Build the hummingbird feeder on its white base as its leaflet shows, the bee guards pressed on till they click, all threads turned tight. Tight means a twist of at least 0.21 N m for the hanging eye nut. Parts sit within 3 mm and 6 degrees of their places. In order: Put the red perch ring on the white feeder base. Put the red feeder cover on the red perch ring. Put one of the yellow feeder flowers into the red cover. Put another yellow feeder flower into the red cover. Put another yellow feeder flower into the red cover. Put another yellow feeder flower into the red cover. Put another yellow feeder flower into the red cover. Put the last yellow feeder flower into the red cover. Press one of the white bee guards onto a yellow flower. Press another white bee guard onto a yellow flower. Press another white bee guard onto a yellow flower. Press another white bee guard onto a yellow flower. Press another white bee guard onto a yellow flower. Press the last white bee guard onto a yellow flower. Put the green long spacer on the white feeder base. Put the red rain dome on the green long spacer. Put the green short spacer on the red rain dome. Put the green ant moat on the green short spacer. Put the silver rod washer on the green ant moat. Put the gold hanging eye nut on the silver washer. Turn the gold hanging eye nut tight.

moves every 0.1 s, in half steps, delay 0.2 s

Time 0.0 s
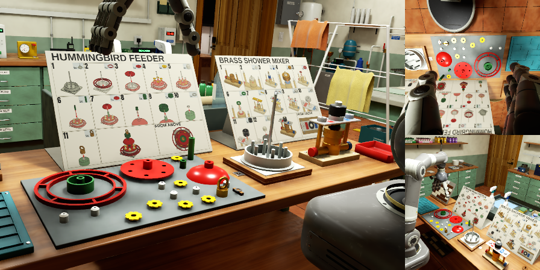C516 R476510433500600500414500449152t500408676i530590678m500590678r470590678e568439398

hold
B495500500
B483500500
B471500500
B469500500
B478500500
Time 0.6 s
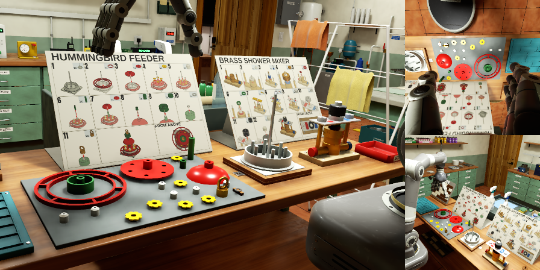C516 R479510427500600500414500449152t500408676i530590678m500590678r470590678e572439392

hold
hold
hold
hold
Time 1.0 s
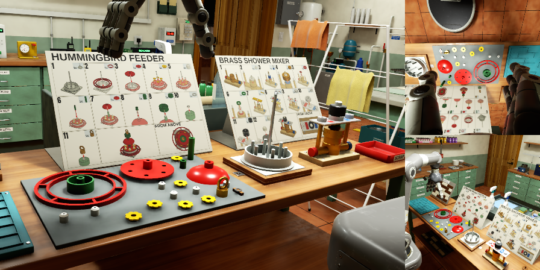C516 R482510422500600500414500449152t500408676i530590678m500590678r470590678e575439387

hold
hold
hold
Ri500505498r500505498
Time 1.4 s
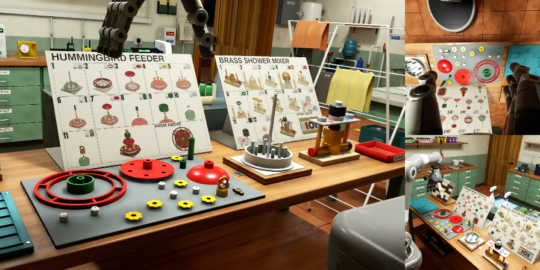C516 R482510422500600500414500449152t500408676i530590678m500590678r470590678e575439387

Ri500516492r500516492
Ri500522488r500522488
Ri500523486r500523486
Ri500516489r500516489
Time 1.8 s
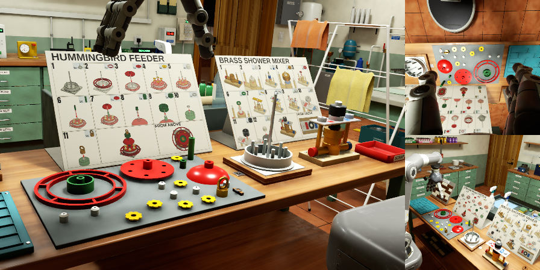C516 R482510422500600500414500449152t500408676i530603672m500590678r470603672e575439387

Ri500513490r500513490
Ri500509493r500509493
hold
R500498500t500504500m500497500
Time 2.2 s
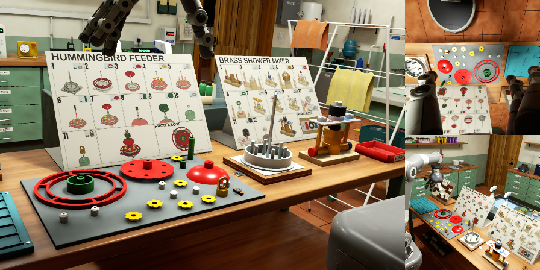C516 R482510422500600500414500449152t500407676i530623659m500590678r470623659e575439387

R500492500t500512500m500489500
R500486500m500489500
R496488498500502500500t500510499m500489499
R490496498502504500500t500508499m500490499
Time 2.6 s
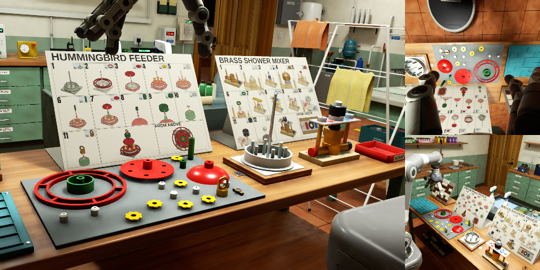C516 R482508422500600500414500449140t500417677i530625657m500580679r470625657e575439387

R482514496504506502500t500507500m500489500
R474530492504508504500t500507500m500488500
R470546492506512504500t500507500m500488500
R466558492508516504500t500507500m500488500
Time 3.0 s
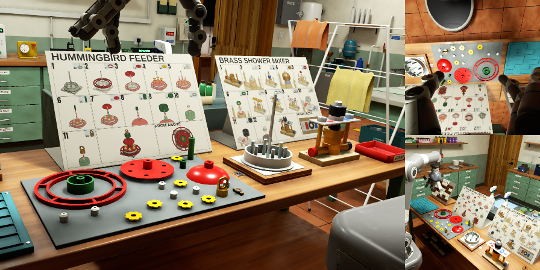C516 R477512421498600503411500455116t500426676i530625657m500565678r470625657e573439388

R466564490508518504500t500508500m500488500
R470566490510518506500t500508500m500488500
R472568492512520506500t500509500m500488497
R474568492512522506500t500509500m500488492
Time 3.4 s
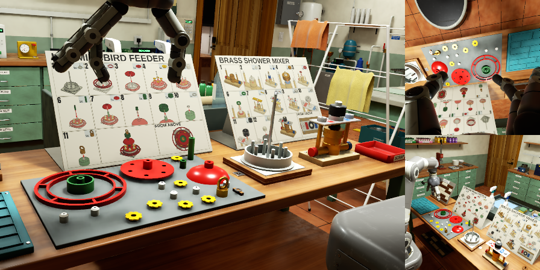C516 R471525419497600509406500466096t500433676i530625657m500553678r470625657e567441389

R476570494512520504500t500510500m500487486
R478570494512518504500t500510499m500488485
R484564496510516504500t500510500m500489490
R490554498508512502500t500510496m500490495
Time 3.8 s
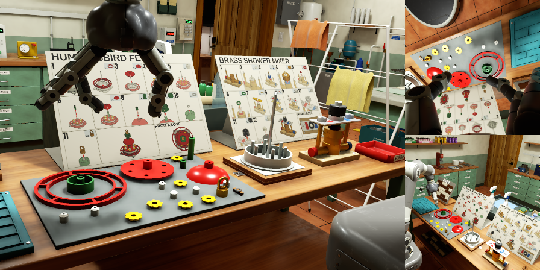C516 R465541418497598518402501482068t500444676i530625657m500536665r470625657e560444391

R494542498506510502500t500512490
R498534498504506502500t500512486m500495500
R500526500502504502500t500512485m500495500
R500520500t500510490
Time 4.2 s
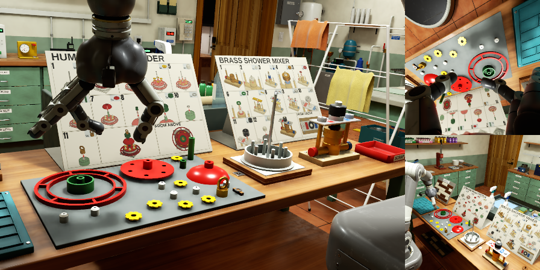C516 R463551418498597523401500490044t500458668i530625657m500526660r470625657e556446391

R498514500502502500500t500508495
R500512500t500506499
R500510500t500505500
R502506500t500507501
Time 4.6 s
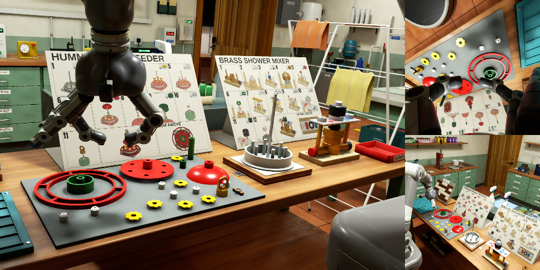C516 R463554418498597524400500492030t500469657i530625657m500523660r470625657e554447391

R500504500t500504500i500499501m500497499r500499501
Rt500502500i500499500m500499500r500499500
Rt500501499m500497499
Rt500504498i500497502m500493497r500497502
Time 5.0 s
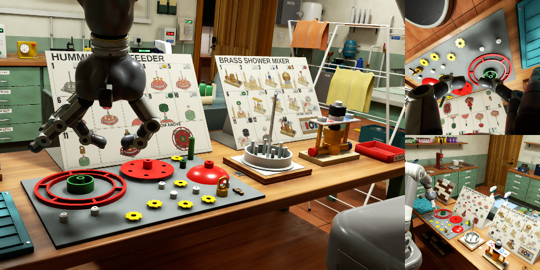C516 R463556418498597524400500492023t500474658i530624658m500521660r470624658e554447392

Rt500501500i500505496m500501500r500505496
Ri500505496m500503501r500505496
Ri500508493r500508493
Ri500504496r500504496
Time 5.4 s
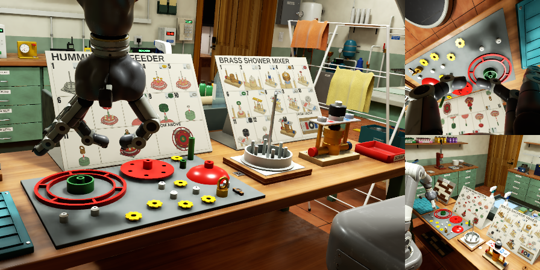C516 R463556418498597524400500492020t500476657i530621660m500520659r470621660e554447392

R502498500r500501499
R502486502
R500476506498500502500
R496492528492500506500
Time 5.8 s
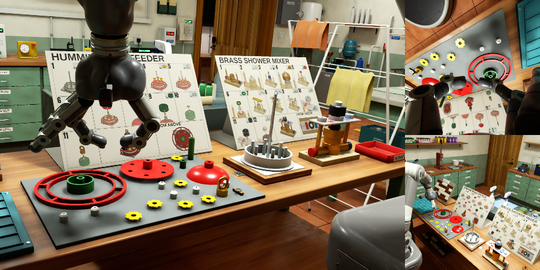C516 R463554418498597524400500492023t500476657i530625657m500522660r470625657e554447391

R496520554484498510500
R494552572476498516500
R494574572472498520500
R498576554476498518500
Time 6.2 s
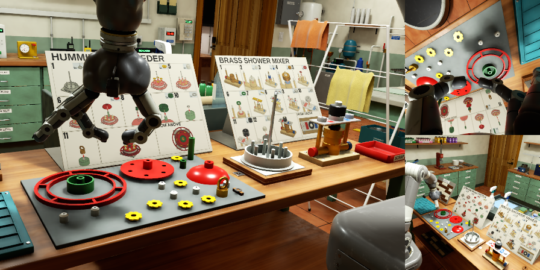C516 R462558428491599513401492491023t500476657i530625656m500522660r470625657e556448398

R500566532482498514500
R500550514490498510500
R500536504494500506500
R502524500
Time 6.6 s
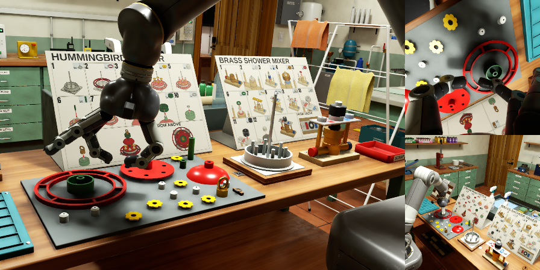C516 R461573436481598499402481491023t500476657i530625656m500522660r470624657e555453411

R502514500
R500506500
hold
hold
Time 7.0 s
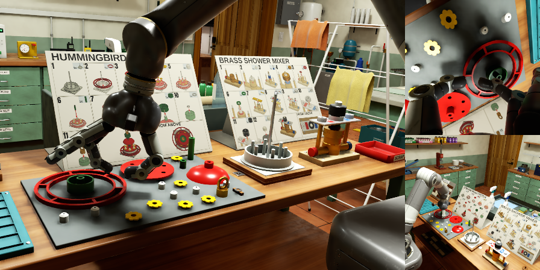C516 R462576436479598498402479492023t500476657i530625656m500522660r470624657e555454412

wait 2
R502518502
R502534504
R502534504
R500522500
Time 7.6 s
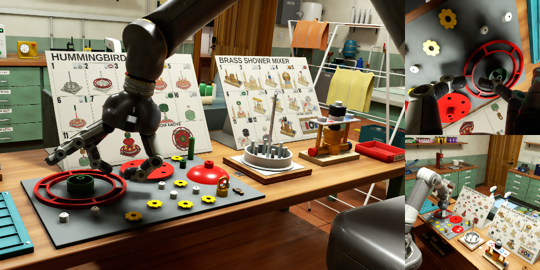C516 R462579436480598498402479492023t500476657i530625656m500522660r470624657e553456414

R500510498
hold
Rt500500501
Rt500504501m500496500
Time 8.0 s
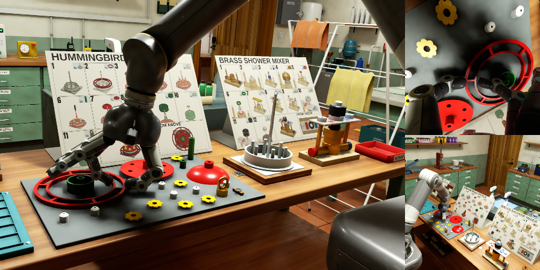C516 R462583436479598498402479492022t500476657i530625656m500522660r470624657e552457415

hold
R500502500t500504501m500496500
Rt500503501m500496501
Rt500503501m500496501
Rm500495500
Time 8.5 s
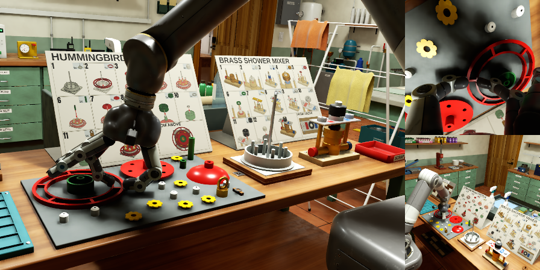C516 R462583436479598498402479492013t500481657i530625656m500517660r470624657e552457415

Rt500503500m500494499
Rt500503500m500494499
Rt500504500m500495500
Rm500496500
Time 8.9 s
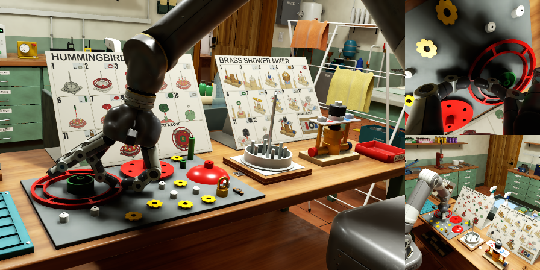C516 R462583436479598498402479492004t500484658i530625656m500511660r470624657e552457415

Rt500504500m500497500
Rt500504500m500498500
Rt500504500
R500496500t500500499i500499501m500497499r500499501
R500492500t500501499i500494505m500496498r500496503
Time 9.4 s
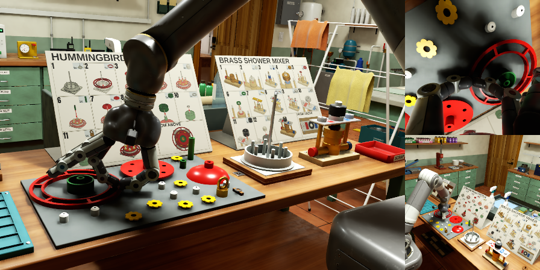C516 R462583436479598498402479492000t500488658i530625656m500508661r470624657e552457415

R500486500i500493506m500495498r500495505
R500486500i500493506m500496498r500494505
R500486500i500493505r500493506
R500486500i500493505r500494504
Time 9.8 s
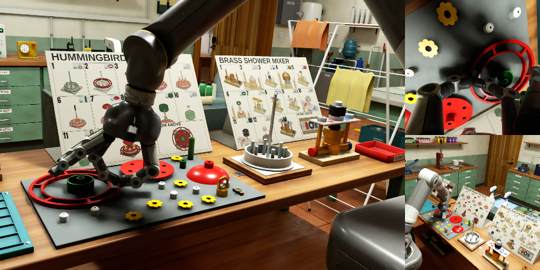C516 R462581436479598498402479492000t500488658i530619662m500507660r470620661e553456414

R500486500i500494504r500497502
R500490500t500501499m500497498
R500494502i500498502r500497502
hold
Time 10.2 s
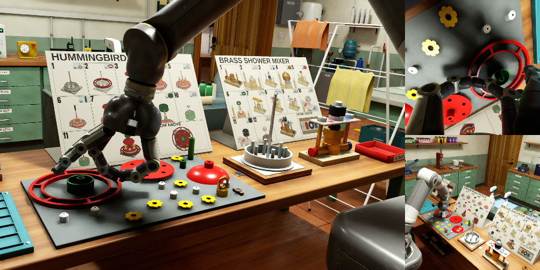C516 R462578436479598498402479492000t500488658i530612667m500507660r470614665e554455413

Rt500501499i500499501
Rr500498501
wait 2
R500498500t500500499i500501499m500500499r500502499
R500496500t500495500i500507495m500506500r500507495
R500494500t500489500i500512491m500514500r500512491
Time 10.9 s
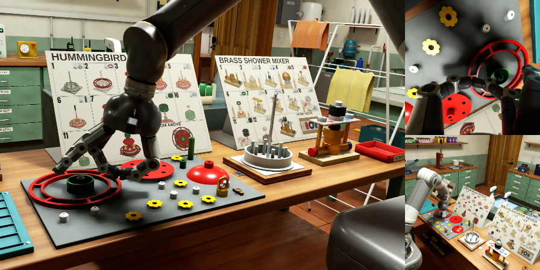C516 R462578436479598498402479492000t500487658i530610668m500507660r470610668e554455413

R502494500t500488501i500513490m500515500r500512490
R502496500
R500498500t500496500m500505500
R500498500
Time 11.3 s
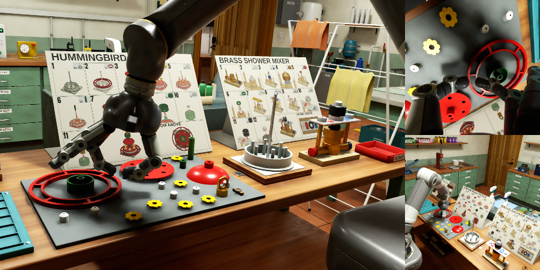C516 R462577436479598498402479492019t500478658i530623659m500520660r470622659e555454413

Rm500499500r500501500
hold
hold
hold
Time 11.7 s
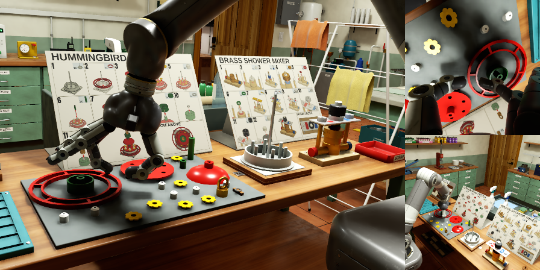C516 R462576436479598498402479492024t500475657i530625657m500522660r470626656e555454413

R500486500
R498474498500504500500
R490480492500510500500
R486496486500514500500
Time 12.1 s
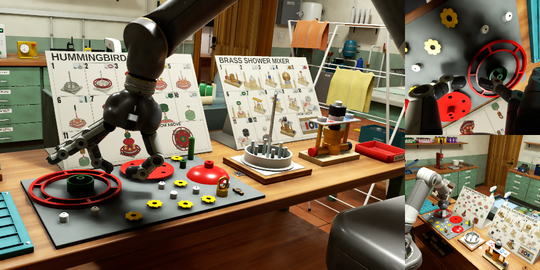C516 R462574436479598498402479493023t500475657i530625657m500522660r470625657e556453412

R490512488500510500500
R496518496500506500500
R500518500
R500512500
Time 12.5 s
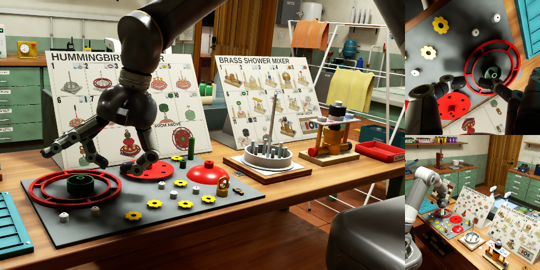C516 R460574434479598500402479501023t500475657i530625657m500522660r470625657e553454410

R500506500
hold
hold
hold
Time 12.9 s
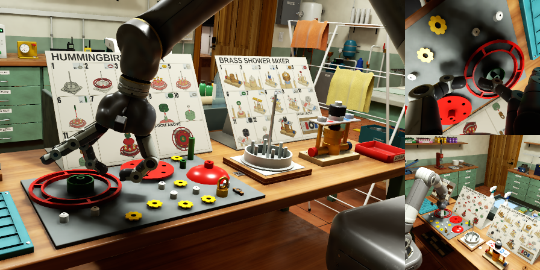C516 R459577434479598500402479501023t500475658i530625657m500522660r470625657e552454411

hold
R502516500
R502530500502500500500
R500530500
R500520500
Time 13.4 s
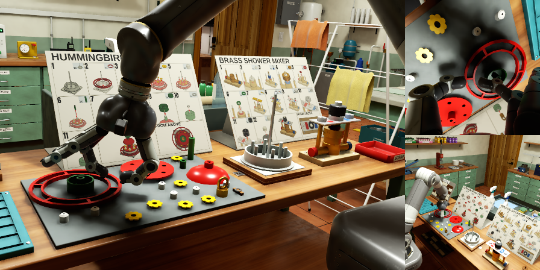C516 R460580434479598501402479501023t500475658i530625657m500522660r470625657e551455411

R502510500
hold
hold
Rt500504500m500496500
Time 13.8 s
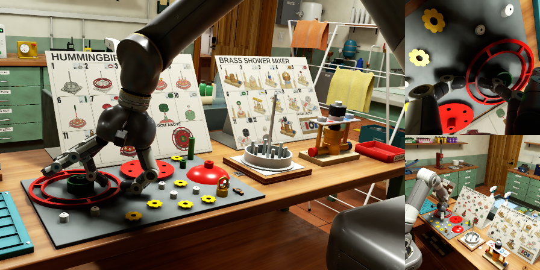C516 R460583434479598501402479501023t500475658i530625657m500522660r470625657e550456412

Rt500505500
Rm500495500
Rt500504500m500495500
Rt500503500m500496500
Rt500503500m500495500
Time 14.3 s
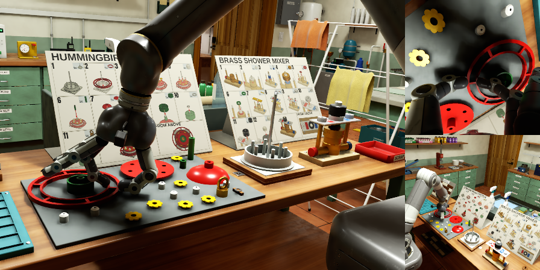C516 R460583434479598501402479501012t500480658i530625657m500516660r470625657e550456412

Rt500504500m500495500
Rt500504500
Rt500504500m500495500
Rt500504500m500495500
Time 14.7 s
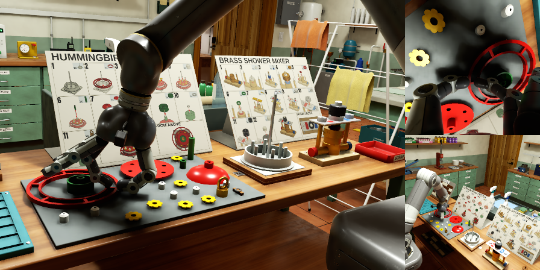C516 R460583434479598501402479501005t500483658i530625657m500511660r470625657e550456412

Rt500504500
Rt500505500
Rt500505500m500499500
R500498500t500501499i500499501m500497499r500499501
R500494500t500501498i500496503m500496498r500496503
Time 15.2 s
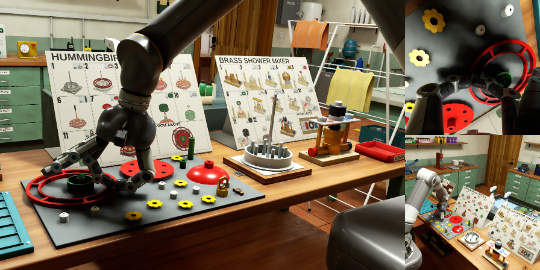C516 R460583434479598501402479501000t500488659i530625657m500508661r470625657e550456412

R500488500t500501498i500495505r500495505
R500486500i500495504m500496498r500495504
R500486500i500493505r500493505
R500488500i500494505r500494505
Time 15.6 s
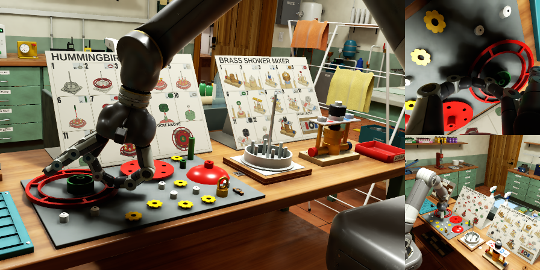C516 R460581434479598501402479501000t500488658i530619662m500507660r470619662e551456411

R500486500i500494505r500494505
R500486500i500495503r500495503
R500492500i500499500r500499500
Rt500501499i500501499r500501499
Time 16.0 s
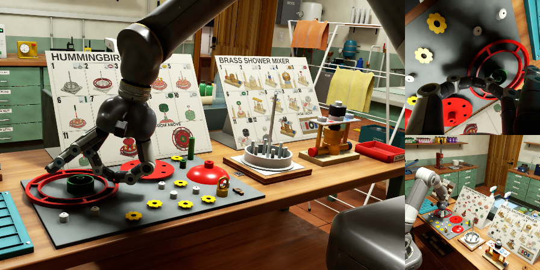C516 R460578434479598501402479501000t500488658i530613667m500507660r470613667e552454410

Ri500499500m500497499r500499500
hold
hold
R500496500t500500499i500501500m500499499r500501500
R500494500t500495499i500507496m500506499r500507496
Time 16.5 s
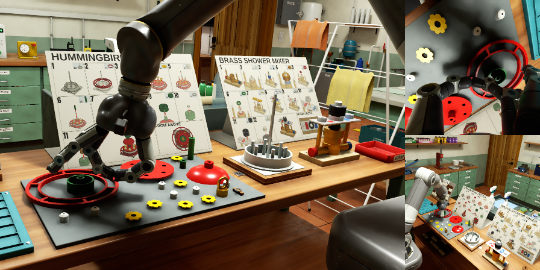C516 R460578434479598501402479501000t500487658i530610668m500507660r470610667e552454410

R500494500t500489501i500512491m500514500r500510493
R500494500t500488501i500512491m500515500r500512491
Rt500492500
R500496500
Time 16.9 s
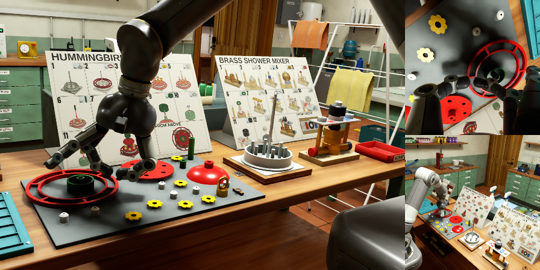C516 R460577434479598501402479501015t500479658i530621660m500518660r470620661e553454410

hold
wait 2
Rt500501500m500499500
Rt500501500
hold
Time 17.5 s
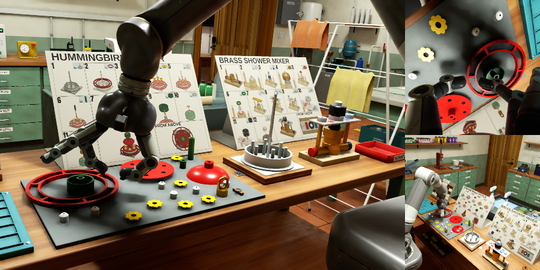C516 R460576434479598501402479501023t500476657i530624657m500522660r470624657e553454410

hold
R500488502500494500500t500491500m500509500
R500476502500484500500t500485504m500517507
R494472502500468496500t500485507m500516508
R484474500500450494500
R474480502502438494500m500504502
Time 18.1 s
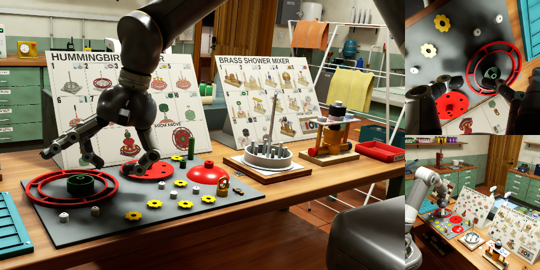C516 R459572434480598498403480488047t500465661i530624657m500536666r470624657e554454411

R470484502502430492500
R470488502502428492500
R468494500504430494500
R470498500504430496500
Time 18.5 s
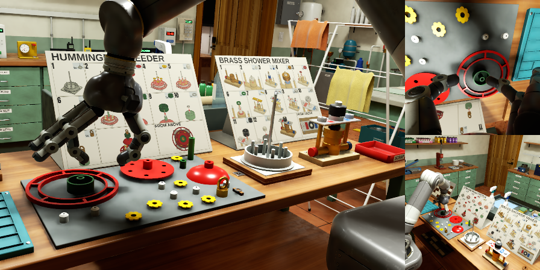C516 R453568435489599492421486440056t500460665i530624657m500539668r470625657e549461418

R470498500506430496500
R468502498506430496500
R468508498506434498500t500499500
R474514500506444498500
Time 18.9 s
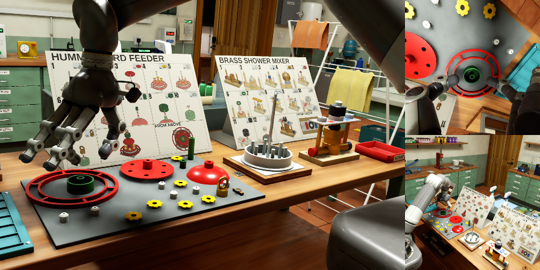C516 R446567434497600491465491407056t500460665i530624657m500539668r470625657e541469422

R484518500506458500500t500499500
R492518498504474500500t500499500
R498518498502484500500
R500514500
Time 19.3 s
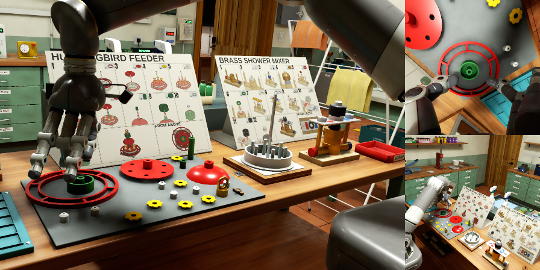C516 R442571434500600494498494400057t500459665i530624657m500539668r470625657e536475422

R500512502
hold
R500502500
hold
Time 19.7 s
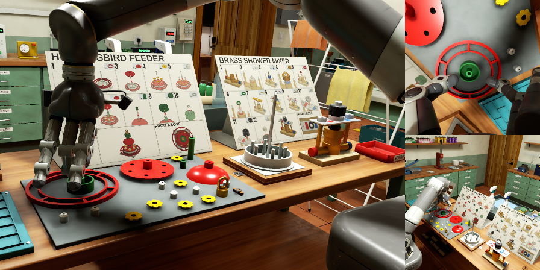C516 R442574435500600495501495400058t500458665i530624657m500539668r470625657e535476422

R502500500
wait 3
R502512500
R504526500
R502532502
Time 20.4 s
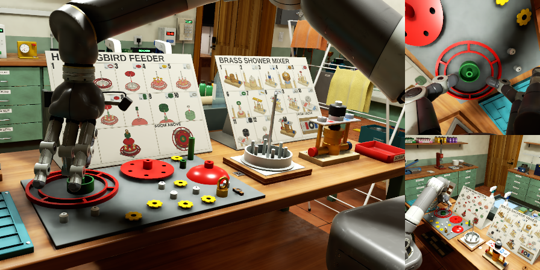C516 R442574435500600495501495400058t500458665i530624657m500539668r470625657e535476423

R500528502500498502500
R500520500
R502514500t500502498m500496494
R502510500t500510493m500492495
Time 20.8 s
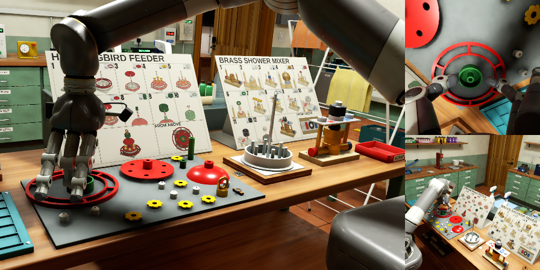C516 R443581435500600495501495400058t500458665i530624657m500539668r470625657e534478424

R500506500t500503499i500498502m500497500r500498502
Rt500499501i500500499m500501500r500500499
Rt500498503i500498501m500497499r500498501
R500498500t500501501i500495504m500493496r500495504
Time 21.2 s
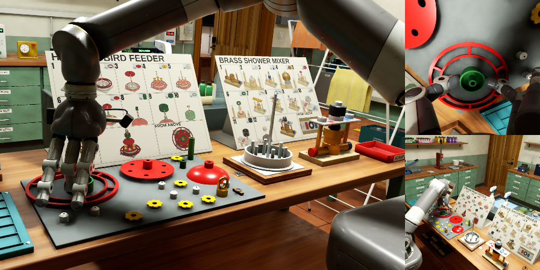C516 R443583435500600495501495400051t500462662i530624657m500536665r470624657e534478424

R500492500i500494505m500494498r500494505
R500484500t500504498i500495504m500496497r500495504
R500480498i500496503r500496503
R502480500i500497502r500497502
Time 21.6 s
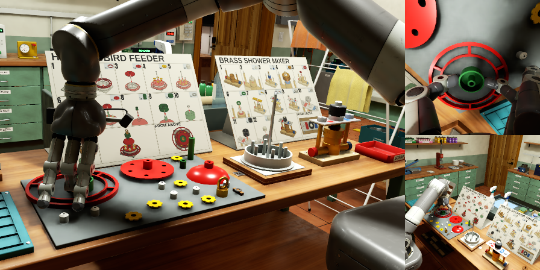C516 R443582435500600495501495400049t500460664i530614666m500533663r470614666e535478424

R500482500t500504498i500498501m500496498r500498501
R500488500
Rt500504498
hold
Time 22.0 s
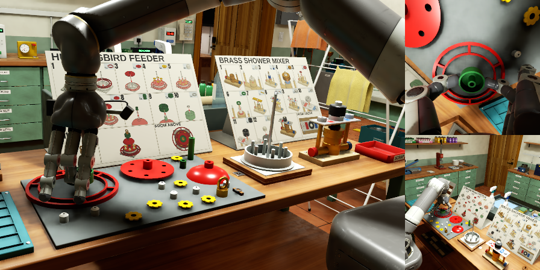C516 R443578435499600495501495400049t500462662i530607671m500534661r470607671e535476423

hold
hold
R504486498500502500500
R514474492500504500500
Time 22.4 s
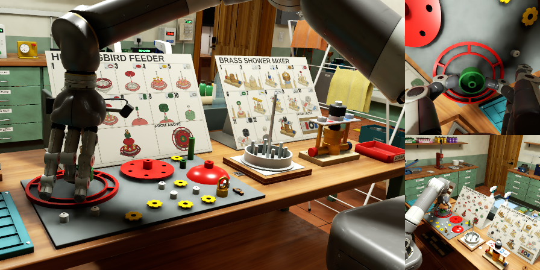C516 R443577435500600495501495400049t500462661i530605672m500534661r470605672e535476423

R540474476502506500500
R564482462502510500500e554444490
R580496454502512500500
R582512452502512500500
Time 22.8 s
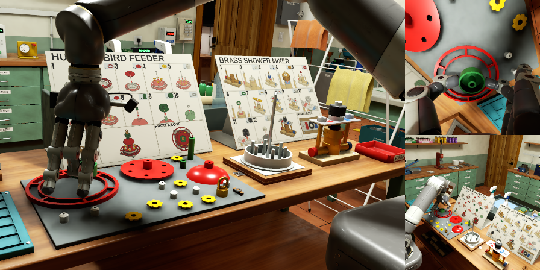C516 R449573431499600496498496400049t500462661i530605672m500534661r470605672e543467421

R564524460500510500500
R542528472500508500500
R522528488
R508524496
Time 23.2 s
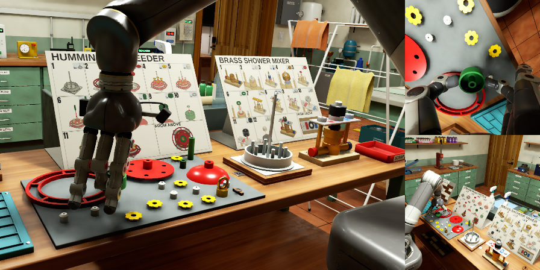C516 R464576421498600498489497401049t500462661i530605672m500534661r470605672e552459417

R502518498
R500512500
R500506500500502500500
hold
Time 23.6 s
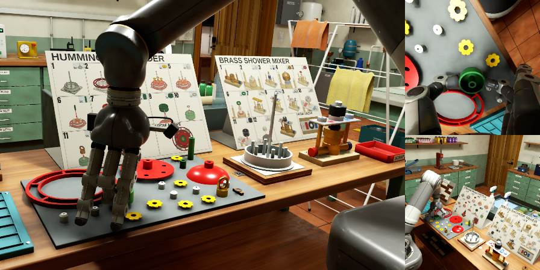C516 R466581420498600498488497401049t500462661i530605672m500534661r470605672e551460418

hold
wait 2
R500504500
R500510500
R500510500
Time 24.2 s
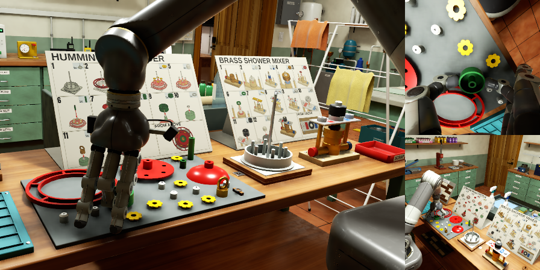C516 R466582420498600498487497401049t500462661i530605672m500534661r470605672e550460418

R500508500
hold
hold
hold
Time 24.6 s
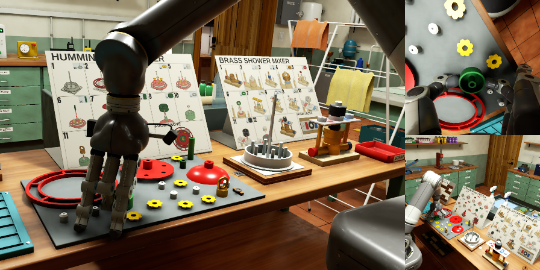C516 R466584420498600497487497401049t500462661i530605672m500534661r470605672e550461419

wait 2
Rt500502500i500502499m500498500r500501500
R500498500t500499500i500501500m500499500
Rt500498503m500501503
R500498500t500498504m500503505
Rt500497506i500499501m500504506
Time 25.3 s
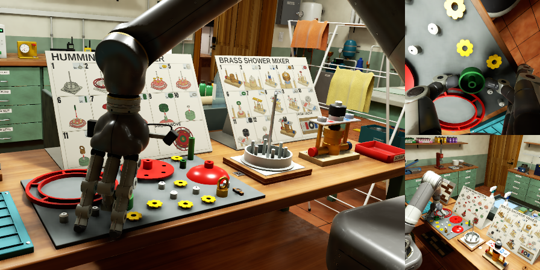C516 R466584420498600497487497401050t500461662i530605672m500535661r470605672e550461419

R500494500t500498504i500501499r500501499
R500478500t500498502i500504497r500503498
R500460502500504500500i500505497m500500501
R498450506498530500500t500501498i500511493m500501501r500510493
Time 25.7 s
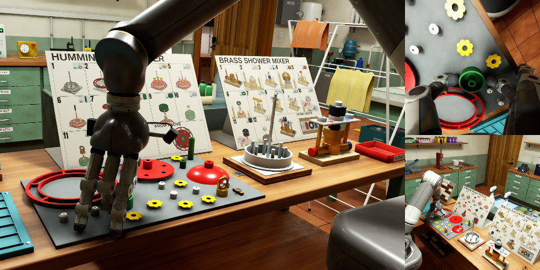C516 R466582420498600498487497401057t500458667i530605672m500539668r470605672e551459418

R496452510496560500500t500500499i500512491r500513490
R490468520496572500500t500500499i500508494r500512491
R484482530498576500500t500502497i500511491m500496494r500511491
R482492534498578500500t500512491m500489492
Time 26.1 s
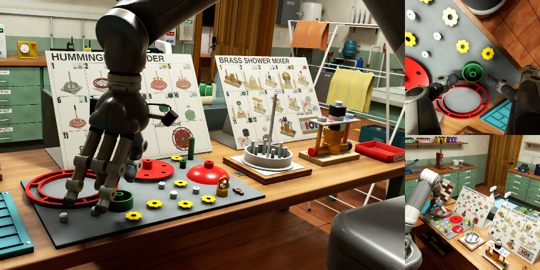C516 R465572422497600497457496410058t500458667i530615665m500540669r470616664e553456414

R484496534498578502500m500489493
R484500534498576502500m500491497
R484504534498574502500m500495499
R484514530498564502500t500502499
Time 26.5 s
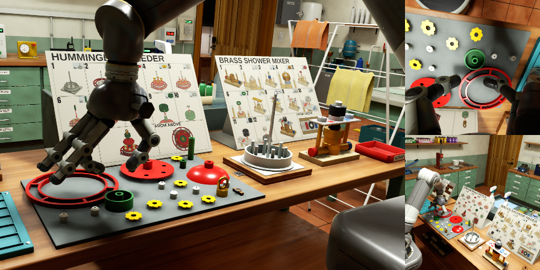C516 R461570430495600498413494451039t500468659i530623658m500530661r470624657e550456412

R490520524500552502500t500502500
R494520512502536502500t500493504i500501499m500497498r500499500
R498520502502520502500t500502501m500499499r500500499
R500518498500508502500r500501499
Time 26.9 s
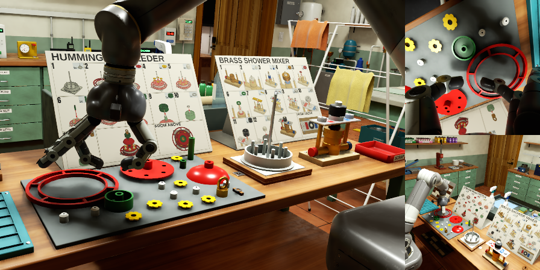C516 R458574436493600499400493495032t500471657i530624658m500526661r470625657e547458412

R502514502i500502498m500501501r500503497
R502508502r500503497
Rr500505496
Rr500503497
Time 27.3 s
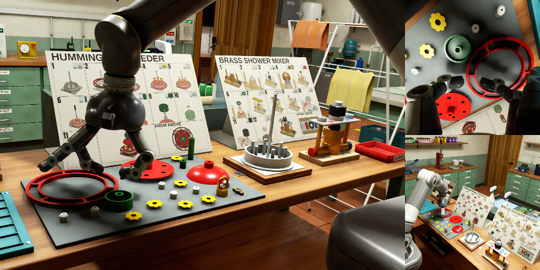C516 R458577436492600500400492501030t500472658i530623659m500525660r470621660e546459412

hold
Rr500504496
R500500500r500503497
Rr500503497
Rr500503497
R500502500r500503497
R500516500r500503497
R500530500r500503497
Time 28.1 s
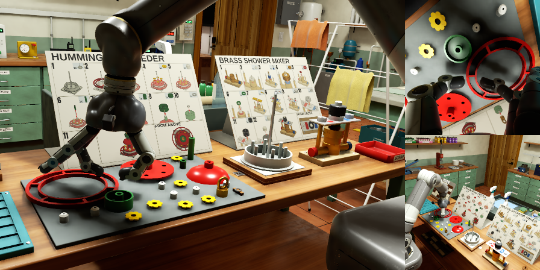C516 R458578436492600500400492501030t500472658i530623659m500525660r470619662e546459412

R500530500r500503497
R500522500
hold
R502502500
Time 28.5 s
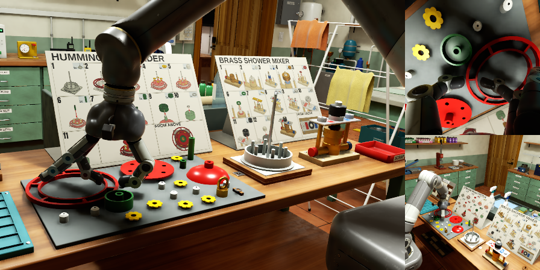C516 R458583436492600500400492501030t500472658i530623659m500525660r470616664e544461413

Rr500506495
Rt500504500i500502498m500496500r500509492
Rt500505500m500495500
Rm500495500
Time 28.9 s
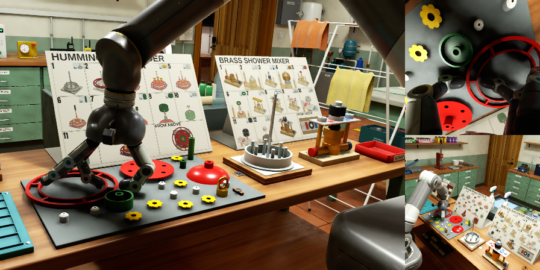C516 R458584436492600500400492501029t500473658i530623659m500525660r470618663e544461413

Rt500504500m500495500
Rm500495500
Rt500503500m500495500
Rt500503500m500495500
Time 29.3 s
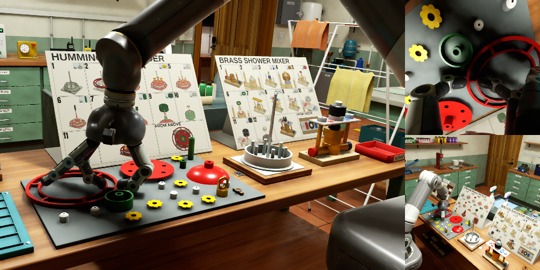C516 R458584436492600500400492501019t500477658i530622660m500519660r470619662e544461413

Rt500500499m500497498r500505496
Rt500503497i500499500m500492495r500502498
R500502500t500506496i500495504m500488493r500497503
Ri500492506r500492506
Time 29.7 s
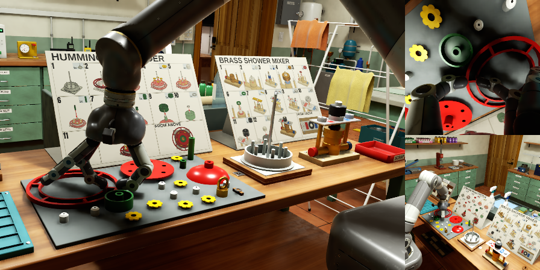C516 R458584436492600500400492501017t500477658i530621660m500518661r470622660e544461413

R500498500t500508496i500494505m500487493r500492506
R500494500i500496503r500492506
R500488500i500498501r500492505
R500484500r500492505
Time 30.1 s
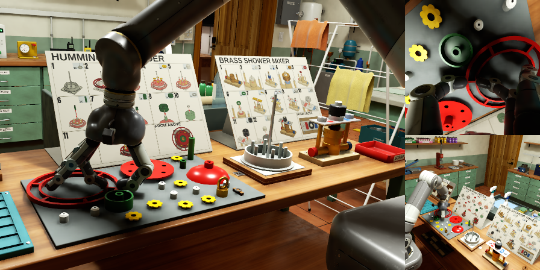C516 R458583436492600500400492501017t500477658i530610669m500518661r470612667e544461413

R500486500r500492505
R500488500i500496502r500492505
R500486500i500494503r500492504
R500486500
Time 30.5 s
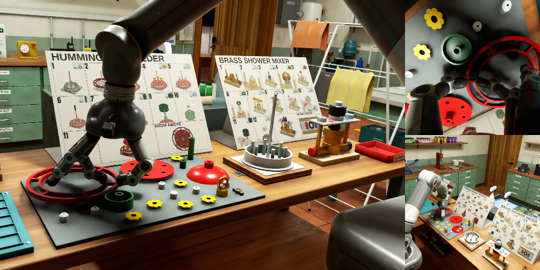C516 R458581436492600500400492501017t500477658i530607670m500518661r470604672e545460413

R500490500i500494503
Ri500494503r500496502
hold
Ri500495502
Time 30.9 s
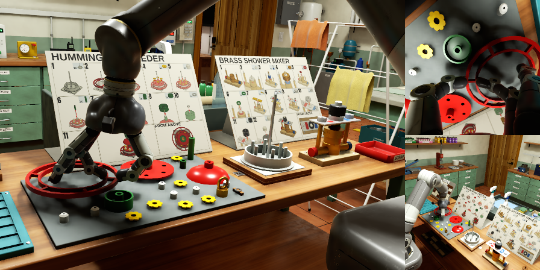C516 R458579436492600500400492501017t500477658i530600674m500518661r470597675e545460412

hold
hold
R502480500500506500500
R504456500500514500500
R508430498500528502500
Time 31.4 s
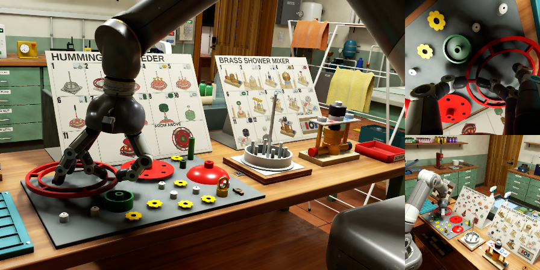C516 R458577436492600500400492503017t500477658i530595676m500518661r470595677e546459412

R512412496500540502500
R520402496500550502500
R528404496502556504500
R538412496502560504500
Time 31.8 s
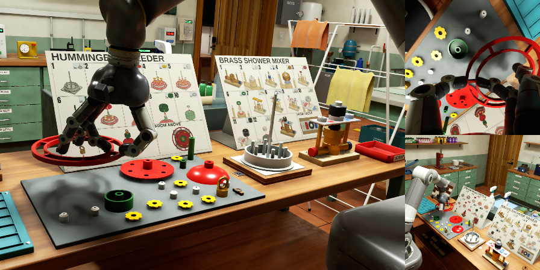C516 R461559435491600503406490532017t500477658i530595676m500518661r470595677e553451403

R544416496502562502500
R548422498502562502500
R554430500502564502500
R560436504502564502500
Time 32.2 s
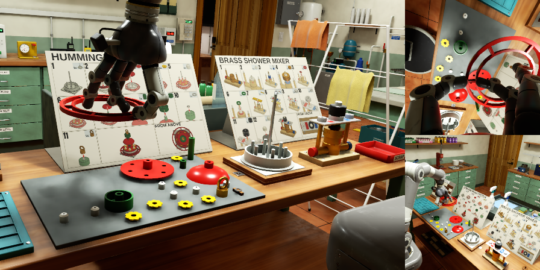C516 R470540434490599510432486572017t500477658i530595676m500517661r470595677e565443392

R566442508504564500500
R570450512504564500500
R574456516504564500500
R580464522504562498500
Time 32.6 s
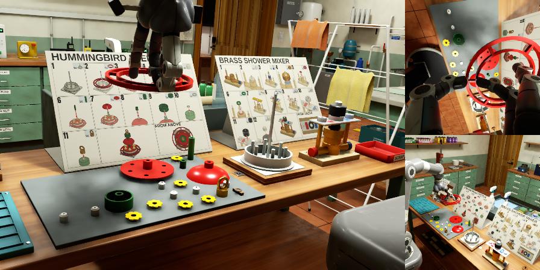C516 R485526436494599516475483595017t500477658i530595676m500517661r470595677e576438383

R584472530504560498500
R588482540504560498500
R590494548504556496500
R592508560502546496500
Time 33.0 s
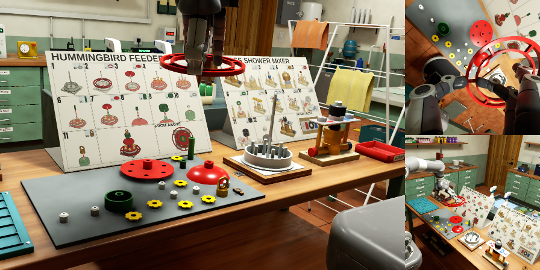C516 R504520442502598519522481596017t500477658i530595676m500517661r470595677e585436378

R592524568502536498500
R588542576502520498500
R578556578
R564574576
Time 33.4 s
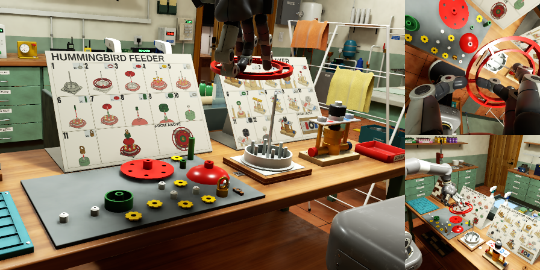C516 R524525457509598519547479586017t500477658i530595676m500517661r470595677e589436378

R554586570
R540602556
R524610540
R512608522502500500500
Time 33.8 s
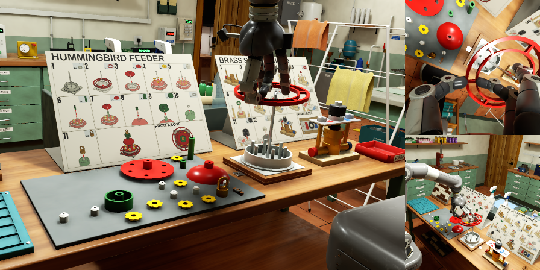C516 R537544472510598518547479586017t500477658i530595676m500517661r470595677e584437386

R504598508
R500574500
R498552498
R498536498
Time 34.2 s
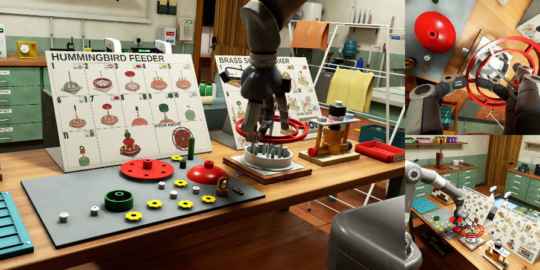C516 R538565475510598518548479585017t500477658i530595676m500518661r470595677e577440395

R500526498
R500514500
hold
R500500500
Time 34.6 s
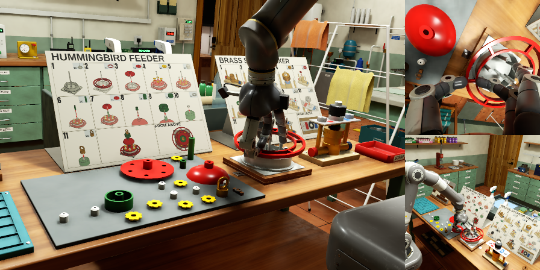C516 R538571475510598519547479585017t500477658i530595676m500517661r470595677e574441398

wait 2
R500506502496500502500
R502514506494500504500
R502518506494500502500
R502516502496500502500
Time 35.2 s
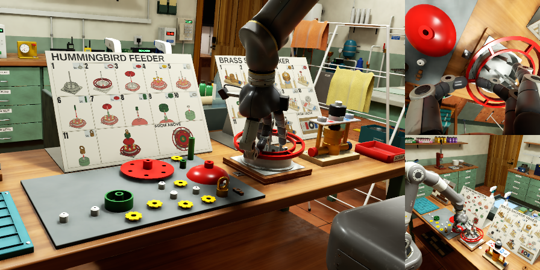C516 R538573475508598517548481586017t500477658i530595676m500517661r470595677e574442400

R502510500494500504500
R502506500492500504500
R502504502494500502500
R500504500496500502500t500506498m500490495
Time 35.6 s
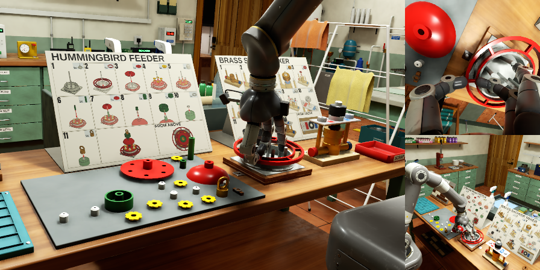C516 R539575475506599513548486587017t500477658i530595676m500517661r470595677e574443403

Rt500502499m500496498
Rt500499500m500501500
Rt500498500m500502500
Rt500498500
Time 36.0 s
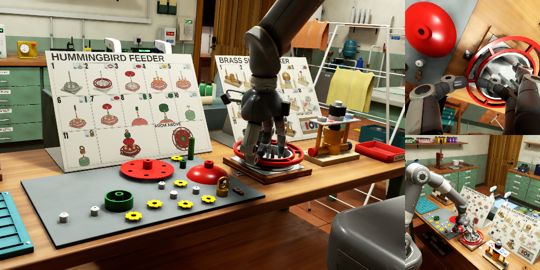C516 R539576475505599510548489587017t500477658i530595676m500517660r470595677e574443404

R500500500t500499500
Rt500499500m500503501
R500498500506500496500m500504501
R498492498512500494500
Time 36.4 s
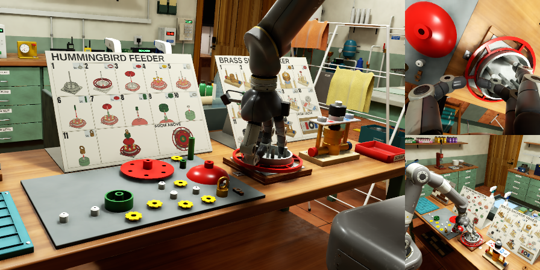C516 R539576475505599510548489587019t500476658i530595676m500519660r470595677e574443404

R498482494514500494500i500504498m500504500r500504498
R498474494514500494500i500515492m500501500r500517491
R498480498t500501500i500520488r500523486
R500494500502500498500i500519488r500520487
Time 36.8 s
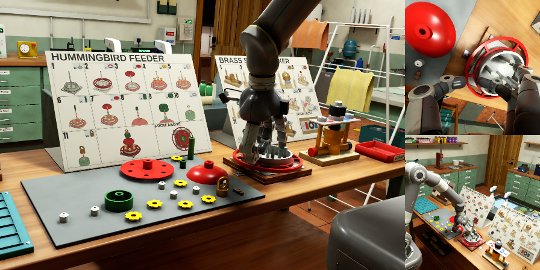C516 R538572475509598520547478585024t500475658i530600674m500523661r470600674e574441398

Ri500516489r500512491
Rr500509493
Ri500506495
R500500498r500504496
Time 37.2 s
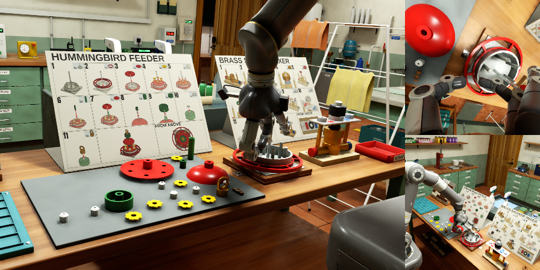C516 R538571475510597521547477585023t500476658i530622659m500522661r470620661e574441397

hold
Ri500503497
R500496500t500496500i500504496m500503499
R496484492
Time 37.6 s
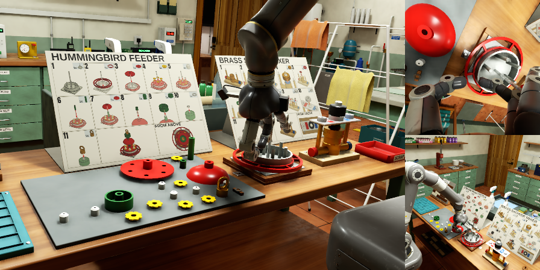C516 R538571475510597521547477585023t500476658i530621660m500522661r470624657e574441397

R492470482m500503500
R484458466i500503497
R474456450
R454464428
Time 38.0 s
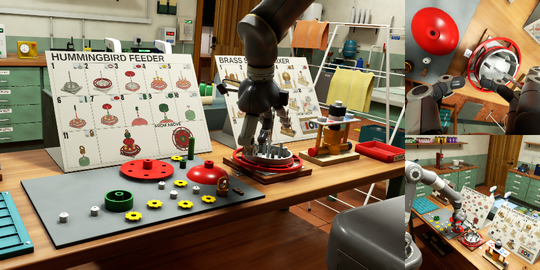C516 R536565471510597521547477585029t500473658i530621660m500525660r470624657e577439392

R436476414500498498500
R422488416498492496500i500503497
R414496428496482496500
R416500450492462492500
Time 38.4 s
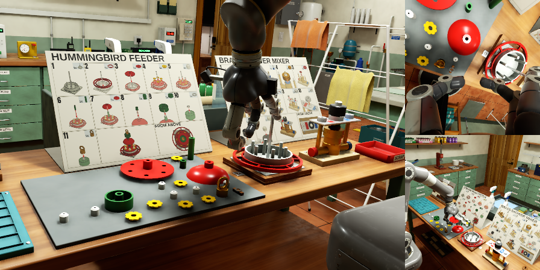C516 R523559453511597521545476586029t500473658i530620661m500525660r470624657e579438385

R424502472488442486500i500503497
R430504488488434482500
R436506498492432482500i500503497
R440508506494430480500i500503497
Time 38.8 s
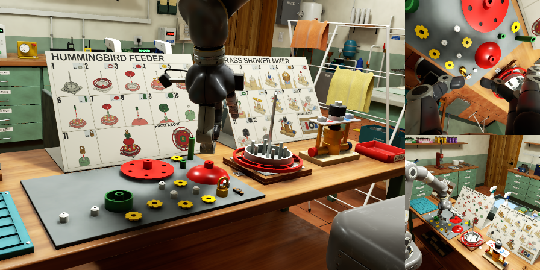C516 R505559446513597519506480598030t500472658i530619662m500525660r470624657e569441390

R444508512498430480500i500503497
R448508518502430480500i500503497
R452508520504432480500i500504496
R454508524508430482500
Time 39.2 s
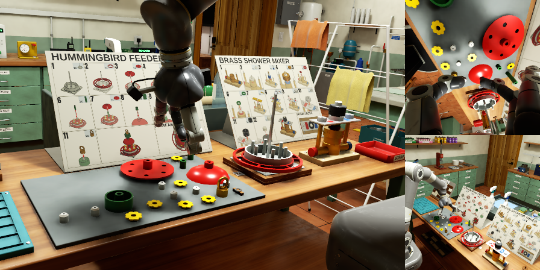C516 R493561448516595525451486586030t500472658i530616664m500525660r470624657e559445395

R456510530510430484500i500506495
R458512532514430484500
R460514536516430486500
R460518540516432490500i500505496
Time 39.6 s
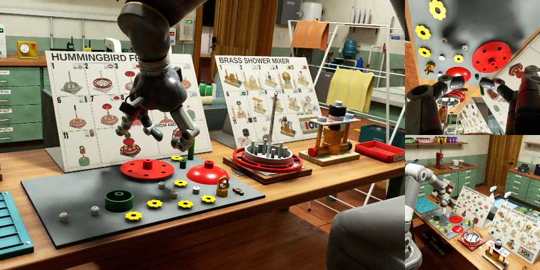C516 R483563455512591540412492546030t500472658i530617664m500525660r470624657e553449397

R464522542518436492500i500505496
R472526538516448494500i500505496e496506514
R480528530512460498500i500504496
R490526520508474500500i500503497
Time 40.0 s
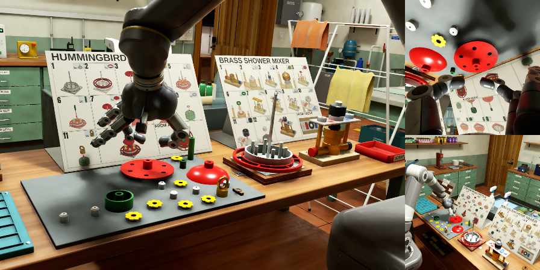C516 R474568464497585553400497500030t500472658i530622660m500525660r470624657e550451400

R498524506504486502500
R502520500
R502514500
R502508500
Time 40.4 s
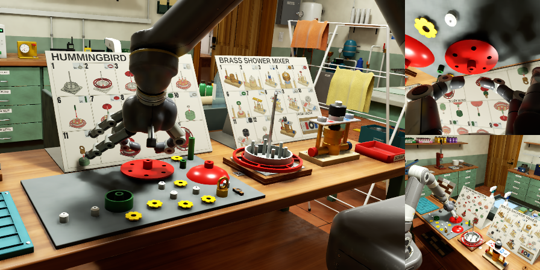C516 R472574467490583555401497486030t500472658i530624657m500525660r470624657e549452401

hold
hold
hold
hold
R500516500
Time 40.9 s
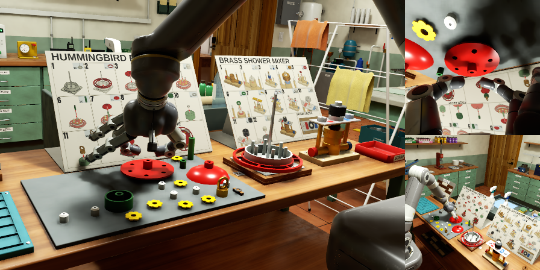C516 R473575467490583555401497486030t500472658i530624657m500525660r470624657e549452401

R500532500
R500534500
R500524500
R502510502
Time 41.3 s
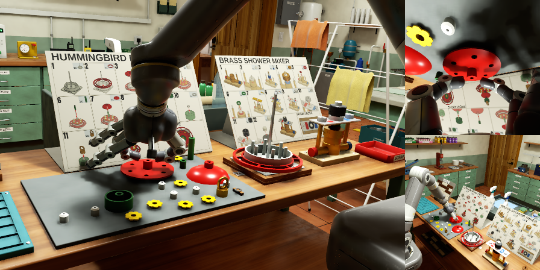C516 R472580467490583555401497486030t500472658i530625657m500525660r470624657e546454402

hold
hold
Rt500504500m500496500
Rt500505500m500495500
Rm500495500
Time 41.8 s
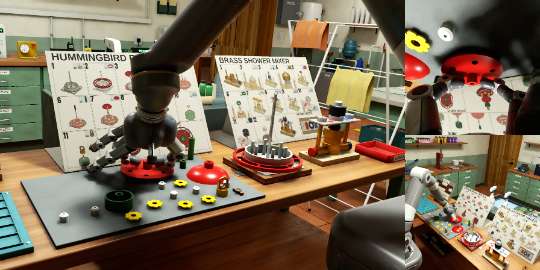C516 R473581467490583555401497486029t500473658i530625657m500525660r470624657e545455403

Rt500504500m500495500
Rm500495500
Rt500503500m500495500
Rt500500499i500499501m500496498r500500501
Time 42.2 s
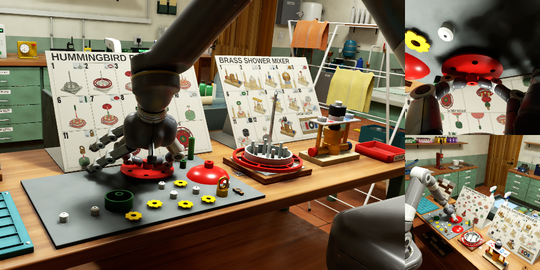C516 R473581467490583555401497486018t500477658i530625657m500519661r470624657e545455403

Rt500505496i500494505m500489493r500496504
Rt500510493i500493506m500481488r500493506
Rt500512493i500492506m500481488r500493506
Rt500513494i500492506m500480489r500492506
R500498500t500512495i500492506r500492506
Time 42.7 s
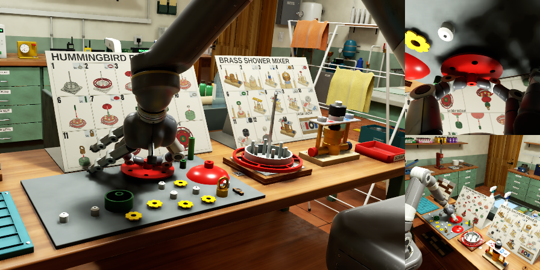C516 R473581467490583555401497486014t500479656i530619662m500516659r470620661e545455403

R500494500i500492505m500480490r500492506
R500488500i500492505r500492505
R500484500i500492505m500480489r500492505
R500478500i500492505r500492505
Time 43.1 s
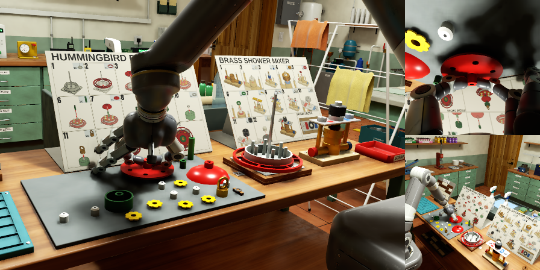C516 R473580467490583555401497486014t500479657i530610668m500516659r470611668e546454402

R500474500i500492505r500492505
R502476500i500492504
R500484500
R500490500
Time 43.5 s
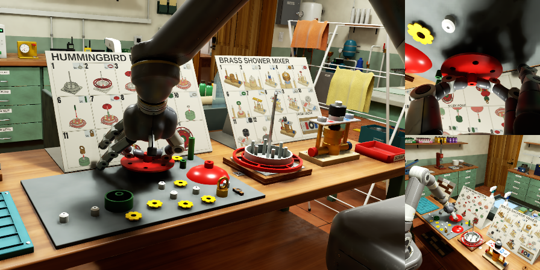C516 R473576467490583555401497486014t500479657i530601674m500516659r470601674e549453401

Ri500497501
hold
hold
hold
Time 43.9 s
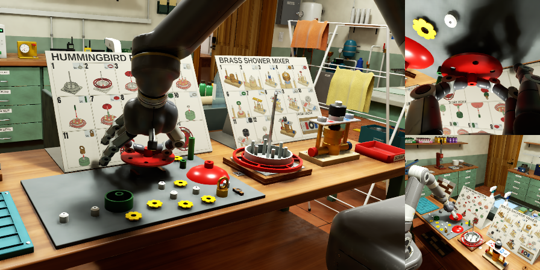C516 R473574467490583555401497486014t500479657i530595676m500516659r470599675e549452401

R502480500500502500500
R506458502500506500500
R526432508500514500500
R548414518500524500500
R570410526500532500500
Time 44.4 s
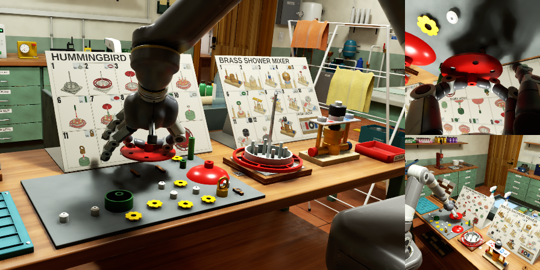C516 R474568467492583555401497490014t500479657i530595676m500516659r470599675e554449399

R586416532500538500500
R596426536500542500500
R600434538500544500500
R604440540500546498500
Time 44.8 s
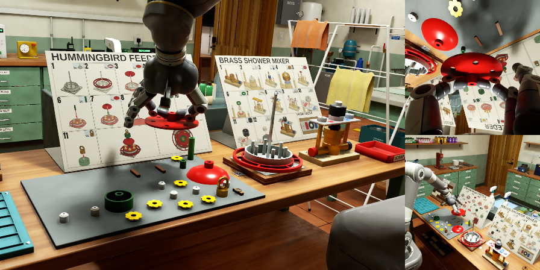C516 R491549473505583556401496515014t500479657i530595676m500516659r470599675e565443394

R606444542500546498500
R608450542500546498500
R612454542500544498500
R614458542500540500500
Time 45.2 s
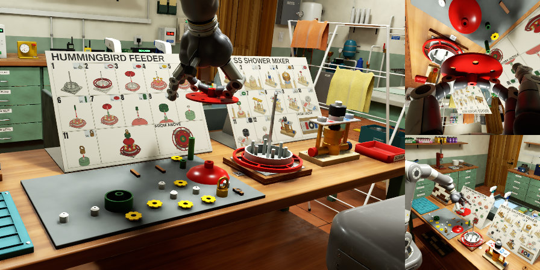C516 R514536481523583551412496547014t500479657i530595676m500516659r470599675e572440391

R614466542500538500500
R600478538500530498500
R578494530500520498500
R548510518500512498500
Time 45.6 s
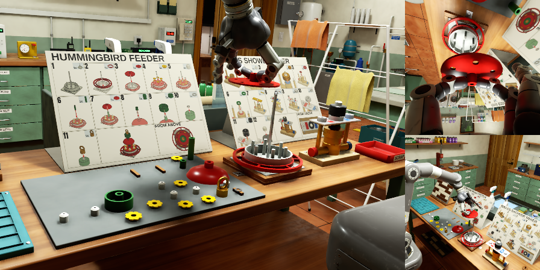C516 R539527490536583542429495570014t500479657i530595676m500516659r470599675e578439391

R524522508500508498500
R506522504
R500516502
R500506498502500500500
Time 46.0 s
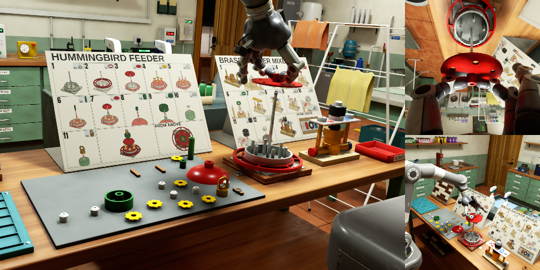C516 R549530493540583538436496576014t500479657i530595676m500516659r470599675e577439393

R500502498
hold
hold
hold
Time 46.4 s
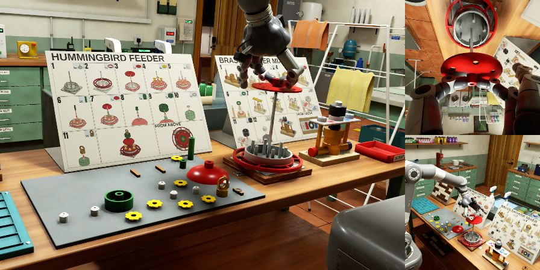C516 R549532493540583539436496576014t500479657i530595676m500516659r470599675e577439393

R500500500
R500504502
R500506500
R502508500
R500510500
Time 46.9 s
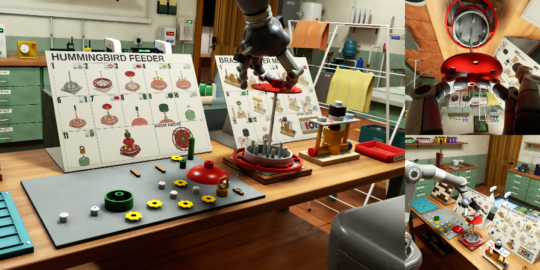C516 R549532493540583539436496576014t500479657i530595676m500516659r470599675e577440393

R500512500
R500512500
R500510500
R500508500
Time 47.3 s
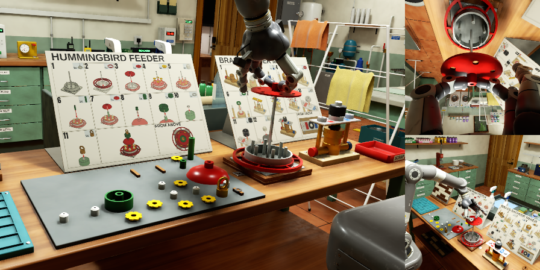C516 R549535493540583539436496576014t500479657i530595676m500516659r470599675e576440394

hold
R500502500
hold
hold
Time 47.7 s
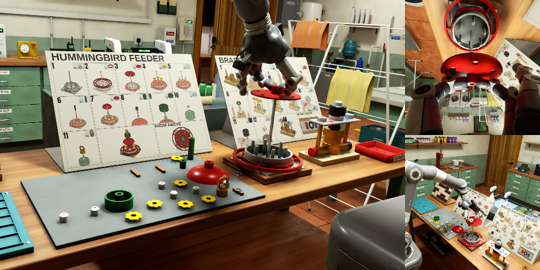C516 R549536493540583539435496576014t500479657i530595676m500516659r470599675e576440394

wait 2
R500518500498498500500
R500540498498496502500
R500564500500492502500
R502578498500490500500
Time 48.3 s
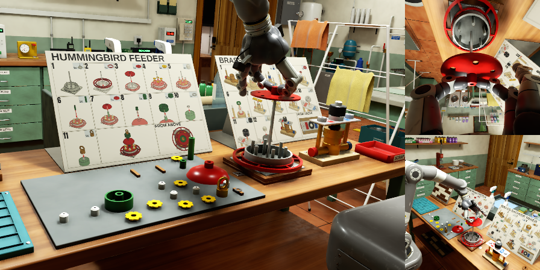C516 R549539493540583538435496576014t500479657i530595676m500516659r470599675e575440396

R500586498500492500500
R500582500500494502500
R500568498
R502550498
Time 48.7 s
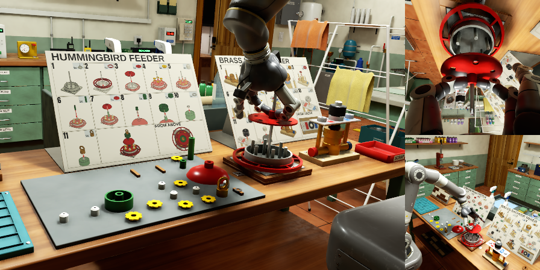C516 R549557493537583541430496572014t500479657i530595676m500516659r470599675e571443401

R500534500
R500522500
R500510500500504500500
R500502500500510500500m500479488
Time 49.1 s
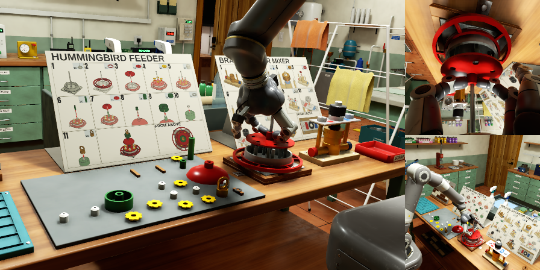C516 R549567493537584541430496571014t500479657i530595676m500516659r470599675e568445405

R500502500500512500500
R500502500500512500500
R500502500500510500500
R500502500500508500500
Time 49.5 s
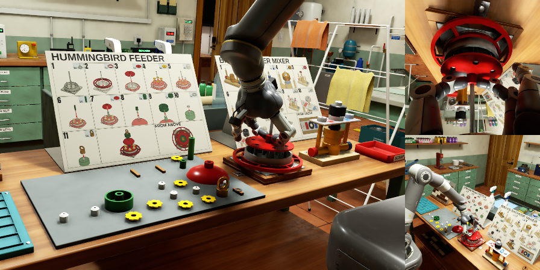C516 R549568493540584538435496576014t500479657i530595676m500516659r470599675e566447406

R500506500500500500500
R502508500500494500500
R502512498500494500500
R500518498500496500500
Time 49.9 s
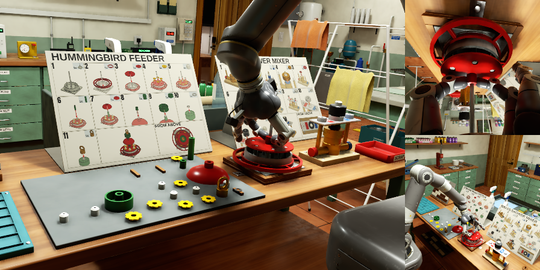C516 R549569493541583537437496578014t500479657i530595676m500516659r470599675e565447407

R500516500
R500510500
hold
R500500500
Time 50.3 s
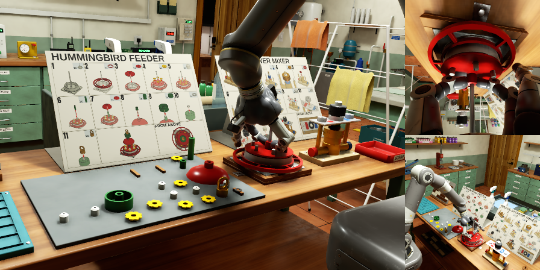C516 R549573493540583538435496576014t500479657i530595676m500516659r470599675e564448408

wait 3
Rt500506498m500489495
R500498500t500500499m500499500
Rt500498500m500501500
R500498500t500497500m500502500
R500496500t500497500m500503499
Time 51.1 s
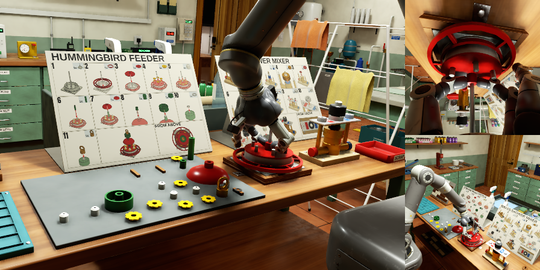C516 R549573493540583538435496576017t500477657i530595676m500518660r470599675e564448408

R500490500t500494501i500509496m500507500r500507496
R500456500t500495500i500519490r500514491
R500418500t500498500i500520488r500515491
R502396500i500516489r500514490
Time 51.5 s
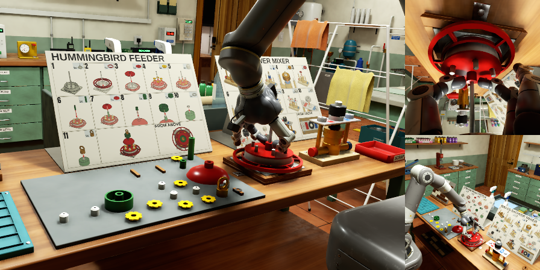C516 R549568493540583538435496576027t500473658i530603672m500523660r470605672e566446406

R502386500500498500500i500513490r500513490
R500380502498494500500i500509493r500510492
R498382496496490502500t500500501i500506495
R484412484496488502500
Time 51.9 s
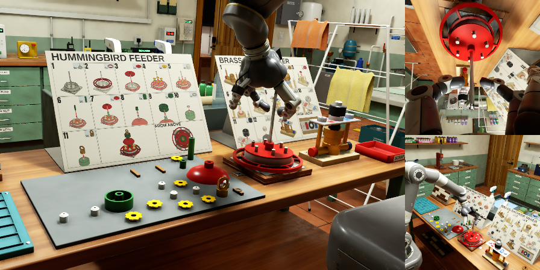C516 R549543493538584539433495574029t500472657i530622659m500525660r470622660e576440395

R466448466498486502500t500499501m500501500r500501499
R442478442496482502500t500499500
R426496420494476504500r500501499
R422510410492472506500r500502498
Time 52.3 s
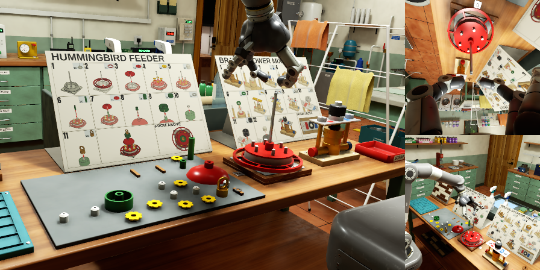C516 R541530485531586541425495566030t500472658i530624657m500526660r470623658e582437387

R422518406492472506500
R424524408490470506500
R424528408490466506500
R426534408488466506500
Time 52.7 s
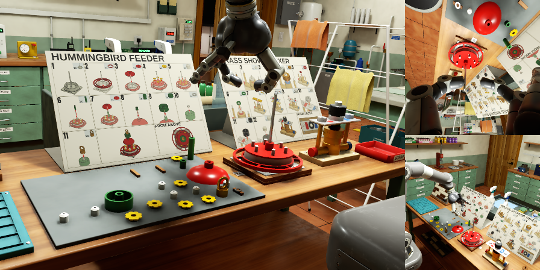C516 R523533465518589542412495548031t500472658i530624657m500526660r470623659e584436380

R426536410488466504500
R426540412488466504500
R426544412488466504500
R428546412488466504500
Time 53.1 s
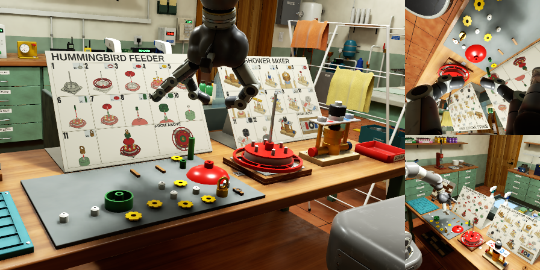C516 R506541445505593537403495523031t500472658i530624657m500526660r470623659e583436379

R428548412488468504500
R428552416488470502500
R430560420488472502500
R432570424490474502500
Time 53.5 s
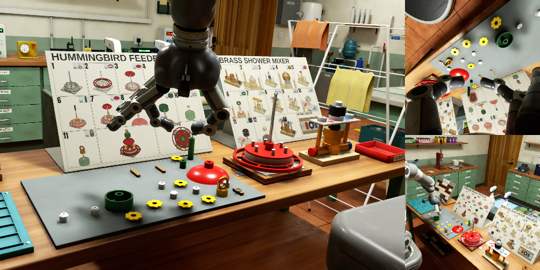C516 R489552425495595530400495499031t500472658i530624657m500526660r470623659e576438381

R440574432492476500500
R456574450494482500500
R474568470494488502500
R488552486496492502500
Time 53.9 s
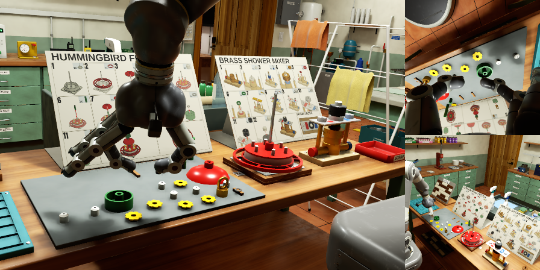C516 R476568410492597523402496482031t500472658i530624657m500526660r470623659e562442386

R496536498498496502500
R500524500
R502514502
R502508502
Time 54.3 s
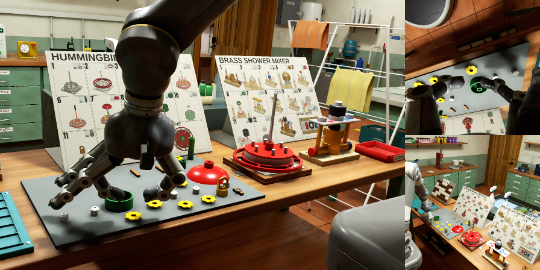C516 R475577408490597521403495478031t500472658i530624657m500526660r470623659e556445388

hold
hold
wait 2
R498516500
R498530500
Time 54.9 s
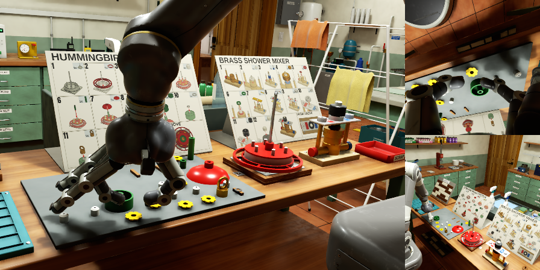C516 R475578408490597521403494478031t500472658i530624657m500526660r470623659e556445388

R500530500
R502522500498500502500
hold
R500502500
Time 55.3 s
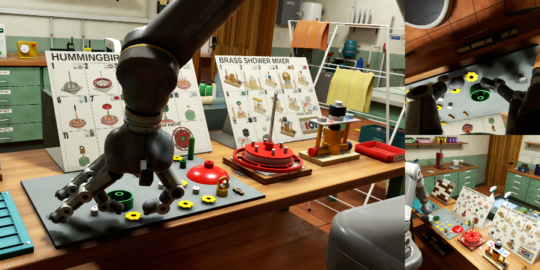C516 R474584408490597521403494478031t500472658i530624657m500526660r470623659e552447390

hold
Rt500504500m500495499r500502498
Rt500507500m500493499
Rt500502499i500498502m500497498r500501499
Rt500502500i500501500m500498500r500502498
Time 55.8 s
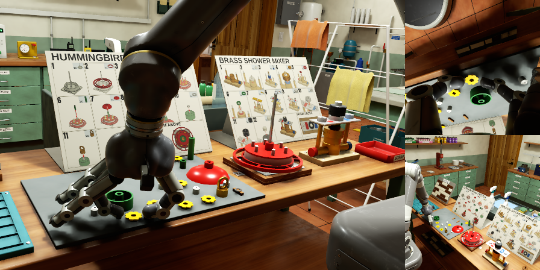C516 R475584408489597520403494478028t500473658i530624657m500524660r470622659e552447390

Rt500502500m500496500
Rm500496501r500503497
Rt500504500m500496500
Rt500501499m500498499r500503497
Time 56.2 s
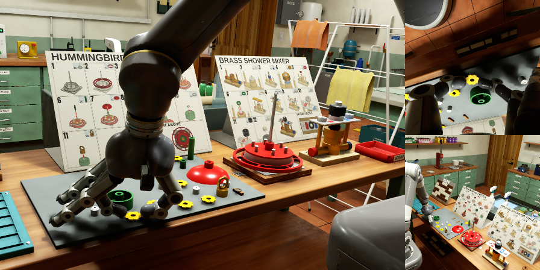C516 R475584408489597520403494478021t500476658i530625657m500520660r470621660e552447390

Rt500502498i500498502m500495497r500500499
Rt500502498i500493506r500496503
Rt500504498i500490508m500494497r500494505
R500498500i500490508r500495504
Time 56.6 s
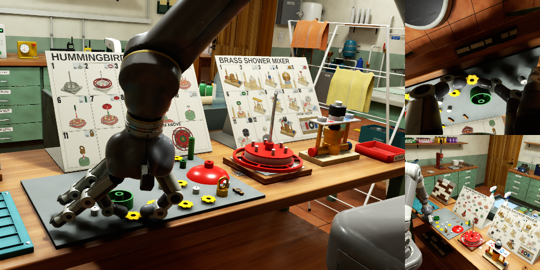C516 R475584408489597520403494478020t500476658i530622660m500520660r470617664e552447390

R500496500i500493505r500497502
R500492500i500494504r500497502
R500486500
R500478502i500495503r500497502
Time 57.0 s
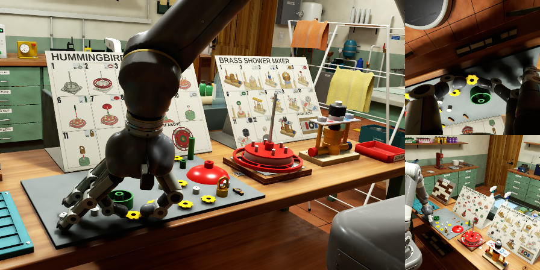C516 R475583408489597520403494478020t500476658i530611668m500520660r470611668e553447390

R502476502i500495503r500497502
R500484500i500495503
Ri500495503r500498501
R500498500
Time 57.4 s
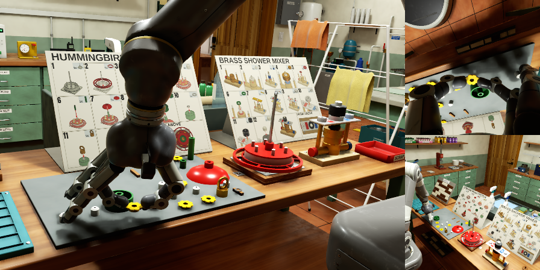C516 R475579408489597520403493478020t500476658i530605671m500520660r470608670e555446389

hold
Rr500497501
hold
Ri500499500r500496502
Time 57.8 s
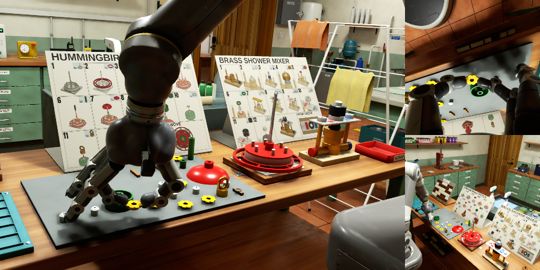C516 R475579408489597520403494478020t500476658i530602673m500520660r470604672e556445389

Rr500494503
R500496500
R500482500500506500500i500497501
R500462502500512500500
R500434512502524500500
R500414524502538500500
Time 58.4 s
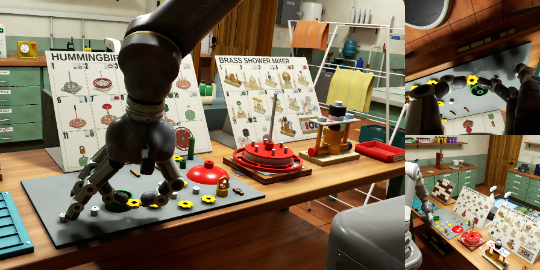C516 R475576408490597520402493481020t500476658i530599674m500520660r470598675e558444388

R500408538500548498500
R504412550498554498500
R508420562500558500500
R512430568500560498500
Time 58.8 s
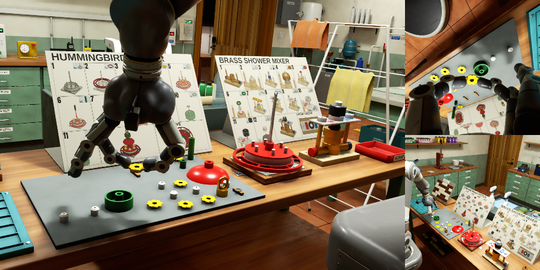C516 R475557415496597523401494512020t500476658i530598675m500520660r470598675e563442385

R516440572500562498500
R518448576500564498500
R524454576500564498500
R528460576500564498500
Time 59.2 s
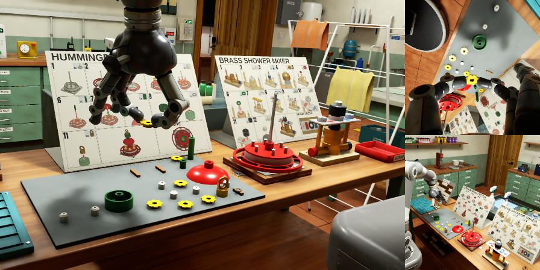C516 R478542430507597522417494556020t500476658i530598675m500520660r470598675e562443388

R532466576500564498500
R536470576502566500500
R540476572502566500500
R540478570500566498500
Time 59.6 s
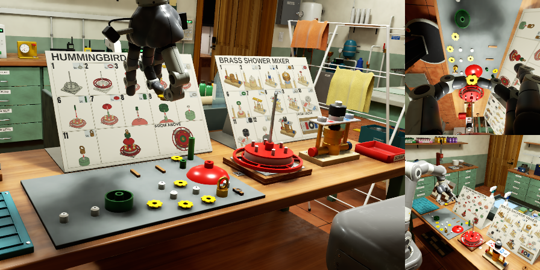C516 R485533446517597515454494589020t500476658i530598675m500520660r470598675e559445393

R542482568500566498500
R546486568500566500500
R552490566500566500500
R554492566500566500500
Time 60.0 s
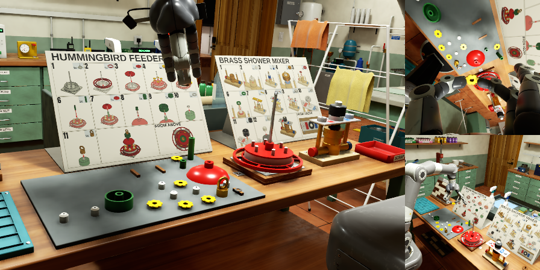C516 R495529462523597504505494600020t500476658i530598675m500520660r470598675e557448400

R554496562500566500500
R558498560500566500500
R562500558500566500500
R564502556500566500500
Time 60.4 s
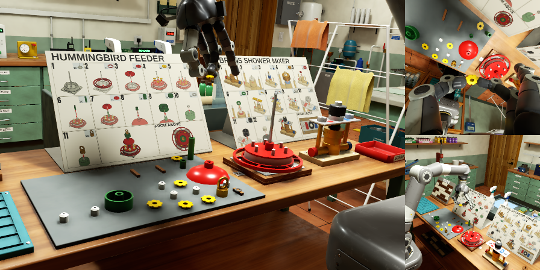C516 R507527475521597492555495583020t500476658i530598675m500520660r470598675e557451408

R566506554500566500500
R568510552500566500500
R570514548500564500500
R572516546502564500500
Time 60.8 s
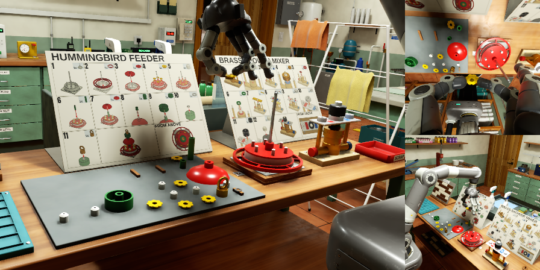C516 R521528488515597482589495545020t500476658i530598675m500520660r470598675e560453415

R576522544502564500500
R578526540500564500500
R578532536500562500500
R580538532502560500500
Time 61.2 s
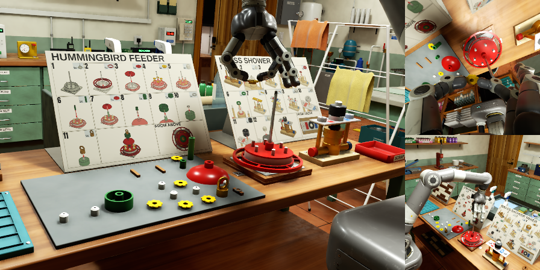C516 R538533497504597478600495496020t500476658i530598675m500520660r470598675e564454420

R578548522502558500500
R574562514502558500500
R554578500502556500500
R534586484502550500500e506496496
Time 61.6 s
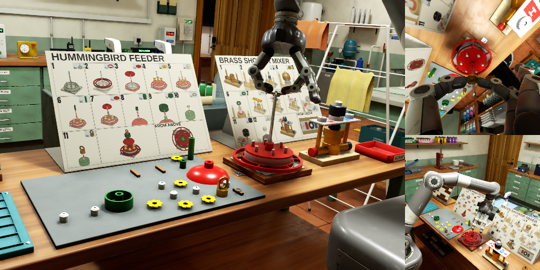C516 R555543503493597478587495450020t500476658i530598675m500520660r470598675e568454423

R506576476502540500500e500496490
R486560474502530500500e490496488
R482544480502520498500
R486530488500512498500
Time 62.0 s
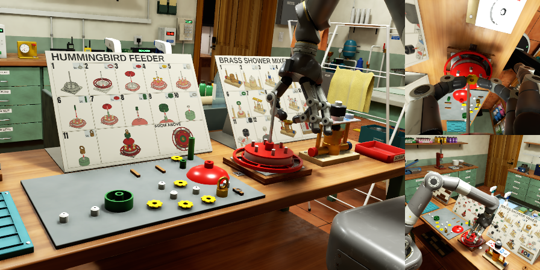C516 R560560500485597482563495423020t500476658i530598675m500520660r470598675e568454421

R494520494
R498514500
R500508500
hold
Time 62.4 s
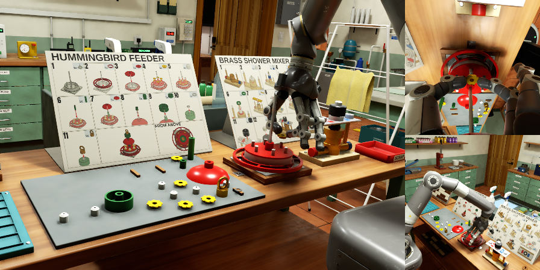C516 R558567498485597483557495418020t500476658i530598675m500520660r470598675e566455422

hold
hold
hold
R498502500502500502500
R498504502
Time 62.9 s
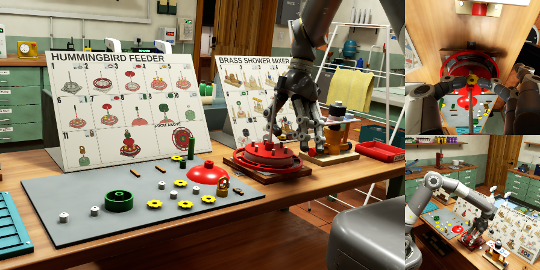C516 R558567498485597483557495418020t500476658i530598675m500520660r470598675e566455422

R500504500
R500506500
R500508500
R500510500
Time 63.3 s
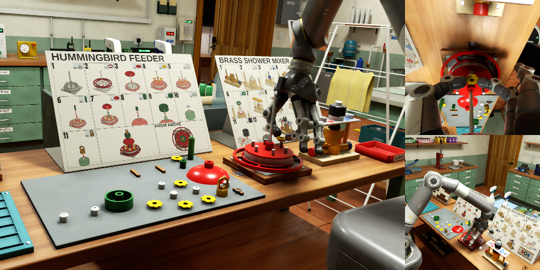C516 R557568498484597484557496418020t500476658i530598675m500520660r470598675e566455422

R500510500
R500512500
R500512500
R500512500
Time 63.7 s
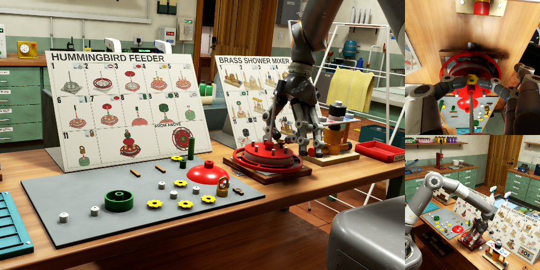C516 R557571498484597484557496418020t500476658i530598675m500520660r470598675e565456423

R500508500
hold
hold
R500500498
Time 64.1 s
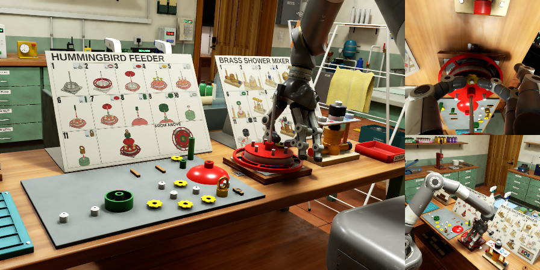C516 R557573498484597484557496418020t500476658i530598675m500520660r470598675e565456424

hold
R500500500
hold
Rt500504499i500499500m500493497r500499500
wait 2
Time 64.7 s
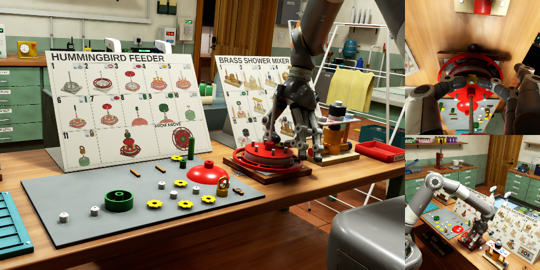C516 R557573498484597484557496418020t500476658i530598675m500520660r470598675e565456423

Rt500502499m500497498
R500498500t500500499i500501500m500501500
Rt500498500m500502500
R500498500t500497500m500503500
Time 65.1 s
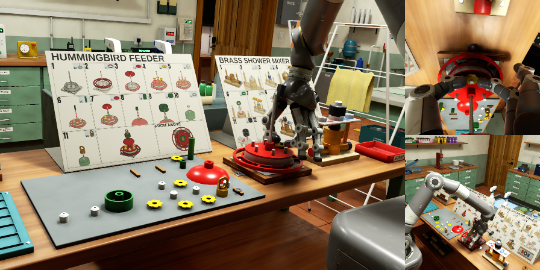C516 R557573498484597484557496418020t500476658i530597675m500520660r470597675e565456423

R500498500t500494500i500507496m500506500r500508496
R500494500t500496500i500516491r500515492
R504480504500498500500i500516490m500504500r500516490
R510464508500494500500i500515490r500516489
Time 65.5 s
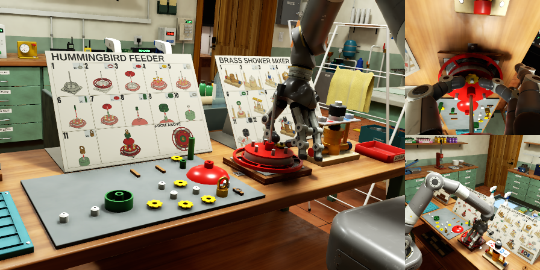C516 R557572498484597484557496418029t500472658i530604671m500525660r470604672e565456423

R524440520500482500500i500512491r500513490
R534420528500468500500i500509493
R520408518498458500500i500506495r500506495
R492402500498452500500
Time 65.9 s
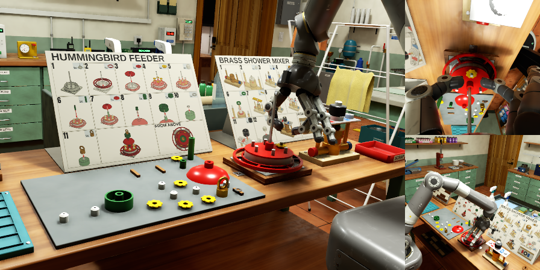C516 R562559502487598483568496427032t500471658i530621660m500526660r470621660e569454423

R462412478498448500500
R440430460498446500500i500501499r500501499
R430446452498444500500
R428458446498442498500
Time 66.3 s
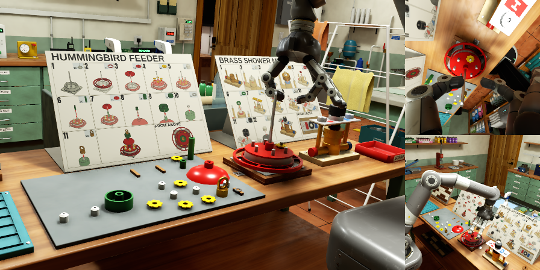C516 R556540498494597478591496459032t500471658i530624657m500526660r470624657e570450417

R426468442498440498500
R426476440498440500500
R428484440498440500500
R430488440500440500500
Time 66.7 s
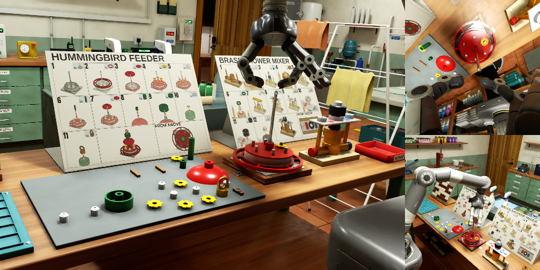C516 R540532485505597478600495504032t500471658i530624657m500526660r470624657e568447409

R430492438500440500500
R432494438498440500500
R434500436498438500500
R436506436500438500500
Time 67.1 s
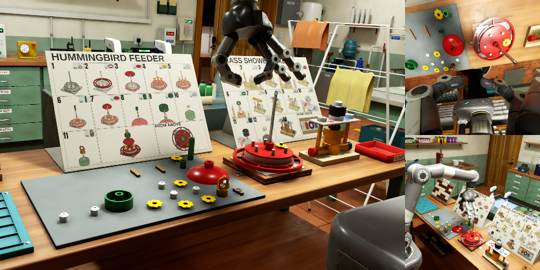C516 R524530472515597483587495549032t500471658i530624657m500526660r470624657e566445402

R436508434500440500500
R436512434500440500500
R438518434500440500500
R442522432500440500500
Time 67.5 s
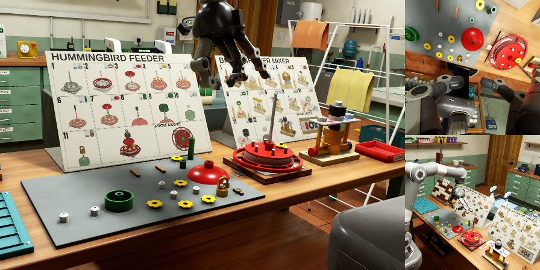C516 R510532458522597492554495584032t500471658i530624657m500526660r470624657e564444396

R444528432500440500500
R444534430500440500500
R446544432500442500500
R450552432500444502500
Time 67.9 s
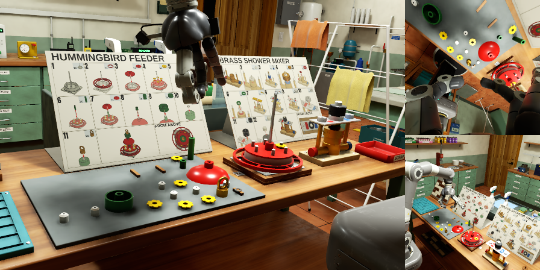C516 R497539443523597503509495599032t500471658i530624657m500526660r470624657e562444392

R456562436500446502500
R462574440500448502500
R468586450500452502500
R478592460500456502500
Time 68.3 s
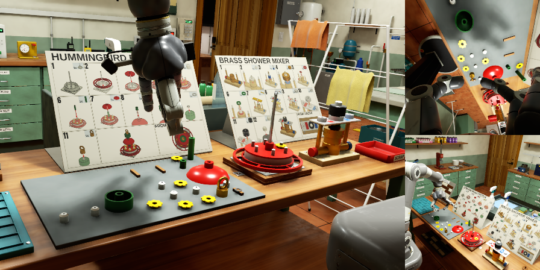C516 R486553429520597513466495594032t500471658i530624657m500526660r470624657e557445389

R488586474500464502500
R494570488500474502500
R498552496500484502500
R502536500500492502500
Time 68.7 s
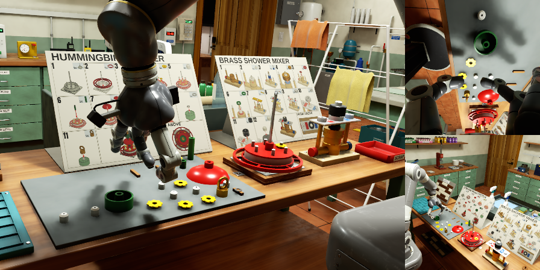C516 R482571422516597518441495581032t500471658i530624657m500526660r470624657e550448390

R502524500500496502500
R500514502
hold
R502502500
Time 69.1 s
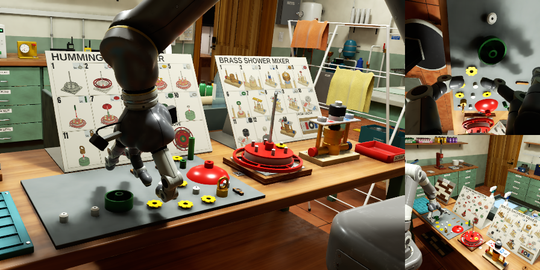C516 R482578422514597519437494578032t500471658i530624657m500526660r470624657e548450391

hold
R500500500
hold
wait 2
R500516502
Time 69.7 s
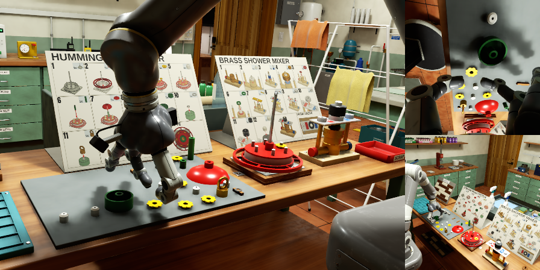C516 R482578422514597519438494578032t500471658i530624657m500526660r470624657e548450391

R500532502
R502532500
R500522500
hold
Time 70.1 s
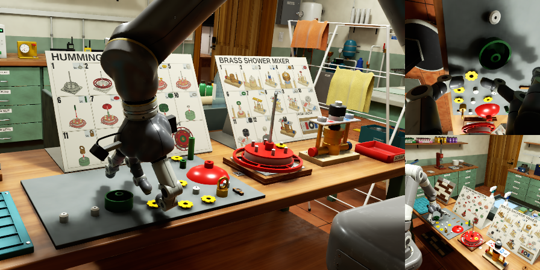C516 R482583423514597519438494578032t500471658i530624657m500526660r470624657e546452392

R500502500
hold
Rt500509500m500492500
Rt500501499m500498499
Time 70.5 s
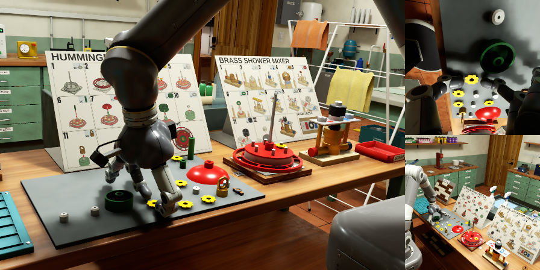C516 R482584422514597519438494578032t500471658i530624657m500526660r470624657e545452392

Rt500503498i500496504m500496498r500497503
Rt500503500i500501500m500495500r500501500
Rt500508501m500496501
Rt500503501i500501499m500496501r500501499
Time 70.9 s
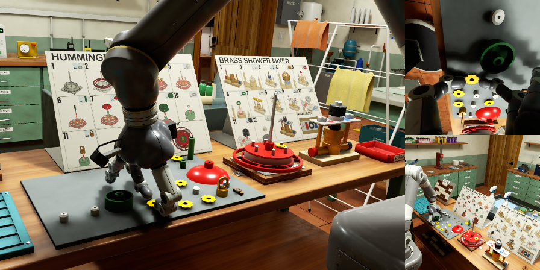C516 R482584422514597519438494578023t500475657i530624658m500521659r470624658e545452392

Rt500499499m500499499
Rt500500498i500499501m500495497r500497503
Rt500501498i500495504m500494497r500493506
Ri500492507
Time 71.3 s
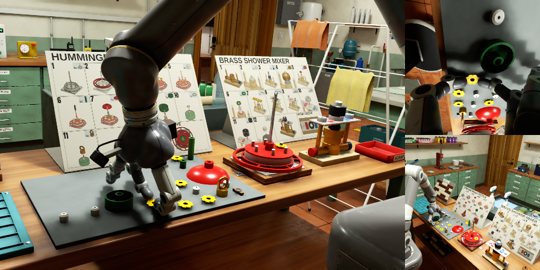C516 R482584422514597519438494578020t500476658i530623659m500520660r470624657e545452392

Rt500504499i500491507m500494498r500492506
R500498500i500492506r500492506
R500494500t500504498i500493505r500492506
R500488500i500494504r500492505
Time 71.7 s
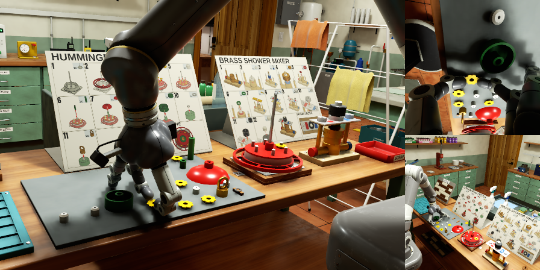C516 R482584422514597519438494578020t500476658i530614666m500519660r470615665e545452392

R500482500i500495503r500492505
R500476500i500496503r500493504
R500478500i500496502r500493504
R500488500
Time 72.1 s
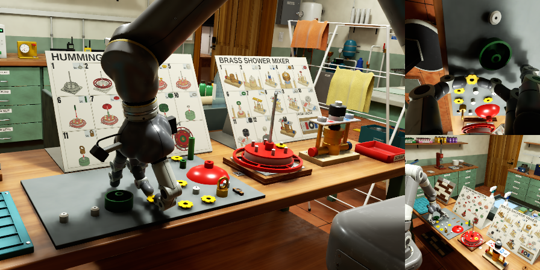C516 R482580422514597519438494578020t500476658i530607670m500520660r470606671e547451392

Ri500500499r500495502
Ri500498501r500496502
R502500500i500495502m500494497r500497501
hold
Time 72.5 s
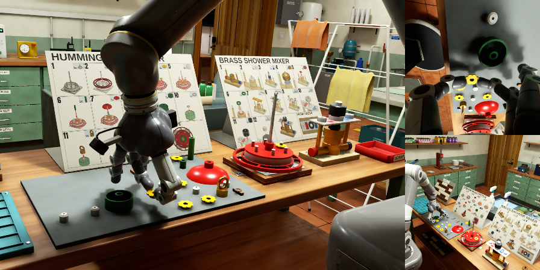C516 R482579422514597519438494578020t500476658i530605671m500520660r470599674e548450391

hold
Ri500497501
hold
R500490504498502500500
R500474510498508500500
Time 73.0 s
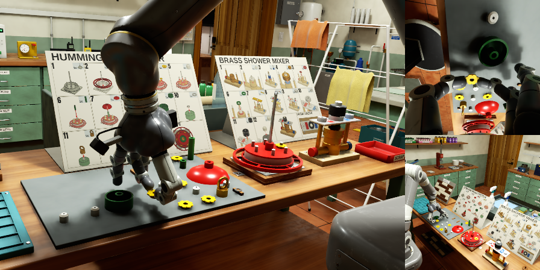C516 R482579422514597519438494578020t500476658i530597675m500520660r470597675e548450391

R506462534500518500500
R512456568500528498500
R518460592500540498500
R526468604500550500500
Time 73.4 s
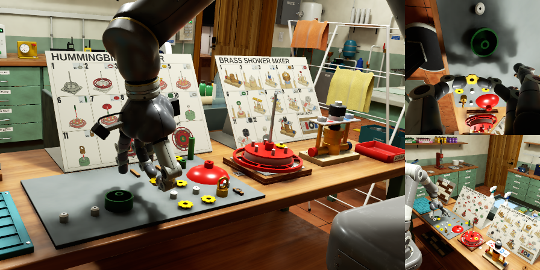C516 R484571430517597516448495586020t500476658i530597675m500520660r470597675e550449393

R532474602500554500500
R536480600500556500500
R540484596500558500500
R544486594500560500500
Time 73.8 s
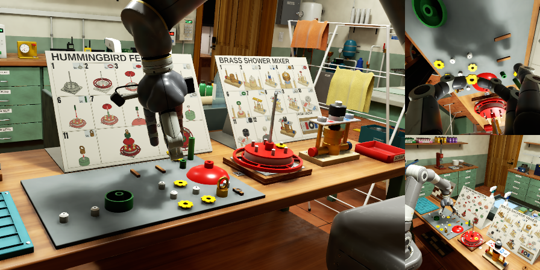C516 R491565453522597508487495599020t500476658i530597675m500520660r470597675e550452401

R548486590502560500500
R550488586502560498500
R554490584500562500500
R558492582500562500500
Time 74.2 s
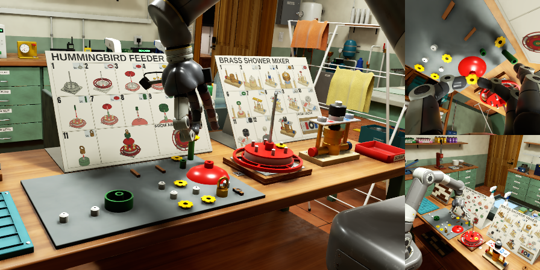C516 R501562473523597497534494594020t500476658i530597675m500520660r470597675e549456410

R562492580500560500500
R566494578500560500500
R574496574500558500500
R580498570502558500500
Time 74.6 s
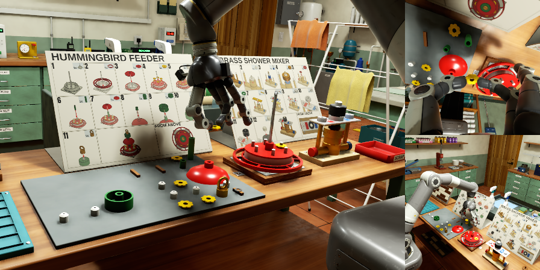C516 R515560490519597486574495567020t500476658i530597675m500520660r470597675e551461420

R588500564502556500500
R596504558500552500500
R594510538500544500500
R580516508500534500500e536486506
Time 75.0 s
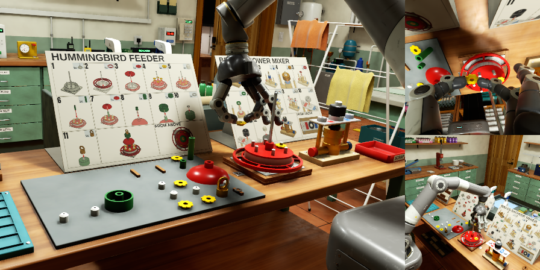C516 R535561505512597480595495529020t500476658i530597675m500520660r470597675e557464429

R556520486502524500500
R526522482502514500500
R508520486500506500500
R500516494
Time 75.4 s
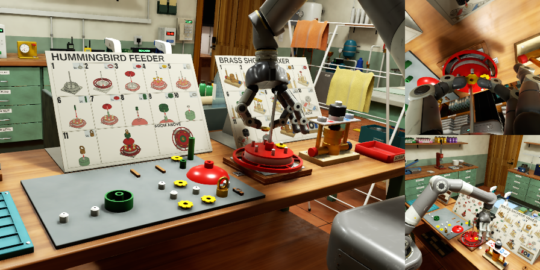C516 R548565504507597478599495509020t500476658i530597675m500520660r470597675e562461429

R500510500
hold
hold
hold
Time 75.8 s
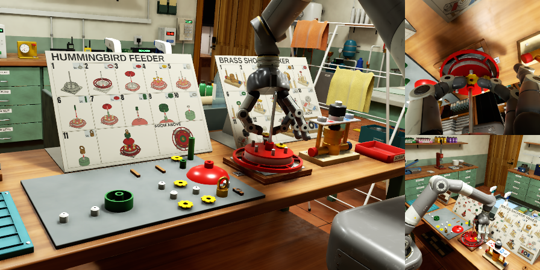C516 R548567503507597478599495509020t500476658i530597675m500520660r470597675e562462429

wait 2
R500502498
R500504498
R500506500502500500500
R500508500
R500508500
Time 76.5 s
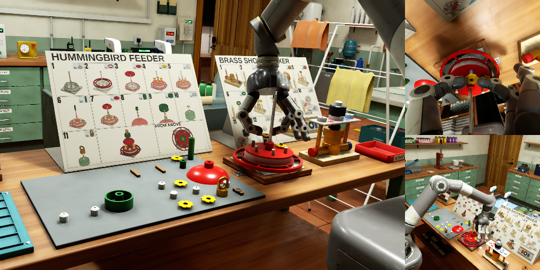C516 R548568503507597478599495509020t500476658i530597675m500520660r470597675e562462429

R500508500
R500510500
R500514500
R500514500
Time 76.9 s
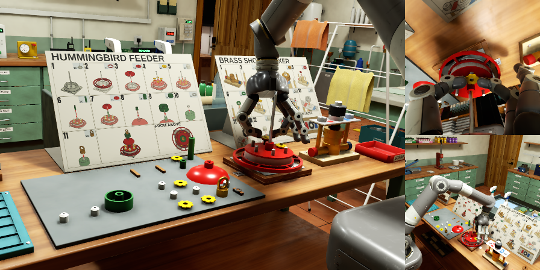C516 R547570503507597479599495509020t500476658i530597675m500520660r470597675e561462430

R500512500
hold
R502504500
hold
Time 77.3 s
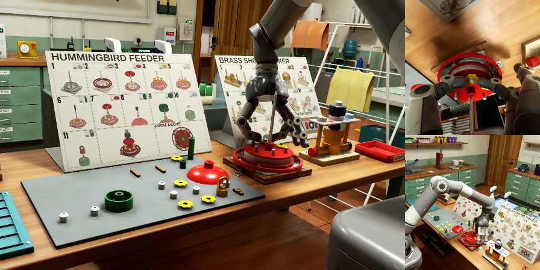C516 R547573503507597479599495509020t500476658i530597675m500520660r470597675e561463430

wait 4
R500500500t500502499m500497498
Rt500501500m500499500
R500498500t500498500m500502500
R500496500t500497500m500503500
Rt500495500i500502499m500506500r500502499
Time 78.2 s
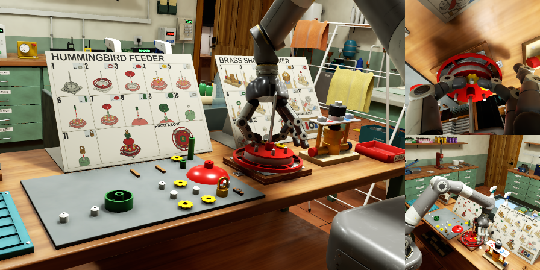C516 R548573503507597479599495509020t500476658i530597675m500520660r470597675e561463430

R500494500i500513493m500506500r500514493
R498482504500498500500i500520489r500520488
R492468506500492500500i500517490r500518488
R468464500500478500500i500514490r500513490
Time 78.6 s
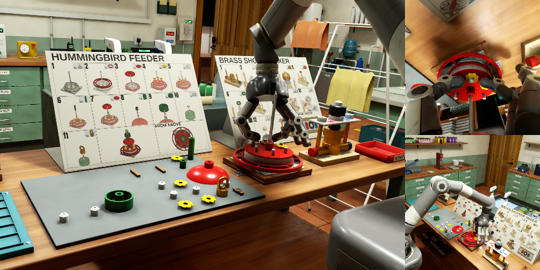C516 R547571503507597479599495509031t500472658i530608669m500526660r470609669e561463430

R442468490500462498500i500509493r500509493
R426476482500446498500i500507494r500506495
R420486474500438498500
R422492468500434498500i500502498
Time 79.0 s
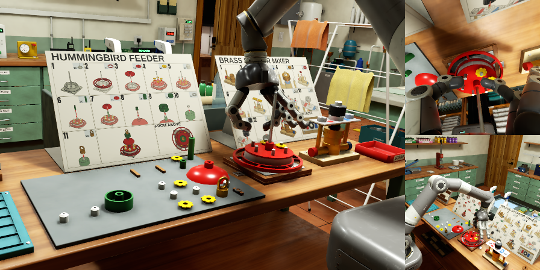C516 R536564502513597482593494537032t500471658i530623659m500527660r470623658e558462427

R428494462500430498500r500501499
R434496456500428498500i500503497
R442498454502428500500
R448500450502428500500
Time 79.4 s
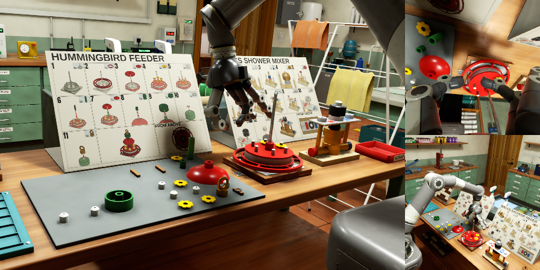C516 R520562494522597492560493580032t500471658i530622659m500527660r470624657e553460421

R452500446502428500500
R456502444502428500500
R464502440500428500500
R472504436500428500500
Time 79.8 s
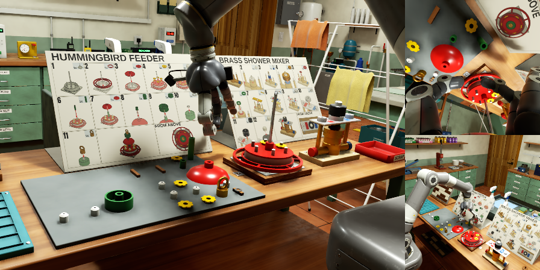C516 R509563483523597507507491599032t500471658i530622659m500527660r470624657e553454411

R478504436502428500500
R482504432502428500500
R488506430502428500500
R494508428500428502500
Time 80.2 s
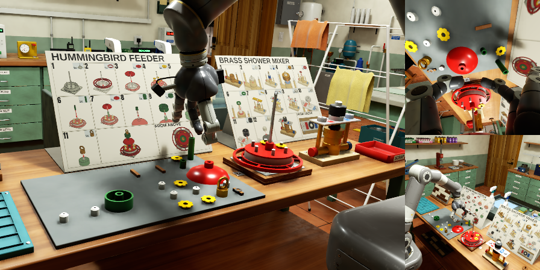C516 R503564466514597520446490583032t500471658i530622659m500527660r470624657e559447402

R500510428500430502500
R508512426500432502500
R512514424500432502500
R520516422500434502500
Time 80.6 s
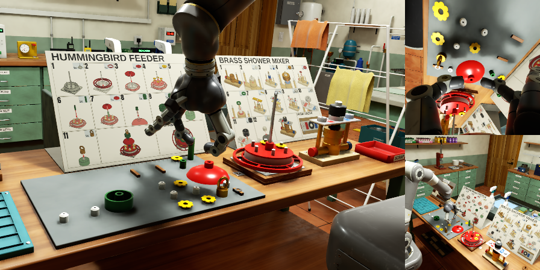C516 R503566452502597525413489548032t500471658i530622659m500527660r470624657e569441392

R524520422498438500500
R524526434498448500500
R522530452498462500500
R514530474498476500500
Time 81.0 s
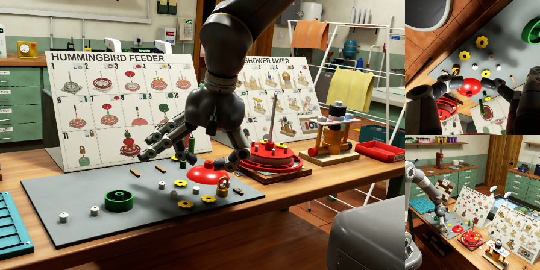C516 R507571435489597524401489502032t500471658i530622659m500527660r470624657e579438384

R506528490498488500500
R502522498498496500500
R500516500
R500508500
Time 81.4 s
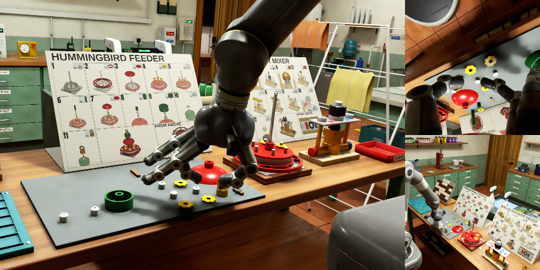C516 R509577432487597521401489489032t500471658i530622659m500527660r470624657e578438385

hold
hold
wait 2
R500516500
R502532500500498502500
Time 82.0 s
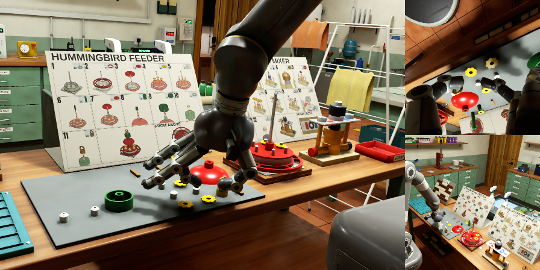C516 R509578431487597521401489490032t500471658i530622659m500527660r470624657e577438386

R502532502
R500520500
R500510498
hold
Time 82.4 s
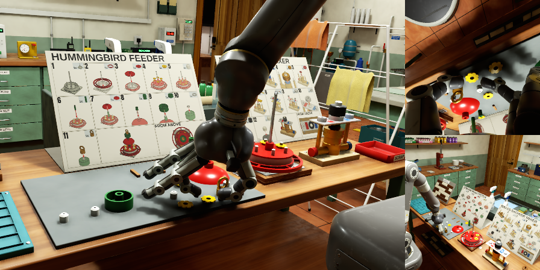C516 R509584431486597521401488489032t500471658i530622659m500527660r470624657e573440389

hold
Rt500504500i500502498m500495500
Rt500511500m500489500
Rt500502499m500497498r500499501
Rt500501500i500503497m500497500r500501500
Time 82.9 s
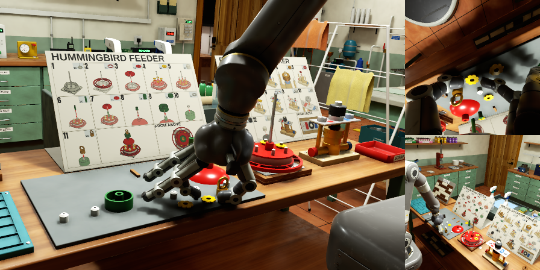C516 R509584432486597521401488489029t500472658i530622660m500525660r470624657e573440389

Rt500498500m500497499
Rt500501499i500501499m500494499r500496503
Rt500502499i500497503m500494498r500492507
Rt500503499i500494505m500494498r500491507
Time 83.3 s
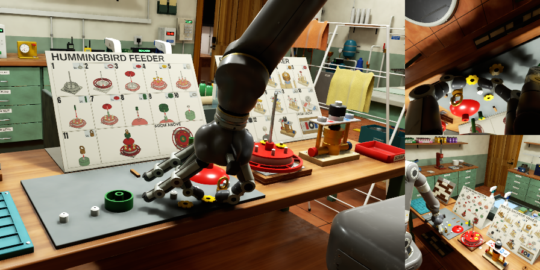C516 R509584432486597521401488489021t500475658i530621660m500519660r470625657e573440389

Rt500504499i500493505r500494505
R500498500i500493505r500495503
R500496500t500504498r500498501
R500492502i500493504
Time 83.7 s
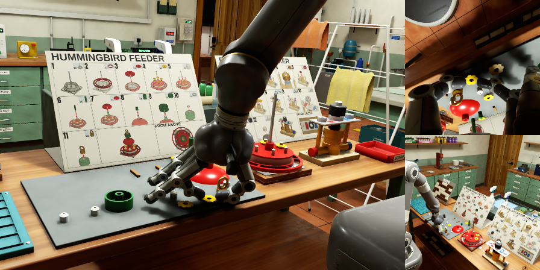C516 R509584432486597521401488489020t500475658i530614666m500519660r470611668e573440389

R500486500
R500478500i500493504m500494497r500504497
R500476500i500493504
R500484500
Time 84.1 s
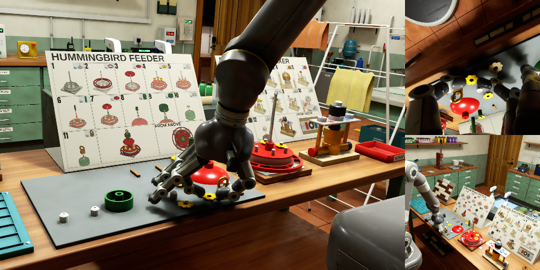C516 R509582432486597521401488489020t500475658i530606670m500519660r470605672e575439388

Ri500495503
hold
R500500500
R500498500
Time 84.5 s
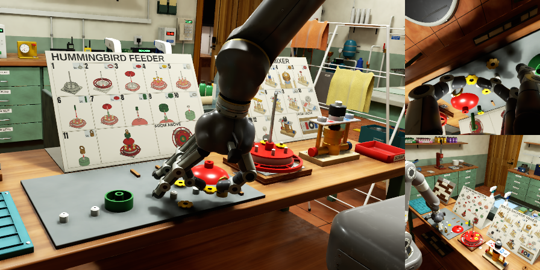C516 R509579432486597521401488489020t500475658i530599675m500519660r470604673e577438386

hold
hold
hold
R498486504500506500500
R496470512500514500500
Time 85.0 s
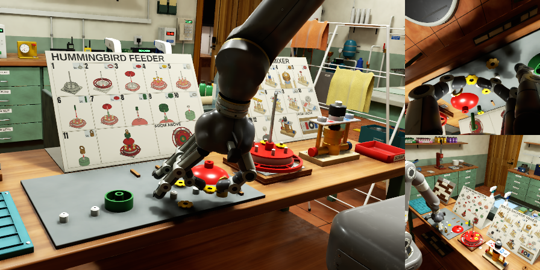C516 R509579432486597521401488489020t500475658i530599675m500519660r470604673e577438386

R492458534500526500500
R486456558500540500500
R486462574500550498500
R492468580500558498500
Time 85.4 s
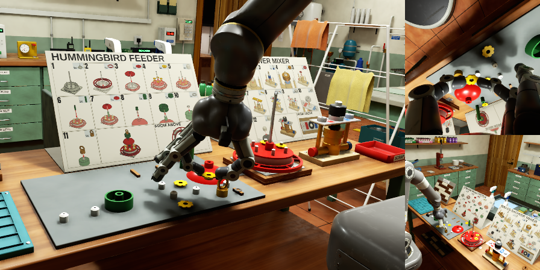C516 R507570439490597524401487509020t500475658i530599675m500519660r470604673e578438386

R498474580500562500500
R504478578502564500500
R510482576502566500500
R516486574502564500500
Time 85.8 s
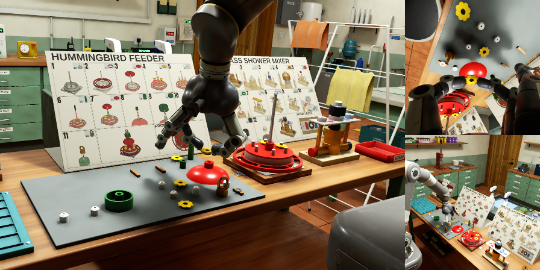C516 R507564457502597525417488554020t500475658i530599675m500519660r470604673e571441393

R522488572500564500500
R528488570500566500500
R536490568502566500500
R542492568502564500500
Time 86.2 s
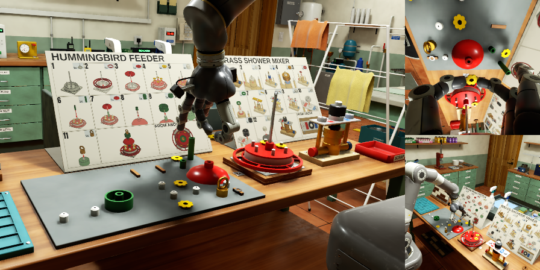C516 R512561473514597520454488588020t500475658i530599675m500519660r470604673e565445401

R548494566502564500500
R556498562500562500500
R564502558500558500500
R568506554502554500500
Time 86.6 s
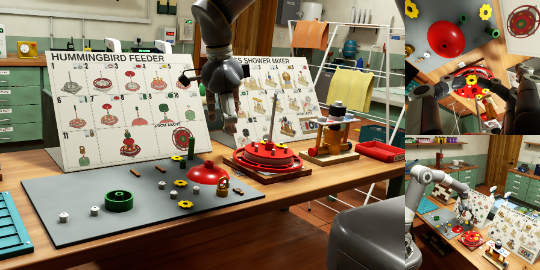C516 R523560487522597511503488599020t500475658i530599675m500519660r470604673e561449409

R560514540500544500500
R548518528500530500500
R528522516502518498500
R512524506502510500500
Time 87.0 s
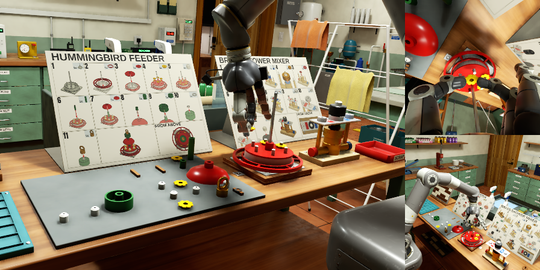C516 R536563497525597503536488592020t500475658i530599675m500519660r470604673e561453416

R502520500
R502512500
R500506500500500500500
hold
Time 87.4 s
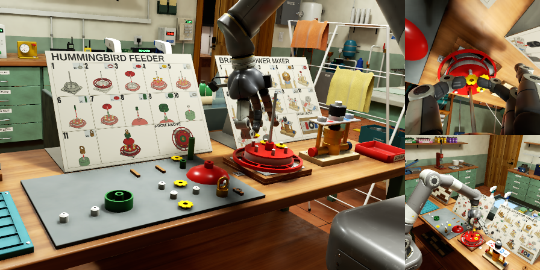C516 R538567497525597502540487591020t500475658i530599675m500519660r470604673e560454417

hold
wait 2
R500502500
R498504498
R498506498
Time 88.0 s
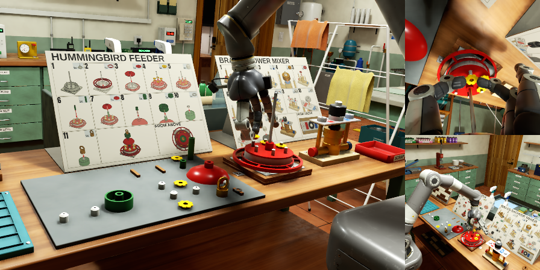C516 R538567497525597502541487590020t500475658i530599675m500519660r470604673e560454418

R500506500
R502508500
R500510500
R500512500
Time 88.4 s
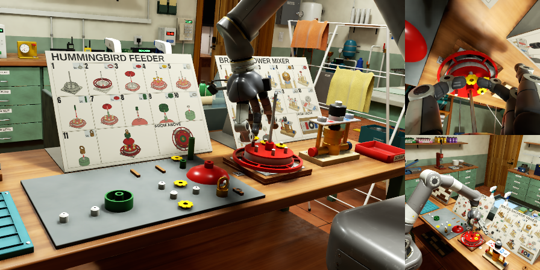C516 R538569497525597502541487591020t500475658i530599675m500519660r470604673e560455418

R500512500t500503499m500493496
R500512500
R500512500
R500508500
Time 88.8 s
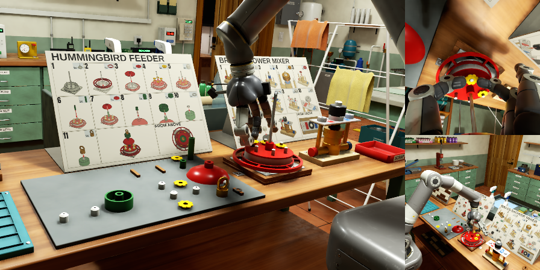C516 R538572497525597502541487590020t500475658i530599675m500519660r470604673e559456419

R500504500
hold
hold
hold
hold
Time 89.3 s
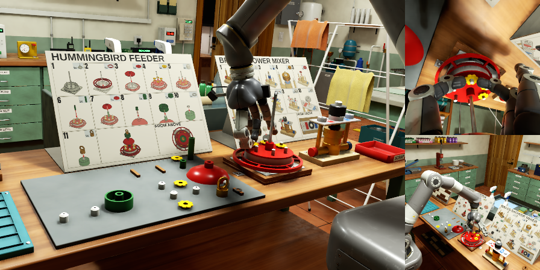C516 R538573497525597502541488590020t500475658i530599675m500519660r470604673e559456419

hold
R500500500t500502499m500497498r500503498
Rt500500501m500499500r500501500
R500498500t500498500m500502500
Rt500497500m500503500
R500496500t500495500m500505500r500501500
R500494500t500497499i500512493m500507500r500509494
R496482498500496500500i500516490m500505500r500512492
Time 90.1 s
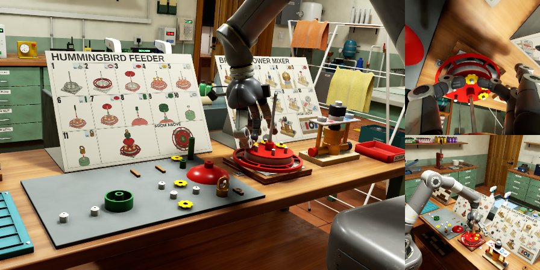C516 R538572497525597502541488591024t500473659i530599675m500521660r470604673e559456419

R490468494500490500500i500520487r500508494
R480462474500474500500i500513490r500512491
R472464452498458498500i500510492r500511491
R466474438498444498500i500506495
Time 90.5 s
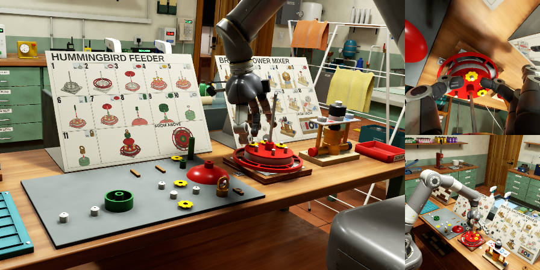C516 R536567496525597504535487593032t500471657i530616664m500526660r470614666e561453415

R464486430498434500500
R466492430498430500500r500502498
R468496434498428500500
R468500436498426500500
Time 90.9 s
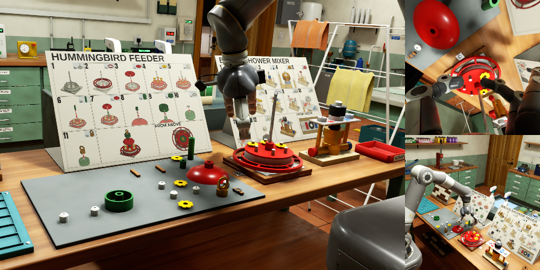C516 R528563482521597514489488599032t500471658i530624657m500526660r470624658e566445403

R470500438498428498500r500502498
R472500440498428498500i500500499r500503497
R474502442496426498500
R474504444498426498500i500501499
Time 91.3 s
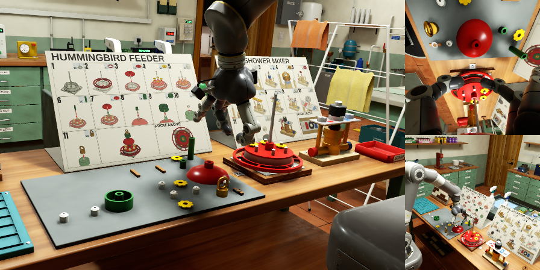C516 R521562468511597523437490577032t500471658i530624657m500526660r470622659e573441394

R472504444498426500500
R472504442498426500500
R474504444498426498500
R472506444498426498500
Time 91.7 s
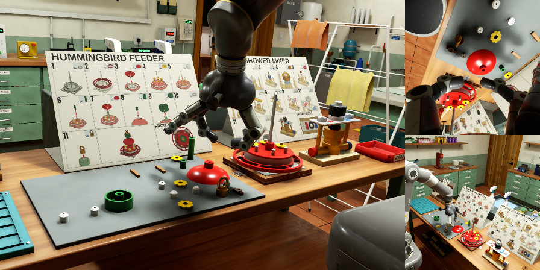C516 R514563455499597524405491529032t500471658i530625656m500526660r470622659e579438388

R470510442498426500500
R470512440500428500500
R470512438500428498500
R468518436500430498500
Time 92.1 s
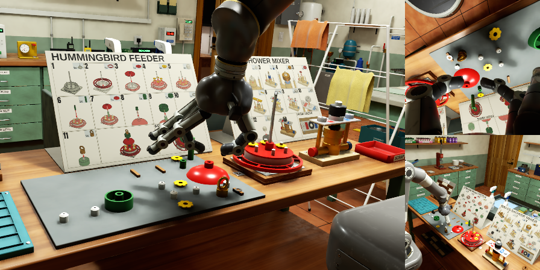C516 R507565442487597520405493471032t500471658i530625657m500526660r470622659e581437384

R466524438498434500500
R472530446498446500500
R478534458500458500500
R486534476500472500500
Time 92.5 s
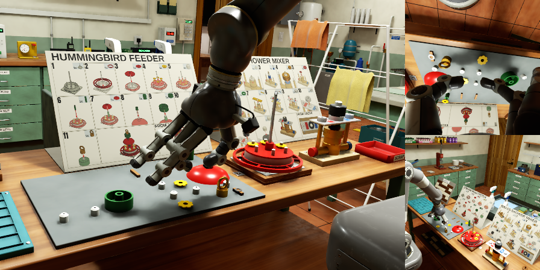C516 R500569428480597511432494427032t500471658i530625657m500526660r470622659e579438385

R496528494498486500500
R500522500498494502500
R502516500
hold
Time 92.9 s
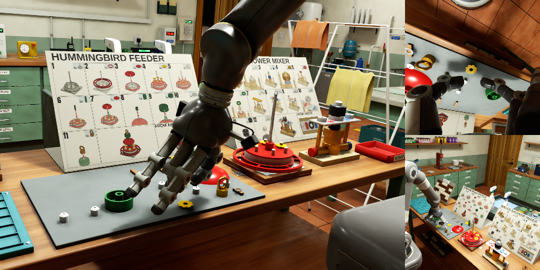C516 R497576424478597507447494416032t500471658i530625657m500526660r470622659e576439390

R500502500
hold
hold
hold
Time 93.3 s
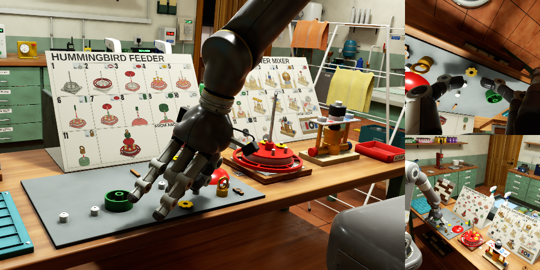C516 R498578424478597507447494416032t500471658i530625657m500526660r470622659e575439390

R500516500
R500530500
R500530500
R500520502
R502510500
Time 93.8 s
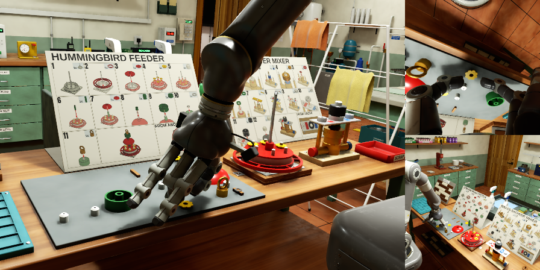C516 R497582424478597507447494416032t500471658i530625657m500526660r470622659e572441393

hold
R500500500
Rt500504500m500496500r500503497
Rt500512500m500489500
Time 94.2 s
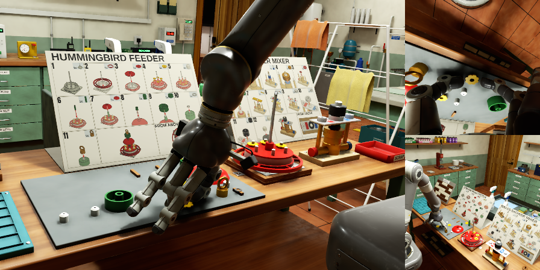C516 R498584424478597507447494416032t500471658i530625657m500526660r470622659e571441394

Rt500502500i500498502m500497499r500502498
Rt500501500i500499500m500498500r500503497
Rt500498500m500498499
Rt500501499i500497503m500495498r500501499
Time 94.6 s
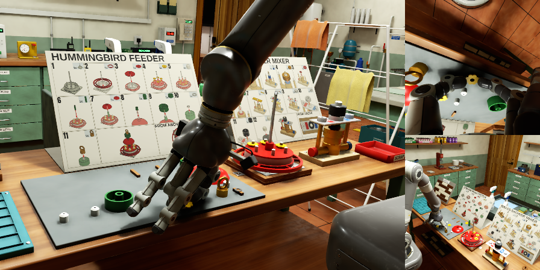C516 R498584424478597507447494416021t500476658i530624657m500521660r470621660e571441394

Ri500494505m500494498r500497503
Rt500502500i500501499m500500501r500504496
Rt500502499i500501499m500498499r500504496
Rt500504498i500497503m500496498r500500499
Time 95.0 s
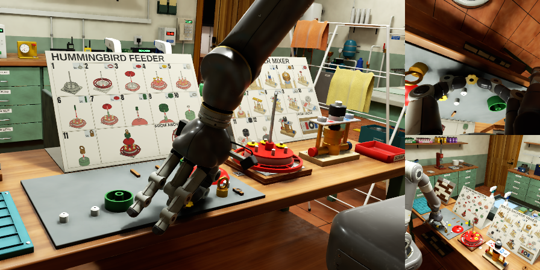C516 R498584424478597507447494416021t500475658i530620661m500519659r470619662e571441394

Ri500492506r500492506
R500498500m500494498
R500496500t500504499i500492506r500492506
R500490500i500492505r500492505
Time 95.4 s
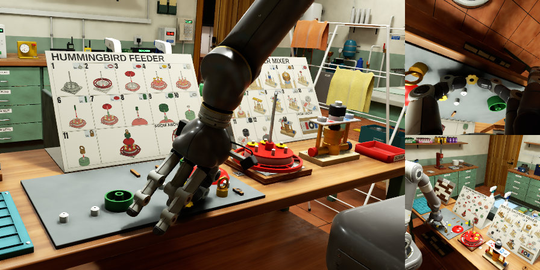C516 R498584424478597507447494416020t500476658i530616664m500519660r470618662e571441394

R500486500i500492505m500494497r500492505
R500480500i500492505r500492505
R500476500i500492505r500493504
R500482502i500492505r500493504
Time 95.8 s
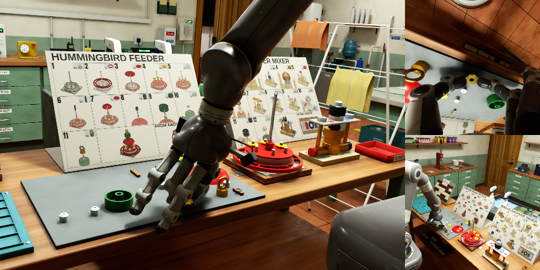C516 R498582424478597507447494416020t500476658i530607670m500519660r470608669e573440392

Ri500494503r500493504
R500500500
hold
hold
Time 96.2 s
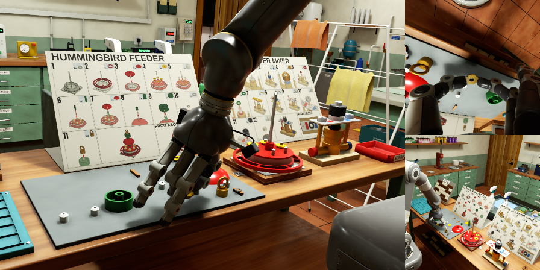C516 R498579424478597507447494416020t500476658i530599675m500519660r470600674e575440391

R502484502500506500500
R506466510500514500500
R518452530500528500500
R532450550500544498500
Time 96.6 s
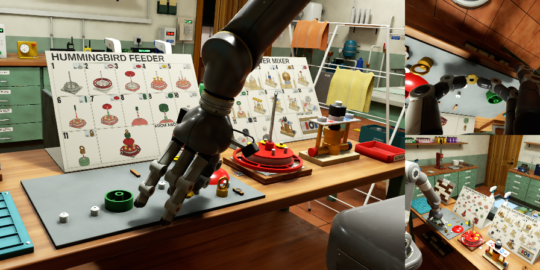C516 R498575425478597508442494418020t500476658i530598675m500519660r470598675e577439388

R540456564500556498500
R542466572500562500500
R540474574500564500500
R540478572500566498500
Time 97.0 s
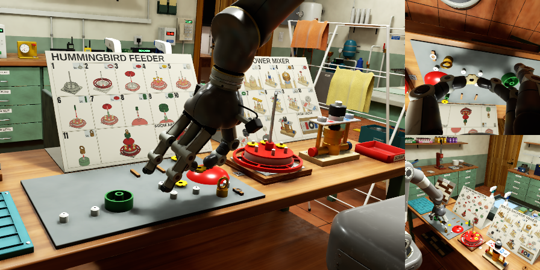C516 R506565438483597516415493448020t500476658i530598675m500519660r470598675e582437383

R538482570502568498500
R538486568502570498500
R538488570500570498500
R538492572500568498500
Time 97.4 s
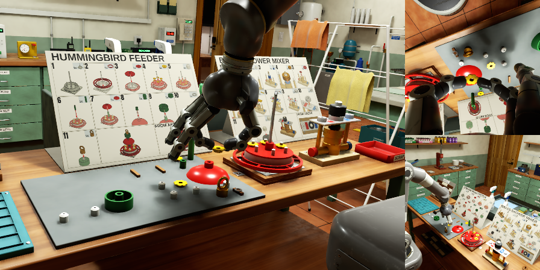C516 R514561452492597522401494491020t500476658i530598675m500519660r470598675e582437386

R540496574502568498500
R542498574502566498500
R548504576502564498500
R552510574502560500500
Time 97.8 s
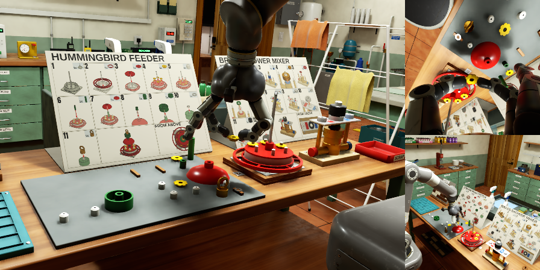C516 R524560468505597522410494544020t500476658i530598675m500519660r470598675e577440394

R548516562500548500500
R542518546500534500500
R532520528502522498500
R518518514502512500500
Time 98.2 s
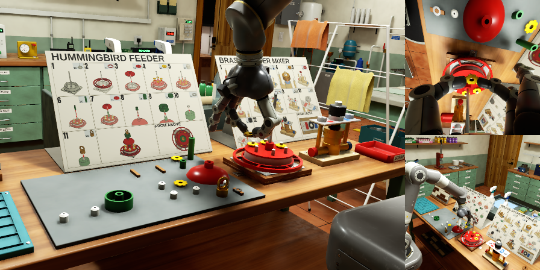C516 R535562483514597518436495577020t500476658i530598675m500519660r470598675e573443403

R506516504
R502514502
hold
R500502500
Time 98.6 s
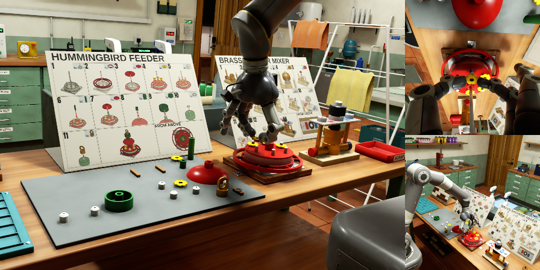C516 R539566486515597517443495582020t500476658i530598675m500519660r470598675e572444405

hold
hold
hold
R500502500500500498500
R500506500
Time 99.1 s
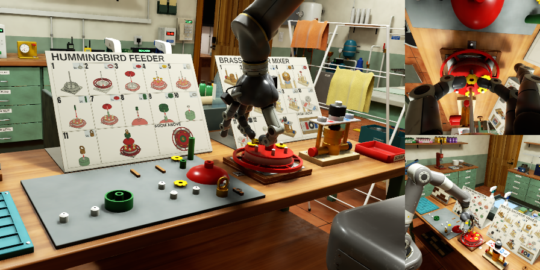C516 R539567486515597517443494582020t500476658i530598675m500519660r470598675e572444405

R498508500
R500506500
R500506498
R500508500
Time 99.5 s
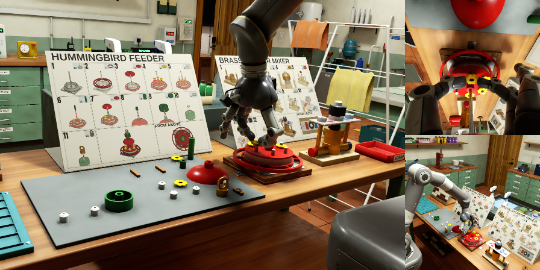C516 R538568486516597517442495582020t500476658i530598675m500519660r470598675e571445406

R500512500
R500514500
R500512500
R500512500
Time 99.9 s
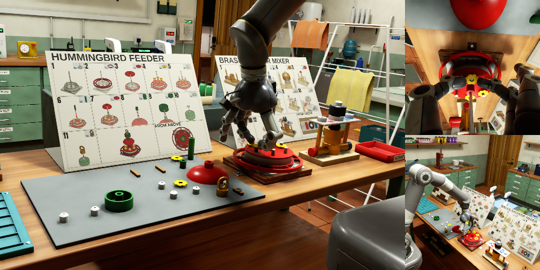C516 R538571486516597517443495582020t500476658i530598675m500519660r470598675e570445407

hold
R500504500
hold
hold
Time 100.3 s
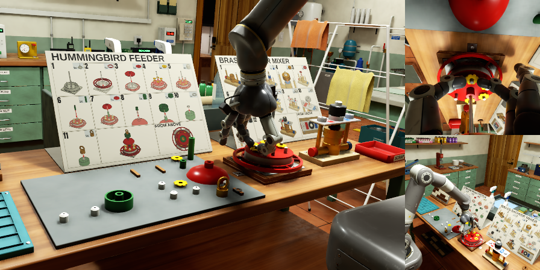C516 R538573486516597517443495582020t500476658i530598675m500519660r470598675e570446408

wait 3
Rt500502499m500497498
Rt500500501m500499500
R500498500t500498500m500502500
Rt500497500m500503500
R500496500t500495500i500503498m500506500r500503498
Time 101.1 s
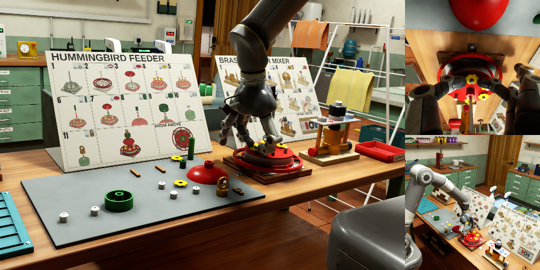C516 R538573486516597517443495582020t500475659i530598675m500519660r470598675e570446408

R500494500i500515492m500506500r500514492
R498480496500498500500t500498499i500519489r500519488
R490466490500490500500i500516489r500519487
R472454482500472500500i500508494r500513491
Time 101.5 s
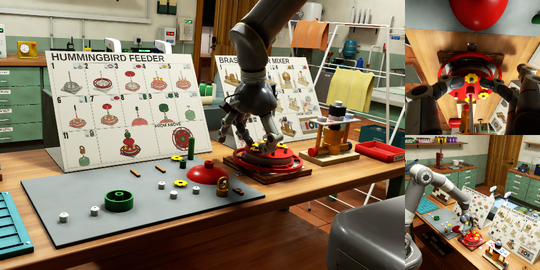C516 R538570486516597518442495581031t500471658i530611668m500526660r470609668e571445406

R454446476500454500500i500505496r500508494
R444446480500440502500i500506495r500505496
R440452490500432502500i500505496
R438462502500428502500i500505496r500503497
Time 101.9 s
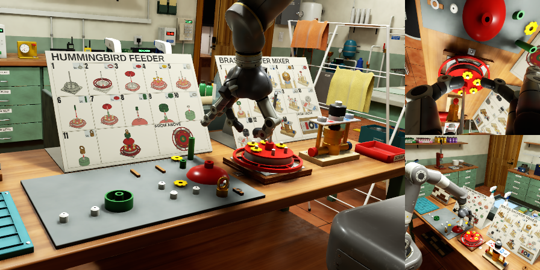C516 R529559481508597522419494558032t500471657i530619662m500526660r470622659e575441399

R436470512500426502500i500505496
R438482516500426504500
R438492520500426504500r500504496
R436504522500424504500
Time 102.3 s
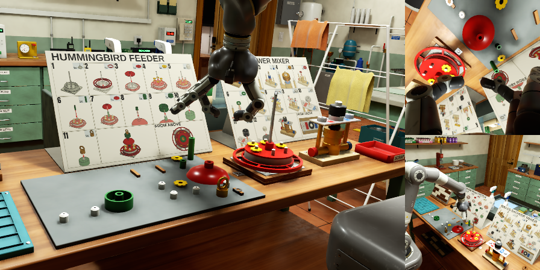C516 R514552483494597523400493504032t500471657i530624658m500526660r470622660e577441400

R436516522498424504500
R440528520498426504500
R442538518498426504500r500503497
R448552514498428504500
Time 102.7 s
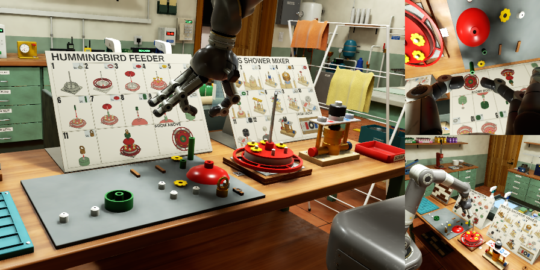C516 R500555487481597514415491448032t500471658i530625657m500526660r470622660e574447412

R456564512498432504500
R470568510500442502500r500505496
R482562504500456502500
R492548500500472502500r500503497
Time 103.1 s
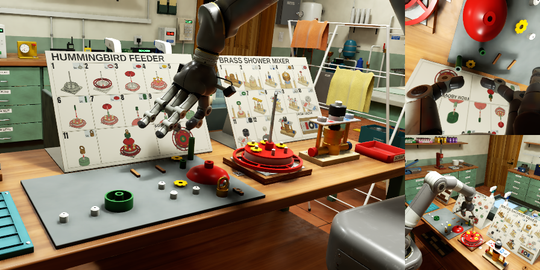C516 R490568490476597501452489413032t500471658i530625657m500526660r470622660e572458429

R500534500500486502500
R500522500500494502500
R500516500
hold
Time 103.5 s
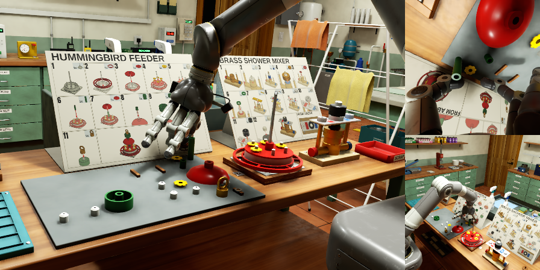C516 R489577490475597497466488407032t500471658i530625657m500526660r470625657e572463435

R502502500
hold
hold
hold
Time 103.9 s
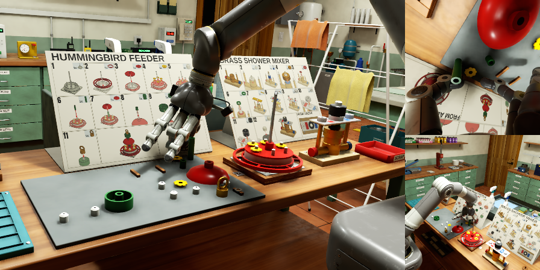C516 R489578490475597497466488407032t500471658i530625657m500526660r470625657e572463435

R500516500
R500532500
R500532502
R500520502
R500510500
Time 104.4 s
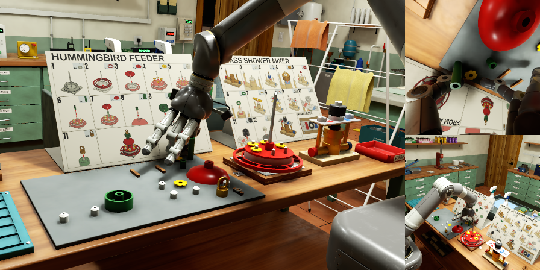C516 R489582490475597497466488407032t500471658i530625657m500526660r470625657e571465437

hold
hold
Rt500504500m500496500
Rt500511500m500489500
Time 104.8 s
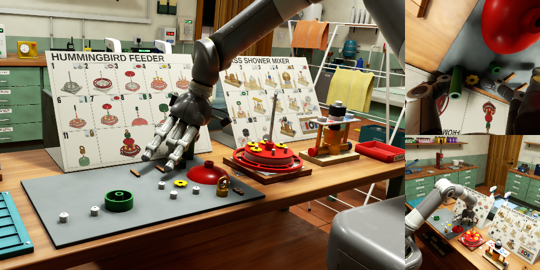C516 R489584490475597497466488407031t500472657i530625657m500526660r470625657e570466438

Rt500502500i500498501m500497499r500498502
Rt500501500i500500499m500498500r500500501
Ri500500499m500497499
Rt500501499i500497503m500494498r500497503
Rt500502499i500495504m500494498r500492507
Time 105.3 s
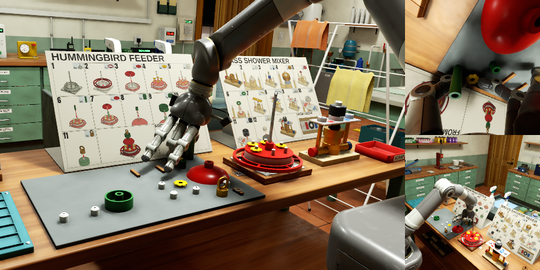C516 R489584490475597497466488407022t500476658i530623658m500521660r470625657e571466438

Rt500501500i500501500m500499500r500501499
Rt500503499i500498502m500496499r500500499
Ri500494505m500495498r500497502
Rt500504498r500493505
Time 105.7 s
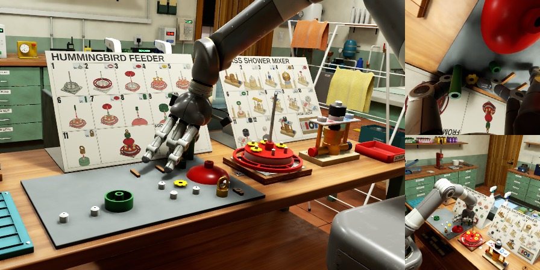C516 R489584490475597497466488407021t500475658i530623659m500519660r470620661e571466438

R500498500i500492506m500494497r500495504
R500496500i500492506r500498502
R500492500i500492505
R502486500i500492505r500499500
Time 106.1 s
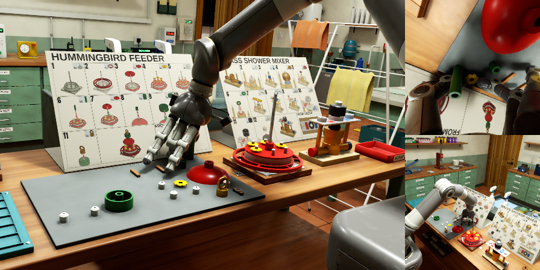C516 R489584490475597497466488407020t500476658i530614665m500519660r470610669e571465438

R500478500i500492505r500499501
R500476500i500492504r500497502
R500484500i500494503r500495503
R500494500i500496502r500498501
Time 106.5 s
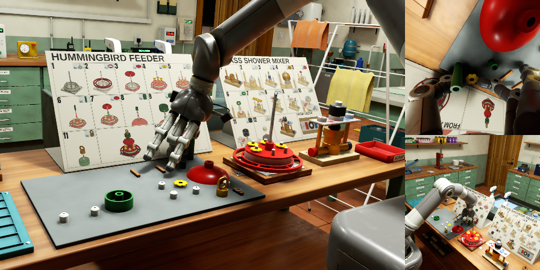C516 R489580490474597497466488407020t500476658i530604672m500519660r470610669e571464436

R500498500i500497501r500498501
Rr500497501
hold
Rr500496502
Rr500495502
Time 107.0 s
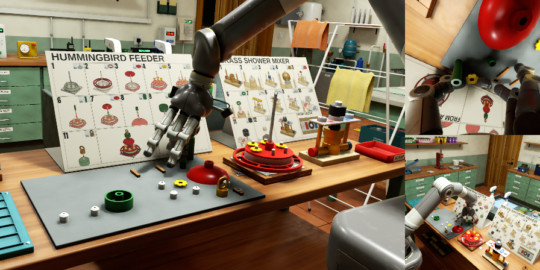C516 R489579490475597497466488407020t500476658i530597675m500519660r470602673e572463436

hold
R500498500498502500500r500496502
R502482500498506500500
R504462498500510500500
R508436492500522500500
R514418488500536498500
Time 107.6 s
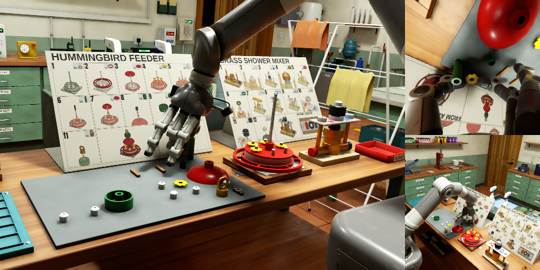C516 R489576490474597497463488408020t500476658i530597675m500519660r470598675e572461434

R526412482500548498500
R538416476500554500500
R550424474500558500500
R560436472500558498500
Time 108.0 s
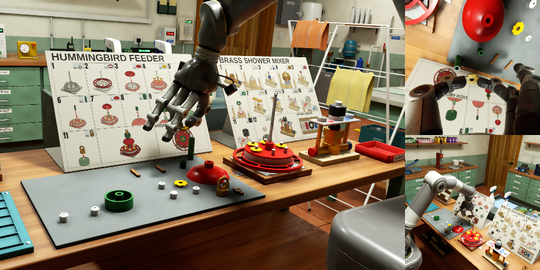C516 R494558487475597506437488424020t500476658i530597675m500519660r470598675e576449418

R570450472500558498500
R582462474498556498500
R594476478498552498500
R602490484500548498500
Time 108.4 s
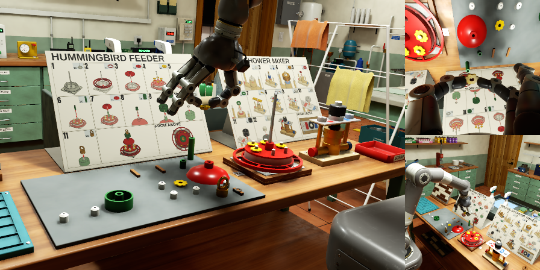C516 R508545481480597517409488459020t500476658i530597675m500519660r470597675e582440398

R610510494500532498500
R612532502498516498500
R602556510
R586572514
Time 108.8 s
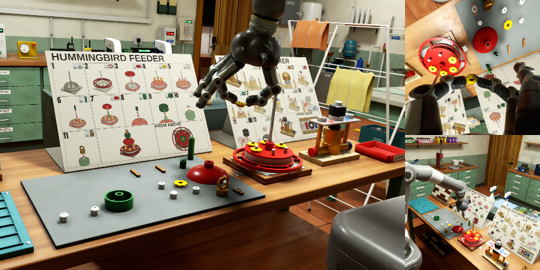C516 R532544478486596522401488488020t500476658i530597675m500519660r470597675e589437386

R556574512
R530566508
R512548504
R504532500
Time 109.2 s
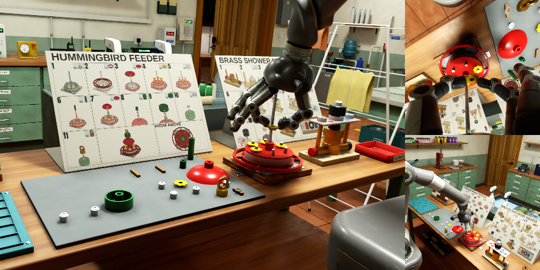C516 R548560481486597521401488490020t500476658i530597675m500519660r470597675e589438392

R500520498
R500514500
R500508500
hold
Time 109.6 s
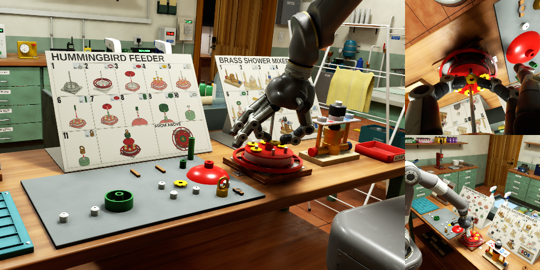C516 R549567481487597521401489490020t500476658i530597675m500519660r470597675e588438395

hold
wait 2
R498502500
R498502500500500498500
R500504500
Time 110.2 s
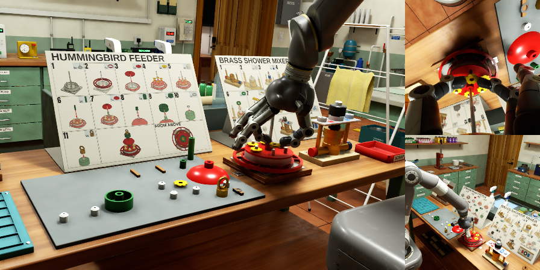C516 R549567481487597521401489490020t500476658i530597675m500519660r470597675e588439396

R500506500
R500508500
R500508500
R500512500
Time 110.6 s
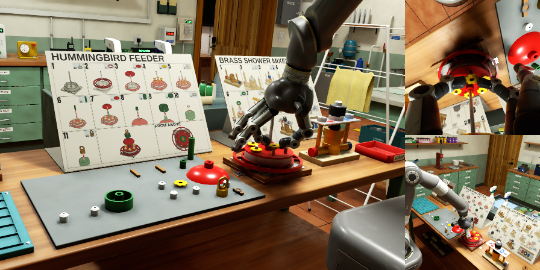C516 R548568481488597521401490490020t500476658i530597675m500519660r470597675e588439397

R500514500
R500514500
R500512500
hold
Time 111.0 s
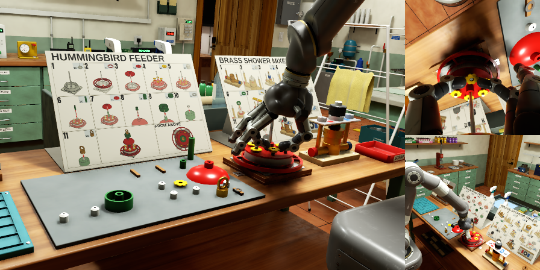C516 R548571481488597521401490490020t500476658i530597675m500519660r470597675e587439398

R500504500
hold
hold
hold
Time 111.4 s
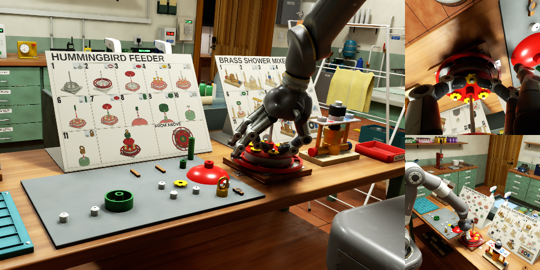C516 R548573481488597521401490490020t500476658i530597675m500519660r470597675e587440399

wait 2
R500498500t500502499m500497498
Rt500500499m500499500
R500498500t500498500m500502500
R500496500t500497500m500503500
Rt500495500i500503498m500507500r500503498
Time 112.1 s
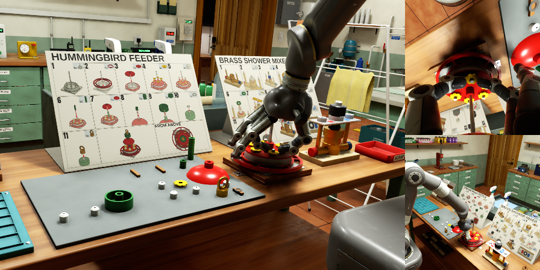C516 R548572481488597521401490490021t500475658i530597675m500519660r470597675e587440399

R502494500t500496500i500514493r500515491
R502480496500498500500t500498500i500516491r500517490
R500464490500492500500i500519488r500516490
R480448478500478500500i500514489r500513491
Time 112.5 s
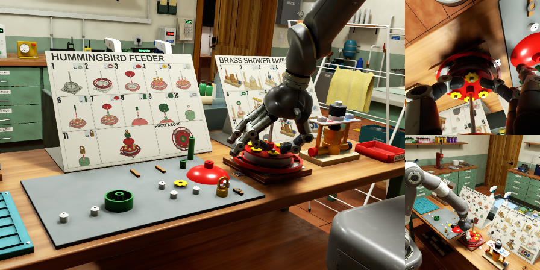C516 R549570481487597521401490489031t500471658i530608669m500526660r470609669e588439397

R454444468500462498500i500511492r500510492
R432456460500448498500i500506495r500507494
R420474456500440498500
R418488456500436498500i500501499r500505496
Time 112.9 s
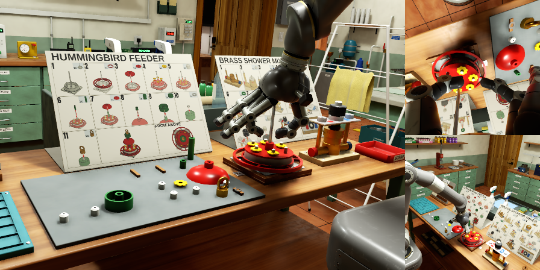C516 R539559474483597518408491462032t500471658i530623658m500526660r470621660e589437389

R420496458500434500500
R422502460500434500500r500504496
R422508458500432500500r500501499
R420514458500432500500
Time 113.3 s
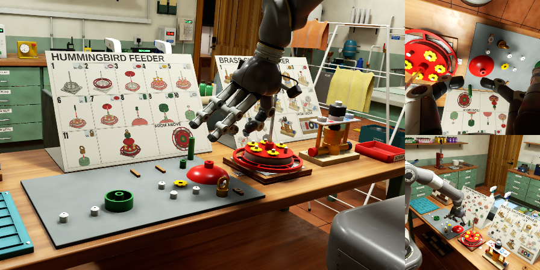C516 R521558464478597508438492422032t500471658i530624657m500526660r470625657e586438392

R422520458500434500500
R422532458502436500500
R426542460502442502500
R440550468500452502500
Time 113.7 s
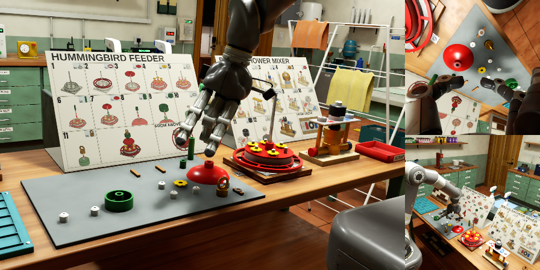C516 R504563455478597497485494401032t500471658i530624657m500526660r470625657e581441402

R462554480500464502500
R480548490500478502500
R494536496500488500500
R500524500
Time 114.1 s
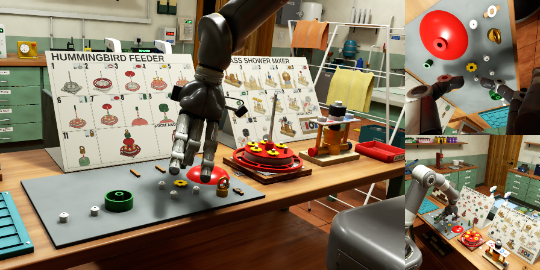C516 R494574450479597491515494401032t500471658i530624657m500526660r470625657e574447413

R502514500
R502508500
hold
hold
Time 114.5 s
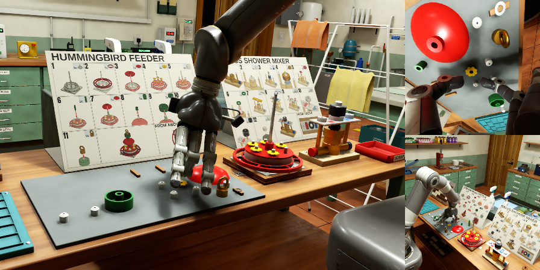C516 R494578449479597490517494402032t500471658i530624657m500526660r470625657e573449415

hold
hold
R500516500502500502500
R500530500
R500530500
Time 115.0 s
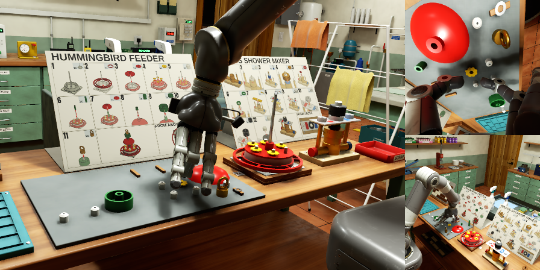C516 R494579450479597491517494402032t500471658i530624657m500526660r470625657e573449416

R500520500
R500510500
hold
hold
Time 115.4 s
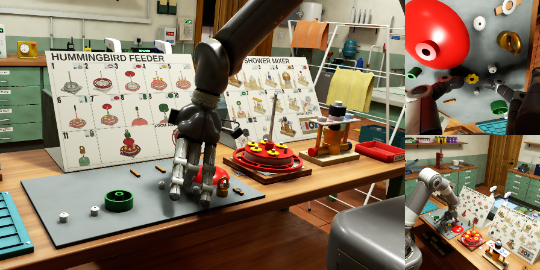C516 R494584450478597491517495402032t500471658i530624657m500526660r470625657e572451418

Rt500504500m500496500
Rt500511500m500489500
Rt500502500i500499501m500497499r500498502
Rt500501500i500501500m500498500r500499500
Rt500498500m500498499
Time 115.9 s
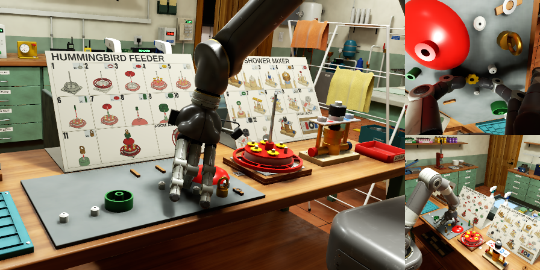C516 R494584450478597491517495402021t500477658i530624657m500521661r470625657e572451418

Rt500501499i500496503m500494498r500498502
Ri500492507m500493498r500496503
Rt500501500i500501499m500500501r500505496
Rt500503499i500505496m500498499r500504497
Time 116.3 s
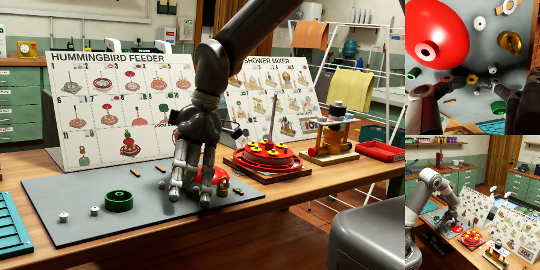C516 R494584450478597491517495402020t500475658i530619662m500519660r470620661e572451418

Rt500504499i500502498m500496498r500498502
Rt500504498i500495504m500495497r500493506
Rt500504498i500492506m500494497r500490508
R500496500i500492506r500492506
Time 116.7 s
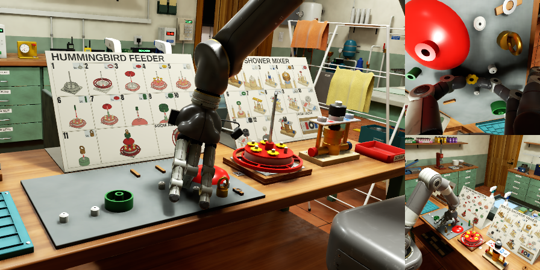C516 R494584450478597491517495402020t500475658i530620661m500519660r470619662e572451418

R500492500i500492506
R500486500i500492505r500496503
R500478500i500493505r500496503
R500474500
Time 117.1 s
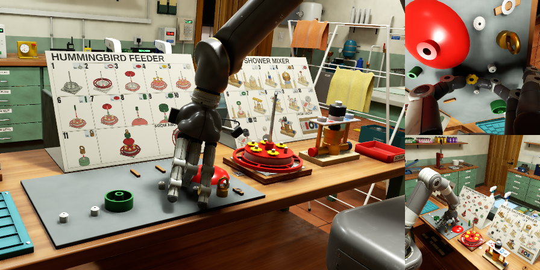C516 R494582450478597491516495402020t500475658i530610669m500519660r470611668e572450418

R500484498i500496502r500499501
R500494500i500499500
hold
Ri500498501
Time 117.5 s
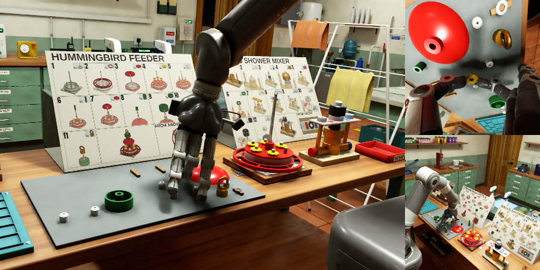C516 R494579449478597491517495402020t500475658i530604672m500519660r470608670e573449416

R502500500i500496502
hold
Ri500496502
hold
R500496500i500497501
R504482500500504500500
R516466502500508500500
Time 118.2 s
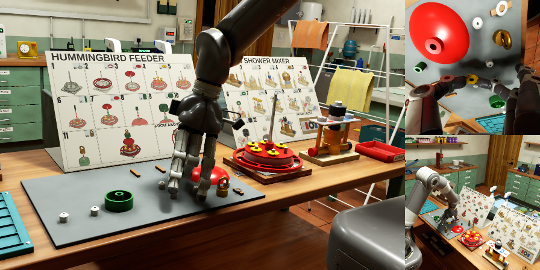C516 R494579449478597491517495402020t500475658i530600674m500519660r470608670e574448415

R546452508500520500500
R576446518500532500500
R596454528500540500500
R604464536500546500500
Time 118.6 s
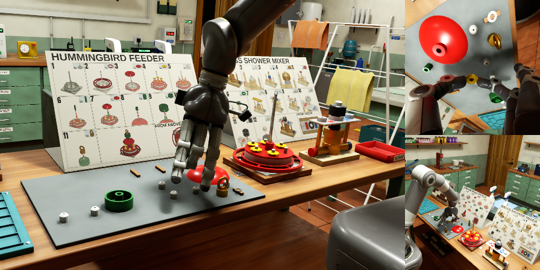C516 R501570451477597494505495400020t500475658i530598675m500519660r470608670e581442405

R604472544500548498500
R604478550500546498500
R604482560500538498500
R604486568500528498500
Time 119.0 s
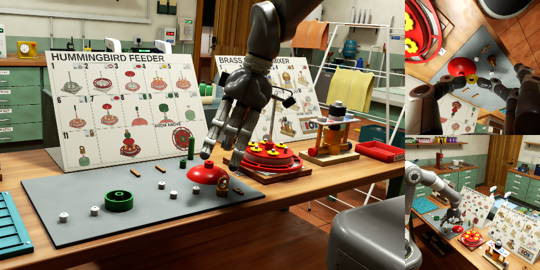C516 R524562460477597503470496405020t500475658i530598675m500519660r470608670e589438392

R602492578500516498500
R594500580
R576510574
R556518560
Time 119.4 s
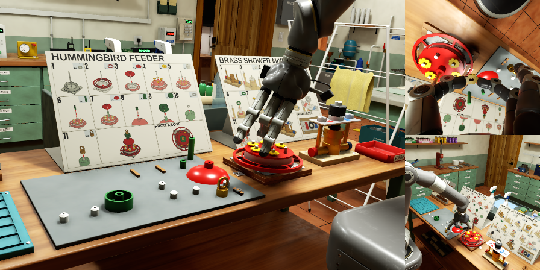C516 R547560475478597507453496412020t500475658i530598675m500519660r470608670e592438395

R530524536
R510528514
R502522504
R500514500
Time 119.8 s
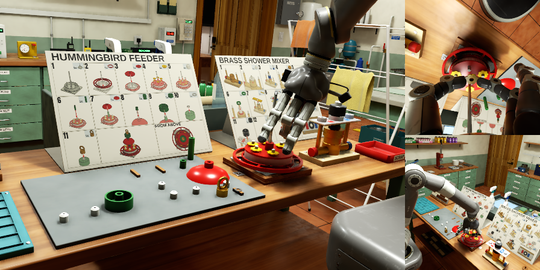C516 R558564486478597506453495412020t500475658i530598675m500519660r470608670e594441404

R500508500
hold
hold
hold
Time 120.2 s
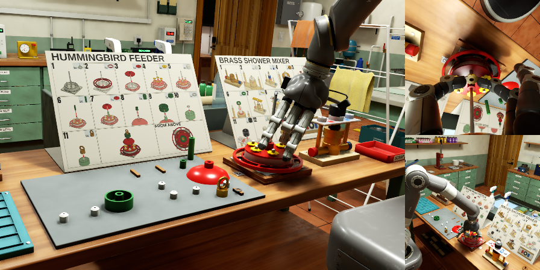C516 R558567487478597507453496412020t500475658i530598675m500519660r470608670e594441405

hold
R500502500
R498504500
R498504500
R500506500
R500508500
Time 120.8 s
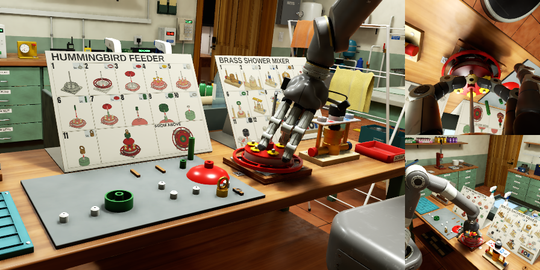C516 R558568487478597507453496412020t500475658i530598675m500519660r470608670e594441405

R500508500
R500510500
R500514500
R500514500
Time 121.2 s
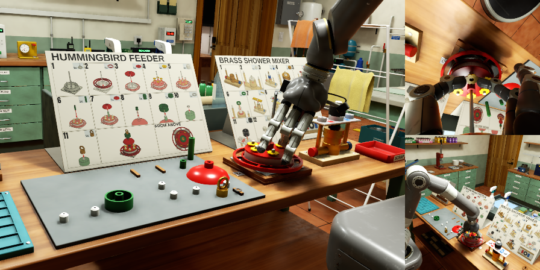C516 R558569487478597507453496412020t500475658i530598675m500519660r470608670e594442407

R502512500
hold
R500504500
hold
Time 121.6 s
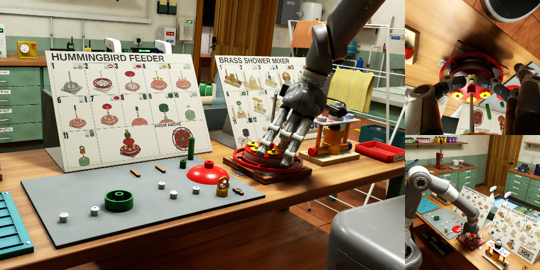C516 R558572487478597507453496412020t500475658i530598675m500519660r470608670e594442408

hold
hold
hold
hold
R500498500t500502499m500497498r500501499
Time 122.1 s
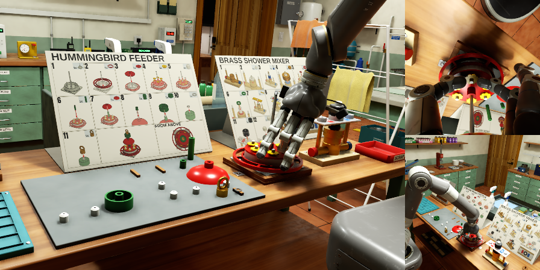C516 R558573487478597507453496412020t500475658i530598675m500519660r470608670e594443408

Rt500501500m500499500r500501500
R500498500t500498500m500502500
R500498500t500497500m500503500r500501499
R500496500t500495500i500502499m500506500r500502499
R502494500i500514492m500506500r500509494
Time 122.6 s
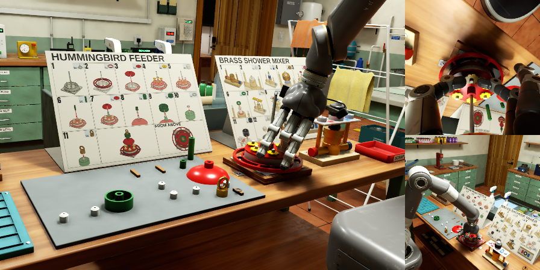C516 R558572487478597507453496412022t500474658i530598675m500520660r470607670e594442408

R504480498t500498500i500517490r500512491
R504466492t500503500i500523484m500499500r500514488
R486460468500496500500t500505499i500514490m500495499r500509492
R464464442500492500500t500505500i500510492m500497500r500508493
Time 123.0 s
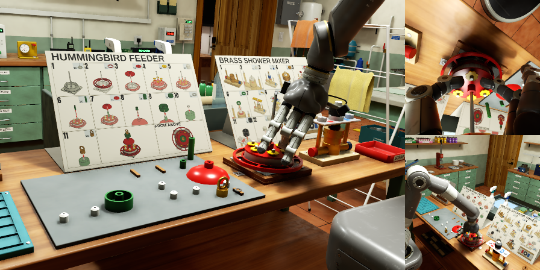C516 R559568486478597507453496412030t500472658i530615665m500525660r470617664e595441405

R440474422498490500500t500502499i500504497m500499499r500506495
R424486410498486500500t500503499i500497503m500497498r500502498
R412494410498484500500t500499500i500501499m500499500r500503497
R408500414498484502500t500500499i500499501m500497500r500501499
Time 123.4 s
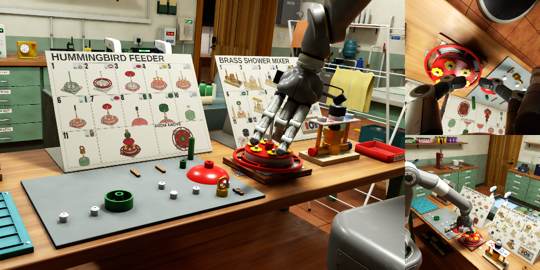C516 R546562470478597505460496408022t500476657i530624658m500522659r470622659e592437391

R406504418496482502500t500501501i500502498m500500502r500503497
R402506422496480500500t500501500i500502498m500499500r500501500
R398510428498482500500t500501501i500503497m500501501r500501499
R394514432498482502500
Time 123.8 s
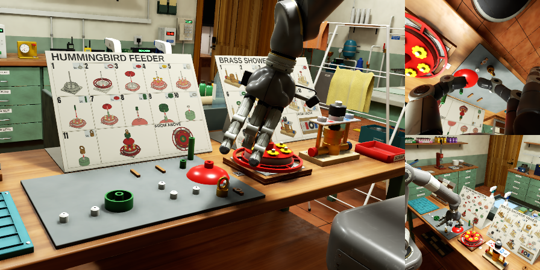C516 R525562451477597501473495404020t500477658i530622659m500520660r470624657e588437387

R392520438498484502500i500504496
R394526446498486502500r500503497
R412532458498488502500i500504496
R434536472500492502500i500503497
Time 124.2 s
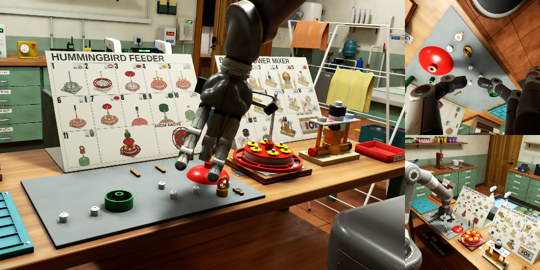C516 R501567437478597497485494401020t500477658i530622660m500521660r470621660e581439395

R464536486500496502500
R486532498
R498522502r500504496
R502514502i500503497
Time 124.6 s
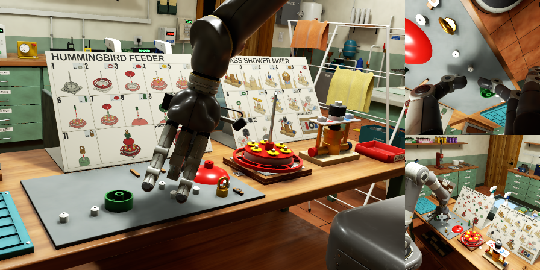C516 R491575433478597496489493401020t500477658i530621660m500521660r470622660e574443403

R502508502
hold
R500500500i500503497
hold
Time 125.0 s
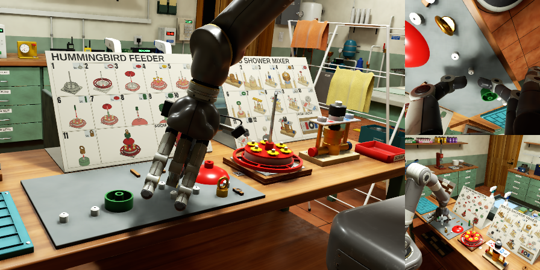C516 R491577433477597496489493401020t500477658i530620661m500521660r470622660e573444404

Ri500503497
Ri500503497
Ri500503497
Ri500507494
R500502500
R502516500500498500500
R502530500i500503497
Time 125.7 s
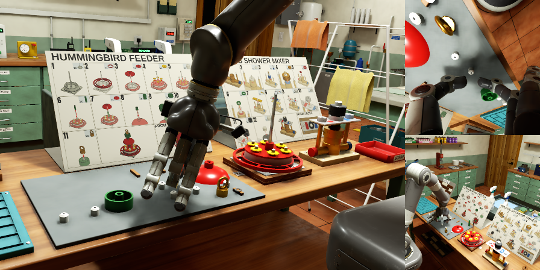C516 R491577433477597496489493401020t500477658i530622660m500521660r470622660e573444404

R500530500
R500522500498500502500
R502512500
R502502502500500500500
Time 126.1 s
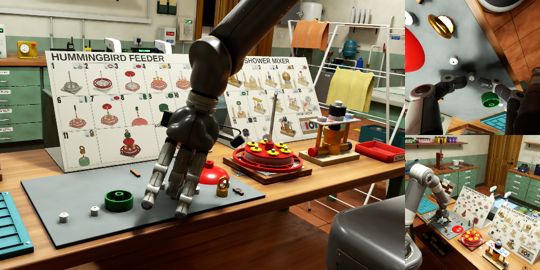C516 R491583433477597495490493401020t500477658i530624657m500521660r470622660e571446409

R500500500
Rt500504500m500496500r500503497
R500500500t500505500m500495500
Rt500505500m500495500
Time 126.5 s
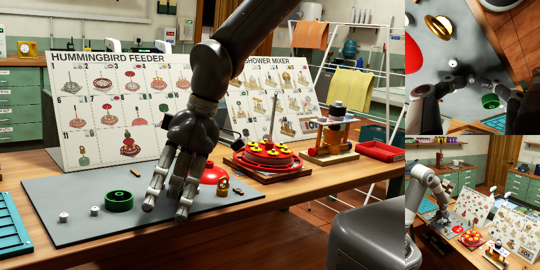C516 R491583433477597495490493401019t500477658i530625657m500520660r470622660e571446409

Rt500504500m500495500
Rt500503500m500495500
Rt500503500m500495500
Rt500504500m500495500
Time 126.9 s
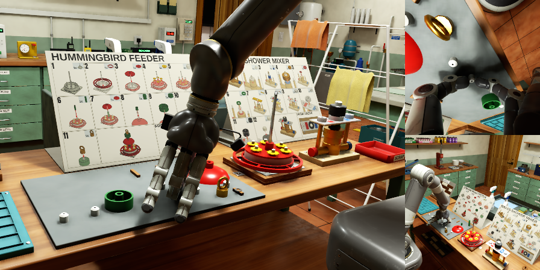C516 R491583433477597495490493401008t500482658i530625657m500514660r470621660e571446409

Rt500501499i500499501m500497498r500503497
Rt500502497i500494505m500494496r500500499
Rt500503497i500493506m500493495r500495504
R500500500i500492506r500493505
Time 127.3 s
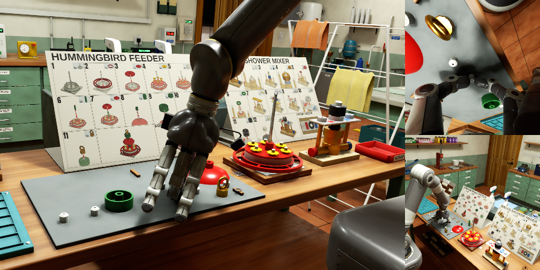C516 R491583433477597495490493401007t500483659i530623658m500513661r470620661e571446409

R500496500t500505497i500492506m500492496r500494504
R500490500i500492506r500496502
R500484500i500492505
R500480500i500492505r500502498
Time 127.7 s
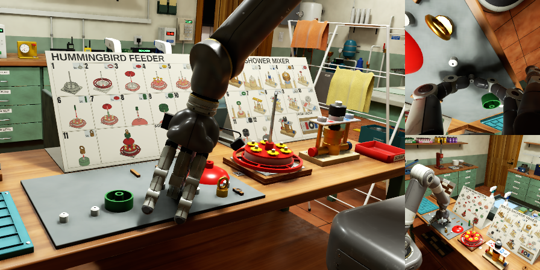C516 R491582433477597495490493401007t500482658i530613666m500513660r470606671e572446408

R500480500i500492505
R500484500i500492505
R500490500i500492505r500505497
Ri500493504
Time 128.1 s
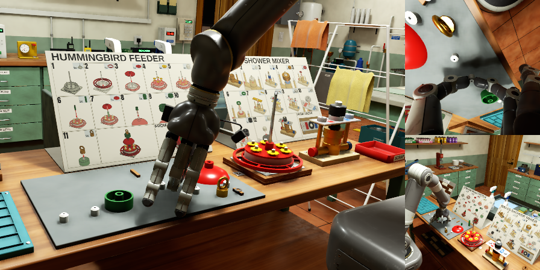C516 R491578433477597495490493401007t500482658i530604672m500513660r470602674e573444406

hold
hold
hold
R506484502
R514466506500502500500
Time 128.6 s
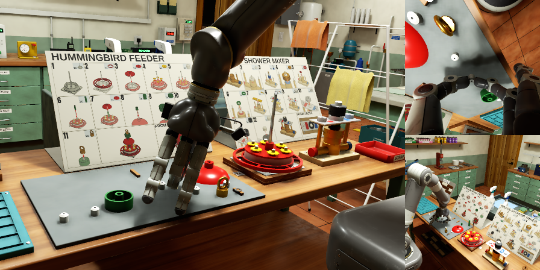C516 R491578433477597495490493401007t500482658i530597676m500513660r470607671e573444406

R542454516500506500500
R570452530500510500500
R590456544500512500500
R600464554500514500500
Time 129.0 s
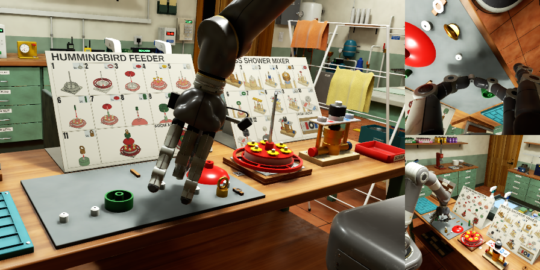C516 R498570436476597496487493401007t500482658i530597676m500513660r470607671e581440397

R602472562500516498500
R600478568500516498500
R598482574500518498500
R596486578500518498500
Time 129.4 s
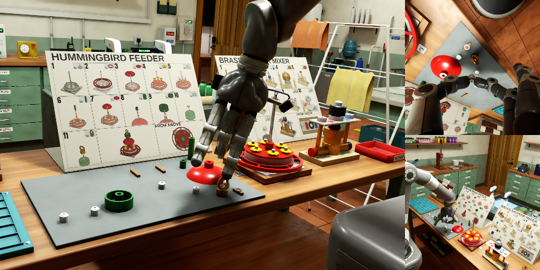C516 R520562448476597500476494403007t500482658i530597676m500513660r470608671e589437387

R590490582502518498500
R588494586502518498500
R584498588500516498500
R576504588500514498500
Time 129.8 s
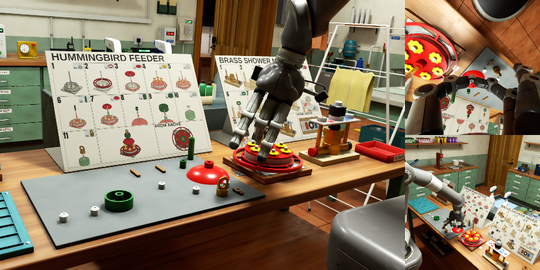C516 R541559466476597503463494407007t500482658i530597676m500513660r470608671e592437390

R558512576502510498500
R540520556502506498500
R522524532502504500500
R508526514
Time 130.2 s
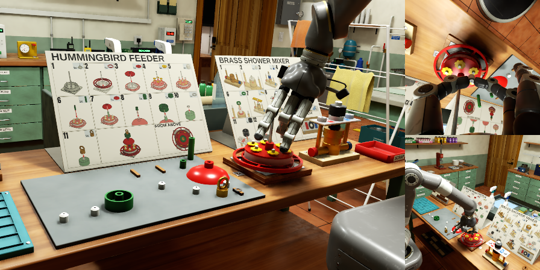C516 R556561483477597505455494411007t500482658i530597676m500513660r470607671e595440402

R502520502
R498514498
hold
R500502500
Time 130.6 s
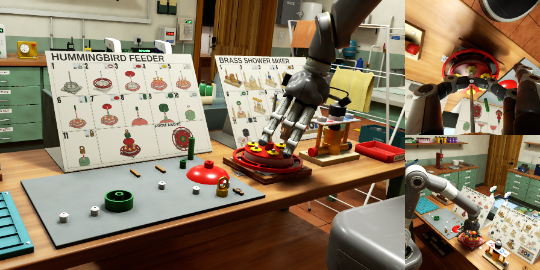C516 R558566487477597506454494412007t500482658i530597676m500513660r470607671e595441405

hold
hold
hold
R500502500502502498500
R500504502
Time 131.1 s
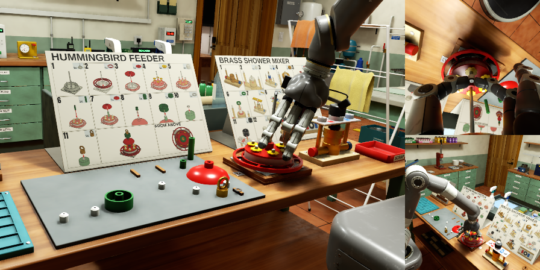C516 R558567486477597506454495412007t500482658i530597676m500513660r470607671e595441405

R500504502
R500506500
R500508500
R500510500
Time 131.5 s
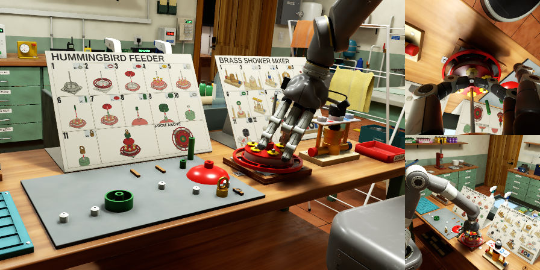C516 R558568487478597507453496412007t500482658i530597676m500513660r470607671e595441406

R500510500
R500512500
R500512500
R500512498
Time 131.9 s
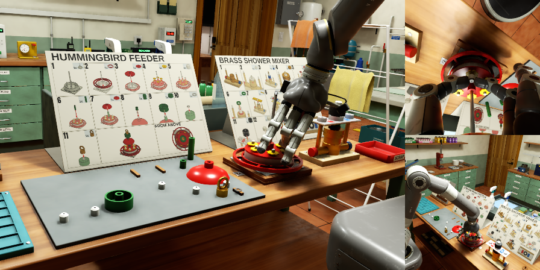C516 R558570487478597507453496412007t500482658i530597676m500513660r470607671e595442407

R500514498
R500512500
R500508500
R500504500
R500502500
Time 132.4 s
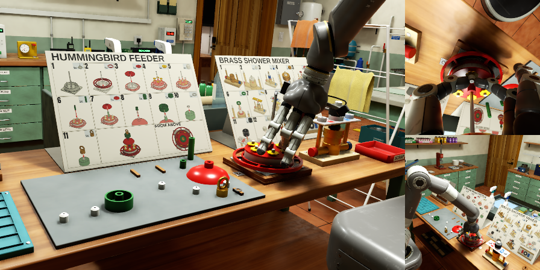C516 R558570487478597508453496412008t500482657i530597676m500513659r470608671e595442407

R500500500
hold
R500500500
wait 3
Rt500503499m500496498
R500498500t500500499m500499500
Rt500498500m500502500
R500496500t500497500m500503500
Rt500495500m500505500
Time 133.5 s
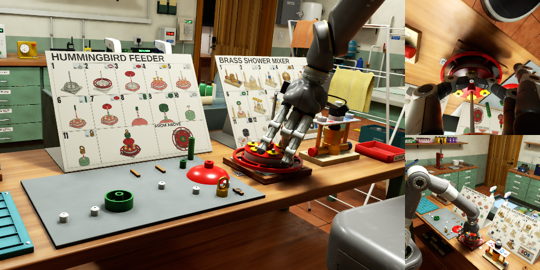C516 R558570487478597507453496412008t500482658i530597676m500513660r470608671e595442407

R500494500i500513492m500506500r500508494
R504480498t500498500i500520488r500507495
R502466494t500499500i500520487m500503500r500513490
R480460476500502500500i500514489m500502500
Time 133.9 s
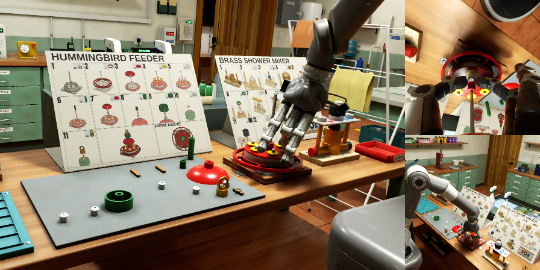C516 R558567487478597507453496412018t500478658i530608670m500519660r470611669e595441405

R452464456500504498500r500506495
R424476436498504498500i500509492r500505495
R406490424498506500500r500505496
R402502420498506502500r500508493
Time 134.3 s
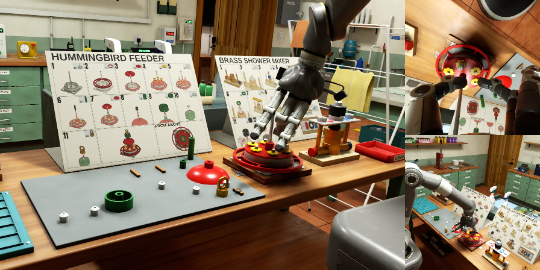C516 R546560475479597508450496413020t500477658i530619662m500521660r470618663e592438395

R402506420498506502500i500505496r500506494
R402512420498508502500i500504496r500504496
R402516422498508502500i500502498
R402522422498506502500
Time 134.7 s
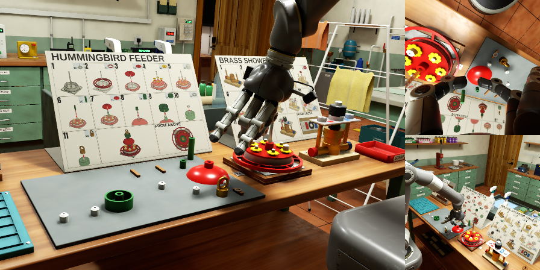C516 R526561460479597508445495416020t500477658i530624658m500521660r470624658e588437389

R408532424498504502500
R426540440500504502500
R446544458
R472540478498502502500
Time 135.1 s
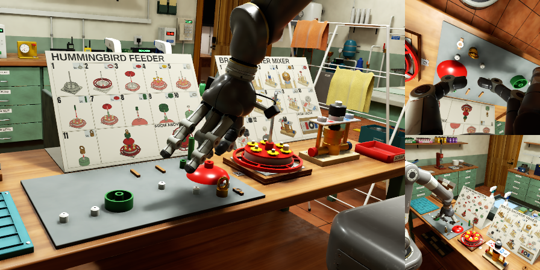C516 R506568444479597508442494419020t500477658i530625657m500521660r470625657e582438392

R492534492
R500524500
R500514500
R500508500
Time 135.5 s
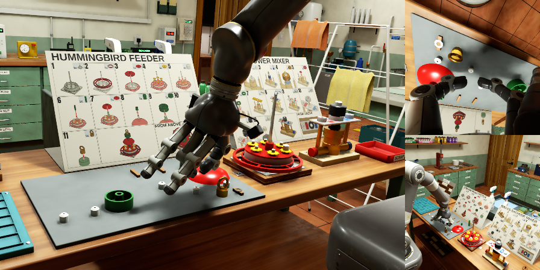C516 R502576441478597508441493420020t500477658i530625657m500521660r470625657e578440398

hold
hold
hold
hold
R502516502
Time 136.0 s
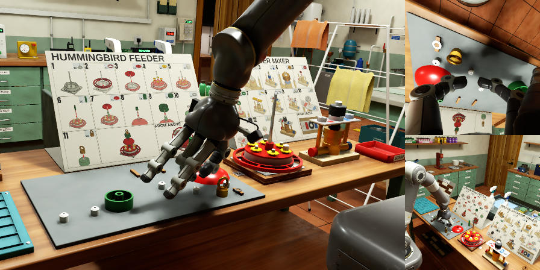C516 R502577441478597508441493419020t500477658i530625657m500521660r470625657e578441398

R502530502
R500530502
R500522500
R502510498
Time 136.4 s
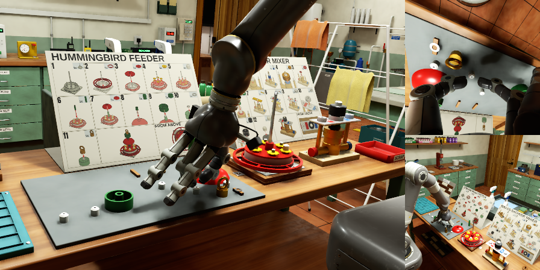C516 R502582441478597508441493419020t500477658i530625657m500521660r470625657e575442402

hold
R500500500
Rt500504500m500495500
Rt500505500
Rm500495500
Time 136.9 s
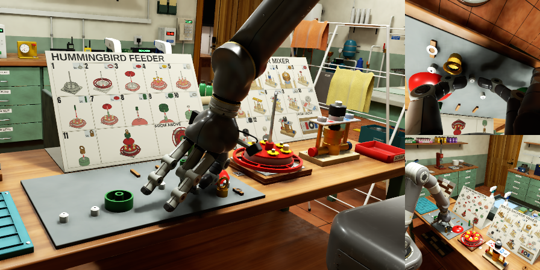C516 R503583441478597508441493419020t500477658i530625657m500521660r470625657e575443402

Rt500504500m500495500
Rt500503500m500495500
Rt500503500m500495500
Rt500501500m500498500
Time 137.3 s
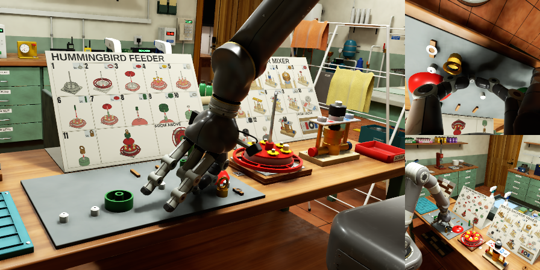C516 R503583441478597508441493419009t500482658i530625657m500514660r470625657e575443402

Rt500501499i500498501m500497498r500499501
Rt500502498i500493506m500494496r500494505
Rt500503497i500493506m500493495r500493506
Rt500505497i500492506m500492496r500492506
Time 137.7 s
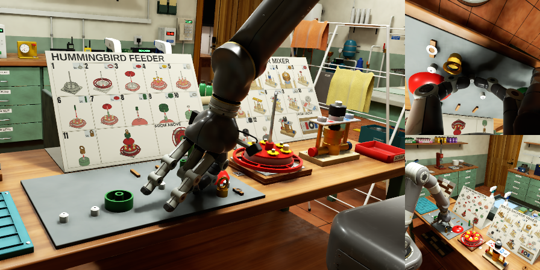C516 R503583441478597508441493419007t500483658i530623658m500513661r470624657e575443402

R500496500i500492506r500492506
R500490500i500492506m500493497r500492506
R500484500i500492505r500492505
R500480500i500492505r500492505
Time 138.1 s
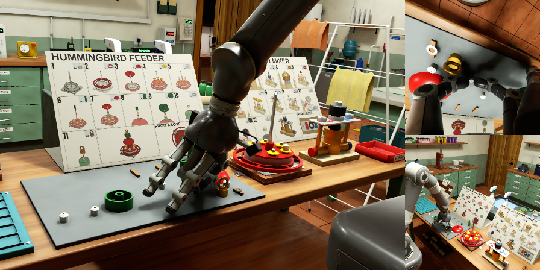C516 R503583441478597508441493419007t500482658i530614665m500512660r470615665e575442402

R500480502i500492505r500492505
R500484502i500492505r500492505
R500490500i500492504r500492505
Ri500494503r500492504
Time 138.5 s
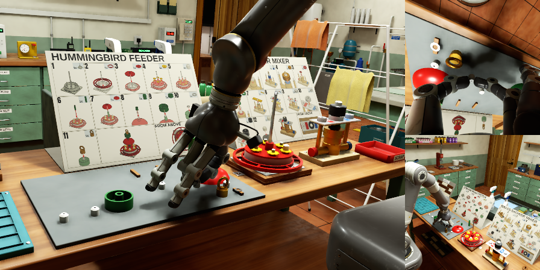C516 R502579441478597508441493419007t500482658i530605672m500513661r470605671e577441399

Ri500495502
hold
Ri500497501r500498501
hold
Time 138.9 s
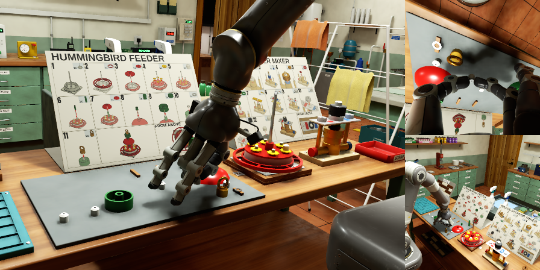C516 R502578441478597508441493419007t500482658i530595676m500513661r470596676e577441399

hold
R504482504500502500500
R510462510502508500500
R534446528502520500500
R558442550500530500500
R576450566500540500500
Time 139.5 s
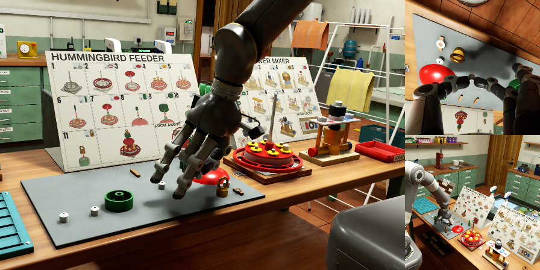C516 R504572443478597510437494422007t500482658i530595676m500513661r470595676e581439393

R584462574502546498500
R584472574502550496500
R586478576500552496500
R588486580500550496500
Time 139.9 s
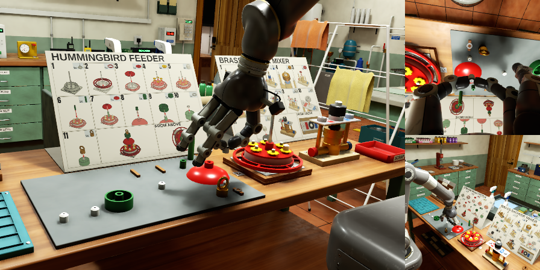C516 R522562457483597517416494446007t500482658i530595676m500513661r470595676e587437386

R588494578502546496500
R578506568502536498500
R562516554502526498500
R536526532500518498500
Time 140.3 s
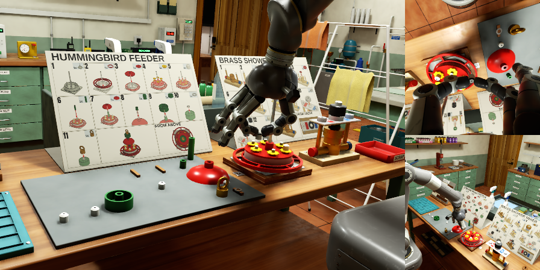C516 R541559474491597521402496480007t500482658i530595676m500513661r470595676e588437389

R514530514500510498500
R502524504
R500516500
hold
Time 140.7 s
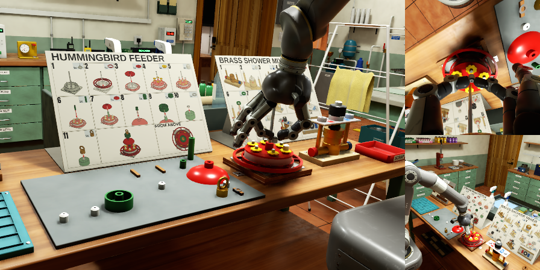C516 R548565481495597522400496491007t500482658i530595676m500513661r470595676e588438395

R500502500
hold
hold
hold
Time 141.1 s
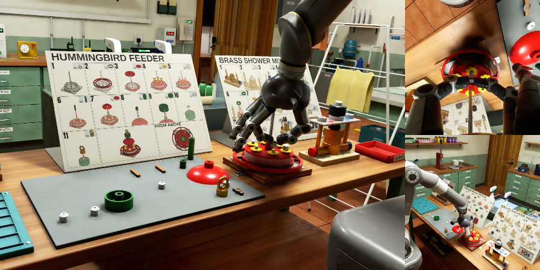C516 R548566481495597522400497491007t500482658i530595676m500513661r470595676e587439396

R502502498
R502506498
R500506500
R500508502
R500508500
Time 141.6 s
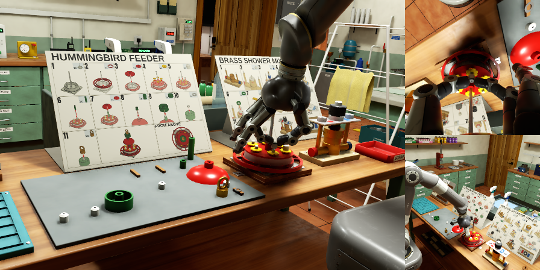C516 R549567480495597522400497491007t500482658i530595676m500513661r470595676e587439396

R500510500
R500510500
R500512500
R500510500
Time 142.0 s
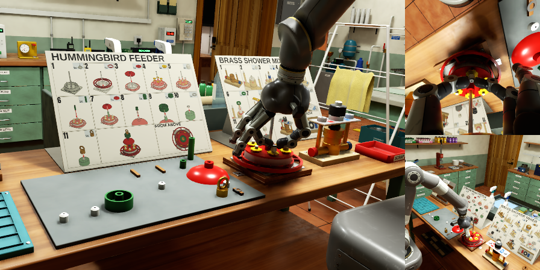C516 R549569481495597522400497491007t500482658i530595676m500513661r470595676e587439397

R500514500
R500516500498498500500
hold
R500508498
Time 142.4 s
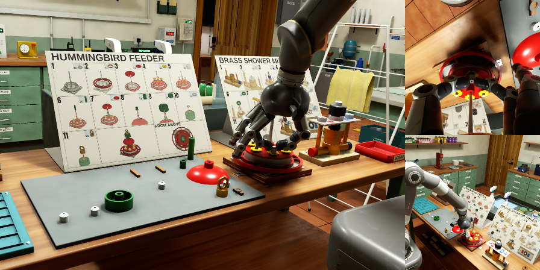C516 R548570481495597522400497491007t500482657i530595676m500513659r470595676e587439398

R500504498
R500502498
R500500498
hold
R500500500
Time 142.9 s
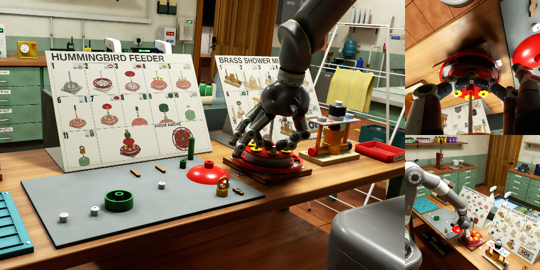C516 R548570481495597522401497490007t500482658i530595676m500513660r470595676e587439398

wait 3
Rt500503499m500496499
R502498500t500500499m500499500
Rt500498500m500502500
R500498500t500497500m500503500
R500496500t500495500m500505499
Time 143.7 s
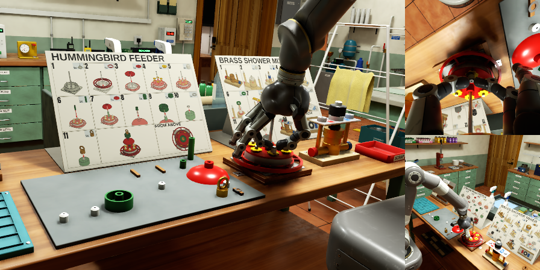C516 R549570481495597522401497491008t500482658i530595676m500513661r470595676e587439398

R500494500i500512494m500506500r500512494
R500480496t500498500i500517491r500517491
R498466490t500499500i500517490m500503500r500520487
R480460472500496502500i500516489m500502500r500515490
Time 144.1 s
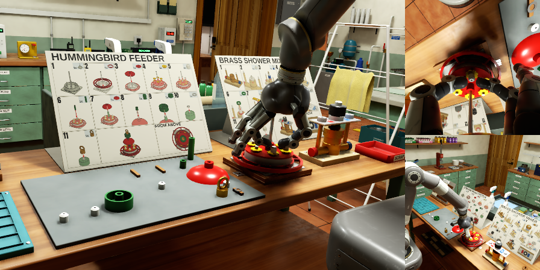C516 R549568480495597522401497491018t500478658i530604672m500519660r470605672e587439396

R456464454500492502500i500513490r500513490
R432484436500488500500i500510492r500509493
R416504424500486502500i500507495
R412522420498484502500r500503497
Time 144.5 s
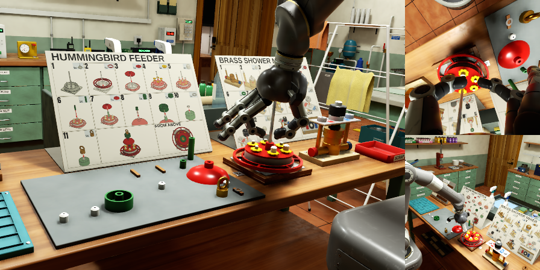C516 R539561471492597522401496485020t500477658i530621660m500520660r470622660e588437387

R416534426498484502500
R436546442498488504500
R460550462500492504500r500503497
R482544482500494502500r500504496
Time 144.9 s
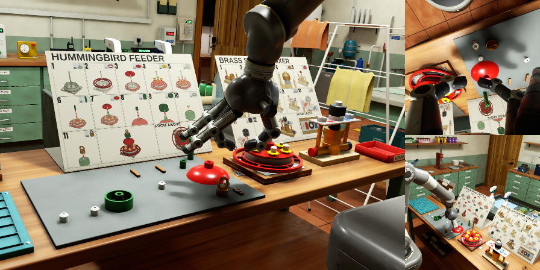C516 R521568455489597520403494475020t500477658i530625657m500521660r470622660e584437388

R494534494
R500522500
R500514500r500503497
R500508500
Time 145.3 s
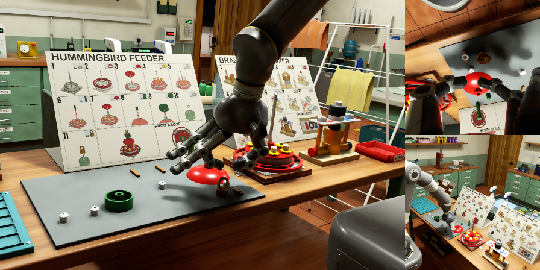C516 R519576453488597520404494472020t500477658i530625657m500521660r470622660e581439393

hold
hold
Rr500503497
hold
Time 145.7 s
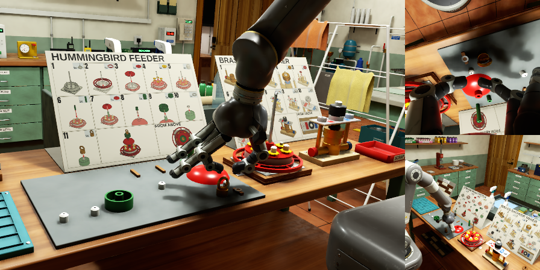C516 R519577452488597520404493472020t500477658i530625657m500521660r470621660e580439394

hold
R502516500r500503497
R502532500
R500532502r500503497
R500522500r500503497
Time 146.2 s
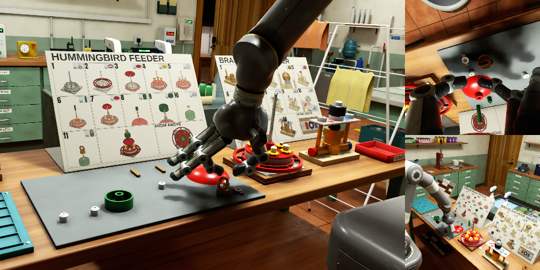C516 R519580452488597520404493472020t500477658i530625657m500521660r470619662e579440396

R500510498r500503497
Rr500507494
R500500502500498500500
Rt500504500m500496500
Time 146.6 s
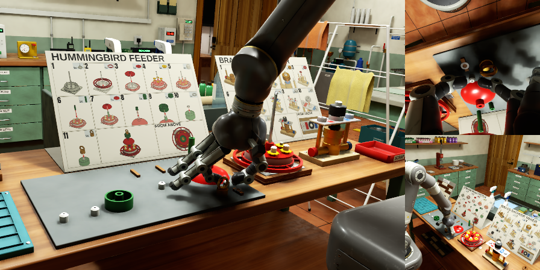C516 R519583452488597520404493472020t500477658i530625657m500521660r470618663e577441398

R500500500t500505500m500495500r500503497
Rm500495500
Rt500504500m500495500
Rt500503500m500495500
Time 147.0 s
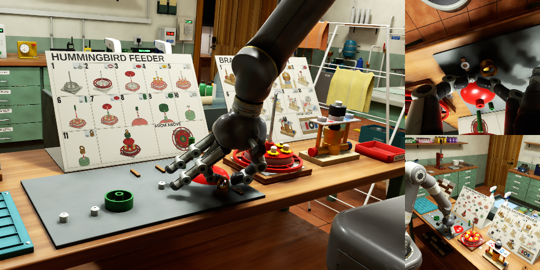C516 R519583453487597520404493471012t500481658i530625657m500516660r470624657e577441399

Rt500503500m500495500
Rt500504500m500495500
Rt500501499i500499501m500497498r500499501
Rt500502498i500496503m500494496r500494505
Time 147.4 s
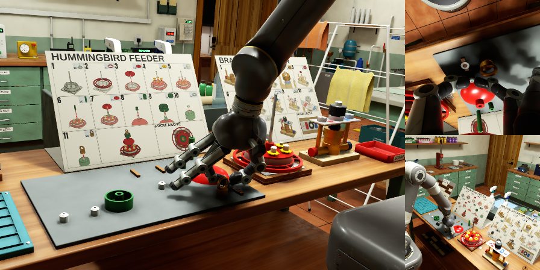C516 R519583453487597520404493471007t500483659i530625657m500513661r470625657e577441399

Rt500503497i500492506m500493495r500493506
R500500500i500493506r500492506
R500496500t500505497i500492506m500492496r500492506
R500492500i500492506r500492506
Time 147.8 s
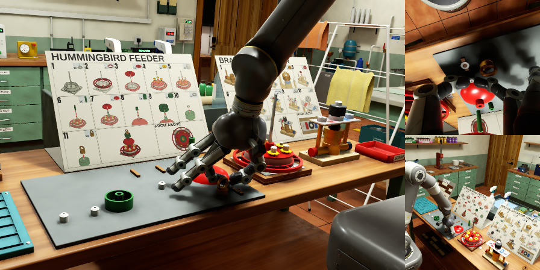C516 R519583453488597520404494471007t500482658i530618662m500513660r470618662e577441399

R500486500i500492506r500492505
R500480500i500492505r500492505
R500480500i500492505r500492505
R500482500i500493504r500492505
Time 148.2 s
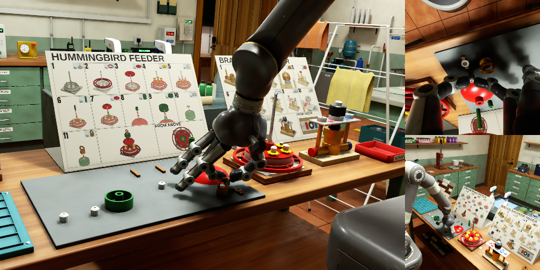C516 R519580452487597520404493471007t500482658i530609669m500513661r470608669e579440396

R500490500i500493504r500492505
Rr500493504
hold
Ri500497501
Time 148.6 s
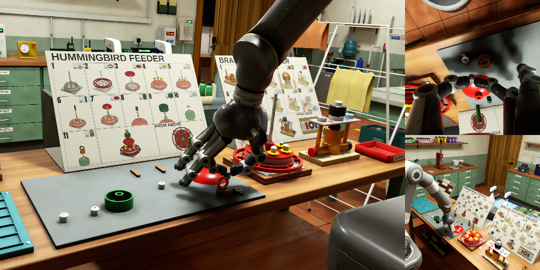C516 R519578453487597520404493471007t500482658i530601674m500513661r470599675e580439395

hold
hold
R502484502500506500500i500497501
R504466506500516500500
R510450520500532500500
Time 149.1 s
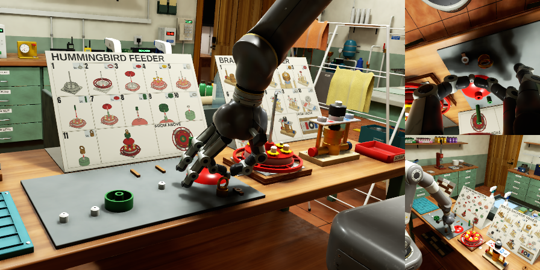C516 R519577453488597520404493473007t500482658i530597675m500513661r470597676e580439394

R518444538500546498500
R522448554500558496500
R524458564500566496500
R524470568498570496500
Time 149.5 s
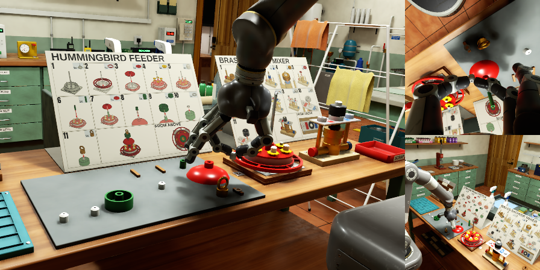C516 R523565460496597523400494506007t500482658i530595676m500513661r470597676e582438390

R526478570498570496500
R532492570500568496500
R538504568500566498500e482520554
R540512556500552498500
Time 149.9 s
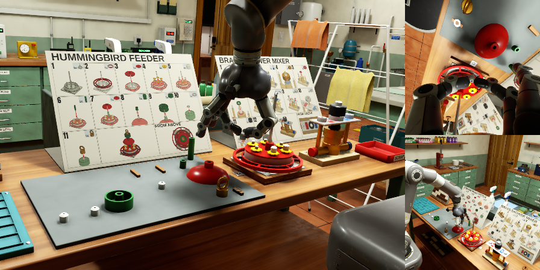C516 R530560476510598520418497557007t500482658i530595676m500513661r470597676e578441399

R540518544500538498500
R528518526500524500500
R516518512500514500500
R508516504
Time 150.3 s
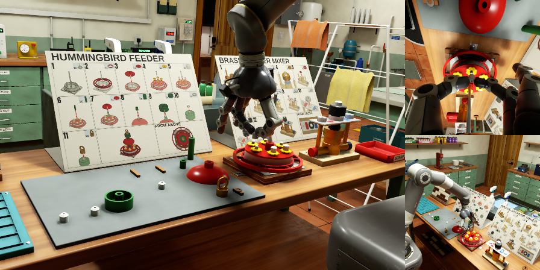C516 R538564485516598514440498580007t500482658i530595676m500513661r470597676e576444407

R500514500
hold
R500502500
hold
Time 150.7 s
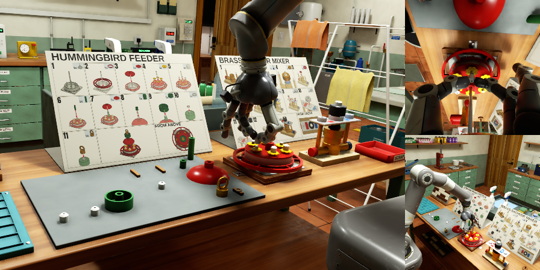C516 R539567486517598514443498582007t500482658i530595676m500513661r470597676e575445409

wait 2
R500502500
R500502500502500500500
R500504500
R500506498
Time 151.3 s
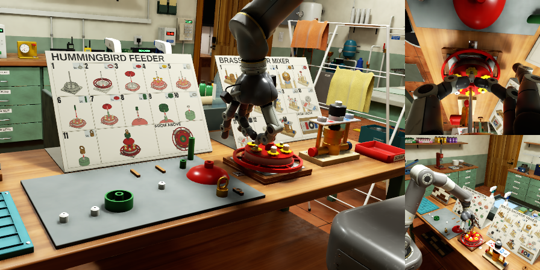C516 R539567486517597515442498582007t500482658i530595676m500513661r470597676e575445409

R500508500
R500508500
R500510500
R500512500
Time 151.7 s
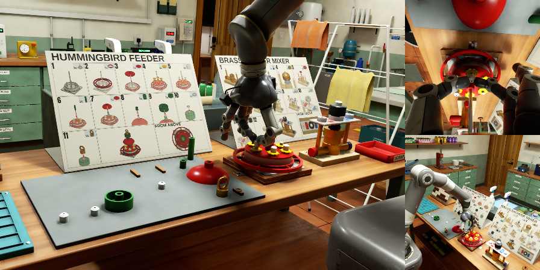C516 R539569486517597515442497582007t500482658i530595676m500513661r470597676e574445409

R500512500
R500512500
R502514500
R500512500
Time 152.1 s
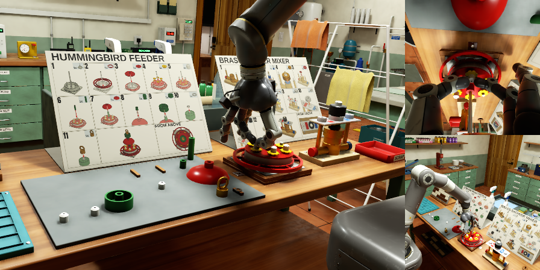C516 R539570486517597515442497582007t500482658i530595676m500513660r470597676e574446410

R500508500
R500504500
R500502500
R500500500
hold
R500500500
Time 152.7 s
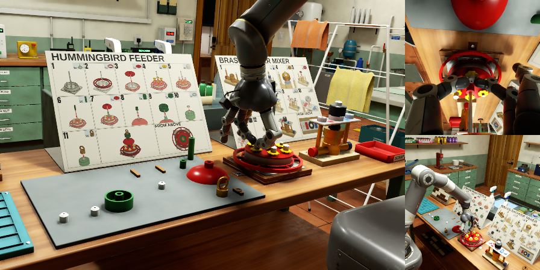C516 R538570486517597515442497582007t500482658i530595676m500513660r470597676e574446410

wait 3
R500498500t500503499m500496498
Rt500500499m500499500
R500496500t500498500m500502500
Rt500497500m500503500
R500496500t500495500i500502499m500506500r500502499
R500496500i500515492m500506500r500514492
R498482496t500498500i500517491r500520487
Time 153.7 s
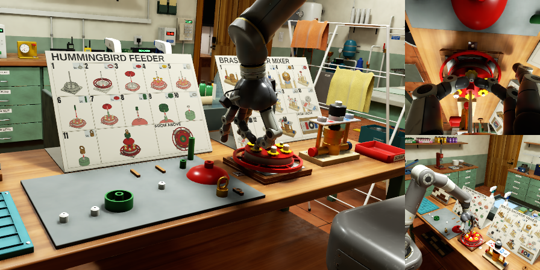C516 R538569486517597515442497582011t500480658i530595676m500514660r470597676e574446410

R490470490500496502500t500499500i500516490m500503500r500520487
R466470474500490502500i500515489r500514490
R440476456500482500500i500513490r500509493
R420480440500470500500r500505496
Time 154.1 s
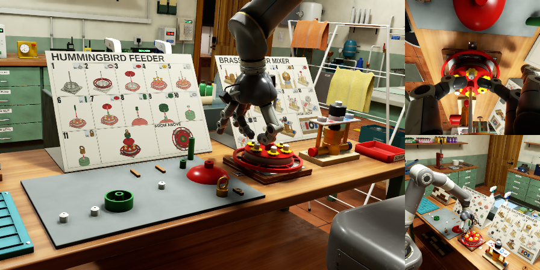C516 R537565484516598516441497580019t500477658i530612666m500520661r470617663e575444406

R410480430502462500500i500505496
R408486428502458500500
R408494428500456502500r500502498
R410506430500454502500
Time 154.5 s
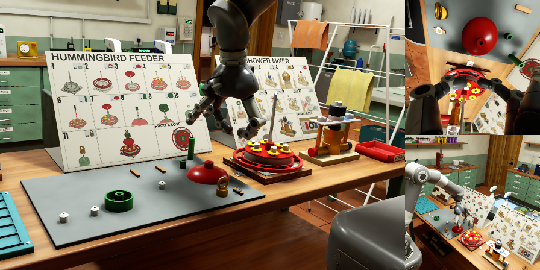C516 R518560471511597520423496563020t500477658i530624658m500520661r470623659e573442400

R410514430502454502500
R410528428500458504500
R416538432500462504500r500503497
R434544448500470502500
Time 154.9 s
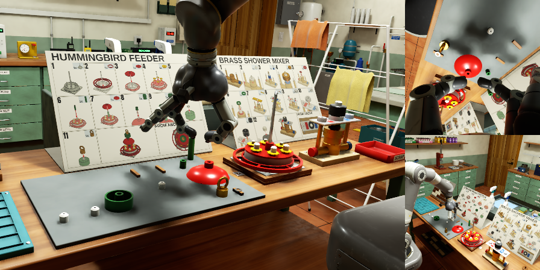C516 R497562455503597523406495533020t500477658i530624657m500520661r470623659e568443399

R454548464500478502500
R476542482500488502500
R494532494500494502500
R500522500
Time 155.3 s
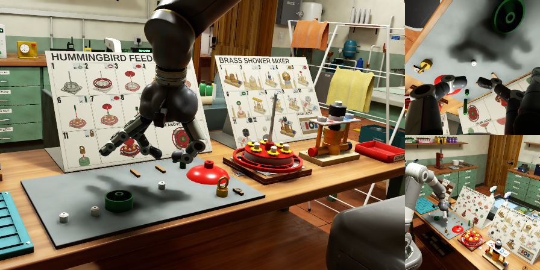C516 R484572444497597523401494512020t500477658i530624657m500520661r470622659e560447401

R502516502
hold
R502502500
R500500500
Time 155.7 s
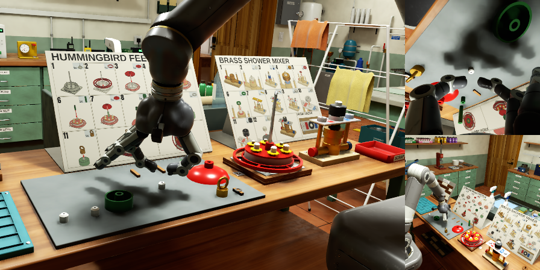C516 R483577444496597523401494511020t500477658i530624657m500520661r470622659e559448403

hold
hold
hold
R500516500
R500532500498500502500
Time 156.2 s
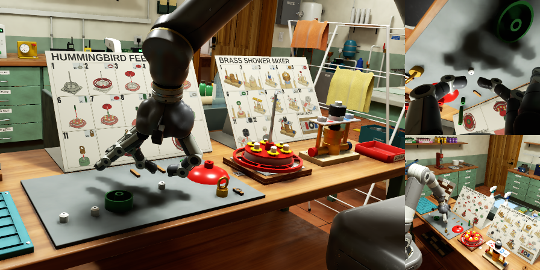C516 R483577444496597523401493511020t500477658i530624657m500520661r470622659e559448403

R500532500
R502520502
R502510500
hold
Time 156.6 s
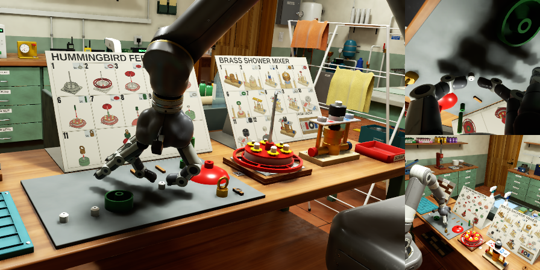C516 R483583444495597523401493511020t500477658i530624657m500520661r470622659e556450405

hold
Rt500504500m500495499r500502498
Rt500505500m500494499
Rt500505500
Rt500504500m500495500r500503497
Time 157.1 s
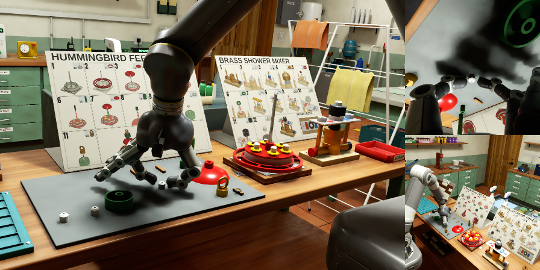C516 R483583444495597523401493511014t500479658i530624657m500517660r470622660e556450405

Rt500503500m500496500
Rt500503500m500495500
Rt500500499m500499499
Rt500501498i500497502m500496497r500502498
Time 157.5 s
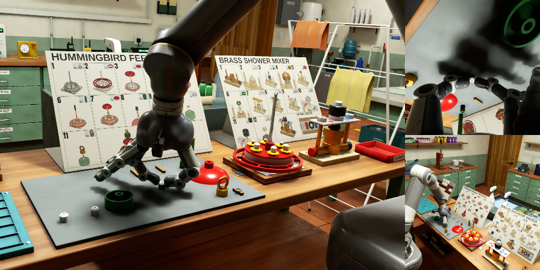C516 R483583444495597523401493511007t500482658i530624657m500513660r470621660e556450405

Rt500503497i500493506m500494496r500498502
Ri500493506r500494505
Rt500505498i500492506m500494497r500492506
R500496500i500492506r500492506
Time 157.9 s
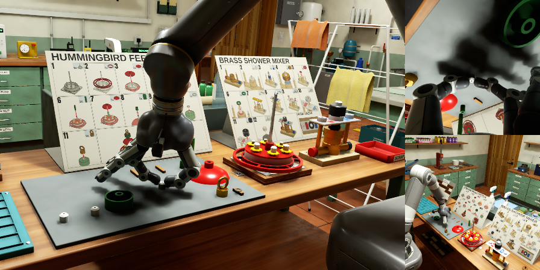C516 R483583444495597523401493511007t500482658i530620661m500513660r470619662e556450405

R500492500i500492506r500494504
R500484500i500492505m500493497r500494504
R500480500i500492505r500495503
R500480500i500492505r500494503
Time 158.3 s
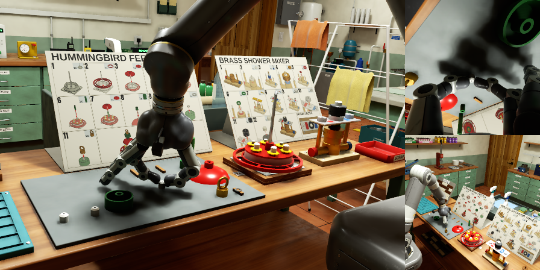C516 R483582444495597523401493511007t500482658i530611668m500513660r470610669e557449404

R500482500i500492505r500495503
R500490500r500495503
R500496500i500497501r500495503
hold
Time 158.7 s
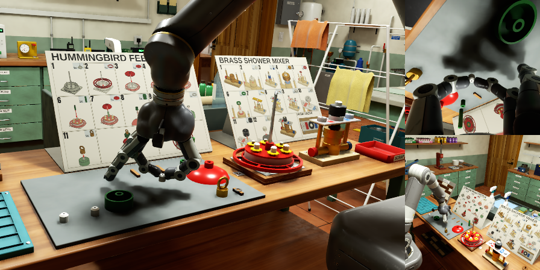C516 R483578444495597523401493511007t500482658i530601674m500513660r470604672e559448403

Ri500499500r500498501
Ri500497501
hold
Ri500496502r500499500
hold
R500498502
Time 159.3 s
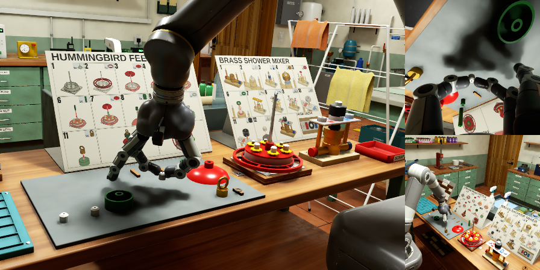C516 R483578444495597523401493511007t500482658i530596676m500513660r470599675e559448403

R502484504500504500500r500498501
R508468508500512500500
R526454524500526498500
R546450544500542498500
R556458558500554498500
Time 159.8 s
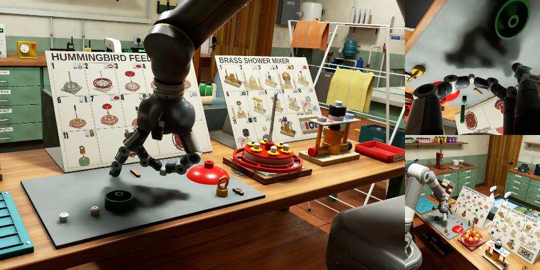C516 R485573446497597523402493518007t500482658i530594677m500513660r470597676e562446401

R560468562500560498500
R562476562498564498500
R560480560498566498500
R558484560500566498500
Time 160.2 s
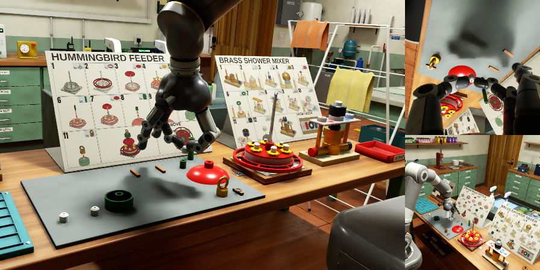C516 R498564458508597522418494557007t500482658i530594677m500513660r470597676e565445401

R558486560500566498500
R558488560498566498500
R560490560498566498500e502514534
R562492562500566498500
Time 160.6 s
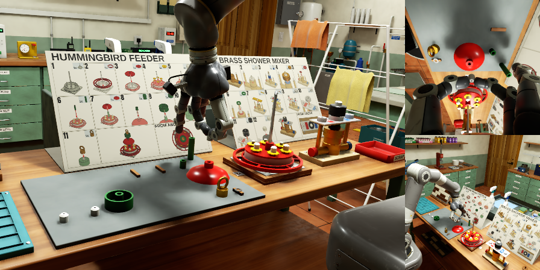C516 R512561471518597514457495590007t500482658i530594677m500513660r470596676e565447406

R562496564500564500500
R564498566500562500500
R566504566498558500500
R560512558498546500500
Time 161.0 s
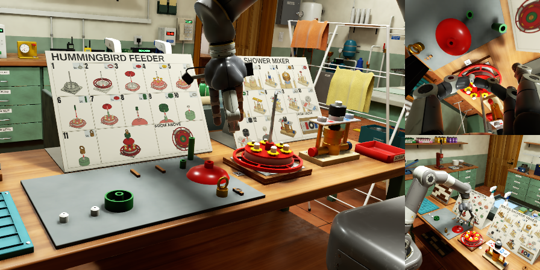C516 R526559485522598502507496600007t500482658i530594677m500513660r470596676e566450414

R546518546500532500500
R526524526502520500500
R510526510500512500500
R504520502
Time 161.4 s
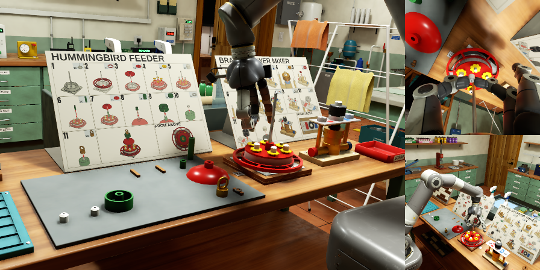C516 R538562497521597494539497592007t500482658i530594677m500513660r470596676e566455422

R502514500
R500508500
hold
hold
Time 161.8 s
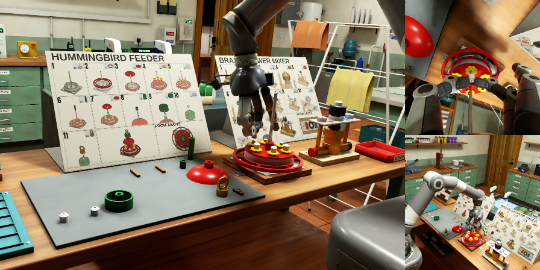C516 R538566497521597493542497591007t500482658i530594677m500513660r470596676e565456423

hold
hold
R500502500502500500500
R500504498
R500504498
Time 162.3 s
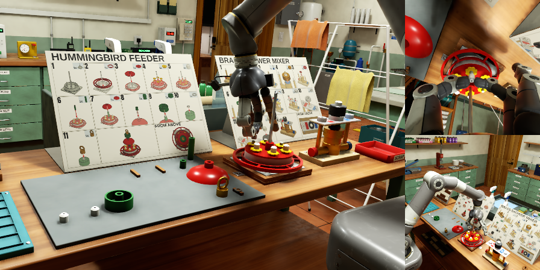C516 R538567497521597493542497591007t500482658i530594677m500513660r470596676e565456423

R500506500
R500508500
R500510500
R500510500
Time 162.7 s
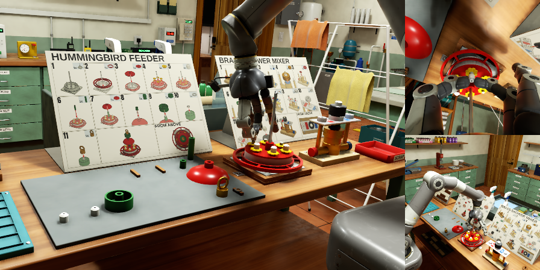C516 R538568497521598494542496591007t500482658i530594677m500513660r470596676e565456423

R500512500
R500512500
R500512500
R500514500
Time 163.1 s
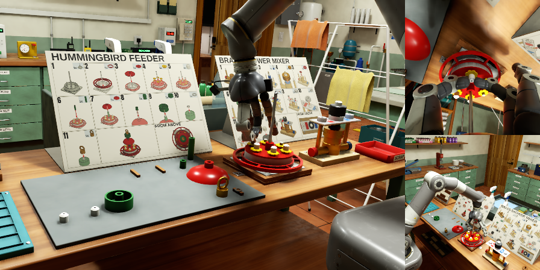C516 R538570497521598494542496591007t500482658i530594677m500513660r470596676e564457424

R500512500
R500508500
R500504500
R500502500
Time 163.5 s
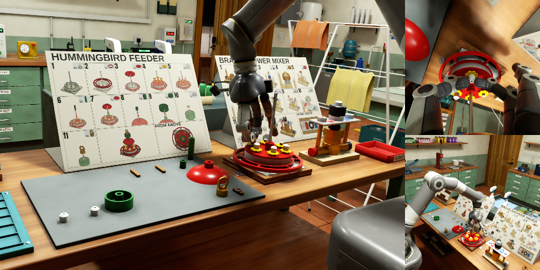C516 R538570497521598494542496591007t500482657i530594677m500513660r470596676e564457424

R500498500
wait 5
Rt500502499m500496498
R500498500t500500499m500499500
R500496500t500498500m500502500
R500496500t500497500m500503500
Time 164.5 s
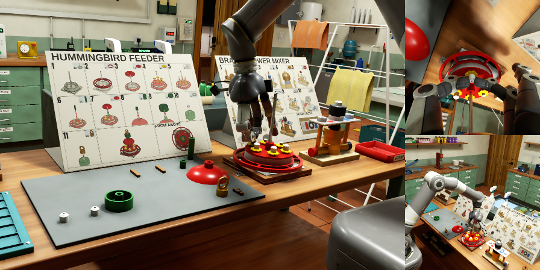C516 R538570497521598494542497591007t500482658i530594677m500513660r470596676e565457424

R500496500t500495500i500502499m500506500r500502499
R500494500i500516491m500506500r500515492
R496480500500498500500i500519489r500517490
R488466496500496500500i500519488r500515490
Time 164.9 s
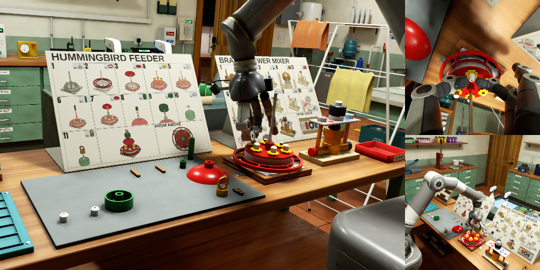C516 R538569497521598494542496591016t500479658i530598675m500518660r470601674e565456424

R468462474500492500500i500515489r500507495
R448468448500486498500i500512491r500513489
R428478424500478498500r500514488
R418488410500472500500i500504496r500510491
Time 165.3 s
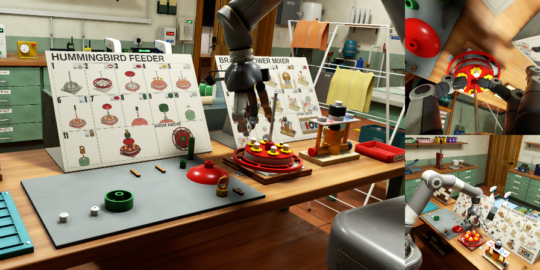C516 R531561491522598496536496593019t500477658i530620661m500520660r470614666e564453418

R414494404500468500500
R414498402500466498500i500501499
R414502404500464498500
R414504404500462500500
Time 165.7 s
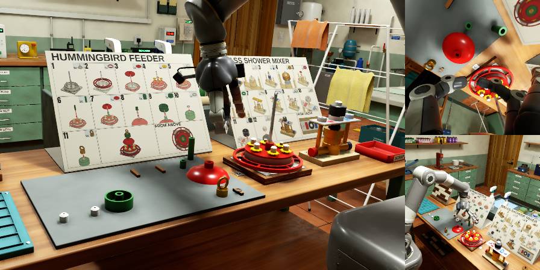C516 R512560471523597502512495599020t500477658i530624657m500520660r470619662e561449408

R416506406500460502500
R416508404500460500500
R416508404502462500500
R414510404500462502500e470508484
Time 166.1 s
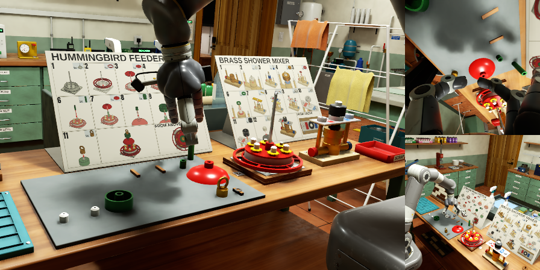C516 R493561450521597509482495598020t500477658i530624657m500520660r470619662e555449401

R416514406500462502500e466514488
R416518406500464500500
R416522406500468500500
R420526408500472502500
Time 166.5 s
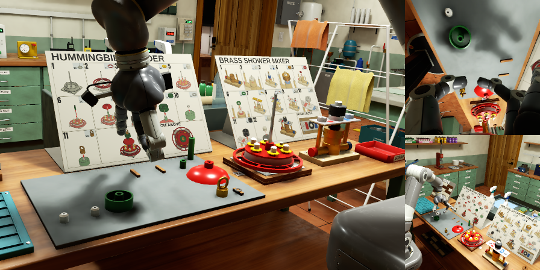C516 R473564429518597516454494589020t500477658i530624657m500520660r470619662e547452397

R434532426500478502500
R452538444500484502500
R472538470500490502500
R490530490
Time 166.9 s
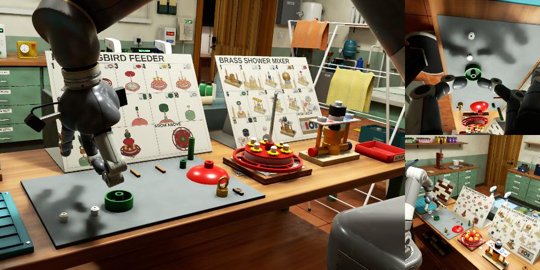C516 R458571412515597519439494579020t500477658i530624657m500520660r470619662e536459393

R500522500
R502516502
hold
R500502500
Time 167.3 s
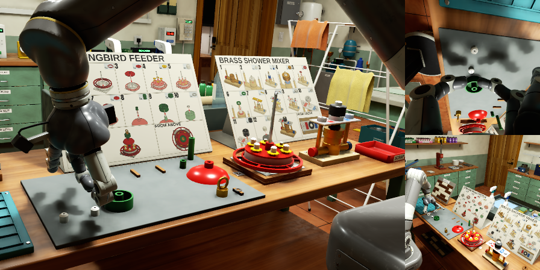C516 R457577410514597519438493578020t500477658i530624657m500520660r470619662e533461394

R500500500
R500500500500498500500
hold
hold
R502516500
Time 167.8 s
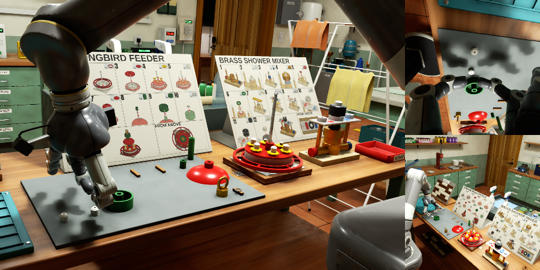C516 R456577410514597519437493577020t500477658i530624657m500520660r470619662e533461394

R502532500
R500532500
R500520500
R502510500
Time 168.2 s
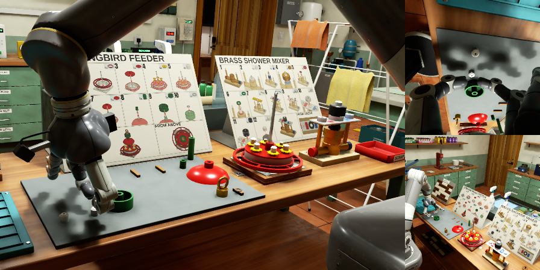C516 R457581410514597519437494577020t500477658i530624657m500520660r470619662e531463394

hold
hold
Rt500504500m500495500
Rt500505500
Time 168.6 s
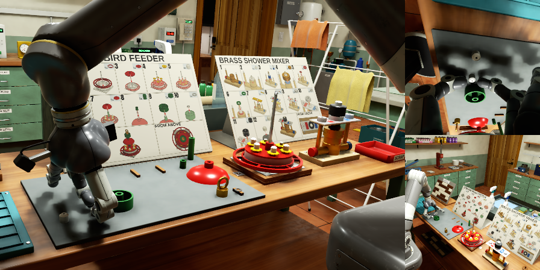C516 R457583410514597519437493577020t500477658i530624657m500520660r470619662e531463394

Rt500505500m500495500
Rt500504500m500495500
Rt500503500m500495500
Rt500503500m500495500
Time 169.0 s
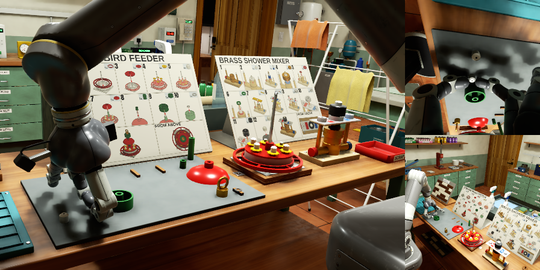C516 R457583410514597519437493577008t500482658i530624657m500514660r470619662e531463394

Rt500499500m500498499
Rt500501498i500498502m500496497r500505496
Rt500503497i500493506m500493495r500501500
Ri500493506r500496503
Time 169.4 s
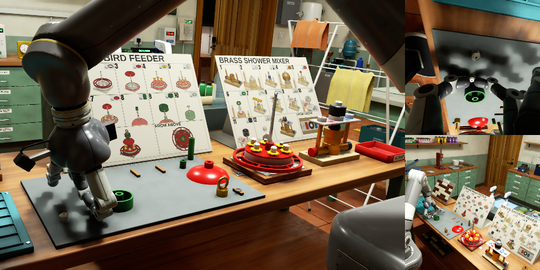C516 R457583410514597519437493577007t500482658i530624657m500513661r470619662e531463394

Rt500505498i500492506r500492507
R500496500i500492506m500493497r500492506
R500492500i500492506r500492506
R500484500i500492505
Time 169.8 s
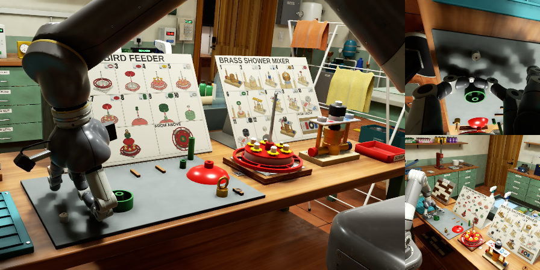C516 R457583410514597519437493577007t500482658i530615665m500512660r470614666e531463394

R500480500i500492505
R500480500i500492505
R500482500i500492505
Ri500492504
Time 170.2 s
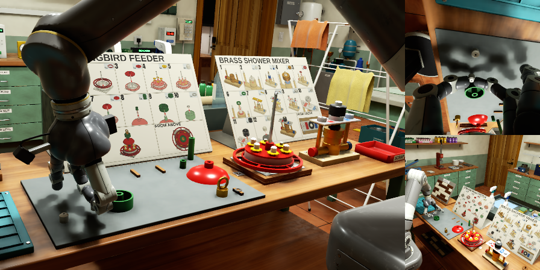C516 R457579410513597519437493577007t500482658i530606671m500512661r470608670e532462394

R500496500
hold
Rt500505497i500496501
hold
hold
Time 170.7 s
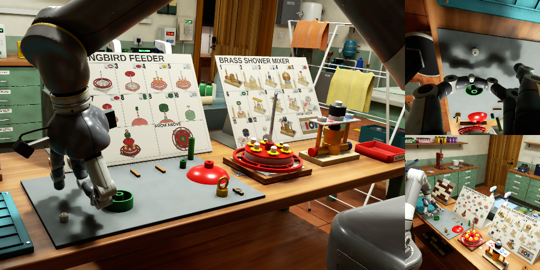C516 R457578410514597519437493577007t500482658i530595676m500512661r470608670e533461394

R502486506500502500500
R506470518500508500500
R516460546500518500500
R528458576498526500500
R538464596498536500500
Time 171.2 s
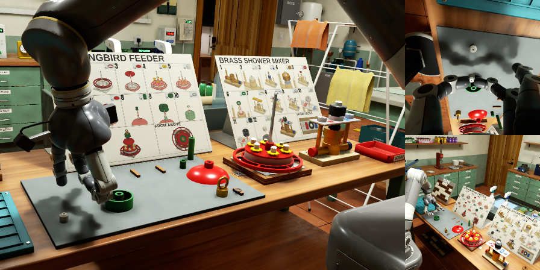C516 R458574413514597519441493580007t500482658i530594676m500512661r470608670e535460394

R546472602500542500500
R548478600500544500500
R550482596498546500500
R554484594498550500500
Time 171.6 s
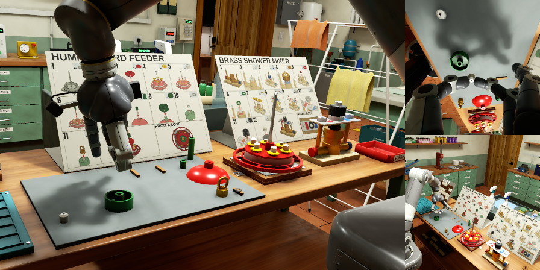C516 R467566434518597513466494594007t500482658i530594676m500512661r470608670e541458401

R556486590498552498500
R556488586498552500500e518506540
R558490586500552500500
R562490584500552500500
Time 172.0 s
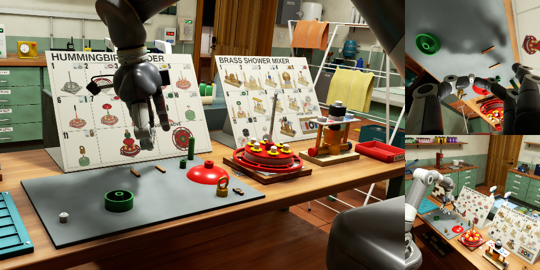C516 R479563454522597504505495600007t500482658i530594676m500512661r470608670e545458409

R564492580500552500500
R568492578500554500500
R570494578498554500500
R572494576498552502500
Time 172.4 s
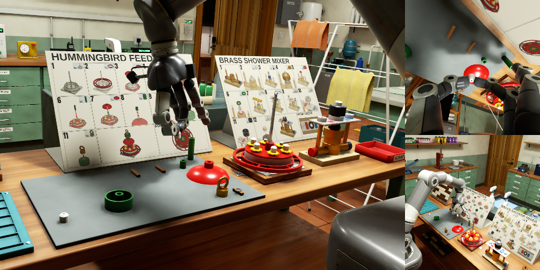C516 R493561473521598494545496589007t500482658i530594676m500512661r470608670e549460416

R576494572500552502500
R580494570500550500500
R584498568500550500500
R588500566500548502500
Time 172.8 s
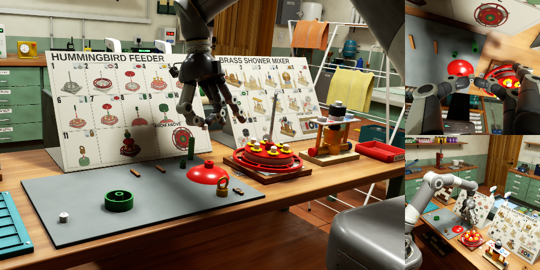C516 R510559489516598485577497564007t500482658i530594676m500512661r470608670e555461424

R594500558500546502500
R602504550500542502500
R602510538502538500500
R586514514502530500500e540486504
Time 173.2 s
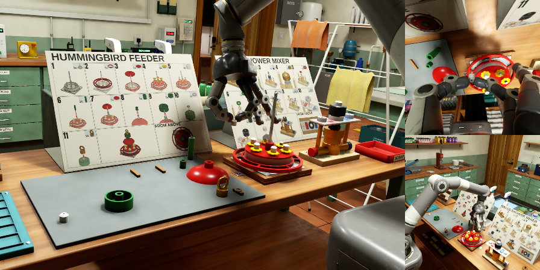C516 R530559503508598480595498531007t500482658i530594676m500512661r470608670e563462430

R562518490500520500500
R534520484500512500500
R510518488502506500500
R502516492
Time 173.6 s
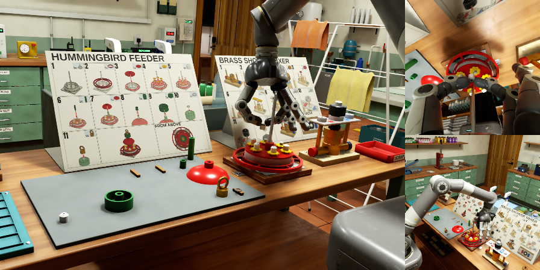C516 R547563504503598479599499511007t500482658i530594676m500513661r470608670e569459430

R500514496
R500508500
hold
hold
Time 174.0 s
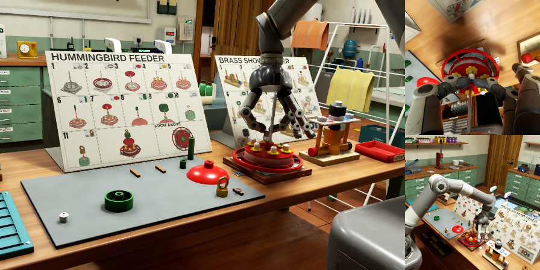C516 R548566503503598480600499509007t500482658i530594676m500513661r470608670e569459429

hold
hold
R500502500498502498500
R498504500498502496500
R498506500
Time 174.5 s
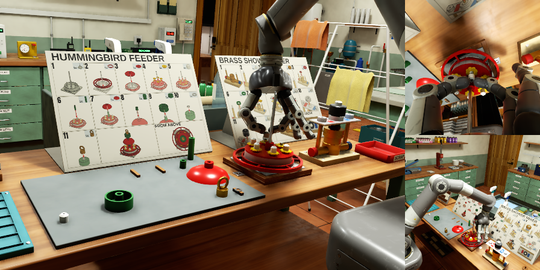C516 R548566503504598479600498509007t500482658i530594676m500513661r470608670e569459430

R500506500
R500506500
R500508500
R500510500
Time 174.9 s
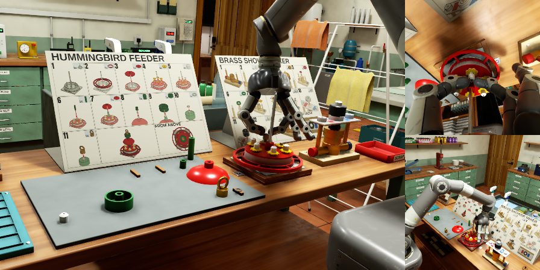C516 R548568503505598479600497509007t500482658i530594676m500513661r470608670e568460430

R500512500
R500512500
R500512500
R500514500
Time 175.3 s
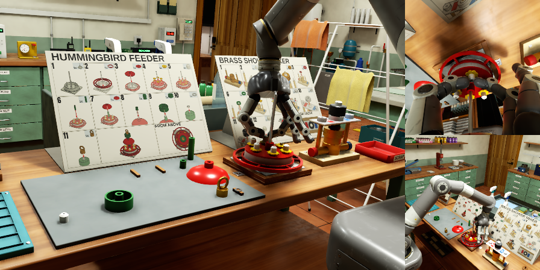C516 R548570503505598479600497509007t500482658i530594676m500513660r470608670e568461431

hold
R500508500
R502504500
R502502500
R500500500
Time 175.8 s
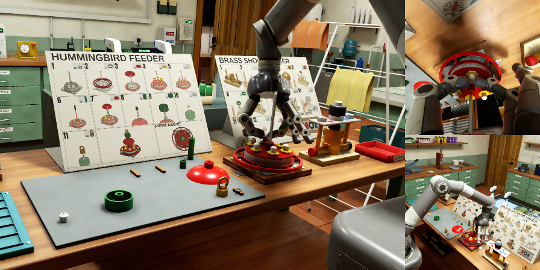C516 R548570503504598479600497509007t500482657i530594676m500513660r470608670e568461431

hold
R500500500
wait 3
R500498500t500502499m500496498
Rt500500499m500499500
R500496500t500498500m500502500
Rt500497500m500503500
Rt500495500m500505500
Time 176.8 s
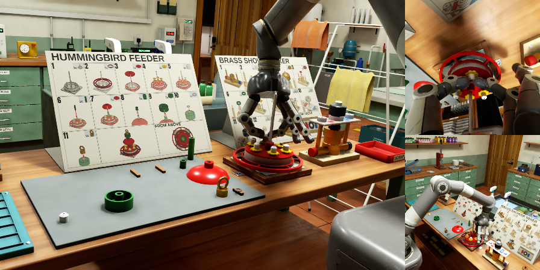C516 R548570503505598479600497509007t500482658i530594676m500513661r470608670e568461431

R500494500i500514493m500506500r500508494
R500480504t500498500i500517491r500511492
R492466506500498500500t500499500i500521488m500504499r500508494
R464466500500490500500i500515490
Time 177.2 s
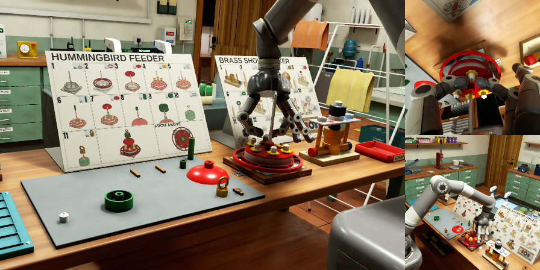C516 R548568503505598479600497509017t500478658i530601673m500518661r470611669e568460430

R430472490500484500500i500512491r500505496
R400480478500476498500i500509493
R386486466500470498500r500505496
R382492458500466500500r500505495
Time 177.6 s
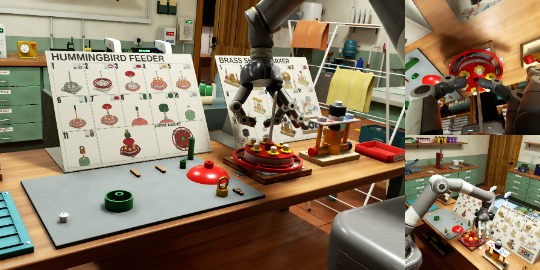C516 R537561502507598480598497518020t500477657i530620661m500521660r470617664e563461429

R384496450500462500500r500505495
R390498444500458500500
R392500438500456500500r500503497
R398502434500456498500
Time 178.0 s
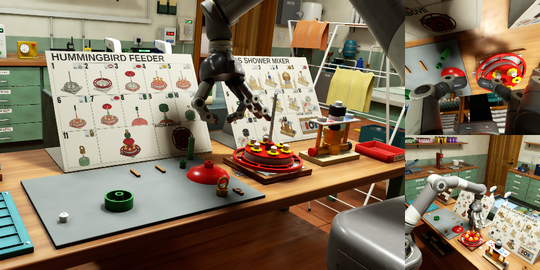C516 R511559493513598483589496545021t500477658i530625657m500521660r470619662e552464425

R404502430500456498500r500503497
R408504424500456500500r500506494
R414506420500454500500
R418506416500454500500e470506470
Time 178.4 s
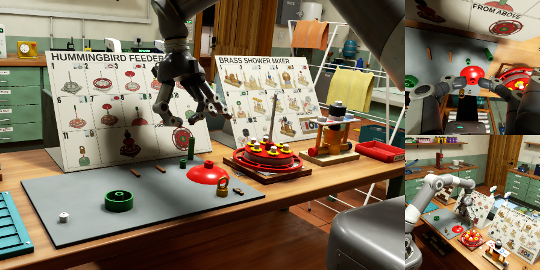C516 R488560478519597488569495572021t500477658i530625657m500521660r470618663e542466419

R422506412500454500500
R426506408500454500500
R430508402502456500500
R436510398502456500500
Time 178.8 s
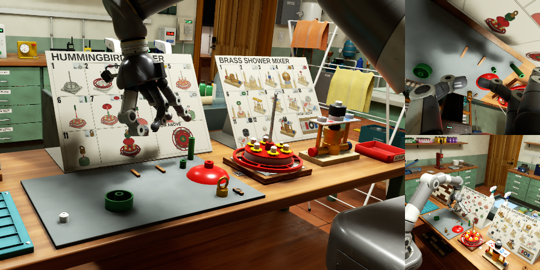C516 R470561459523597496538495592021t500477658i530625657m500521660r470619662e535468411

R444512394500458500500
R448514390500460500500
R452516386500462500500
R460520382500464500500
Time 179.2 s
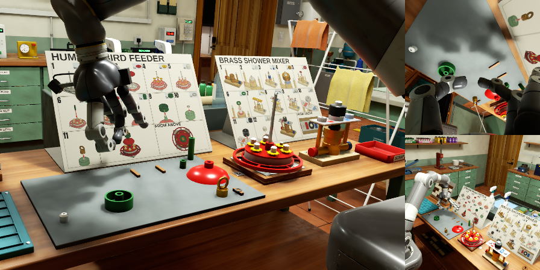C516 R456564436523597505505494600021t500477658i530625657m500521660r470619662e529468401

R468524386500468502500
R478528404500476502500
R486530428500482500500
R494530460500490500500
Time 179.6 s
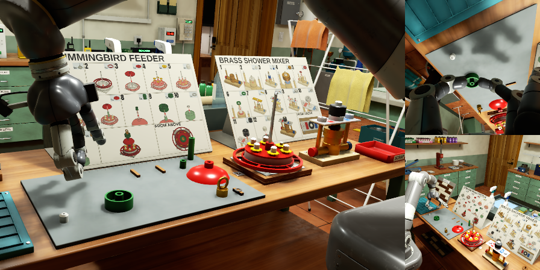C516 R447569410521597511479493598020t500477658i530625657m500521660r470619662e524469391

R498528484500496502500
R502522498
R502516500
R500508500
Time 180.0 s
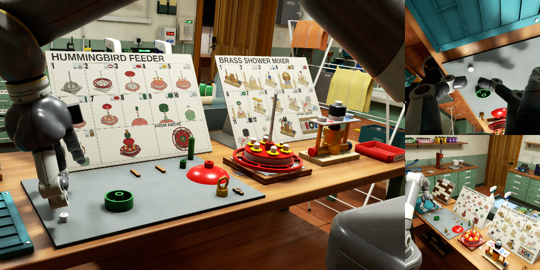C516 R445575403520597513472493596020t500477658i530625657m500521660r470619662e523470389

hold
hold
hold
hold
R500516502500498500500
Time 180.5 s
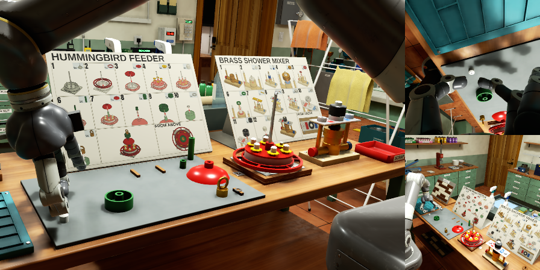C516 R445577403520597513472493596020t500477658i530625657m500521660r470619662e522471389

R500530502498498500500
R500530502e492512512
R502522500e494508510
R502512500
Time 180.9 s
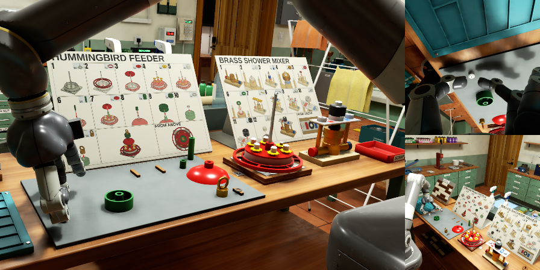C516 R445582403520597512471494596020t500477658i530625657m500521660r470619662e521473391

hold
hold
Rt500504500m500496500
Rt500505500
Rm500495500
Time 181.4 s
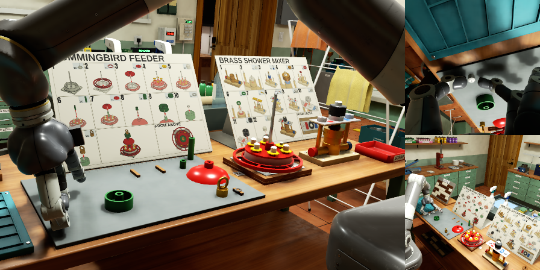C516 R445583403520597512471494596020t500477658i530625657m500521660r470619662e521473391

Rt500504500m500495500
Rm500495500
Rt500503500m500495500
Rt500503500m500495500
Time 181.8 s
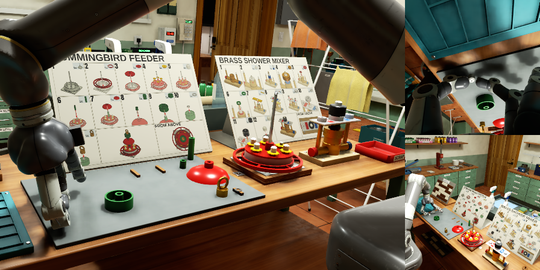C516 R445583403520597512471494596010t500482658i530625657m500515660r470619662e521473391

Rt500500499m500498499
Rt500502498i500497502m500496497r500503497
Rt500503497i500493506m500494495r500498501
Ri500492506m500494496r500495504
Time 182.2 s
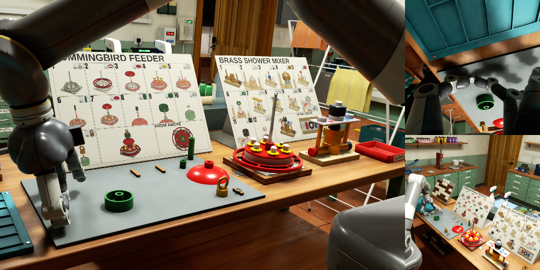C516 R445583403520597512471494596007t500482658i530624658m500513660r470619662e521473391

R500496500t500505498i500492506m500493497r500495504
R500490500i500492506r500496502
R500484500i500492505r500497502
R502480500i500492505
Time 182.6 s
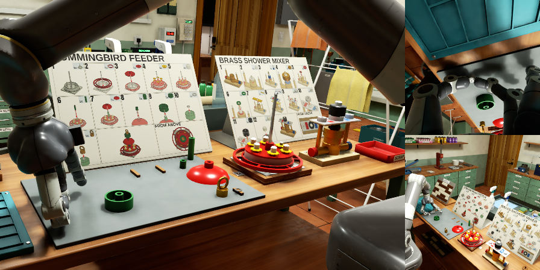C516 R445582403520597512471494596007t500483658i530614665m500513660r470611669e521473391

R502480500i500492505r500494504
R500484500i500492505r500496503
R500490500i500492505
R500496500i500492504
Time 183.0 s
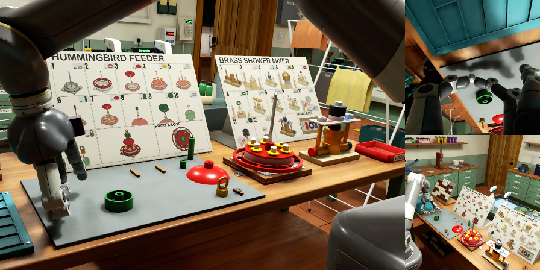C516 R445578403519597512472494596007t500483658i530603672m500513660r470606672e522471391

Rr500502498
hold
Ri500497501r500502498
Rr500496502
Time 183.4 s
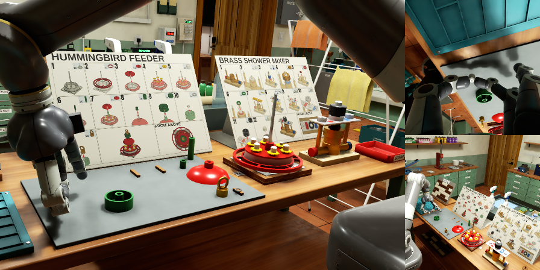C516 R445578403520597512471494596007t500483658i530597676m500513660r470606671e522471390

Rr500493504
hold
R502496500r500495503
R508486498500502500500
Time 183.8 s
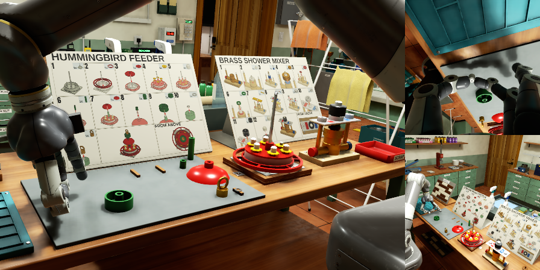C516 R445578403520597512471494596007t500483658i530594676m500513660r470601674e522471391

R522474492500508500500
R554468482500516500500
R586468474500524500500
R606472474500532500500
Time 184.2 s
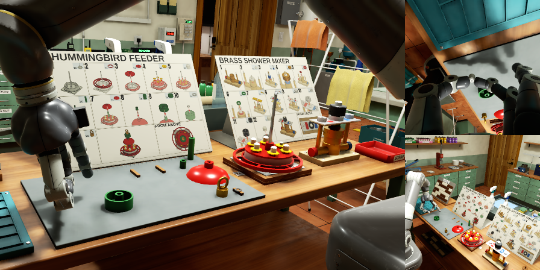C516 R451573401520597511478494597007t500483658i530594676m500513660r470599675e528465389

R614476476498538498500
R616480482498540498500
R616482488498542498500
R616484494498546498500
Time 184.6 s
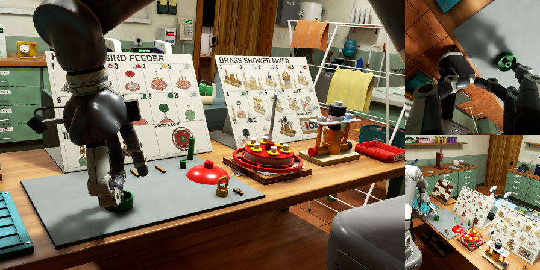C516 R476568395522597505505494600007t500483658i530594676m500513660r470599675e546450386

R614484502498548498500
R612486510498550498500
R610488516498550498500
R608488522498550498500
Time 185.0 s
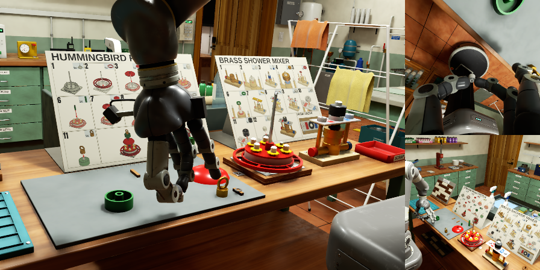C516 R501565395521598496541495591007t500483658i530594676m500513660r470598675e566440382

R606488530498552498500
R602490538500552498500
R598490546500552498500
R594490556498552498500
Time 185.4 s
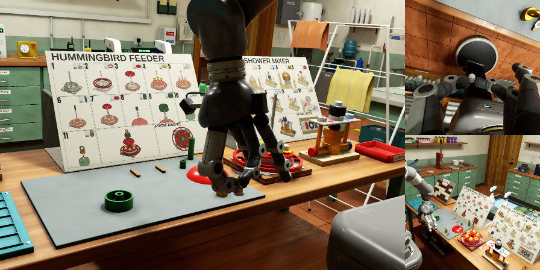C516 R525562400518598487573496568007t500483658i530594676m500513660r470598675e585436376

R590492564498552500500
R582494572500554498500
R576494578502554498500
R568494586502552498500
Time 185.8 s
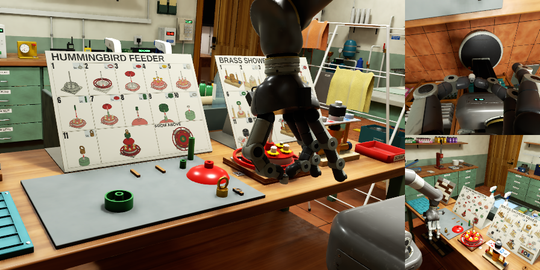C516 R545560413510597480594498533007t500483658i530594676m500513660r470598675e596435372

R562494592500552498500
R554496598500550498500
R546496604502550498500
R538498608502550500500
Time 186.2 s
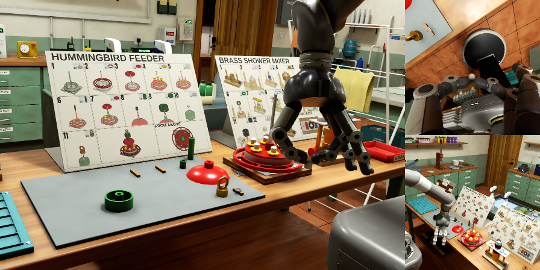C516 R558559433501597477600498494007t500483658i530594676m500513660r470598675e594435376

R532500610502550500500
R524500614502548498500
R516500616502546500500
R506502618504544500500
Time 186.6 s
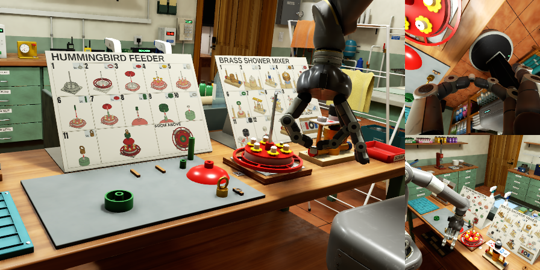C516 R565559457492597478590497457007t500483658i530594676m500513660r470598675e587438391

R498504620504542500500
R488508620502540500500
R478512614502536500500
R468514590504528500500
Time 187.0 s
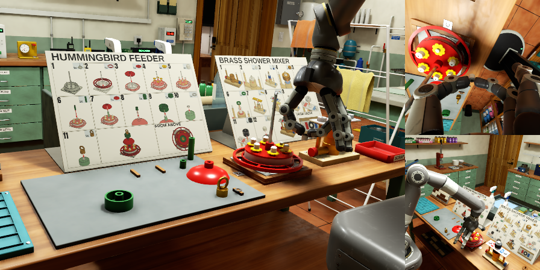C516 R565560483486597482571497430007t500483658i530594676m500513660r470598675e579444409

R464516562504518502500
R470518530504512502500
R482520508
R492516498502502500500
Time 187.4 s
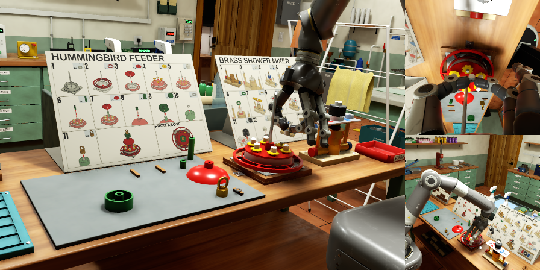C516 R559563498483597485559498419007t500483658i530594676m500513660r470598675e573451420

R496514500
hold
R500502500
hold
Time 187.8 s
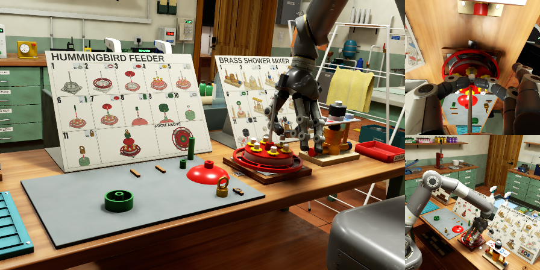C516 R557567498483598486558498418007t500483658i530594676m500513660r470598675e572452421

hold
hold
R500502500
R498504500
R498506500500502500500
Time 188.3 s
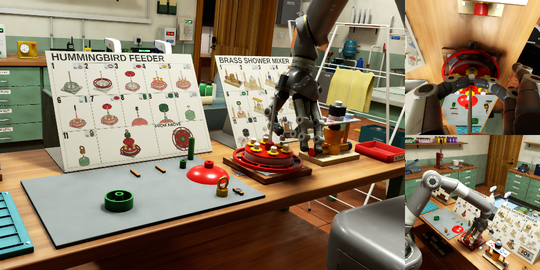C516 R558566498483598486558499418007t500483658i530594676m500513660r470598675e572452421

R500506500
R500508500
R500510500
R500510500
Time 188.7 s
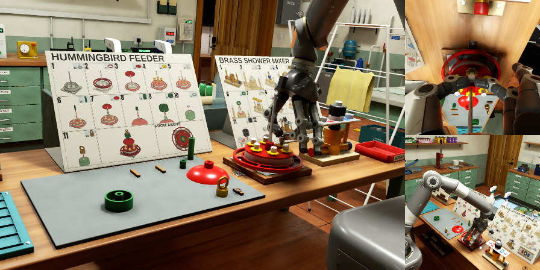C516 R557568498483598486557499418007t500483658i530594676m500513660r470598675e572452421

R500512500
R500512498
R500512498
R500514498
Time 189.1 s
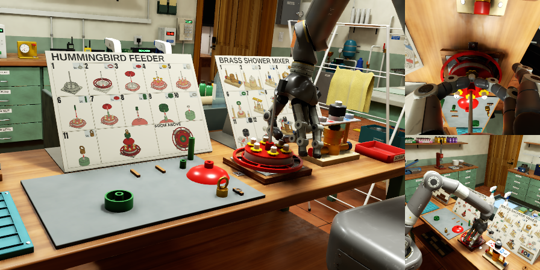C516 R557570498483598487557499418007t500483658i530594676m500513660r470598675e571453422

R500514498
R500510498
R500504498
R500502500
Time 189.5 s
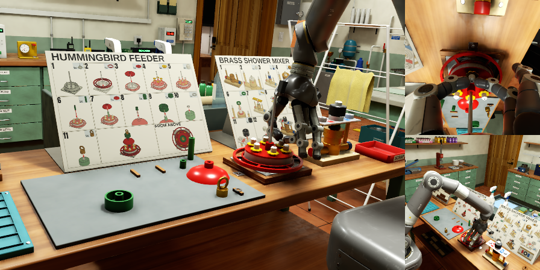C516 R557570498483598487557499418007t500483658i530594676m500514659r470598675e571453422

R500500500
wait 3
R500500500
hold
hold
Rt500502499m500496499
R500498500t500500499m500499500
Rt500498500m500502500
R500496500t500497500m500503500
Rt500495500i500502499m500505500r500502499
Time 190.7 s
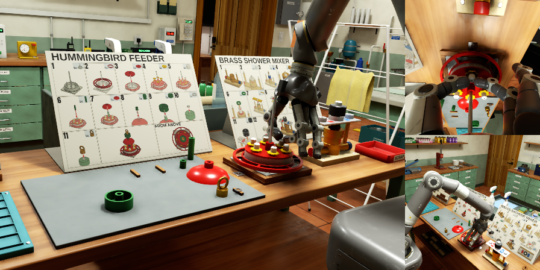C516 R557570498483598486557499418008t500482658i530594676m500514660r470598675e571453422

R500494500i500515492m500506500r500514492
R504482502500498500500i500517491r500515491
R508468508500494500500t500498500i500517490r500513492
R512464528502486498500t500496500i500515489m500504500r500507494
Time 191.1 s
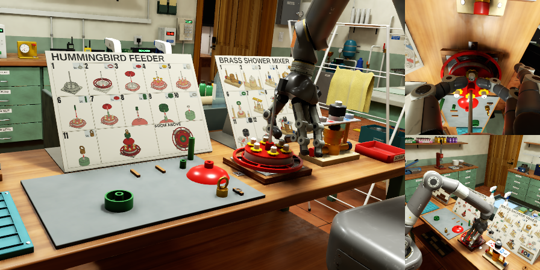C516 R558568498483598486558499418018t500478658i530606671m500519660r470609669e572452421

R508466548502474496500i500513490r500506495
R476472558502462496500i500510492r500509492
R440478556504452494500r500509492
R416484542506444494500
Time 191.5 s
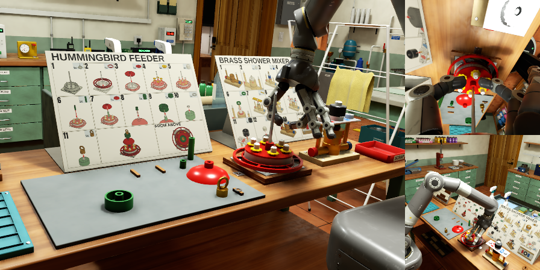C516 R558560507488598485572499431025t500475658i530622659m500523660r470618662e571455426

R408488526506442496500i500501499
R406492510508440496500
R408496498508438496500r500501500
R408498486508438498500
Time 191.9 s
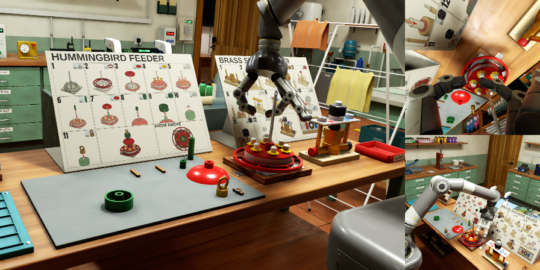C516 R536557514500599487597497476026t500474658i530624657m500523660r470624657e563463431

R410502478510438498500
R414504468510440500500
R414504460508442502500
R418510452508444502500
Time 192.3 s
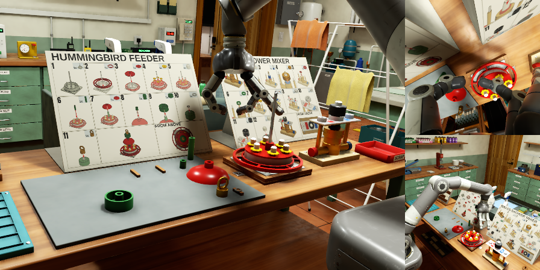C516 R518557510505600494598496518026t500474658i530624657m500523660r470625657e556463427

R422516444508448502500
R436520446506458502500
R454526456504470502500
R478530474502482502500
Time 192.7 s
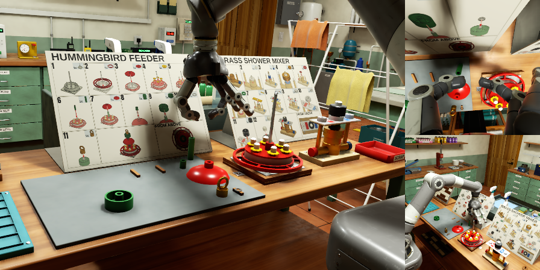C516 R501561498505600502584495554026t500474658i530624657m500523660r470625657e552461421

R492528490502492502500
R500520498
R500514500
R500508500
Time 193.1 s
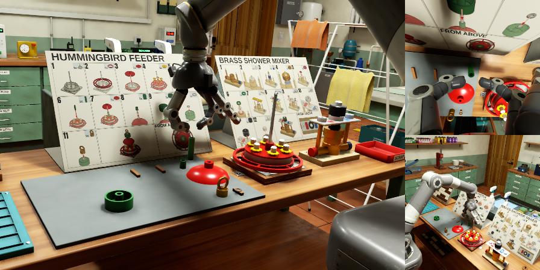C516 R498566495504600504579494561026t500474658i530624657m500523660r470625657e551461420

hold
R502500500
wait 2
R500512500498498500500
R500524500
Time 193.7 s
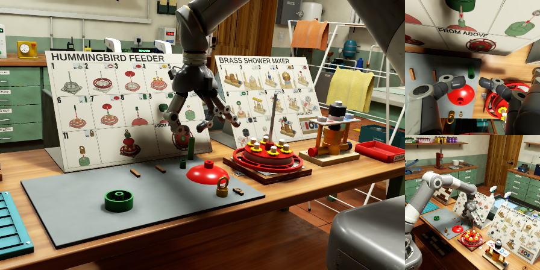C516 R498568495504600504579495561026t500474658i530624657m500523660r470625657e551461420

R500530502
R502526500
R502520500
R500514500
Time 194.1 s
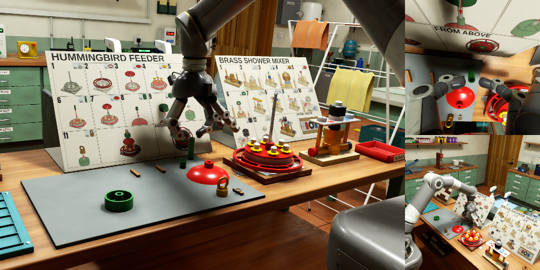C516 R498573495504600502578495562026t500474658i530624657m500523660r470625657e549463422

hold
hold
Rt500505500m500495500
hold
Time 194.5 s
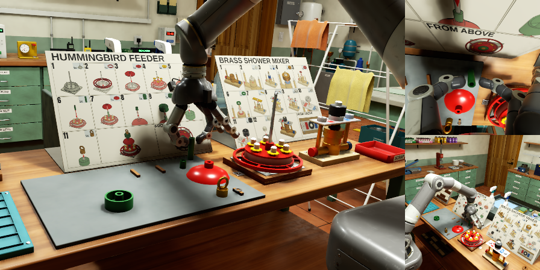C516 R498575495504600503578495562026t500474658i530624657m500523660r470625657e549463422

Rt500505500m500495500
Rt500504500m500495500
Rt500503500m500495500
Rt500503500m500495500
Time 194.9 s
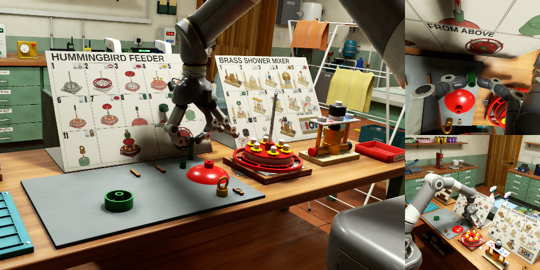C516 R498575495504600503578495562016t500479658i530624657m500518660r470625657e549463422

Rt500500499m500498499
Rt500501498i500496504m500496497r500497502
Rt500502497i500493506m500495496r500492507
R500496500i500493506
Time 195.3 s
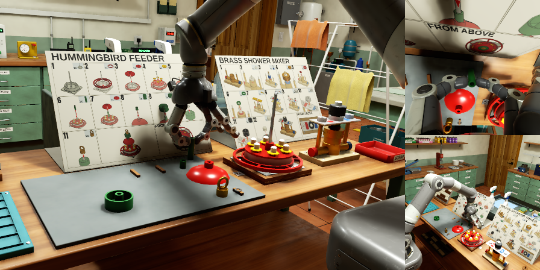C516 R498575495504600503578495562013t500480658i530624657m500516661r470625657e549463422

R500492500t500504499i500492506m500494498r500492506
R500484500i500492506m500495498r500492506
R500480500i500492506r500492506
R500480500i500492505r500492505
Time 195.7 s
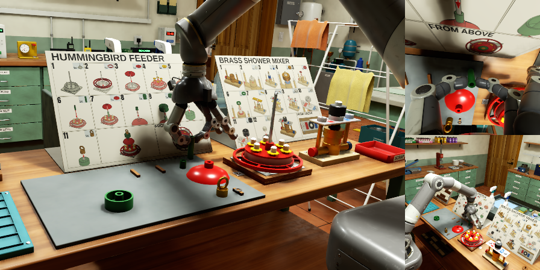C516 R498574495504600503578495562011t500480657i530616664m500515660r470615665e549463422

R502484500i500492505r500493505
R502490500i500492505r500496502
R500496500i500492505r500496502
Ri500493503r500500499
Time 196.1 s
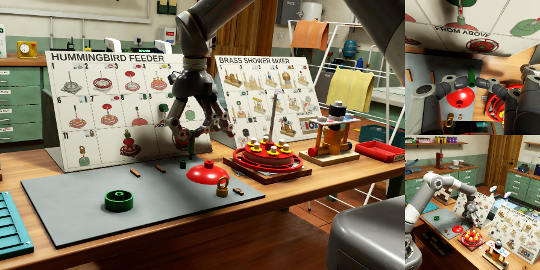C516 R498570495504600503578495562011t500480658i530606671m500515660r470607671e550462421

R500500500
hold
Ri500497501
hold
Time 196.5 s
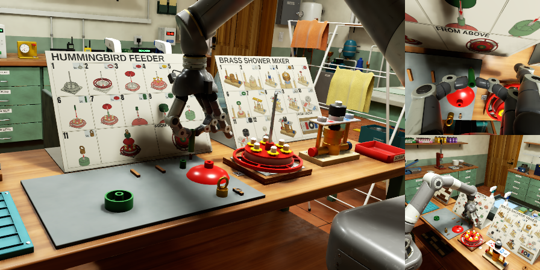C516 R498570495504600503578495562011t500480658i530597675m500515660r470601675e550462421

hold
R502482500500496500500
R504460500500492500500
R516432500500484500500e530474488
R530412498500472500500e544466482
R546402498500462500500
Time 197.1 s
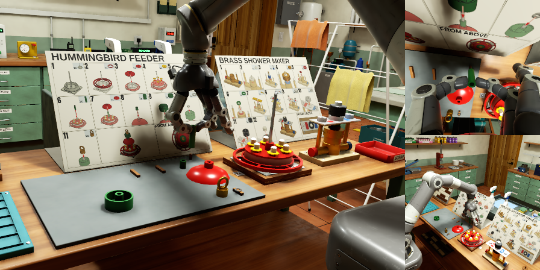C516 R499564495504600503575495565011t500480658i530595676m500515660r470601675e554458419

R562406496498456500500
R572412496498454500500
R580420498498452498500
R584426496498450498500
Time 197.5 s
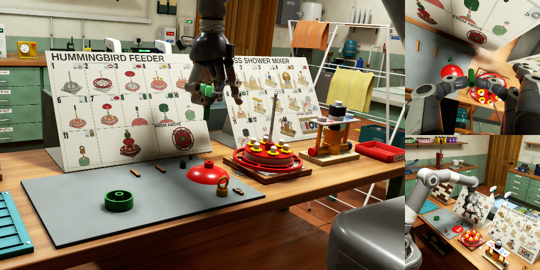C516 R510543494502600505552495585011t500480658i530595676m500515660r470601674e566449412

R588430496498452498500
R596436496498454498500
R598444496498458498500
R588462496498468498500
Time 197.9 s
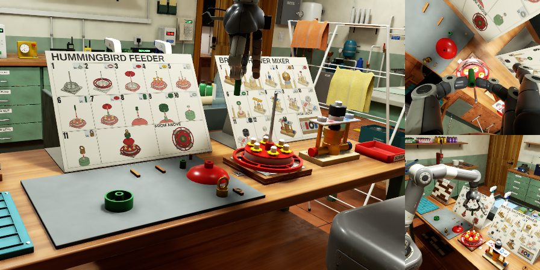C516 R529526493501600505517495598011t500480658i530595676m500515660r470601674e578442403

R572482498498478498500
R542506500498486498500
R518522500498492500500
R504524500
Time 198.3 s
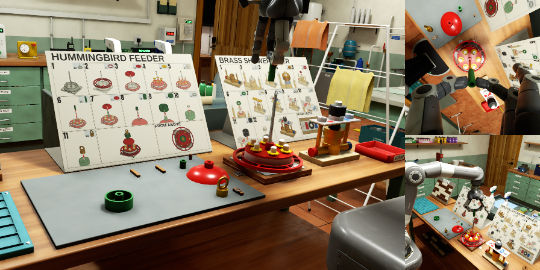C516 R547519492500600505495495600011t500480658i530595676m500515660r470601674e584440398

R500514500
R500508500500502498500
hold
hold
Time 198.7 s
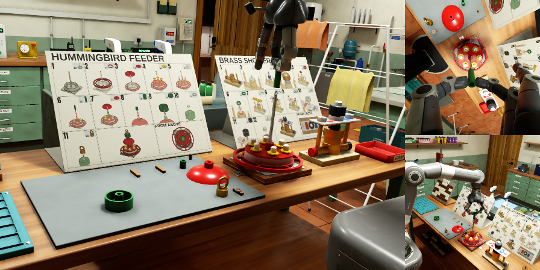C516 R548523492500600504492496600011t500480658i530595676m500515660r470601674e584440399

hold
hold
R500502500
R500504500500498502500
R500506500
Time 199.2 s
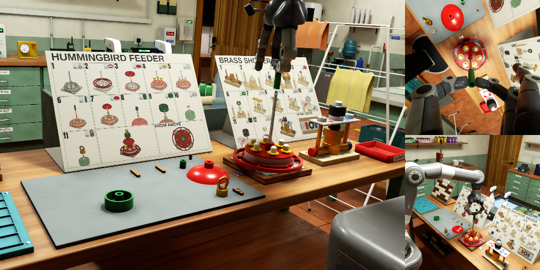C516 R548524492500600504493496600011t500480658i530595676m500515660r470601674e584440399

R502506500
R500508500
R500510500
R500512500
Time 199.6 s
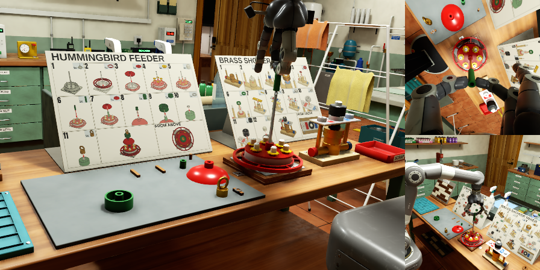C516 R548525492499600504492496600011t500480658i530595676m500515660r470601674e584440399

R500512500
R500508500
R500504498
hold
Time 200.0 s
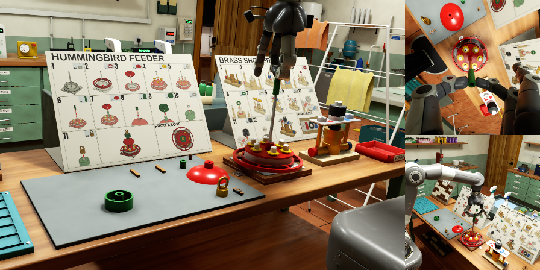C516 R548528492499600504492496600011t500480658i530595676m500515660r470601674e584440399

R500500500
hold
hold
hold
R500520500
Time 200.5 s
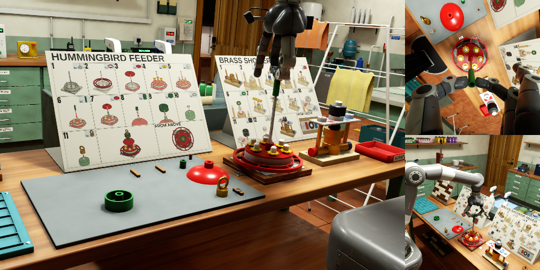C516 R548528492499600504492496600011t500480658i530595676m500515660r470601674e584440399

R500542500
R502562502
R502572500502502500500
R502578500
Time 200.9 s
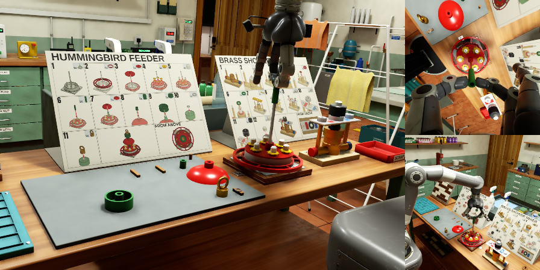C516 R548539493500600504492496600011t500480658i530595676m500515660r470601674e583441401

R500576500500500500500
R500566500
R500554500
R500536498
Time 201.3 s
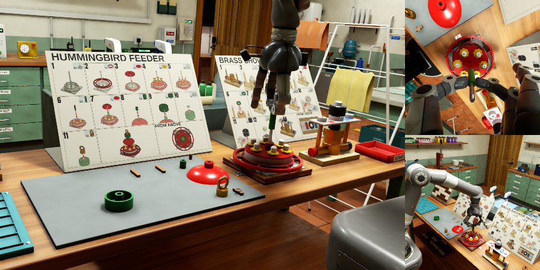C516 R548553493500600504493496600011t500480658i530595676m500515660r470601674e581443406

R500522500
R500510500
hold
hold
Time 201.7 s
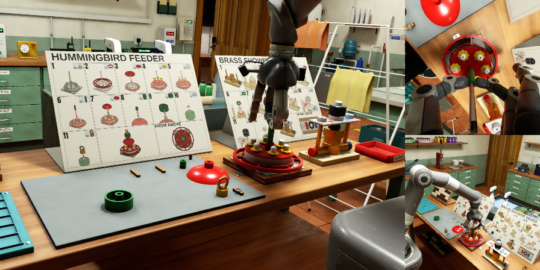C516 R548559493500600504493496600011t500480658i530595676m500515660r470601674e580444408

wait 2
Rt500502499m500497499r500504498
R500498500t500500499m500499500r500501500
Rt500498500m500501500
R500498500t500497500m500503500
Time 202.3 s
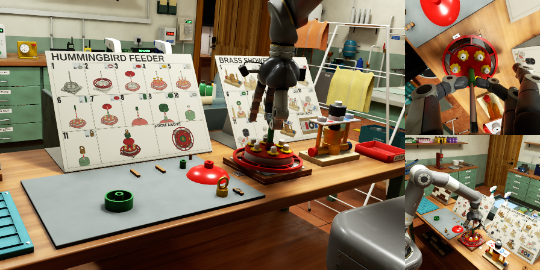C516 R548559492500600504493496600011t500480658i530595676m500515660r470602674e580444408

R500498500t500496500m500504499
R500492500t500495500i500508496m500506500r500508495
R500466500t500498500i500519490r500516489
R500438500i500520488r500513491
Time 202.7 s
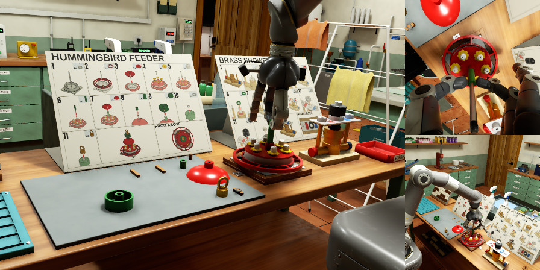C516 R548558492500600504493496600018t500477658i530595676m500518660r470600675e581444408

R502412500i500518488r500515489
R500394500500498500500i500512491
R492402494500494500500i500509493r500509493
R480426486498492500500r500505496
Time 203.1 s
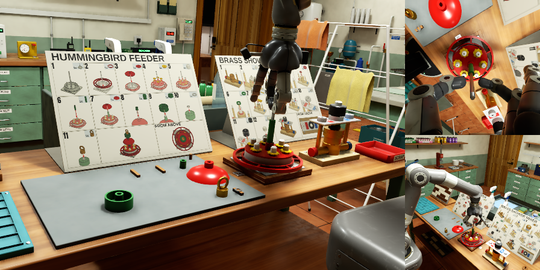C516 R548543493499600505492495600023t500475658i530618663m500522660r470613667e583441401

R452470470498490498500i500502498r500505496
R424514454498488498500
R412544444500484500500r500505496
R410558442500482500500t500498500m500503500r500504496
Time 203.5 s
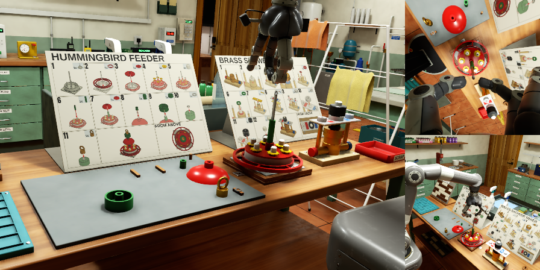C516 R541531488499600505486495599023t500475658i530624658m500522660r470620661e582440397

R416568444500482500500
R420578446500482500500
R428586452500482502500
R440592460500484502500t500499500
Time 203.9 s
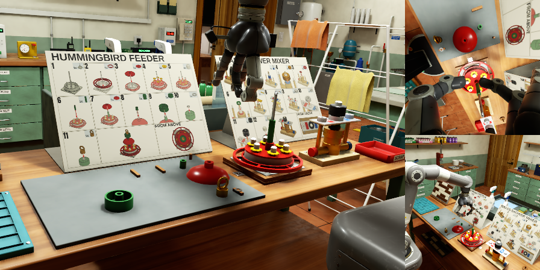C516 R521544475499600504472496596027t500474658i530624657m500524660r470624657e577441399

R460586474502488502500
R480572486502492502500
R494552494
R500536500
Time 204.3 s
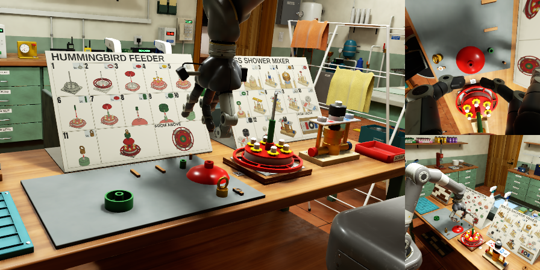C516 R509564468499600505462495592028t500473658i530624657m500525660r470625657e570445404

R500522502
R500514500
R502506500
R502502500
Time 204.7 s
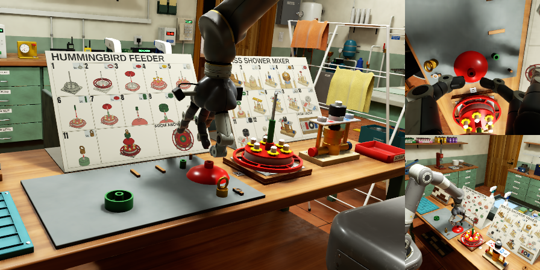C516 R509571467498600505461495592029t500473658i530624657m500525660r470625657e568446407

hold
hold
hold
R500516500500498500500
R498530500
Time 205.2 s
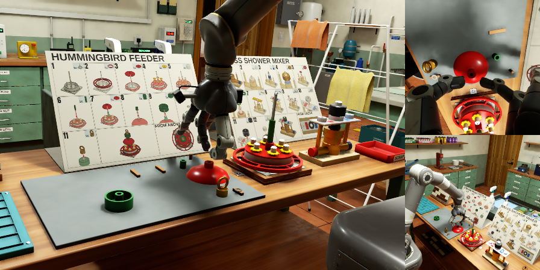C516 R509572467498600505461495592029t500473658i530624657m500525660r470625657e568446407

R498530500
R500522500
R502512500500500502500
hold
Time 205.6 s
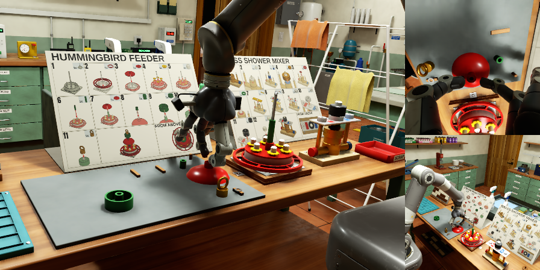C516 R509577467498600505460495592029t500473658i530624657m500525660r470625657e566448409

hold
Rt500504500m500496500
Rt500505500m500495500
Rm500495500
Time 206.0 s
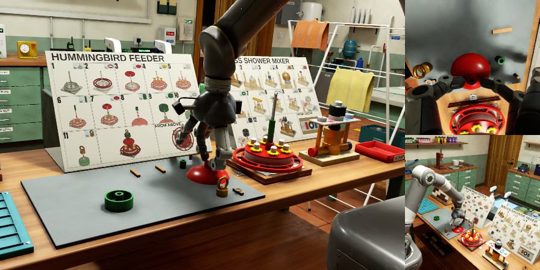C516 R509578468497600505461495592028t500473658i530624657m500525660r470625657e566448410

Rt500504500m500495500
Rm500495500
Rt500503500m500495500
Rt500498500m500499500
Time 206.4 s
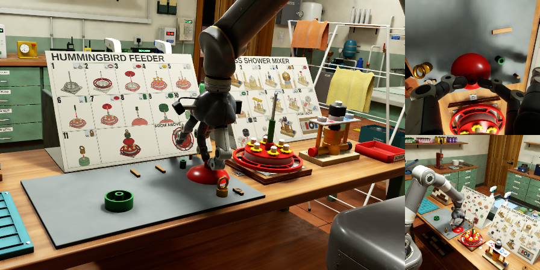C516 R509578468497600505461495592018t500478658i530624657m500519660r470625657e566448410

Rt500500499i500499501m500497498r500498502
Rt500501498i500494505m500495497r500494505
R500496500i500493506m500496498r500493506
R500492500t500503499i500492506m500496499r500492506
R500484500t500503499i500492506r500492506
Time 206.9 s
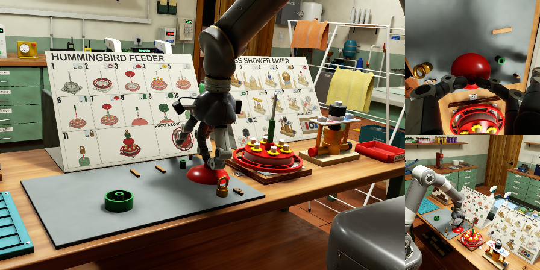C516 R509578468497600505461495592014t500478657i530622660m500516659r470621660e566448409

R500480500t500504499i500492506m500496498r500492506
R500480500t500505499i500492505m500494498r500492505
R500484500t500505498i500492505m500493497r500492505
R500490500t500505498i500492505r500492505
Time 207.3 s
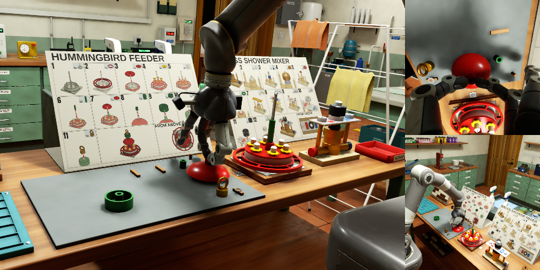C516 R509574467497600505461494592013t500479657i530612667m500515660r470612667e567447408

Rt500506497i500492505m500492496r500492505
R500498500i500492505r500492505
Ri500494503r500493504
hold
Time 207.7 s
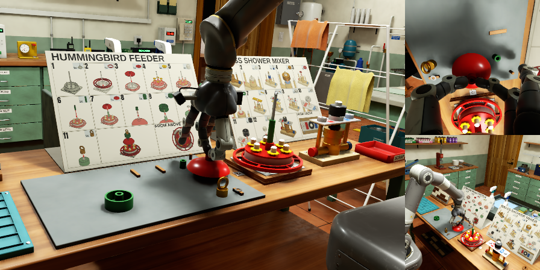C516 R509573467497600505461495592013t500480658i530602673m500516660r470602673e568447407

hold
R500482500i500497501
R502462502500502500500
R510436506500506498500
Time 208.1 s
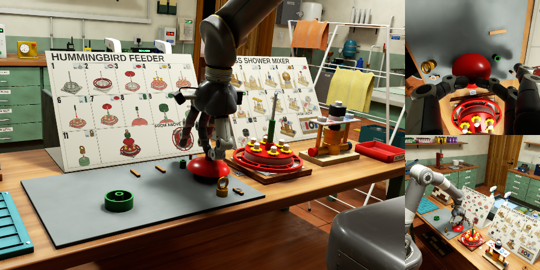C516 R509572467498600505461495592013t500480658i530597675m500516660r470597676e568446407

R520416514498510498500
R530402524498512498500
R542396534498514498500
R550398542498518498500
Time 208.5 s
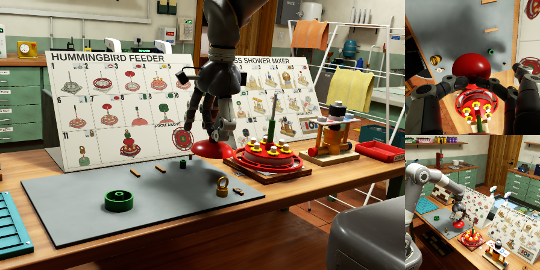C516 R512556470498600505466495594013t500480658i530595676m500516660r470597676e574443401

R554404548498518496500
R558410552498518496500
R564418556498518496500
R576434558498516496500
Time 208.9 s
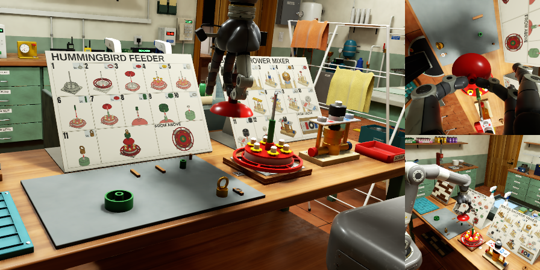C516 R523534479500600504478496597013t500480658i530595676m500516660r470597676e579441398

R582452554496514498500
R578480540498512498500
R564504522500508498500
R540516508500504498500
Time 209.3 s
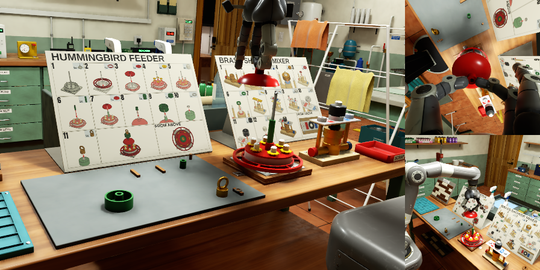C516 R540521491502600502489498599013t500480658i530595676m500516660r470597676e582441400

R520518504
R508516502
R502512500
R500506500
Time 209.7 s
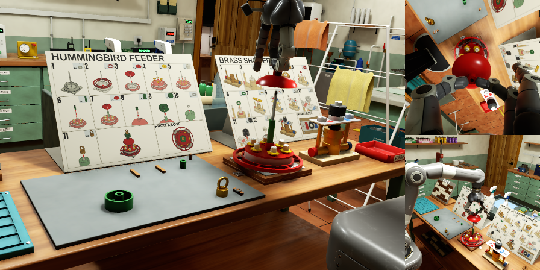C516 R548524492502600502492498600013t500480658i530595676m500516660r470597676e583441401

hold
R500500500
hold
hold
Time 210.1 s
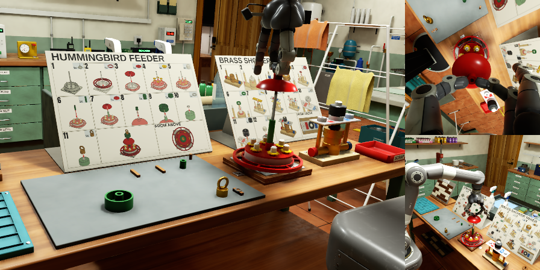C516 R548526492503600502492498600013t500480658i530595676m500516660r470597676e583441401

R500508500
R500516500500500502500
R500522498
R502524498
R500518500
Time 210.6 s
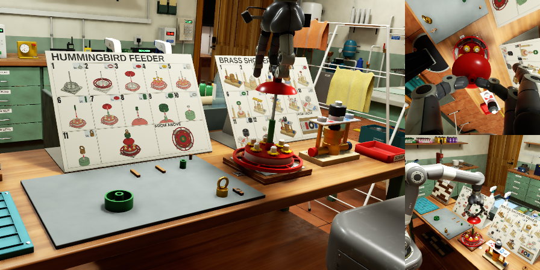C516 R548529492502600502492498600013t500480658i530595676m500516660r470597676e583441401

R500514500
R500512500
R500510500
R500510500
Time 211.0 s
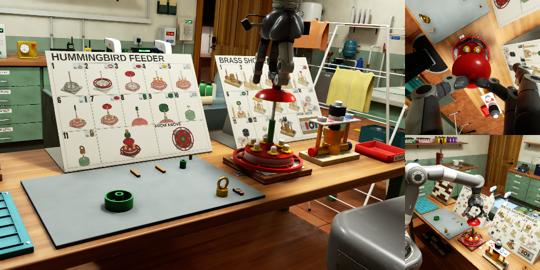C516 R548532492502600502492498600013t500480658i530595676m500516660r470597676e582441402

R500510500
R500508500
hold
R500502500
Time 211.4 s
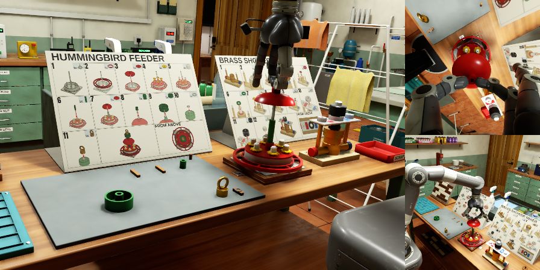C516 R548535492502600502492498600013t500480658i530595676m500516660r470597676e582441402

hold
hold
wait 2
R502514500
R502530500
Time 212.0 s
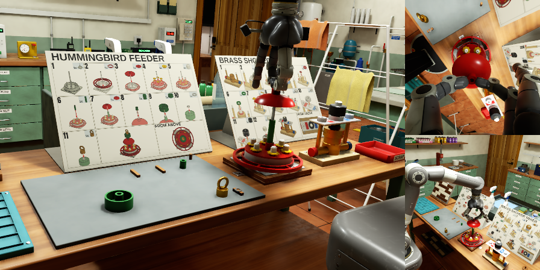C516 R548535492502600502492498600013t500480658i530595676m500516660r470597676e582441402

R500544500500502500500
R500552500
R500548498
R502536500
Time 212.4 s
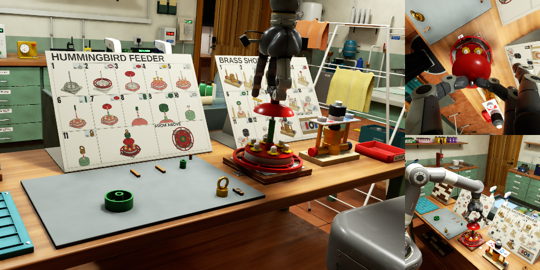C516 R548544492502600502493499600013t500480658i530595676m500516660r470597676e581442405

R500522500
R500514500
R500508500
hold
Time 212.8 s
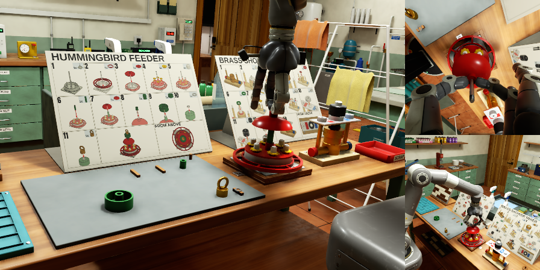C516 R548550492502600502493498600013t500480658i530595676m500516660r470597676e580443406

hold
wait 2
Rt500503499m500496499
R500498500t500500499m500499500
Rt500498500m500502500
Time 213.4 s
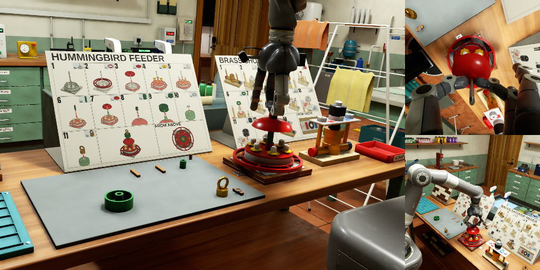C516 R548550492502600502493498600013t500480658i530595676m500516660r470597676e580443406

R500498500t500497500m500503500
R500496500t500495500i500502499m500506500r500502499
R500492500i500515492m500506500r500514492
R500476500t500498500i500520489r500517490
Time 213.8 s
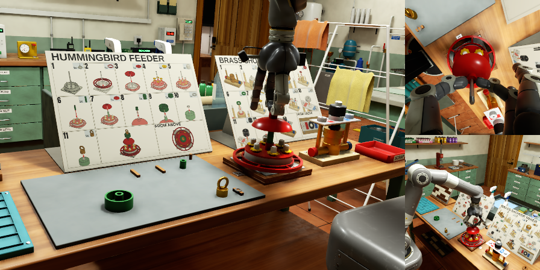C516 R548550492502600502493498600018t500477658i530595676m500518660r470597676e580443406

R500454500500498500500i500520488r500516490
R500426498500492500500i500515489r500513490
R498412498500484500500i500510492r500511491
R482430496500476500500r500509493
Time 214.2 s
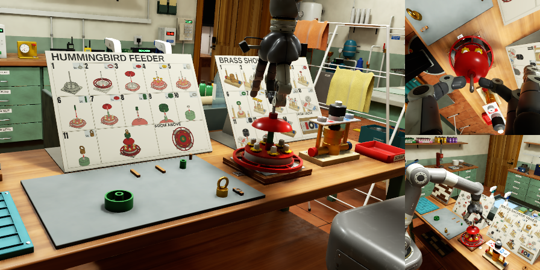C516 R548540492502600502490498599024t500475658i530618663m500523660r470616665e582442403

R462462490500468500500i500505496
R440496484502456500500
R426518480502444502500i500502498
R424532478502440502500r500502498
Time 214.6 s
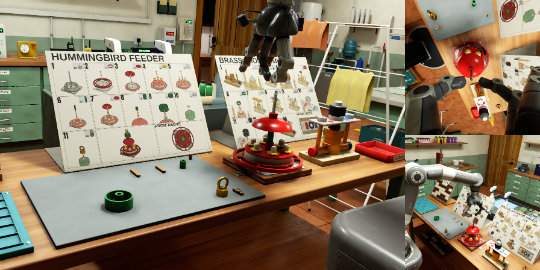C516 R540530490500600504465497594024t500475658i530623659m500523660r470623658e582441400

R428536480502438502500
R432536480502436504500i500503497
R436538482502436504500
R438540482502436504500
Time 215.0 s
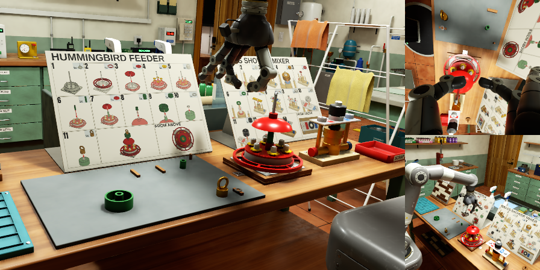C516 R523538486497600504425495566024t500475658i530622659m500523660r470623659e578442403

R438542482500436504500
R440546484500436504500e488516534
R442550486500436506500r500503497
R446554486500438506500
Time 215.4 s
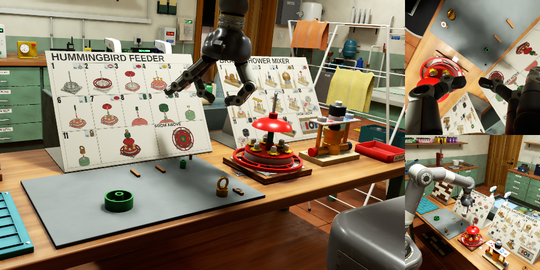C516 R509547482493600502403493521024t500475658i530622659m500523660r470623659e574446409

R446558484500440504500
R450568486500442504500
R458574490500446504500
R472568494498458504500
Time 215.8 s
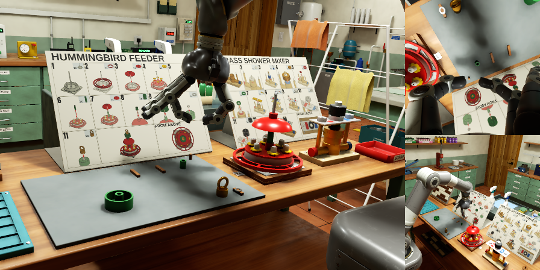C516 R497561478490600497404490474024t500475658i530622659m500523660r470622659e570452419

R486556496498472504500
R494542498500482502500
R500530500502490502500
R500520500
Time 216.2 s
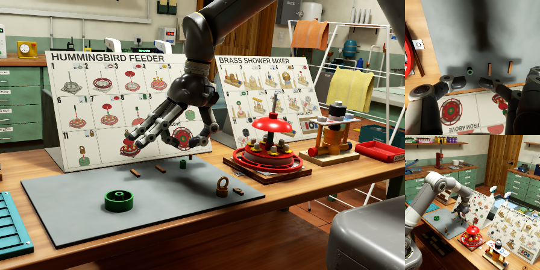C516 R493574477490599493414488451024t500475658i530622659m500523660r470622659e567458427

R502514500500500500500
R502508500
hold
hold
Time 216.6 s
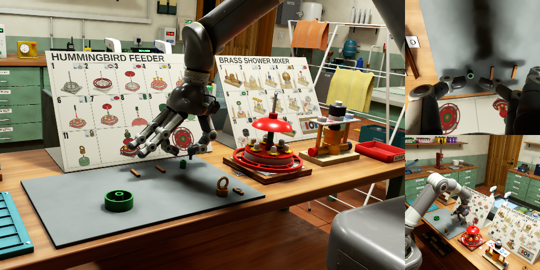C516 R493577478490599494415488449024t500475658i530622659m500523660r470622659e566459428

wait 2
R500518500
R500534500
R500534500
R502522500500502502500
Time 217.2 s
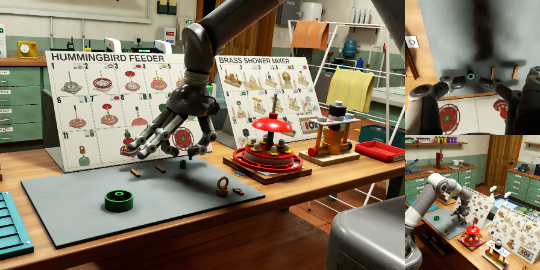C516 R493580477490599494415488449024t500475658i530622659m500523660r470622659e565460429

R502512500
R500504500500500500500
hold
Rt500504500i500502498m500495500r500502498
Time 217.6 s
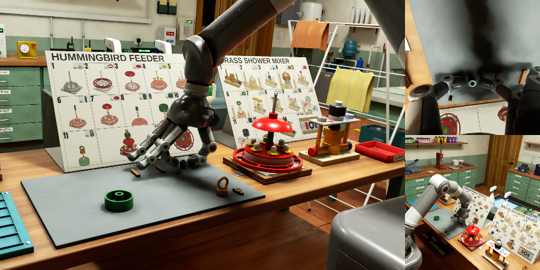C516 R493585478489599494414487450024t500475658i530622659m500523660r470622659e565462431

Rt500505500
Rm500495500
Rt500504500i500503497m500495500r500503497
Rt500503500m500495500
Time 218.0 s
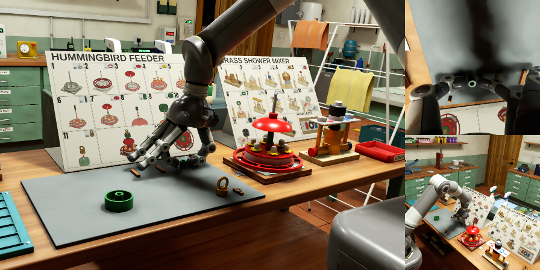C516 R493585477489599494414488450017t500478658i530621660m500519660r470622660e565462431

Rt500503500m500495500
Rt500499499m500498498
Rt500501498i500501499m500496497r500501499
Ri500496503m500495496r500496503
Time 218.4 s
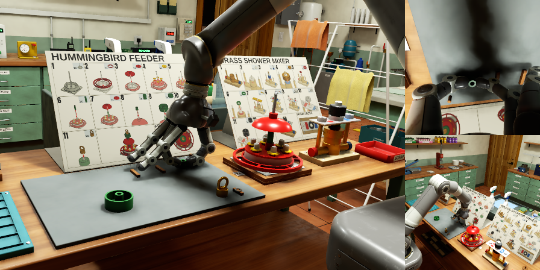C516 R493585477489599494414488450011t500481658i530621661m500515661r470621660e565462431

R500496500t500504499i500494505m500495498r500493505
R500490500t500503499i500494505r500494505
R500484500i500496503r500497502
R500480500t500503499i500497502
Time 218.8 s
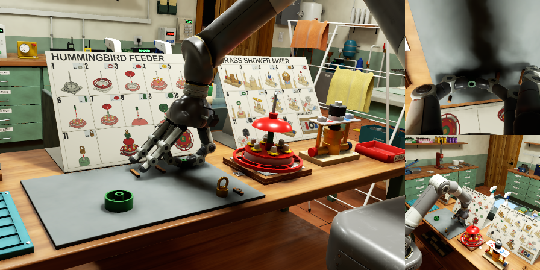C516 R493584477489599494414488450011t500480657i530614666m500514659r470612667e565461430

R500480500i500497502r500500499
R500484500
R502490500i500498501r500503498
hold
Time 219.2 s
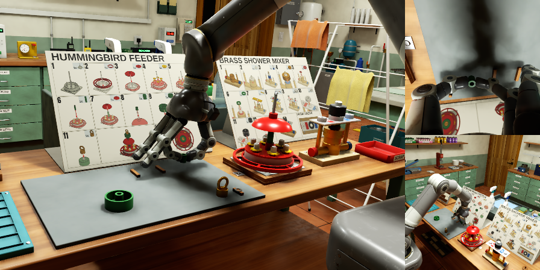C516 R493580477489599494414488450011t500481658i530610669m500514660r470606671e566460429

Ri500497502r500504497
Ri500496502
hold
hold
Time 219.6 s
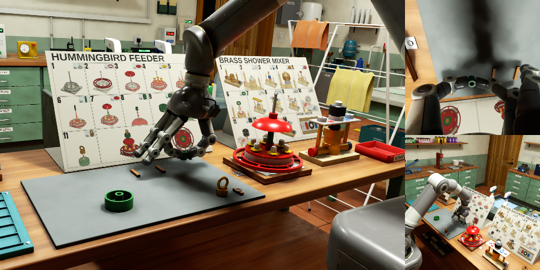C516 R493579477489599494414488450011t500481658i530608670m500515660r470606672e566459429

R500482500i500496502
R504460502
R516432504500498500500i500496502
R532412508500498498500i500496502
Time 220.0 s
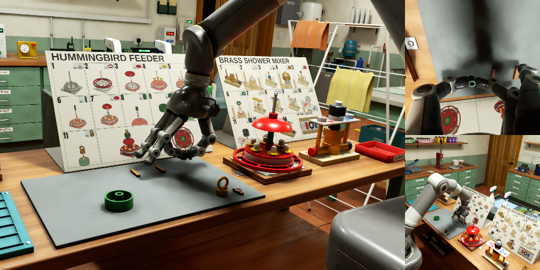C516 R493576478489599494414488450011t500481658i530603673m500515660r470603673e567458427

R552402514500498498500
R570402518500496498500
R582410522500496496500
R590416524500496496500
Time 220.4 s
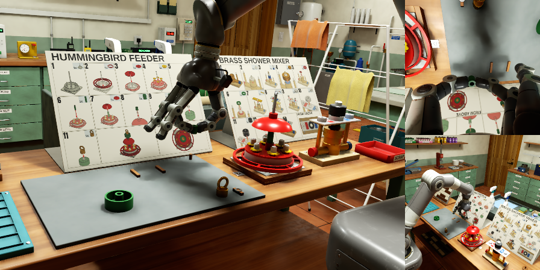C516 R502557480490599494415488448010t500481658i530599675m500515660r470603673e576450418

R594424526500496496500
R600430528
R604438530498498496500
R604448528498496496500
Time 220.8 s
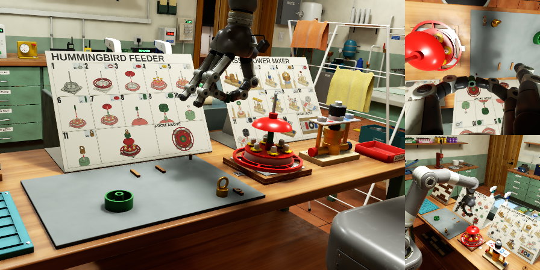C516 R522539485492600495417491446010t500481658i530598675m500515660r470603673e585444410

R592466526500498496500
R572486520
R542508512
R516522504500498498500
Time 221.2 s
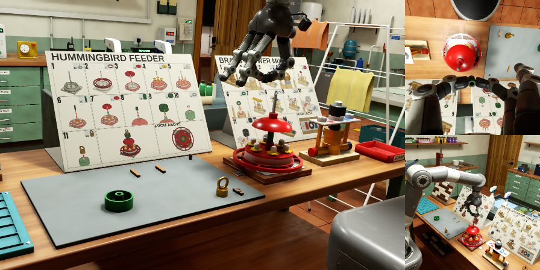C516 R544529491493600495417492444010t500481658i530598675m500515660r470603673e590442406

R504522500500498498500
R500514500
R500508502
hold
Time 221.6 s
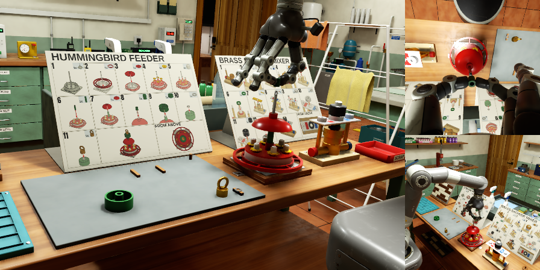C516 R547533492494600495418492444010t500481658i530598675m500515660r470603673e590442407

hold
hold
hold
R502502498
R502504496
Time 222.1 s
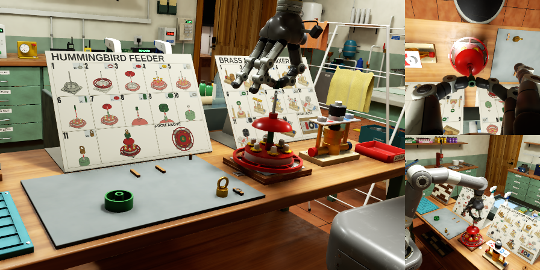C516 R547533492494600495418493444010t500481658i530598675m500515660r470603673e590442407

R502504498
R500506500
R500510500
R500512500
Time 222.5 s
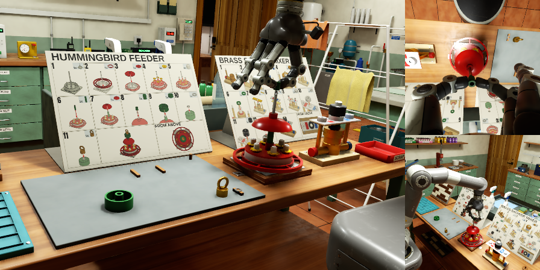C516 R548534491494600495418493444010t500481658i530598675m500515660r470603673e590442407

R500512500
R500510500
R500508500
hold
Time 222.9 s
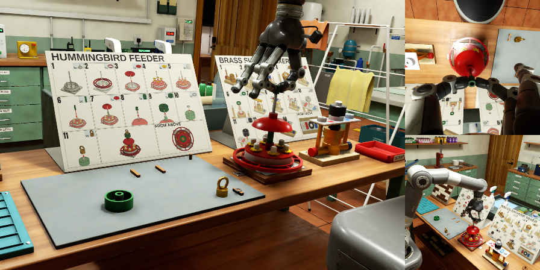C516 R548537491494600495418493444010t500481658i530598675m500515660r470603673e590442408

R500502500
hold
hold
hold
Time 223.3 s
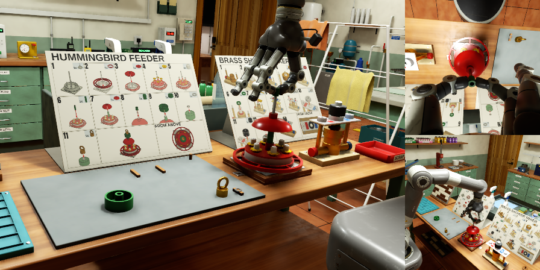C516 R548538491494600495418493444010t500481658i530598675m500515660r470603673e590443408

hold
R500518500
R500536500
R500544500
R500540500
R500530500
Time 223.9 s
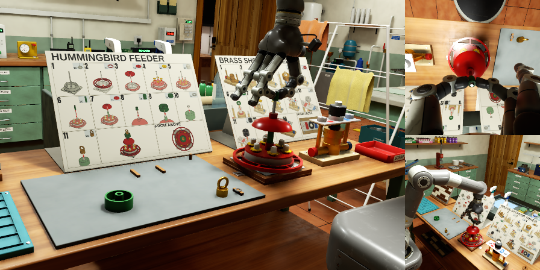C516 R548543492495600495418493444010t500481658i530598675m500515660r470603673e590443410

R500520500
hold
R500502500
hold
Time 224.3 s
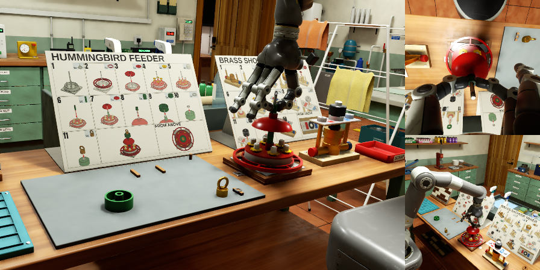C516 R548549491494600495418493444010t500481657i530598675m500514660r470603673e590444411

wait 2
Rt500502499m500498499r500503498
R500500500t500500499m500499500r500501500
R500498500t500498500m500501500
Rt500497500m500503500
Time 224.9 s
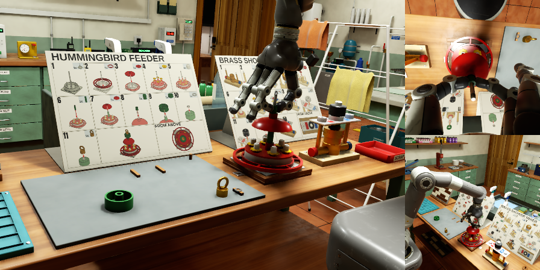C516 R548549491494600495418493444011t500481657i530598675m500515660r470603674e590444411

R500498500t500496500m500504500
R500494500t500495500i500507496m500507500r500506496
R500474500t500497500i500516490m500505500r500513491
R500450500i500516490
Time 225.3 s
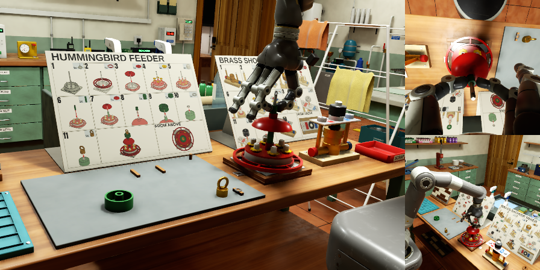C516 R548548491494600495418493444019t500477657i530599674m500519660r470605672e590444411

R500424500500498500500i500516489r500511491
R496412496500494500500i500512491r500509492
R472436474498490500500i500509493r500508493
R444472450498486500500t500497501m500504500r500506495
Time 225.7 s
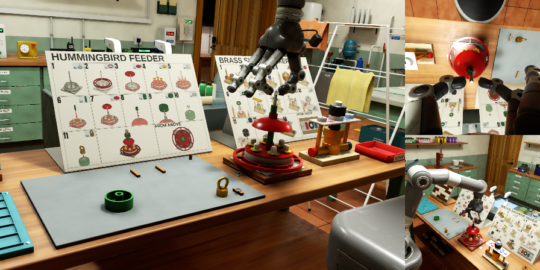C516 R547533491494600495419493442024t500475657i530619662m500522660r470618662e590442406

R420500432500480500500t500488501i500503497m500513500
R408514420500476498500t500485507m500517508
R406522416500472498500t500487507
R406526418500470500500
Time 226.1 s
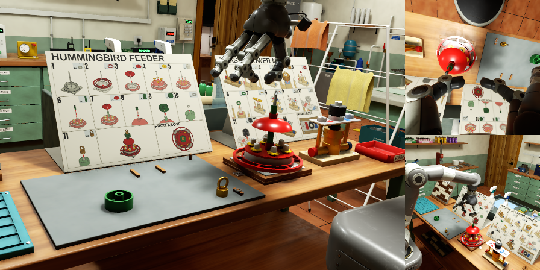C516 R531531477495600494428493431042t500467659i530624657m500532662r470624657e587440401

R408530418500468502500m500502501
R408532418500466502500
R408534418500466500500
R408538418500466500500
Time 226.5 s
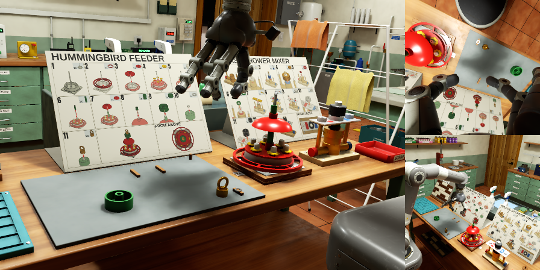C516 R510538459497600494448493415057t500459666i530624657m500540668r470624657e582440399

R410540420502466502500
R410544420502466502500t500499500
R412548420500468502500
R414554424500470502500
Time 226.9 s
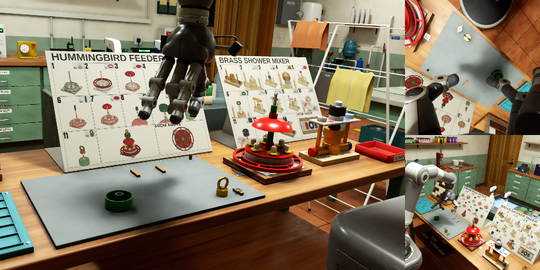C516 R489547441500600495472495404057t500459665i530624657m500540667r470624657e573444404

R418562428500472502500
R424570432500476502500
R442572450500482502500
R466568470500486504500
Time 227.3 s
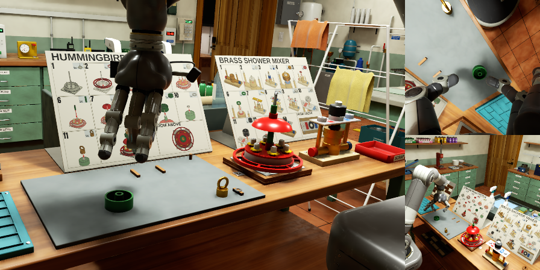C516 R469563423501600494495494400058t500458665i530625657m500540667r470624657e558451410

R486552488500492504500
R496536498500496502500
R500524502
R502516502
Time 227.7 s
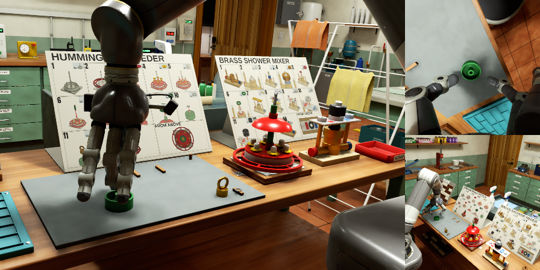C516 R466573420501600495501495400058t500458665i530624657m500540667r470624657e551457414

R502508502
hold
hold
hold
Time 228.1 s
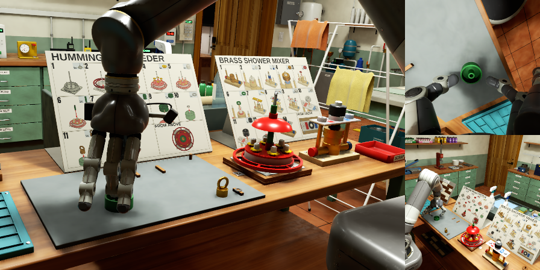C516 R466575420500600495501495400058t500458665i530624657m500540667r470624657e551457414

hold
R500510500
R500524500
R500530500
R500528500
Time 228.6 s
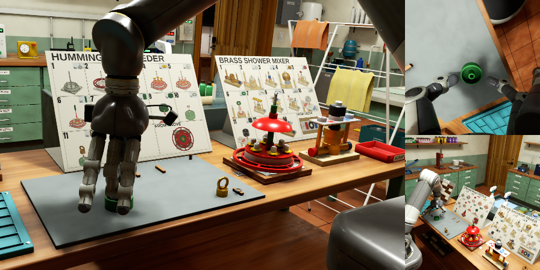C516 R466578420500600495501495400058t500458665i530624657m500540667r470624657e550458415

R500520500
R502512500t500502497m500496493
R502508500t500511493m500492495
R500506502t500503499i500498502m500496500r500498501
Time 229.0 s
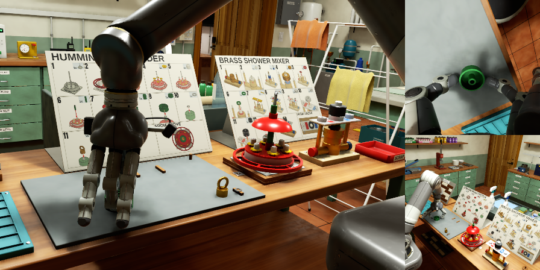C516 R466582420500600494501494400056t500459665i530624657m500538666r470624657e548460416

R500504500t500504499i500495505m500495501r500493506
Rt500501500i500493506r500492506
R500496500i500492506r500492506
R500492500i500492506m500495498r500492506
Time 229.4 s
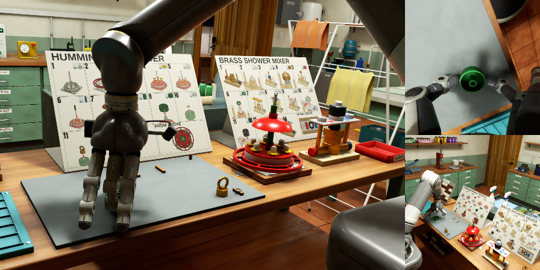C516 R466583420500600494501494400050t500462662i530621660m500535665r470619662e548460416

R500484500t500503499i500492506r500492505
R502480500i500492505r500492505
R500480500i500492505m500496498r500492505
R500482500i500492505r500493504
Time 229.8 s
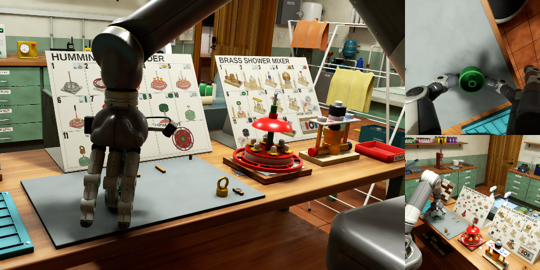C516 R466580420500600495501495400050t500461662i530611668m500534664r470609668e549459416

Ri500492505r500493504
R500496500i500492504m500495498r500493504
hold
hold
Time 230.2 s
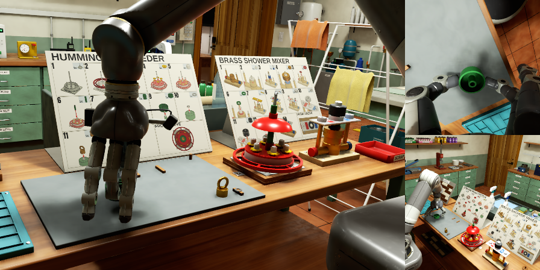C516 R466578420500600495501495400049t500462662i530601673m500534663r470601673e550458415

hold
R502482502500502500500
R506460506500506500500
R522434520500512500500
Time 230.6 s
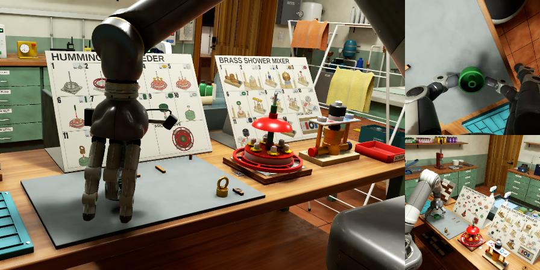C516 R466577420500600495500495400049t500461662i530598674m500534663r470598675e551458414

R540418536500516500500
R560418552500520500500
R574424564500524500500
R582432572498528500500
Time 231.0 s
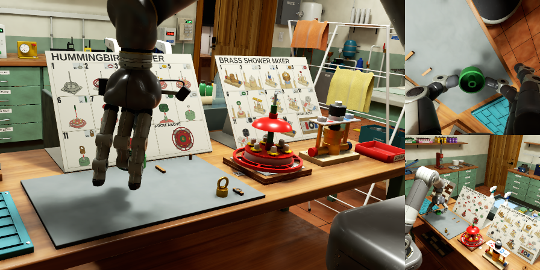C516 R474560428499600495489495401049t500461662i530598674m500534663r470598675e562450410

R584440576498532498500
R586446576498534498500
R588450578498534498500
R590454580500534498500
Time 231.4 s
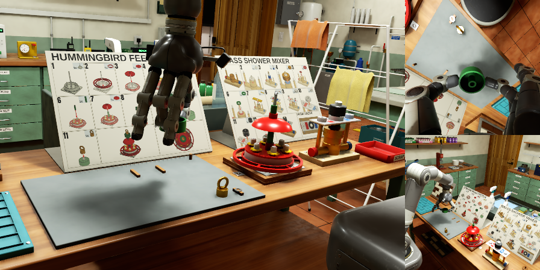C516 R493546444497600495466494406049t500461662i530598674m500534663r470598675e576443403

R590456582500534500500
R590460580500534500500
R592462580498534498500
R592464582498532498500
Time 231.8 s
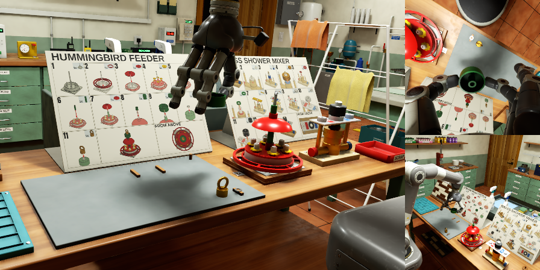C516 R513536461495600495442493419049t500461662i530598674m500534663r470598675e584440398

R590468582500530498500
R592472582500528498500
R590478580500524500500
R576490568500518500500
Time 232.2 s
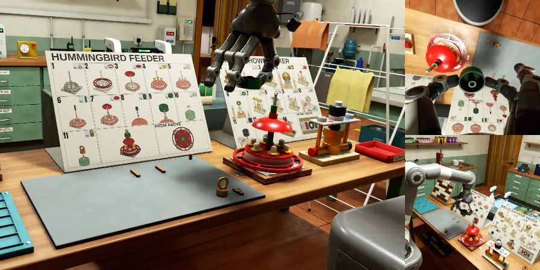C516 R534529480494600496425493435049t500461662i530598674m500534663r470598675e588440400

R560500552502512498500
R534512530502508498500
R516522514
R506522504500502500500
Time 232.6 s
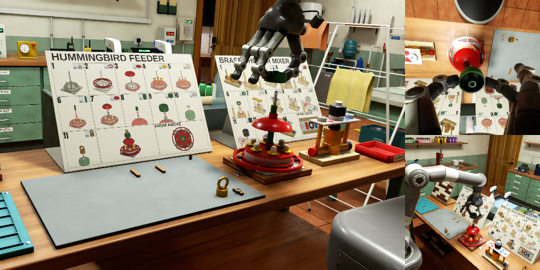C516 R547528491493600496418492443049t500461662i530598674m500534663r470598675e590441405

R500514500
R498506500
hold
hold
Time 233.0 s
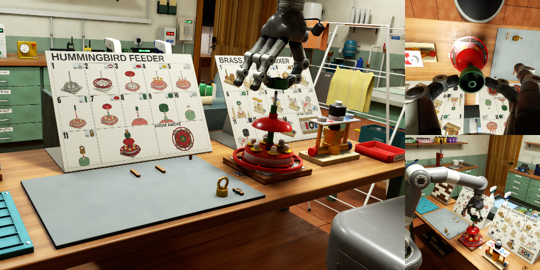C516 R548532492493600496418492444049t500461662i530598674m500534663r470598675e590442406

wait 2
R500504498502500498500
R502506498
R502506498
R500508500
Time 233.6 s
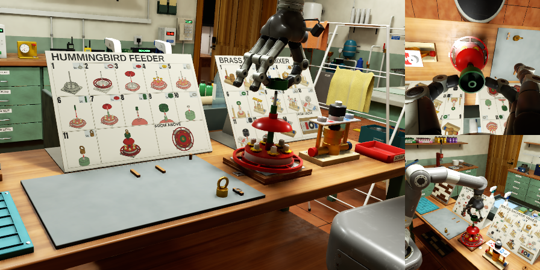C516 R548533492494600497418494444049t500461662i530598674m500534663r470598675e590442405

R500510500
R500512500
R500512500
R500510500
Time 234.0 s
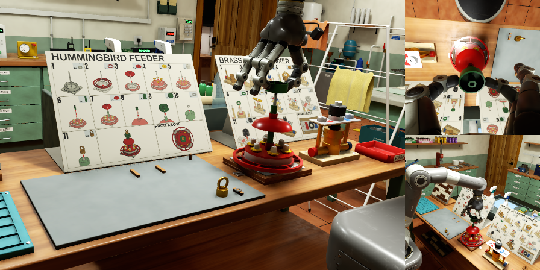C516 R548535492494600497418494444049t500461662i530598674m500534663r470598675e590442406

R500508500
hold
R500502500
hold
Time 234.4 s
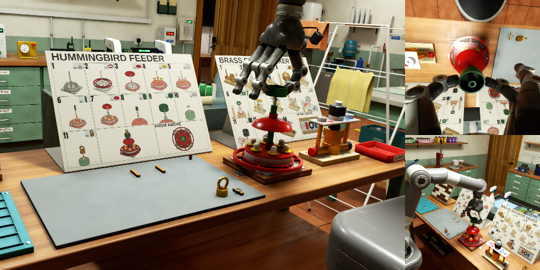C516 R548537492494600497418494444049t500461662i530598674m500534663r470598675e590442406

hold
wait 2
R500514500
R500528502
R500530502
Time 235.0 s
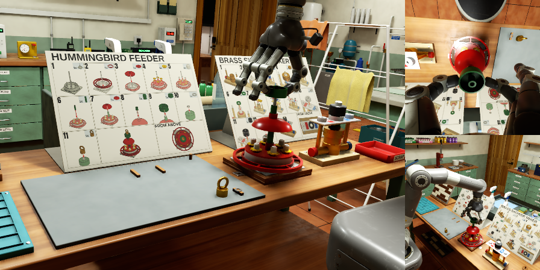C516 R548537492494600497418494444049t500461662i530598674m500534663r470598675e590442407

R500520500
R500510498
hold
hold
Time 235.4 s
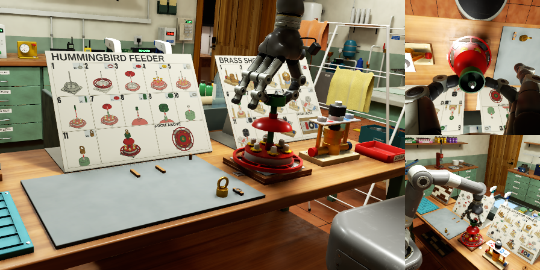C516 R548543492494600497418494444049t500461662i530598674m500534663r470598675e589443408

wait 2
Rt500502499m500498499
R500498500t500501500m500499500
Rt500498503m500501503
R502496500t500497505m500502505
Rt500498504m500502505
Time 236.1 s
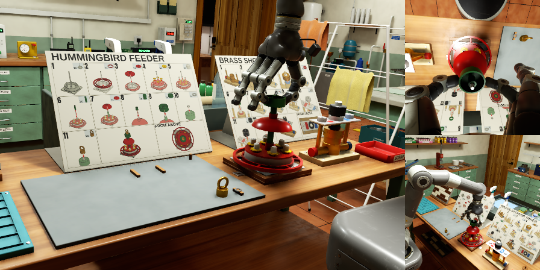C516 R548543492494600497418494444051t500461662i530598674m500535663r470598675e589443408

R500494500t500498503i500502499r500502499
R498478500i500513493m500502501r500514492
R500458500500498500500i500520488m500502500r500516490
R500442494500494500500t500500499i500519488r500516490
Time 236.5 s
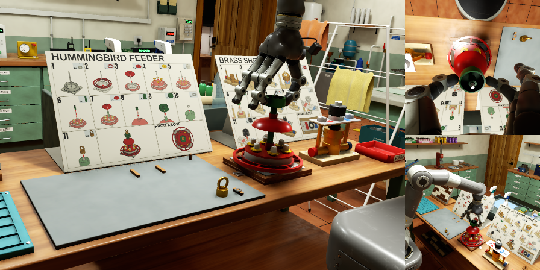C516 R548541492494600497418494444056t500458667i530599674m500537669r470599674e590442407

R498440480500490500500t500503496i500516488m500498494r500516488
R490468446500484498500t500512490m500490491r500512491
R480500414500478498500t500504498i500503497m500498500r500506495
R466524398500470498500t500499499i500501498m500499497r500503498
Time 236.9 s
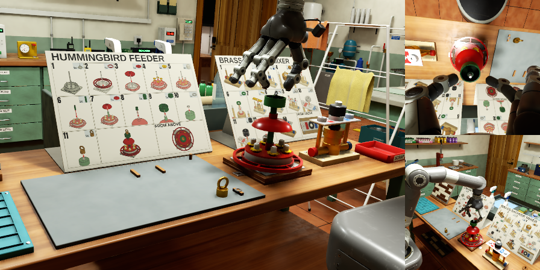C516 R547530488494600498421494439054t500459666i530622660m500537665r470620661e590440400

R456538396500464498500t500505497i500501499m500499498
R450548402500462498500t500506495m500498496
R444554408500460498500t500501496m500498498
R438562416500460498500t500499499m500496499
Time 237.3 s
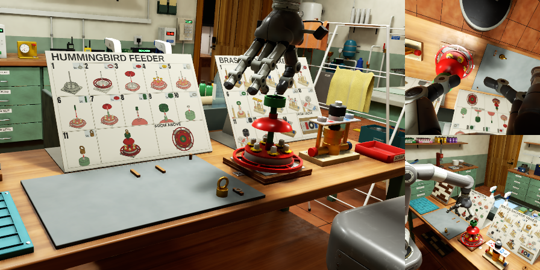C516 R539536466497600497439496421044t500465660i530625657m500533661r470625657e589437386

R436568424502462498500
R436578434502464500500t500503501
R440584446500466500500t500505500i500498502m500499499r500498501
R456580464500474500500t500501500i500499500m500500501r500500499e478512556
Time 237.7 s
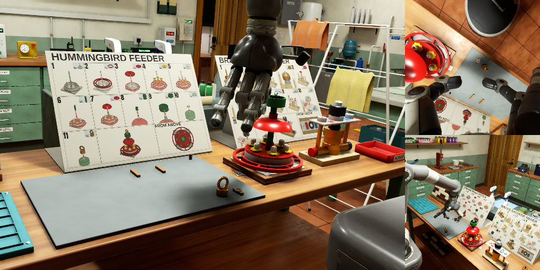C516 R525551448500600498465498406040t500466658i530625657m500529660r470625657e586437387

R472568482500484502500t500501500r500501499
R488550494500492502500i500501499
R496534500500494502500i500503497
R500522502i500503497m500500499
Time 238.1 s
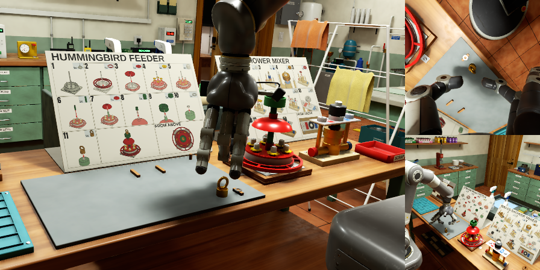C516 R516567441501600498482498402037t500469658i530620661m500529661r470625656e581440399

R502514500i500504496
R502508500i500503497
Ri500503497
hold
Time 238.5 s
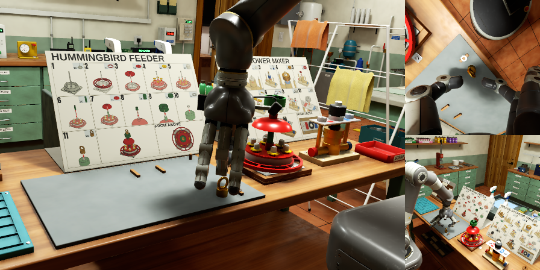C516 R516572441500600498484498401036t500469658i530620661m500529660r470625656e581441401

Ri500503497
Ri500503497
Ri500503497
Ri500503497
hold
R500502500
R500518500
R500538500i500506495
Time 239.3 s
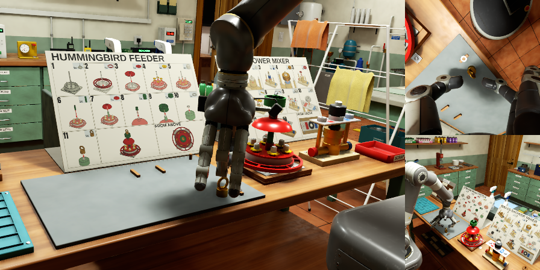C516 R516572441500600498484498401037t500469658i530616665m500529660r470625656e581441401

R500550500
R500550500502500502500
R500538500i500505496
R500524500i500505496
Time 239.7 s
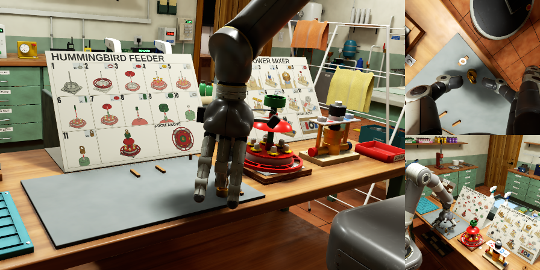C516 R516581441500600498484498401037t500469658i530618663m500529660r470625656e577444407

R500510500i500505496
Ri500504496
hold
R500500500t500504500m500496500
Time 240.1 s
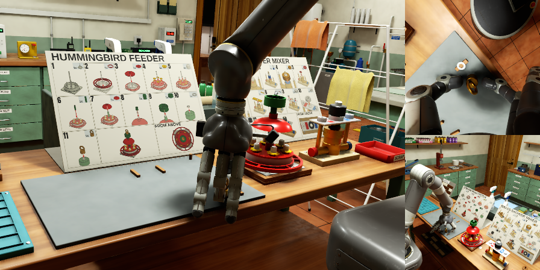C516 R516586441499600499484499401037t500469658i530622659m500529660r470625656e576445409

Rt500505500m500495500
hold
Rt500504500m500495500
Rm500495500
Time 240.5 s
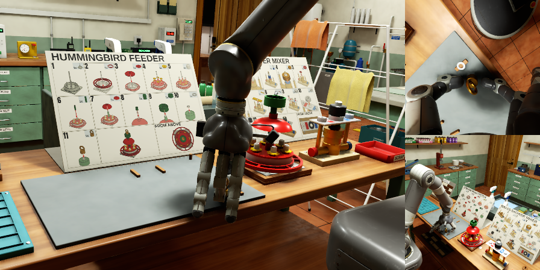C516 R516586441499600499484499401030t500472658i530624657m500525660r470625656e576445409

Rt500503500
Rt500503500m500495501
Rt500499499m500499499r500499501
Rt500501498i500497503m500497498r500496503
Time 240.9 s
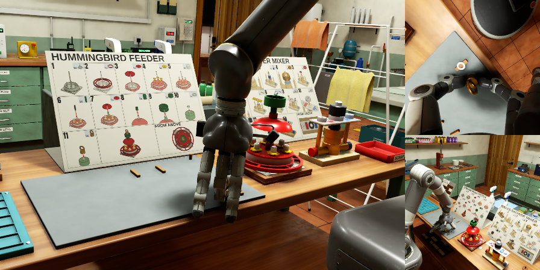C516 R516585441499600499484499401022t500475658i530624657m500520661r470625657e576445409

Rt500503497i500493506m500494496r500493506
Rt500503498i500493506r500493506
R500496500t500504499i500492506m500494498r500492506
R500492500i500492506r500492506
R500484500i500492506r500492506
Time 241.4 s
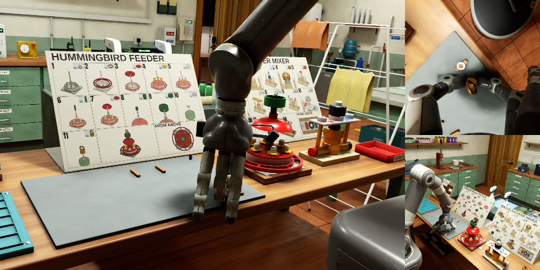C516 R516585441499600499484499401021t500475657i530617663m500519659r470617663e576445409

R500478500t500504499i500492505m500494498r500492505
R500478500i500492505m500493498r500492505
R500484500i500492505r500492505
R500490500i500492505m500493497r500492505
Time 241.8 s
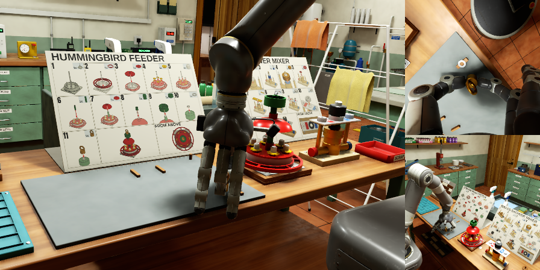C516 R516581441499600499484499401020t500475658i530607670m500519660r470607670e578443406

Ri500493504r500492504
hold
hold
Rt500505498i500498501r500497501
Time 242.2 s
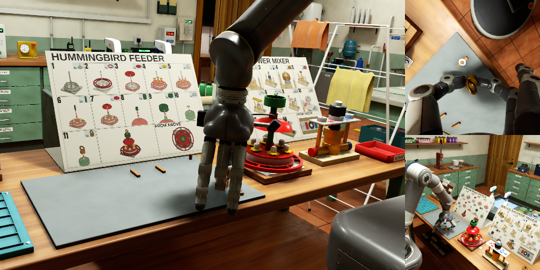C516 R516580441499600499484499401020t500475658i530599675m500519660r470597675e578443406

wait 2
R492500510500508500500
R484502522500518500500
R474506532500530500500
R466508540500542500500
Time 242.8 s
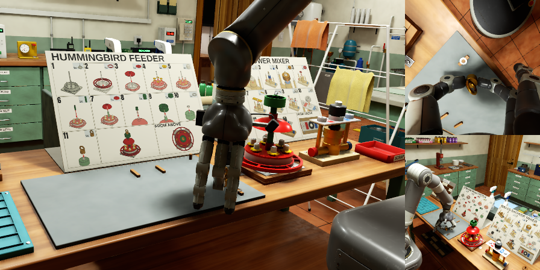C516 R514580443499600499477499403020t500476658i530598676m500519660r470595676e577444408

R468510538500542500500
R474510532502536500500
R482510522502524500500
R488512514502514500500
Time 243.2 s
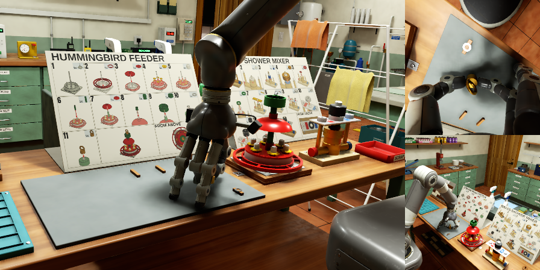C516 R508582452499600499449499414020t500476658i530598675m500519660r470596676e571448414

R494514508
R498516504
R500514502504502498500
R500512500
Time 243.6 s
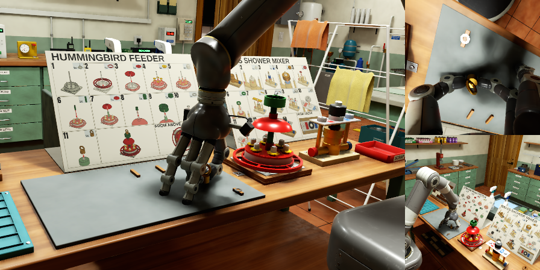C516 R506584453497600497444496417020t500476658i530601674m500519660r470599674e570450416

hold
hold
hold
R500510500502502498500
R500510500496502502500
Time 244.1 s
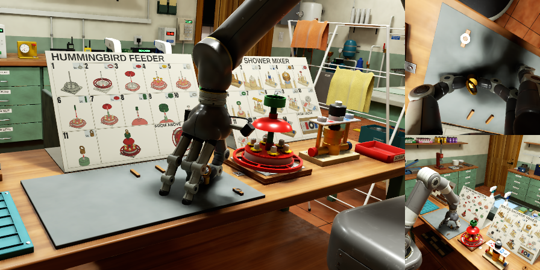C516 R506584453497600496444495417020t500476658i530601674m500519660r470599674e571450417

R500506502494502502500
R500502502496502502500
hold
hold
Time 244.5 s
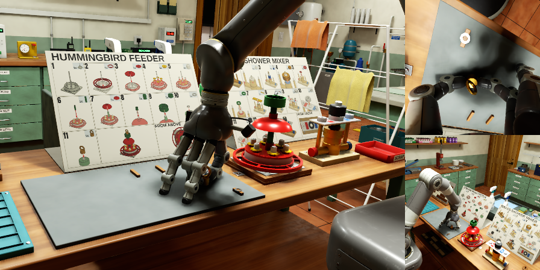C516 R506585454494599491444489418020t500476658i530599675m500519660r470597675e573451420

R502500498500500500500
hold
R502502500
hold
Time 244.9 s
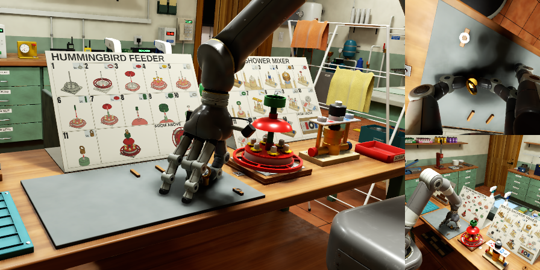C516 R506585453493599490444488418020t500476658i530598675m500519660r470596675e573451420

hold
R500500500t500503499m500495497
Rt500501500m500498499r500499500
R500498500t500499500i500501500m500501500r500501500
Rt500498500i500501500m500502500r500501500
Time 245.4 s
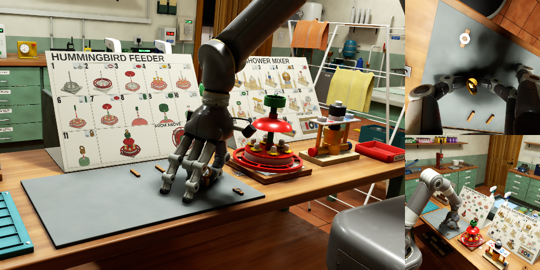C516 R506585453493599490444488418020t500476658i530598675m500519660r470596675e573451420

R500498500t500496500i500499500m500503500r500500501
R500492500t500495500i500499500m500504500r500499500
R500474500t500495500i500512493m500507500r500513493
R500452500t500497500i500520488r500517490
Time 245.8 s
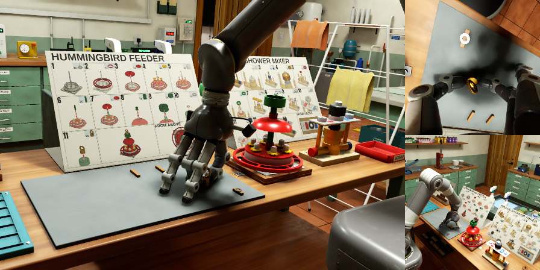C516 R506584453493599490444488418026t500473658i530598676m500522660r470597676e573451419

R504432498502506498500i500520486r500516490
R514426494504514496500t500508500i500516487m500495500r500518486
R546450480506524494500t500508500m500495500
R576484468506530494500t500506500m500495500
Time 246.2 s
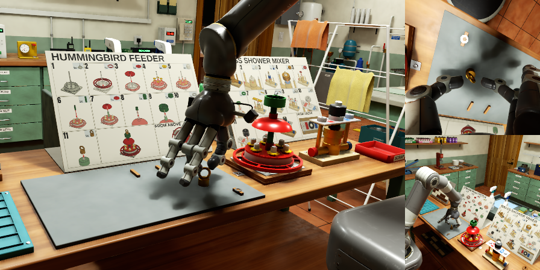C516 R507573453494599492441490420035t500470658i530616664m500528660r470613666e577445410

R578514466506530494500t500503500m500495500
R564532472504524494500t500502500
R538536484502516494500
R514532494502508496500t500500499i500504496m500497499r500499501
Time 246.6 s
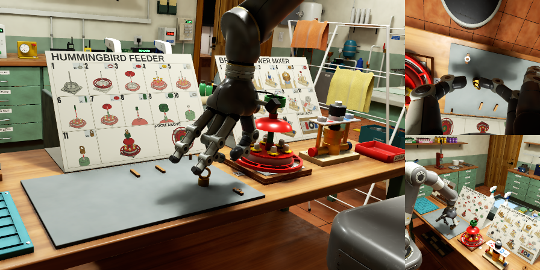C516 R522571447497600498425496434022t500476658i530619662m500521660r470624657e582440397

R502526498500502498500t500501500i500505495m500499500r500501500
R500516500t500501500i500503497
R500508502i500506495m500501500
R500502500
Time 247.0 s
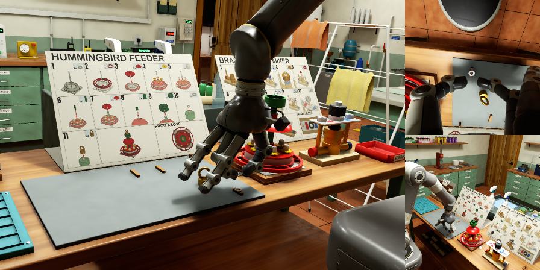C516 R525577445499600499421498438018t500477658i530619662m500519660r470625656e581441400

Ri500504497
Ri500503497
hold
hold
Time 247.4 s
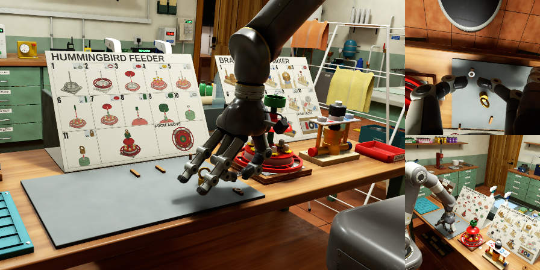C516 R525578445499600499421498438018t500478658i530623659m500519660r470625657e581441400

R500518500
R500532502
R500532502
R500522498
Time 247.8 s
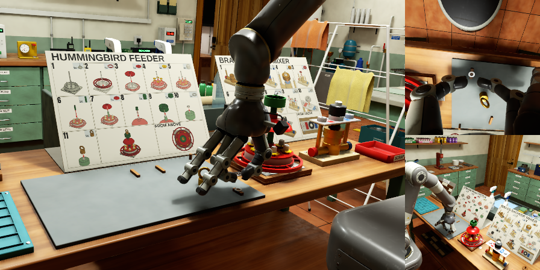C516 R525580445499600499421498438018t500478658i530625657m500520660r470625657e580442403

R500510498
hold
hold
Rt500504500m500496500
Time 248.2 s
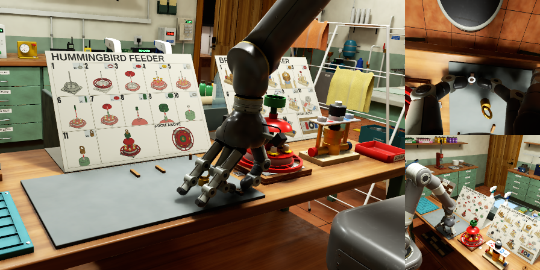C516 R525584445499600499421498438018t500478658i530625657m500520660r470625657e579443405

Rt500505500m500495500
Rt500505500
Rt500504500m500495500
Rt500504500m500495500
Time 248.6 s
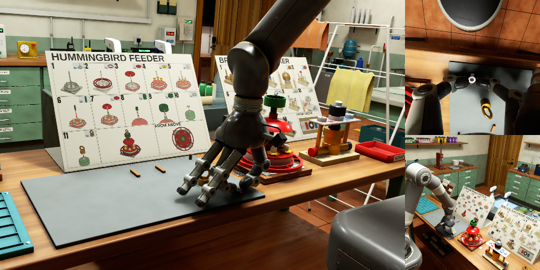C516 R525584445499600499421498438010t500482658i530625657m500515660r470625657e579443405

Rt500499500m500499500
Rt500501498i500498502m500497498r500498502
Rt500501498i500493506m500496497r500494505
Rr500492507
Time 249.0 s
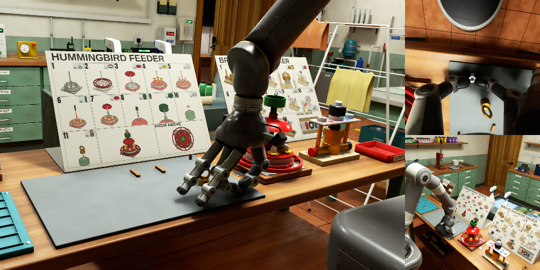C516 R525584445499600499421498438007t500483658i530624657m500514660r470625657e579443405

R502498500t500503499i500492506m500496498r500492506
R502496500i500492506m500496499r500492506
R500492500i500492506r500494505
R498486500i500492505r500492505
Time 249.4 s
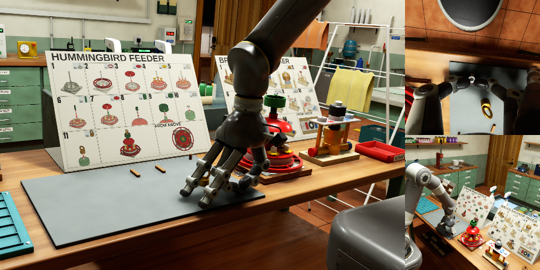C516 R525584445499600499421498438006t500484658i530615664m500513659r470615665e579442405

R500478500i500492505r500494504
R500474500
R500484500i500494503m500495498r500496502
hold
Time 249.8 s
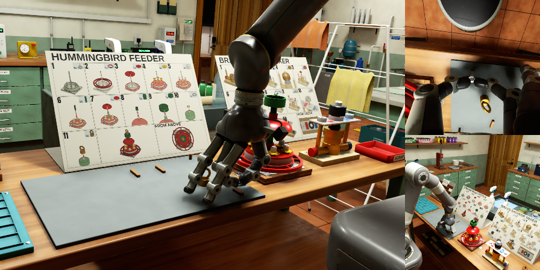C516 R525580445499600499421498438005t500484658i530606671m500513660r470608670e580441401

R500498502
Rr500497502
hold
hold
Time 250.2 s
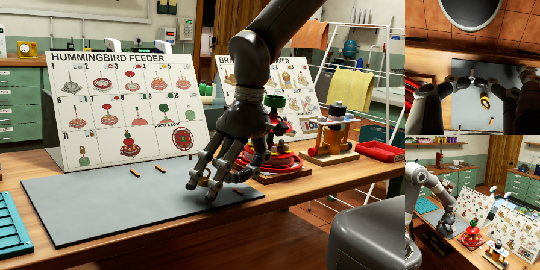C516 R525579445499600499421498438005t500484658i530602673m500512660r470604672e581441401

R500484500
R502462502
R506436514
R512416526500502498500
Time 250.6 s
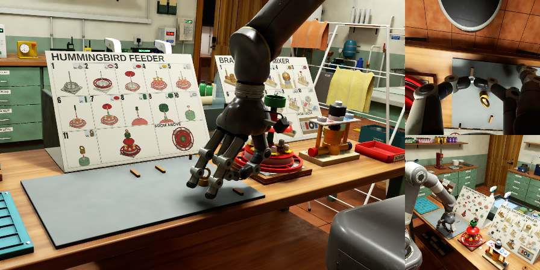C516 R525575446499600499421498438005t500484658i530602673m500512660r470602673e582440398

R520408544500504498500
R528406558500504498500
R534410572500504496500
R538416580500504496500
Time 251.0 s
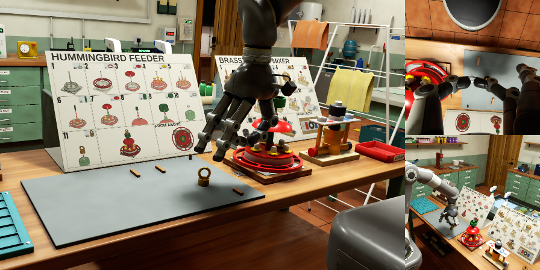C516 R529555455499600500420499440005t500484658i530602673m500512660r470602673e586437390

R540424586
R542432590500504498500
R544440594500504496500
R544448592500504496500
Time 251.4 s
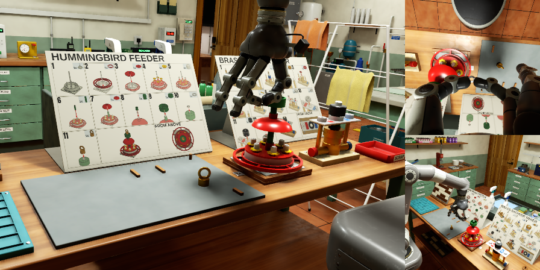C516 R538537473500600500419500442005t500484658i530602673m500512660r470602673e588438393

R538468580
R530490560
R518512536
R506522514
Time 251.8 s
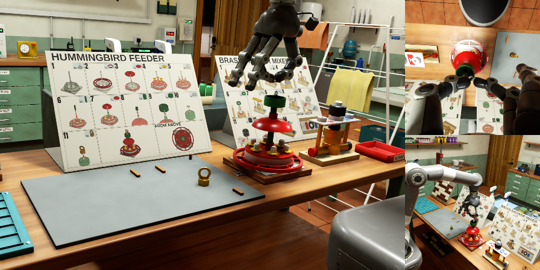C516 R547530490502600499418501443005t500484658i530602673m500512660r470602673e588441403

R500520502
R500514500
R500508500
hold
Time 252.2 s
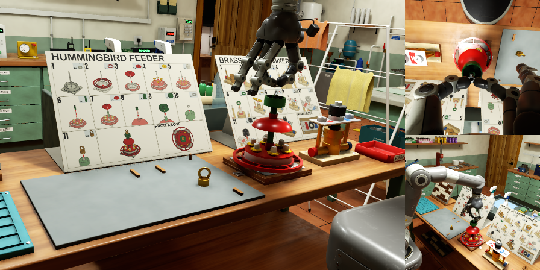C516 R548534492502600500418501443005t500484658i530602673m500512660r470602673e588442406

R500500500502500500500
R500500500
hold
hold
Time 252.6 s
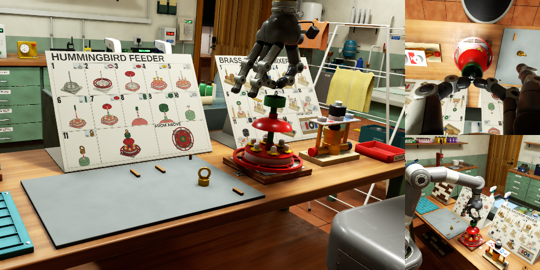C516 R548534492502600501418502443005t500484658i530602673m500512660r470602673e588441405

R500502500
R500504498
R500506498502500498500
R500508500
R500510500
R500512500
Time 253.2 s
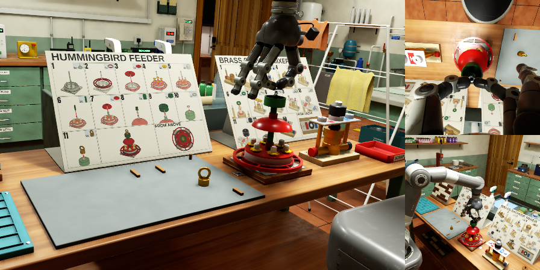C516 R547535492503600501418503443005t500484658i530602673m500512660r470602673e588441405

R500512500
R500510500
R500506500
R500504500
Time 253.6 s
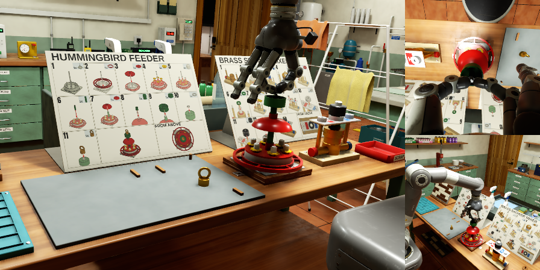C516 R547538492503600501418503443005t500484658i530602673m500512660r470602673e588442406

hold
hold
hold
hold
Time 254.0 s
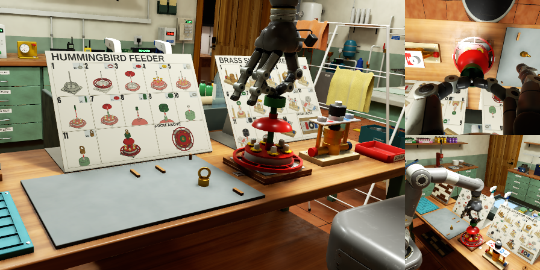C516 R548538492503600501418503444005t500484658i530602673m500512660r470602673e588442406

hold
Rt500501500m500498499
Rt500501500m500499500
Rt500498500m500502500
Rt500497500m500503500
Rt500495500m500505500
Rt500494500i500507496m500506500r500506496
Ri500513492m500505500r500514491
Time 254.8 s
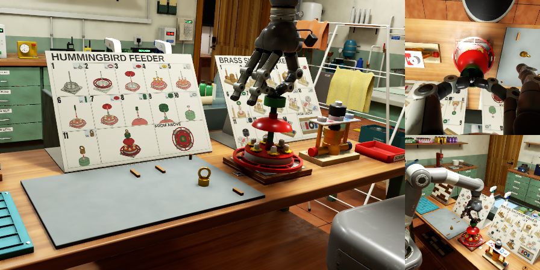C516 R547538492503600501418503443010t500481658i530602673m500514660r470602673e588442406

Rt500498500i500517489r500516489
Ri500515490r500515489
Rt500501500i500510493r500510492
R500490500i500506495
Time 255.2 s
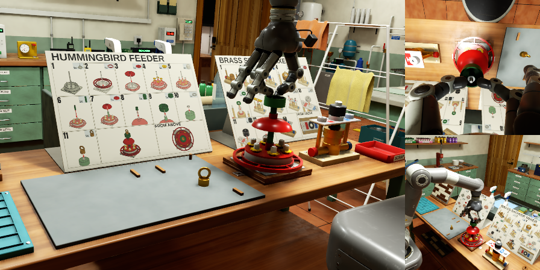C516 R547538492503600501418503443018t500477658i530618662m500519660r470618663e588442406

R500470500r500503497
R492460492500498502500i500502498r500502498
R478462478498492502500i500503497
R454482456498486500500t500492500m500509500
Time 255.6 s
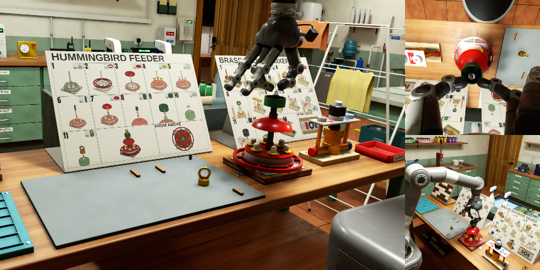C516 R547533491502600502418503443018t500478658i530622659m500519660r470624658e588441404

R430512434500480500500t500491500
R418536422500474500500
R416548420498468502500
R418560424496466502500
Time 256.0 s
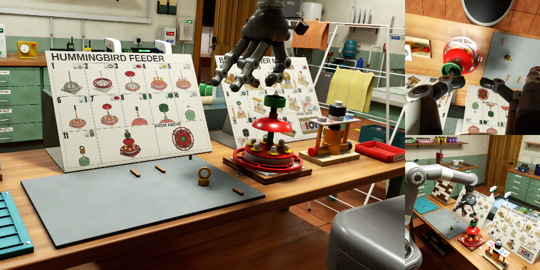C516 R530536476502600501430502429034t500470658i530622659m500528660r470624657e586440399

R422566426496466502500
R426574430498468504500
R432584436498470504500
R448588450498474502500
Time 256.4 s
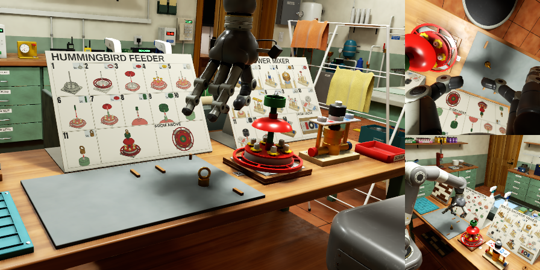C516 R513552460501600499450500413035t500469657i530622659m500528660r470624657e581441401

R468582470498480502500
R484564484500488504500
R496546494500494502500
R500530500
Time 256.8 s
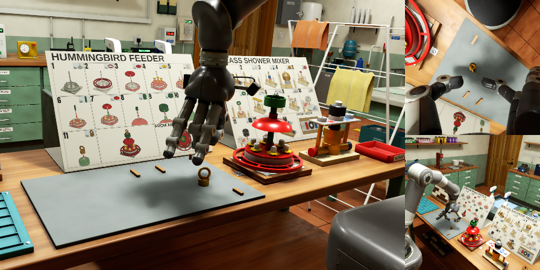C516 R506567453500600498462498408035t500469657i530622659m500528660r470624657e575445408

R500520502500498502500
R502510502
hold
hold
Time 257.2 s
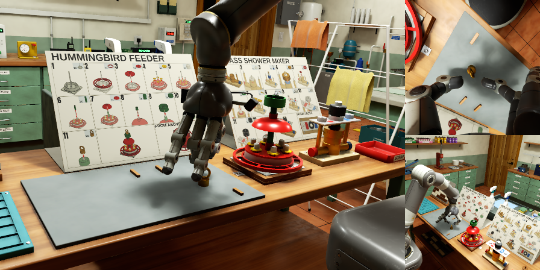C516 R506572453500600498463498407035t500469657i530622659m500528660r470624657e574446411

R500500500
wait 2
R500520500
R500540500
R500550500
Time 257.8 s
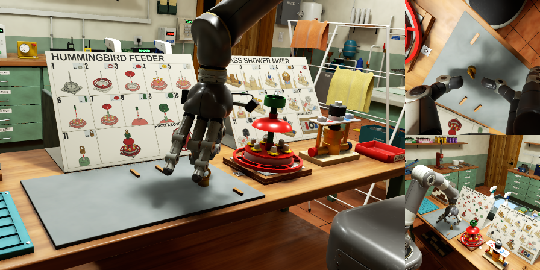C516 R506574453499600498463498407035t500469657i530622659m500528660r470624657e574446412

R500550500
R500540498
R500524500
R502510500
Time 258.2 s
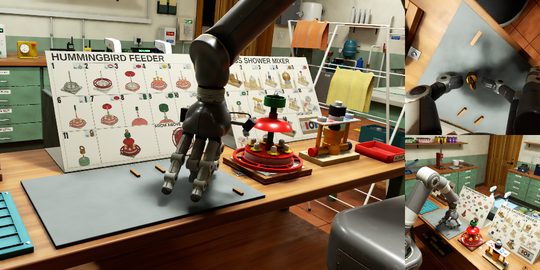C516 R506584453500600498463498407035t500469657i530622659m500528660r470624657e570450417

hold
hold
Rt500506501i500503498m500496500
Rt500507501m500495500
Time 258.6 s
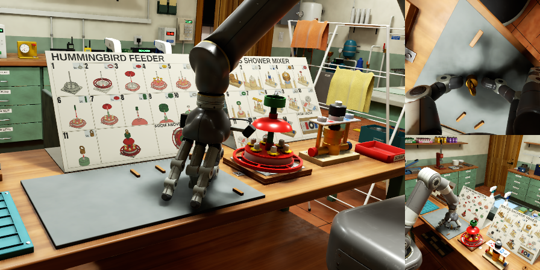C516 R506586453499600498463498407035t500469657i530622659m500528660r470624657e570450417

Rt500506500m500495500
Rt500504500m500495500
Rm500495500
Rt500502500m500495500
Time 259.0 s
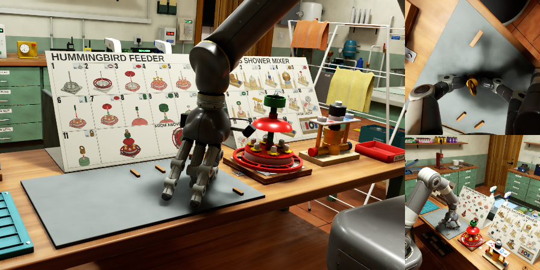C516 R506586453499600498463498407024t500475658i530624657m500523660r470624657e570450417

Rt500498499m500498499
Rt500500498i500495504m500496497r500496504
Rt500502498i500493506m500494496r500493506
R500496500i500492506m500495497
R500490500t500504499i500492506m500495499r500492506
R500484500i500492506m500495499r500492506
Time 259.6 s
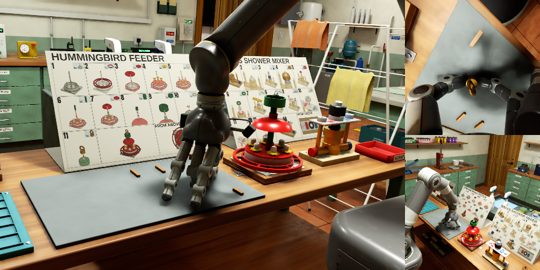C516 R506586453500600498463498407021t500475657i530620661m500520659r470620661e570450417

R500480500t500504499i500492505r500492506
R500480500t500504499i500492505m500494498r500492505
R500482500t500505499i500492505r500492505
R500490500500502500500i500492505r500492505
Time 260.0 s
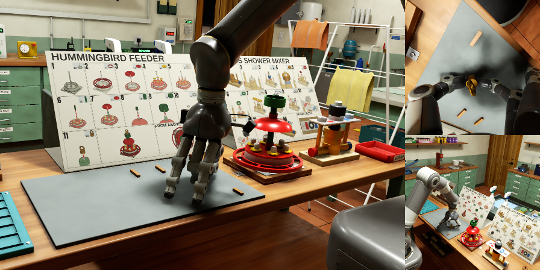C516 R506582453499600498463498407021t500476657i530610668m500520660r470611668e571449415

R500496500i500492504m500493497r500492505
Rt500504498i500491504
hold
hold
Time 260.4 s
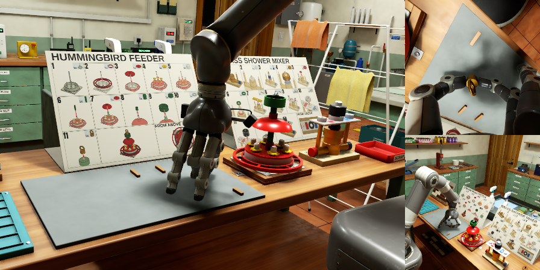C516 R506580453499600498462498407020t500476658i530600673m500520660r470601674e572448414

R500482500
R502460502
R514432512500504500500
R526410524500508500500
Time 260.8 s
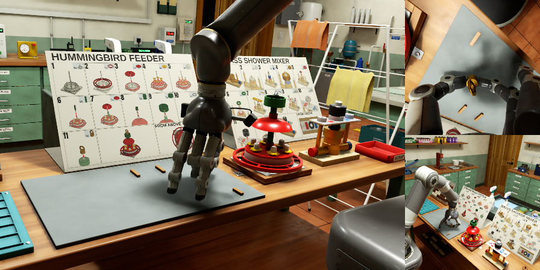C516 R506577454499600499463498407020t500476658i530596675m500520660r470599675e573447412

R540400538500510498500
R552402550500510498500
R562410560500512498500
R570418564500514498500
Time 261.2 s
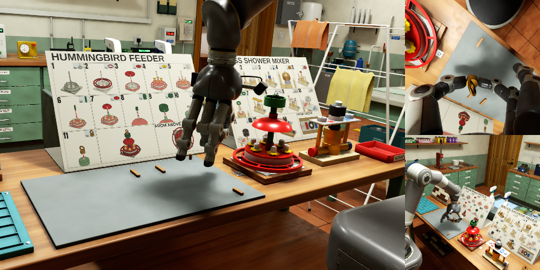C516 R513558460499600499457499410020t500476658i530596675m500520660r470599675e581441403

R574424570500514498500
R576428572500512498500
R578436574500512498500
R580446574500512498500
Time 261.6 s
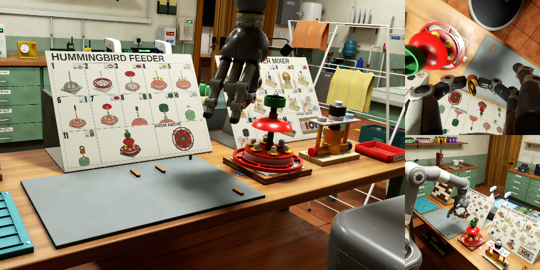C516 R529539474499600500449499414020t500476658i530596675m500520660r470599675e586440399

R570466564500508498500
R554486550500506498500
R532508530
R512522514
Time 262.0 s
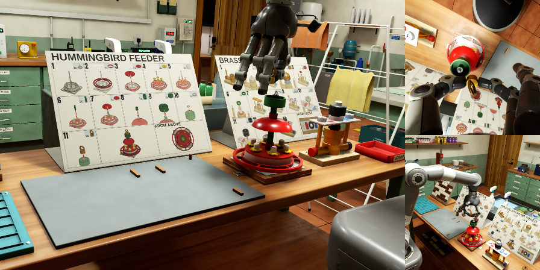C516 R545529489500600499443499418020t500476658i530596675m500520660r470599675e589441403

R502522502
R500514498
R500506500
hold
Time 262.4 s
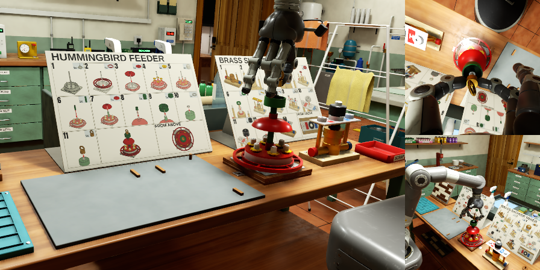C516 R548533492500600499442500419020t500476658i530596675m500520660r470599675e589441405

hold
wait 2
R500502500
R500504498
R502506498
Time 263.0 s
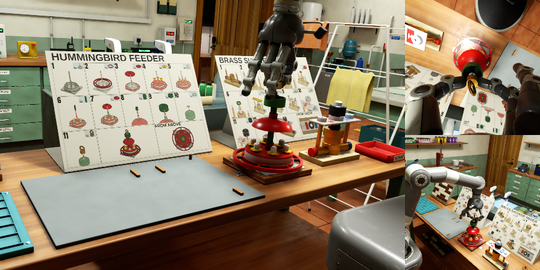C516 R548534492500600500442500419020t500476658i530596675m500520660r470599675e589441405

R502508500
R500508500
R500508500
R500506500
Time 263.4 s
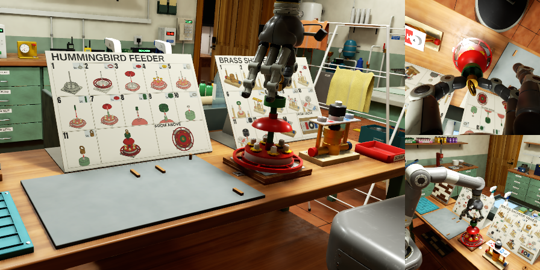C516 R548536492501600500442500419020t500476658i530596675m500520660r470599675e589442406

R500504500
hold
hold
hold
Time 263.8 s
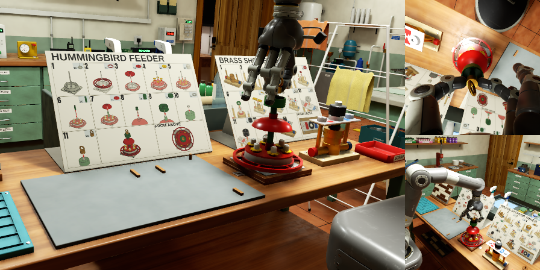C516 R548537492500600500442500419020t500476657i530596675m500520660r470599675e589442406

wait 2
R500500500502524500500
R500500500502550500500t500503499i500499501
R500500500500572500500m500494497
R500500500500588500500
R500500500500594500500r500500499
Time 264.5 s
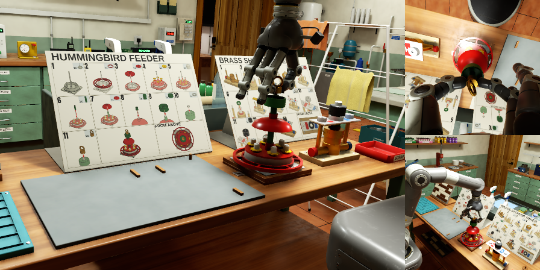C516 R548537492501600500418501443020t500476658i530595676m500520660r470599675e588441405

R500500500500596500500
R500502502500596500500i500501500m500494498
R500500500500596500500r500498501
R500500500500596500500
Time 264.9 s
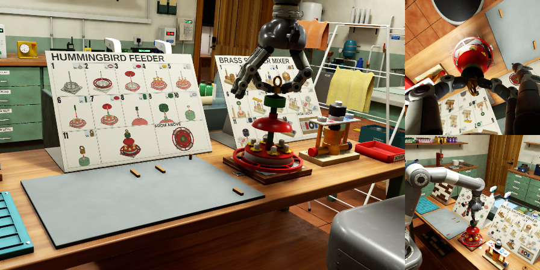C516 R548537492501600500401501514020t500476658i530595676m500520660r470599674e586442405

R500500500500596500500i500501499
R500500500502596500500
R502500500502596500500
R502500500500594502500
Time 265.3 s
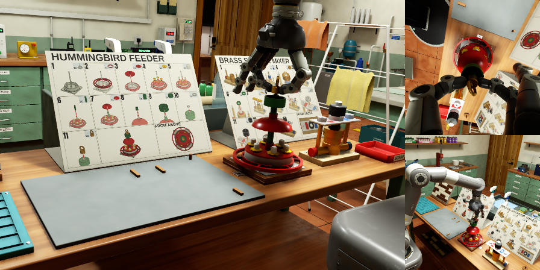C516 R548537492501600500438501578020t500476658i530596675m500520660r470597676e584441404

R500500502500594502500
R502500500500596500500
R502500500500596500500
R502500500500596500500
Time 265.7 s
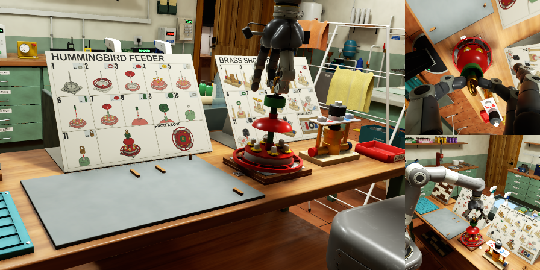C516 R548537492500600500507500600020t500476658i530597675m500520660r470597676e583441404

R502500500500596500500
R500500500502596500500e500500498
R500500500502594500500
R502500498500594500500
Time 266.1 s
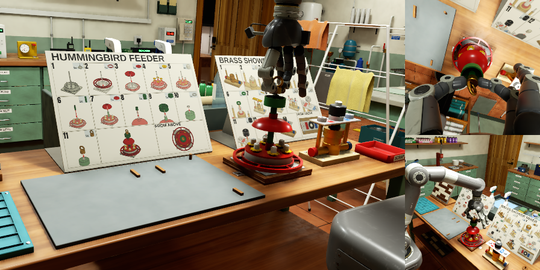C516 R548537492500600500574500568020t500476658i530597675m500520660r470597676e582441403

R500500498500596500500
R500500500500596500500
R500500500500596500500
R500500500500594500500
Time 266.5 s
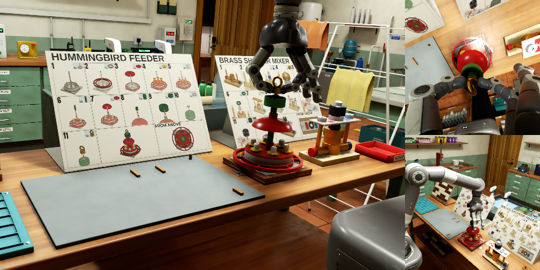C516 R548537492500600500600500500020t500476658i530597675m500520660r470597676e581441402

R500500498502582500500
R500500498502568500500
R500500500500548500500
R500500500500530500500
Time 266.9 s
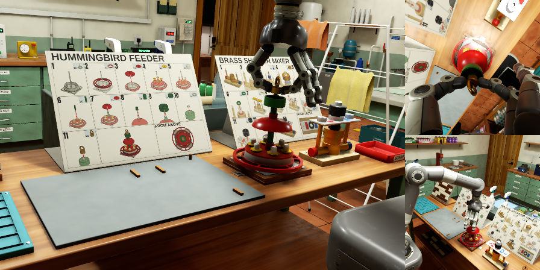C516 R548537492500600501580501440020t500476658i530597675m500520660r470597676e579441401

R500500500500516500500
hold
hold
hold
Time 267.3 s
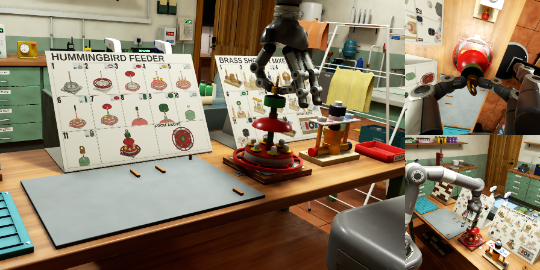C516 R548537492500600500570500429020t500476658i530597675m500520660r470597676e579441401

hold
R500500500500496500500t500501500m500497499
R500500500498486500500t500499500m500499500
R500500500498466500500t500498500m500501500
R500500500500444500500t500497500m500503500
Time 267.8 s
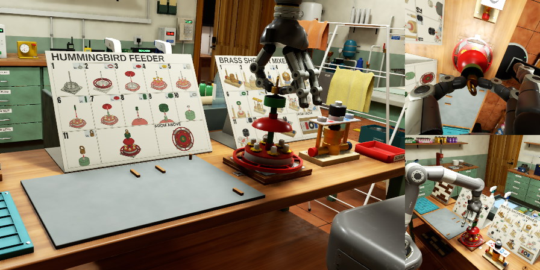C516 R548537492500600500574500432021t500476658i530597675m500520660r470597676e579441402

R500500500500424500500t500497500m500504500
R500500500500410500500
R502500502500404500500t500499500i500513493m500503500r500513493
R500500502500402500500i500516491r500517490
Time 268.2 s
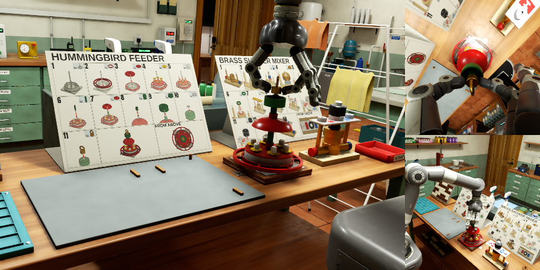C516 R548537492500600500598500482027t500473658i530597675m500524661r470597676e580442402

R500500502500402500500i500516490r500516490
R500500502500404500500i500514490r500515489
R500500500500404500500i500511492r500512491
R500500500500404500500r500509493
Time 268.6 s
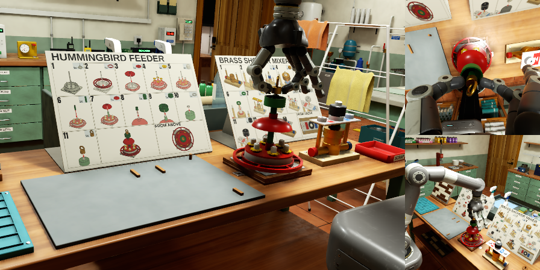C516 R548537492500600500584500555030t500472658i530614665m500525661r470615665e581442403

R500500500500404500500i500506496r500505496
R498498500500404500500
R498498500498404500500r500501499
R500500500498404500500
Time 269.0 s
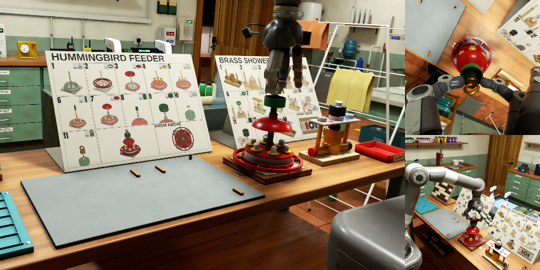C516 R548537492500600500523500597030t500472658i530624658m500525661r470624657e583441403

R500502500500404500500
R500500500500404500500
R500498500500404500500
R500500500500404500500
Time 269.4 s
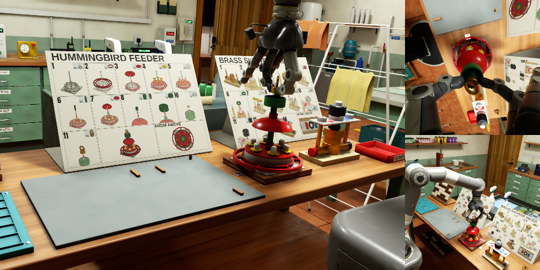C516 R548537492500600500450500587030t500472658i530624657m500525661r470624657e584442404

R498500498500404500500
R498500498500404500500
R500500500500404500500
R502500500500404500500
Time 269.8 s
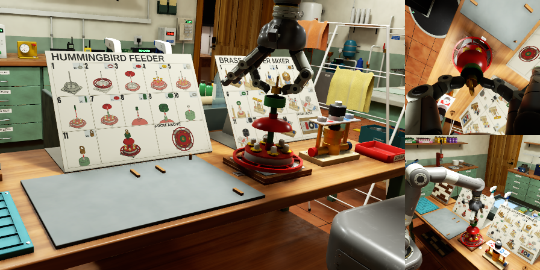C516 R547537492500600500404500528030t500472658i530624657m500525661r470624657e586442405

R500500498500404500500
R500500498500406498500
R502500500500418498500e512502508
R500500500500432500500t500504500m500495500
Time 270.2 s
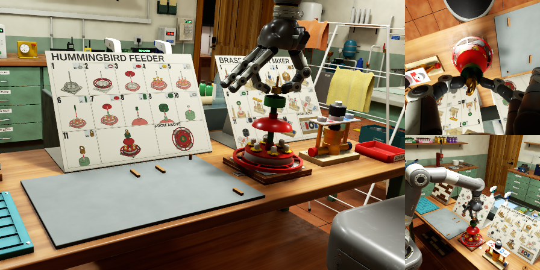C516 R548537492500600500411500455030t500472658i530624657m500525661r470624657e588442405

R500500500500450500500t500508500m500492499
R498500500498468500500t500502499i500498501m500496498r500498502
R500500500498486500500t500502498i500494505m500496497r500493506
R500500500500500500500t500502498i500493506
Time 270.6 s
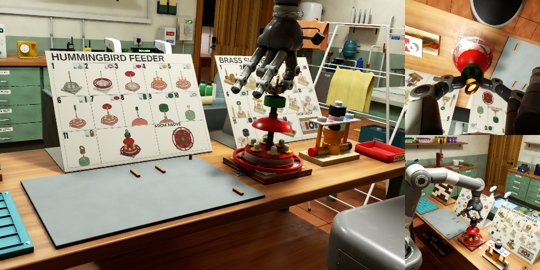C516 R548537492500600500436500423021t500476658i530624658m500521660r470624657e589442406

R500500500502524500500t500503499i500492506m500495498r500492506
R500498500500548500500i500492506m500496499r500492506
R500498500500572500500i500492506r500492506
R500500500500590500500t500503499i500492505m500495499r500492505
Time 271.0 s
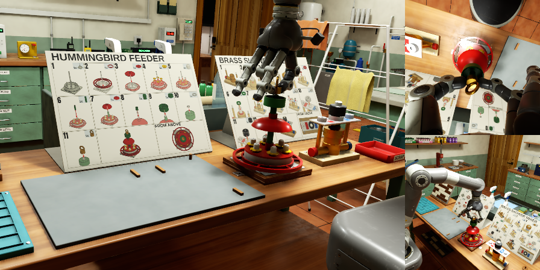C516 R548537492500600500424500435021t500476657i530615665m500520659r470615665e589442406

R500500500500598500500i500492505r500492505
R500500502500600500500i500492505r500493504
R500500502500598500500t500504499i500492505r500493504
R500500502500598500500
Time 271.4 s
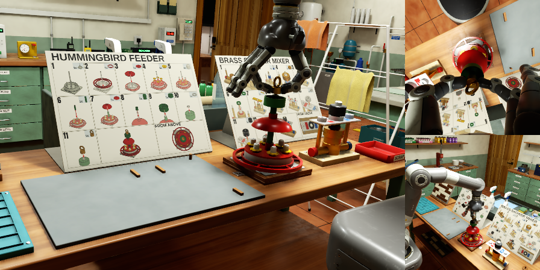C516 R548537492500600500400500504020t500476658i530605671m500520660r470606671e587442405

R500500502500598500500i500497502r500495502
R500500500500598500500
R502500500500598500500m500495498r500497501
R502500500500598500500
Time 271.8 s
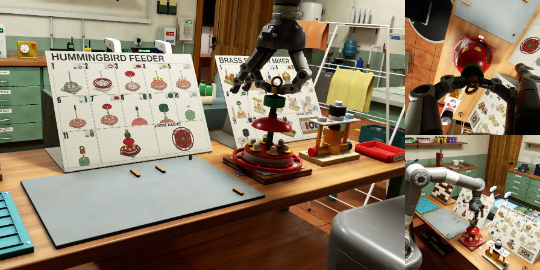C516 R548537492500600500431500572020t500477658i530600674m500520660r470599674e585442405

R502500500500598500500i500501499
R502500500500598500500
R502500500502598500500
R502500500502598500500i500498500
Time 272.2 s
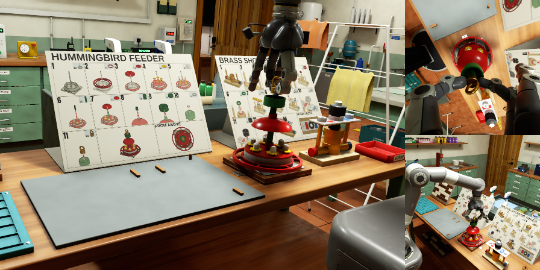C516 R548537492500600500501500600020t500477658i530601674m500520660r470598675e584442404

R500500500500598500500
R500500500500598500500i500497501
R502500500500598500500
R502500500500598500500
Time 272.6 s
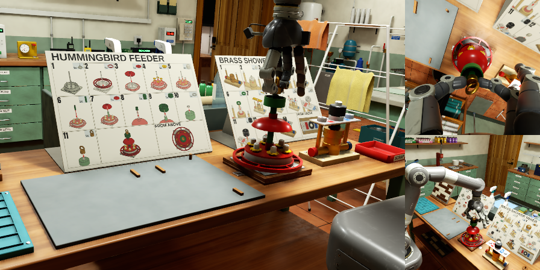C516 R548537492500600500570500571020t500477658i530598674m500520660r470598675e582442403

R502502500500598500500
R500500500502598500500
R500500498500598500500
R500500498500598500500
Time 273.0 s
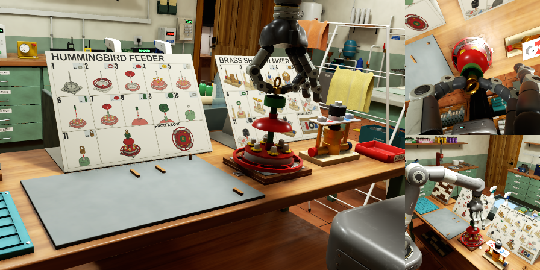C516 R548537492500600500600500502020t500477658i530598675m500520660r470598675e580442402

R500500500500598500500
R500500500500586500500
R500502500500570500500
R500500500500552500500
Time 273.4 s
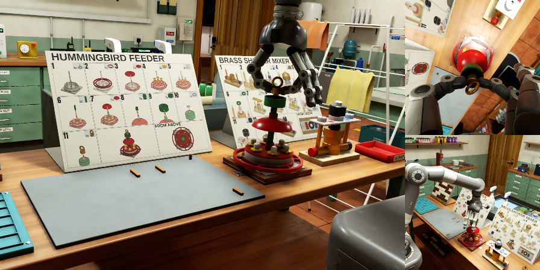C516 R548537492500600500576500435020t500477658i530597675m500520660r470598675e578442402

R500500498500532500500
R500500500500516500500
R500500500
hold
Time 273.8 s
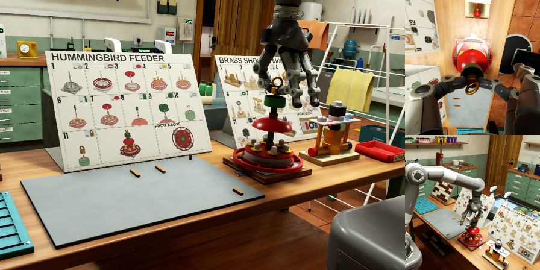C516 R548537492500600500555500416020t500477658i530597675m500520660r470598675e578442401

R500500500500500500500
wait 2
R500500500500494500500t500502499m500497499
R502500500500484500500t500501500m500499500
R502500500500466500500t500499500m500501500
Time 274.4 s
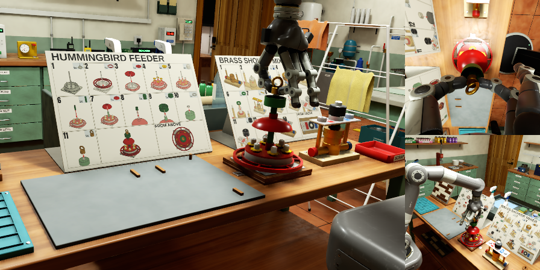C516 R548537492500600500555500416020t500477658i530597675m500520660r470598675e578442401

R502500500500446500500t500497500m500503500
R502500500500424500500t500496500m500504500
R500500500500408500500
R500500500500404500500i500503498r500503498
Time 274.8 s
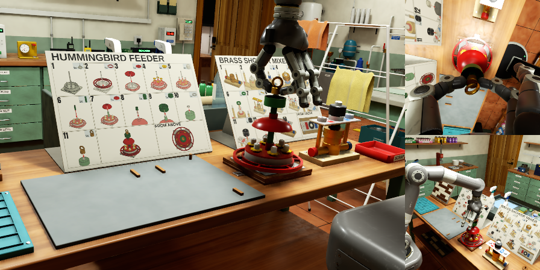C516 R548537492500600500580500439024t500475658i530597675m500522660r470598675e579442402

R500500502500404500500i500514492r500514492
R500500502500404500500i500517490r500516490
R500498500500404502500i500515491r500515491
R500498500500404502500t500501500i500512492r500512492
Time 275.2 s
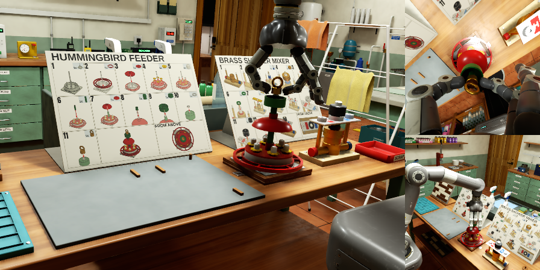C516 R548537492501600500600499510029t500472658i530605671m500525661r470605670e580442403

R500500500500404500500i500510492r500509494e514500506
R498500500500404500500i500508494r500508494
R500500502500404500500i500505496
R500500500500404500500
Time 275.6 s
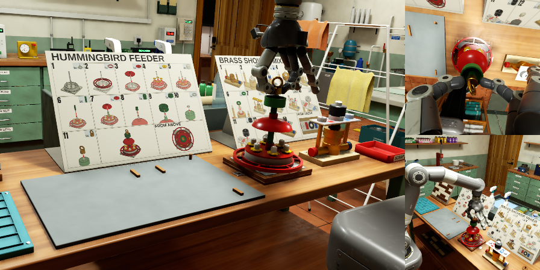C516 R548537492500600500566500575029t500473658i530621660m500525661r470621660e583442403

R498500500500404500500
R500500500500404500500
R500500500498404500500
R500500500498404500500
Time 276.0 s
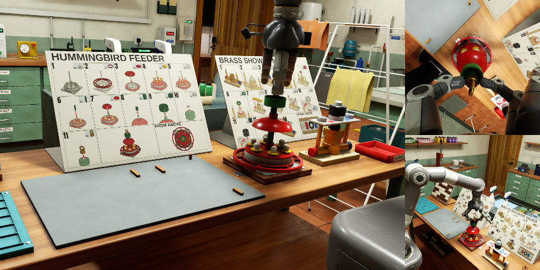C516 R548537492500600500496500600028t500473658i530625657m500525661r470624658e584442404

R500500500500404500500
R498500498500406500500
R498500498500404500500r500501499
R500500500500404500500
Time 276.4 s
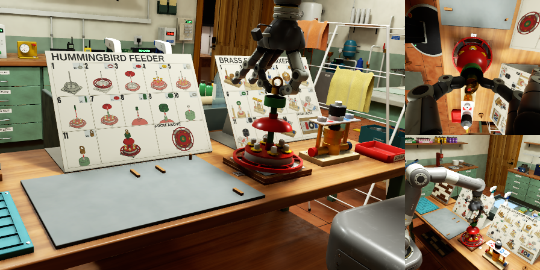C516 R548537492500600500428500570028t500473658i530624657m500525661r470624658e586442405

R502500500500404500500
R500500500500404500500
R500500498500404500500
R500500500500408500500
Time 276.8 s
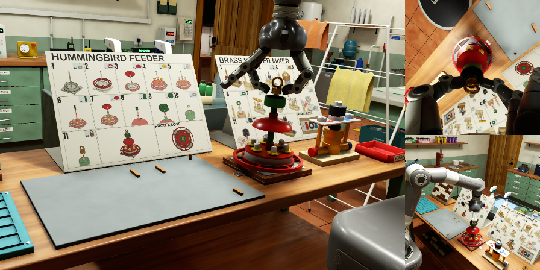C516 R548537492500600500400500492028t500473658i530624657m500525661r470623658e587442405

R500500500500418500500
R500500500500432500500t500504500m500495499
R500500500500450500500t500510500m500494499
R500500500500468500500
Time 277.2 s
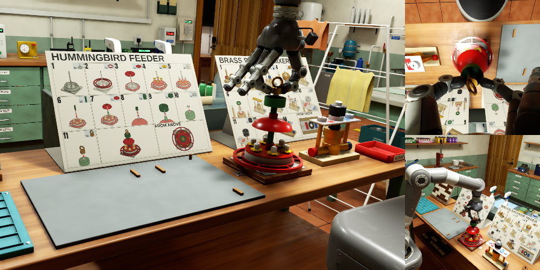C516 R548537492500600500421500439028t500473658i530624657m500525661r470623658e589442406

R500500498500486500500t500498500m500495500
R500500498500500500500t500498499m500497499r500501499
R498500498500524500500t500500498i500496503m500494497r500497502
R500500500500548500500i500492507r500493506
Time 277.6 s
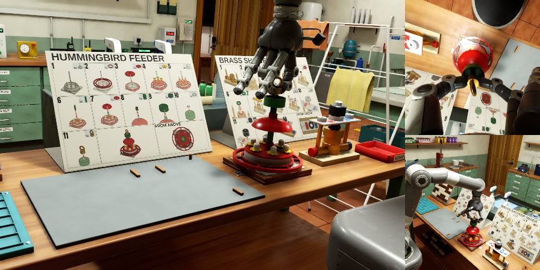C516 R548537492500600500436500424021t500477659i530624657m500521661r470623658e589442406

R500500502500572500500t500504498i500492506m500494497r500492507
R500498502500590500500i500492506m500495498r500494505
R500498502500598500500i500492506r500495504
R500498502500598500500i500492505r500496503
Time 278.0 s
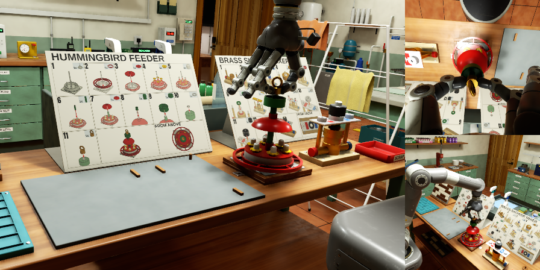C516 R548537492500600500409500458020t500476658i530617664m500520660r470615665e588442406

R500500500500598500500i500492505
R500500500500598500500i500493504r500498501
R502498502500598500500i500492504
R502498502500598500500
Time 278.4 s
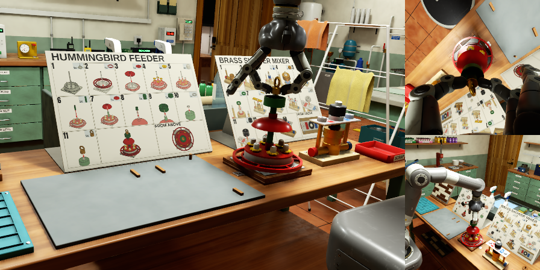C516 R548537492500600500406500534020t500476658i530607670m500520660r470611669e586442405

R502500500500598500500i500494503r500497502
R500500500500598500500i500496502r500495503
R500500500500598500500
R502500500500598500500
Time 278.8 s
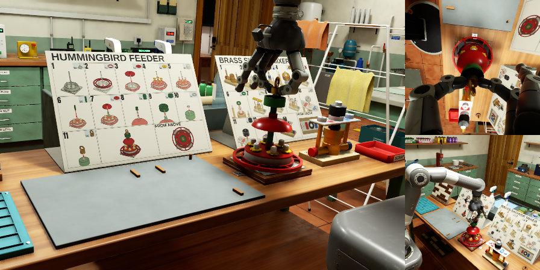C516 R548537492500600500456500590020t500476658i530600674m500520660r470608670e584442404

R502498500500598500500r500498501
R502498500500598500500
R502500500502598500500r500498501
R502500500502598500500
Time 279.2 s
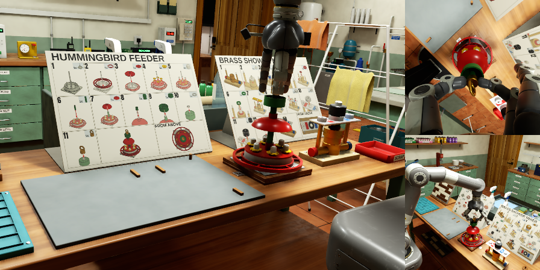C516 R548537492500600500530500595020t500476658i530598675m500520660r470604672e582442404

R502500500500598500500r500498501
R502500500500598500500
R502500498500598500500e500500498
R500500498500598500500t500503499r500498501
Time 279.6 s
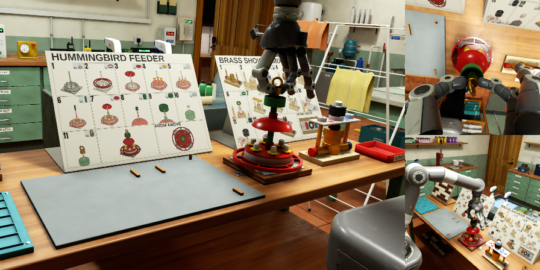C516 R548538492500600500588500547020t500476658i530598675m500520660r470602673e581442403

R502498500500600500500
R500500498500598500500
R500500498500596500500
R500500500500586500500
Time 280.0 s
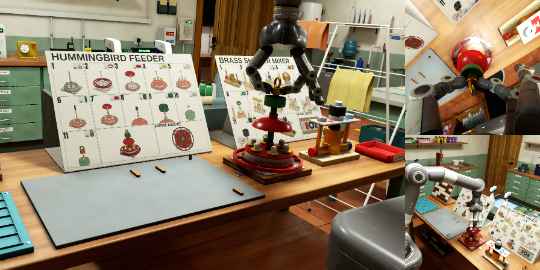C516 R548538492500600500596500472020t500476658i530598675m500520660r470600674e580442402

R500500500500572500500
R500498500502550500500
R500500500500532500500
R500500498500516500500
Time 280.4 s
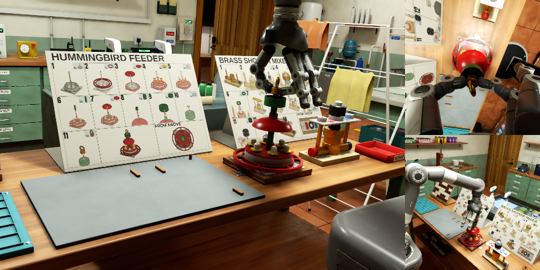C516 R548538492500600500562500422020t500476658i530598675m500520660r470600674e578442401

hold
R500498500500500500500
hold
hold
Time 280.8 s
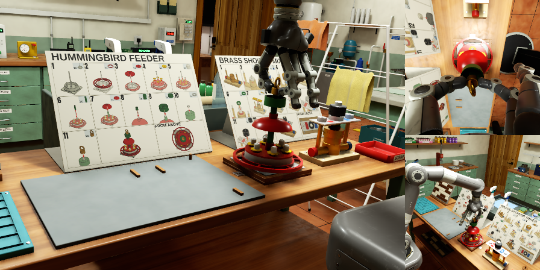C516 R548538492500600500553500415020t500476658i530598675m500520660r470600674e578442401

R500498500500494500500r500499500
R500498500500486500500t500501499m500498499
R500498500500466500500t500499500m500501500r500501500
R502498500500444500500t500498500m500502500r500501500
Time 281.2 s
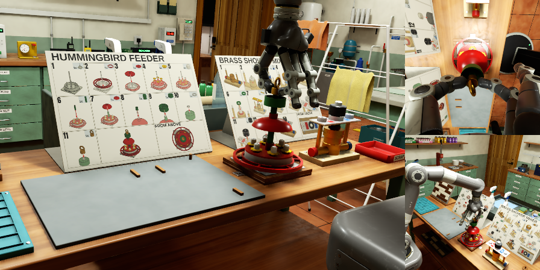C516 R548538492500600500558500418020t500476658i530598675m500520660r470599674e578442402

R502500500500424500500t500496500m500503500
R500500500500410500500m500503500
R500500500500404500500t500497500
R500500502500404500500t500499500i500509495m500502500r500508495
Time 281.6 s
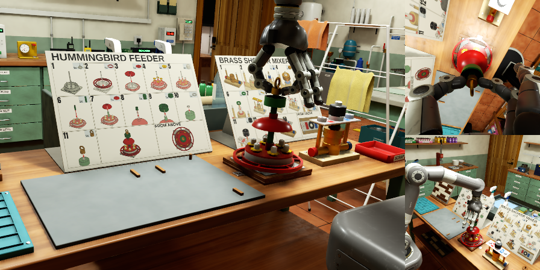C516 R548537492500600500588500453025t500474658i530598675m500522660r470600674e579442402

R500500502500402500500i500518490r500514491
R500500502500404500500i500520488r500515490
R500500500500404500500t500501500i500516489r500515489
R500500500498404500500r500512491
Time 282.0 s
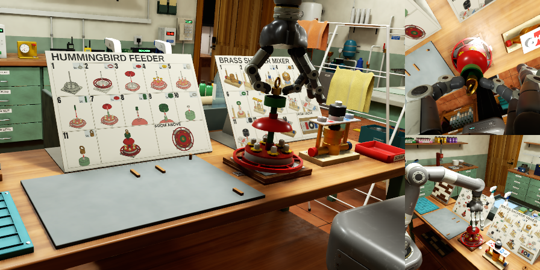C516 R548537492500600500596500527029t500472658i530611668m500524660r470609669e581442403

R500500500498404500500i500505495
R500500500500404500500i500504496r500504496
R500500500500402500500i500504496
R498498500500402500500i500503497r500501499
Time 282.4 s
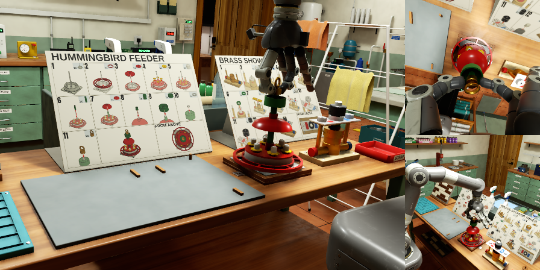C516 R548538492500600500552500586028t500473658i530620661m500525660r470624658e582442403

R498500500500404500500
R500500500500404500500
R500500500498404500500i500503497
R500500500498404500500i500506494
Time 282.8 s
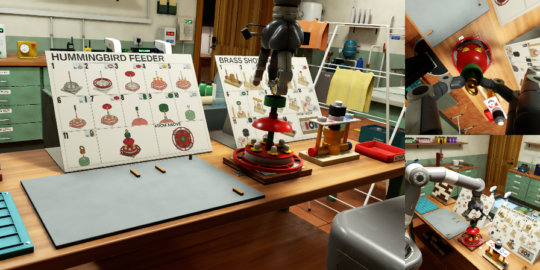C516 R548538492500600500478500597028t500473658i530619662m500525660r470625657e584442404

R498500500500404500500
R500500498500404500500
R500500498500404500500
R500500500500404500500
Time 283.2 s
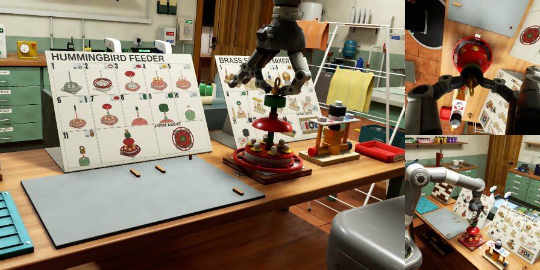C516 R548537492500600500417500556028t500473658i530618662m500525660r470625657e586442405

R500500500500404500500
R500500498500404500500
R500500500500406500500e514500506
R500500500500418500500
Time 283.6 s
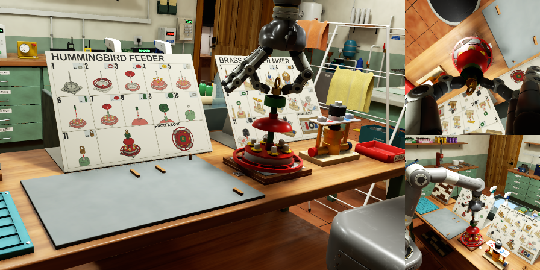C516 R548538492500600500401500483028t500473658i530619662m500525660r470625657e587442405

R502500500500432500500t500504500m500495500
R500500498500450500500t500510500
R500500500500468500500t500510500m500495500
R500500500500486500500t500498500m500494500
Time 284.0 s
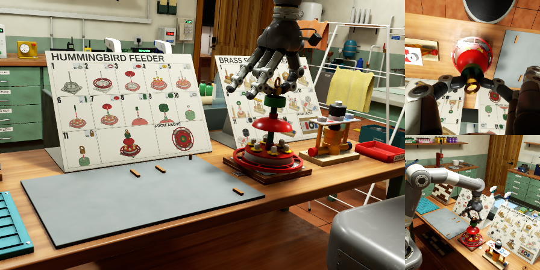C516 R548537492500600500428500430025t500474658i530619662m500523660r470625657e589442406

R498500498500500500500t500498499i500505495m500496498r500499501
R498500498500524498500t500500498i500502499m500493496r500494505
R500500502500548500500i500497502r500493506
R502500502500572500500t500504498i500495504r500493506
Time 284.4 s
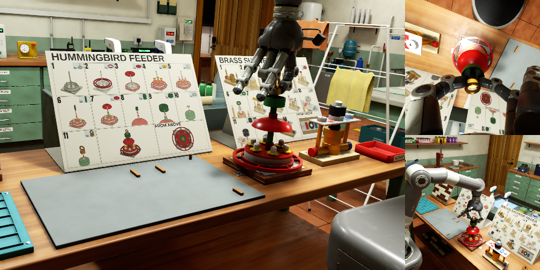C516 R548537491500600500433500426021t500475658i530619662m500520661r470624657e589442406

R502500500500590500500i500492506m500495498r500492506
R500500502500598500500i500492506r500492506
R500500502500598500500r500492506
R500500502500598500500i500496503r500492505
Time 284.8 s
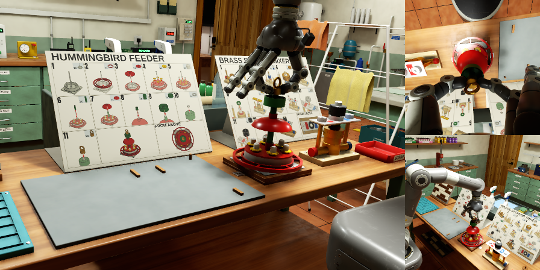C516 R548538492500600500403500476020t500476657i530613667m500519660r470615665e587442406

R500498500500598500500
R500498500500598500500
R500500502500598500500i500501499r500496502
R502500502502598500500i500501499r500495503
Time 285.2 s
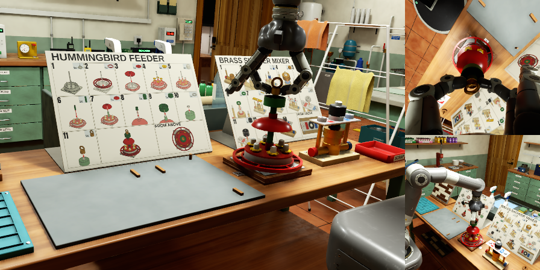C516 R548538492500600500414500551020t500476658i530609670m500519660r470606671e585442405

R502500500502598500500
R502500500500598500500r500496502
R502500500500600500500
R502500500500598500500
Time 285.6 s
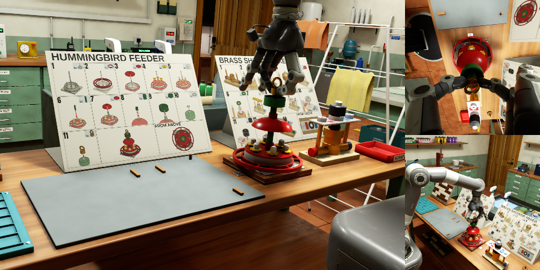C516 R548538492500600500473500596020t500476658i530605672m500519660r470601674e584442404

R502498500500598500500r500498500
R502500500500598500500
R502500500502598500500
R502500500502598500500
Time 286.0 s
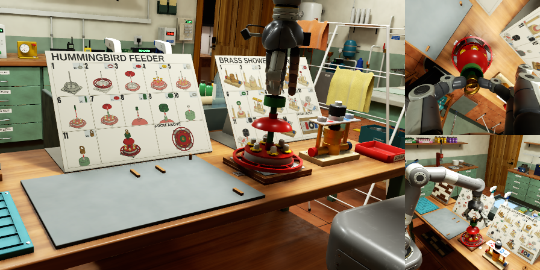C516 R548538492501600499548500588019t500476658i530605672m500519660r470598675e582442404

R500500500500598500500
R500500500500598500500
R500500498502598500500
R502500498502598500500
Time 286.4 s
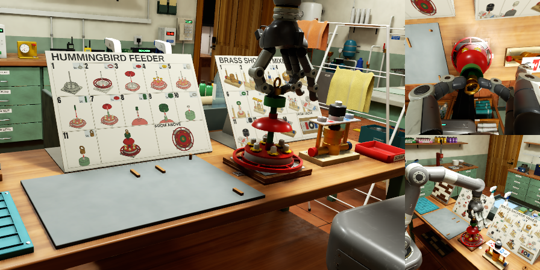C516 R548538492501600499596500529019t500476658i530605672m500519660r470597675e580442403

R502500500500598500500
R500500500500598500500
R500500498500586500500
R500500498500572500500
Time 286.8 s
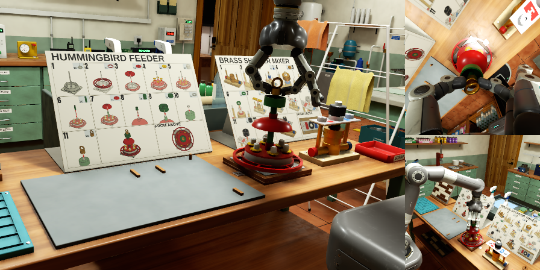C516 R548538492500600500589500455019t500476658i530605672m500519660r470597675e578442402

R500500500500552500500
R500500500500532500500e506500500
R500500500500516500500
hold
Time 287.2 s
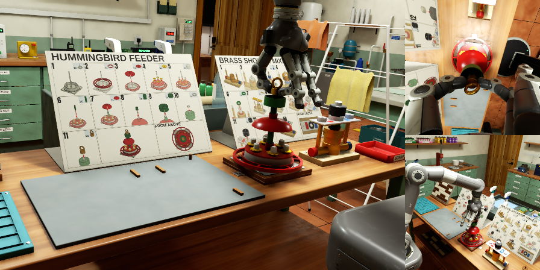C516 R548538492500600500557500418019t500476658i530605672m500519660r470597675e578442402

hold
hold
hold
R500498500500494500500t500502499i500503498m500497499
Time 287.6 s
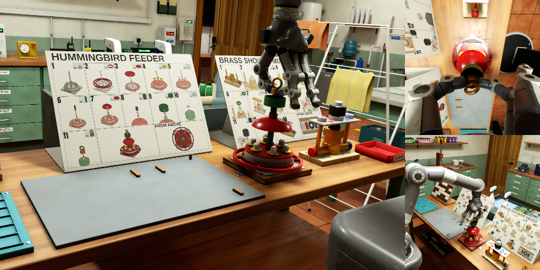C516 R548538492500600500553500415019t500476658i530605672m500519660r470597675e578442402

R500498500500486500500t500501500i500501500m500499500
R500498500500466500500t500499500m500501500
R500500500500444500500t500497500m500503500
R500500500500424500500t500496500i500499500m500504500
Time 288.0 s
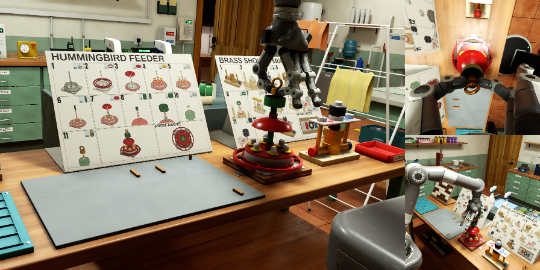C516 R548538492500600500565500424021t500476658i530605672m500520661r470597675e579442402

R500500500500410500500i500501500
R500500500500404500500i500505497m500503500r500506497
R500500502500402500500t500499500i500512492r500514492
R502500502500402500500t500501500i500512492r500516491
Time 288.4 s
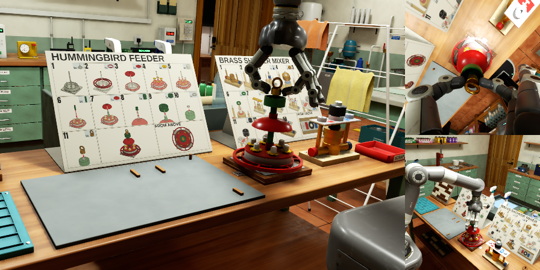C516 R548538492501600500598499480028t500472658i530606671m500524661r470598674e580442402

R500500500498404502500t500501500i500513490r500515491
R500498500498404500500i500509492r500511492
R500500502500404500500i500505496r500510492
R498500500500404500500i500505496r500508494
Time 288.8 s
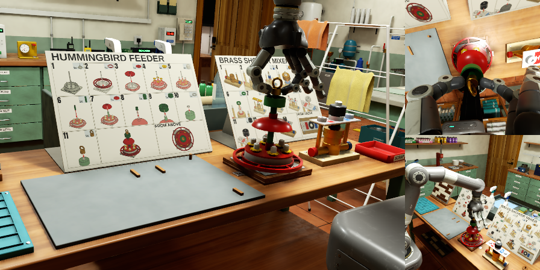C516 R548538492500600500585500553029t500473658i530619662m500525661r470617663e582442403

R500500500500404500500
R500500500500404500500i500504496
R500500500498404500500
R498498500498404500500
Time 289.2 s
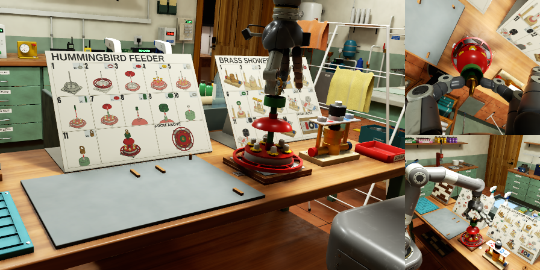C516 R548538492500600500525500597029t500473658i530624658m500525661r470625657e583442404

R498500500500404500500
R500500500500404500500
R500500500500404500500
R500500500500404500500
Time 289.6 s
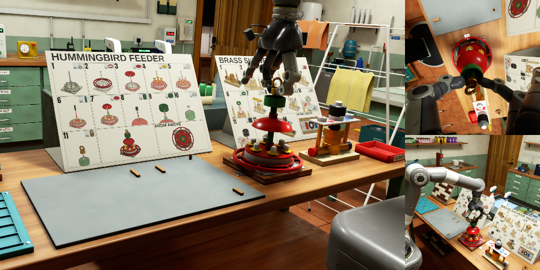C516 R548538492500600500452500588029t500473658i530625657m500525661r470625657e585442405

R500500498500404500500
R500500498500404500500
R500500500500402500500
R500500500500402500500
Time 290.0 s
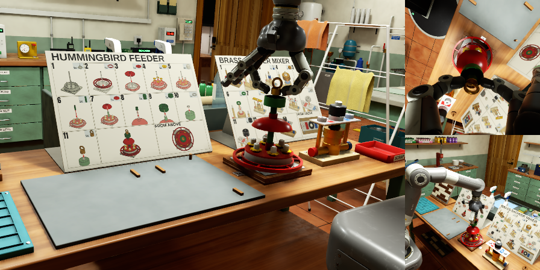C516 R548538492500600500405500531029t500473658i530625657m500525661r470625657e586442405

R500500500500404498500
R500500498500408498500
R500500498498418500500
R502500500498432500500t500504500m500495499
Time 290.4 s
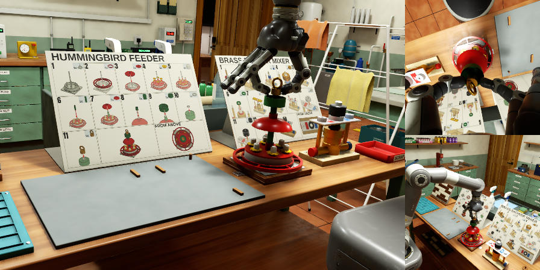C516 R548538492500600500410500457029t500473658i530625657m500525661r470625657e588442405

R500500500500450500500t500510500
R498500500500468500500m500495499
R500500500500486500500t500498500m500495500
R500500500500500500500t500498499i500499501m500497499r500499501
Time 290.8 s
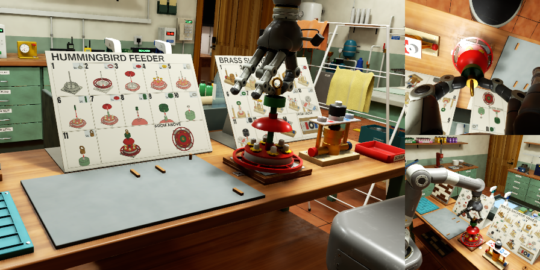C516 R548538492500600500435500424021t500478658i530625657m500522660r470625657e589442406

R498500498500524500500t500500498i500494505m500494497r500495504
R500500500500548500500i500493506r500493506
R500500502500572500500t500504498i500492506m500495498r500493506
R500500502500590500500i500492506r500492506
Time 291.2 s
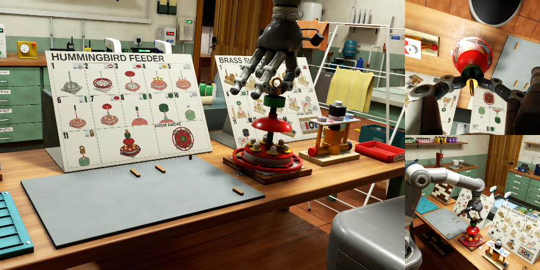C516 R548538492500600500422500437021t500476658i530620660m500520659r470620661e588442406

R500500502500596500500i500492506r500492506
R500500502500598500500i500492505r500492506
R500500500500600500500i500492505r500492505
R500498500500598500500i500492505r500495503
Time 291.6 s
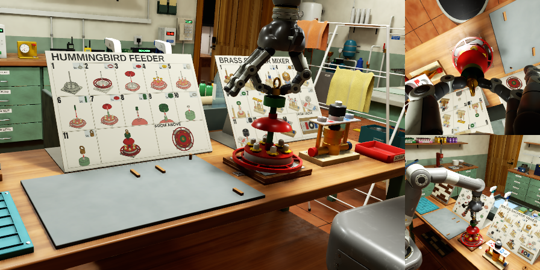C516 R548538492500600500400500505020t500477657i530611667m500520660r470612667e586442405

R500500500500598500500i500492504r500498501
R500500502500598500500i500492504r500497502
R500500502500598500500i500493503r500496502
R500500500500598500500e500498498
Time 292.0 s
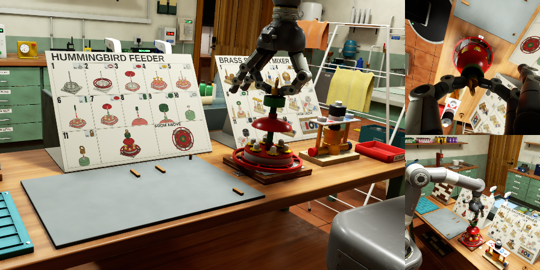C516 R548538492500600500432500573020t500477657i530601673m500520660r470607671e585442405

R502500500500598500500
R502500500500598500500i500499501r500497501
R500500500500598500500
R502500500500598500500r500496502
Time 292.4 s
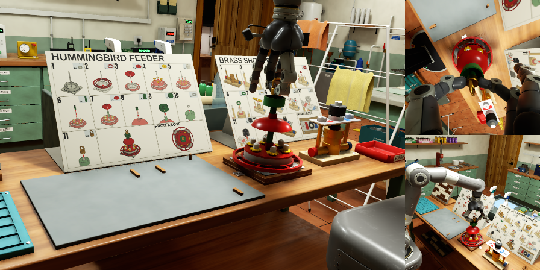C516 R548538492500600500502500600020t500477657i530597674m500520660r470602673e584442404

R502500500500598500500
R502500500500598500500
R500500500500598500500
R500500500500598498500
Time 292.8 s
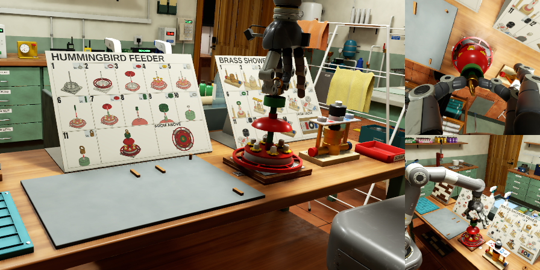C516 R548538492500600500571500570020t500477657i530597675m500520660r470598675e582442403

R502500500500598500500
R500500498500598500500
R500500498500598500500
R500500500500598500500
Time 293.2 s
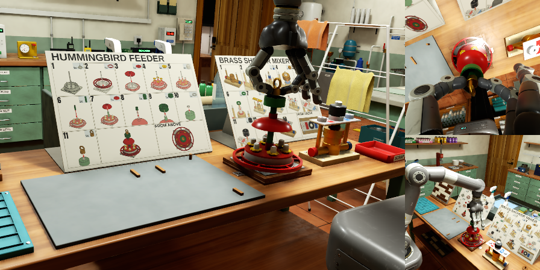C516 R548538492500600500600500501020t500477657i530597675m500520660r470598675e580442403

R500500498500596500500
R500500498500586498500
R500500500500572498500
R500500500500552500500
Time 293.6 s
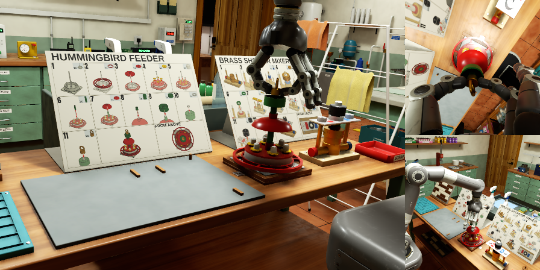C516 R548538492500600500575500434020t500477657i530597675m500520660r470598675e578442402

R500498500502532500500
R500500500502516500500
R500500498500506500500
hold
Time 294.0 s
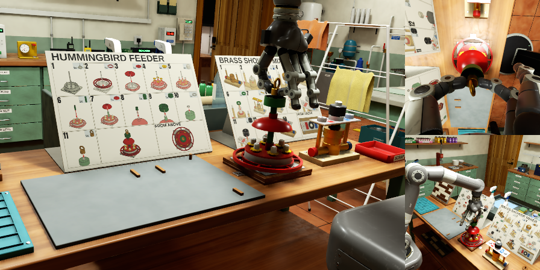C516 R548538492500600500553500415020t500477657i530597675m500520660r470598675e578442401

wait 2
Rt500502500m500497499
Rt500501500m500499500
Rt500499500m500501500
Rt500497500m500503500
Rt500496500m500504500
Rt500493500i500507497m500508500r500506497
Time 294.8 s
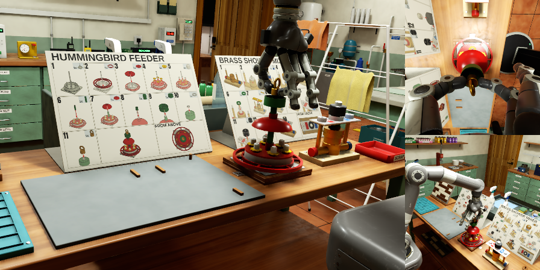C516 R548538492500600500553500415022t500475658i530597675m500521660r470598675e578442401

Ri500515491r500516490
Rt500496500i500516490r500516490
Ri500518488r500516489
Ri500514490r500512491
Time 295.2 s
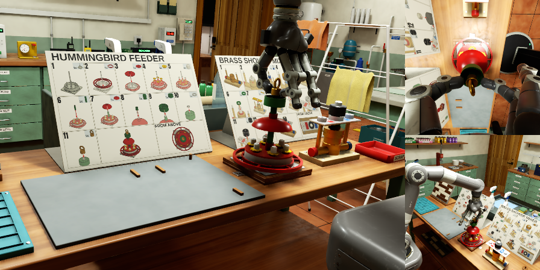C516 R548538492500600500553500415036t500469658i530609668m500528660r470610668e578442401

Rr500510492
Ri500505496
hold
hold
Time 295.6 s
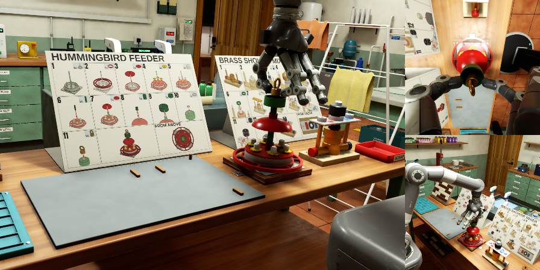C516 R548538492500600500553500415037t500468658i530623658m500529660r470623658e578442401

R500496500r500501499
R500486500
R500478500500490500500
R502476502500468500500
R502482502500442500500
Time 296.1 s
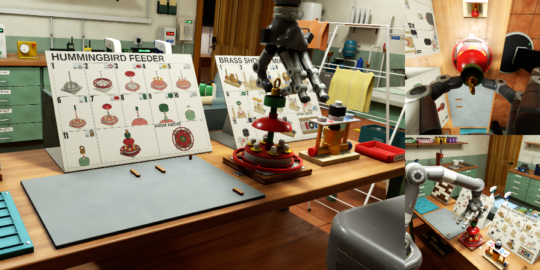C516 R548536491500600500554500416037t500468658i530625657m500529660r470624657e578441401

R500492500500420500500
R500498500500408500500
R500500502500406500500
R500500502498406500500
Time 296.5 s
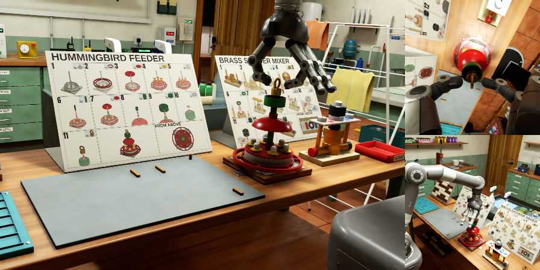C516 R548533492500600500588500452037t500468658i530625657m500529660r470624657e580441401

R500500500498404500500
R500500500500404500500
R502500500500406500500
R500500500500406500500
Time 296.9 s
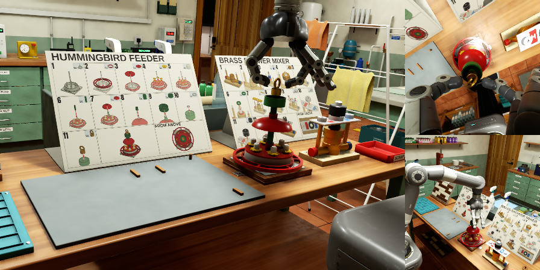C516 R548533492500600500597500525037t500468658i530625657m500529660r470624657e581441402

R498500502500404500500
R498498502500404500500
R500498500500404500500
R500500500498406500500
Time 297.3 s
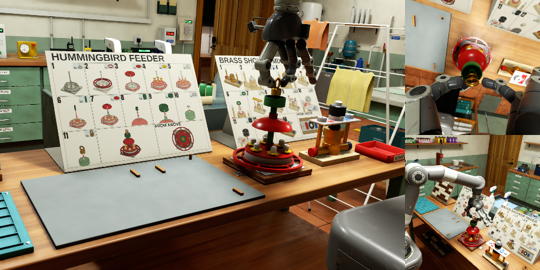C516 R548533492500600500554500584037t500468658i530625657m500529660r470624657e582441402

R500500500498406500500
R500500500500404500500
R498500498500406500500
R500500500500418500500
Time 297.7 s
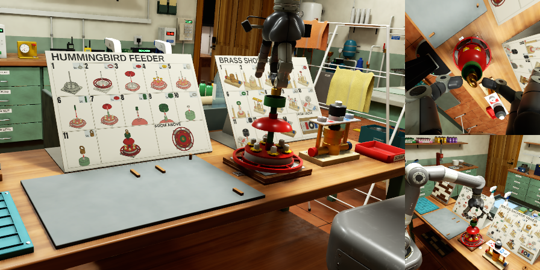C516 R548533492500600500482500598037t500468658i530625657m500529660r470624657e584441403

R500500500500432500500t500505500m500496500
R500500500500452500500t500512500m500489500
R500500500500470500500t500503499i500499501m500495498r500498502
R500500500500484500500t500501500i500500499m500498500r500501500
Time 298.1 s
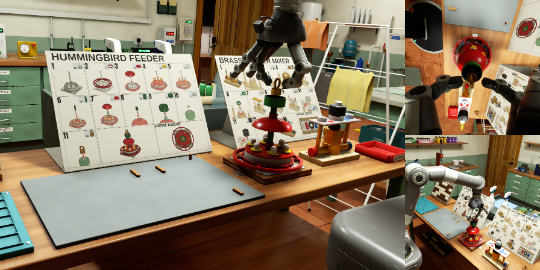C516 R548533492500600500429500571034t500470658i530625657m500527660r470624657e585441403

Rt500501500m500495500
Ri500501499m500496501
Rt500504500m500495500
Rt500505500m500495500
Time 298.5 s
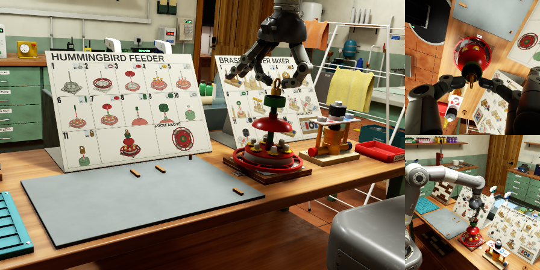C516 R548533492500600500422500563023t500474658i530621660m500521660r470625656e585441403

Rm500495500
Rt500504500m500495500
Rt500504500m500495500
Rt500504500m500495500
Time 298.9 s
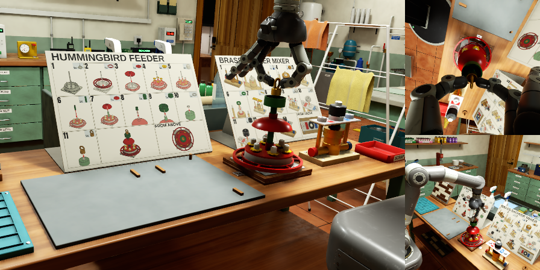C516 R548533492500600500423500563012t500479658i530622659m500515660r470625656e585441403

Rt500505500m500495500
Rt500505500m500495500
Rt500505499
Rt500505499m500499500
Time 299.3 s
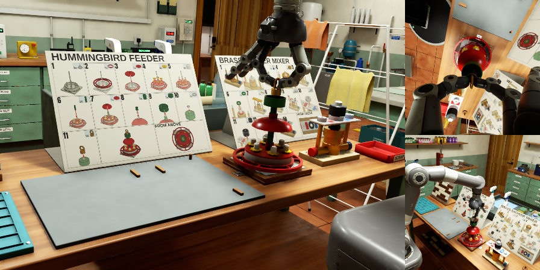C516 R548533492500600500423500563002t500483659i530623659m500509660r470625656e585441403

R500500500500504500500t500501498m500497498r500499501
R500502500500524500500t500506496i500499500m500489493r500496504
R500504500500548500500t500510493i500496503m500481487r500493506
R502502500500572500500t500513492i500493506m500478485r500493506
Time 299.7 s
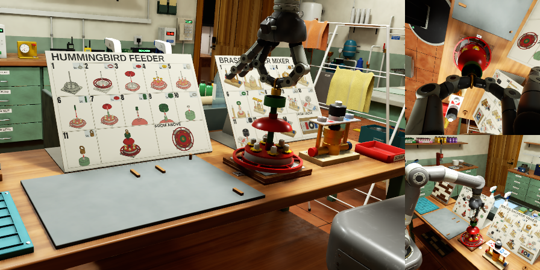C516 R548533492500600500425500566000t500486658i530622659m500508660r470625657e585441403

R502502500500588500500i500493505r500492506
R502502500500596500500i500495504r500492506e500502502
R502502498500598500500i500496503r500492506
R502502498500598500500i500494504r500492505
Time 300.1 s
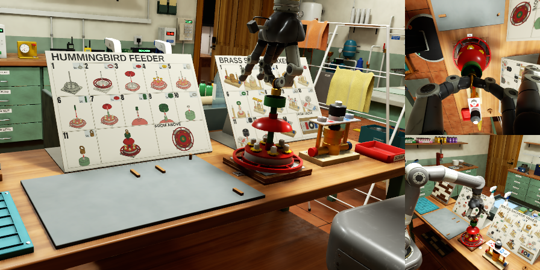C516 R548533492500600500474500597000t500486658i530612667m500508660r470616664e584441403

R500502498500598500500i500497502r500492505
R500502498500598502500m500477485r500492505
R500502498500598502500i500499501r500492505
R500502498500598500500
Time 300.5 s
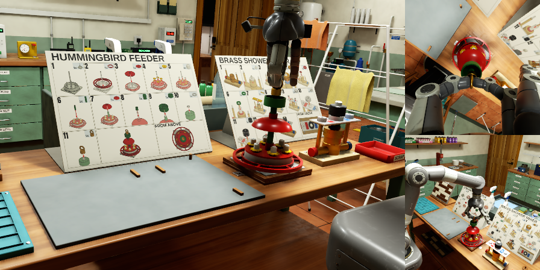C516 R548533492500600500549499587000t500486658i530607671m500508660r470606671e583441402

R500504498498598500500
R498504498500598500500t500513491i500501500r500499500
R498504498500598500500
R498502498500598500500
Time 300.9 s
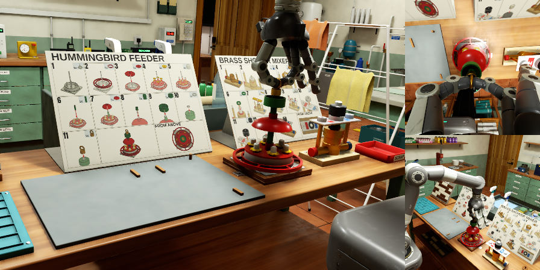C516 R549533492500600500596500529000t500486658i530607671m500508660r470600675e581441402

R498502500500592500500r500497501
R498504500500584500500
R498504500500572500500
R498504500500560500500m500477484r500497501
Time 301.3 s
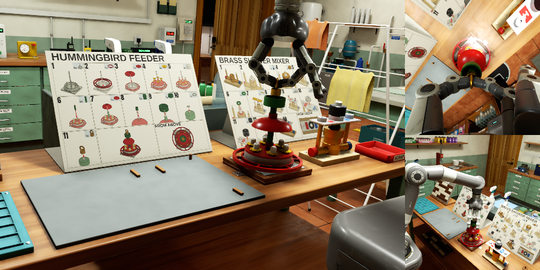C516 R548533492501600500591499459000t500486658i530607671m500508661r470598675e580441401

R498504500500550502500
R496506500500542502500
R496506500500534500500
R500504498500526498500t500516490m500479487
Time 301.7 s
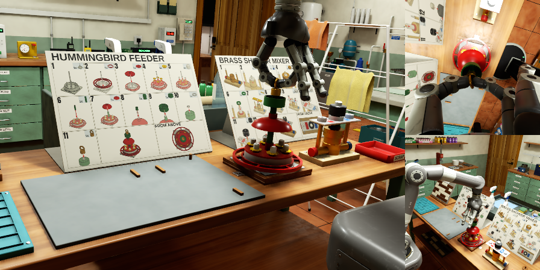C516 R548533492500600500565500424000t500485659i530607671m500506659r470595676e579441401

R498502498500516500500
R498502498
hold
R500502498498502498500
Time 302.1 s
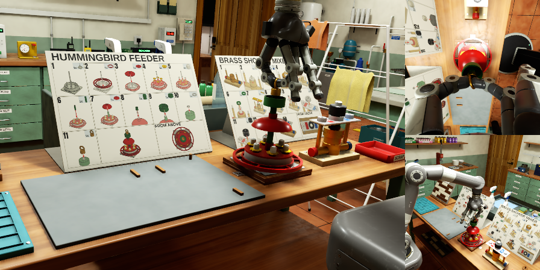C516 R548533492499600501553501415000t500485659i530607671m500506658r470594676e579441400

hold
Rm500480488
R498502498
hold
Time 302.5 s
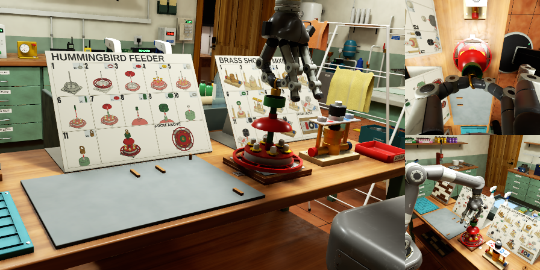C516 R548533492500600500552500415000t500485659i530607671m500506658r470594676e579441400

hold
R498502498500516500500
R498502498500532500500
R498502498500536500500t500517489m500481489
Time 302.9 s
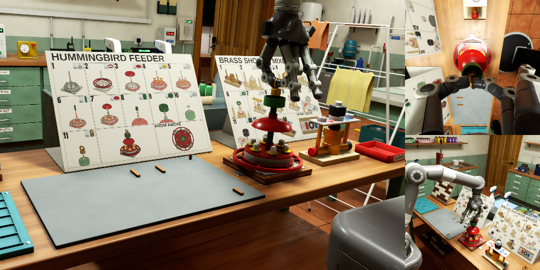C516 R548533492500600500551500414000t500485659i530607671m500506658r470594676e578441400

R498502498498536500500t500516490m500479487
R498502498498536498500
R498504498500534498500
R498504498500522500500
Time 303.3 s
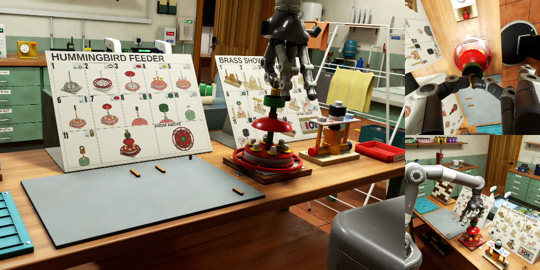C516 R548533492500600500527500404000t500484659i530607671m500506659r470594676e578441400

hold
hold
hold
hold
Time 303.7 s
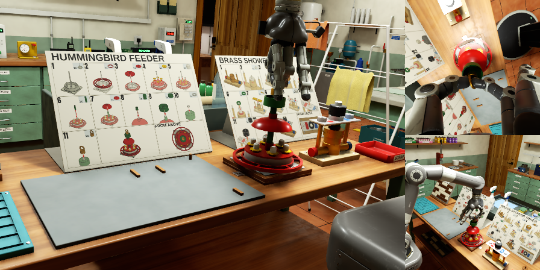C516 R548533492500600500516500401000t500484659i530607671m500506659r470594676e578441400

hold
hold
R498502498
hold
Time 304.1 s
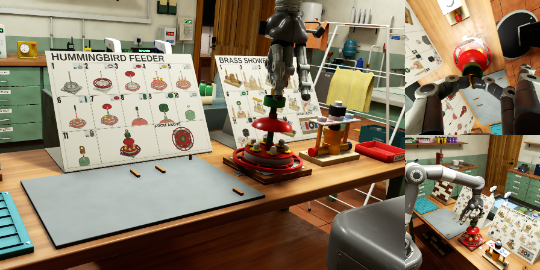C516 R548533492500600500516500401000t500484659i530607671m500506658r470594676e578441400

hold
hold
hold
hold
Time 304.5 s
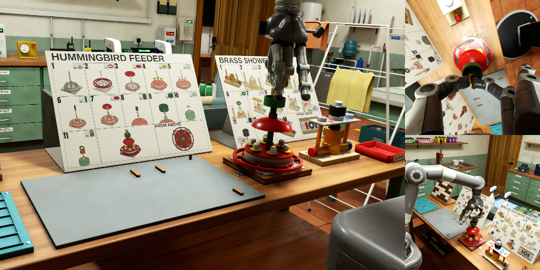C516 R548533492500600500515500401000t500484659i530607671m500506658r470594676e578441400

hold
hold
R498502498500498500500
R498502498500482500500
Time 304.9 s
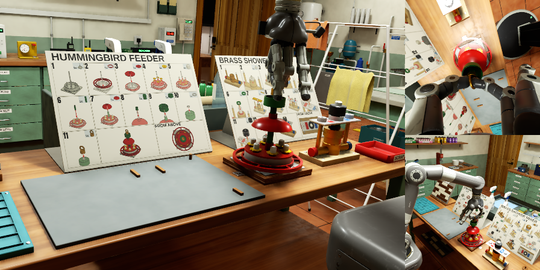C516 R548533492500600500515500401000t500484659i530607671m500506658r470594676e578441400

R498502500500462498500t500512493m500484491
R498502500500452498500t500504497i500501500m500494497
R498502500498454500500t500499500m500501500
R498502500498470502500t500497500m500502500
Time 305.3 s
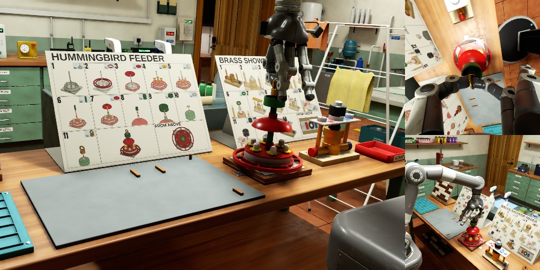C516 R548533492501600500534500406000t500485659i530607671m500505658r470594676e578441400

Rt500496500i500500501m500504500
R498500500t500495500i500500501m500505501
R498496500t500489499i500508495m500517502r500514493
R500482500t500483499i500511492m500528501r500520489
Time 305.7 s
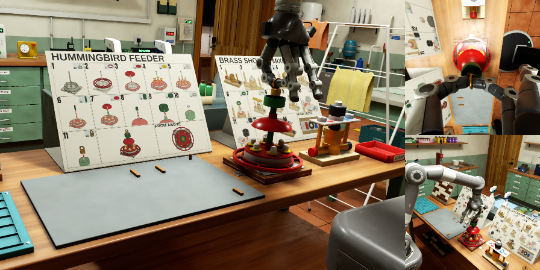C516 R548533492500600500550500414002t500482659i530608670m500507658r470594676e578441401

R502462498t500482502m500525502r500522487
R504436492t500488502i500510492m500515502r500516489
R508420482t500494501i500507494m500505502r500511491
R512430472
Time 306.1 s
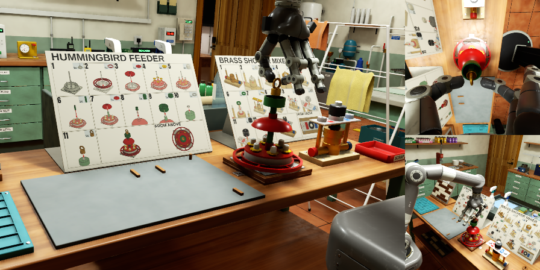C516 R548527491500600500550500414044t500466659i530617664m500533660r470616665e580440398

R514450466500500498500i500505496r500504496
R512470470i500504496r500505496
R510486478
R506496488
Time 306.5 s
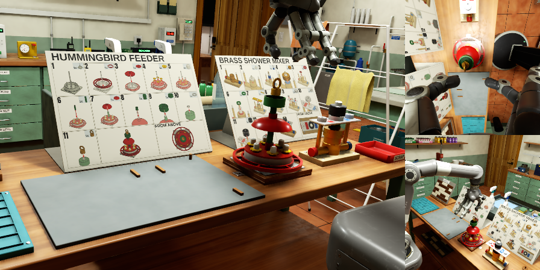C516 R551513485500600501550500414050t500462660i530623659m500536662r470620661e584438391

hold
hold
R500500500
hold
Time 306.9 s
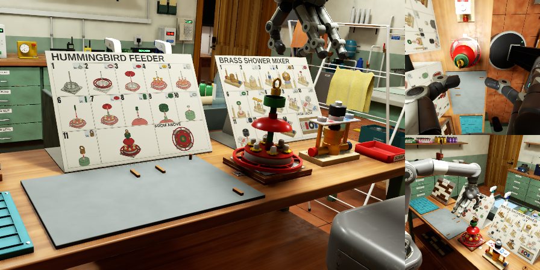C516 R552512482500600500550500414050t500462660i530625657m500536662r470625657e585438390

hold
hold
hold
hold
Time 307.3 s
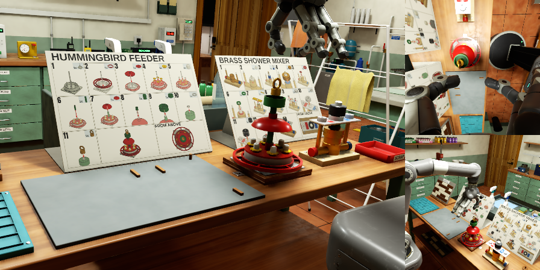C516 R552512482500600500550500414050t500462660i530625657m500536662r470625657e585438390

hold
hold
hold
hold
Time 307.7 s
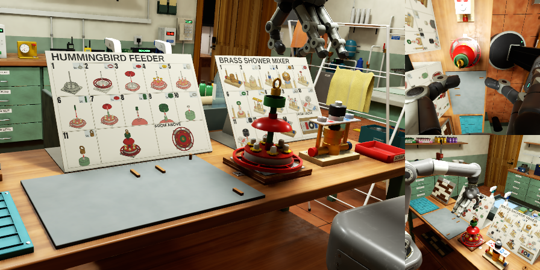C516 R552512482500600500550500414050t500462660i530625657m500536662r470625657e585438390

done
